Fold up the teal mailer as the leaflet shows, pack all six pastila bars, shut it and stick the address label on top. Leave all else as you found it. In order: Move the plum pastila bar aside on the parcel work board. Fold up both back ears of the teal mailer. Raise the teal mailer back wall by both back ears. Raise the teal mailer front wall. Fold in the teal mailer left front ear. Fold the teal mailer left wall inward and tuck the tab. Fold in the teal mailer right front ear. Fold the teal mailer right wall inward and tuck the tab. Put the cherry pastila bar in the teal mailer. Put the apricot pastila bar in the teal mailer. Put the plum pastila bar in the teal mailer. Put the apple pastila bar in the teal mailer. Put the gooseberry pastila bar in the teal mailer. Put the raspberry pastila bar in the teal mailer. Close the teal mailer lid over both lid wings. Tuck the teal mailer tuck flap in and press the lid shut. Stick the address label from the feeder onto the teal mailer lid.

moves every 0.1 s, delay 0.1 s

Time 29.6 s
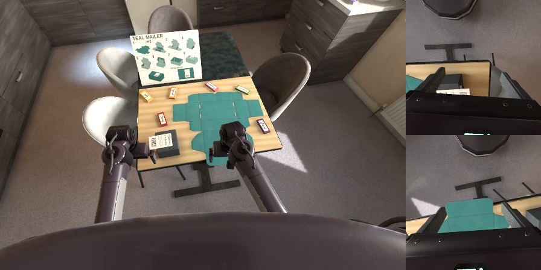C558 R527680327500600500400500495110e559625242 L438680324500600500400500495110e447626233 E497558

R500499499 L500499499
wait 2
R501500499 Le504500504
hold
Le504500506
hold
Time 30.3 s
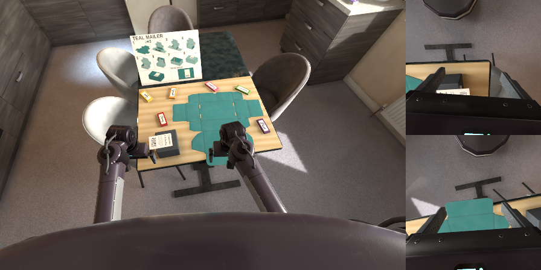C558 R527680327500600500400500495110e559625242 L438680324500600500400500495110e449625235 E497558

Le503499509
Le503499512
Le502499512
Le502499512
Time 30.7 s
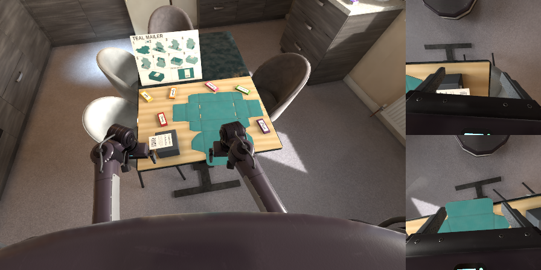C558 R527680327500600500400500495110e559625242 L438680324500600500400500495110e450625237 E497558

Le502499512
Le501499513
hold
hold
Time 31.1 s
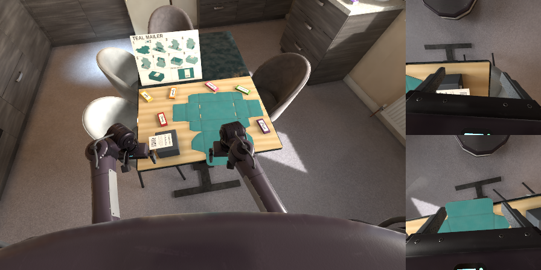C558 R527680327500600500400500495110e559625242 L438680324500600500400500495110e451625241 E497558

hold
Re494500501
hold
Re493500504
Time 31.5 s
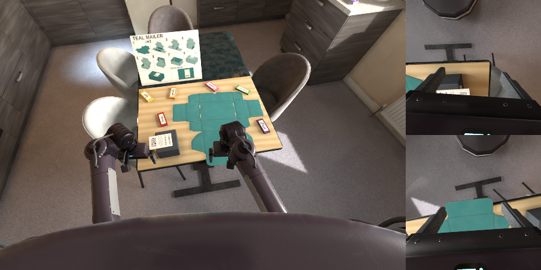C558 R527680327500600500400500495110e558625242 L438680324500600500400500495110e451625242 E497558

hold
Re494499507
hold
Re493499510
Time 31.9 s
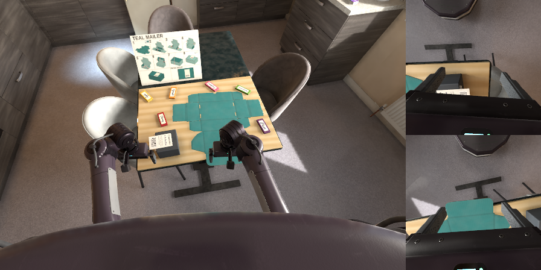C558 R527680327500600500400500495110e556625243 L438680324500600500400500495110e451625242 E497558

hold
Re494498511
R505494506503499500500 L501494505504501500500
R515483520510498501500 L500484518511502500500
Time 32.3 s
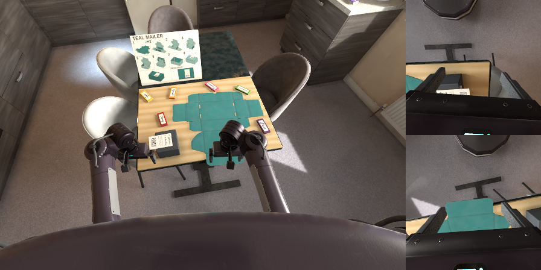C558 R527680327500600500400500495110e554625246 L438680324500600500400500495110e451625242 E497558

R524475531516497502500e524500509 L499475528515503501500
R527473534517496502500 L499472531517503501500e475499504
R526473534517496501500 L500472531518503500500
R525473534518497501500 L499472531518503500500
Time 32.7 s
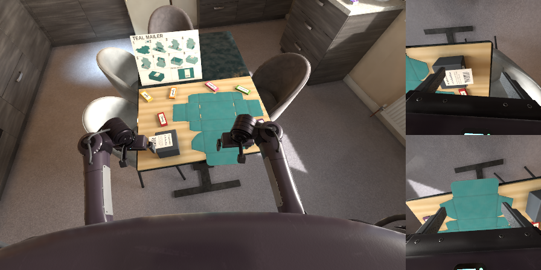C558 R537669341497597523401500490110e568624250 L437669337499597524400500499110e440625242 E497558

R525472533518497502500 L499472530518504500500
R525471533517496502500 L499472530518504500500
R525471532517496502500 L499471529518503500500
R525470531518496502500 L497470527518503500500
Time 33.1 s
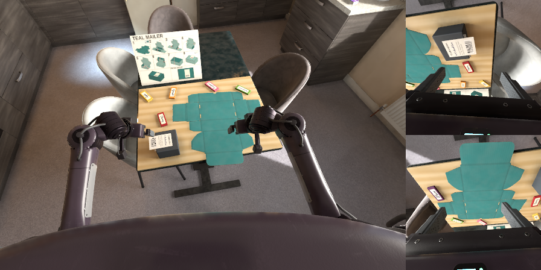C558 R547658355494589545401501485110e583621252 L437659349501589546400499504110e429623240 E497558

R524467526515494500500 L494468522515506500500e477491503
R524464518509489498500e522486513 L489464516509512502500e487493517
R523461511504483496500e517484523 L484460510503517505500e494493532
R523459506500481494500e515482530 L480459505500519506500e486485540
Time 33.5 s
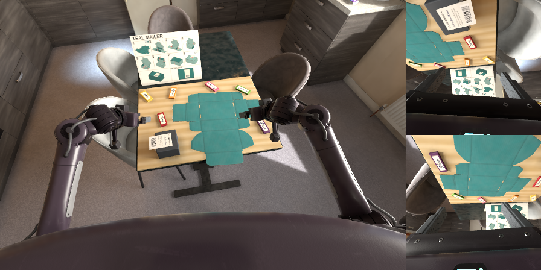C558 R557644367487578562403504475110e596614255 L434644360506578563401496515110e419619243 E497558

R522460502498480494500e523471532 L478459501498520506500e466472538
R521461499498481494500e533461528 L478460498497519506500e447456529
R521461498498482494500e534455524 L478461496497519506500e437442518
R521460498498481493500e531451522 L477460495497520506500e440433512
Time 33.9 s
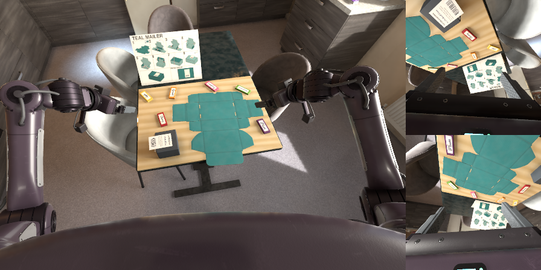C558 R567626368477579556416513447110e607602265 L425626361516579558411487543110e404607256 E497558

R522458499498480493500e529445519 L476458495497520506500e453430510
R522461499498481494500e525443514 L477461496498518506500e467436508
R521464500499483495500e519445510 L479464497498517505500e478443507
R519468499499485496500e512451508 L482468497498515504500e486449507
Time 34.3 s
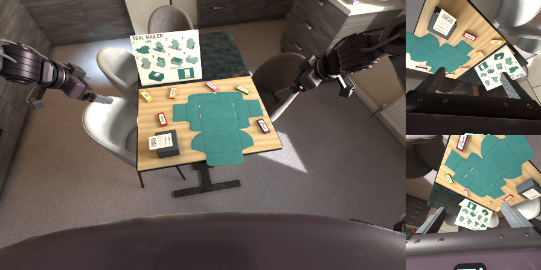C558 R577609369470584546437519425110e621578273 L416609360524584549429481568110e383578260 E497558

R516472499499487496500e507457508 L484471497499513504500e493456507
R513476499499488496500e503462507 L486476497499512504500e497463506
R510480499499491497500e500470506 L489481498499509503500e500471506
R507486499500494498500e499480505 L492486499500506502500e501481506
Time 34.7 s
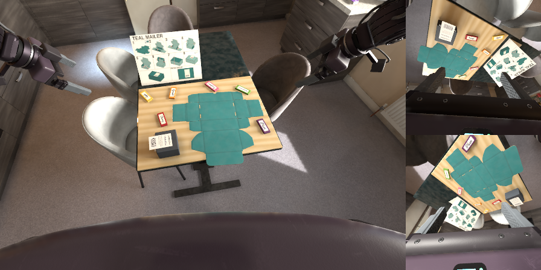C558 R585595369466587537457521412110e625555275 L408595359529587541448479583110e378555261 E497558

R503493499 L496493498e500489504
R501498498 Le501498503
R500500498
hold
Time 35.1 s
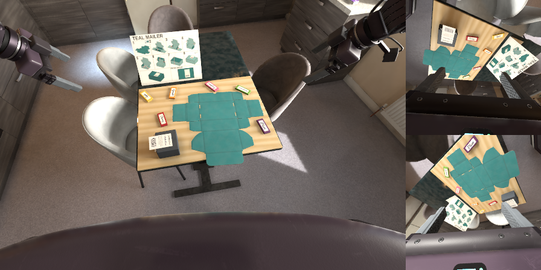C558 R586593369466587536461521411110e625553275 L406593359530587539451478585110e378553261 E497558

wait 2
R500499498
R500499497 L501499498
hold
R500499498
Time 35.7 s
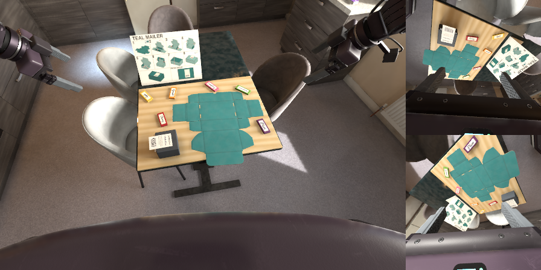C558 R586593368466587536461521411110e625553275 L406593359529587539451478584110e378553261 E497558

L500499498
hold
B502498500
B508493500
B515487501
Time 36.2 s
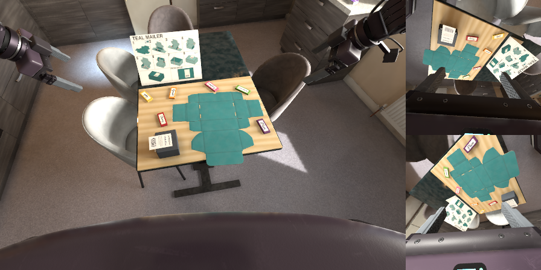C558 R586593369466587536461522411110e626553276 L407593359530587540451478584110e379553262 E497558

B522481501
B529475501
B534471502
B538467502
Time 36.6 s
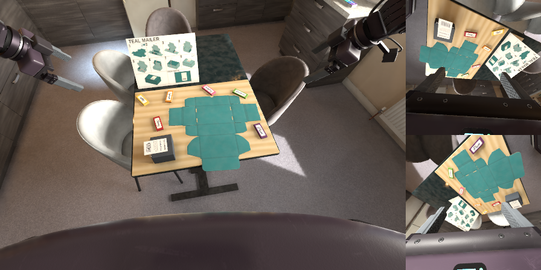C558 R587593369466587536461522411110e626553277 L407593360530587540451478584110e379553263 E497558

B541464502
B543463502
B544462502
B544462502
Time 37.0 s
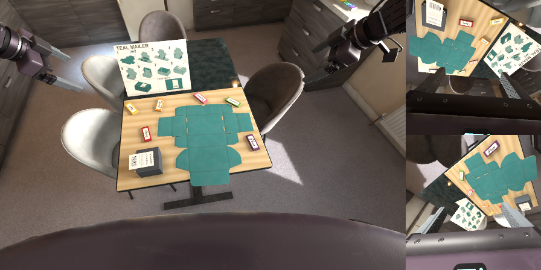C558 R586593369466587536461522411110e625553275 L406593359529587539451478584110e378553261 E497558

B542463502
B540466502
B537469502
B532473502
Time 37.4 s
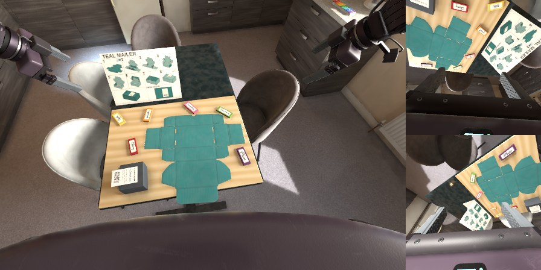C558 R586593368466587536461521411110e625553274 L406593358529587539451478585110e377553260 E497558

B526477502
B520482501
B513488500
L498499497 B506495500
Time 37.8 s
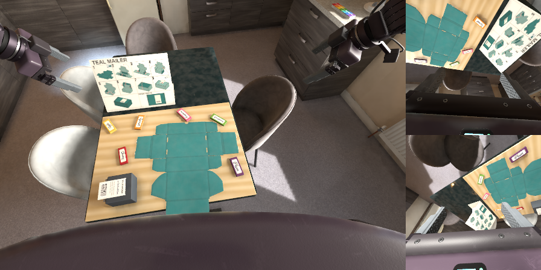C558 R586593368466587536461521411110e625553273 L406593358529587539451478584110e377553259 E497558

hold
hold
hold
hold
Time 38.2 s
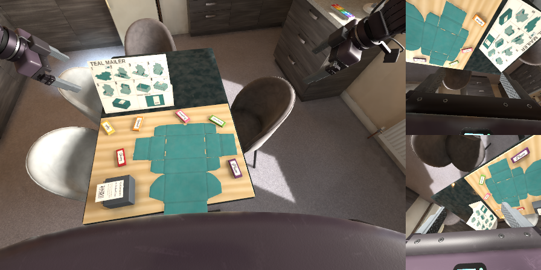C558 R586593368466587536461522411110e625553274 L406593358529587540451478584110e377553260 E497558

hold
hold
hold
hold
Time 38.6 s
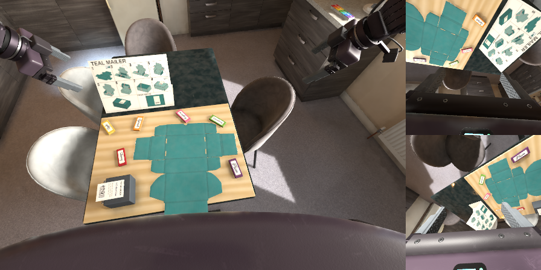C558 R586593368466587536461521411110e625553275 L406593359530587539451478585110e378553261 E497558

hold
hold
R500501499 L500501499
R500506500e498506504 L501505500e502505505
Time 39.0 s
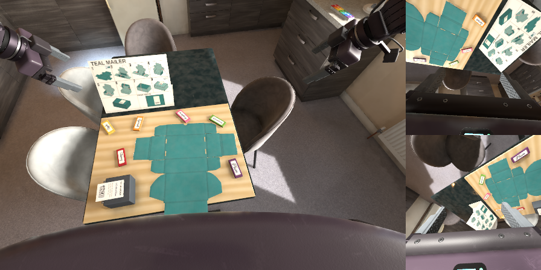C558 R586593368466587536461522411110e626553275 L406593358529587540451478584110e378553261 E497558

R500511499e498512504 L501510499e502512504
R500514499e498516504 L500514498e502517504
R500518498e499517503 L500519498e501517503
R500522498e499519502 L500523498e501519502
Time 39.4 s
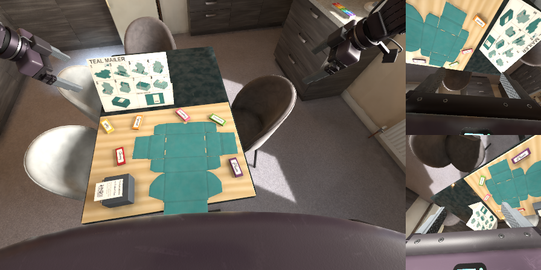C558 R586594369466587536461521411110e625553275 L406593358529587539451478585110e378553261 E497558

R500518498e499518503 L500519498e501518503
R500517499e498519503 L500517499e501518504
R500520499e498521504 L500519499e502521504
R500519498e498519503 L501519499e501519504
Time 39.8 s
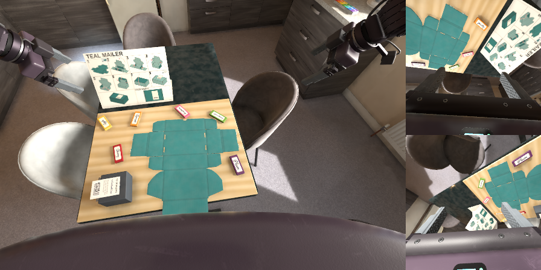C558 R586594369466587536461522411110e626553274 L406594359529587539451478584110e378553261 E497558

R500516498e498518503 L501517499e501518504
R500519498e498521503 L500519498e501521504
R500520498e498521504 L500519498e501521503
R500520499e498521504 L500519499e502521504
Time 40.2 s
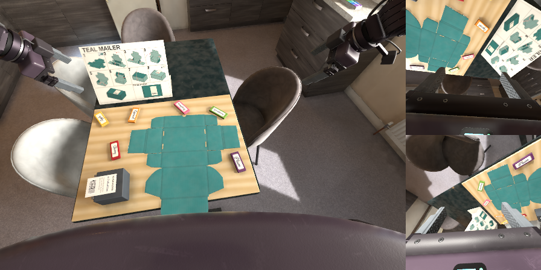C558 R586595368466587536461521411110e626553274 L406595359529587539451478584110e378553261 E497558

R500518499e498520504 L500518499e502521504
R500520499e498520503 L501520498e501520503
R500518499e498520503 L500519498e501520503
R500520498e498521503 L500520499e501521504
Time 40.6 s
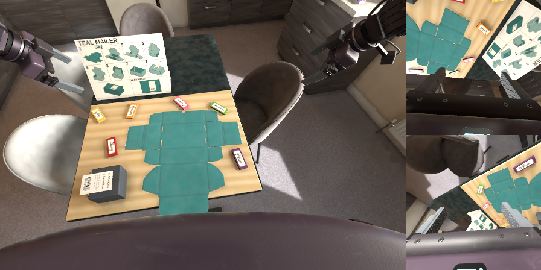C558 R586595369466587536461521411110e625553274 L406595359529587539451478584110e378553261 E497558

R500521498e498522503 L500521499e501521504
R500521499e498522503 L500520499e502522504
R500519499e498520503 L500518499e502521504
R500517498e498518503 L501518498e501519503
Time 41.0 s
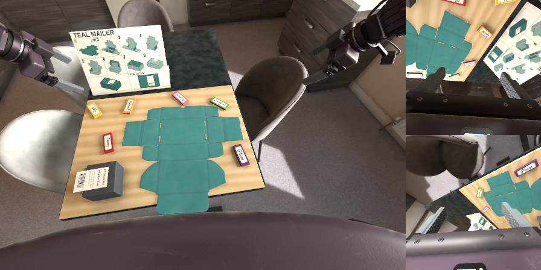C558 R586595369466587536461521411110e625554275 L406595359529587539451478584110e378554261 E497558

R500515498e498516503 L500516498e501517502
R500514499e498515503 L500514498e501514503
R500513499e498514503 L500512499e501513504
R500516499e498517503 L500515499e501517504
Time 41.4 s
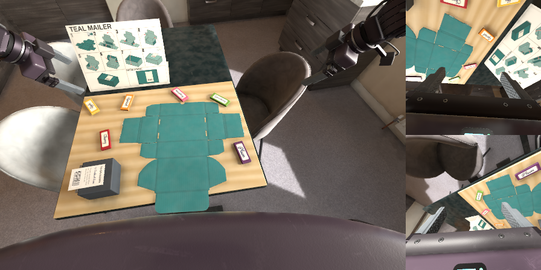C558 R586595369466587536461522411110e625554275 L406595359529587539451478584110e378554261 E497558

R500517499e498520503 L500518499e502520504
R500516498e498518503 L500516499e501518504
R500511499e498515504 L500511499e502516504
R500506499e498511504 L500506498e502511504
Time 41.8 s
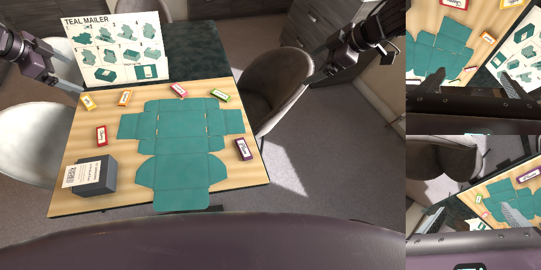C558 R586595368466587536461521411110e625553275 L406594359530587539451478584110e378553261 E497558

hold
hold
hold
hold
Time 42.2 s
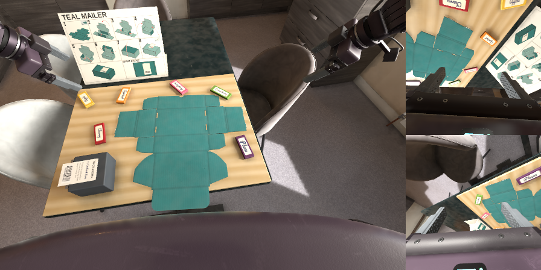C558 R586593369466587536461522411110e625552275 L406592359529587540451478584110e378553261 E497558

hold
R491511491501487494484e499495501
R482522483502475488468e499491502
R479524480503471486500e499491503
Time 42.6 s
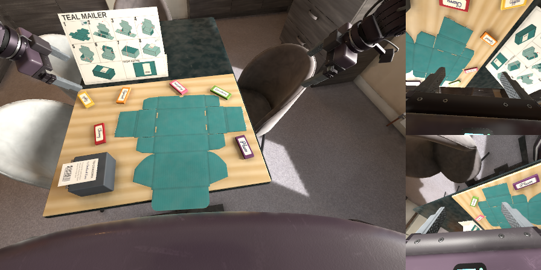C558 R583597366467589532475525406110e625552275 L406593359529587539451478584110e378553261 E497558

R479525480503471485460e498490504
R480525481503471485460e497489506
R480525481502471486468e495490509
R479525481501470488500e492491512 L501499499
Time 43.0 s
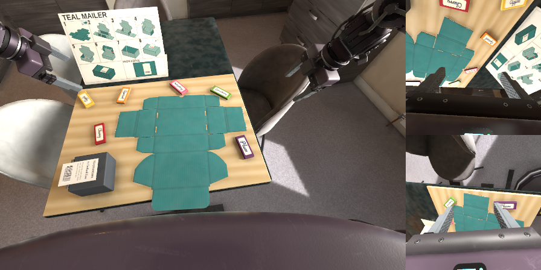C558 R574608358476594523524529407072e625547276 L406593359529587539451478584110e378553261 E497558

R479526481500470490500e490491514
R480525481499470491500
R480524480499469491500
R480526480499469490500e485497520
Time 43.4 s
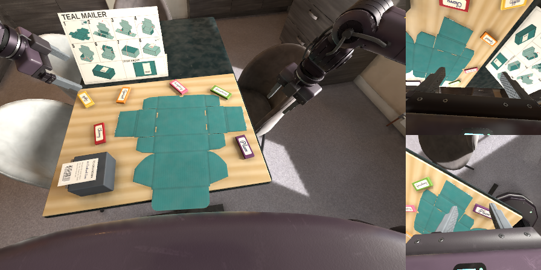C558 R565619350483598513568521430062e621543281 L406592359529587539451478584110e378553262 E497558

R480525481498469490500e482491522
R480525482497469493500
R480525481496469495500
R480525481495469495500 L501499499
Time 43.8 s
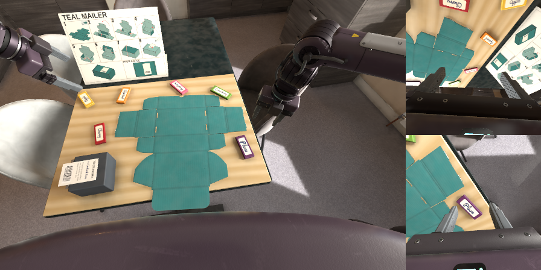C558 R556631342492600503595509470062e614542290 L406593359529587539451478584110e378553261 E497558

R481525481495470495500
R483521483496473496500
R486518486496477497500
R490513490497483498500e482501513
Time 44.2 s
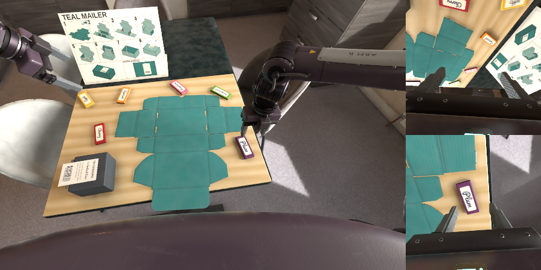C558 R547643334501600493598501518062e603545300 L406593359530587539451478584110e378553261 E497558

R494508493499489499500
R497503496500495500500
hold
hold
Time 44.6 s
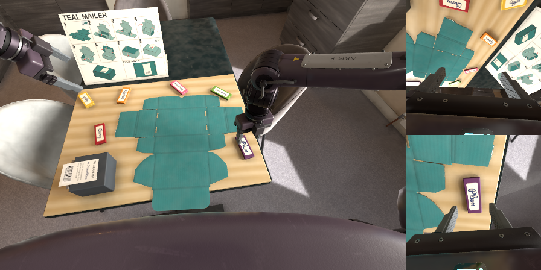C558 R545645332502600492596500528062e600545302 L407593359530587539451478584110e378553261 E497558

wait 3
R502499500
hold
R502500499
hold
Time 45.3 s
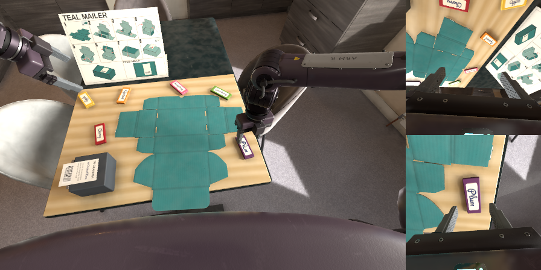C558 R545645332502600492596500528062e600545302 L406593359530587539451478584110e378553261 E497558

hold
R500513499
R500526499
R500526499
R500519499500499500500
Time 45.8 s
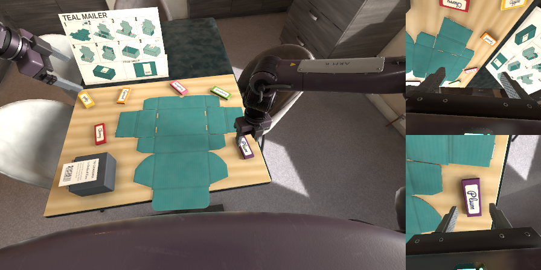C558 R545651332502600492596500528062e599548303 L406593359530587539451478584110e378553261 E497558

R501516499
R501515499
R501509499
hold
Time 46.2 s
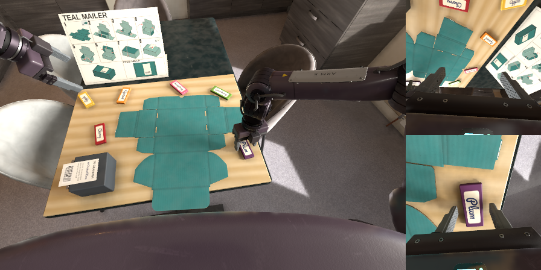C558 R545659332503600491596500528062e597552304 L406593359530587539451478584110e378553261 E497558

hold
R500499499500500500463
hold
hold
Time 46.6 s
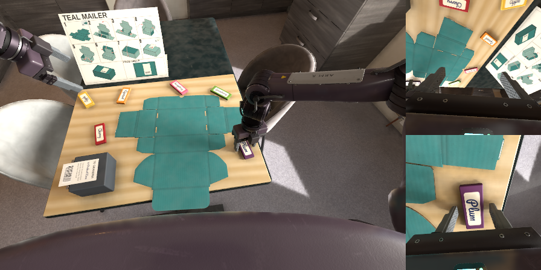C558 R545660332503600491596500528062e597553304 L406593359530587539451478584110e378553261 E497558

hold
hold
hold
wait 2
R501486496500498500500
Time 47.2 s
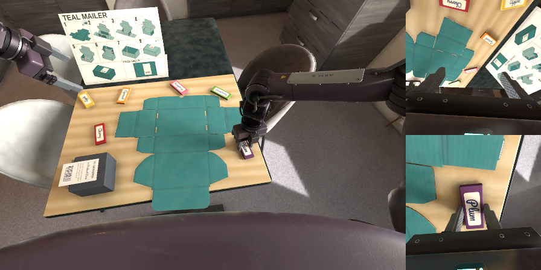C558 R545660332503600491596500528039e597553304 L406593359530587539451478584110e378553261 E497558

R501474492500494500500
R501480485500483500500
R502492478500472500500e503490498
R502497475500468500500e501490499
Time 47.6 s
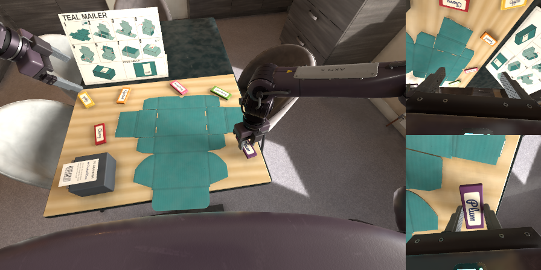C558 R545653327504600492589500546039e599547302 L406593359530587539451478584110e378553261 E497558

R502499475500467500500e501492499
R503500474500467500500e503493498
R503500473499467500500
R502499473499467500500
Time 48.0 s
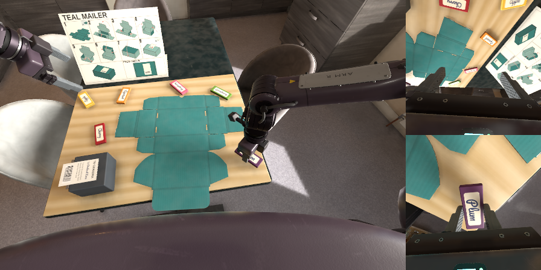C558 R546652317508600495560499580039e601544301 L406593359530587539451478584110e378553261 E497558

R502499474500467501500
R502502476500469501500
R502505480500473500500e502510499
R502508487499483500500e501513500
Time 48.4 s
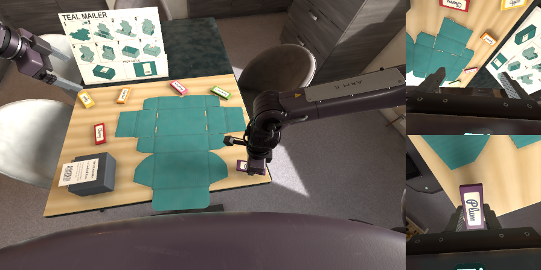C558 R546653305509600500508500600039e602545300 L406593359530587539451478584110e378553262 E497558

R502511493e500511501
R501514497500500500500
R501514499501500500515
R500508499
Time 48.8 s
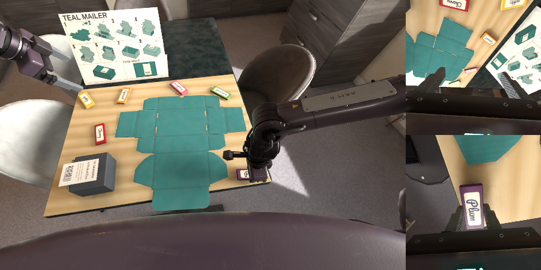C558 R546659303509600500498501600039e602550301 L406593359530587539451478584110e378553261 E497558

R501502499
R501500499
hold
hold
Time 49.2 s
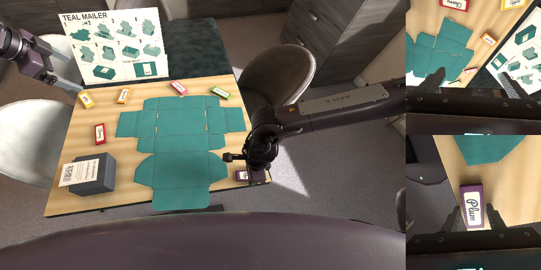C558 R546660303509600500498500600054e602550301 L406593359530587539451478584110e378553261 E497558

hold
hold
R499486503501502500500 L505507496502506505477
R498475507502504501487e500493499 L508515493505513509460e497498493
R496481510504511503500e505491496 L509518491506515510460e495498492
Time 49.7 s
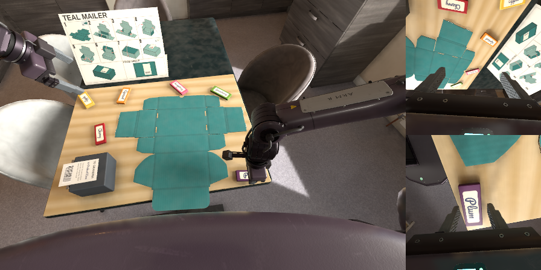C558 R546656304509600501500499600054e602549301 L408596358528588539458474587110e378553261 E497558

R495492512507518504475 L509517491505515510460e498501493
R494498515508521504500 L510518492505515510460
R493500517508521505463 L510518493505515510460
R492500519509521505500 L510519492505515510460
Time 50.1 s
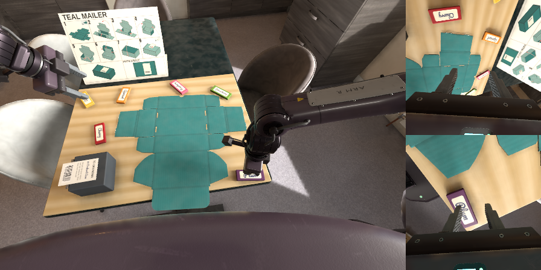C558 R543652310505599509527490596038e604546299 L411604355523588541484462591055e376552257 E497558

R493501519509521504477 L509518492506515510460
R493500518508520504500 L509519491506516511466
R493500518508520505494 L511522490505517512500
R493500519508521506500 L513526489506521515500
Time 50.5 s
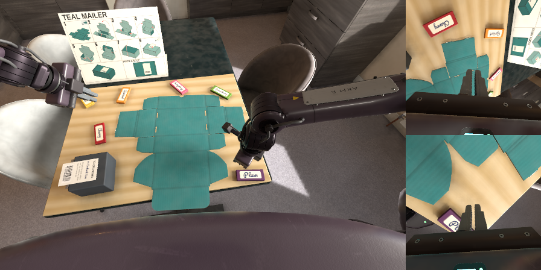C558 R540652319503598521557481580000e603549300 L415613351519588543514455588000e375554253 E497558

R493500518508520507500 L515531487506525519500
R493500518508519508500e499504502 L516533486506527520500
R492500518507520510500 L517534486506528520500
R492500518507520510500 L516534486505528520500
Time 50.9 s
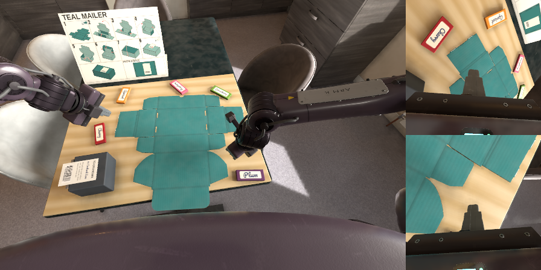C558 R536653328500595532581482556000e602551301 L422627346511589545558458570000e375556252 E497558

R493500519508519510500 L516533486504527520500
R493500518508519510500 L516533487504527520500
R493500518507519510500 L517533487503527520500
R494500516506516508500 L514529488503523518500
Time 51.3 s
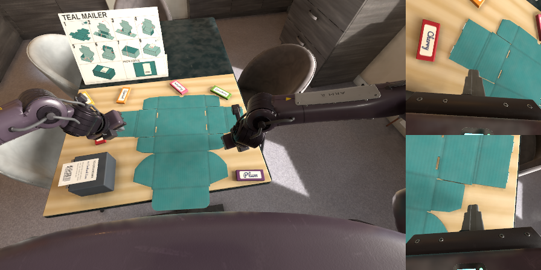C558 R532653338496590544597492524000e602556301 L430645340501588547594482530000e377562256 E497558

R495500513505514507500 L512523490502519515500
R496499509504510505500 L508517492501515511500
R498499505503507503500 L505511495501510507500
R499499502 L503505497501505504500
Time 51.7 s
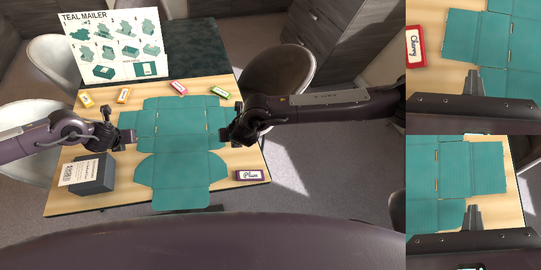C558 R530653342497587549600499508000e600558301 L433653337497587549600498509000e378565258 E497558

hold
hold
R501499499500500501500 L501499499
hold
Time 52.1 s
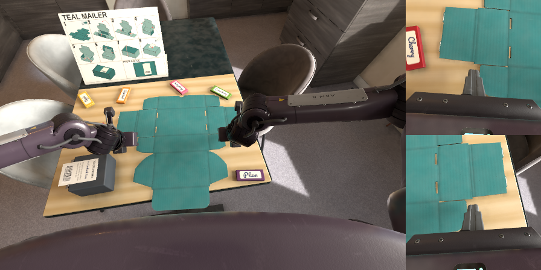C558 R530653342497587550600500506000e600559301 L434654337497587550600500506000e378565258 E497558

hold
R499509499 L501508499
R498517498 L501515499
R498516498e492506504 L501514499e503503505
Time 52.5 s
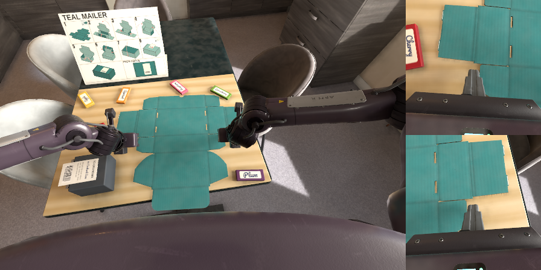C558 R529657342497587550600500506000e599561302 L434657337497587550600500506000e379567259 E497558

R499510499 L500510499
R500504499 L501504499
R501502499500500500500
L501502499
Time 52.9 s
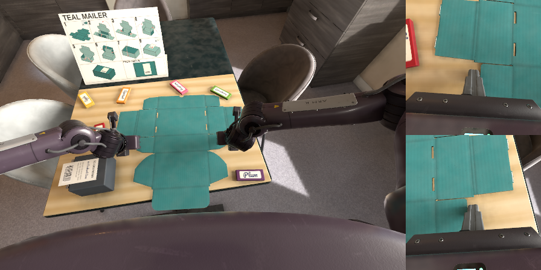C558 R529660343497586550600500506000e598561303 L434659337497586550600500506000e379567260 E497558

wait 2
R498502498
R495502498 L502501499
L505501499
R497502499 L507501499
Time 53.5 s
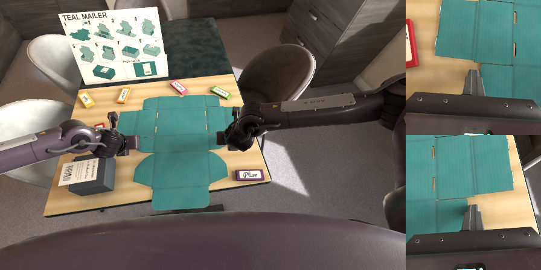C558 R528659343497586550600500506000e597562303 L434659337496586550600501506000e379567260 E497558

L508501499
L508501500
L508498500
L508495499
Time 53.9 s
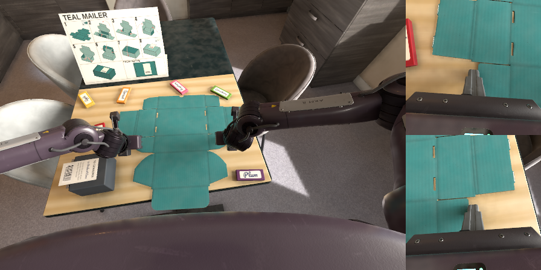C558 R528659343498586550600499506000e597562304 L435659337495586550600502507000e380568262 E497558

L508491500
L509487500
L511485500
L513484500
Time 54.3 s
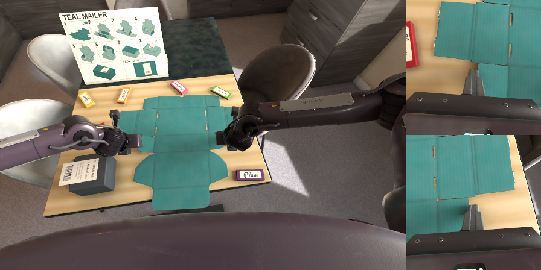C558 R528659343498586550600499506000e597562303 L436657337495587550600502507000e380567262 E497558

L515484500
L516485500
L518488500500501498500
L520491500
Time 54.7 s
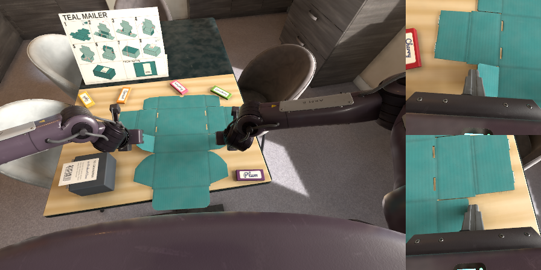C558 R528659343498586550600499505000e597562303 L440649337495586550600502507000e381566265 E497558

L523496500
L526503500500501498500
L523505502503500499500
L521504501505500500500
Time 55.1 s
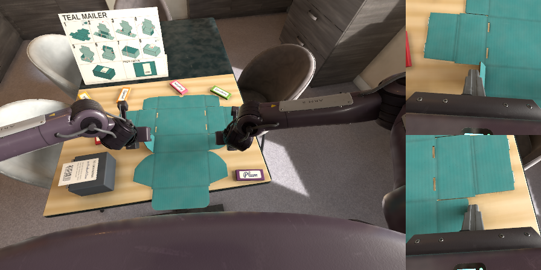C558 R527659343498586550600499506000e597562303 L447648338497587550600500506000e384568269 E497558

L519502499505500500500
L518503499505501500500e508505509
L517506499505501500500e508505508
L514506500505500500500
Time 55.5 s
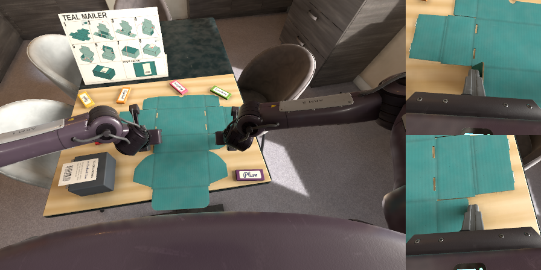C558 R527659343498586550600500506000e597562303 L456649338496582556600500506000e387571273 E497558

L513508500505500500500
L511510500505500500500
L507512499504500500500
L504513499
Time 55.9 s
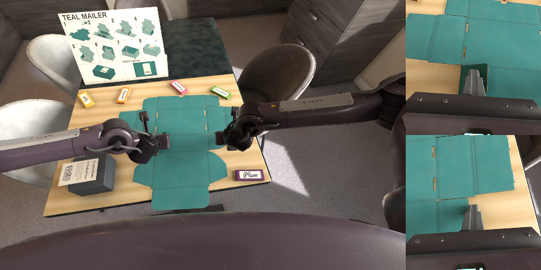C558 R527659342497586550600500506000e597562303 L461653338496578563600500506000e390574275 E497558

L502514500501501500500
R498502498 L500512500
R496502498 L499509499
R494501498 L499509499
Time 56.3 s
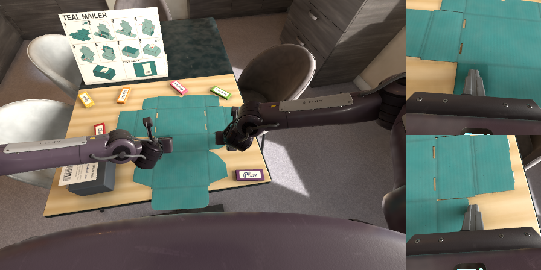C558 R527660343497586550600500506000e596562304 L462657339496576565600500506000e390574277 E497558

R494499498
R494495498
R493490498
R492487498
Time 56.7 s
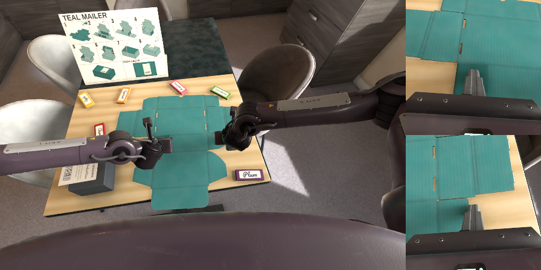C558 R527658343498586550600499505000e595562304 L462657339496575565600500506000e390574277 E497558

R490485498
R488484498
R485484498
R483486498
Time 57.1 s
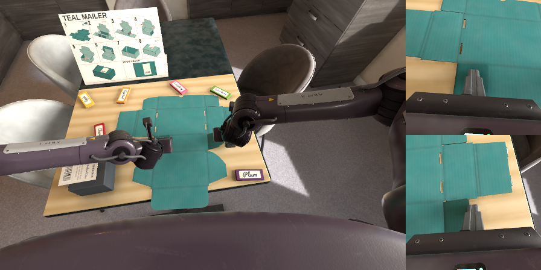C558 R525653343499586550600499505000e594560305 L462657339496575566600500506000e390574277 E497558

R481489498
R479493498
R475499497500499502500
R474505498501499501500
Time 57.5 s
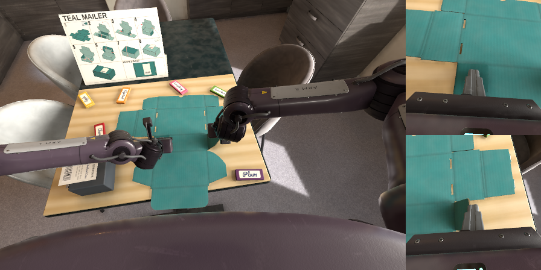C558 R518647343498586550600499506000e587560309 L462657340496575566600500506000e390574277 E497558

R477504499503500501500
R479504498505500501500
R481503498506500500500e479504507
R482504498506499500500
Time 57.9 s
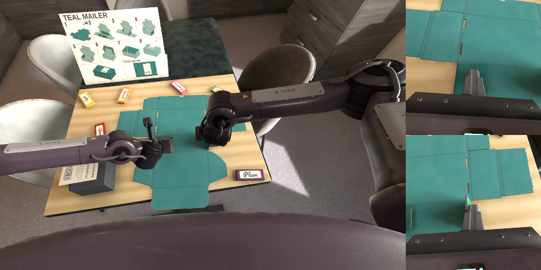C558 R509648342497584554600500506000e581562311 L463657339496575566600500506000e391574277 E497558

R484506499505499501500
R487509499505500501500
R490512499505500501500
R493513499504500500500
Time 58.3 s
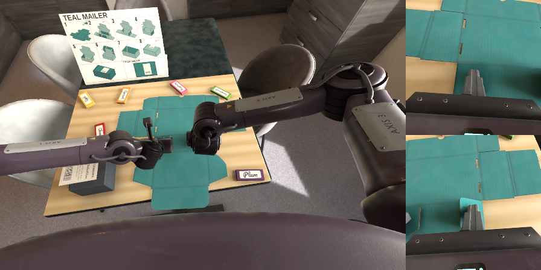C558 R502652341497579561600500506000e573565312 L463657339496575565600500506000e391574277 E497558

R496511499502500500500
R499507500
R500504500
R501503500
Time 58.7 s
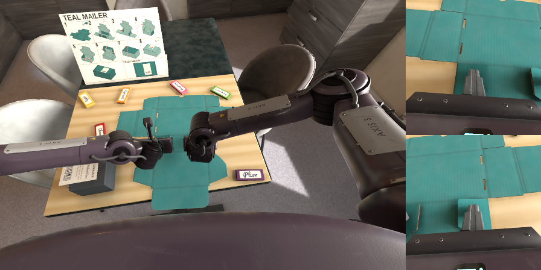C558 R500656341496577564600500506000e570568312 L463657339497575566600499506000e391574277 E497558

R501502500
R501502500
R501502500
R501499500501500500500 L499507499
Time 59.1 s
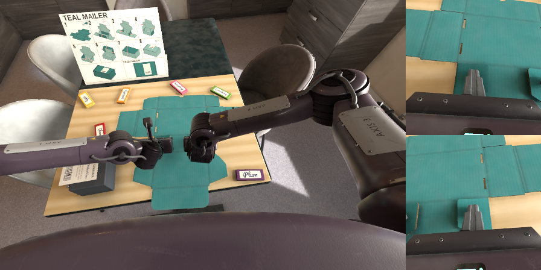C558 R500657341496577564600500506000e570568312 L463657339497575566600499506000e391574277 E497558

R500488500504500500500 L500495499502500501500
R500475500507500500524 L501480499506500501520
R500468498509500501500 L501468500508500501500
R502468497510500501539 L500467498508500501538
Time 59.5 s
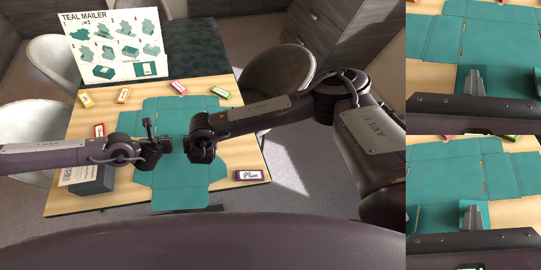C558 R500652340496573568600500506000e570568311 L463653338496573569600500506000e390572275 E497558

R508474498511500500500 L496471498510500500500
R513481500511500500536 L491478498511500500529
R514491501510500501500 L490489499510500500500e506471516
R512500501509501501500 L490497500508500501500e512480518
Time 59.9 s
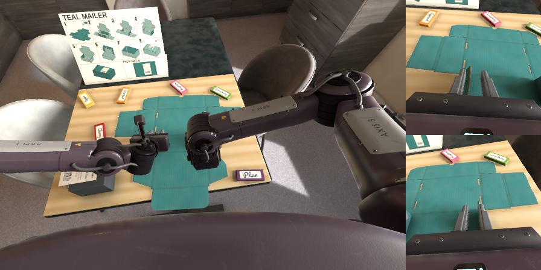C558 R504640341495560580600500507032e573568311 L460641338496561579600499506038e389559279 E497558

R511503500508501500500 L490500500507500501500e509499512
R510505500507500500496e502496499 L489502500508500501495e508518505
R506510502507500500500 L489510501508499501500e514525511
R503516505507500500488 L493518505509499500488e518526513
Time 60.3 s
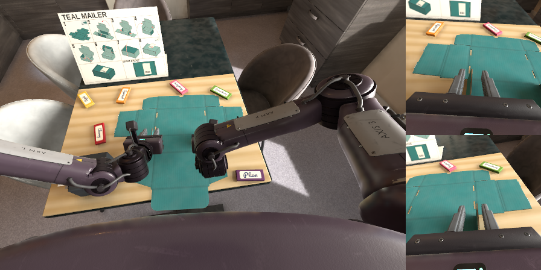C558 R508642342495550587600500506032e573568310 L455641338495552586600500506032e393562283 E497558

R501520508506500501500 L498521509508500500500e517531508
R501519509506500501500 L500521509507500500500e513530502
R501515507505500500500 L501517506506500500500e509527497
R500510504503500500500 L501511504505500500500e505521495
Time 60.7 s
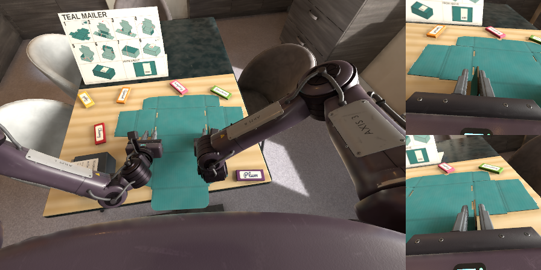C558 R509650345495542591600500506020e564565312 L454649342495543590600500506020e398572285 E497558

R500505501 L500505501e502511496
R501501499501500500500
hold
R501500498500500500480 L502500499500500500480
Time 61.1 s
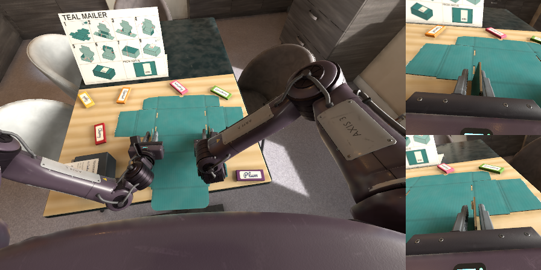C558 R508653347495539592600500506020e559565312 L454653343495539592600500506020e399577284 E497558

hold
hold
hold
hold
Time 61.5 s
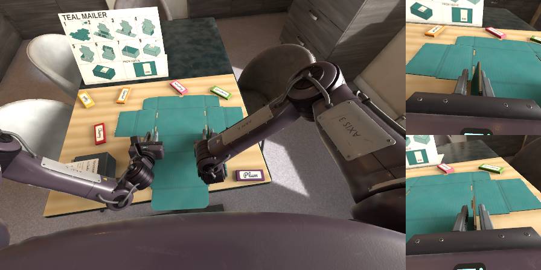C558 R508653347495539592600500506020e559566312 L454653344495539592600500506013e399577284 E497558

hold
hold
hold
R501499501494500500500 L501499500494500500500e487492491
R501500502489500500500 L501499502489500500500
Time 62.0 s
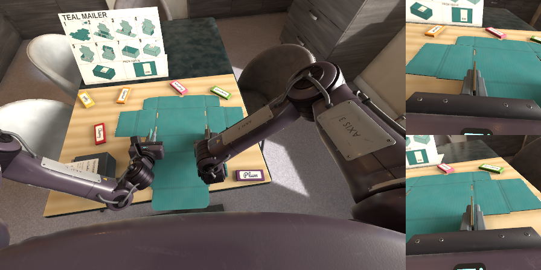C558 R508653347495539592600500506002e559566312 L454653344495539592600500506002e399577284 E497558

R500500502487500499500 L501500502487500499500
R501500501486500499500 L502500501486500499500
R506500497486500500500e514478501 L507500497486500499500
R512500492486500499500e524485500 L513500492486500500500
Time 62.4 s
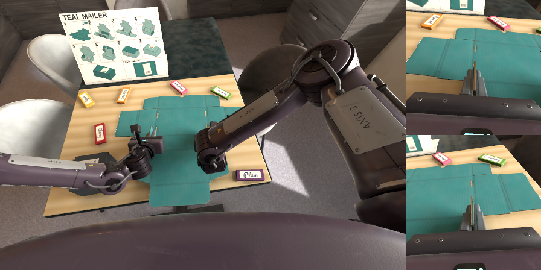C558 R509653348495557582600500506002e562553314 L455653345495557582600499506002e388571274 E497558

R514500489485500499500e531491498 L515500489485501500500
R514500489485500500500e534494497 L515500489485500499500
R514500490485500500500e530493495 L514501489485500499500
R514501490484500500500e530496494 L515502489485500499500
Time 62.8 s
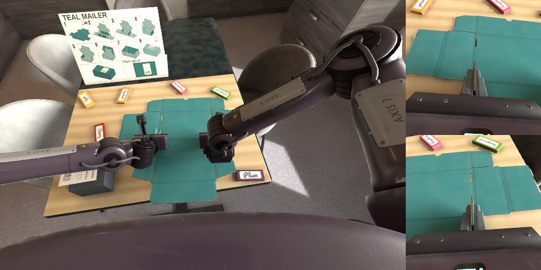C558 R514653344496571570600500506002e572550313 L459653342496572570600500506002e387575270 E497558

R515502489483500499500e530502492 L516502489484500499500
R517502488482500499500e525498493 L517502489483500499500
R518502488481500499500 L519503488482500499500
R519503487481500499500 L519503486482500499500e530504527
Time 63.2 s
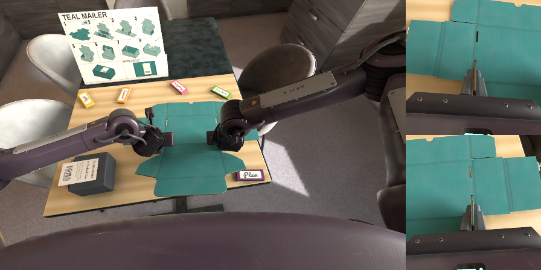C558 R521653339497587548600500506002e586548309 L467653337498588548600499506002e399585278 E497558

R519503486481500499500 L519503485482500500500e527493530
R519503486481501499500 L519503486481501500500e525486530
R519504485480501499500 L519504486481501499500e524479529
R518504485481500499500 L518504486481500499500e523478526
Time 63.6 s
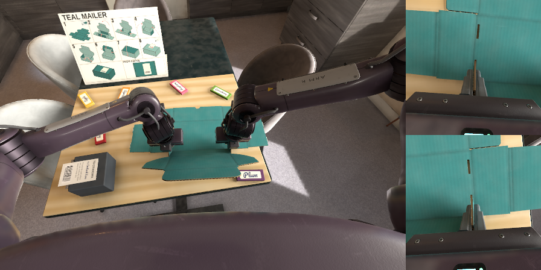C558 R528655334498597526600500506002e591546307 L474655331499597525600500506002e407582287 E497558

R518503485481500498500 L518503485482500499500e525480523
R517504486481499498500 L517504486482500499500e526483520
R516505487481500498500 L516504487482500499500e527487517
R511504490483500499500 L511504491484500499500e525490514
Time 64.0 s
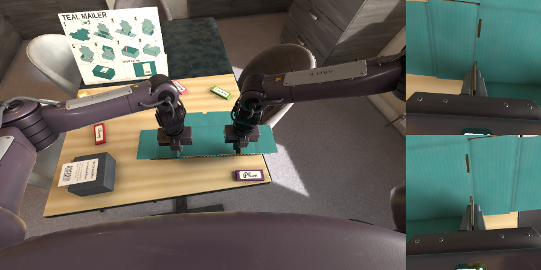C558 R536656328500600498600500506002e593546305 L482656325500600497600500506002e417573297 E497558

R506504495485500499500 L505504495486500499500e522491511
R501503498487500499500 L501503498488500500500e521493509
R500503499490500499500 L500503500491500500500e518493507
R499502499493500499500 L499502500493500500500
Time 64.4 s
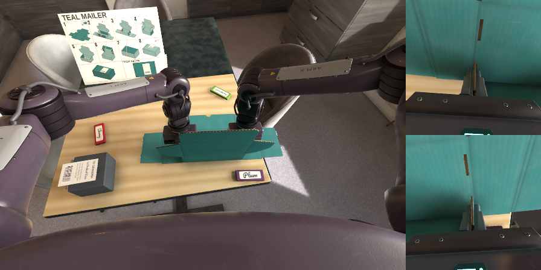C558 R539658326501597474600500505002e589549308 L485658323502596474600500506002e426569302 E497558

R499501499495500499500 L500501500496500500500e512497504
R500501500497500500500 L500501499498500500500e508497503
R500500500499500500500
hold
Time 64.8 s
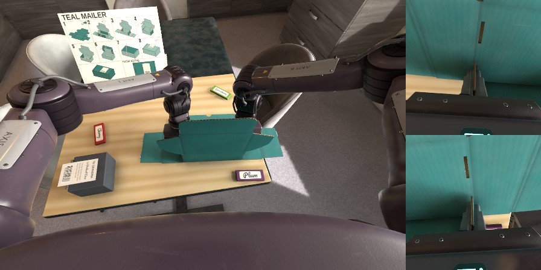C558 R540658326502594466600500505002e585550309 L485659323502594466600500506002e430567304 E497558

R499500499
R499500499500500500514
R499500499500500500510 L499502499501500500500
R499500499500500500522 L499506499502500500500
L500510499503500500500e502499501
R499500499499500500520 L499514499504500500500e501498501
R500492503 L499516499
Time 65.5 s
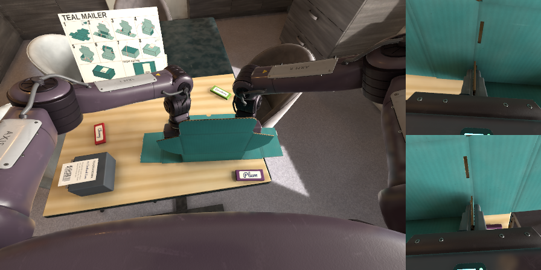C558 R539659327502594466600500506011e584550310 L485659324502594466600500506002e431566305 E497558

R500479508500500500503
R499470511
R499468511500500500496
R498471513501504500500
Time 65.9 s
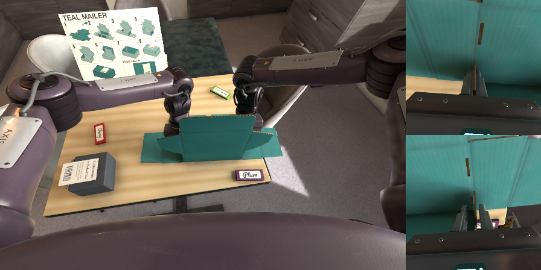C558 R539651330502594466600500506021e584546310 L485659324502594466600500506002e431565305 E497558

R496476516503509501497
R494483518505515502500
R493489520508522502497
R493492521509525503500
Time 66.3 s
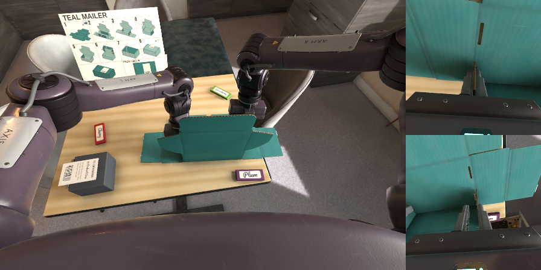C558 R538640337496596471600502492016e587542309 L485659324502594466600500506002e431565305 E497558

R492493522509525503500
R491494522510526503500
R489496521510526503496
R485501523507526503500e501507500
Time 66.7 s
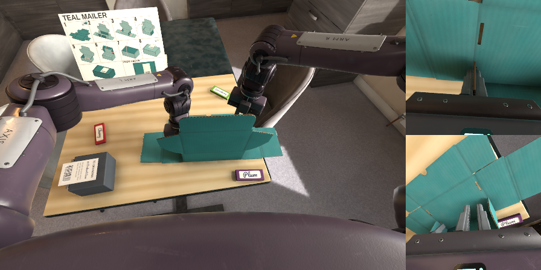C558 R534637348482598492586512451008e597545304 L485659324502594466600500506002e431565305 E497558

R477508528503527503500e486509509
R469515531500528503500
R464521530498529503500
R462524529497529503500
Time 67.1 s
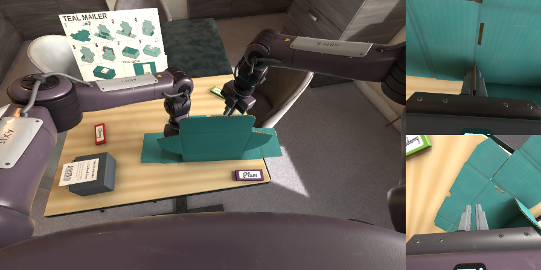C558 R525641359478597503562517423008e590549308 L485660324502594467600500506002e431566305 E497558

R461525529498529504492
R465523526498526503500
R470520523498523502500
R476515518499518502500
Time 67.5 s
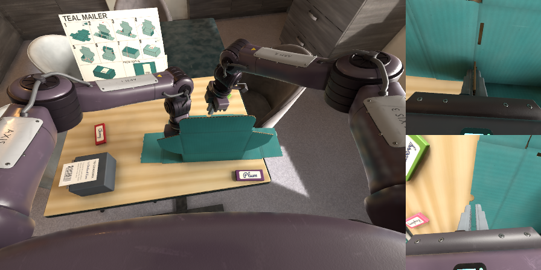C558 R508652371475597509523514404007e572560312 L485660324502594466600500506002e431566305 E497558

R484510512500512502500
R492506506500507501500
R497502502
hold
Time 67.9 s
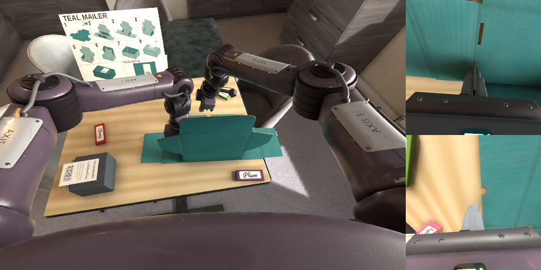C558 R501657377475596512502513401000e561565313 L485660324502594467600500506002e431566305 E497558

hold
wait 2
R499500500
hold
hold
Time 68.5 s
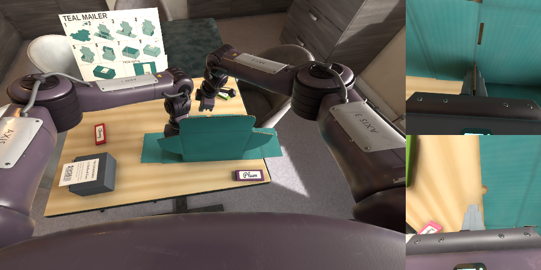C558 R500657377475596513502513401000e560565313 L485660324502594467600500506002e431566305 E497558

hold
R503507497
R504513495
R503510493
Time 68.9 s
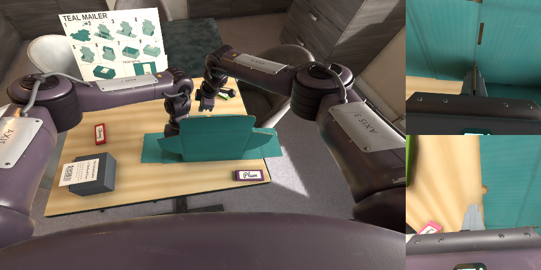C558 R501659377475596512502513401000e560566313 L485660324502594467600500506002e431566305 E497558

R501503493
R501502492
R501501492
R500500494
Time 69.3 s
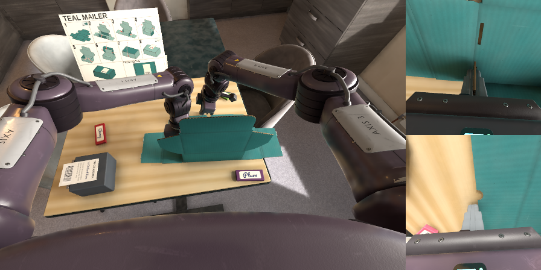C558 R502661375475596513502514401000e563567312 L485660324502594467600500506002e431566305 E497558

R500497494497500500500
R499494494496499500500
R498491494496499500500
R498491493496499500500
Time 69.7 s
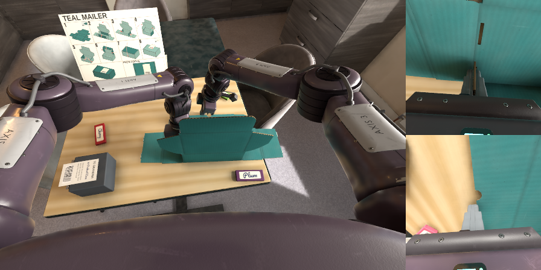C558 R502659374475596512502512401000e564566312 L485660324502594466600500505002e431566305 E497558

R498491492495499500500
R498491491495498500500
R498490490495498500500
R497490489495499500500
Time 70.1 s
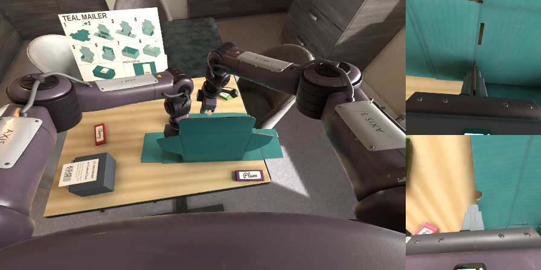C558 R502656373476597507503508400000e563564312 L485660324502594467600500505002e431566305 E497558

R497491488494499501500 L499514498
R497490485493498503500
R497490483493498505500
R497495486494498504500
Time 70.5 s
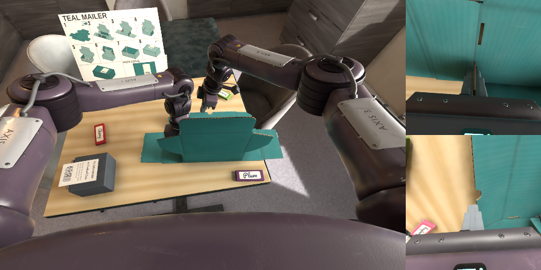C558 R502651371474597501504502400000e563562313 L485660324502594466600500505002e431566305 E497558

hold
R497503491
hold
hold
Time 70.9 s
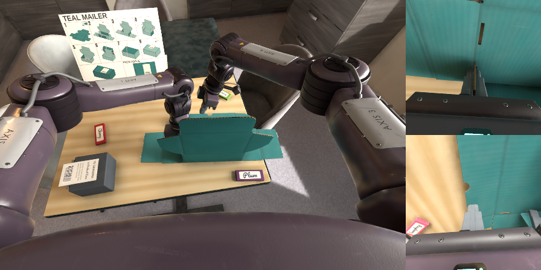C558 R502650367471596496506497400000e564562313 L485660324502594467600500505002e431566305 E497558

R501499513505502498500
R501500526511504497500
R500503525511504497500
R500509518509503498500
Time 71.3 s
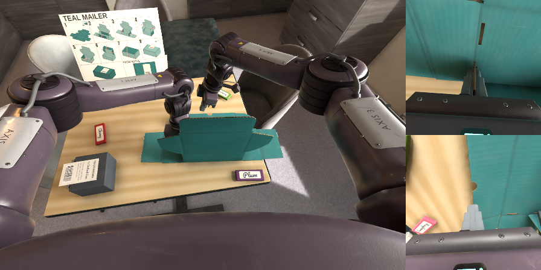C558 R502650375474596506502507400000e563562313 L485660324502594467600500505002e431566305 E497558

R500517508505502499500
R501522499
R500521494
R500516492e501506499
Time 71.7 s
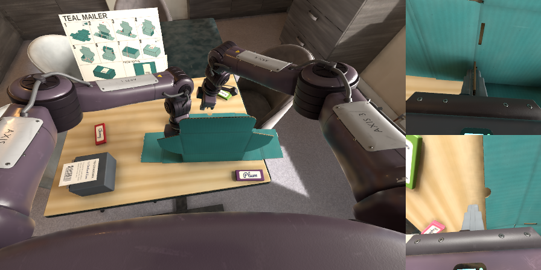C558 R502656378475596513500513401000e561565313 L485660324502594467600500505002e431566305 E497558

R501509492
R501502493
R501502492
R500501492
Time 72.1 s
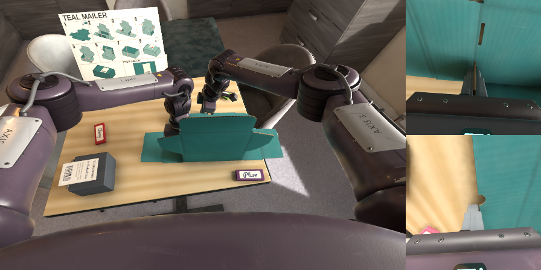C558 R502660375475596513500514401000e564566312 L485659324502594467600500505002e431565305 E497558

R500499493
R499497494498499500500
R499495494496499500500
R499492494496499500500
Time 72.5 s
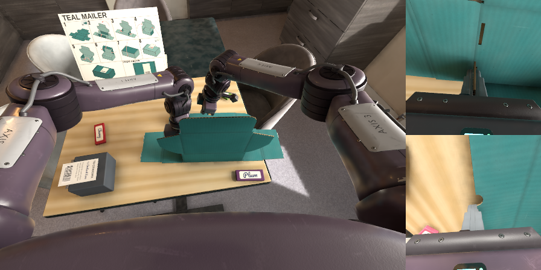C558 R502659374475596512500513401000e565565312 L485659324502594467600500505002e431565305 E497558

R499492494496499500500
R499492494496499500500
R499491494496499500500
R499490494496499500500
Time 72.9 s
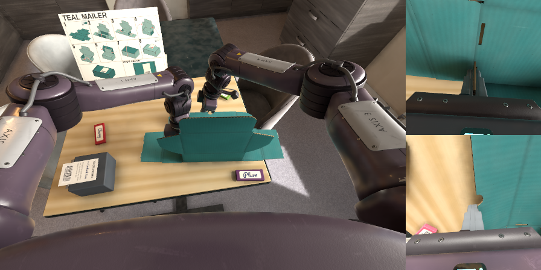C558 R503656372475597508501508400000e564564313 L485659324502594467600500505002e431565305 E497558

R499490493496499500500
R499490492495498501500
R499490490494498503500 L499514498503499501500
R500489489495499504500
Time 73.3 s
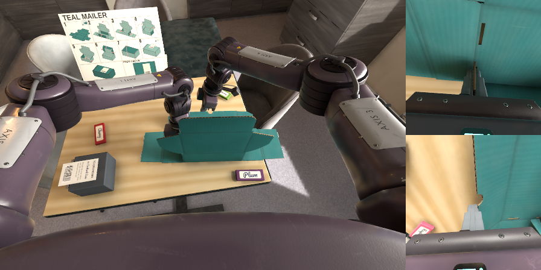C558 R502651370474597500504501400000e564561313 L485659324502594467600499505002e431565305 E497558

R500492492497499503500
hold
hold
hold
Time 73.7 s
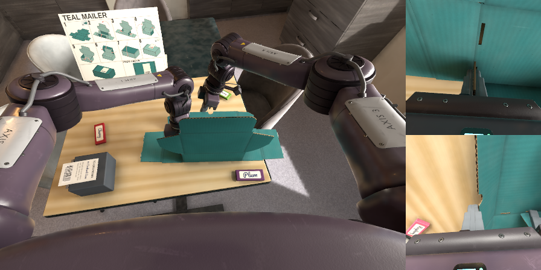C558 R502649367471596497505498400000e566561313 L485659324502594467600500505002e431565305 E497558

R500496491497499503500
R501493483495498506500
R503497479497499508500
R505501477501501507500
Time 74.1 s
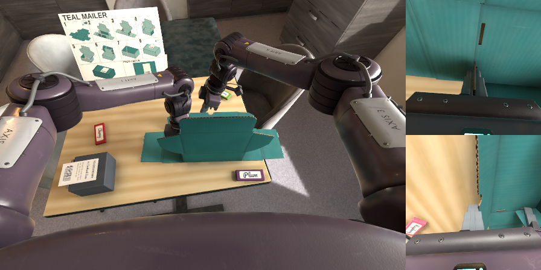C558 R502647364467594493506495400000e569561312 L485659324502594467600500505002e431565305 E497558

R506505475502501506500
R504506476501501505500
R504505476501501504500
R504506476502501504500e525507488
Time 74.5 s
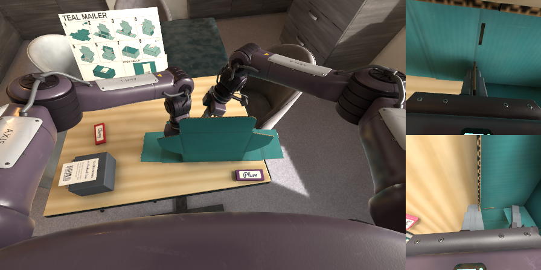C558 R503647355457590496505498400000e585565308 L485659324502594467600500505002e431565305 E497558

R504510478501500503500e518506490
R503514481
R503517485
R503518489
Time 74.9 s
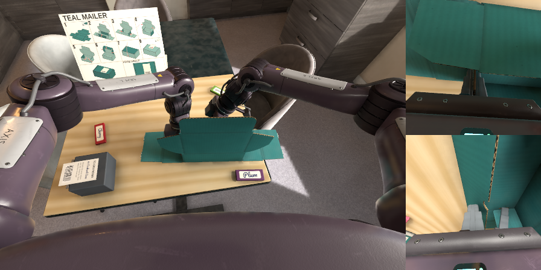C558 R504650347452588499504501400000e593568304 L485660324502594467600500505002e431565305 E497558

R503518491
R503518491
R503517493
hold
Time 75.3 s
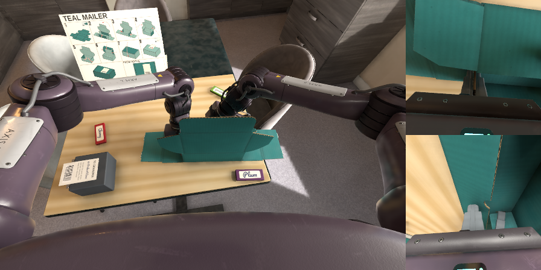C558 R504652345451587500504502400000e595570303 L485660325502594467600500505002e431566306 E497558

R503515494
hold
hold
hold
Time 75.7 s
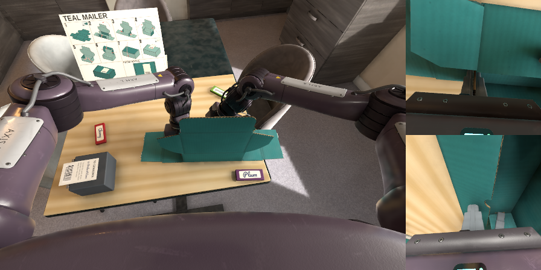C558 R504653345451587499504501400000e595570303 L485660325502594467600500505002e431566306 E497558

hold
hold
hold
R503513496
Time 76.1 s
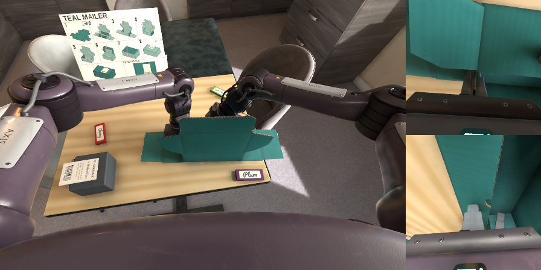C558 R504653344452587499504501400000e595571303 L485660325502594467600500505002e431566306 E497558

R503514496
R503515496
R503516497
R503517497
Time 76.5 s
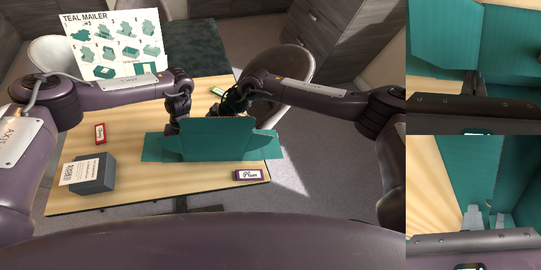C558 R504654344451587499504501400000e595571303 L485660325502594467600500505002e431566306 E497558

R503517497
hold
hold
hold
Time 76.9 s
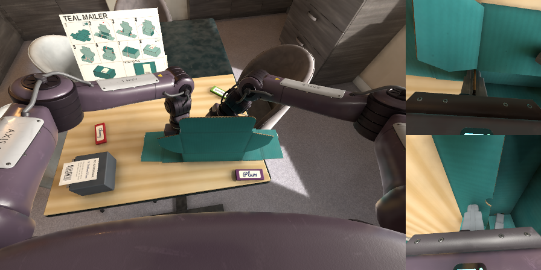C558 R504654344451587498504501400000e594571303 L485660325502594467600500505002e432566306 E497558

R503512499
R506500502
R509485505
R511475506
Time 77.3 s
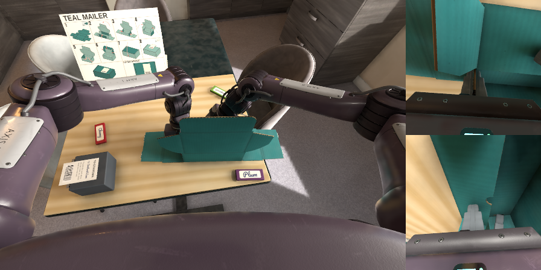C558 R505654344452588498504500400000e595571303 L485659325502594467600500505002e432566306 E497558

R511471506501499499500
R517471508504492500500
R527474510508484501500
R536478513513477503500e519480492
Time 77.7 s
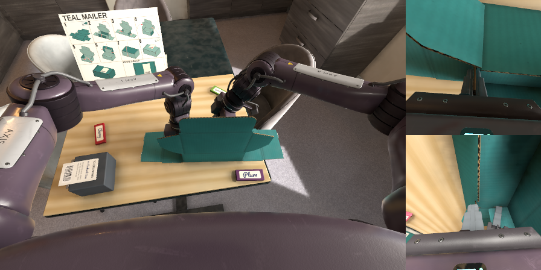C558 R511642347453588498509503400000e599565301 L485659324502594467600500505002e431565305 E497558

R542482516516472503500e519481489
R543489520517470503500e513484492
R540495524518469503500
R539499527519469503500
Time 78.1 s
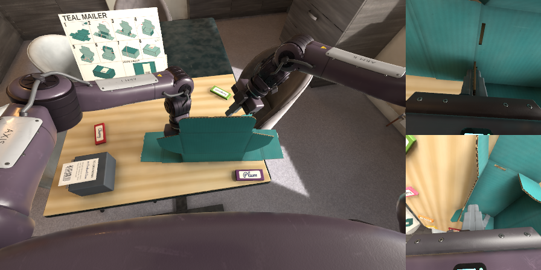C558 R528634354450586498547526415000e607556297 L485659324502594467600500505002e431565305 E497558

R537503527519469503500
R532511524519469503500
R526519522520469503500
R517527516518473503500
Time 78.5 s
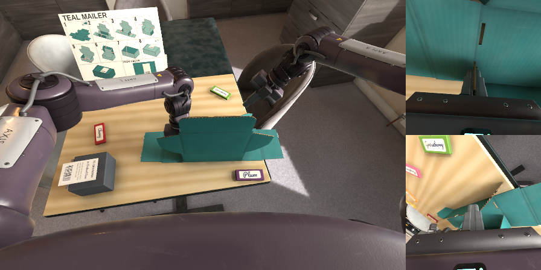C558 R545635366446584498576548457000e606553298 L485659324502594467600500505002e431565305 E497558

R509530511515478502500
R504526506511484501500
R502517504508489501500
R500508502
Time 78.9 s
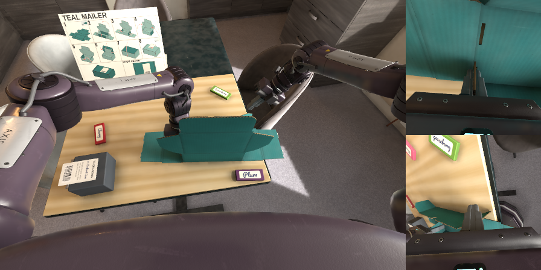C558 R550648371443582497582557500000e599557302 L485659324502594467600500505002e431565305 E497558

R499502500501499500500
hold
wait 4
R499500500
hold
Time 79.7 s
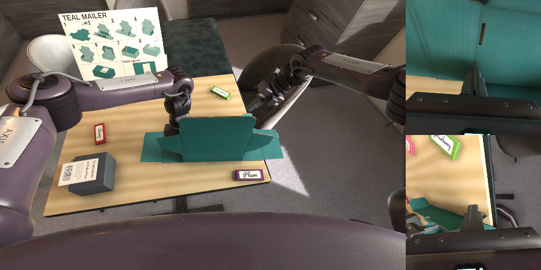C558 R551649372443582498582557503000e599557303 L485659324502594467600500505002e431565305 E497558

hold
R498508496
R497516492500501500500
R497518490
R498516490
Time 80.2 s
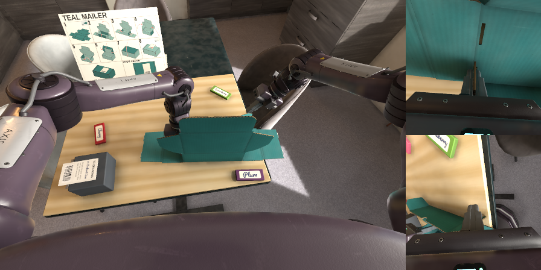C558 R550654370443582498582557503000e600560302 L485659324502594467600500505002e431565305 E497558

R499510486
R501503481
R503500478
R503500478
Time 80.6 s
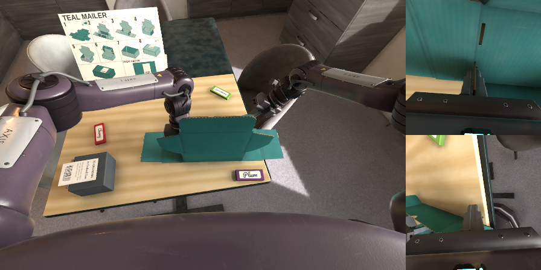C558 R550657364443582498582557503000e604561298 L485659324502594467600500505002e431565305 E497558

R502500479
R501501479
R499501480e511497490
R497500481e509496491
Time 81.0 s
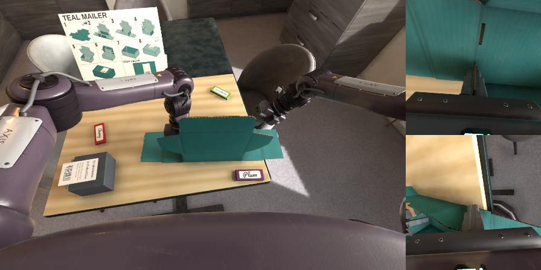C558 R551657354443582498582557503000e611560292 L485659324502594467600500505002e431565305 E497558

R492499481
R489500482
R486501484
R483500486
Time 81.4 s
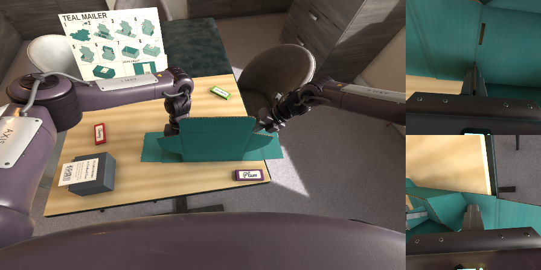C558 R549658346443582499582557503000e615559288 L485659324502594467600500505002e431565305 E497558

R481499488
R480499491
R479498497
R479498501
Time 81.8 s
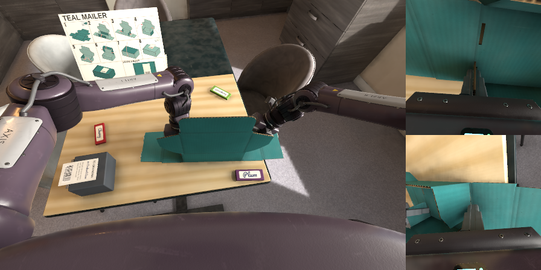C558 R541657341443582498582557502000e616560288 L485659324502594467600500505002e431565305 E497558

R479498503
R480498504
R484497507
R487497509
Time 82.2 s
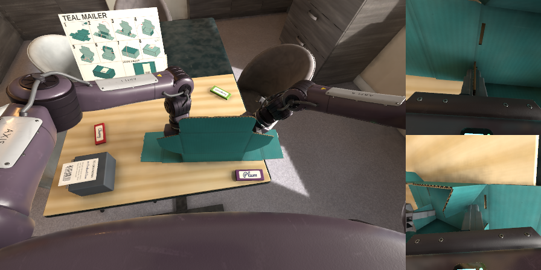C558 R532657342443582498582557503000e612562291 L485659324502594467600500505002e431565305 E497558

R490498510
R492498509
R494498506
R497499503
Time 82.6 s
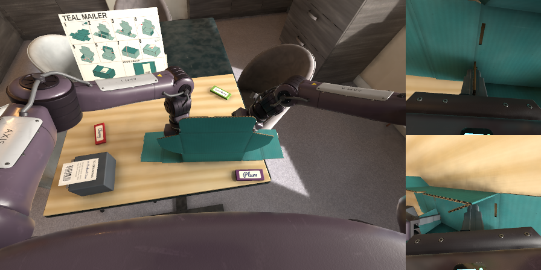C558 R528656346443582498582557503000e608562295 L485659324502594467600500505002e431565305 E497558

R499500503
R499500503
hold
R500499499
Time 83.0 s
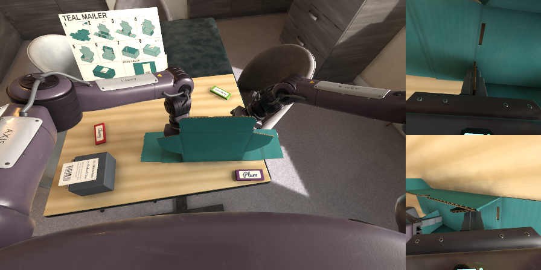C558 R527656348443582498582557503000e607562296 L485659324502594467600500505002e431565305 E497558

R502491490500500498500
R505482482500500495500
R510474484501500493500e512480492
R513469490500500493500
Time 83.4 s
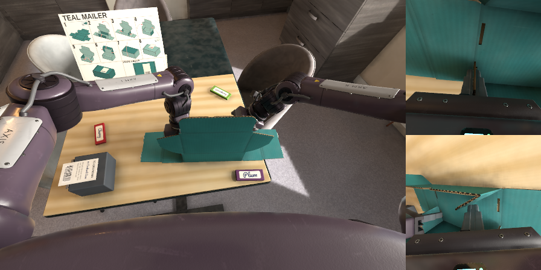C558 R528652343446584498584554503000e611560293 L485659324502594467600500505002e431565305 E497558

R516466495500500492500
R520467498500500491500
R530478498498500488500
R540491497497499485500
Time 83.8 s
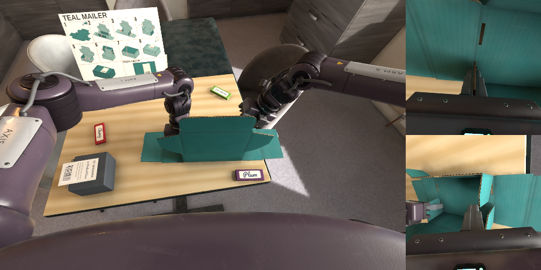C558 R538636341458591499591542503000e615549289 L485659324502594467600500505002e431565306 E497558

R547501496497499483500
R549509496497499483500
R547517497497499486500e499496501
R544524496497499489500e499500501
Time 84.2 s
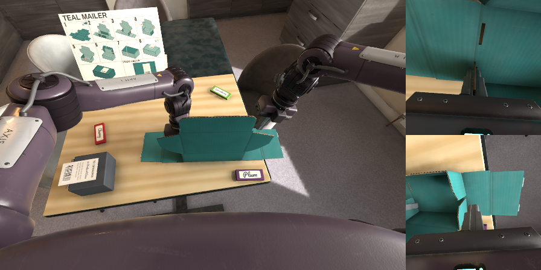C558 R556636339479598496598522503000e616546288 L485659324502594467600500505002e431565305 E497558

R541529497498500491500
R539533497499500492500
R534530497499500492500
R528524498499500493500
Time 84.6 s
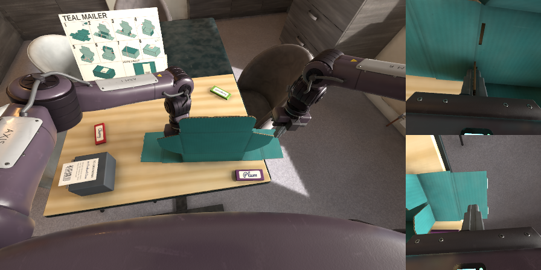C558 R575649338492599492600508503000e616548288 L485659324502594467600500505002e431565305 E497558

R520518499
R513512499500500497500
R506505499
hold
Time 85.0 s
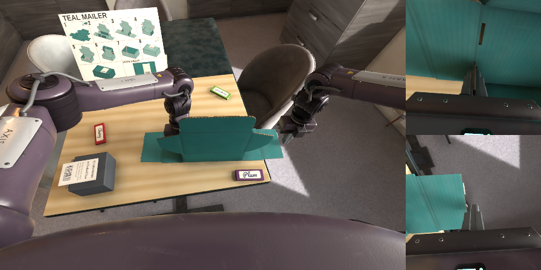C558 R585658337500600491600500503000e616551288 L484659324502594467600500505002e430565305 E497558

hold
hold
R497510502500499500500
R495519504
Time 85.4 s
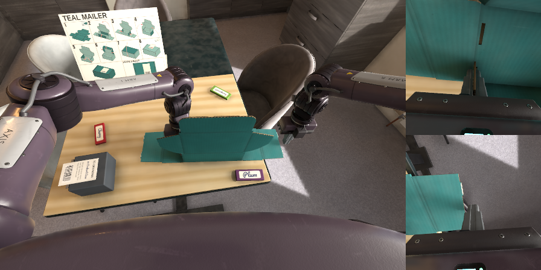C558 R585660338500600491600500503000e615552289 L485659324502594467600500505002e431566306 E497558

R492514502
R489502500500500501500
R491491500500500505500
R492485500500500510500
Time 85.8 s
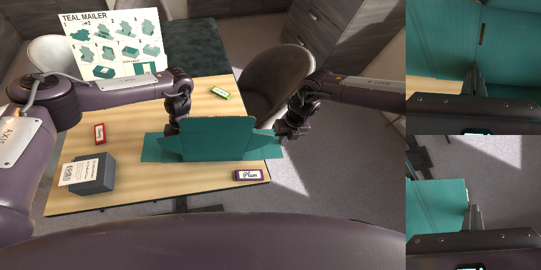C558 R582663338499600491600501503000e614553291 L485659324502594467600500505002e431565305 E497558

R490482499500500514500
R488482499500500517500
R485486499499499518500
R483492499499499516500
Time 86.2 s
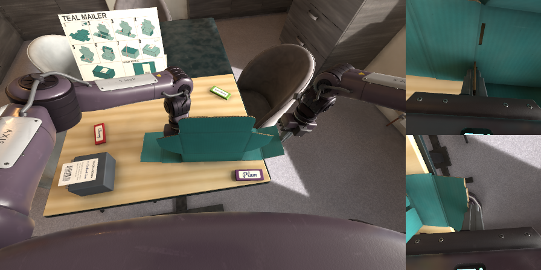C558 R579655338475596490597525503000e619552284 L484659324502594467600500505002e430566305 E497558

R477499499500500514500
R470505499500500512500e498505503
R469510498499499509500
R474510498500499507500
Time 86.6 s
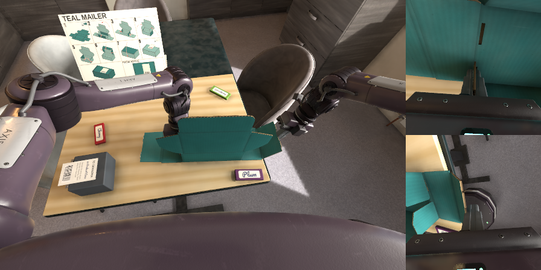C558 R572655338460591490591540503000e620553283 L484659325502594467600500506002e430565306 E497558

R480509499500500505500
R485502500500500504500
R490494499499500502500
R492486500
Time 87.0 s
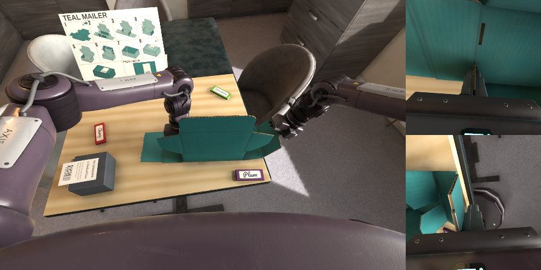C558 R564657337454588489588547503000e619556284 L484659324502594467600500505002e430565305 E497558

R492483500498499501500
R491482500497499502500
R489482500497498502500
R488483500497498503500
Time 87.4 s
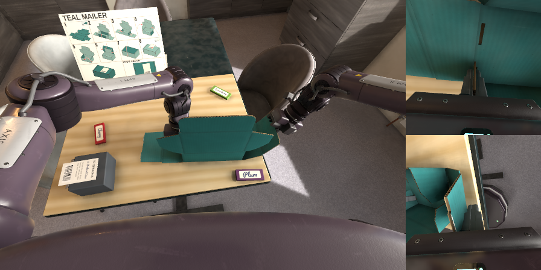C558 R560649337452586485587549503000e618553285 L484659324502594467600500506002e430565305 E497558

R485484499497498504500
R482485499497498505514
R480486499497498505512
R479489499497499504536
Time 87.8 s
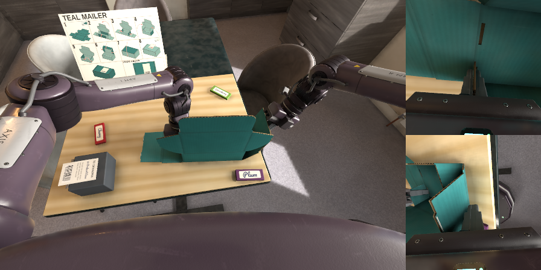C558 R554643337447583480584554503000e617553287 L484659324502594467600500506002e430565305 E497558

R482492500497499504500
R486494500498498503537
R491497500498498502500
R494499500498498500540
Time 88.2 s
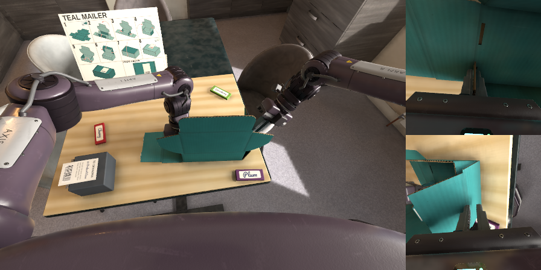C558 R547640337444579476581559503012e615553290 L485659324502594467600500506002e430565305 E497558

R493500499498499498500
R491500499498499497500
R487500499499499495500
R483500498500500493500
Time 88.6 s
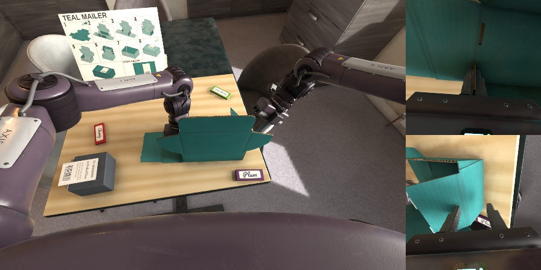C558 R544640336447580472583556503051e612553293 L484659324502594467600500506002e430565305 E497558

R482501497501500490500
R484503497500500488494e484494515
R486504496500500486500e480491516
R490505495501499484500
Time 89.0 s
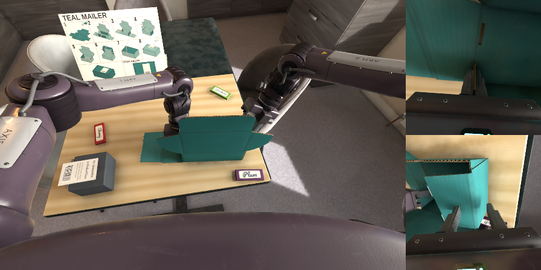C558 R538640336460588473591542503051e607551297 L484659324502594467600500506002e430565305 E497558

R494506495501499485500
R497505495500500486500
R499505495500500489500
R499504497500500493500
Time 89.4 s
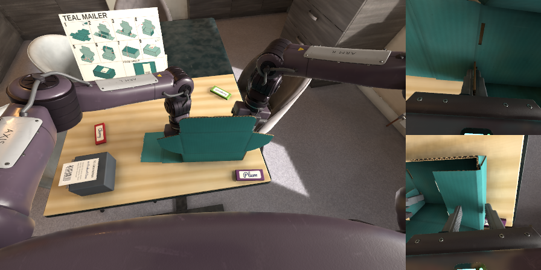C558 R536642334479594474597522504045e599548303 L485659324502594467600500506002e431566305 E497558

R500502498500500496500
hold
hold
R500506497499500493500
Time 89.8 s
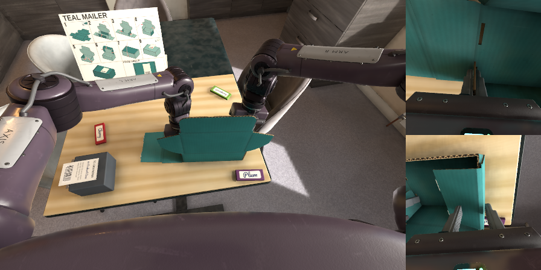C558 R536642334484595474598518504045e597547304 L485659324502594467600500506002e431565305 E497558

R499511495499500488497e476496513
R499514495499500488500
R500515496498500490495
R501516496496499494500
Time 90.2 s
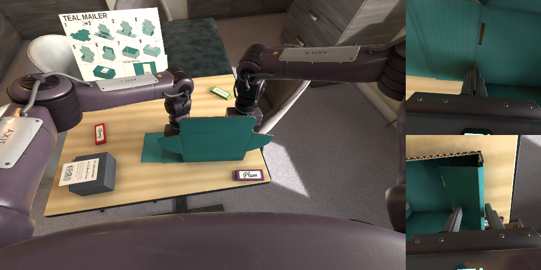C558 R536647332498596473600503503042e589546308 L485660324502594467600500506002e431566305 E497558

R501516496495500499495
R501516497495501500497
R500515496494500500490
R503511496493500500487
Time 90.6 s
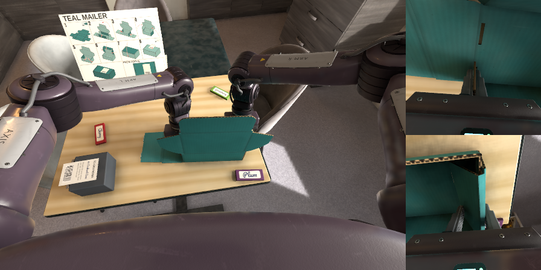C558 R536652331502594466600500503037e583550311 L485660324502594467600500506002e431566305 E497558

R507506496492500500476e488503504
R510503498494500499500e490499504
R508501499496500499500
R504501499
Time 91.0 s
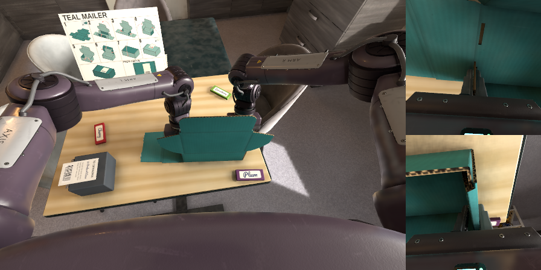C558 R539653330501590457600501504017e579550312 L485659324502594467600500506002e431565305 E497558

hold
hold
R503501499500500499492
R503501499500500499492
R503501499500500499492
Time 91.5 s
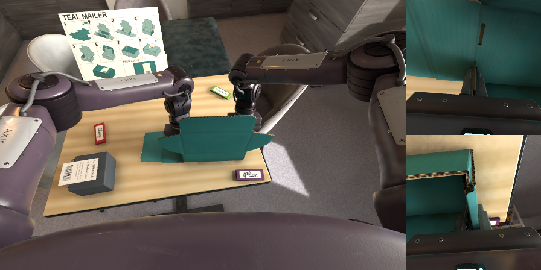C558 R539653330501590456600501504016e579551312 L485659324502594467600500505002e431565305 E497558

hold
hold
R500500499500500499495
R500500499500500499495
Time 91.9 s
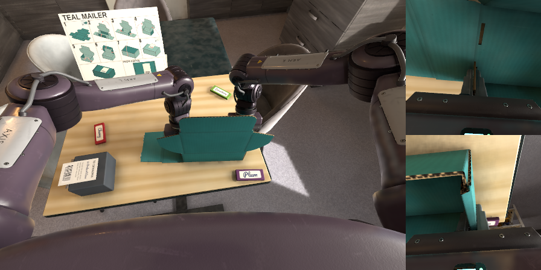C558 R539653330501590457600501503009e579551312 L485659324502594467600500505002e431565305 E497558

hold
hold
R499496499
R500493499e498493501
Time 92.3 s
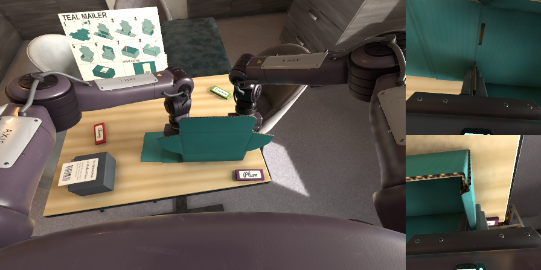C558 R540653330502590457600500503008e579550312 L485659324502594467600500505002e431565305 E497558

R500494500
hold
hold
hold
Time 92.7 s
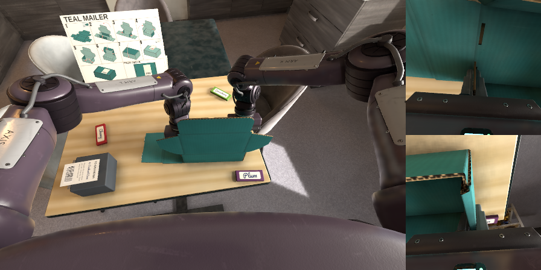C558 R540654330503590457600498503008e578551312 L485661324503594467600498505002e431566305 E497558

hold
R500497500499500502509 L499510499503499502520
R500498500 L499506499503499502518e503499502
R500502500 L500502500e504493503
R500507500 L500498502e504491503
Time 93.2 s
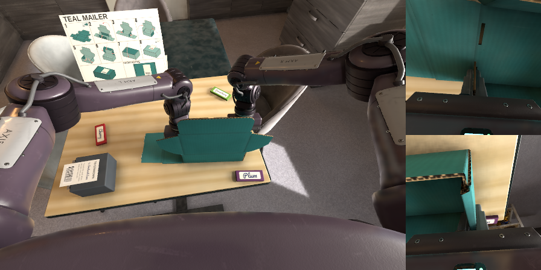C558 R540654329503590457600499504008e578550311 L485661324503594467600498505002e431565304 E497558

R500510499500500501500 L500494509507501501500e500487502
R500511498 L499492518511502500497e498482502
R500513498 L497493526511501499500
R500514498 L495495530510500497497
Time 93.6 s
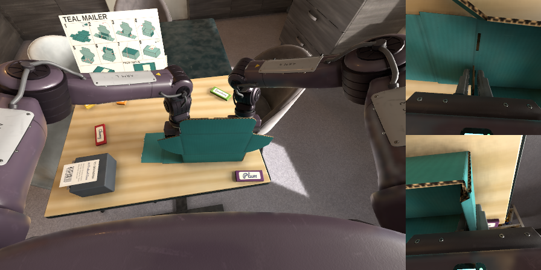C558 R540657330502590456600500504009e578552311 L485658330502597478600499503015e430559305 E497558

R499514498 L486496526509499493500
R499516498 L476497520508499489497
R499518497 L467497516508499487500
R499519496 L463497513507498486497
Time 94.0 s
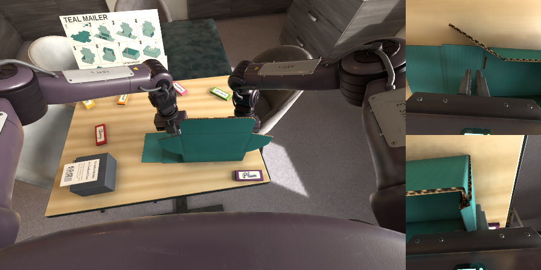C558 R540660331502591459600500504009e577554313 L477657341515599491599486504008e420557304 E497558

R499519495 L465498515507498485500
L472499520506499485500
L481501528504500486500
L490503536501500486500
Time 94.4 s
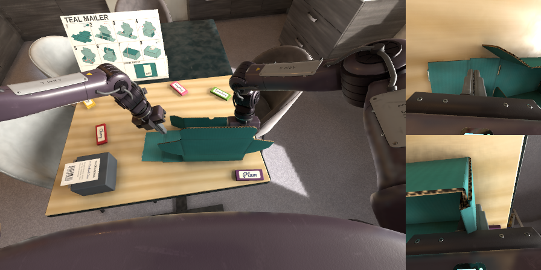C558 R540660333501592462600500503009e579554313 L463656349536593501593464503000e401559293 E497558

L496504536500500488500
L498503531500500490500
L499502523500500493500
L499502516501499496500
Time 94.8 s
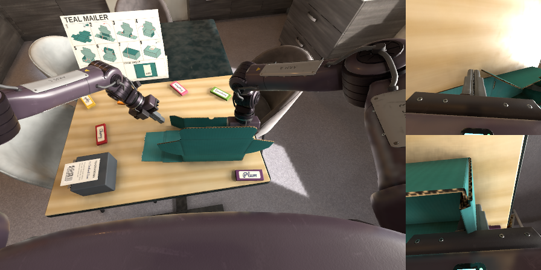C558 R540660332501592462600500503009e579554313 L461657363552585501585448503000e406563296 E497558

L500501508
L501501502500500499500
hold
L500501501
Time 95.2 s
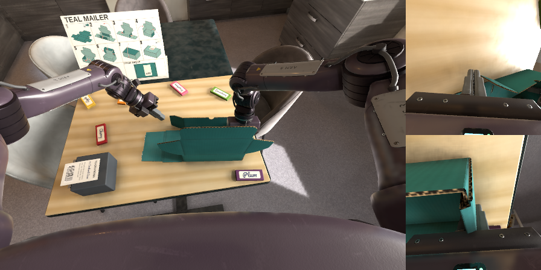C558 R540660333501593462600500503009e579554313 L461657366555584502584445503000e409564297 E497558

hold
R500516493492500500514 L500500501
R500516493492499500506
hold
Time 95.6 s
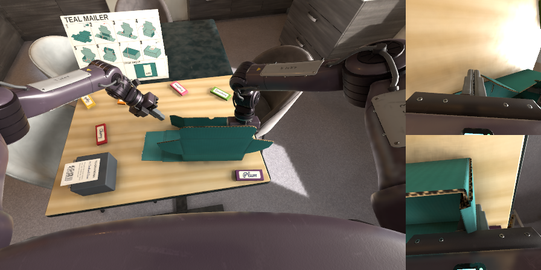C558 R540660333501593462600500503009e579554313 L461657366555584502584445503000e409564298 E497558

hold
hold
R501515492492499499497
hold
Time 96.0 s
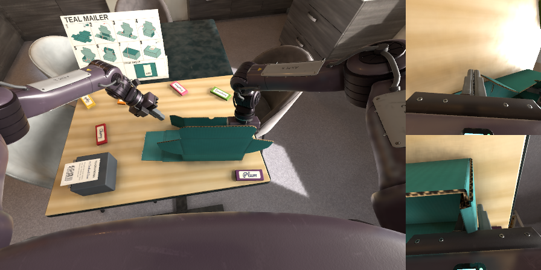C558 R539660333500593463600501503015e580554312 L460657366555584502584445503000e409564297 E497558

R502515492
hold
hold
R502515492492499498497
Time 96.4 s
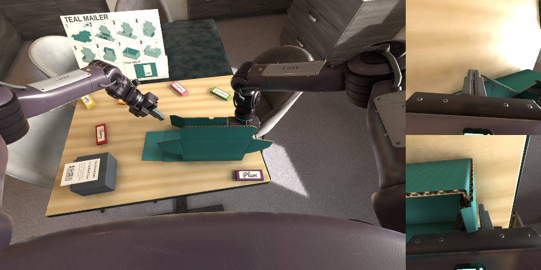C558 R539660333499593463600502502020e580554312 L461657366555584502584445503000e409564297 E497558

hold
hold
hold
R502515492492498498497
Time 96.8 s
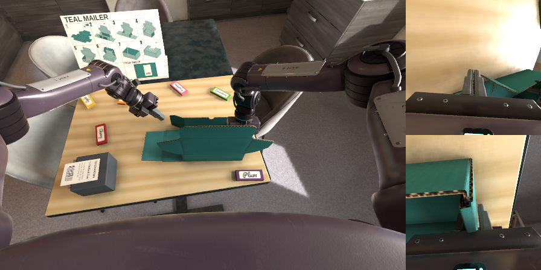C558 R539661332500593463600501502017e580554312 L461657366555584502584445503000e409564297 E497558

hold
hold
R502510492
R502504492
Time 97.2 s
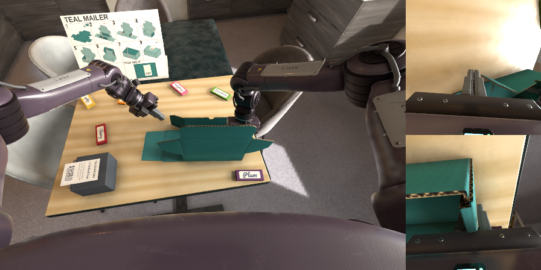C558 R539660332500593463600501502014e580554312 L461657366555584502584445503000e409564297 E497558

R502499493
R501494494
R501490495
R501488495
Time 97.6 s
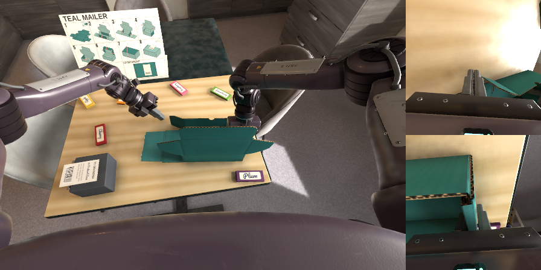C558 R540658330501591458600500504014e579553310 L460657365555584502584445503000e408564295 E497558

R501492496
R500497498499500500500
hold
R501500499500500500486
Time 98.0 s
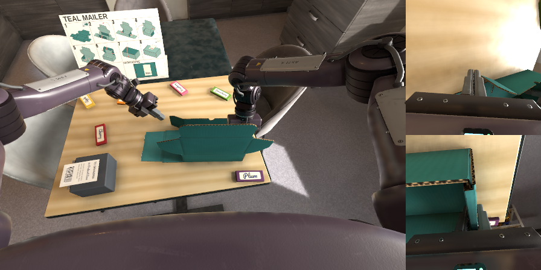C558 R540655329502590456600500504014e579551311 L460657365555584502584445503000e408564295 E497558

R501500498500500500500
hold
hold
hold
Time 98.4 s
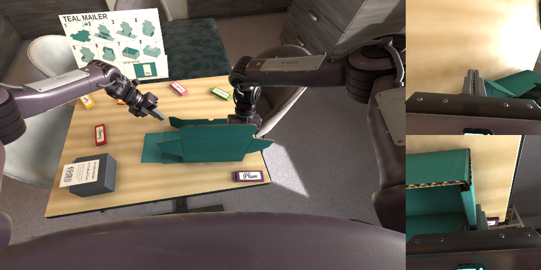C558 R540655329502590456600500504009e579551311 L461657365555584502584445503000e408564295 E497558

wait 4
R501500499500500500509
R501501499
R501506499
R501512499
R501516499
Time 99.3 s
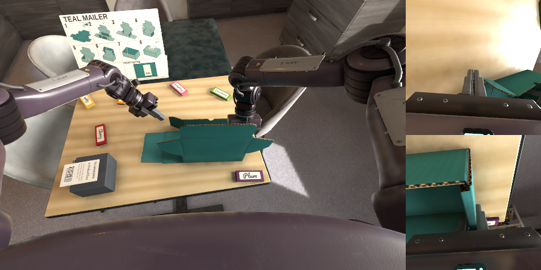C558 R540656330502590456600500504009e579552312 L461657365555584502584445503000e408564296 E497558

R501517499
R501514498
R501514497
R501517496
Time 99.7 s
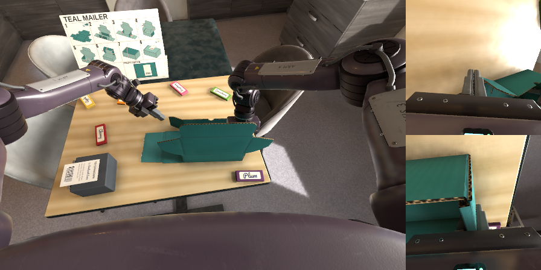C558 R540659331501591458600500504009e578554312 L461657365555584502584445503000e408564296 E497558

R501518495
R502518494
R502517494
hold
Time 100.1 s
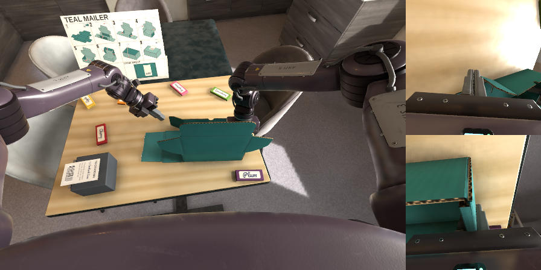C558 R540660333502592462600500504009e579555313 L461657366555584502584445503000e409564297 E497558

hold
hold
hold
hold
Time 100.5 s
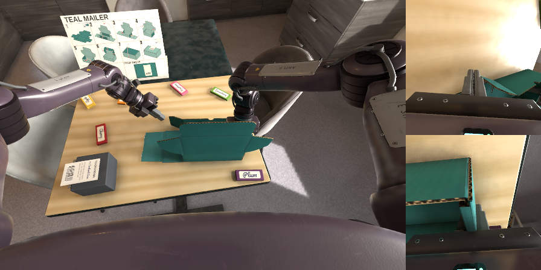C558 R540660333502592462600500504009e579554313 L461657366555584502584445503000e409564297 E497558

R501513493493500500490 L512502502
R501510494 L523503503500500499500
R500507494 L528504503500500498500
R500505494 L524503501500500498500
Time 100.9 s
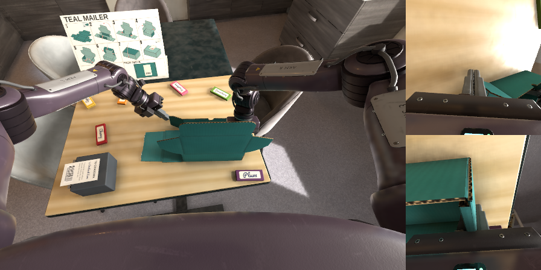C558 R539660332501592462600500503009e579554312 L467658367556583502583444503000e411565298 E497558

R500504495 L514502491
L503500481500500499500
L498499477
L498499477
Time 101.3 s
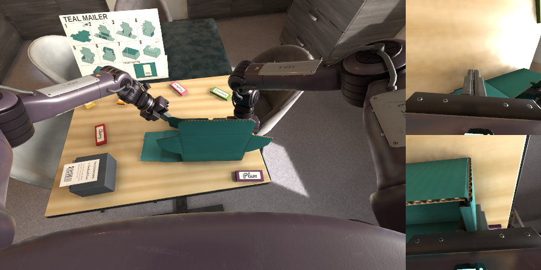C558 R539660331501592460600500503009e578554312 L471659361557582502582443503000e409567296 E497558

L499500478e485497490
L500501478
L502501479
L506501479
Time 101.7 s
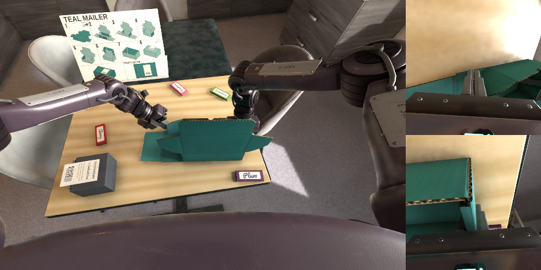C558 R539660331501592460600500503009e578554312 L471659352557582502582443503000e401566290 E497558

L510500480
L513500482
L516500485
L519500489
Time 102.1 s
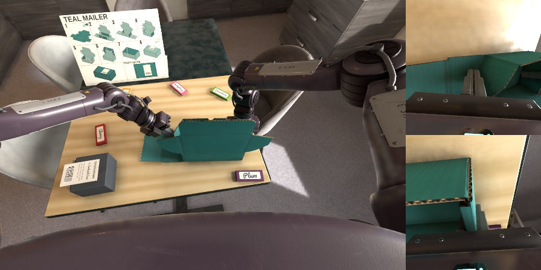C558 R539660332502592460600500503009e578554312 L476659344557582502582443503000e397567287 E497558

L521499492
L521499495
L522498499
L522498503
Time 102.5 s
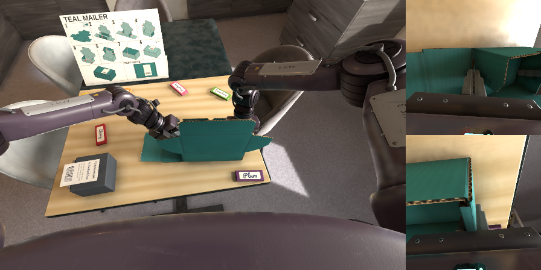C558 R539660332502592460600500503009e578554312 L485659341557582502582443503000e399568288 E497558

L519497506
L516497507
L513497509
L511497510
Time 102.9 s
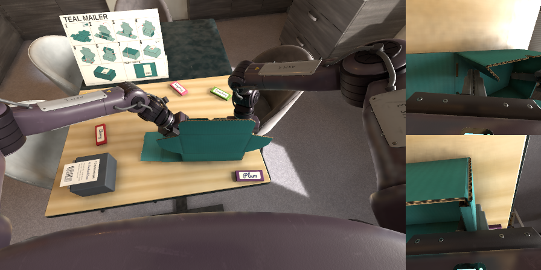C558 R539660332501592460600500503009e578554312 L493658343557582502582443503000e405569292 E497558

L508498509
R501506494 L505499507
L502499504
L501499503
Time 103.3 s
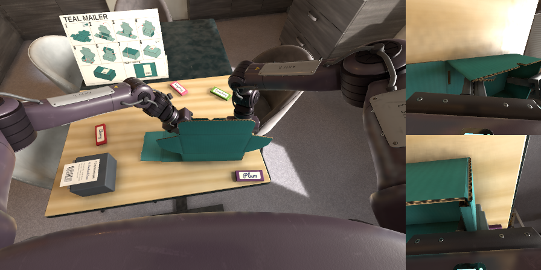C558 R539660331501592460600500503009e578554312 L496657347557582502582443503000e409569295 E497558

L501500503
L500500503
L500500503
L501500503
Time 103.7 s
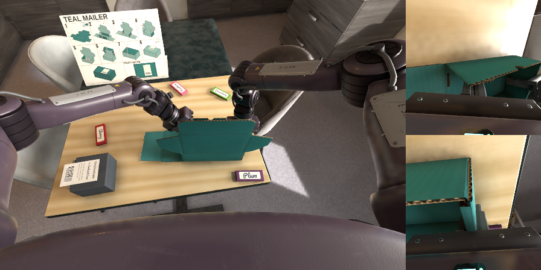C558 R539660331501592460600500503009e578554312 L496657348557582502582443503000e410569295 E497558

L501500501
hold
hold
L500499498500500501500
L498492489500500502500
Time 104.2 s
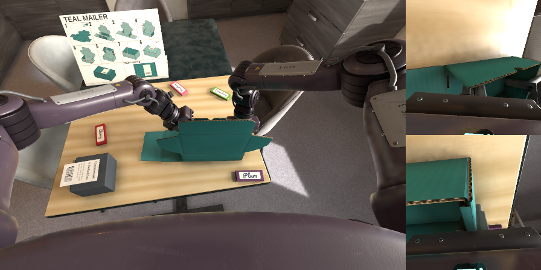C558 R539660331501592460600500503009e578554312 L496657349557582502582443503000e410569296 E497558

L495483480500500504500
L491476481500500506500
L488471486500500507500e490477499
L485466492499500508500
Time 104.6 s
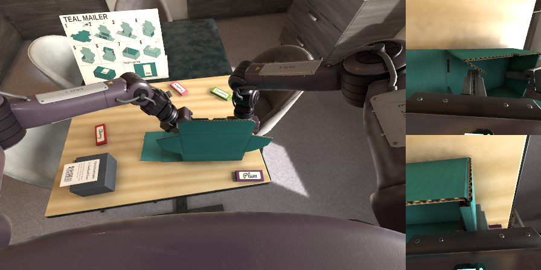C558 R539660332501592460600500503009e579554312 L493649342551586502586449503000e404562293 E497558

L481465496499500509500
L471475496498501511500
L460488494497501514500
L453499493496501517500
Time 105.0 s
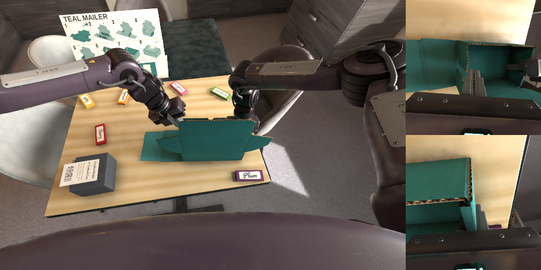C558 R539660332501592460600500503009e578554312 L484637340540592501592460503000e401554293 E497558

L450508493496501518500
L452517493496501515500
L455524494497501511500
L458530494498500509500
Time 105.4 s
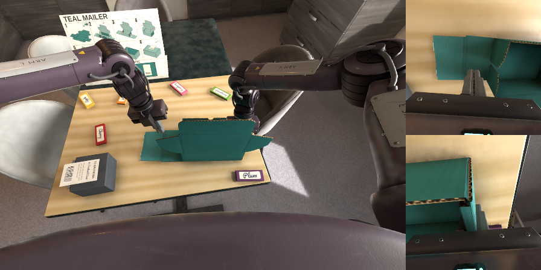C558 R539660332501592461600500503009e578554312 L463640337517598495599483504000e400550292 E497558

L460532494498500508500e498505499
L465530495498500507500e500506500
L472525496499500506500
L479518496499500504500
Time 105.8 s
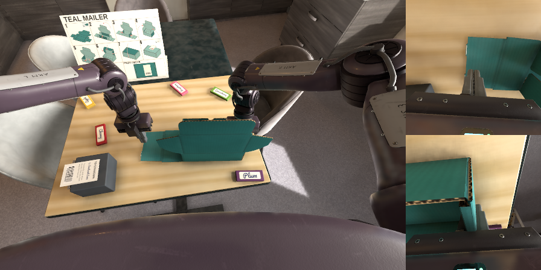C558 R539660332501592460600500503009e579554312 L446654335505600492600495504000e398553290 E497558

L487511498500500503500
L494505499
L499501500
hold
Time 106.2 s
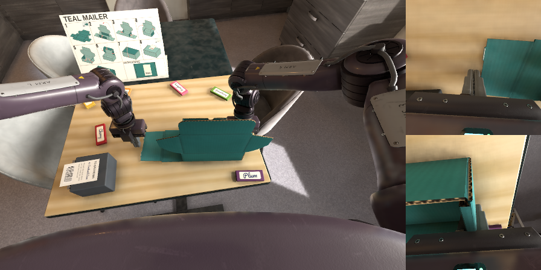C558 R539660331501592461600500503009e579554311 L439659333500600491600500504000e398555289 E497558

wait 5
L501500500
hold
hold
L502506501500501500500
L504511502
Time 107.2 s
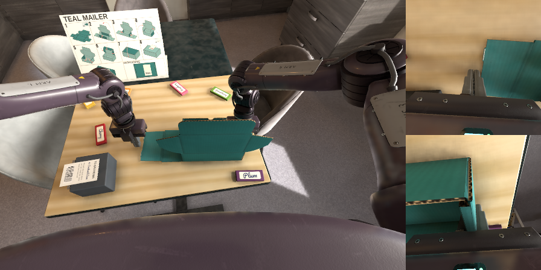C558 R539660332501592460600500503009e579554312 L439660334500600492600500503000e398555289 E497558

L505508501
L506502500
L508502500
L509501499
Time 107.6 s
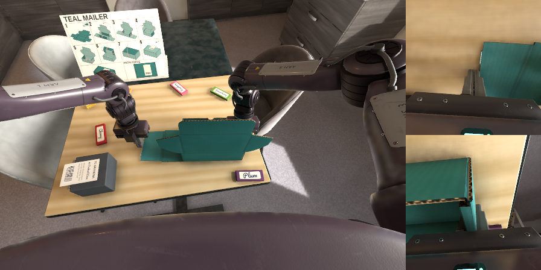C558 R539660332501592460600500503009e579554312 L441662335500600492600500503000e400556291 E497558

L508500499
L508497499499501497500
L508491500500501493500
L509485501501500488500
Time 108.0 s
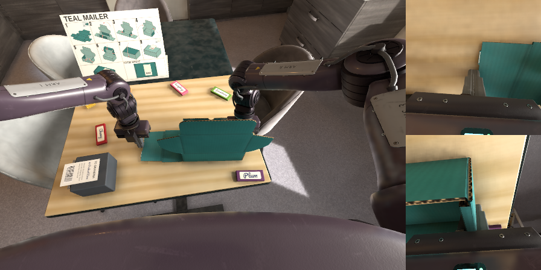C558 R540660332502592460600499503009e579554312 L441661334501600491600499503000e401556291 E497558

L511483501500500485500
L513483501500501483500
L516484501501501481500
L519487500501500481500
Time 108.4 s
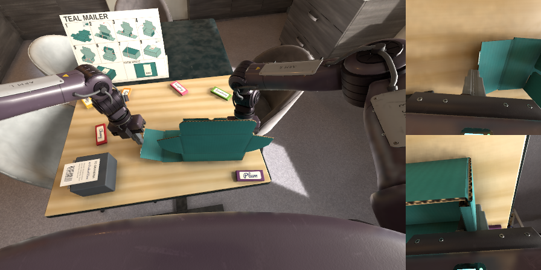C558 R540660332502592461600499503009e579554312 L444655335522597491598478503000e394555285 E497558

L521497500501500486500
L523508500501501491500
L520514500500500494500
L517514500500500494500
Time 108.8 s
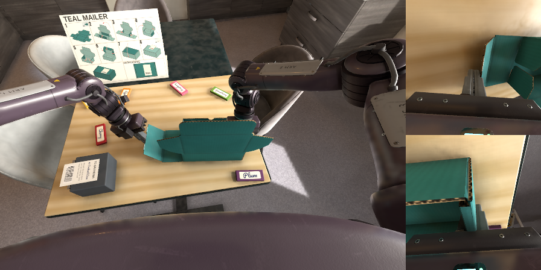C558 R540660332502592461600499503009e579554312 L450655335538592492592462502000e390557281 E497558

L520514500500500494500
L523514499499501495500
L516504501
L511496500500500498500
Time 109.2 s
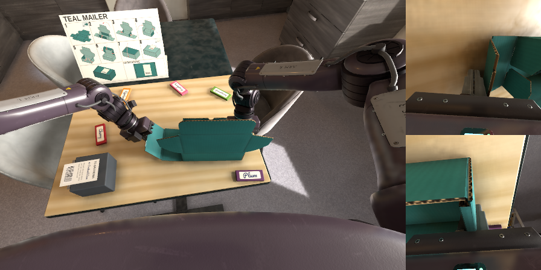C558 R539660331501592461600500503009e579554311 L458659335545589491589455502000e393562283 E497558

L508489499
L507485499499501499500
L509482500498501499500e504491506
L511482500497501498500
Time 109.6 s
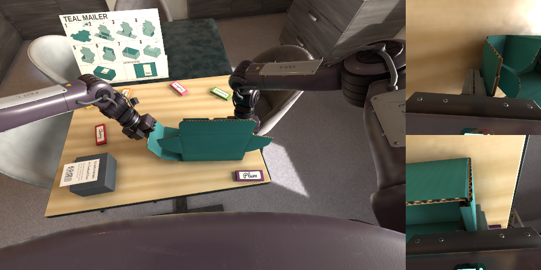C558 R540660332501592460600500503009e579554312 L461654335547588491588453502000e393561283 E497558

L512483500497502497500
L513484500497502496500
L516484500497502496500
L518485500497502495516
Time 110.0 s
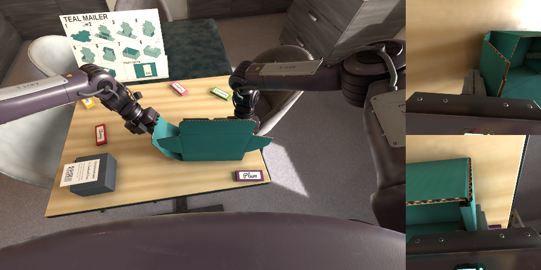C558 R539660332501592460600500502009e579554312 L466647335551585485586449502000e394558285 E497558

L520488500498502495500
L520490500498501495539
L516493500498501496500
L511496500498502498529
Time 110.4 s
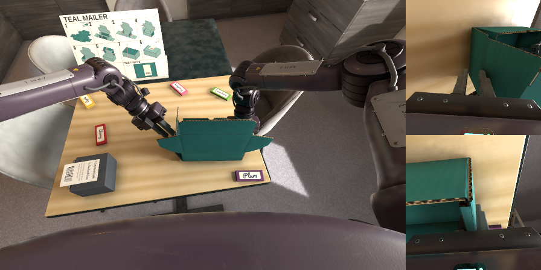C558 R539660331501592460600500502009e579554311 L475642335557580480582442502036e398559289 E497558

L507498500497502499500
L505499500
L507500499498501502500
L509500499499501504500
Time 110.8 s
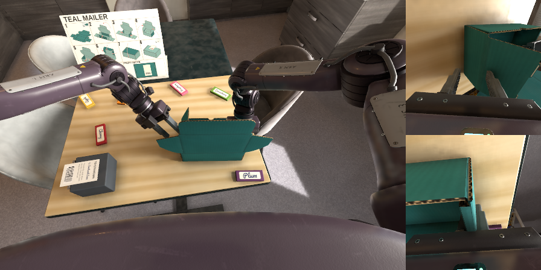C558 R539660331501592460600500502009e579554312 L478641335557579477581442502051e400559291 E497558

L513500499499501506500
L516500498499500507500
L517501498500500509500
L515503497500501512495
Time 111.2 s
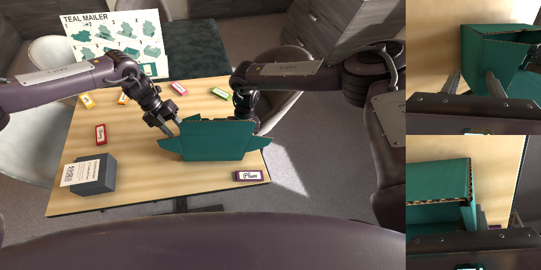C558 R540660332502592461600499503009e579554312 L484641335547585475588452503050e407557296 E497558

L513504496500501515500
L510505495500500516500
L505506495500500515500
L502505495500500513500
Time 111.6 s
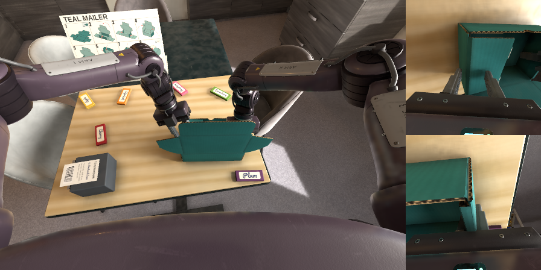C558 R539660332501592461600500503009e579554311 L487643334530592475595470502045e415555301 E497558

L501504496499500510500e522492509
L500504497499500507500e518490506
L499502498500500504500e509495504
hold
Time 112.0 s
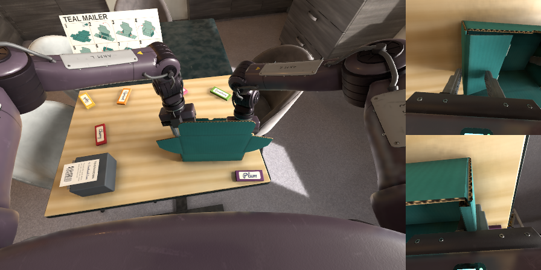C558 R539660331501592461600500503009e579554311 L488643333518595475598482503045e423550304 E497558

hold
hold
L500506497500500507500e517496506
L501511495499500512497e532492508
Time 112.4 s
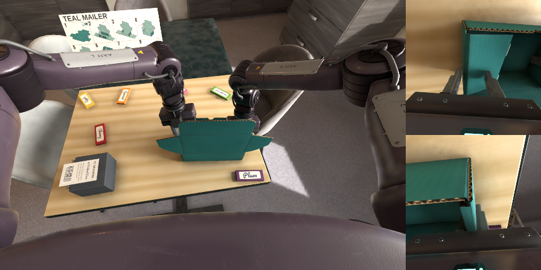C558 R539660332502592461600500503009e579554311 L488644332514596475599486503045e426550305 E497558

L501513495498500512500e534495508
L500513496498500509495e528500505
L499513496497501505500
L499515496495501502497
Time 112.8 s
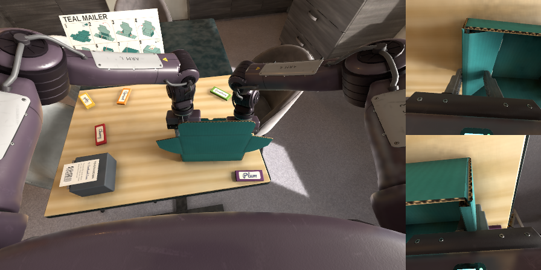C558 R539659332501592461600500503009e579554312 L488650331501596471600500502041e437548308 E497558

L498514497494500500500
L498513497494500499485
L495509496493500500500
L497505496493501499490
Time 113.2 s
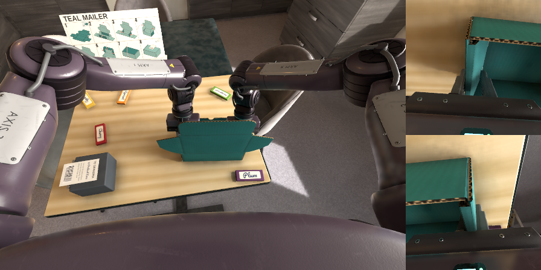C558 R540660332502592462600499503009e579554312 L487654330501593463600500503026e441552308 E497558

R499504494 L494504496494500500490
L492505496495500501490
L492505496497500502490e509501500
L494505496499500503490
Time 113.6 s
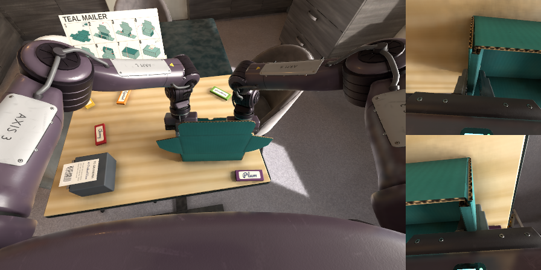C558 R539660332501592462600500503009e578554312 L485653330503590457600498503018e443553308 E497558

L495502496499500503491
L496499496499500502493
L499498496500501502495
L499498497500501501495
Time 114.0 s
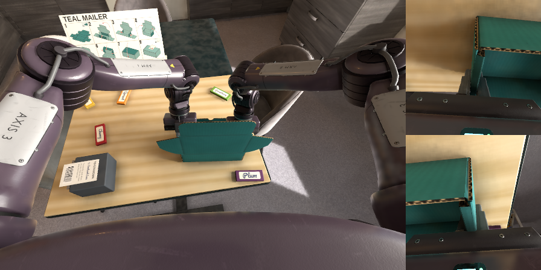C558 R539660331502592461600500504009e578554311 L484653329502590456600500503009e443552308 E497558

hold
hold
R499503495494501500514 L499500498500501500509
R499501496
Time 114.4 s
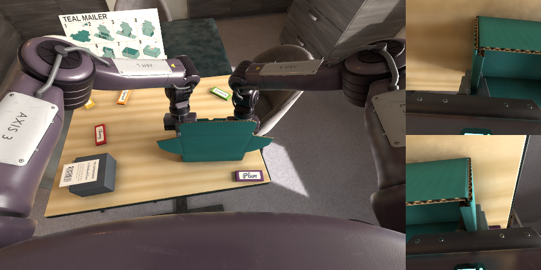C558 R539660331502592461600500504009e578554311 L484653329501590456600500503008e444552308 E497558

R499500497 L499505498
R499497499496501500517 L499509498
R499486501501501500500 L499511497
R499474502506501500504 L499515497
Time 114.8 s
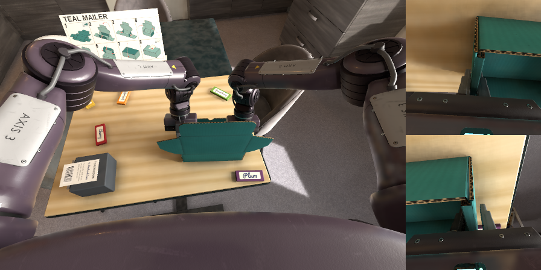C558 R539658332501592460600500503026e578554311 L484655329501590456600500503010e444553308 E497558

R500467503510501500500 L498514497
R499465503512501500507e521474491 L499513497
R500463505513500500500 L498513497
R504463506512500500509 L498514497500500500509
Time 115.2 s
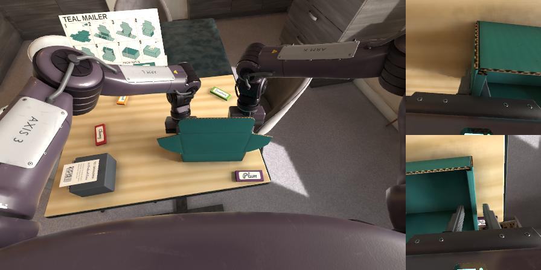C558 R539644333500597476600500502037e587544308 L484659329500590457600501502010e446556308 E497558

R518470504509500502500 L498516496
R532479503507500504508 L498518495
R542486502505501506500 L498517494
R547490501504501506508
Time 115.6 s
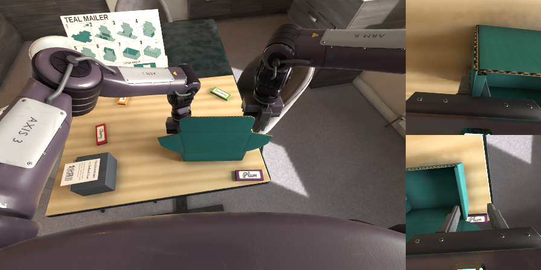C558 R549632336496599490600504502054e602537301 L485660332500592462600500502010e445556309 E497558

R548490501504500506500
R547490501504500505500
R542491501503500504500
R535493500503500504500e519503471
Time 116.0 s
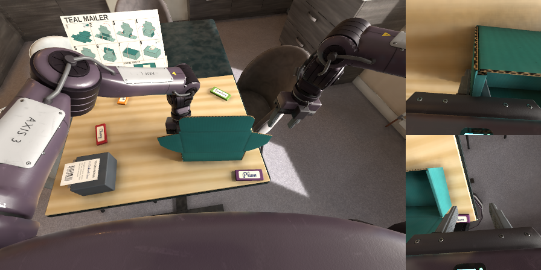C558 R573627336486599497599514502062e622539280 L484660332500593462600501502010e444556309 E497558

R525494501502500503500
R516496501501500502500
R507498501
hold
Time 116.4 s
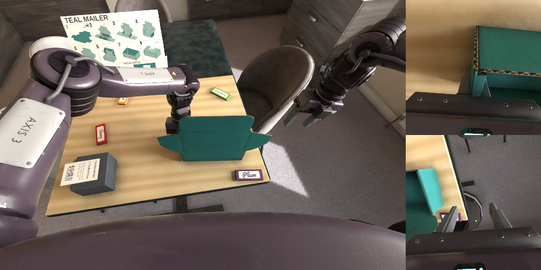C558 R581625336482598499598518503062e625540274 L484661332500593462600501503010e444556309 E497558

hold
hold
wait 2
R499500502
hold
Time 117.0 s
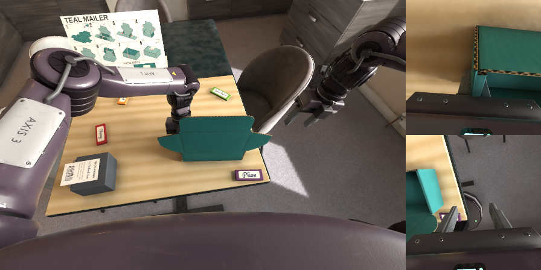C558 R581625336483598499598518503062e626540274 L484661332501593462600500503010e444556309 E497558

R499501502
hold
R500500501
hold
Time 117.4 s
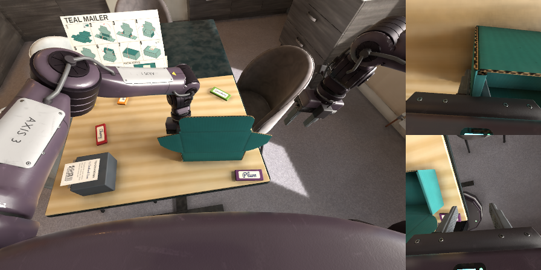C558 R581625337483598499598517503062e625540274 L484661332501593462600500503010e444556309 E497558

L498509493492500500490
L499499496
L500491495493498499500
L501487492495493500500
L502486486499485500500
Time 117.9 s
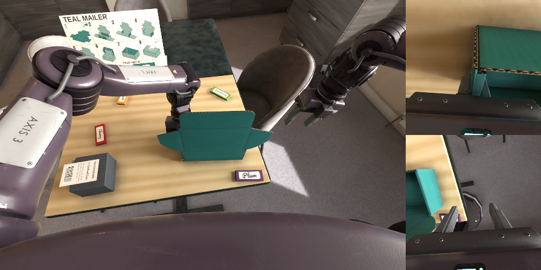C558 R581625336482598499598518503062e625539271 L484658329502590456600500506009e443555307 E497558

L503489480501480499500
L503494478500477499500
L503497480500476499500
L504498483500475499500
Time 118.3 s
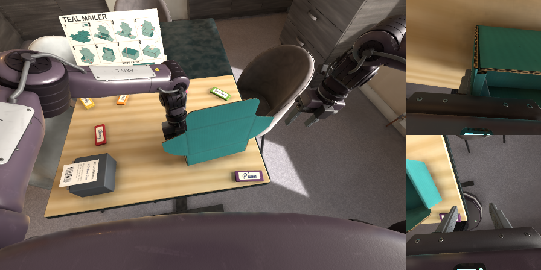C558 R581624335483598499598517503062e626540271 L486654323513590458595501532009e429556306 E497558

L505499484500475499500
L504500485500476499500
L504500487500476499500
L504499489500476499500
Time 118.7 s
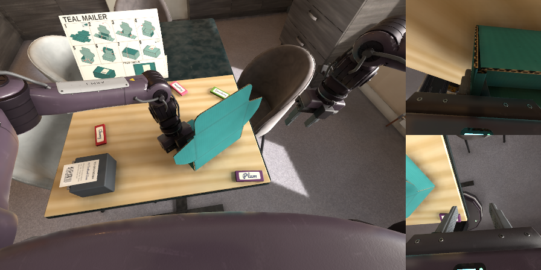C558 R581625335482598499598518503062e626540271 L488654316528590467575501566009e413562299 E497558

L503499490500476500500
L503500492500476500500e482507486
L504500495501476500500
L504500497501476500500
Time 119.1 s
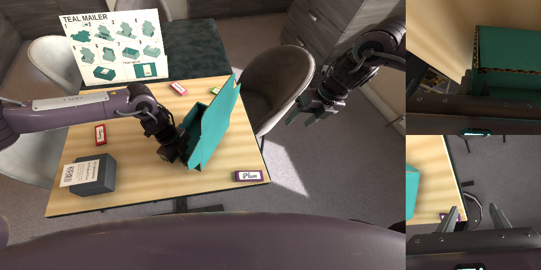C558 R581625335482598499598518503062e626540271 L491654312539590481541501591009e401567290 E497558

L503500499501476499500
L502500502500477499500
L502499504500477500500
L502500506501476500500
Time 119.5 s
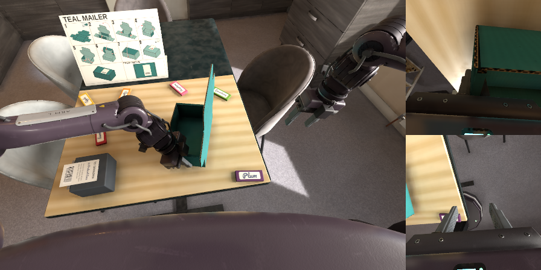C558 R581625336483598499598518503062e626540272 L492654313543590497505501600009e397570285 E497558

L502500508501476500500
L501499509501476500500e500503499
L500500511501476500500
L500499514501476500500
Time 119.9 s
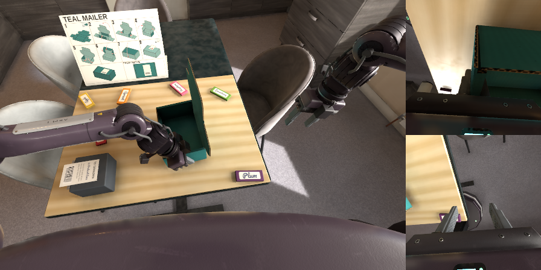C558 R581625336483598499598517503062e626540272 L493654316541590512472500596009e396572283 E497558

L499499515500476500500
L498500517500476500500
L497500518501476500500
L496499520501476500500
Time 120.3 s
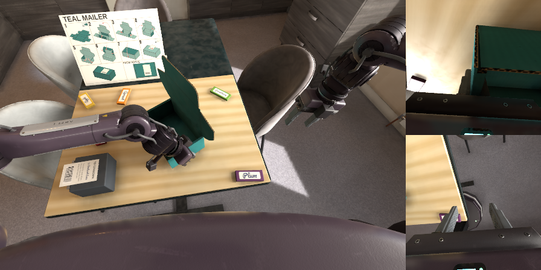C558 R581625336483598499598517503062e626540271 L493654324533590528434501575009e399576285 E497558

L496499521501476500500e514503510
L495499521501476501500
L494499522500476501500
L494500522500476500500
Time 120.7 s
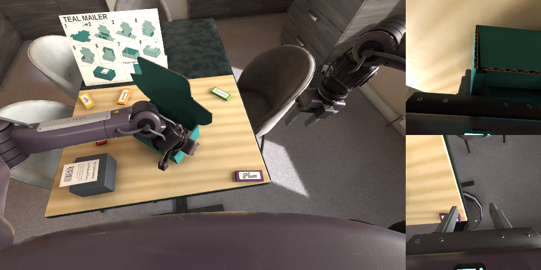C558 R581625335483598499598517503062e626540271 L491654333522590538413500550009e403577288 E497558

L493500522501476500500
L492500523501476501500
L492501522500476501500e524504512
L493504520500478500500e523503511
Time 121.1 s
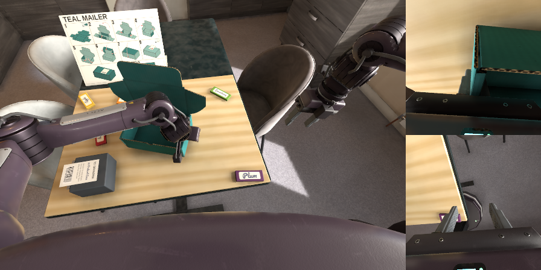C558 R581625335483598499598517503062e626540271 L488654343506590543401500514009e412580292 E497558

L493506517501481500500
L495509510500487501500
L497512504
L498510500500499500517
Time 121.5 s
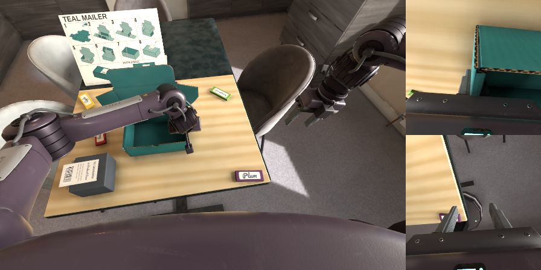C558 R581625335483598499598518503062e626539271 L486657351494590543401500485009e420582295 E497558

hold
hold
L499505499
hold
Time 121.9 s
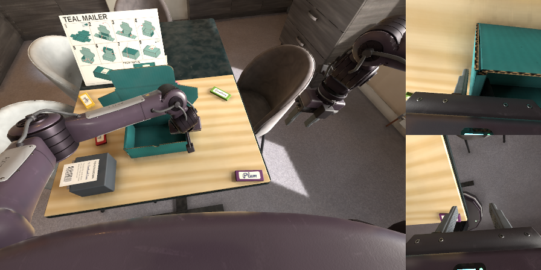C558 R581625336483598499598517503062e626540272 L486659352493591541401500484025e421583296 E497558

hold
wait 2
R491495497499514502496 L499480498
R484492494498528505492 L499458498502502501520e500484507
R482490492498532506500 L500451497502507504500e502474512
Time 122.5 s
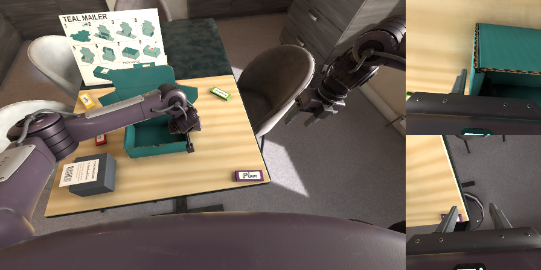C558 R579623335480598501597520488062e627541269 L486653351493590542401500485026e420580296 E497558

R482490492497531506489 L499459494500513507536e501467513
R483490493497531506500 L492468492498518509500e494462510
R482491494497532506500 L481477491497521511500e485463504
R481491493496531507500 L466486489497525513500e474465495
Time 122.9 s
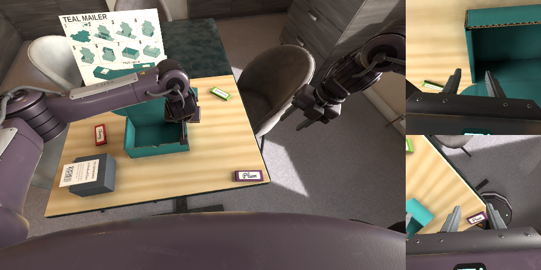C558 R572620332474596507581526448049e629542265 L484638350493590543400491502054e419568300 E497558

R482490492494530509500 L453493488496529514500e462469485
R482490493494530510500 L447498487496530514500e457480476
R482491493494530509500 L446499486496530514500
R485492494495527508500 L446499486496530515500
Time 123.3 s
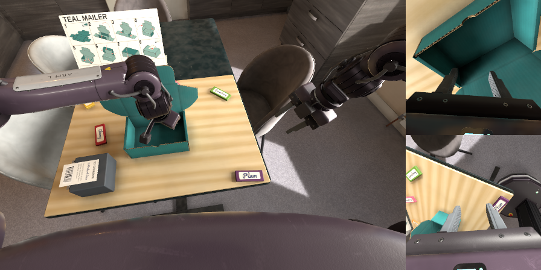C558 R564616330467593514544528415049e631544260 L466635345492591542414472544062e403556294 E497558

R488493495496522507500 L445500486496531515500
R491495496496516505500 L446500487496531514500
R494497498498510504500 L445499487496531514500
R497498499499505502500 L445499487496531515500
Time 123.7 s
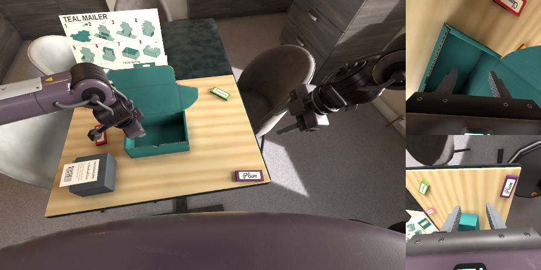C558 R559613328463591519510525404049e632546257 L442635339491591540452461578062e385553276 E497558

L446500487496531515500
L446500487496531514500
R500500499 L446499487496531514500
L448499489496531514500
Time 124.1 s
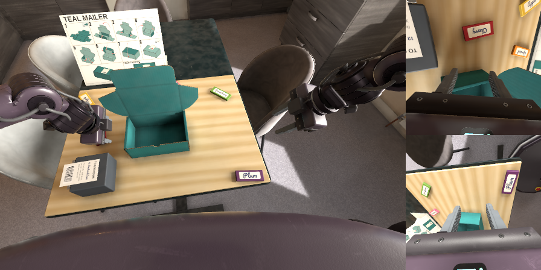C558 R559613328462590520505524403049e632546257 L418635333490592539502461592062e375552254 E497558

L452499493495531514500
L465499507495531514500
L480500523496531514500
L494502535496531514500e507495536
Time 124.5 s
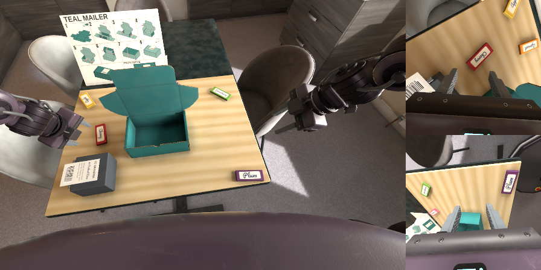C558 R559613328463590520505524403049e633546258 L397634332489592537552473581062e373552242 E497558

L503506538495530513500
L504515528496527512500
L503526512497523510500
L500523504498516507500
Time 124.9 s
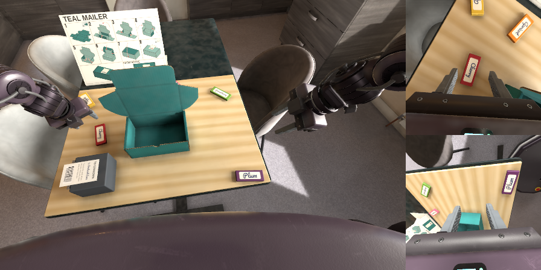C558 R558613328462591520505524403049e632546257 L396638347487592536586492550062e376550256 E497558

L500516502499510505500
L501508501499506502500
hold
hold
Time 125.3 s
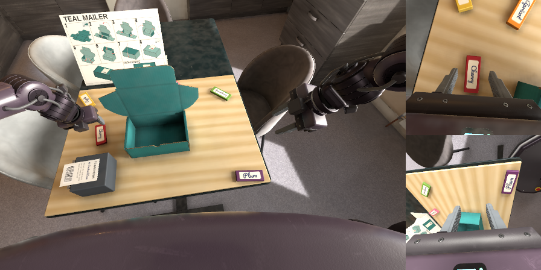C558 R559613328463590520505524403049e633546257 L396646349487593536594500534062e378552261 E497558

hold
hold
hold
R500499498
R501499497 L500499498
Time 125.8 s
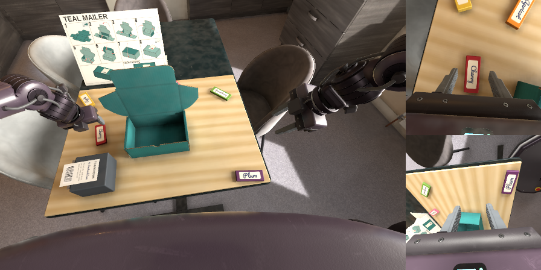C558 R559613328462590520505524403049e632546257 L396646349487592536594500534062e378552261 E497558

hold
hold
hold
Re500505502 L499511500e502508504
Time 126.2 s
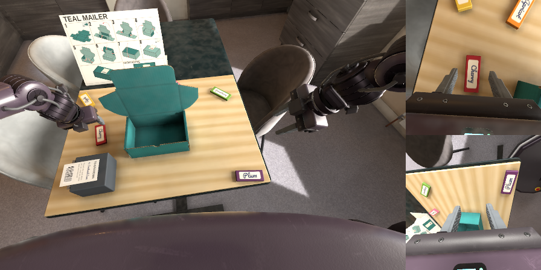C558 R559613327462590520505524403049e633546256 L396646349487592536594500534062e377552261 E497558

L499523500
L500526500
L499523501
L499519499
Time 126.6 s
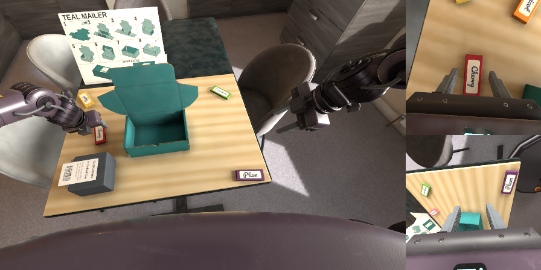C558 R559611327463590520505524403049e633546256 L396654349487593536594500534062e378554263 E497558

L500512499
L500505499
L501501499
hold
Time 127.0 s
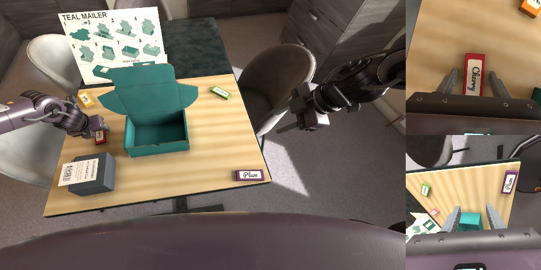C558 R559611327463590520505524403049e633546256 L396659349487593536594500534062e379556264 E497558

L500499499500500500463
hold
hold
hold
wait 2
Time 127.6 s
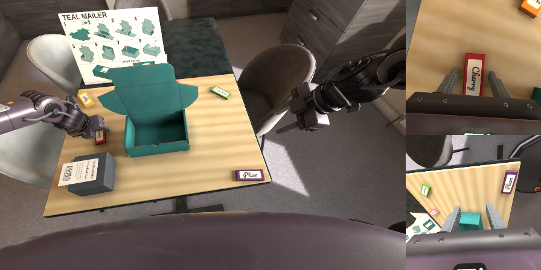C558 R559611327462590520505524403049e633546256 L396659349487593536594500534046e379556264 E497558

hold
hold
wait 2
L501482499
L501464499
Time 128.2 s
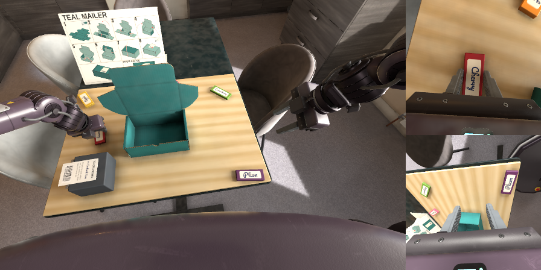C558 R559611327462590520505524403049e633546256 L396659349487593536594500534039e379556264 E497558

L500454498500501500500
L500453496500502500500
L499459488500503500500
L498469478500503500500
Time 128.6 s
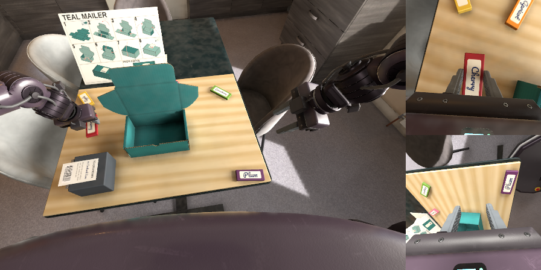C558 R559611327462590520505524403049e633546256 L396641348488592536595500532039e377551258 E497558

L498482466500503500500
L500493459499503500500
L512497468500503500500
L526499482500503500500
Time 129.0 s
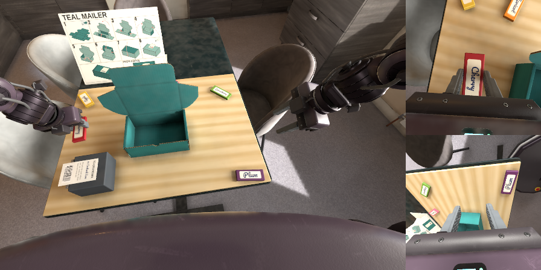C558 R559611327462590520505524403049e633546256 L396632335489592537596500528039e373550243 E497558

R501500500 L539501498499503500500
L549501510499503500500e508494541
L553500514500503500500e511492549
L553498514501503500500
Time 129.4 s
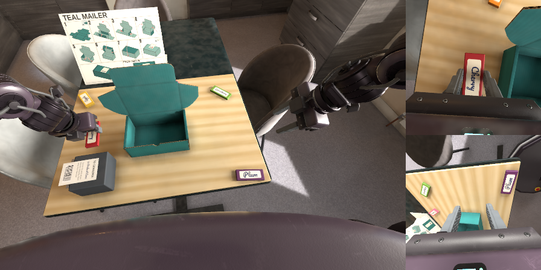C558 R559612328463591520505524403049e633546257 L412633333491593537597500523039e374550250 E497558

L553498513500503500500
L552499513500504500500
L550502513500504500500
L545506512500503500500e529500542
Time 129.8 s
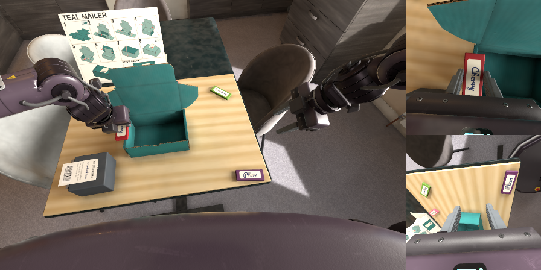C558 R559611327463590520505524403049e632546256 L438633340493593537598501517039e386548276 E497558

L534514510e525504531
L520522507e517510520
L508530503e509514511
L501535502501501499500e507514505
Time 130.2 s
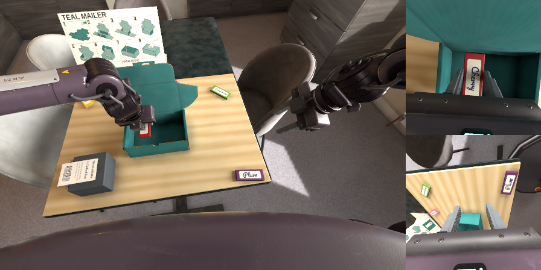C558 R559611327462590520505524403049e632546256 L450639344493593537599501516039e393550285 E497558

L499535501e505516503
L499531501e507514504
L498523500e506510503
L499514500500500500514e503508502
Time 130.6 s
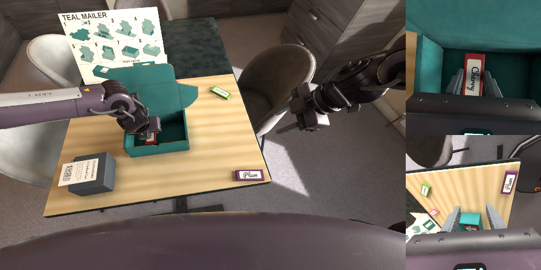C558 R559611327462590520505524403049e633546256 L451654346494593537599500515039e396556287 E497558

L499507498500500500511
hold
hold
hold
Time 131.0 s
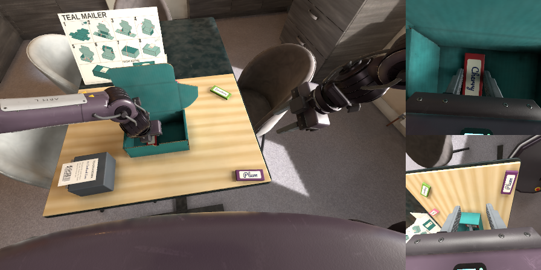C558 R559611327462590520505524403049e632546256 L451658346494593538599500515039e396558288 E497558

hold
hold
hold
hold
hold
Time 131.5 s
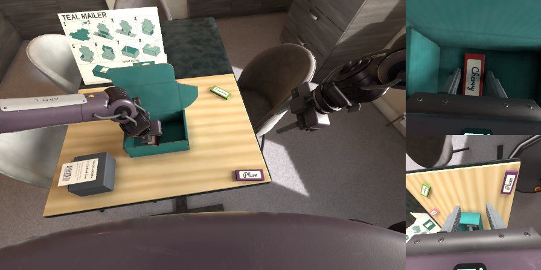C558 R559611327462590520505524403049e632546256 L451658346494593538599500515050e396558287 E497558

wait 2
L500476499
L500452498500499499504
L498444494501492496500
L494448490502484493500
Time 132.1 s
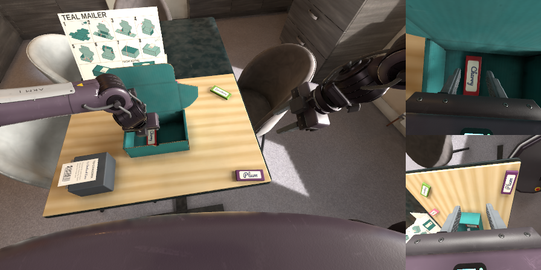C558 R559611327462590520505524403049e632546256 L451645345495592538599499517050e394554286 E497558

L481462485502480491500
L467476480502478490500e473491465
L457485476502477489500
L452489475503477489500
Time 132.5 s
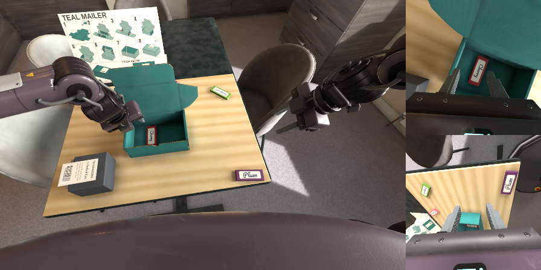C558 R559612327462590520505524403049e632546256 L440630338496592540587484546054e384549274 E497558

L451491474503477489500
L452490474502477489500
L452490475502478489500
L452490476502478489500
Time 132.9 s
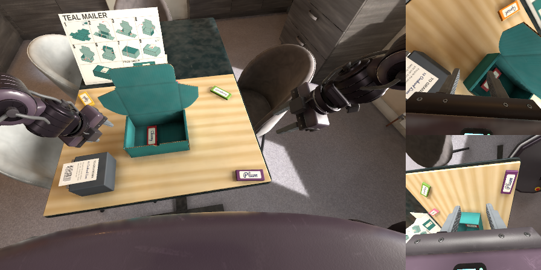C558 R559612328462590520505524403049e633546257 L419626327497590542562468572054e373550247 E497558

L454490478502478488500
L459491484502478488500e504506456
L471493502502478488500
L485495522502478488500
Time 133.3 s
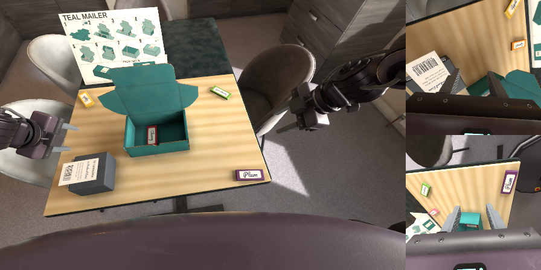C558 R559611328462590520505524403049e633546257 L400622320499589545527457586054e373552222 E497558

L498498539501478488500
L506499550501478488500
L510499554502478488500
L510498553502478488500
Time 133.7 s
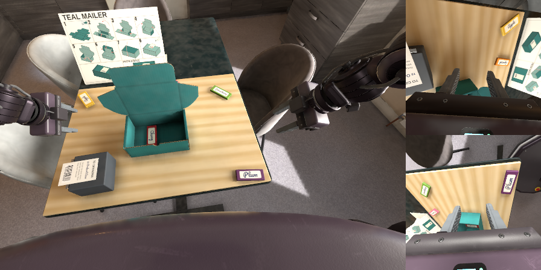C558 R559611328463591520505524403049e633546257 L400621342501588547483454587054e373550240 E497558

Re500501501 L509497553502478488500e510493552
L509498553502478487500
L509498554502478487500
L509499553502479487500
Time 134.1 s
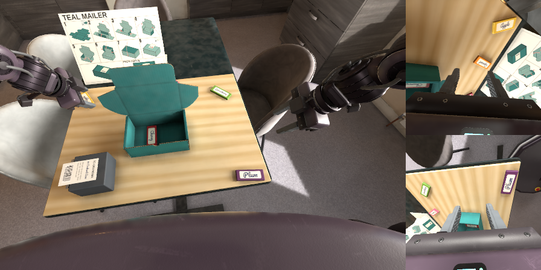C558 R559611327463590520505524403049e633547257 L403621363502587549450459576054e376549257 E497558

L509498554502479487500
L509499553501478487500
L509501550501478487500e533505544
L508506545502479486500e533507537
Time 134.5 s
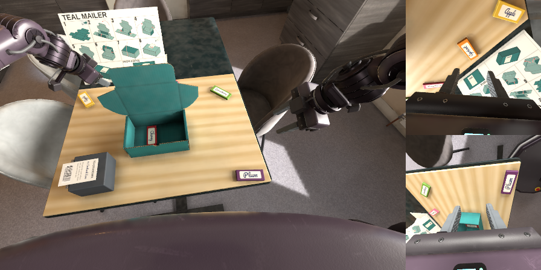C558 R559611327463590520505524403049e633547256 L407621387503586551420471553054e387550277 E497558

L505520532502479486500
L502533519501479487500
L500538508501482488500
L499537501502485490500
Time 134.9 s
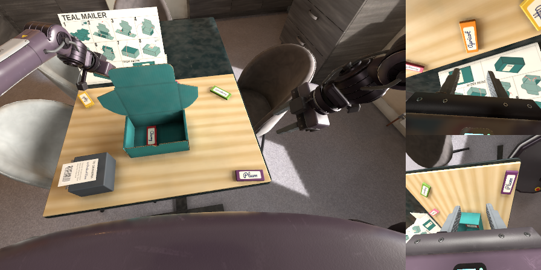C558 R559612327462590520505524403049e632547256 L409632400504585553404490525054e398556289 E497558

L498529498501489493500
L499518498501493495500
L500508498501496498500
hold
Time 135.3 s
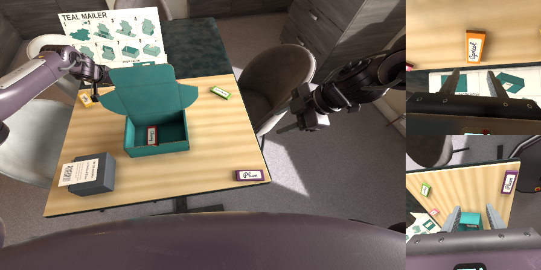C558 R559611327462590520505524403049e633547256 L409643400505584555400500510054e400565290 E497558

L500499499500500500500
hold
hold
L500511498
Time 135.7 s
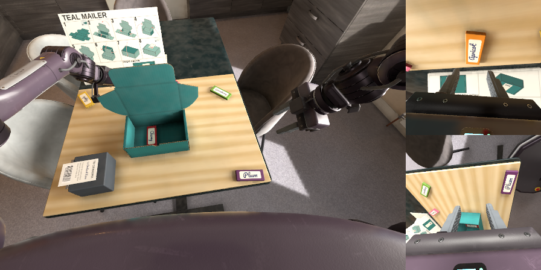C558 R559611327462590520505524403049e633547256 L409644401505584555400499509054e401565290 E497558

L499523498
L498528498
L499525498
L500519497
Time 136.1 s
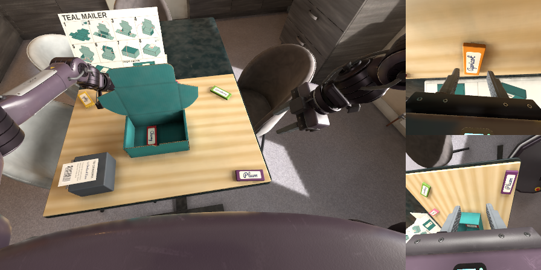C558 R559612327462590520505524403049e633547256 L408654400505584555400500509054e403569291 E497558

L500512498500500500500
L499505498
L500501498
hold
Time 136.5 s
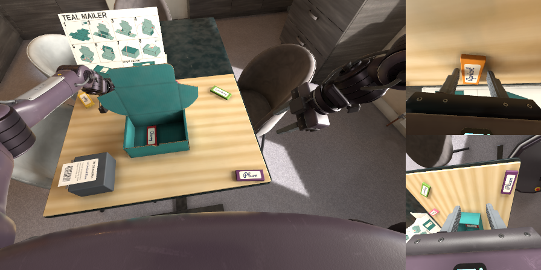C558 R559611327462590520505524403049e633547256 L408659400505584554400500509054e406572292 E497558

L500499499500500500471
hold
hold
hold
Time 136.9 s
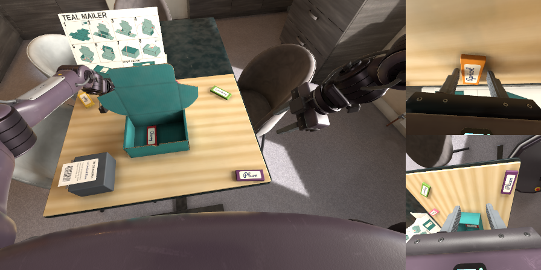C558 R559611327462590520505524403049e633547256 L408659400505584554400500509054e407572292 E497558

hold
hold
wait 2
L500480498
L501460498e486479497
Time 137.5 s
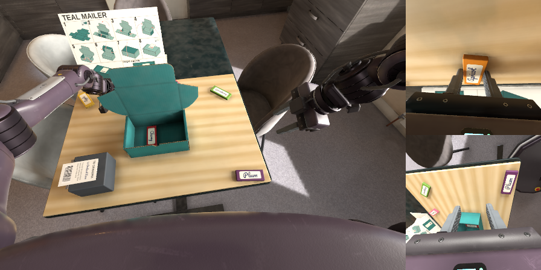C558 R559612327462590520505524403049e633547256 L408658400505584554400500509039e405571291 E497558

L500451498500499500500e486474496
L500450498500498500500
L500448497
L500449494500498499500
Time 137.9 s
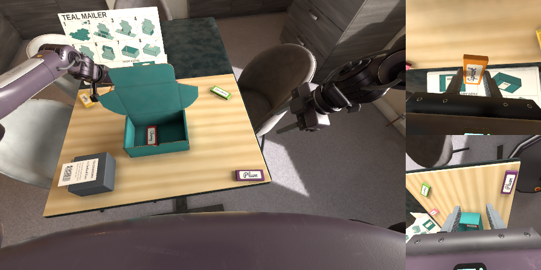C558 R559611327462590520505524403049e633547256 L408639400503584555400499507039e399562289 E497558

L497460482
L494473469499498500500
L491486457500497500500
L489496448e470496459
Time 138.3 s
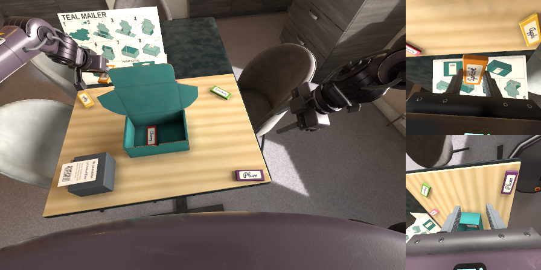C558 R559611327462590520505524403049e632547256 L407621393502584555400500505039e390556281 E497558

L489500444500498499500
L489500444
L489501444499498500500
L489500444
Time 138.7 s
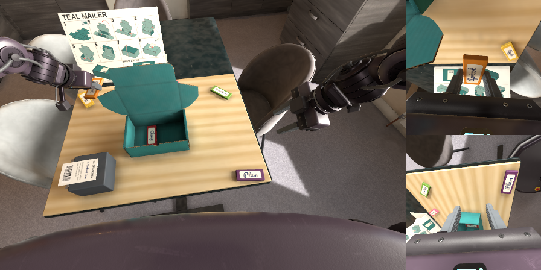C558 R559611327462590520505524403049e633547256 L402620369501583555400500501039e378554260 E497558

L490500444500498500500
L490501445500498500500
L492501447500498500500
L497501452500498499500
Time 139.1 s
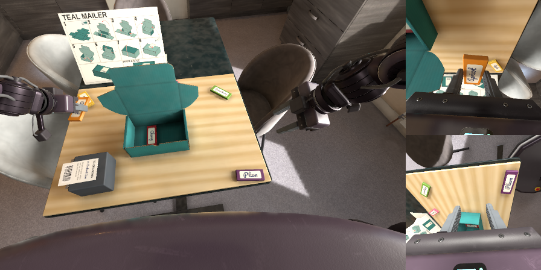C558 R559611328462590520505524403049e633547257 L397620342498583555400499497039e372550231 E497558

L512503467499498499500
L527505485499498500500
L541507500500498500500
L551508509500498500500
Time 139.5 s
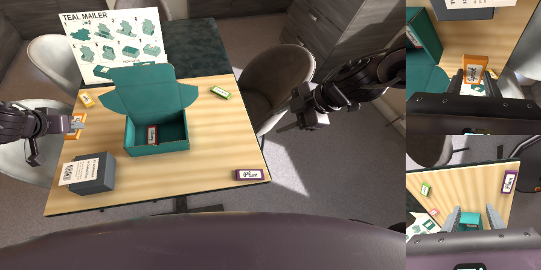C558 R559611328463590520505524403049e633547258 L402622331497584555400500494039e373549227 E497558

L555507512500498500500
L554507511500498500500e509510559
L554507510500498500500e514510562
L553506511500498500500e522513563
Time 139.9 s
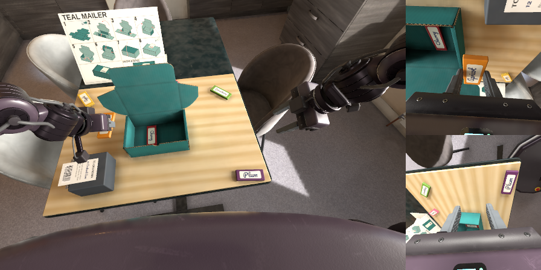C558 R559611328463591520505524403049e633547257 L425626335495584554400500491039e374554248 E497558

L554508511500498500500e530512564
L554507512500498500500
L552508511500498500500
L549511509500498500500
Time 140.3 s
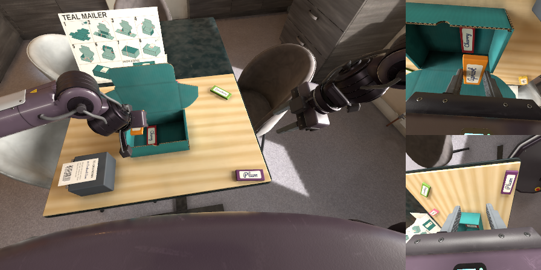C558 R559611327463591520505524403049e632547256 L452630341493584554401500488039e390560281 E497558

L538517508
L525524506501499500500
L512531503e513513507
L503536502e505514499
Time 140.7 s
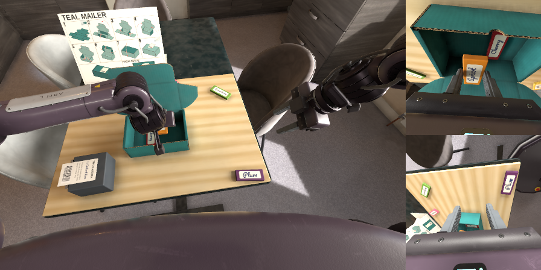C558 R559611327462590520505524403049e632547256 L466637345491584554401499485039e401565290 E497558

L499536502e501513496
L498534501e501510497
L499525500e501508498
L499515499500500500514
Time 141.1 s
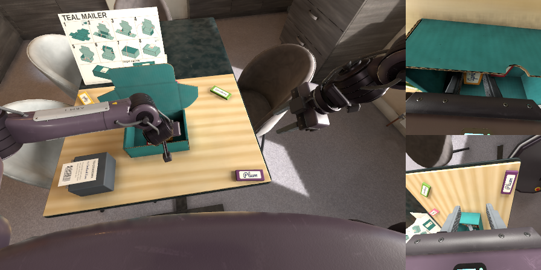C558 R559611327462590520505524403049e632547256 L468654346491584554401499485039e403571290 E497558

L498506498500500500511
hold
L499499499
hold
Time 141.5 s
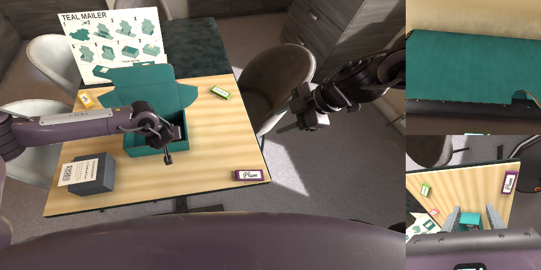C558 R559611327462590520505524403049e632547256 L467658346491584554401499485039e403572290 E497558

hold
hold
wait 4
L498500499
hold
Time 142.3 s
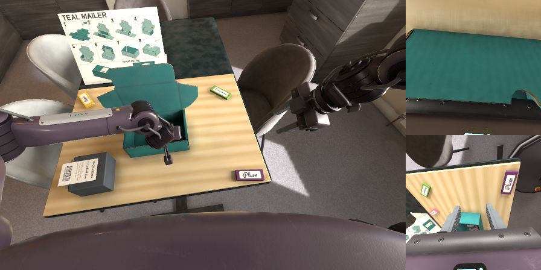C558 R559611327462590520505524403049e632547256 L467658346491584554401499485050e403572289 E497558

L499499499
hold
L500495499
L500475499
L500453498499501500512e498484504
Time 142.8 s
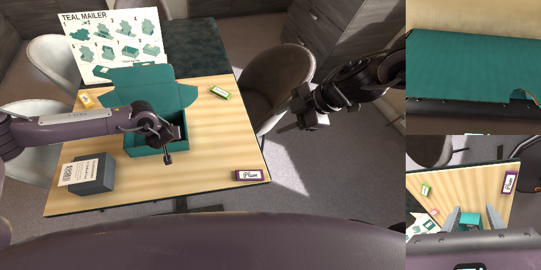C558 R559611327462590520505524403049e632547256 L467656346491584554401499485050e402571289 E497558

L504446493496510501500e495476503
L511450488493519503500e494475503
L523468483492525503500
L535486478493527502500
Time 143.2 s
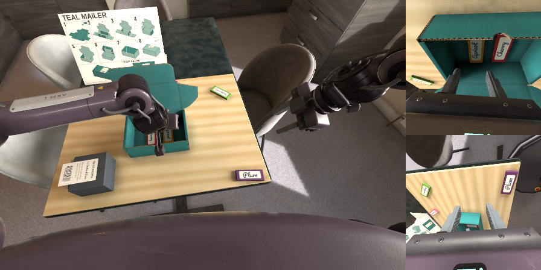C558 R559611327462590520505524403049e632547256 L470636344498586551400498500057e400563290 E497558

L544495474494528501500
L549498473494528501500
L550500472494528501500e522500516
L549502471495528500500e523502514
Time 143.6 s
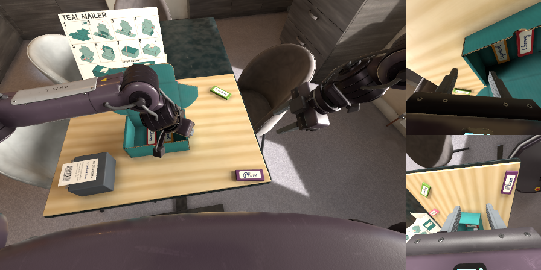C558 R559611327462590520505524403049e632547256 L489632333515591539409497542062e406563295 E497558

L549505472498528498500e521506511
L549508472501528495500
L548510473502527494500
L547512473502527494500
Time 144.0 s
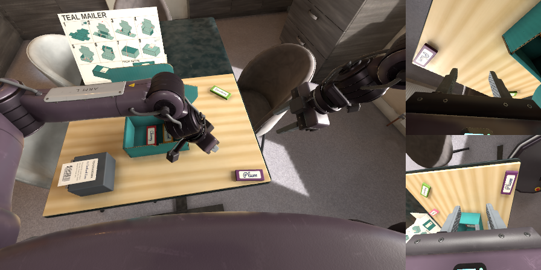C558 R558611327462590520505524403049e632547256 L511635321531591525436501577062e415565300 E497558

L548513473503528493500
L547513473503527493500e523512504
L541511476503524494500e524507505
L533509480502520495500
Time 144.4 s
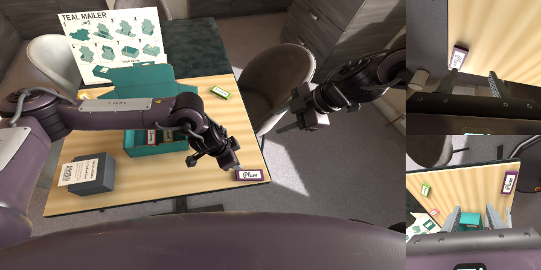C558 R558611327462590520505524403049e632547256 L533641309548587512474502596062e425571302 E497558

L523506485501514496500
L515503490501509497500
L507502494501505499500
hold
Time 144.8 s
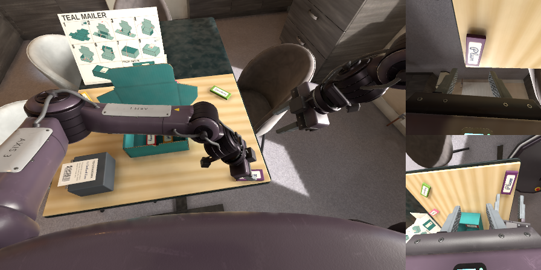C558 R558611327462590520505524403049e632547256 L544644303554584501497500600062e433574303 E497558

hold
hold
hold
L500511500
L501523500
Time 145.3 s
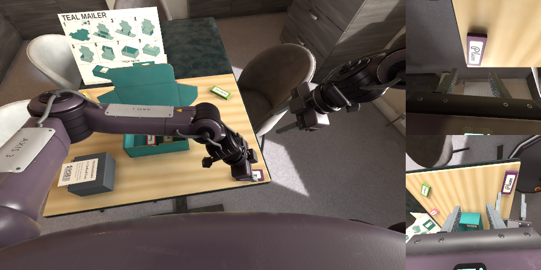C558 R558611327462590520505524403049e632547257 L545644303554584501499500600062e433574303 E497558

L501526500500499499500
L501524500
L499518500
L499512499
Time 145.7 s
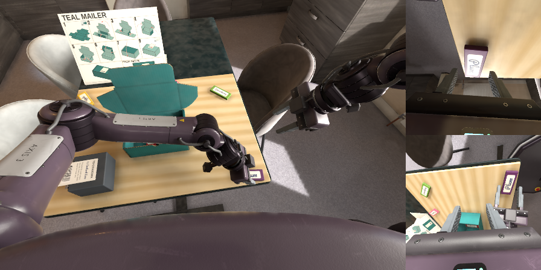C558 R558611327462590520505524403049e632547256 L546655303554584501498500600062e434580301 E497558

L499506499
hold
hold
L499499499500500500463
hold
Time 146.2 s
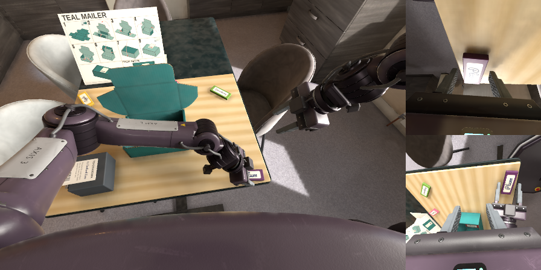C558 R558611327462590520505524403049e632547257 L546658303555584501498500600062e435581300 E497558

hold
hold
hold
hold
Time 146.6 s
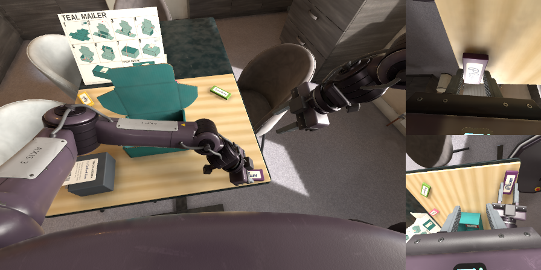C558 R558611327462590520505524403049e632547257 L546658303555584501498500600039e435581300 E497558

hold
hold
L495485501e496489504
L488471504500498500500
L477472509500489500500
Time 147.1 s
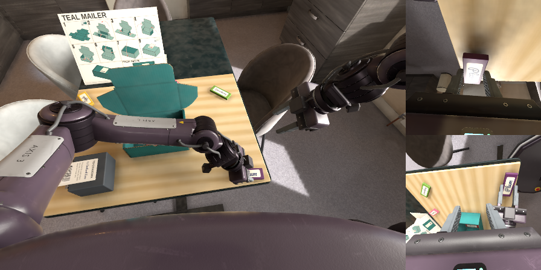C558 R558611327462590520505524403049e632547256 L544654304555584502497500600039e434579301 E497558

L465480513500480500500
L457483517500476500500
L453484519500475500500e462491488
L451484519500474500500
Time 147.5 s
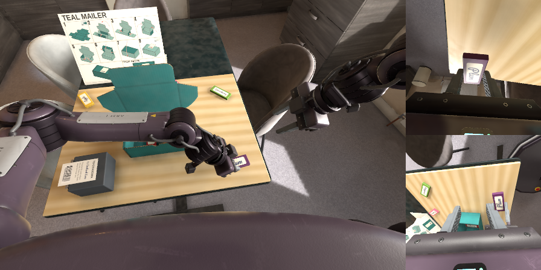C558 R558611327462590520505524403049e632547257 L528645310551584518467500594039e420576298 E497558

L451484520500474500500
L452484520500475500500
L452484520500475500500
L451485519500474500500e478486487
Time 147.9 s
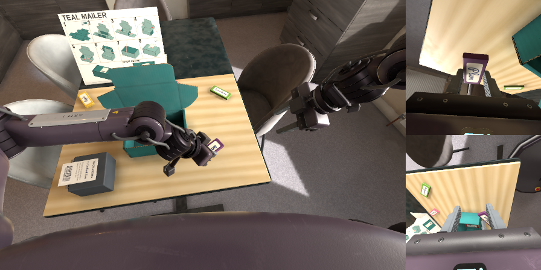C558 R559611327462590520505524403049e632547256 L507638320541584536433500574039e404572291 E497558

L450487519500474501500
L450489520500475501500
L450492521500475500500
L449496521500475500500
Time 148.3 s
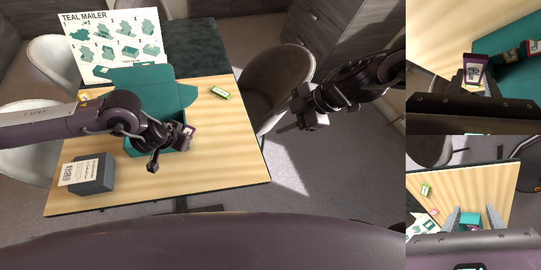C558 R559611327462590520505524403049e632547256 L485632329523584549409500542039e395566285 E497558

L449499521500474500500e490493490
L449501520500474501500e492493494
L451502519500475501500
L460509515500480500500
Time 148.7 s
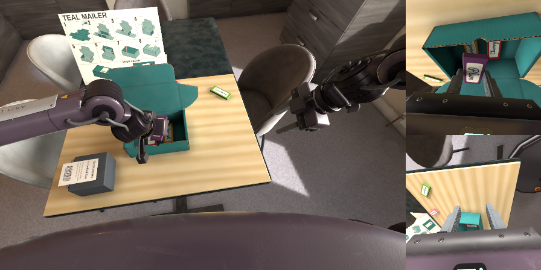C558 R559611327462590520505524403049e632547256 L462632338502584554400500504039e390563280 E497558

L471517511500485500500
L483526507500492500500
L493531505
L497533502501500500500e502510497
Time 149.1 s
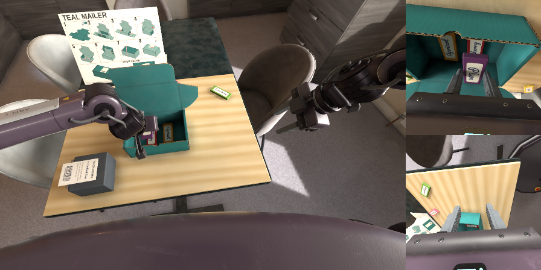C558 R559611327462590520505524403049e632547256 L451644344492584553401500485039e388567277 E497558

L500531501e503508500
L501523500
L500514498500500500514
L500506498500500500511
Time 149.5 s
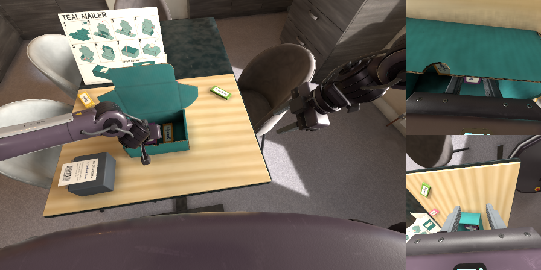C558 R559611327462590520505524403049e632547256 L451654344492584554401500485039e389570276 E497558

hold
hold
hold
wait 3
L499477499500501500500
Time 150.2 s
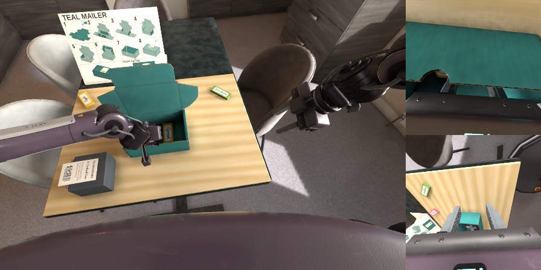C558 R559611327462590520505524403049e632547256 L451655344492584554401500485050e389570276 E497558

L499456499499503501500
L500459498497513504500
L501472497495524506500
L500479496495528507500e490482492
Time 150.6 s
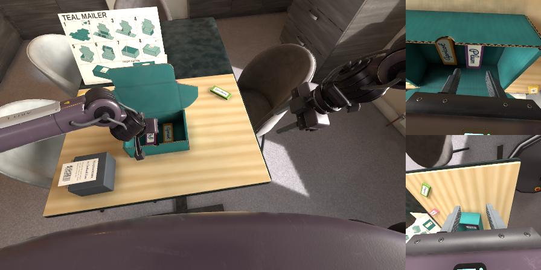C558 R559611327462590520505524403049e632547256 L451640343496585552400496500050e386564274 E497558

L498482494495529508500
L496485491495530507500
L494489489496530506500
L491492487498529505500
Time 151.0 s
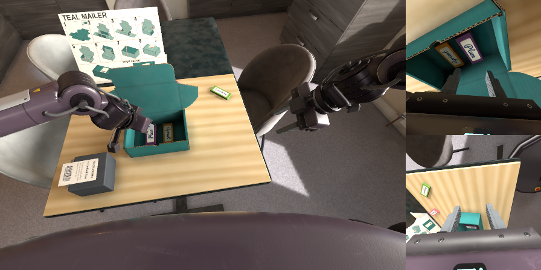C558 R559611327462590520505524403049e632547256 L450634341507589545409488539050e383559271 E497558

L489495485499530505500
L489493486500530504500
L491489488501530503500
L493485490502531503500
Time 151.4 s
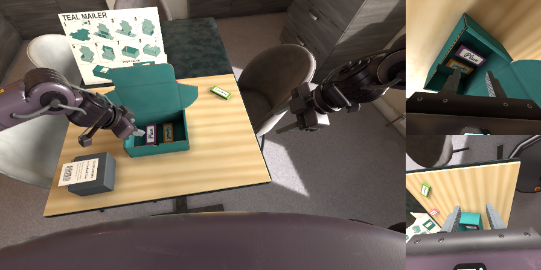C558 R559611327462590520505524403049e633547256 L446631335520591537437483576050e378556261 E497558

L495483492503530502500
L496484494503526501500
L496486495502522501500
L497489496501516501500
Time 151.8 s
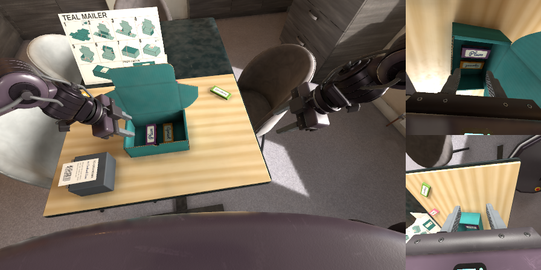C558 R559611328462590520505524403049e633547257 L444624332532590529476478595050e375554254 E497558

L499492497501510501500
L499496498501505501500
hold
hold
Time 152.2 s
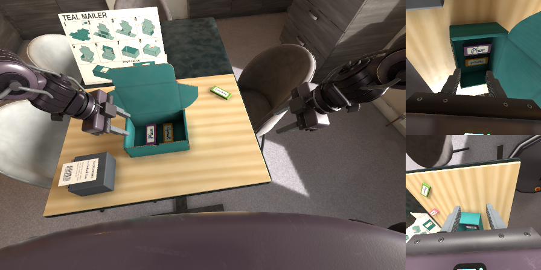C558 R559611328462590520505524403049e633547257 L443620331535590525494476597050e375553254 E497558

L488500486
L476500472
L472499467
L473499468
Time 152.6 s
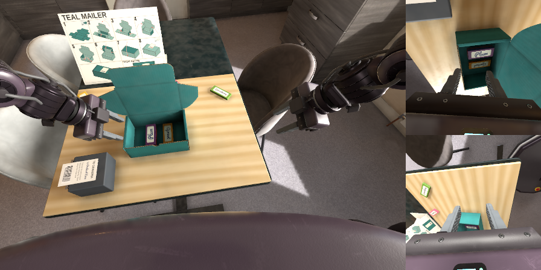C558 R559612327462590520505524403049e632547256 L437621325535590525494476597050e373552245 E497558

L476499472
L480500477
L486500483
L491499488
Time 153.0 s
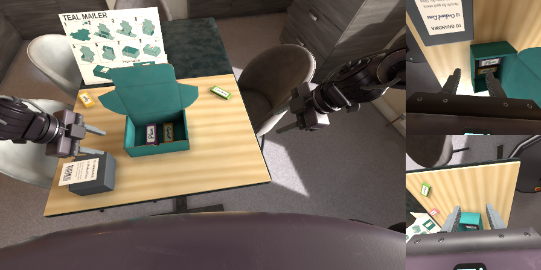C558 R559611328462590520505524403049e633547257 L426621312535590525494476597050e373549226 E497558

L496499494
L499500498
hold
hold
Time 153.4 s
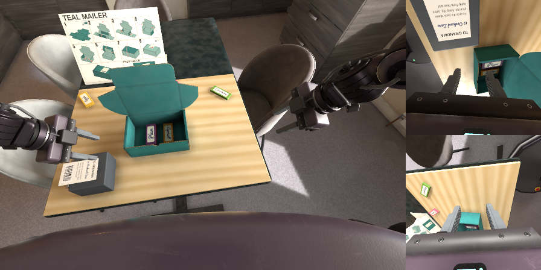C558 R559611328462590520505524403049e633547257 L424621310535590525494476597050e373549224 E497558

B500500499
B499502491
B498505477
B498509462
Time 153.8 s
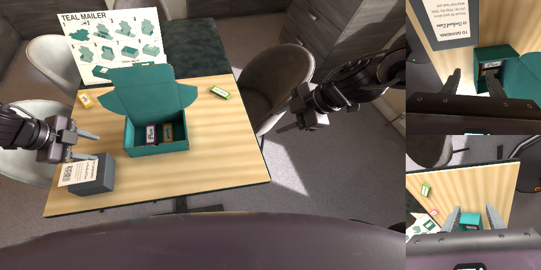C558 R559611328462590520505524403049e632547257 L424621310535590525494476597050e373549224 E497558

B497512449
B496514440
B496515435
B496515433
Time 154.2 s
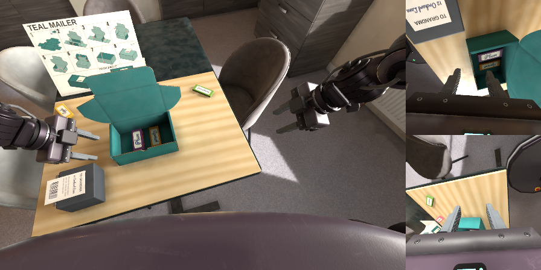C558 R559611328462590520505524403049e633547257 L424621310535590525494476597050e373549224 E497558

B496515436
B496513444
B497510454
B498507468
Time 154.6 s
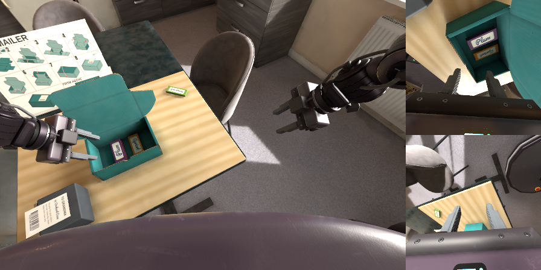C558 R559611328462590520505524403049e633547255 L424621310535590525494476597050e373549226 E497558

L501499499 B499504484
hold
hold
hold
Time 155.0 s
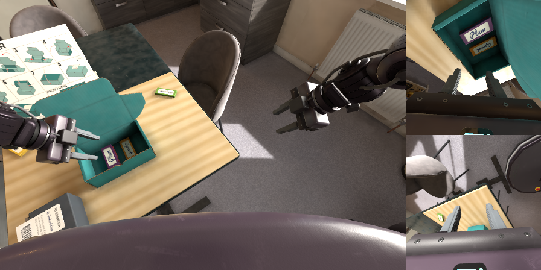C558 R559611328462590520505524403049e633547257 L424621310535590525494476597050e373549224 E497558

hold
hold
E510500
E533500
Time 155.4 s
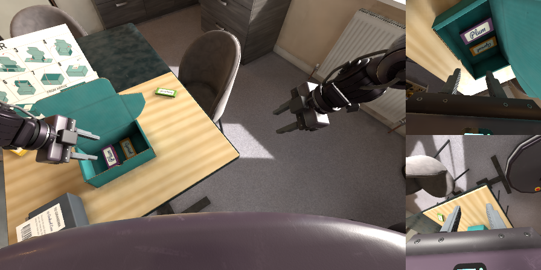C558 R560611327463590521504524403049e633547256 L425621311535590524495476597050e373549225 E498558

E566500
E598500
E620500
E628500
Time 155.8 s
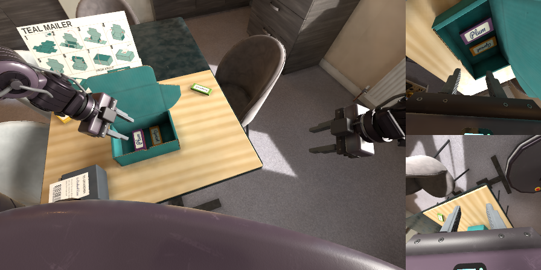C558 R585611307470590531476524406049e634547217 L451621330541590513523476594050e376549264 E515558

E619500
E596500
E561500
hold
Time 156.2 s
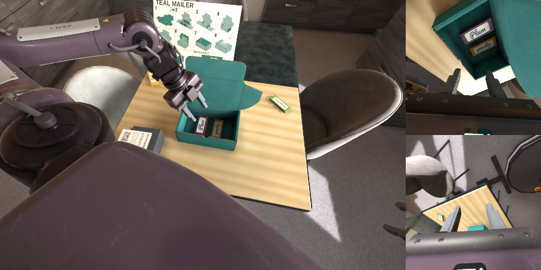C558 R611611256490590541432524431049e609547154 L508621343542590491567476570050e410549323 E545558

hold
hold
hold
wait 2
R499502499 L475500506503502502503
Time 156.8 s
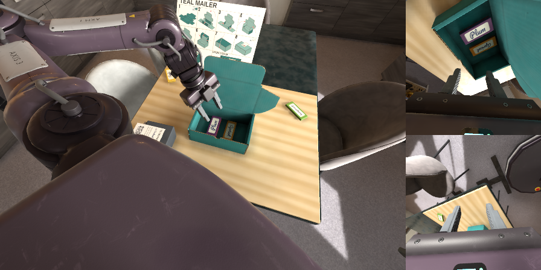C558 R612611252491590542429524434049e606547149 L512621343541590489570476567050e413549327 E547558

R498505498 L450500512505503504505
L441499513506503505500
L441500514506503506503
L443500515506504505500e484493469
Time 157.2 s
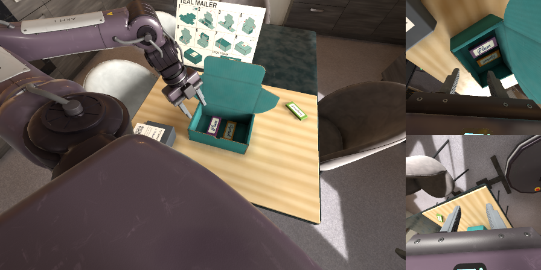C558 R612613251491590542429524434049e606547149 L495621347536593494574475563055e405546316 E547558

L443500515506504505500e486494469
L443500514507503506500e487492469
L443500514507503506505e492490473
L446500516506504505500e495490479
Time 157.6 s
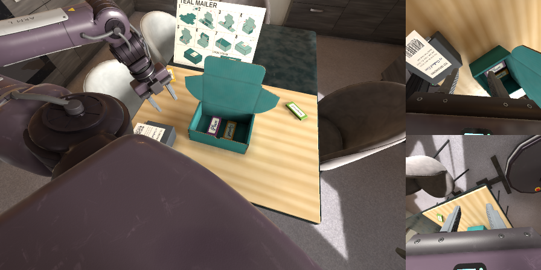C558 R612613251491590542429524434049e606547149 L466621355527596502580476556062e397541298 E547558

L453499520506504505500e498494489
L469499531506503506500
L486500542506503507500
L500500550505504507500
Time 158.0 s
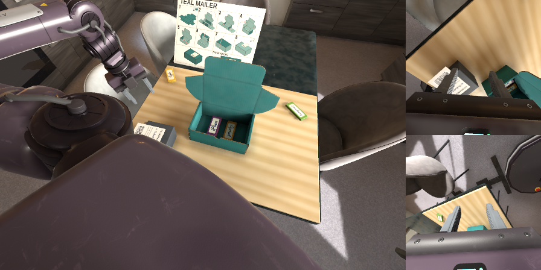C558 R612613252491590542429524434049e606547150 L450621365521597509584477550062e397540297 E547558

R500500500 L509500555505504506500e521501546
L511500557506503506500
L512499556506503506500
L512498556506503506500
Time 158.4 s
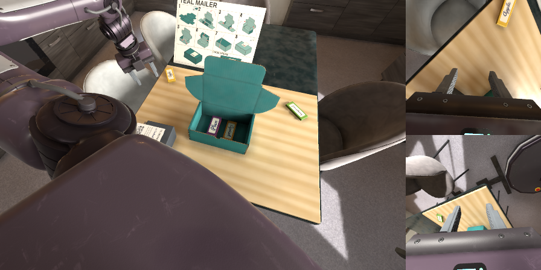C558 R612613251491591542429524434049e606547149 L451621389512598515588482543062e405540315 E547558

L512499557506503506500
L512500557506504506500
L512500556506504507500
L512501554506503507500e549519533
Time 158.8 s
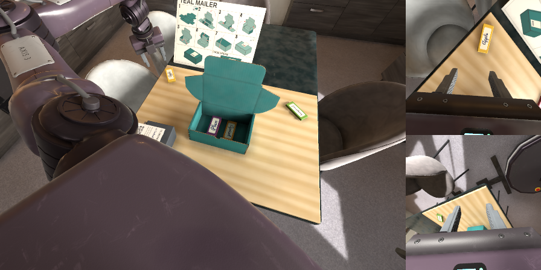C558 R612613251491591542429524434049e606547149 L455621414505597522592487537062e420550333 E547558

L512506548506503506500e549512527
L509518535506503506500e537510517
L505532520506503507500
L503537509506503506500
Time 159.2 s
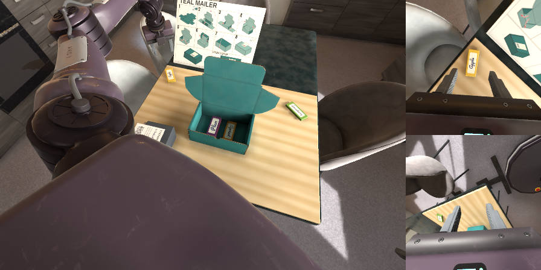C558 R612613251491591542429524434049e605547149 L459626435497596529595494531062e439557344 E547558

L502537502504503505500
L501529499503502503500
L502519498503501502500
L501508498
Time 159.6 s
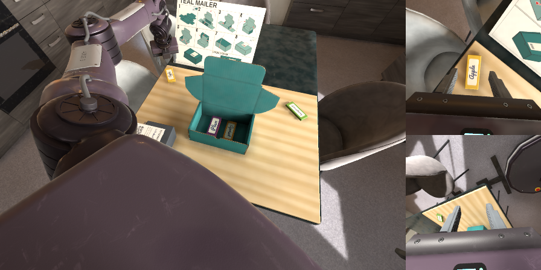C558 R612613251491591542429524434049e606547149 L460642438491593535596499527062e442562345 E547558

hold
hold
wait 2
L501499498
hold
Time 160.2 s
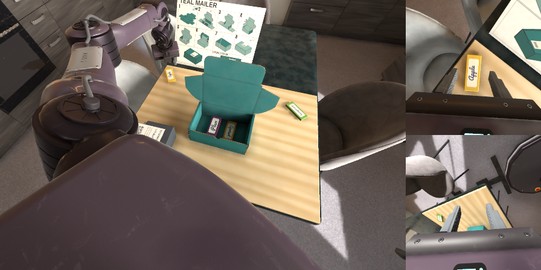C558 R612613251491591542429524434049e606547149 L460644438490593536596500527062e441563345 E547558

L501498497
hold
hold
hold
L498513502
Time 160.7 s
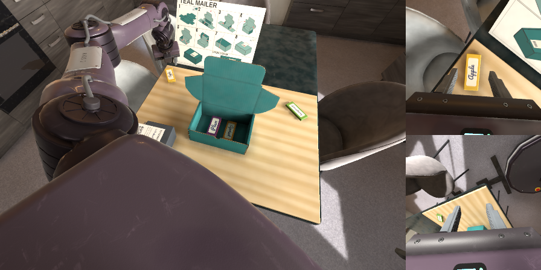C558 R612613251491591542429524434049e606547149 L460644437490593536596500527062e441563344 E547558

L497527504
L498528502
L500522500
L500516499
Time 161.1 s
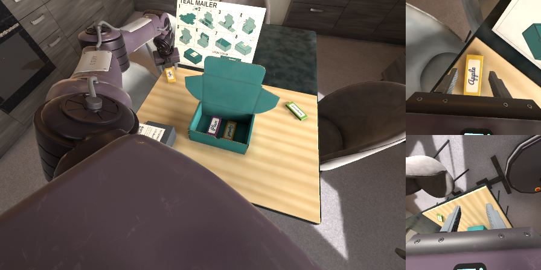C558 R612613251491591542429524434049e606547149 L460654439490593536596500527062e446567345 E547558

L500510498
L499504498
hold
hold
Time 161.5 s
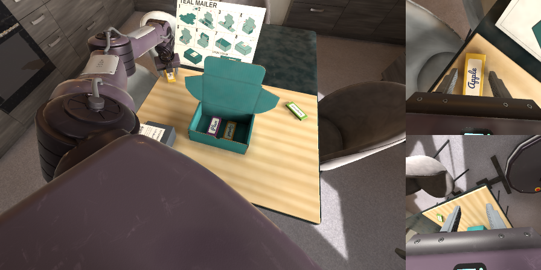C558 R612613251491590542429524434049e605547149 L459659439490593536596500527062e448569345 E547558

L500499498500500500463
hold
hold
hold
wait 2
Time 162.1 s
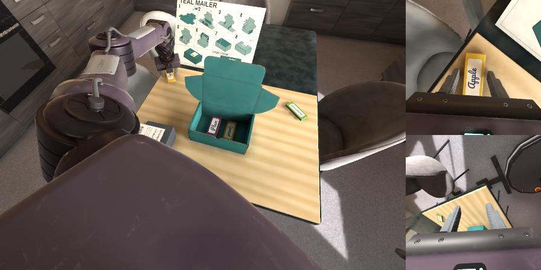C558 R612613251491591542429524434049e606547149 L459659439490593536596500527047e449569345 E547558

hold
hold
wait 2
L500480499
L500462499
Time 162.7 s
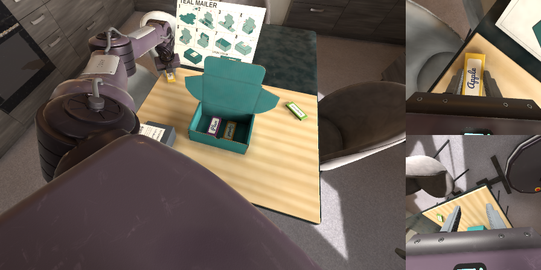C558 R612613251491591542429524434049e605547148 L460656439490593536596500527039e447568345 E547558

L499453497500502500500
L500452495500505500500
L500458487500505500500
L499468475500505500500
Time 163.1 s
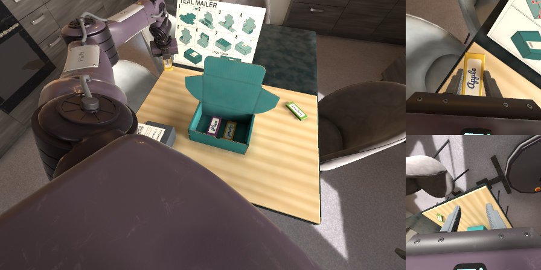C558 R612613251491590542429524434049e606547149 L460638438492593537598500522039e440561344 E547558

L497482461500506500500
L496493450500506499500
L497498445499505499500
L497499443499505500500
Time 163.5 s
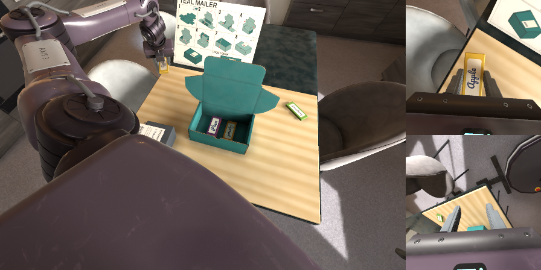C558 R612613251491590542429524434049e606547149 L458632417495592538599500513039e419550332 E547558

L497500443499506500500
L498501443499506500500
L497501443499505499500
L497500443500505499500e482480469
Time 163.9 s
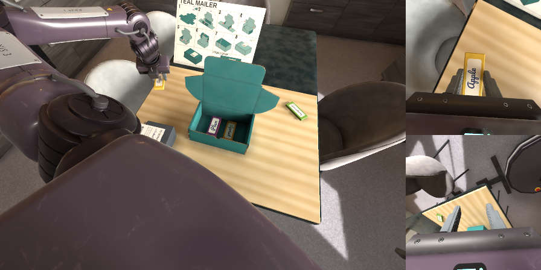C558 R612613251491591542429524434049e606547149 L457632395497593538600501505039e410541323 E547558

L497500443500505500500e484483469
L500500446499505500500
L510500454499506500500
L523500464500506500500
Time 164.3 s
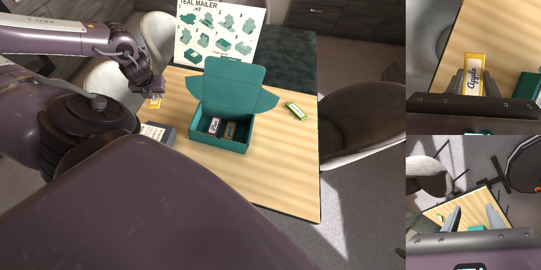C558 R612613252491590542429524434049e606547150 L458632372501593538600500498039e404532309 E547558

L537500475500505500500
L548500483499505500500
L553500487499506500500
L553500488500506500500
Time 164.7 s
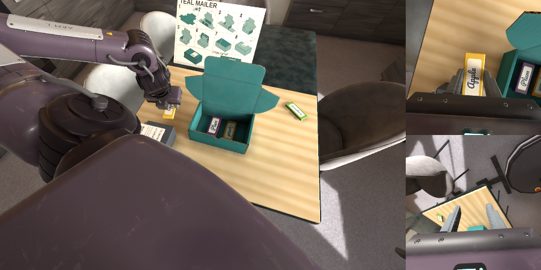C558 R612613252491590542429524434049e606547150 L476632361504593537599500489039e406535315 E547558

L553499488500505500500
L552499488500505500500
L542499490501504500500
L531499493501503500500
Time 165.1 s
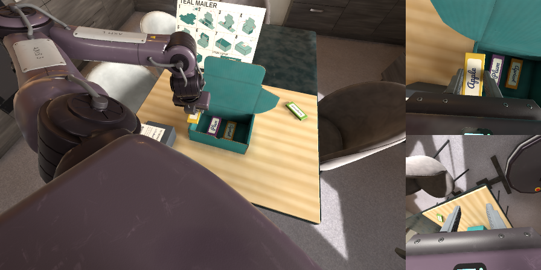C558 R612613251491591542429524434049e606547149 L499632356507593536598500481039e420551333 E547558

L526499493500503499500e527511516
L527499493499503499500e531501516
L536499492500503500500e542495522
L544501490500504500500e553494521
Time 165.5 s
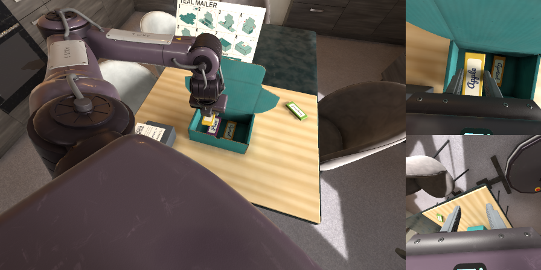C558 R612613251491590542429524434049e606547149 L512632354509593536597499476039e433557342 E547558

L543506492501505500500e549492517
L534515493500504500500e540493511
L520523496e528497505
L508531499500501499500e515506501
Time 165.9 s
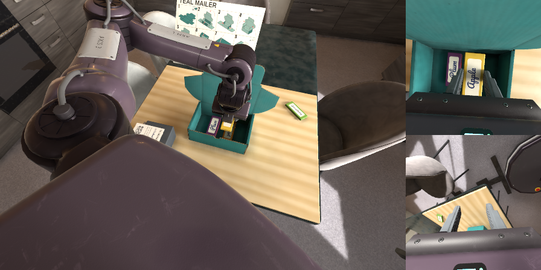C558 R612613251491590542429524434049e605547149 L529639350510593536596501471039e456553350 E547558

L502534501e507512500
L500533502
L499526501
L499517499500500500514
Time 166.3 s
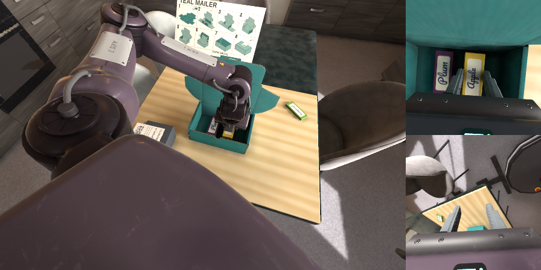C558 R612613251491590542429524434049e605547149 L531651351511593536595500470039e458557350 E547558

L499508499500500500511
hold
hold
hold
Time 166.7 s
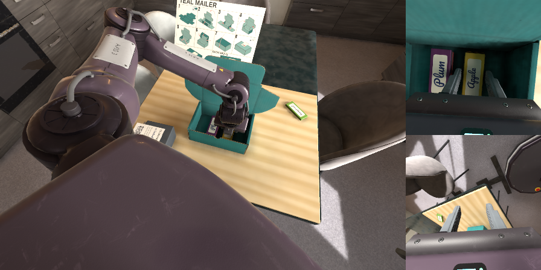C558 R612613251491590542429524434049e605547149 L530655351511593536595500470053e459559350 E547558

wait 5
L499500500
hold
L498500500
hold
hold
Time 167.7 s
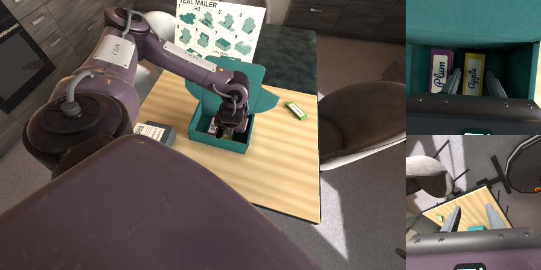C558 R612613251491590542429524434049e605547149 L530655351511593536595500470050e459559350 E547558

L499476499
L500453498500499499500
L504449494497496497500e496480501
Re501499501 L510456489494492495500e503475501
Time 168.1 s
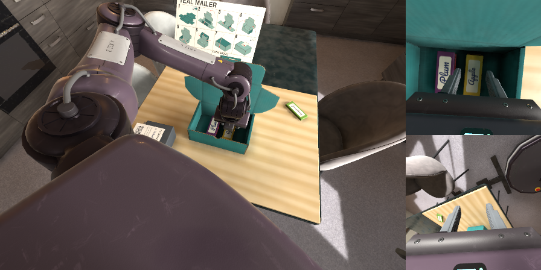C558 R612613251491590542429524434049e605547149 L530645351512593536596499471050e457556350 E547558

L523471484493491494500e520474502
L536487481493491494500e538475502
L545496479493490495500e545487501
L548498478493490494500e547497498
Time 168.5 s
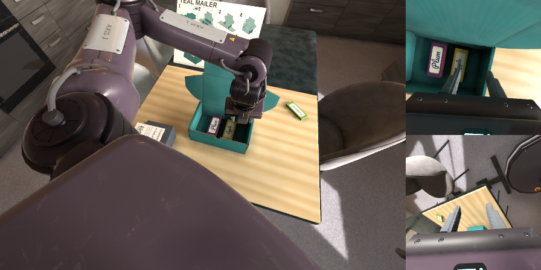C558 R612613251491590542429524434049e606547149 L541632345516595528598488484050e465544351 E547558

L549500476493490494500
L549499477493491494500
L549498476492491494500
L546499478492490494500
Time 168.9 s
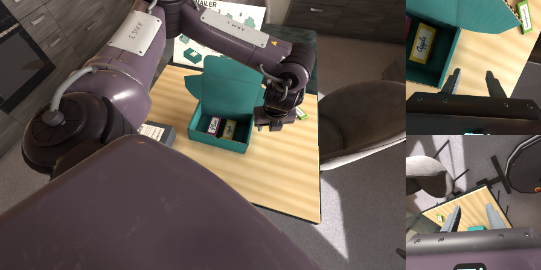C558 R612612251491590542429524434049e605547149 L565632334521596519598479503050e488545348 E547558

L533499483493491494500
L515499489493491494500
L488499499492491494500
L465499507492491495500e457504513
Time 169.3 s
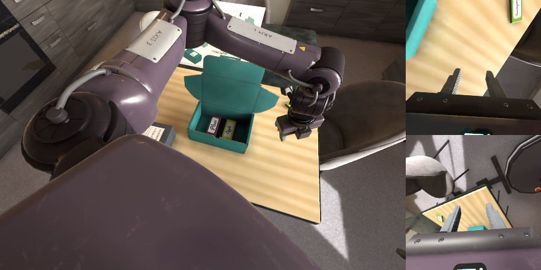C558 R611613251491590542429524434049e604547149 L577632327525596513594473518050e493548347 E547558

L452500511491491496500e443507512
L448500513491491496500
L448500514492491496500
L448499513492491497500
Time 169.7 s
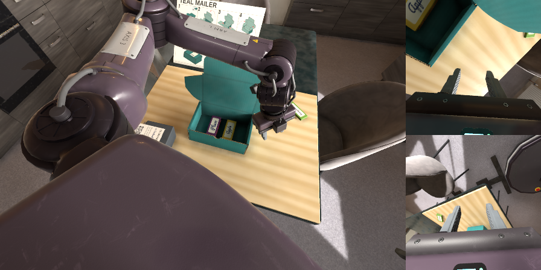C558 R612613251491590542429524434049e605547149 L557632332532595503588469537050e462552351 E547558

L449499512491491497500
L452496511491491497500
L461486509492491497500
L472475507492491497500
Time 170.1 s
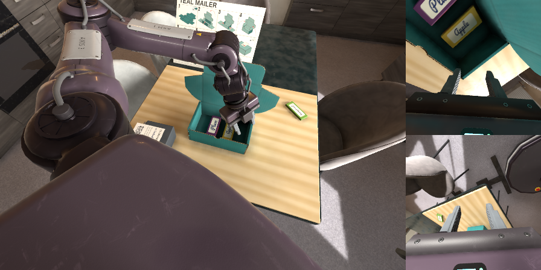C558 R612613251491590542429524434049e605547149 L537631337536593497581471551050e440552345 E547558

L486468504492492498500
L495466501493494498500
L500471499495496499500
L500481499496497500500
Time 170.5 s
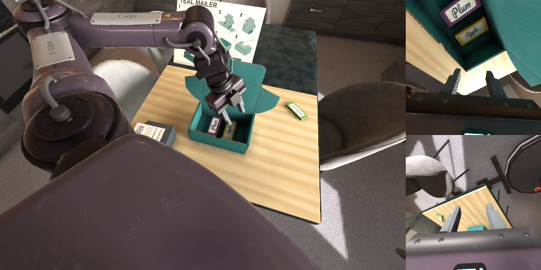C558 R612613251491590542429524434049e606547149 L530616339541591490572474565050e428550339 E547558

L500490500
hold
hold
hold
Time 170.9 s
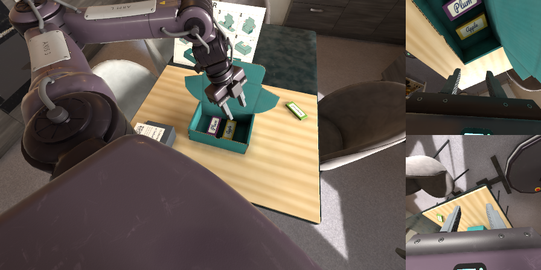C558 R612613251491590542429524434049e606547149 L530613339541590488571476567050e428550339 E547558

B500500502
B500499508
B500498517
B500496527
B500495536
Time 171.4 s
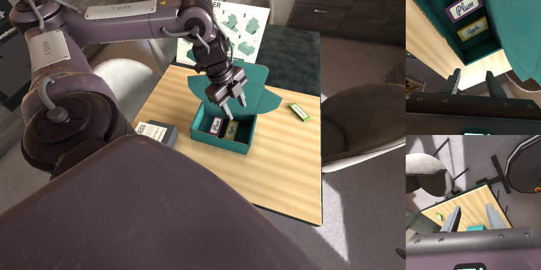C558 R612613251491590542429524434049e605547149 L530613339541590488571476567050e428550339 E547558

B500494543
B501493550
B501492557
B500492564
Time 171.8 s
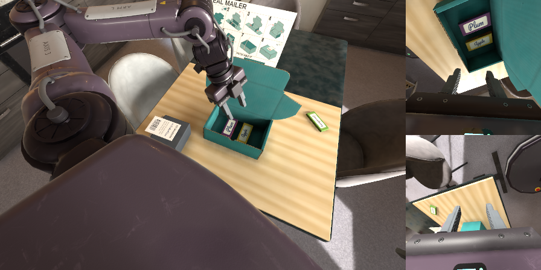C558 R612613251491590542429524434049e606547149 L530613339541590488571476567050e428550339 E547558

B500491569
B501490573
B501490576
B501490577
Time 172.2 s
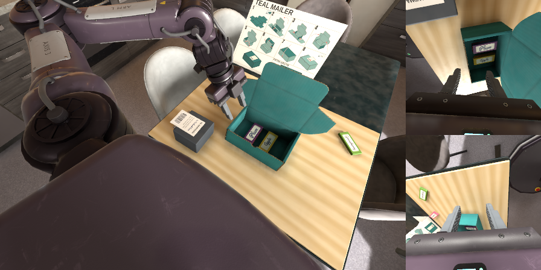C558 R612613251491590542429524434049e606547149 L530613339541590488571476567050e428550339 E547558

B501489578
B501489579
B501490578
B500490575
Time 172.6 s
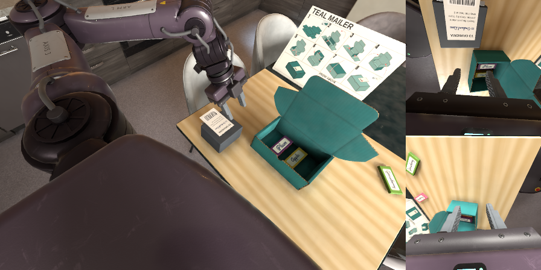C558 R612613251491590542429524434049e605547149 L530613339541590488571476567050e428550339 E547558

B500490572
B501491569
B501492563
B500493557
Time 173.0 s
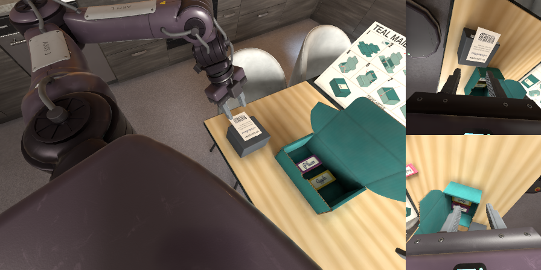C558 R612613251491590542429524434049e606547149 L530613339541590488571476567050e428550339 E547558

B500493550
B500494543
L499499498 B500495535
B500497526
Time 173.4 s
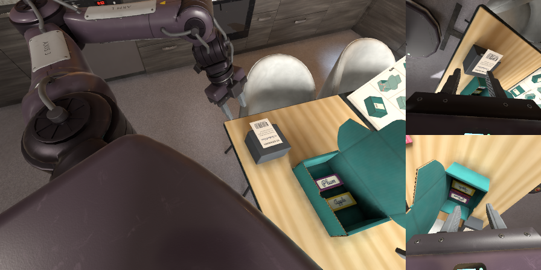C558 R612613251491591542429524434049e606547149 L530613339541590488571476567050e428550339 E547558

B501498517
B500499508
hold
hold
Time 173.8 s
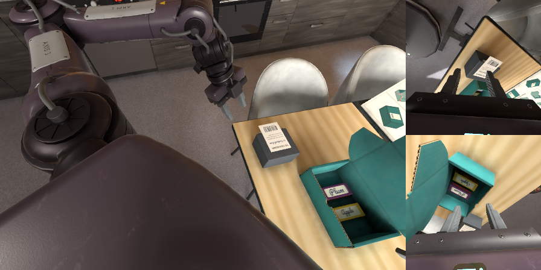C558 R612613251491591542429524434049e606547149 L530613339541590488571476567050e428550339 E547558

hold
hold
hold
E497500
E481500
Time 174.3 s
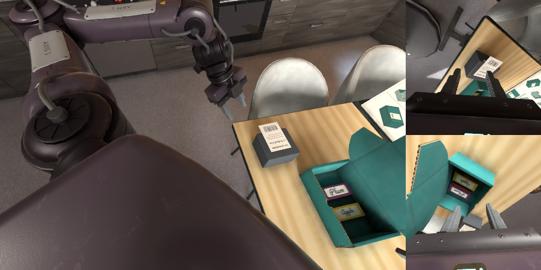C558 R612613251491590542429524434049e606547149 L530613339541590488571476567050e428550339 E547558

E455500
E423500
E393500
E369500
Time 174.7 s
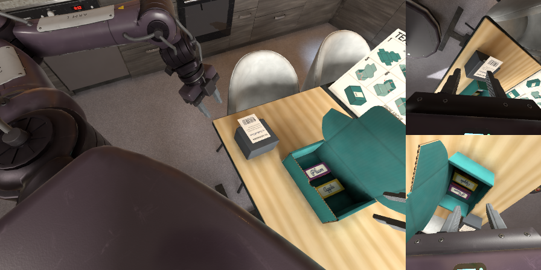C558 R605613275482590539445524420049e621547174 L506613342543590498554476581050e406550320 E534558

E354500
E349500
E354500
E368500
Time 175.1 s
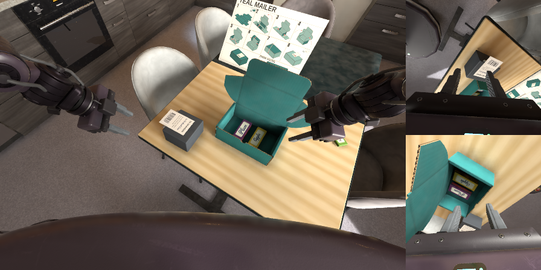C558 R560613327463590521504524403049e633547255 L440613322536590524496476597050e373550245 E498558

E391500
E422500
E455500
hold
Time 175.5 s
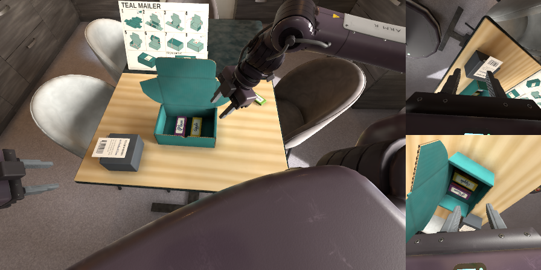C558 R510613342457590501548524416049e608547312 L406613282521590537451476584050e382550183 E470558

hold
hold
hold
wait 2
R525503497505492499504 L500507510
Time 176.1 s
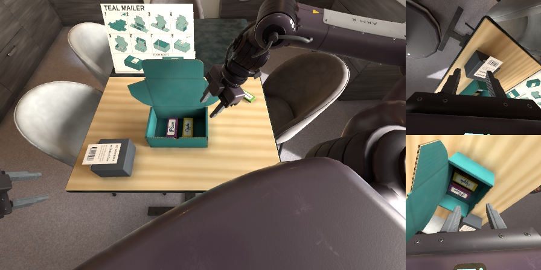C558 R507613342457590500551524417049e606547315 L404613280520590538449476583050e383550180 E469558

R549507495510484498507 L499514520
R557509494511482497500 L500514521
R556509494511482497510 L500511517
R555509494511482497500 L498508512
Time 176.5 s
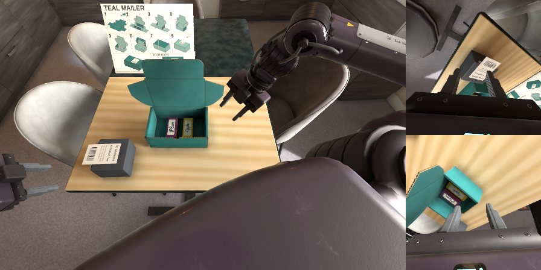C558 R527616340460592503568532435055e615553301 L404618288520590538449477583050e381550187 E469558

R553509495511482497500e516505453 L498505508
R548508500511482496500e511493462
R541506509511481496500e506485477
R525503526511481496500e499485503
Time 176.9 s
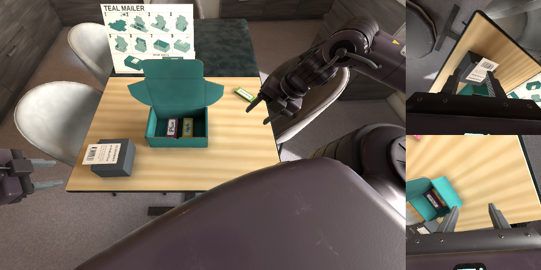C558 R549620340462592508584538462059e623555280 L403620291520590538449476583050e379551192 E469558

R511502542511482495503 L500500500
R502501551510482495500
R498500555510481495500
R498499555511481495500
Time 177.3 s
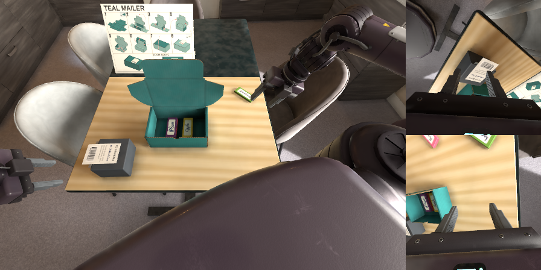C558 R554621360465593513593535494062e621550288 L403621291520590538449476583050e380551191 E469558

R498498554511482495500
R498498554511482494500
R497499554510482494500
R497502552510482494500
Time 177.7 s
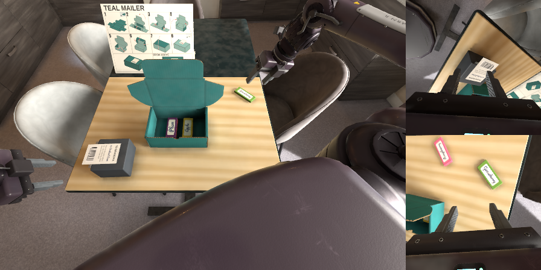C558 R553621384469593518593526526062e612550306 L403620291520590538449476583050e380551191 E469558

R497507547510482494500
R498520533510482494500
R499533518510482493500e487504513
R501538507509484494500e493504507
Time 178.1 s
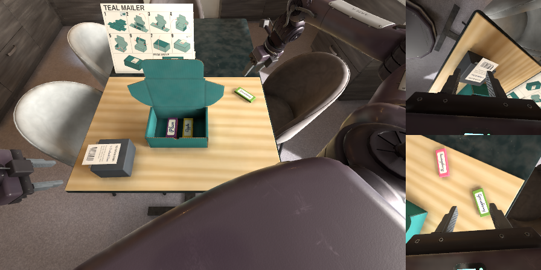C558 R552628402471593522583513554062e602552318 L403621291520590538449476583050e380551191 E469558

R501536501508487495500
R500528498505491496500
R499518498503494497500
R499508499502497499500
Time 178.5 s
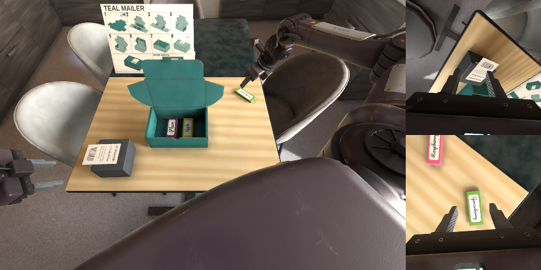C558 R552643403474593526572501569062e600555320 L403621291520590538449476583050e380551191 E469558

R500502499
hold
hold
R500499498
hold
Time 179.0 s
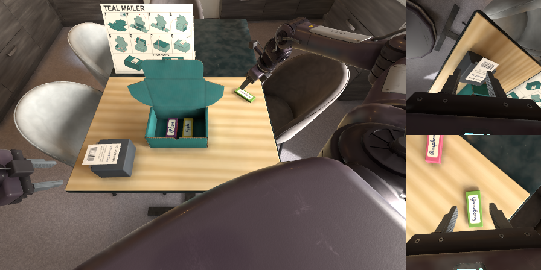C558 R552644404473593526571500571062e599555320 L403621291520590538449476583050e380551191 E469558

R500505499
R500517499
R499525498
R499526498
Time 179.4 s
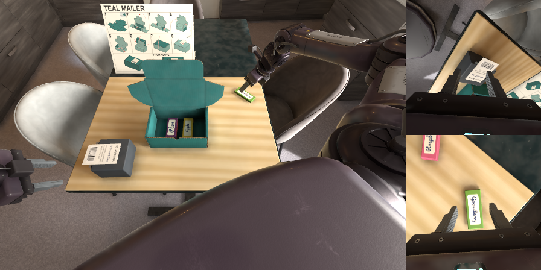C558 R552650404474593526571500570062e599556321 L403621291520590538449476583050e380551191 E469558

R500522499
R500515499
R500508499
R500503498
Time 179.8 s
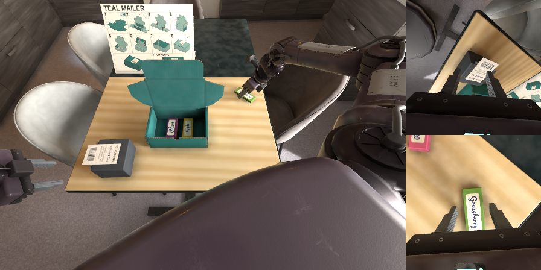C558 R552659403474593526571500570062e596560323 L403621291520590538449476583050e380551191 E469558

hold
hold
R500499499501500500462
hold
hold
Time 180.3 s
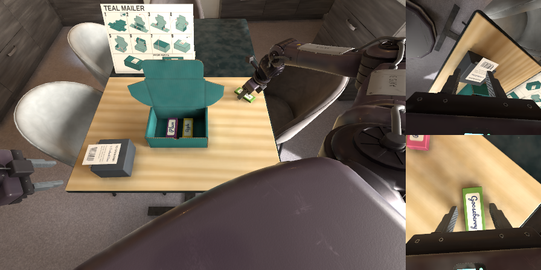C558 R552659403473593527571500570062e596560323 L403621291520590538449476583050e380551191 E469558

R500498499
hold
hold
hold
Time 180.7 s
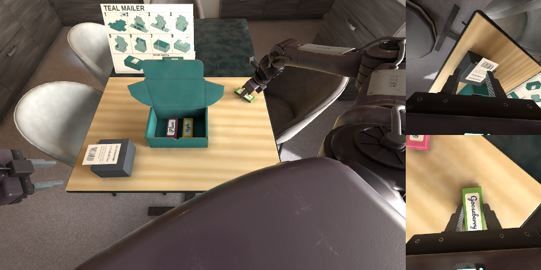C558 R552659403474593527571500570039e596560322 L403621291520590538449476583050e380551191 E469558

hold
hold
hold
R499498499
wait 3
R500480499
R500461499
R500452498499504500500
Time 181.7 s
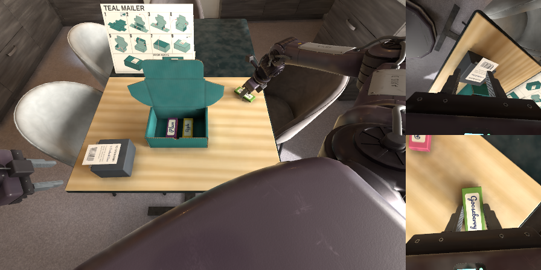C558 R552656403473593527571500570039e597558322 L403621290520590538449476583050e380551190 E469558

R499452495499508500500
R499459485500509500500
R498470473500509500500
R496483460500509500500
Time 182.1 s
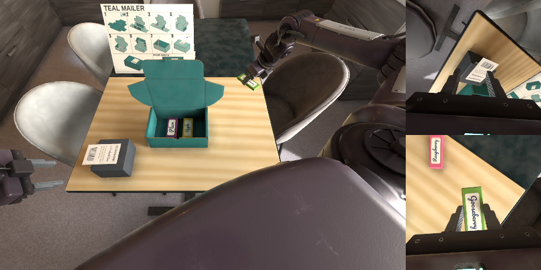C558 R552636401476593529577500563039e603553317 L403621291520590538449476583050e380551191 E469558

R495493450500509500500
R495498444500509500500
R495499443500509500500
R495500443499509500500e515498475
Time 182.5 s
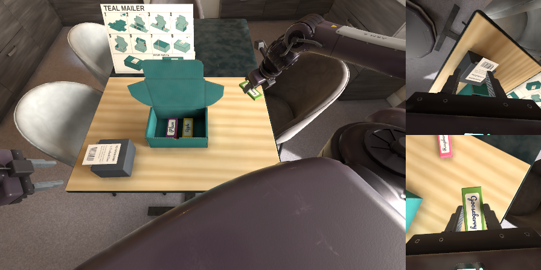C558 R550632380481593533586499552039e613551305 L403621291520590538449476583050e380551191 E469558

R494500444499509500500e512501477
R492500447499509500500
R488499453500509500500
R477500467500509500500
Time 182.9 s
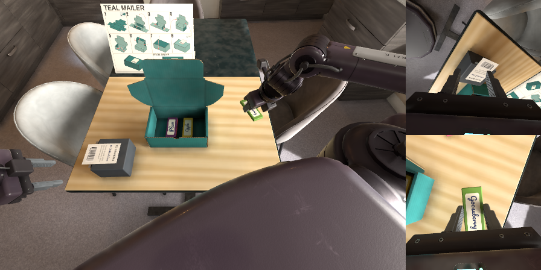C558 R547631356486593535592500539039e619549294 L403620291520590538449476583050e380551191 E469558

R464500483500509500500
R453500496499509500500
R447500504499509500500
R445499507500509500500e439506562
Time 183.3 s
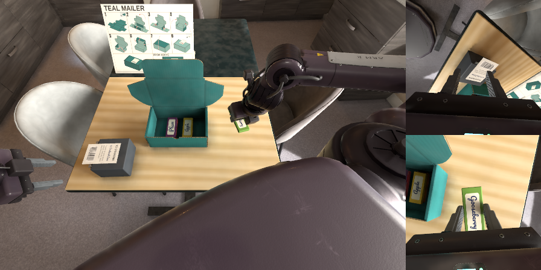C558 R532631347491593536597500525039e610552310 L403620291520590538449476583050e379551192 E469558

R445499505500509500500e432495553
R444498505500509500500e427484544
R445499505501509500500
R450503505501509500500e429474521
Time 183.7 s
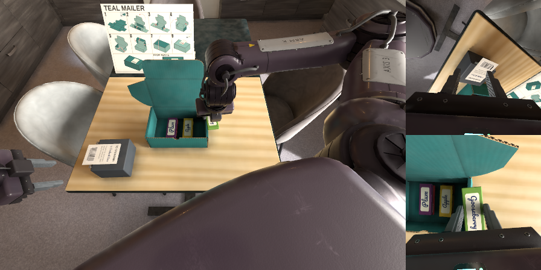C558 R508632350496593537599500512039e581551333 L403621291520590538449476583050e380551191 E469558

R458509505500508501500e437467511
R473517506500505501500e456483504
R486527503
R496533502
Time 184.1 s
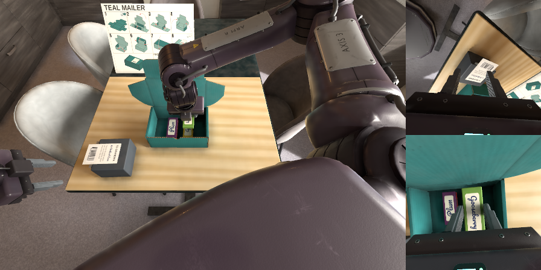C558 R489638353501593537600499500039e553542339 L404621291520590538449476583050e381551191 E469558

R501533502
R501525501e497519502
R501516500501500500514
R501507499501500500511
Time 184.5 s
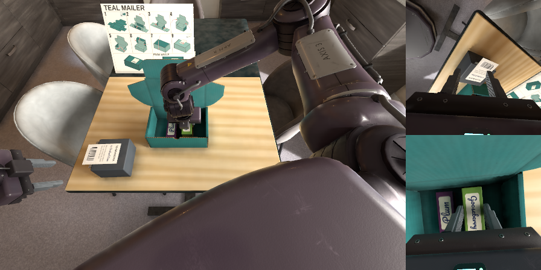C558 R488650354500593537600500500039e551548339 L404621290520590538449476583050e380551191 E469558

hold
R501499499
hold
hold
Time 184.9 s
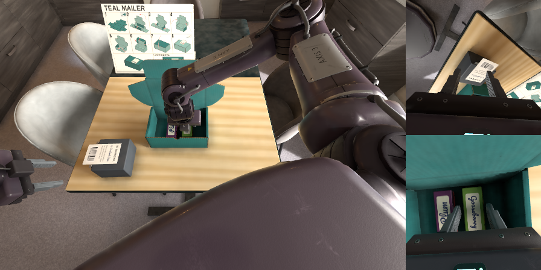C558 R488652354500593538600500500050e550550340 L404621291520590538449476583050e380551191 E469558

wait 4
R502500500
hold
hold
hold
R501474498500499500504
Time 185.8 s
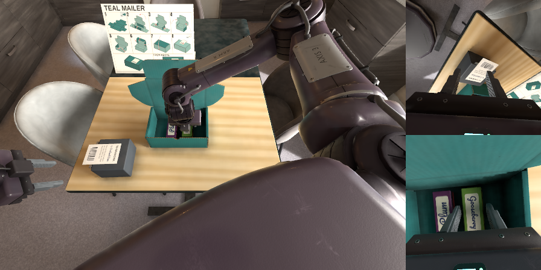C558 R488652354500593538600500500050e551550340 L404621291520590538449476583050e380551191 E469558

R503451496499499500512
R512452493499497500500e519476497
R524465491500495500500e527473494
R539480491500495500500e542480490
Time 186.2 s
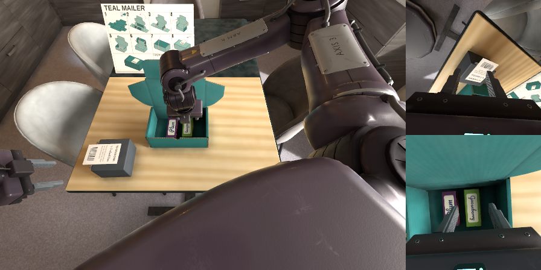C558 R490637352499593537600500503062e557542339 L404621291520590538449476583050e380551191 E469558

R550492491499495500500
R556499490499495500500
R557500490500495500500
R556500490500495499500
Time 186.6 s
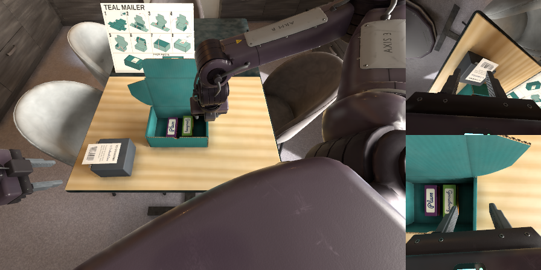C558 R513631348495593536599500512062e589540328 L403620291520590538449476583050e380551191 E469558

R555499490499495499500
R553499492499495500500
R551500496500495500500
R541500510500495500500e530520448
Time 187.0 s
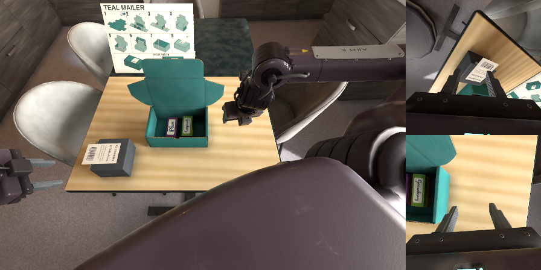C558 R534631345493593535598500519062e610551309 L403620291520590538449476583050e380551191 E469558

R527500525500495499500e512507477
R514501541500495499500
R504500553500495500500
R501499556500495500500
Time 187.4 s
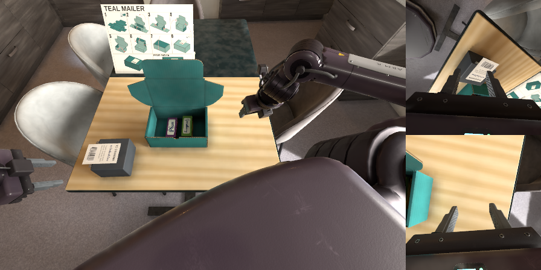C558 R547632356490593535596500527062e617557297 L403621291520590538449476583050e379551192 E469558

R500498555500495500500
R495498553501495500500
R488498550501495500500
R475499543501495500500
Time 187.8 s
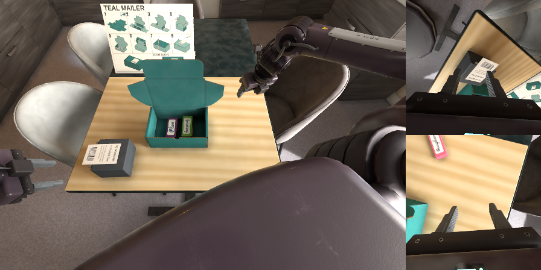C558 R546632381487593533594500535062e609550310 L403621291520590538449476583050e380551191 E469558

R463499538501495500500e459484538
R457498535501495500500
R454497534501495500500
R454499532501495500500
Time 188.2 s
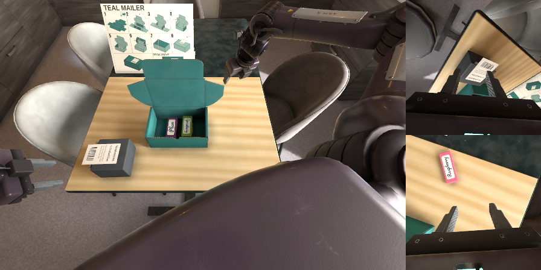C558 R532632399485593533591500542062e592544326 L403620291520590538449476583050e380551191 E469558

R455499532501494500500
R457501530501494501500
R461505527501495501500
R474515518501496500500
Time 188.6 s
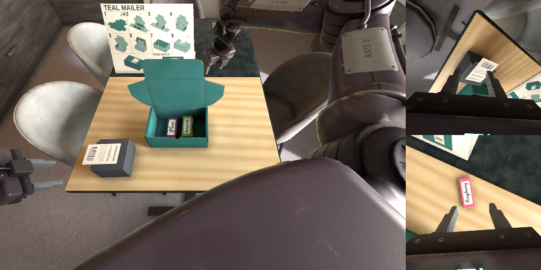C558 R509632415481593531586500551062e564545338 L404620290520590538449476583050e380551190 E469558

R487525508501496500500
R496525503
R499518501501498500500
R500508500
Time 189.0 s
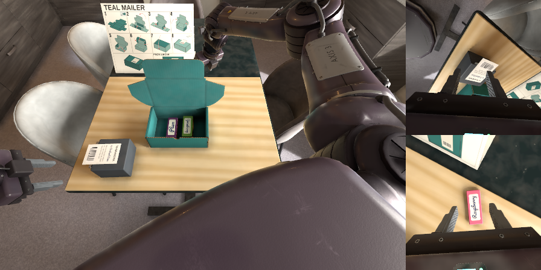C558 R503641420480593531584500555062e557550339 L404620290520590538449476583050e380551190 E469558

hold
hold
hold
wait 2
R501512499
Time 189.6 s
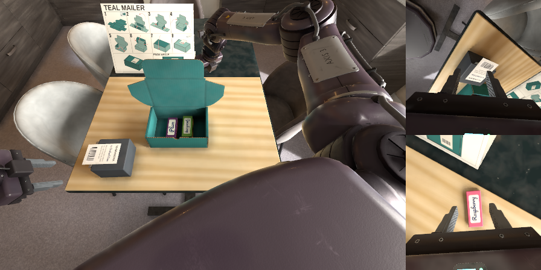C558 R503643420480593531583499556062e556551339 L404620290520590538449476583050e380551190 E469558

R501524499
R501528500
R501525500500501501500
R501520499
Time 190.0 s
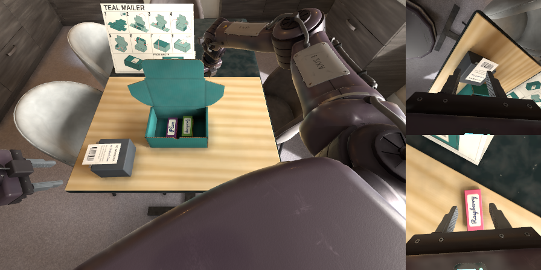C558 R503652420480593531583500556062e553556339 L404620290520590538449476583050e380551190 E469558

R501513499
R501505498
hold
hold
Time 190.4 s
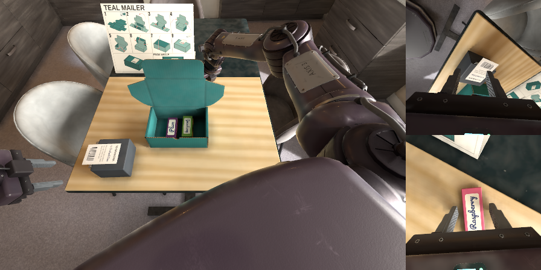C558 R503659420479593531583500555062e551561339 L404620290520590538449476583050e380551190 E469558

R501499499500500500463
hold
hold
hold
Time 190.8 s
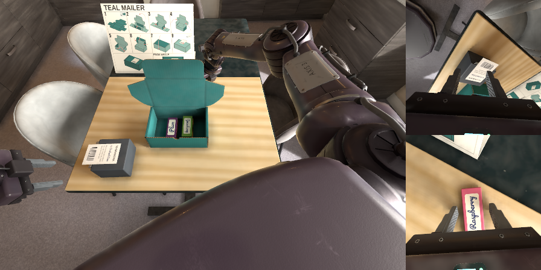C558 R503659421479593531583500555060e551561339 L404620290520590538449476583050e380551190 E469558

hold
R501499498
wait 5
R500499498
hold
hold
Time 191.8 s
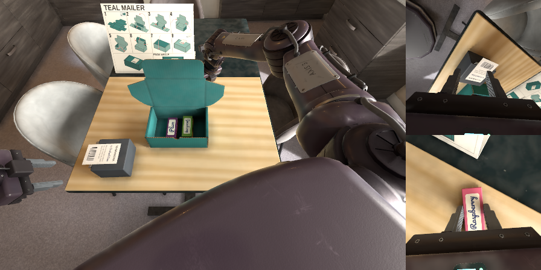C558 R503659420479593531583500555039e551561339 L404620290520590538449476583050e380551190 E469558

hold
R501481498
R501463498
R501452499500502500500e508472500
R503452497500504500500e509473500
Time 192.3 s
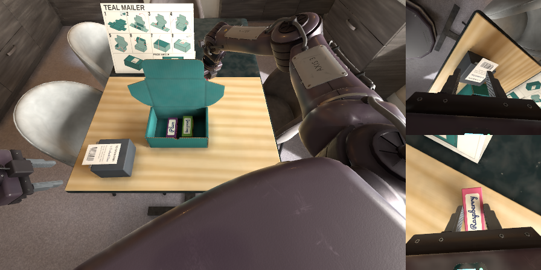C558 R503649420479593531584500555039e556552339 L404620290520590538449476583050e380551190 E469558

R511459491500504500500e517476497
R519469484500504500500e527481495
R531482477500505500500
R540492470499505500500
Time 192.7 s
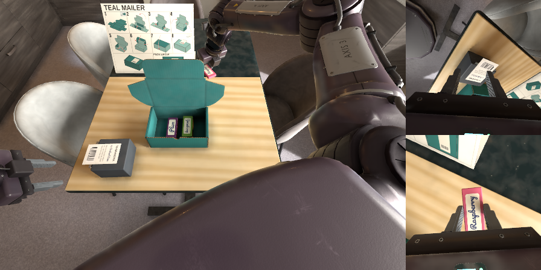C558 R508634417481593533587500550039e565544338 L404621290520590538449476583050e380551190 E469558

R544498467499505500500
R544499466500505500500
R544500466500504500500
R544500466500504500500
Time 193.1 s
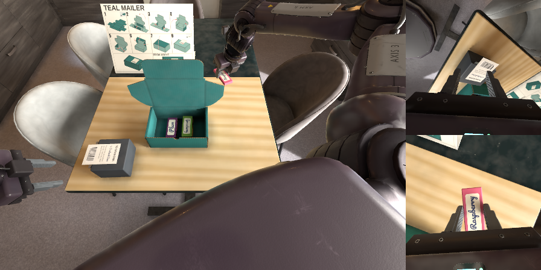C558 R526632403484593534590500543039e588544329 L403620290520590538449476583050e380551190 E469558

R541499464499505500500
R535499461499505500500
R523500457500505500500
R513500451500505499500
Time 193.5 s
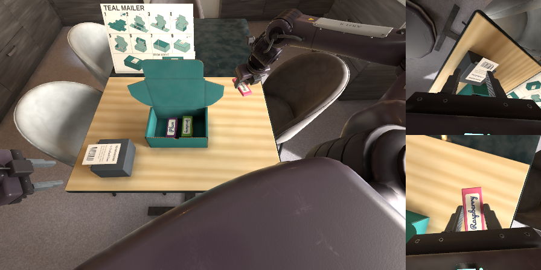C558 R544632387486593535593500536039e606549313 L403620291520590538449476583050e380551191 E469558

R505499447500505499500
R501500445499504500500e516512472
R499500445499504500500e513514474
R497499447500505500500
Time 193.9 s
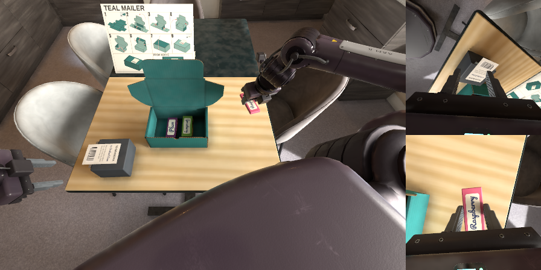C558 R548632365489593536596500529039e616555299 L403621291520590538449476583050e380551191 E469558

R490500455500505500500
R480500467499505500500
R466500484499504500500
R454500498499504500500
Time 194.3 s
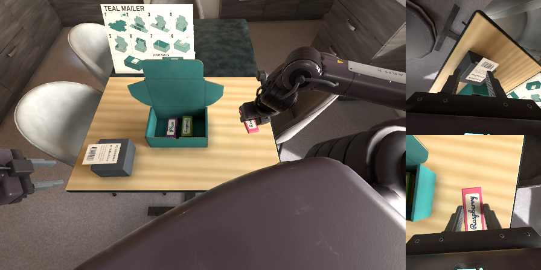C558 R542632346492593537598500522039e617556297 L403620291520590538449476583050e379551192 E469558

R448500504500505500500
R446499506500505500500
R446499505500505500500e429478549
R446498505500505500500e430483537
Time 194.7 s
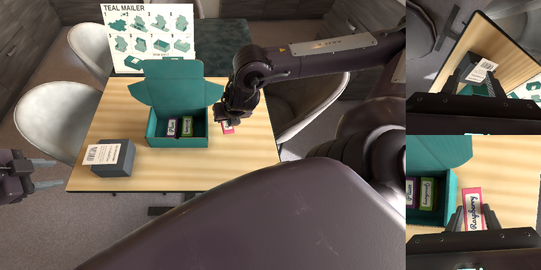C558 R518632346495593537599500514039e586542329 L403621291520591538449477583050e380551191 E469558

R446498506501504501500e434489526
R446499506500504501500e436493518
R446499506500504501500e435488510
R448500506500504500500e438491504
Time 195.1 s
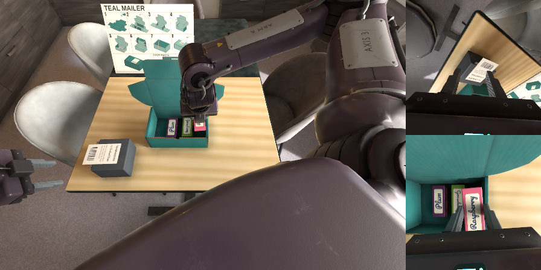C558 R497632349498593537600500507039e564539337 L404621291520590538449476583050e380551191 E469558

R453503506501504500500e446500500
R461510505500504501500e456507498
R476520505
R489528504
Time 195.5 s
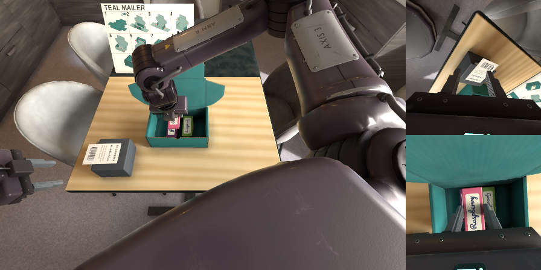C558 R476634352500593537600499501039e540537338 L404621291520590538449476583050e381551191 E469558

R497532503
R501531503e494525502
R502523501e496518501
R502515500501500500514e495511500
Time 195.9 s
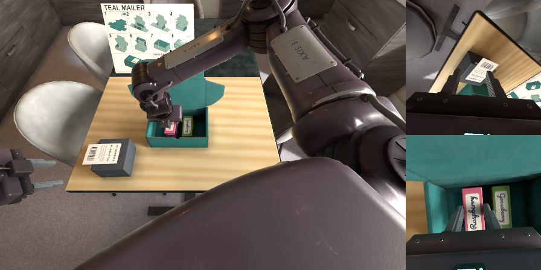C558 R472648353500593537600500500039e535546338 L404621291520590538449476583050e380551191 E469558

R501506500501500500511
R501501499
hold
hold
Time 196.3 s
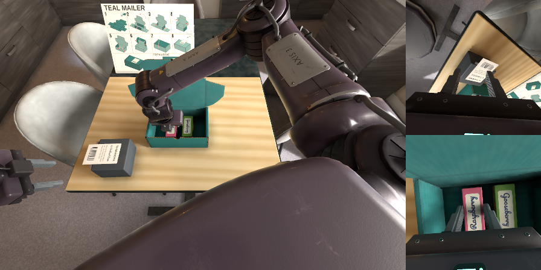C558 R472652354500593538600500500040e534549338 L404621291520590538449476583050e381551191 E469558

hold
hold
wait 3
R502500501
hold
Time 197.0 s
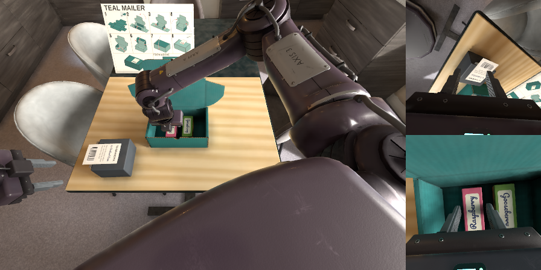C558 R472652354500593538600500500050e534549338 L404621291520590538449476583050e380551191 E469558

hold
hold
R501478499499502502500
R502457497498504504500
R506455494495509508500
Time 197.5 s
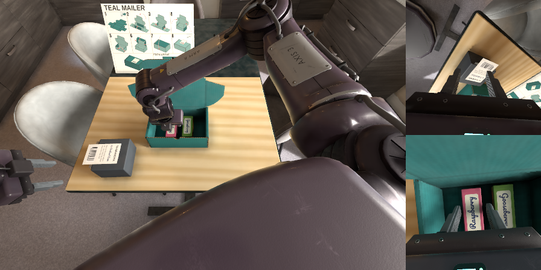C558 R472649354500593537600501499050e536547338 L404621290520590538449476583050e381551191 E469558

R512464492492515513500
R521477491490518515500
R529489490489518514500e553500497
R535496488488518514500
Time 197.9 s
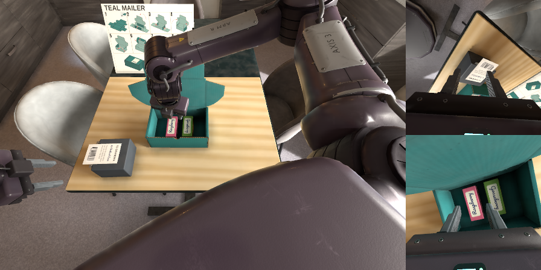C558 R477633351490595528596517478050e554542339 L404621291520590538449476583050e381551191 E469558

R539497488488518513500
R538493489488517513500
R534486490488517513500
R528478491487518512500
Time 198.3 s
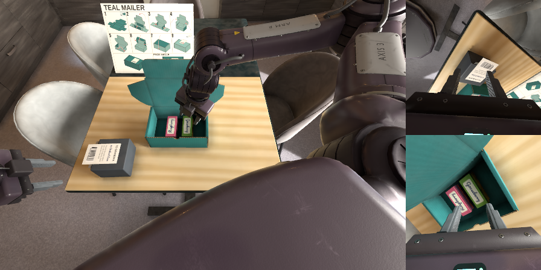C558 R495630345474595514579530446050e588546329 L403620291520590538449476583050e380551191 E469558

R523472492486517510500
R518470494487514509500
R515473496489512507500
R511480497492509505500
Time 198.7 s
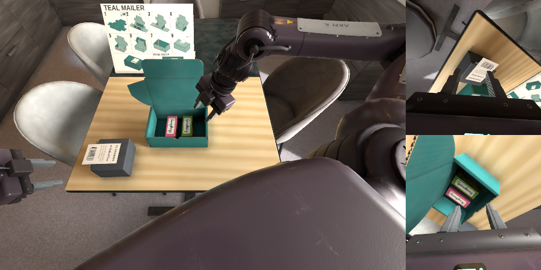C558 R504617343461592504558527423050e603547318 L403620291520590538449476583050e380551191 E469558

R507487497494506504500
R503493498
hold
hold
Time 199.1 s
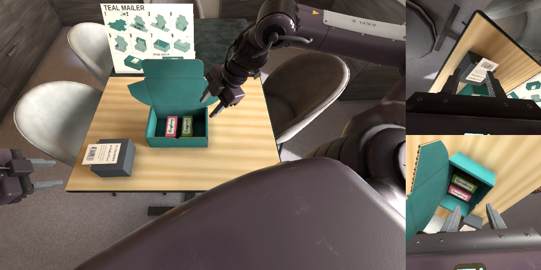C558 R507613342457590500550524417050e606548315 L403620291520590538449476583050e380551191 E469558

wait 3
R500500499
hold
hold
R500499499
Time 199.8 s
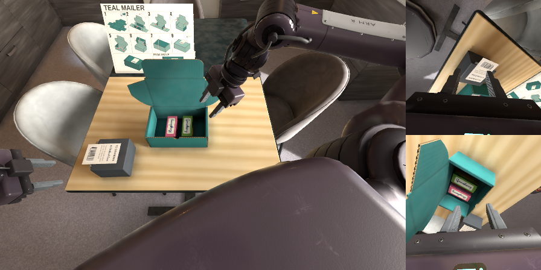C558 R506613342457590500551524417050e605548315 L403620291520590538449476583050e380551191 E469558

hold
B500500497
B500501487
B501503473
B502505459
B502506447
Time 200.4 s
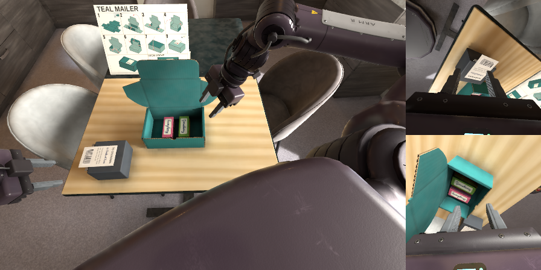C558 R506613342457590500551524417050e607548313 L403620291520590538449476583050e379551194 E469558

B503506439
B503507433
B503508429
B503507429
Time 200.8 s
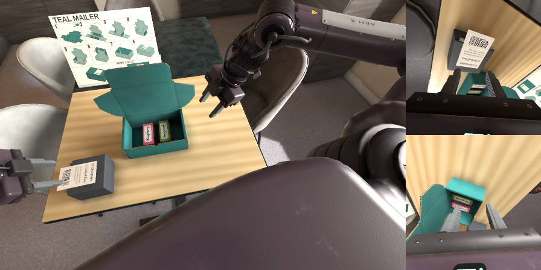C558 R506613342457590500551524417050e605548315 L403620291520590538449476583050e380551191 E469558

B503507432
B502507439
B502506447
B502504457
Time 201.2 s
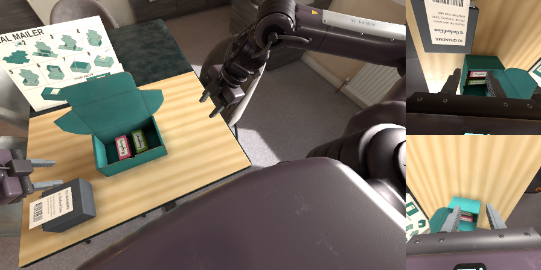C558 R506613342457590500551524417050e605548315 L403620291520590538449476583050e380551191 E469558

B501503470
B500501485
hold
hold
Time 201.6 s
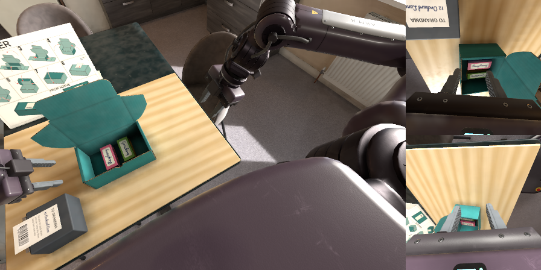C558 R506613342457590500551524417050e605548315 L403620291520590538449476583050e380551191 E469558

hold
hold
hold
E509500
E533500
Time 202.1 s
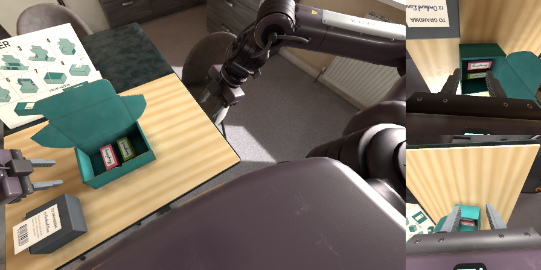C558 R506613342457590500551524417050e605548315 L403620291520590538449476583050e380551191 E469558

E564500
E590500
E599500
E587500
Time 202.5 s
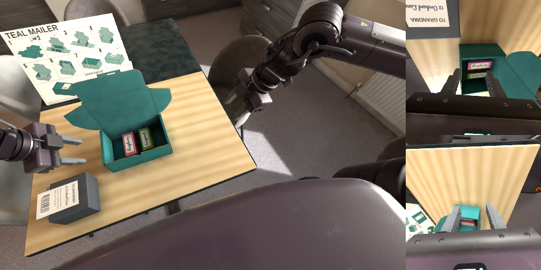C558 R531613339458590510531524408050e621548290 L419620312528590532469476592050e374551220 E482558

E557500
hold
hold
hold
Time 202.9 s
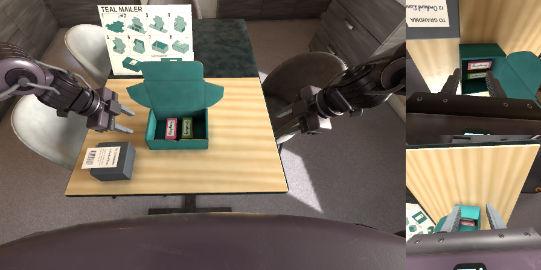C558 R562613326463590522502524403050e633548252 L447620333536590523498476597050e376551259 E499558

hold
hold
hold
R489501516498499507500 L501492509498501493500
R478502533496498514500 L502485520496502486500
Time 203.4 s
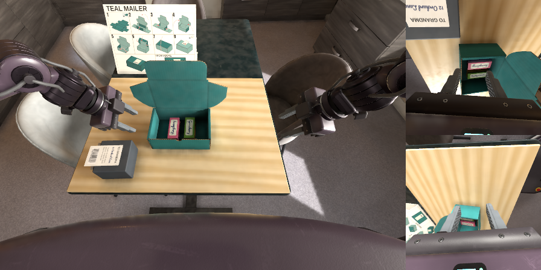C558 R562613326462590522501524403050e633548251 L448620334538590522499477597050e376551261 E500558

R475503539495498516500 L502484525495502484500
R475502539495499516500 L502484524495502484500
R475501538495499517500 L503481522496502483500
R475500537496499517500 L503480522496502483500
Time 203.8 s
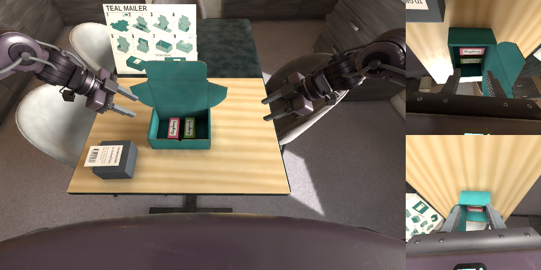C558 R551614343441579513498515401050e629547265 L449613345559579514497485599050e378551265 E500558

R476500537496498516500 L502481522495503484500
R476501538496498517500e476509538 L502482523495503484500
R475501539496499517500 L502482523495502484500
R477500537496499516500 L502482522496502484500
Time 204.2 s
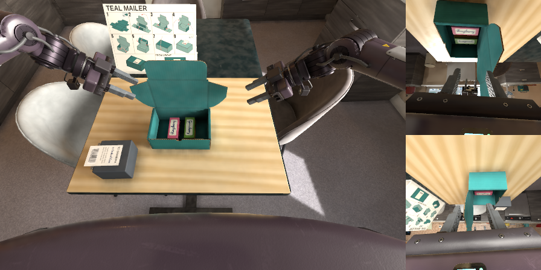C558 R540615360422562506498508400050e620550281 L450604356578562505499493600050e383552274 E500558

R480500532496499514500 L501483519496502486500
R483500526497499512500 L501486515496501489500
R488499519498500509500 L502489511498501491500
R492499512498500506500 L501493506499501494500
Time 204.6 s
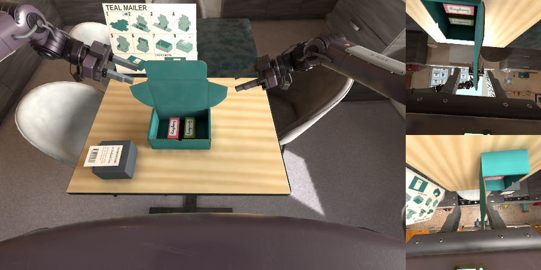C558 R531615374411546501500501400050e607557294 L450597364589546500500500600050e391551284 E500558

L501495502
R499500499
hold
hold
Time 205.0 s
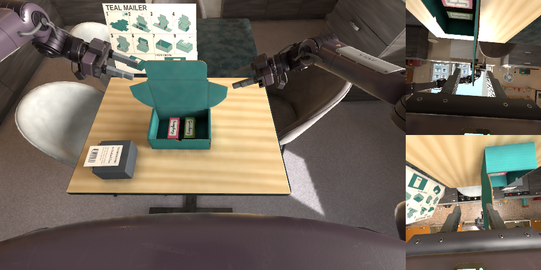C558 R530615376409542500500500400050e602559297 L450596366591542499501500600050e394550287 E500558

R500499499
hold
L501500498
L502500497
hold
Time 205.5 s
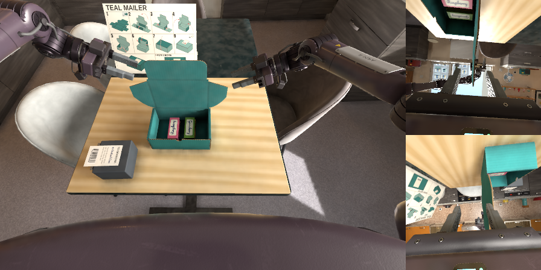C558 R530615377409542500500500400050e602559297 L450596366591542499501500600050e394550287 E500558

hold
hold
L513504498500499500494
R501499498 L525510498500499500490
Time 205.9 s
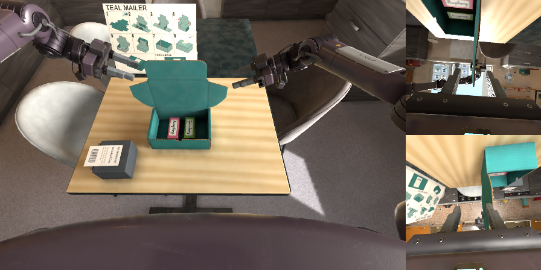C558 R530615377409542500500500400050e602559297 L451597366590543500501500600050e394551287 E500558

L529512499
L529512500500500500468e507510506
L529512499
L528512499501500500485
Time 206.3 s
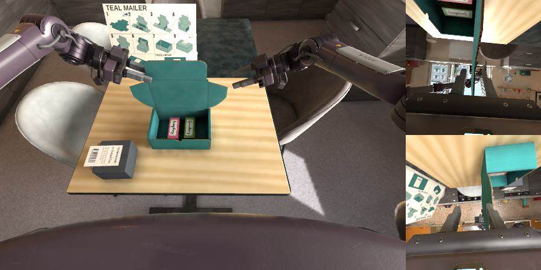C558 R530615377409542500500500400050e602559297 L465603366590543499500500600018e394558288 E500558

L522509498
R498499497 L514505497500500499496
R487500496 L506502497
R475502496 L502500497500500500494
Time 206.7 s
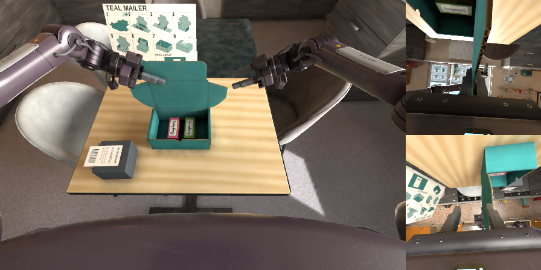C558 R529615376409542500500500400050e602559297 L472606366591542499501500600005e396561288 E500558

R470503496
R470503496 L500499498
R470503496 L500499497
R472503495501500500503
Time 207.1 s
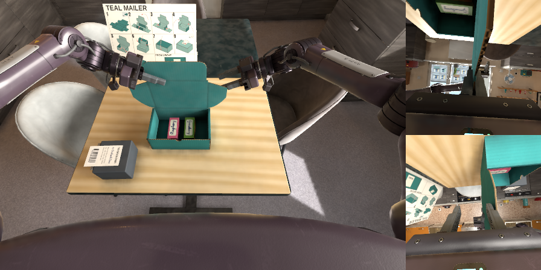C558 R514617375409542500500500400050e598563299 L472606365591542499501500600002e395562288 E500558

R492502493500500500503
R512499491500500500505
R522499490
R521499488500500501504
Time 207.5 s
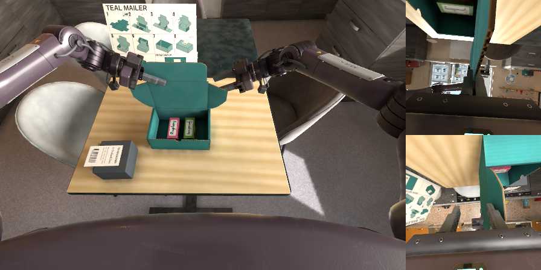C558 R516618372410543501499500400052e601563297 L472606365591542498502500600002e396561288 E500558

R513499485
R502500483
R493500482
R486500481
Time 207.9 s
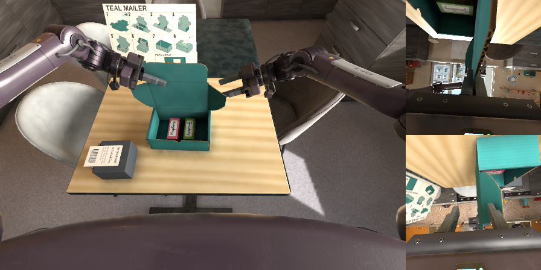C558 R517618366409542501499500400056e607564292 L472607365591542497503501600002e396561289 E500558

R482500484
R480500487e496501503
R479500491
R478499495500499500491
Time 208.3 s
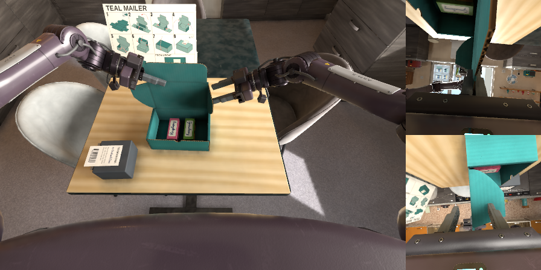C558 R510618362409542501499500400056e608565292 L472607365591542497503501600002e396561289 E500558

R478499497
R478498498500500500477
R481498500
R486498502501500500478
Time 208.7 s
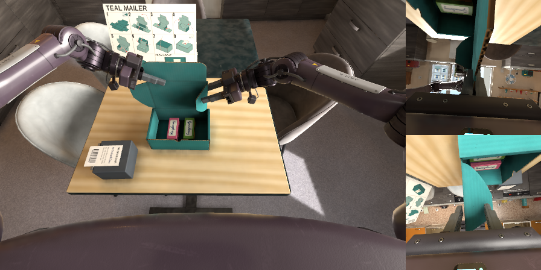C558 R501618361409542500500499400035e604566294 L472607365591542499501500600002e396561288 E500558

R489499504
R489499502
R490498504
R492498505
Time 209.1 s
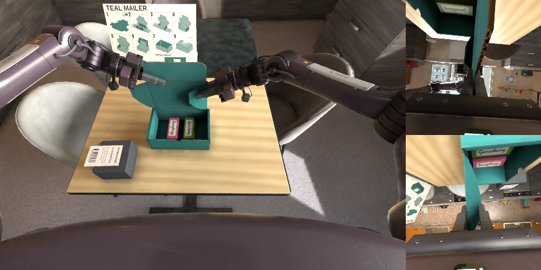C558 R497618363409542500500500400020e600567297 L472607365591542499501500600002e396561288 E500558

R495499503
hold
R501499499
R501499499500501500480
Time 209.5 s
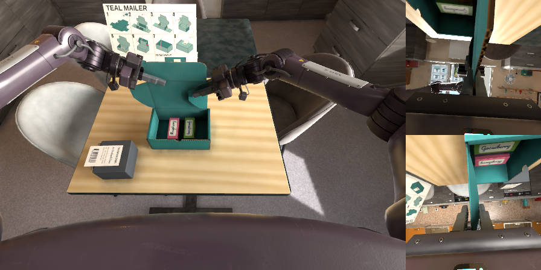C558 R495617364409542500500500400020e598567298 L472607365591542499501500600002e396562288 E500558

R501499499
hold
hold
hold
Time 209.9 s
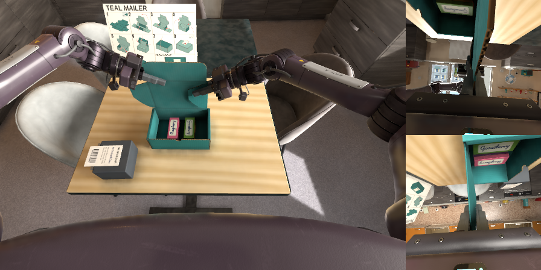C558 R495617364410543500500500400009e598567298 L472607365591542499501500600002e396562288 E500558

hold
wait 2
L501499498500499500520
hold
hold
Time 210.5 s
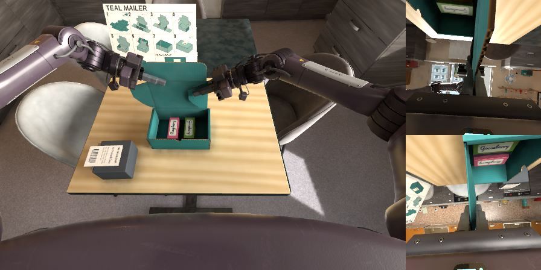C558 R495617364410543499501500400008e598567298 L472607365591542499501500600002e396562288 E500558

hold
hold
hold
L500499499500500500511
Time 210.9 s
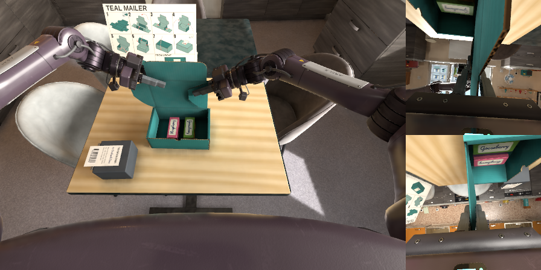C558 R495617364409542500500500400008e598567298 L472607365591542500500500600022e395562288 E500558

hold
hold
hold
L490494498500500500512
L471485499
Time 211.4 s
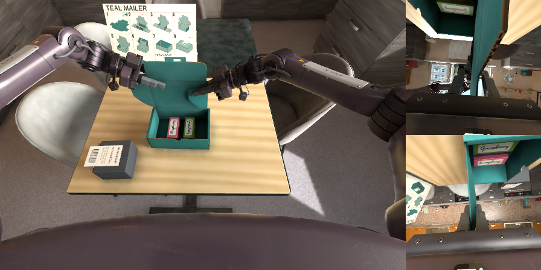C558 R495617364409542500500500400008e598567298 L472606365591542499501500600041e395561287 E500558

L457480500500500500503
L454480500
L457490507
L461504518
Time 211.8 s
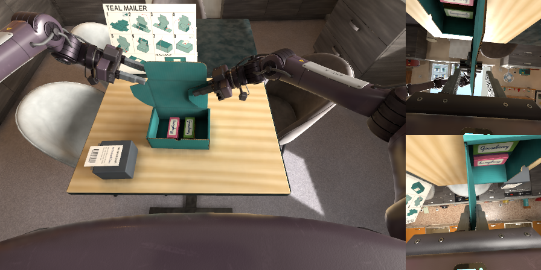C558 R495617364410543501500500400008e598567298 L453599366591542500500500600048e395552289 E500558

L466516523
L472524521
R501499499500500500500 L482530512
L495532503
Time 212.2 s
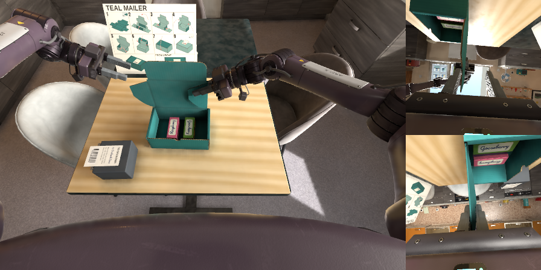C558 R495617364409542500500500400008e598567298 L439606375591542500500500600048e407551298 E500558

L510525498
L525513496
L533505495
L533503494
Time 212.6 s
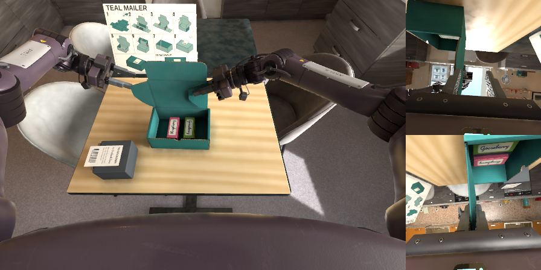C558 R495617364409542500500500400008e598567298 L442616376591541499501500600048e411558300 E500558

L526503493500500501503
L521503492
L512503491500501500505
L501503490500500499500
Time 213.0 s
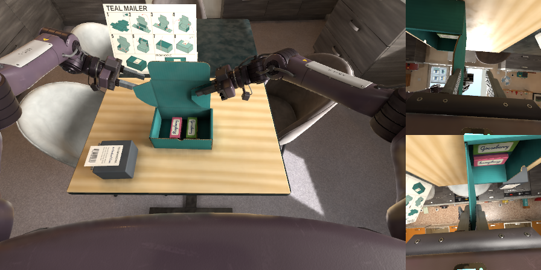C558 R498618365410543500500500400008e599567298 L449617375590543500500500600048e408557299 E500558

L494504487500500499508
L491503485
L495502483
L505501479
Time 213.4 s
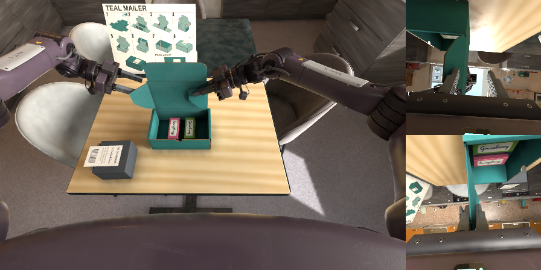C558 R495617364410543498502500400008e597566299 L447618370591542499501500600055e403558295 E500558

L514500479499500500500
L519500481
L522499485
L523499491
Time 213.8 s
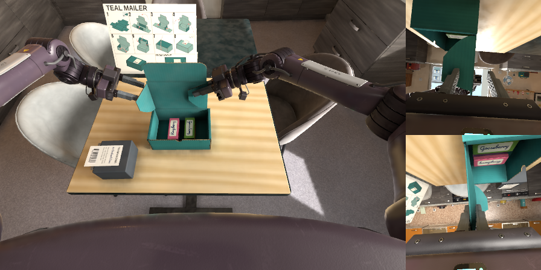C558 R495617364410543498502500400008e598567299 L451618363591542500500500600055e395562287 E500558

L524499495500500500493
L524499497
L522499498500500500479
L519499500
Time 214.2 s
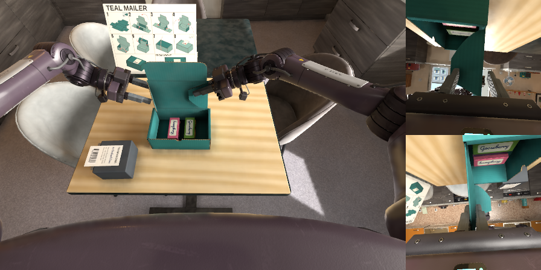C558 R495617364409542499501500400008e598567298 L460617361590543500500500600053e394566285 E500558

L516499501500500499481
L514500503
L513500503500500500497
L513499503
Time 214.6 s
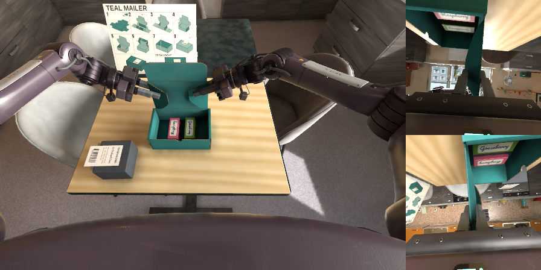C558 R495617364409542499501500400008e598567298 L466617363591542500500500600020e396567286 E500558

L509499502500500500490
L504499501500500500481
hold
hold
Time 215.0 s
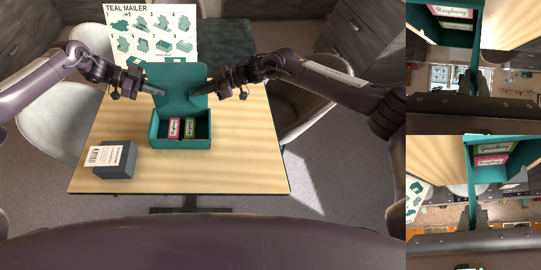C558 R495617364409543499501500400008e598567298 L469617364591542499501500600009e398567289 E500558

hold
hold
R499500490512502500500 L502501489512499500500
R499502480525502500500 L502503480524499500500
R498505475528502501500 L502506475528499499500
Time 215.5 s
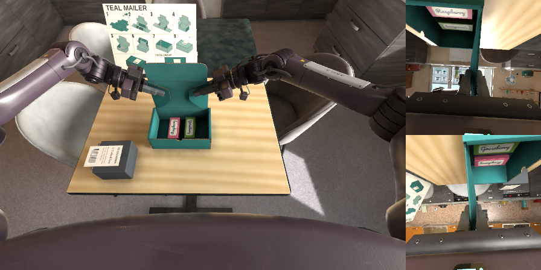C558 R495618362410543502501507400008e600567296 L469617363591542502502493600009e395568285 E500558

R498507477528501501500e520507481 L502507477528499499500
R498509480528501501500 L502510479528499499500
R498512481528501501500 L502512480528499499500
R498514481528501501500 L502514481528499498500
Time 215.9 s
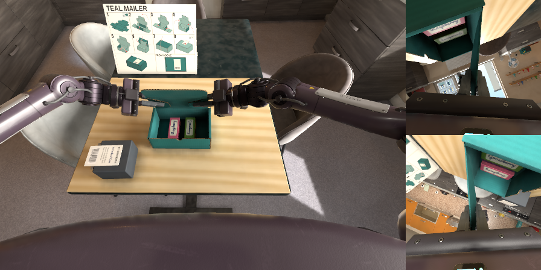C558 R495621354410538520501549413008e611570288 L469621354590538520502451587009e383573267 E500558

R499514482525501501515 L502514483526500498500
R502509488515500502500 L502508489515500498500
R507503494505500502517 L502502495505499498500
R513499495 L501500499
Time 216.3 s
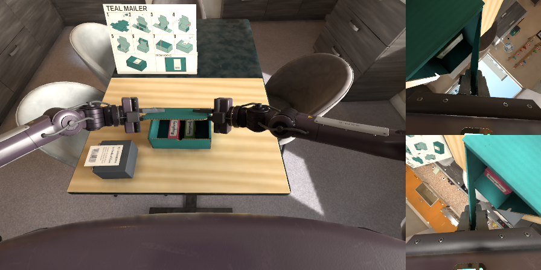C558 R496626348410529532501576435008e614575283 L470626348591529531502424565009e380574258 E500558

R521497494
R526495492
R527494491500500501503
R529492490
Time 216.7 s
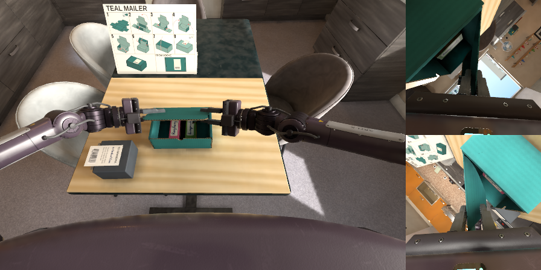C558 R503625345410528533500577436025e619573277 L470626347591528532501423564009e380574258 E500558

R530488491499500500506
R522478500495502498500e512480488
R511470508490504496508
R498472510484504495500
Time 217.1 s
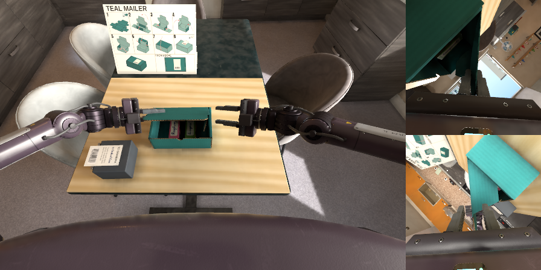C558 R515619343411530533500574433034e625566269 L470626348591528532501423564009e379574258 E500558

R490479508479504494507 L499500499
R486486505477503495500
R485492502476502496508
R483494500475501496500
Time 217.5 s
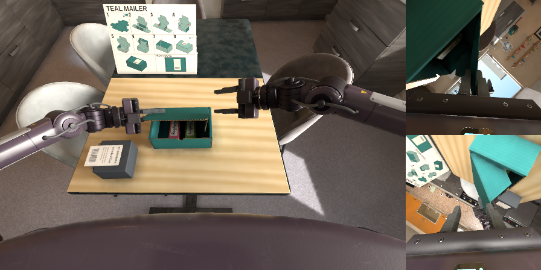C558 R512610347415546527500551414049e624560275 L470626348591528532501423564009e380574258 E500558

R483495500475501495511
R483495499475501495500
R482496497475501496512e474490528
R480499496476501496500e471492529
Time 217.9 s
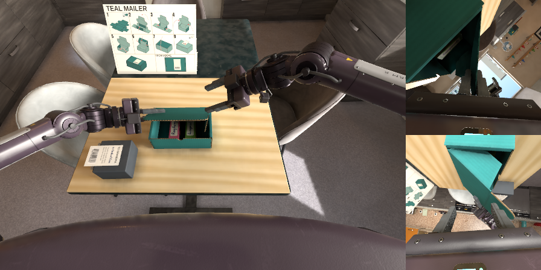C558 R505608347419558508501515401068e615558287 L470626347591528532501423564009e380574258 E500558

R478502496477500495512
R476504495477499496500
R475506493477498496512
R476507492477498496500
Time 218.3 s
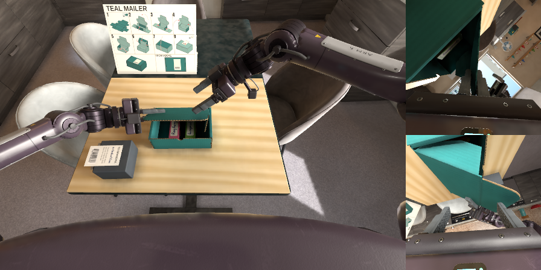C558 R495608346423562485500478403092e601556299 L470626347591528532501423564009e380574258 E500558

R476507493478499496500
R476508493478499496500
R477507492479498497500
R486507492488499498500
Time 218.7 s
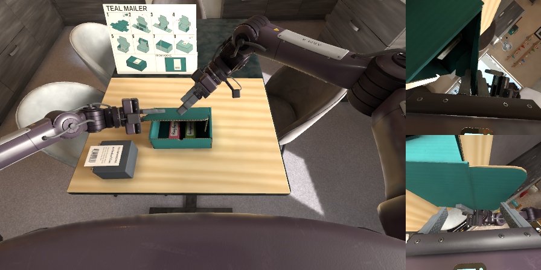C558 R484612343428558462500445417104e581556308 L470626347591527532501423564009e380574258 E500558

R496508491
R502508491505500500500
R503506493510500500497
R501505494512500500500
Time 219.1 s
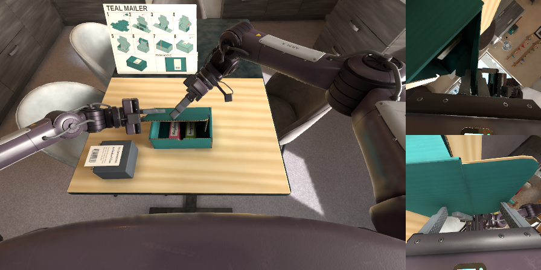C558 R481616339429556456500438421104e577559309 L470626347591527532501423564009e380574257 E500558

R500506494514500500500
R500505495515500500500
R501506496515500500494
R501507496515500500500e514499495
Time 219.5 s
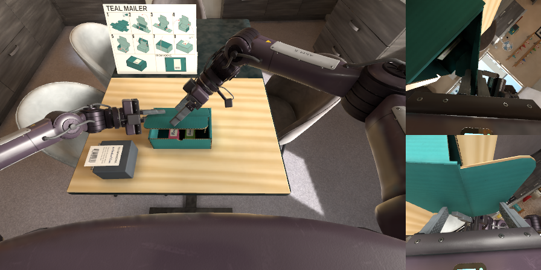C558 R480618338429563469499455411101e585560306 L470627347591528532502423563009e380574258 E500558

R501508497515500499489
R501508498515500499500
R501508499515500500479
R501509501517500500500
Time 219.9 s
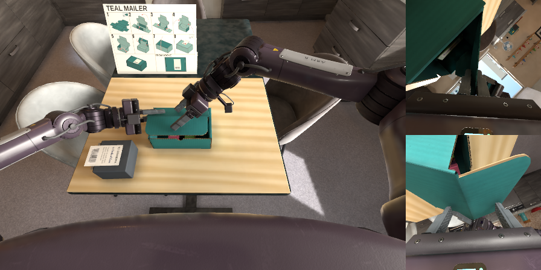C558 R480620337429568483499475403085e591560304 L470626347591528532501423563009e380574258 E500558

R502511502519500499482
R502512505520500498500
R502513507521500498500
R502511506519500499500 L501498500500500498500
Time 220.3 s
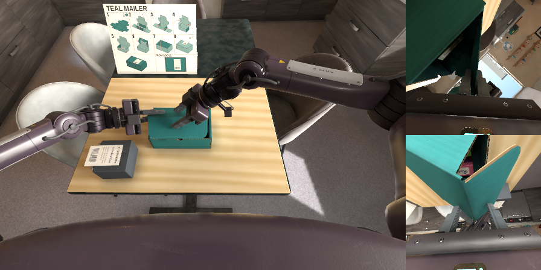C558 R480622339429570503500503400054e595561302 L470627347590528532502422563009e380574258 E500558

R502509503515500499500 L501499499501500498500
R502507502511500499500 L501499497501500498500
R502506502508500499500
L501499498500500499500
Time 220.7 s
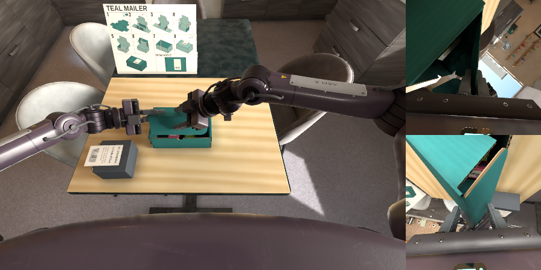C558 R480625340429568519500526404053e598563299 L470627347590527533501421562009e380574257 E500558

hold
hold
R502506500506500499500e500500500 L501501496504500499500
R503510500510499499500 L501504494508500499500
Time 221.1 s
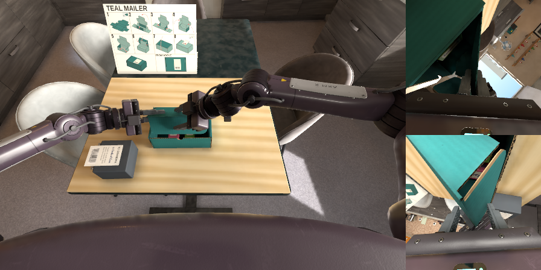C558 R480626340429567522500531405053e599564299 L470627347590527534501420560009e380575257 E500558

R503512500511499500500 L501506493510501499500
R503511499511500500500 L501506493510501499500
R503510498511500499500 L501506493510501499500
R503510498509500499523 L501506493509501499500
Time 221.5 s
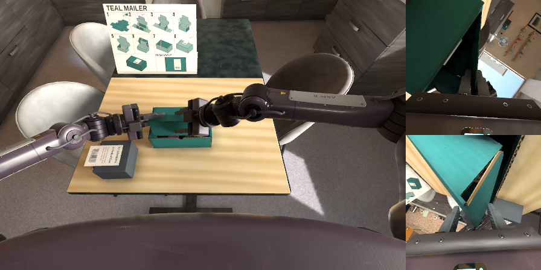C558 R481630340428563530501544410054e601566297 L470630346590522538501413549009e380576255 E500558

R502507497502501500500 L501504495506501498500
R503503496495501500534 L501501496502501498515
R503502495492500499500 L498500498
R501501495492500499500 L493500500499500499517
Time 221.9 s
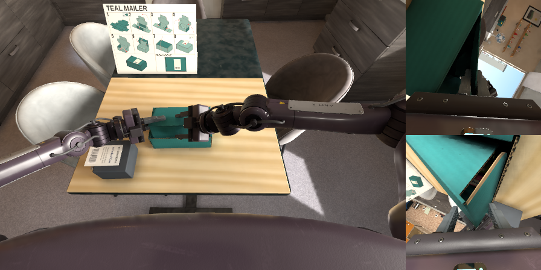C558 R481633338429562532501546411067e601568296 L470632344590518539501408540008e380577255 E500558

R500500493492500500500 L487500499499499499500
R500500493493500500500 L481499495500499499500
R501501495495500500500 L479497493
L477496491
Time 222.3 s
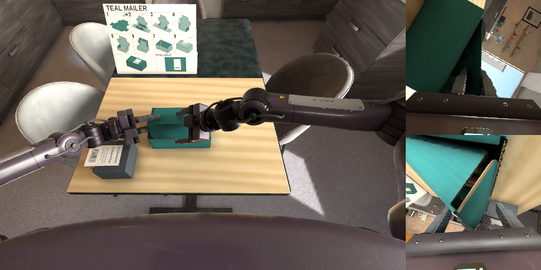C558 R481633336429566525501536407088e600567297 L464632343590518539500409541026e379575252 E500558

R501502497 L474495490
L471493489500500500504
R501507496 L467491491
R501512494 L463489494
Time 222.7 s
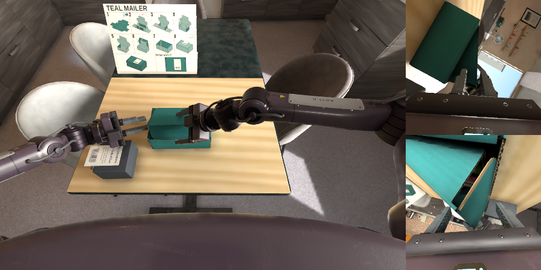C558 R481633336429566524501535406088e601568297 L452630340590518540500409541025e376569247 E500558

R501513495e497503501 L460486497
R501514495 L461486498
R501513497 L476491499
R501514497 L494496499
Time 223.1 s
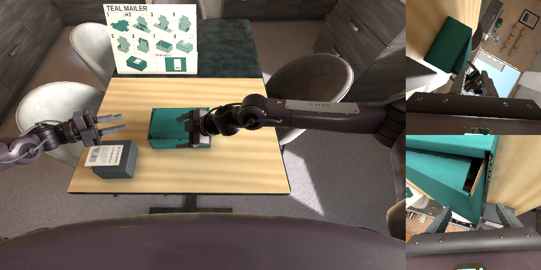C558 R481639334429566524501534406088e600570297 L433624338590518540500409541029e374561243 E500558

R501513498
R501512498
R501507499
R502503498499500499496
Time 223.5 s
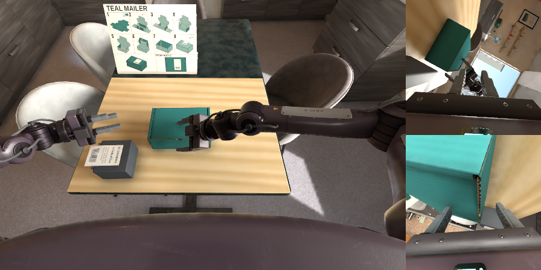C558 R481643334429566524501535406088e599572297 L433624338590517540500409541029e374561243 E500558

R502490498
R502476498498500499481
R504467500498500499500
R508471501497500497478e503479504
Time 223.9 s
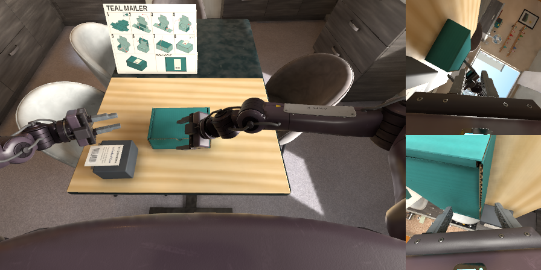C558 R482637333429567523501534406070e601568296 L433624338590517540500409541029e374561243 E500558

R517480508493501492500e497475508
R526488516488502488485
R530491519486503486500
R530492519486503486500
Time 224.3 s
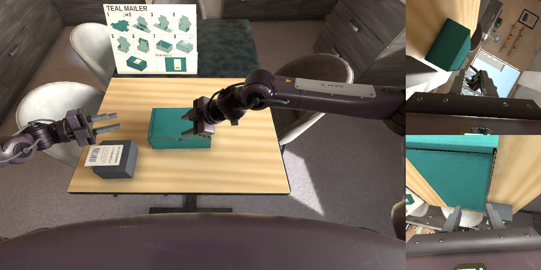C558 R488629338437576517503524403041e600560299 L433624338590517540500409541029e374561243 E500558

R527492516488502488500 L501499499
R523493512490501490500
R517495509493501492500
R511497506495501494500
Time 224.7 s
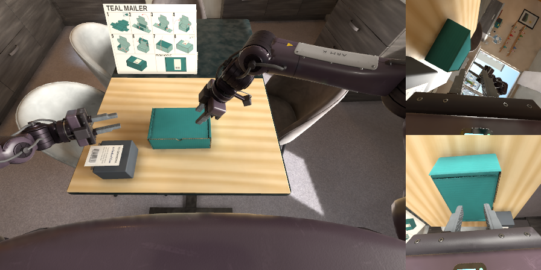C558 R500626345453588503502505400040e595552303 L433624338590517540500409541029e374561243 E500558

R506498502
hold
hold
hold
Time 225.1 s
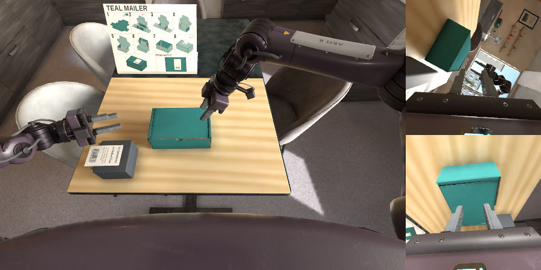C558 R503625347458591499501500400040e592550304 L433624338590517540500409541029e374561243 E500558

hold
hold
hold
R502499499 L501498500
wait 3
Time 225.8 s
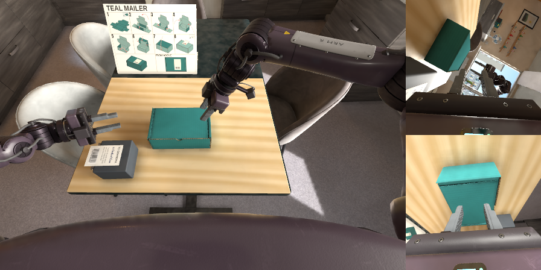C558 R503625347458591500501500400040e593550304 L433624338590517540500409541029e374561243 E500558

B500501495
B499505482
B499510465
B499513450
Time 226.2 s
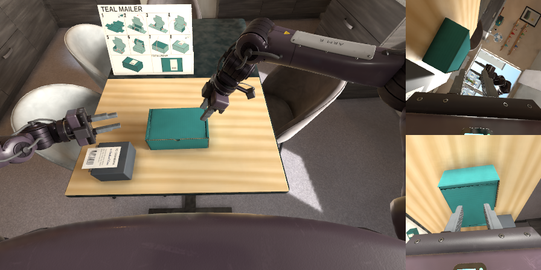C558 R503625347458591500501500400040e592550305 L433624338590517540500409541029e374561241 E500558

B498515442
B498516442
L501499498 B499514449
B499510461
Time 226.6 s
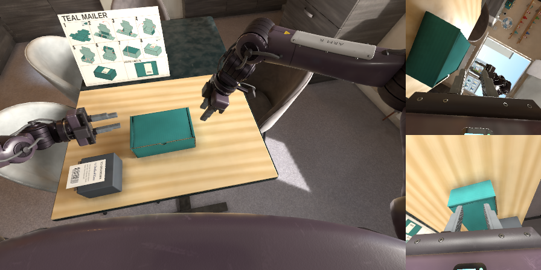C558 R503625347458591500501500400040e592550306 L433624338590517540500409541029e374561240 E500558

B499506478
hold
hold
hold
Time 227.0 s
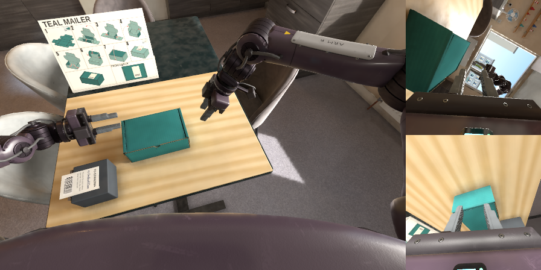C558 R503625347458591500501500400040e593550304 L433624338590517540500409541029e374561243 E500558

hold
hold
E509500
E533500
E566500
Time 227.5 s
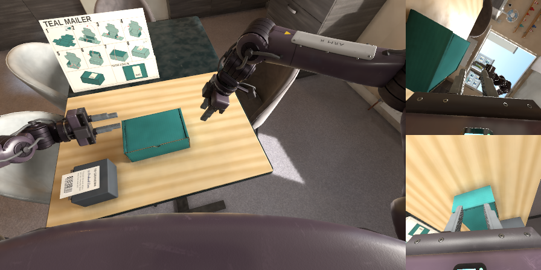C558 R504625347458591500501500400040e593550303 L434624339591517539500409541029e374561244 E500558

E594500
E607500
E601500
E576500
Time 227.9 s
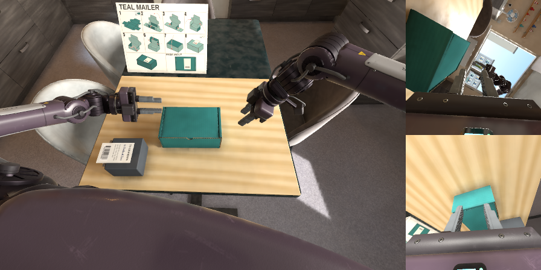C558 R543625340460591514466500406040e612550268 L475624356598517506514409538029e386561288 E520558

hold
hold
hold
hold
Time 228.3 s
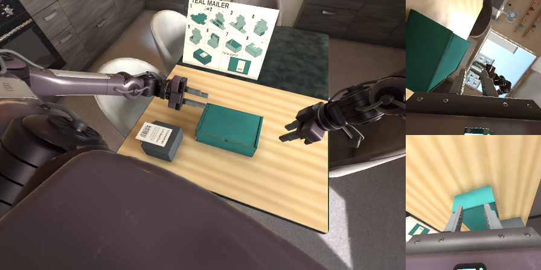C558 R570625326465591524443500418040e618550239 L508624360596517480523409533029e404561316 E535558

hold
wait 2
L477500495503503499500
L454501492505507497500
L445502491506508496500
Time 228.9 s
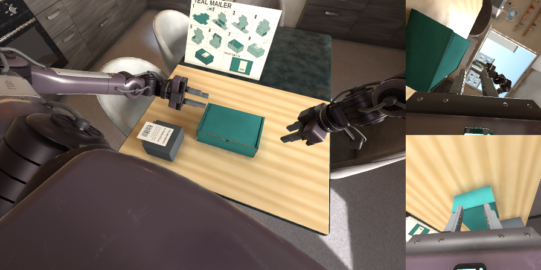C558 R570625325465591524443500418040e618550238 L504624359596517478524408531029e403560316 E536558

L446503490506508496500
L447502490506508496500
L449501491506508496500
L456501492505508497500
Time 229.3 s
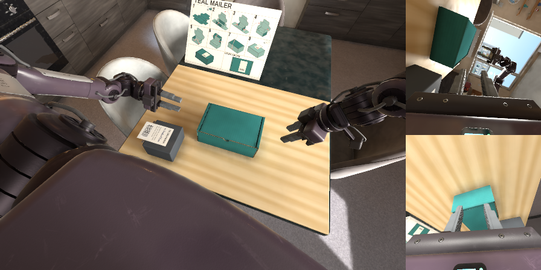C558 R570625326466591524443500418040e618550239 L480625355594514468521404520029e402556314 E536558

L465502492504507497500
L469503493504505498500
L465503493504505498500
L460502492504506497500
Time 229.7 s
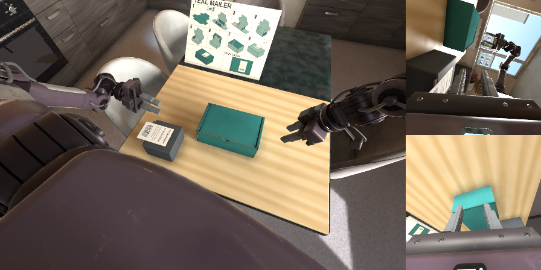C558 R570625325465591524443500418040e618550238 L463626353591514460520403511029e402565311 E536558

L458503491504506497500e496517485
L460506491505507496500e499508495
L466511490505508496500e503504504
L483520490504507495500e509506510
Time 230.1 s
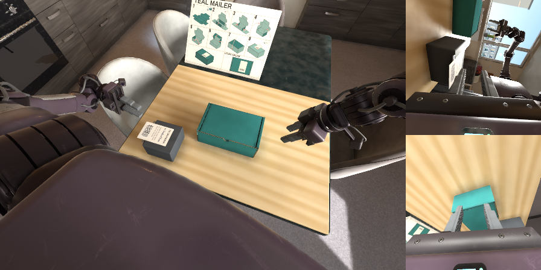C558 R570625326466591524443500418040e618550239 L443629350586513451515401501029e400573306 E536558

L500526492504505495500e514511513
L506522493503504497500e513511511
L504514495502503499500e510508508
L502506496e506505504
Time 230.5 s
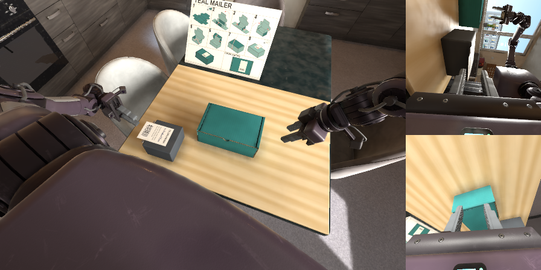C558 R570625325465591524443500418040e618550238 L442639347583510445509401495029e405577310 E536558

L501501497e503502502
hold
hold
L508500494500500500497
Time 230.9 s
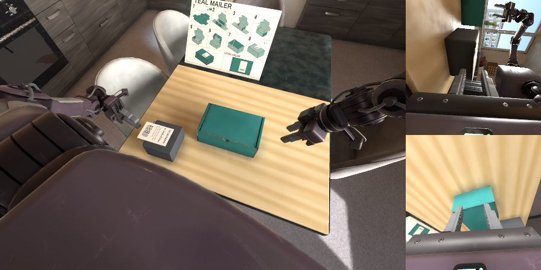C558 R570625325466591524443500418040e618550239 L442641346583511445509401495029e405577310 E536558

L516501489500500500495
L517501488
L514500489
L512500490501500500495
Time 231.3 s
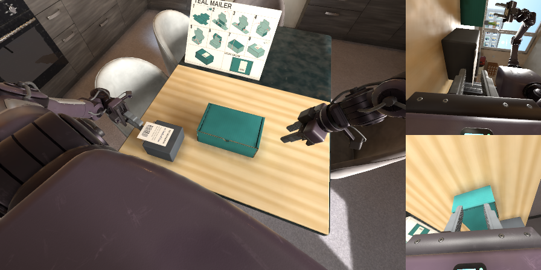C558 R570625325465591524443500418040e618550239 L447642343583511445509401495025e404575310 E536558

L509500493
L505499496
hold
hold
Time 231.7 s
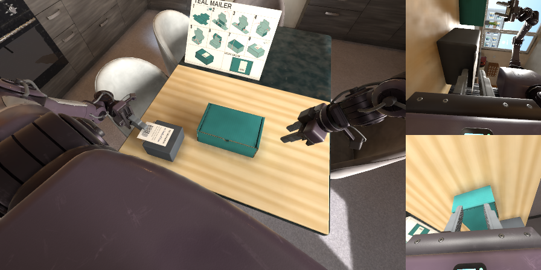C558 R570625326465591524443500418040e618550239 L451642340583511445509401494020e403573310 E536558

L500499498500500500480
hold
hold
L500502499500499500500
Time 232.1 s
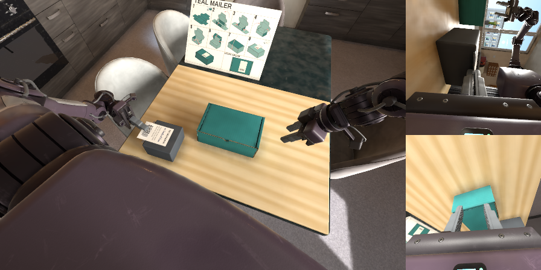C558 R570625326465591524443500418040e618550239 L452641341583510445509401494000e403573311 E536558

hold
hold
hold
R490499514500495500486 L497497500
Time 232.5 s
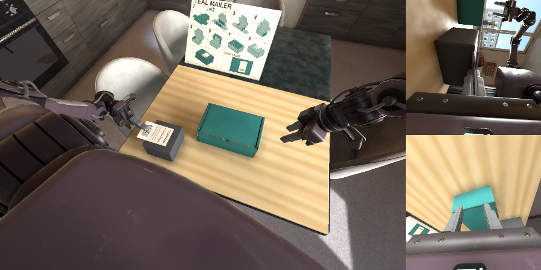C558 R570626326466591524443500418040e618550239 L451641341583509445508400496000e403574310 E536558

R480499529500490500473 L493491501
R476499534500488500500 L490486503
R478499530500489500500 L489485502
R488498516501494500500 L494489499e497486503
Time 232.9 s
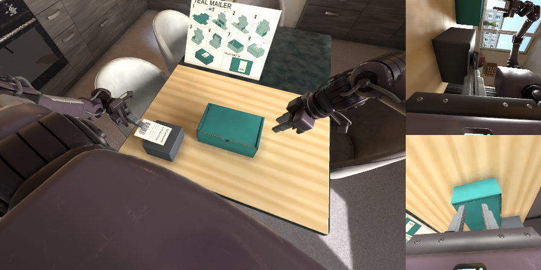C558 R563626336462591519454500411024e609549251 L449638341583510445509400495000e402570309 E536558

R498498503 Le501487504
R502499498
Le502495505
hold
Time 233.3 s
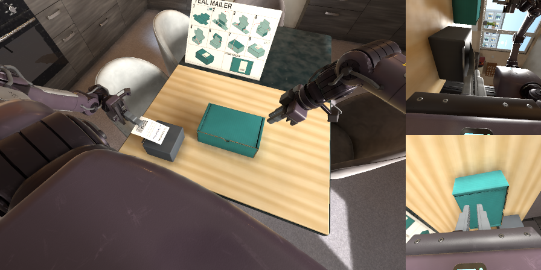C558 R560625341461590518458500409013e605549256 L448636342583510445509401494000e401565311 E536558

Le503494505
hold
hold
Le502499503
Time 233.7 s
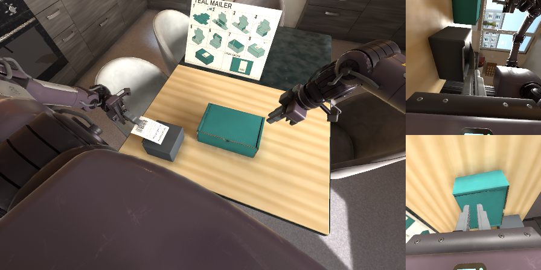C558 R560625341461591518458500409013e605549256 L448636342583510445508401494000e402561313 E536558

hold
hold
Le503499504
hold
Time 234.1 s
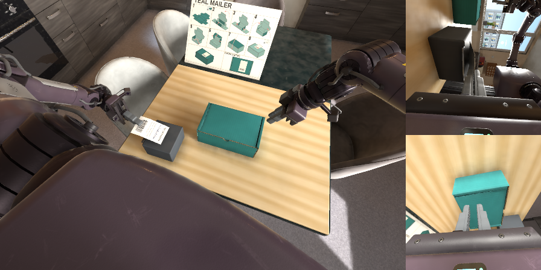C558 R560625341461591518458500409013e605549256 L448635342583510445509401495000e402560313 E536558

hold
Le503500504
hold
hold
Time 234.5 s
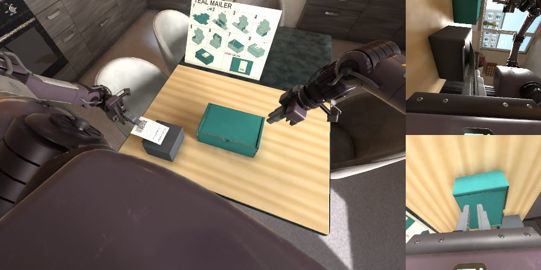C558 R560625341461591518458500409013e605549256 L448636341583510445509401495000e403559315 E536558

Le503500505
hold
R497499504500498500487 L499494500
R488500517500493500500 L494487500
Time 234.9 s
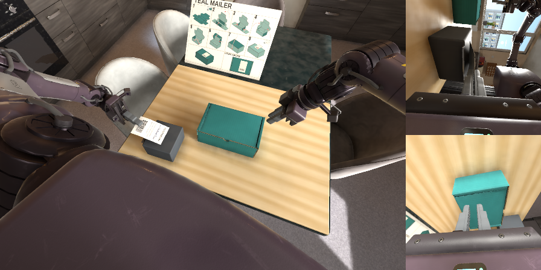C558 R560625341461591518458500409013e605549256 L448636342583510445508401494000e404558315 E536558

R483499523500491500500 L490479502
R489498514 L489472503
R498499502 L495470501500498500500
R502499497e498501502 L509476498500494500500e488488484
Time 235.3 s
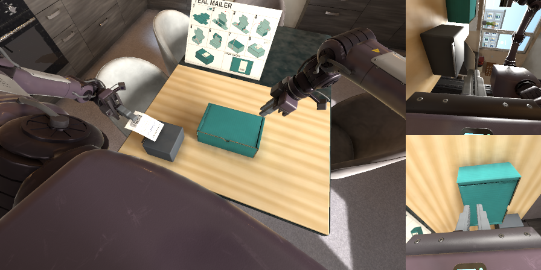C558 R555625348460591513467500406006e594548264 L444627343583510445509401495000e401553311 E536558

Re496498502 L522486497501489500500e488493482
L530495497500484500500
L534499496500482500500
L536501494500482500500
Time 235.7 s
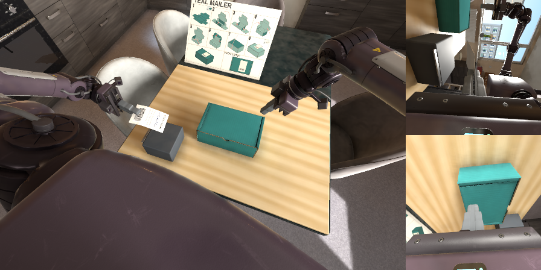C558 R555625348460591514467500406000e594547265 L454621343592511463510401496000e392549299 E536558

L537501495500482500500e487512468
L538501495500481500500
L538500496500480500500
L537500496501480500500
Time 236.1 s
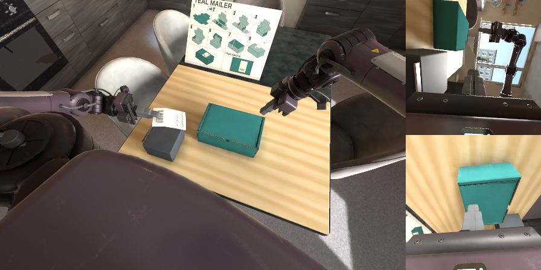C558 R555625348460591514467500406000e594547265 L469622341598510486510401499000e389553288 E536558

L534501496501482501500
L528501497500485501500
L523500498500487500500
L522500499501487500500e503490521
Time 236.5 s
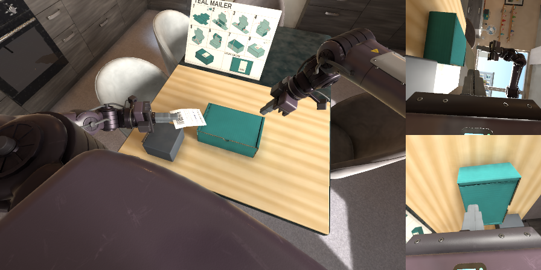C558 R555625349460591514467500406000e594547265 L485622340598511515510401502000e387559278 E536558

L527501498501486501500e512475557
L534501496500484500500e523485570
L538500496500481499500e533502572
L538500495500480499500e544518570
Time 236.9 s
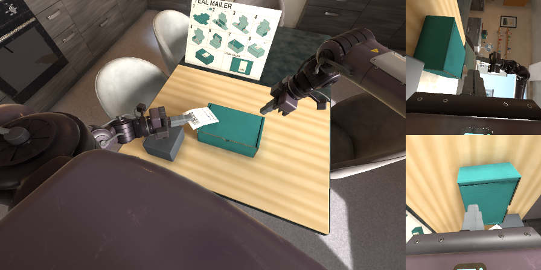C558 R555625349460591514467500406000e594547265 L496623340594511533511401503000e392552297 E536558

L537500494500481500500e552532562
L537500494500481500500e556544549
L532500495500483499500e550548531
L526502494500487499500e537545513
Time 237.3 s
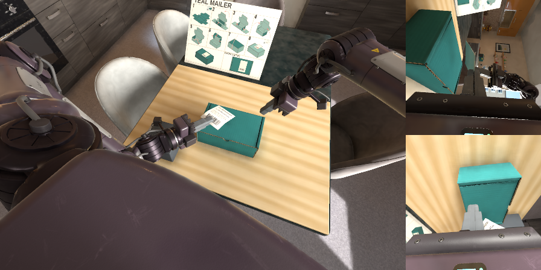C558 R555625348460591514467500406000e594547265 L513623338580511559509401506000e412564323 E536558

L523501494500489500500e523544497
L522500495500489500500e513548483
L522500496500488500500e510553472
L521500496500488500500e512552467
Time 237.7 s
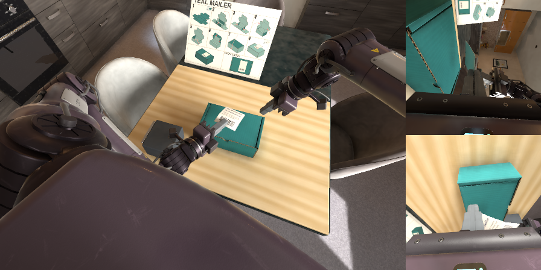C558 R555625348460591514467500406000e593547265 L523623337568511573507401508000e423585323 E536558

L516499497500491500500e512540470
L511499498501494500500e509526478
L505499498501497500500e506513488
hold
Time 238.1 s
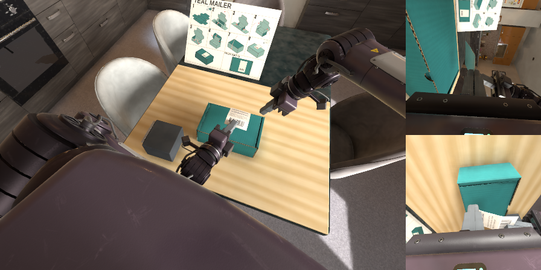C558 R555625349460591514467500406000e593547265 L530624336557511582506401509000e427603310 E536558

L500499499
hold
R499499498 L501500499498500500500
R496500500 L501503499493500502500e496500498
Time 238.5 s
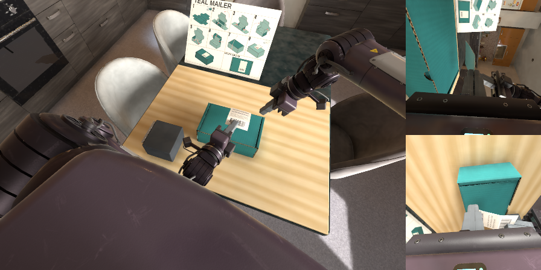C558 R555625349460591514467500406000e593547265 L531624336556511582506401509000e428604309 E536558

R492502502 L501505500489500505500e493500495
R489503502 L500507499486499506500e492500494
R489502502 L500507499486499505500e494498496
R490502502 L500507499486500505500e495495502
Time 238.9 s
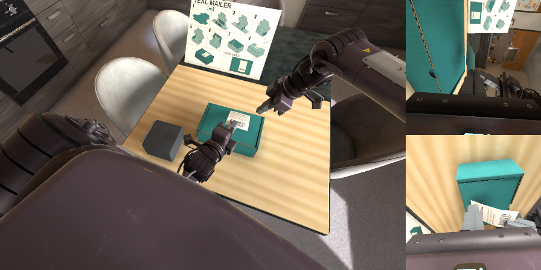C558 R551626350460591514467500406000e591548266 L531626337554527580512404524000e425604307 E536558

R491502502 L500507498487500505500
R490502503 L500508499490500504500
R489502503 L501510499493500503500
R490503502 L500512498495500502500
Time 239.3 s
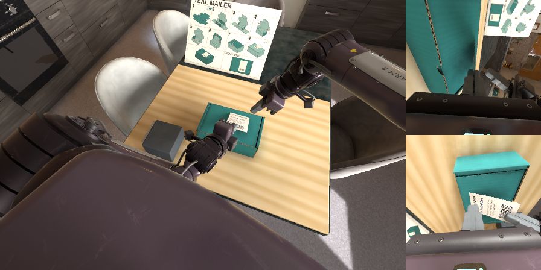C558 R547628352460591514467500406000e587548268 L531630337552545573518411542000e423601308 E536558

R489505502 L500511498496500501500
R487513503 L500506498
R485521504
R489520502
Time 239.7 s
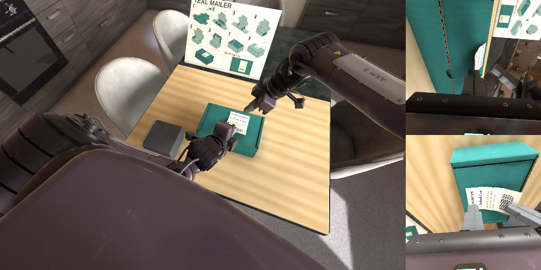C558 R541631354460590514467500406000e583551271 L531635337551550570520414547000e422600309 E536558

R495514500
R500511499 L501499498
R500509498
R500505498
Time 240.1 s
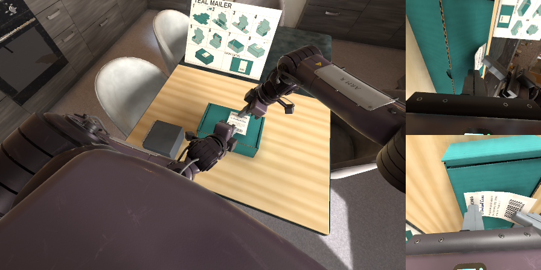C558 R539639355460591514467500406000e579555272 L531635337551550570520414547000e422600309 E536558

hold
hold
L501498498500500500514
L501496498500500500516
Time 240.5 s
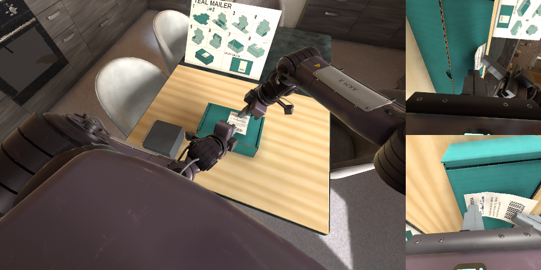C558 R538639355460590514467500406000e579556273 L531635337550550570520414547000e423600309 E536558

L500495498
L499495496
R500505498500500499500 L495492491
L492488487
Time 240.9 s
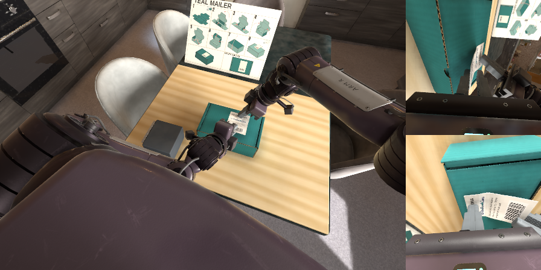C558 R538639355460590514467500406000e578556273 L531633337550550570520414547016e423600309 E536558

L490487485
R500504497 L489488487500501501505
R499499496 L485491496501505500500e471473501
R499493494 L479493504501510500500e452439509
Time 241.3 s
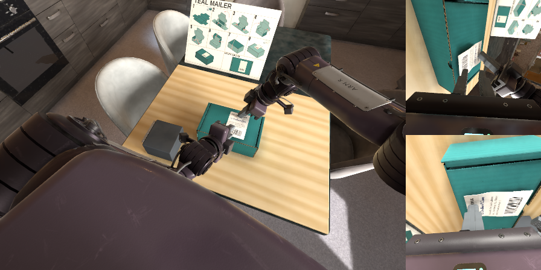C558 R538639355460591515467501406000e579555273 L526628331552550569521414547021e416596308 E536558

R496491489 L475494506500512500504e452416514
R494493481 L474495505500514500500e466407513
R494497477 L475495504500515500505
R496501481 L474495505499516500500
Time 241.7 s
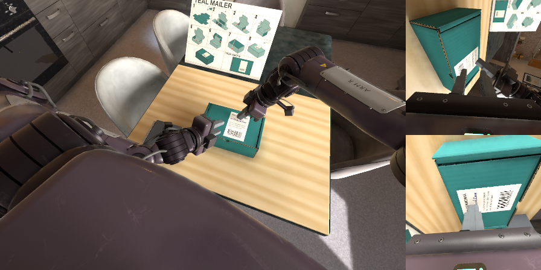C558 R537637349461591514467500406000e588555268 L515626334564549559529414541030e401558312 E536558

R497506488 L471495507499516500505
R498510494 L469495508500516500500
R499511497 L468494509500516500505
R499506498 L469493508500516500500
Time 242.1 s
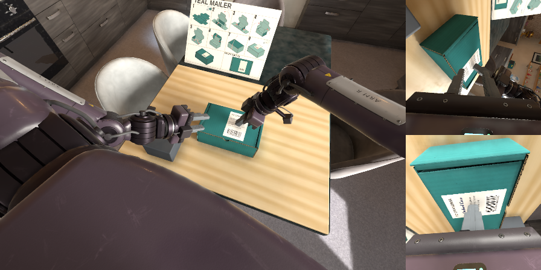C558 R535639345460591514467500406000e589556267 L503624337575550544537414535035e403531312 E536558

R499504498 L474495507500514500500
R499497496 L486497504
R497491492 L496499501500502500500
R494490483
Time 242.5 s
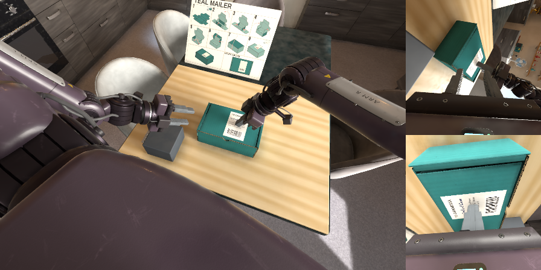C558 R535639344460591514467500406000e591556266 L493622341582550529543414528040e407518309 E536558

R493495475
R494501479
R496506487
R497511494
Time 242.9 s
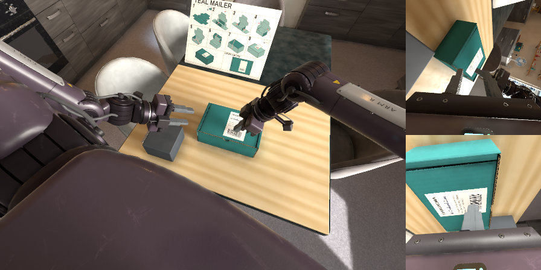C558 R533637337461591514467501406000e596557264 L493622341582550528543414527040e407518309 E536558

R500512498
R500507498
hold
hold
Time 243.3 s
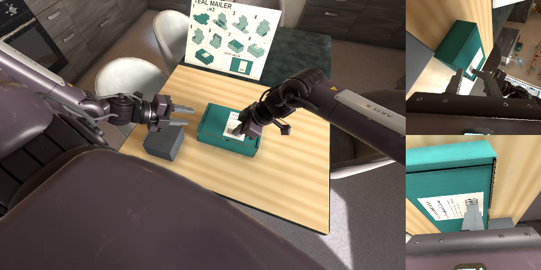C558 R532640336460591515467501406000e596559263 L493622341582550528543414527040e407518310 E536558

hold
R500497498
R502488497499500500514
R511479495500500500510
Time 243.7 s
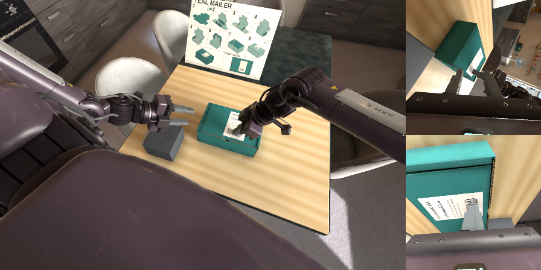C558 R532639336460591514467500406000e596558263 L493622341582550528543414528040e407518309 E536558

R523476492500500500526e514484491
R534476489e519483485
R542478486500500500532e524485481
R545479486
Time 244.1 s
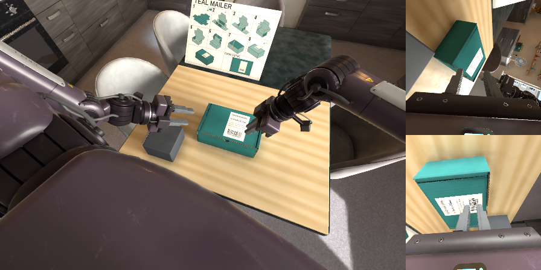C558 R544629332460591514467500406011e603552258 L493622341582550528543414528040e407518309 E536558

R544479486500500500540
R539481487500500500527
R532484489
R523488492
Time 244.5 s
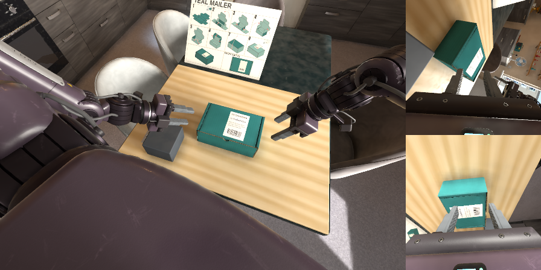C558 R562620327461591515466500406060e612547247 L492622341582550528543414528040e407518309 E536558

R516493495
R508496497
hold
hold
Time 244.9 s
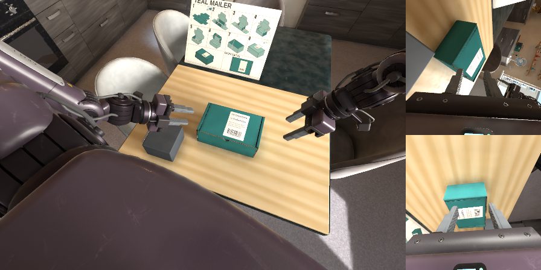C558 R568618326460591514466500406060e615545244 L492622341582550528543414528040e407518309 E536558

hold
hold
hold
hold
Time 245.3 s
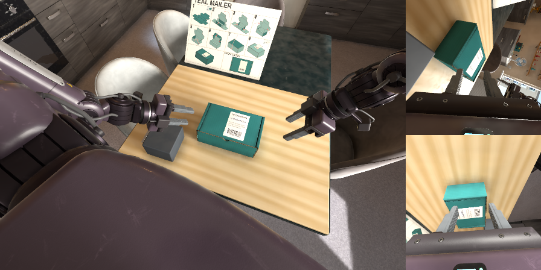C558 R568618326461591514466500406060e615545244 L492622341582550528543414528040e407518309 E536558

hold
hold
hold
hold
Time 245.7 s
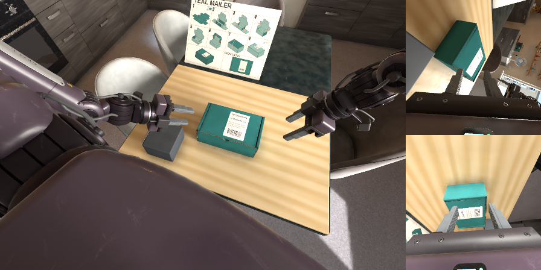C558 R568618326461591514466500406060e615545244 L492622341582550528543414528040e407518309 E536558

done
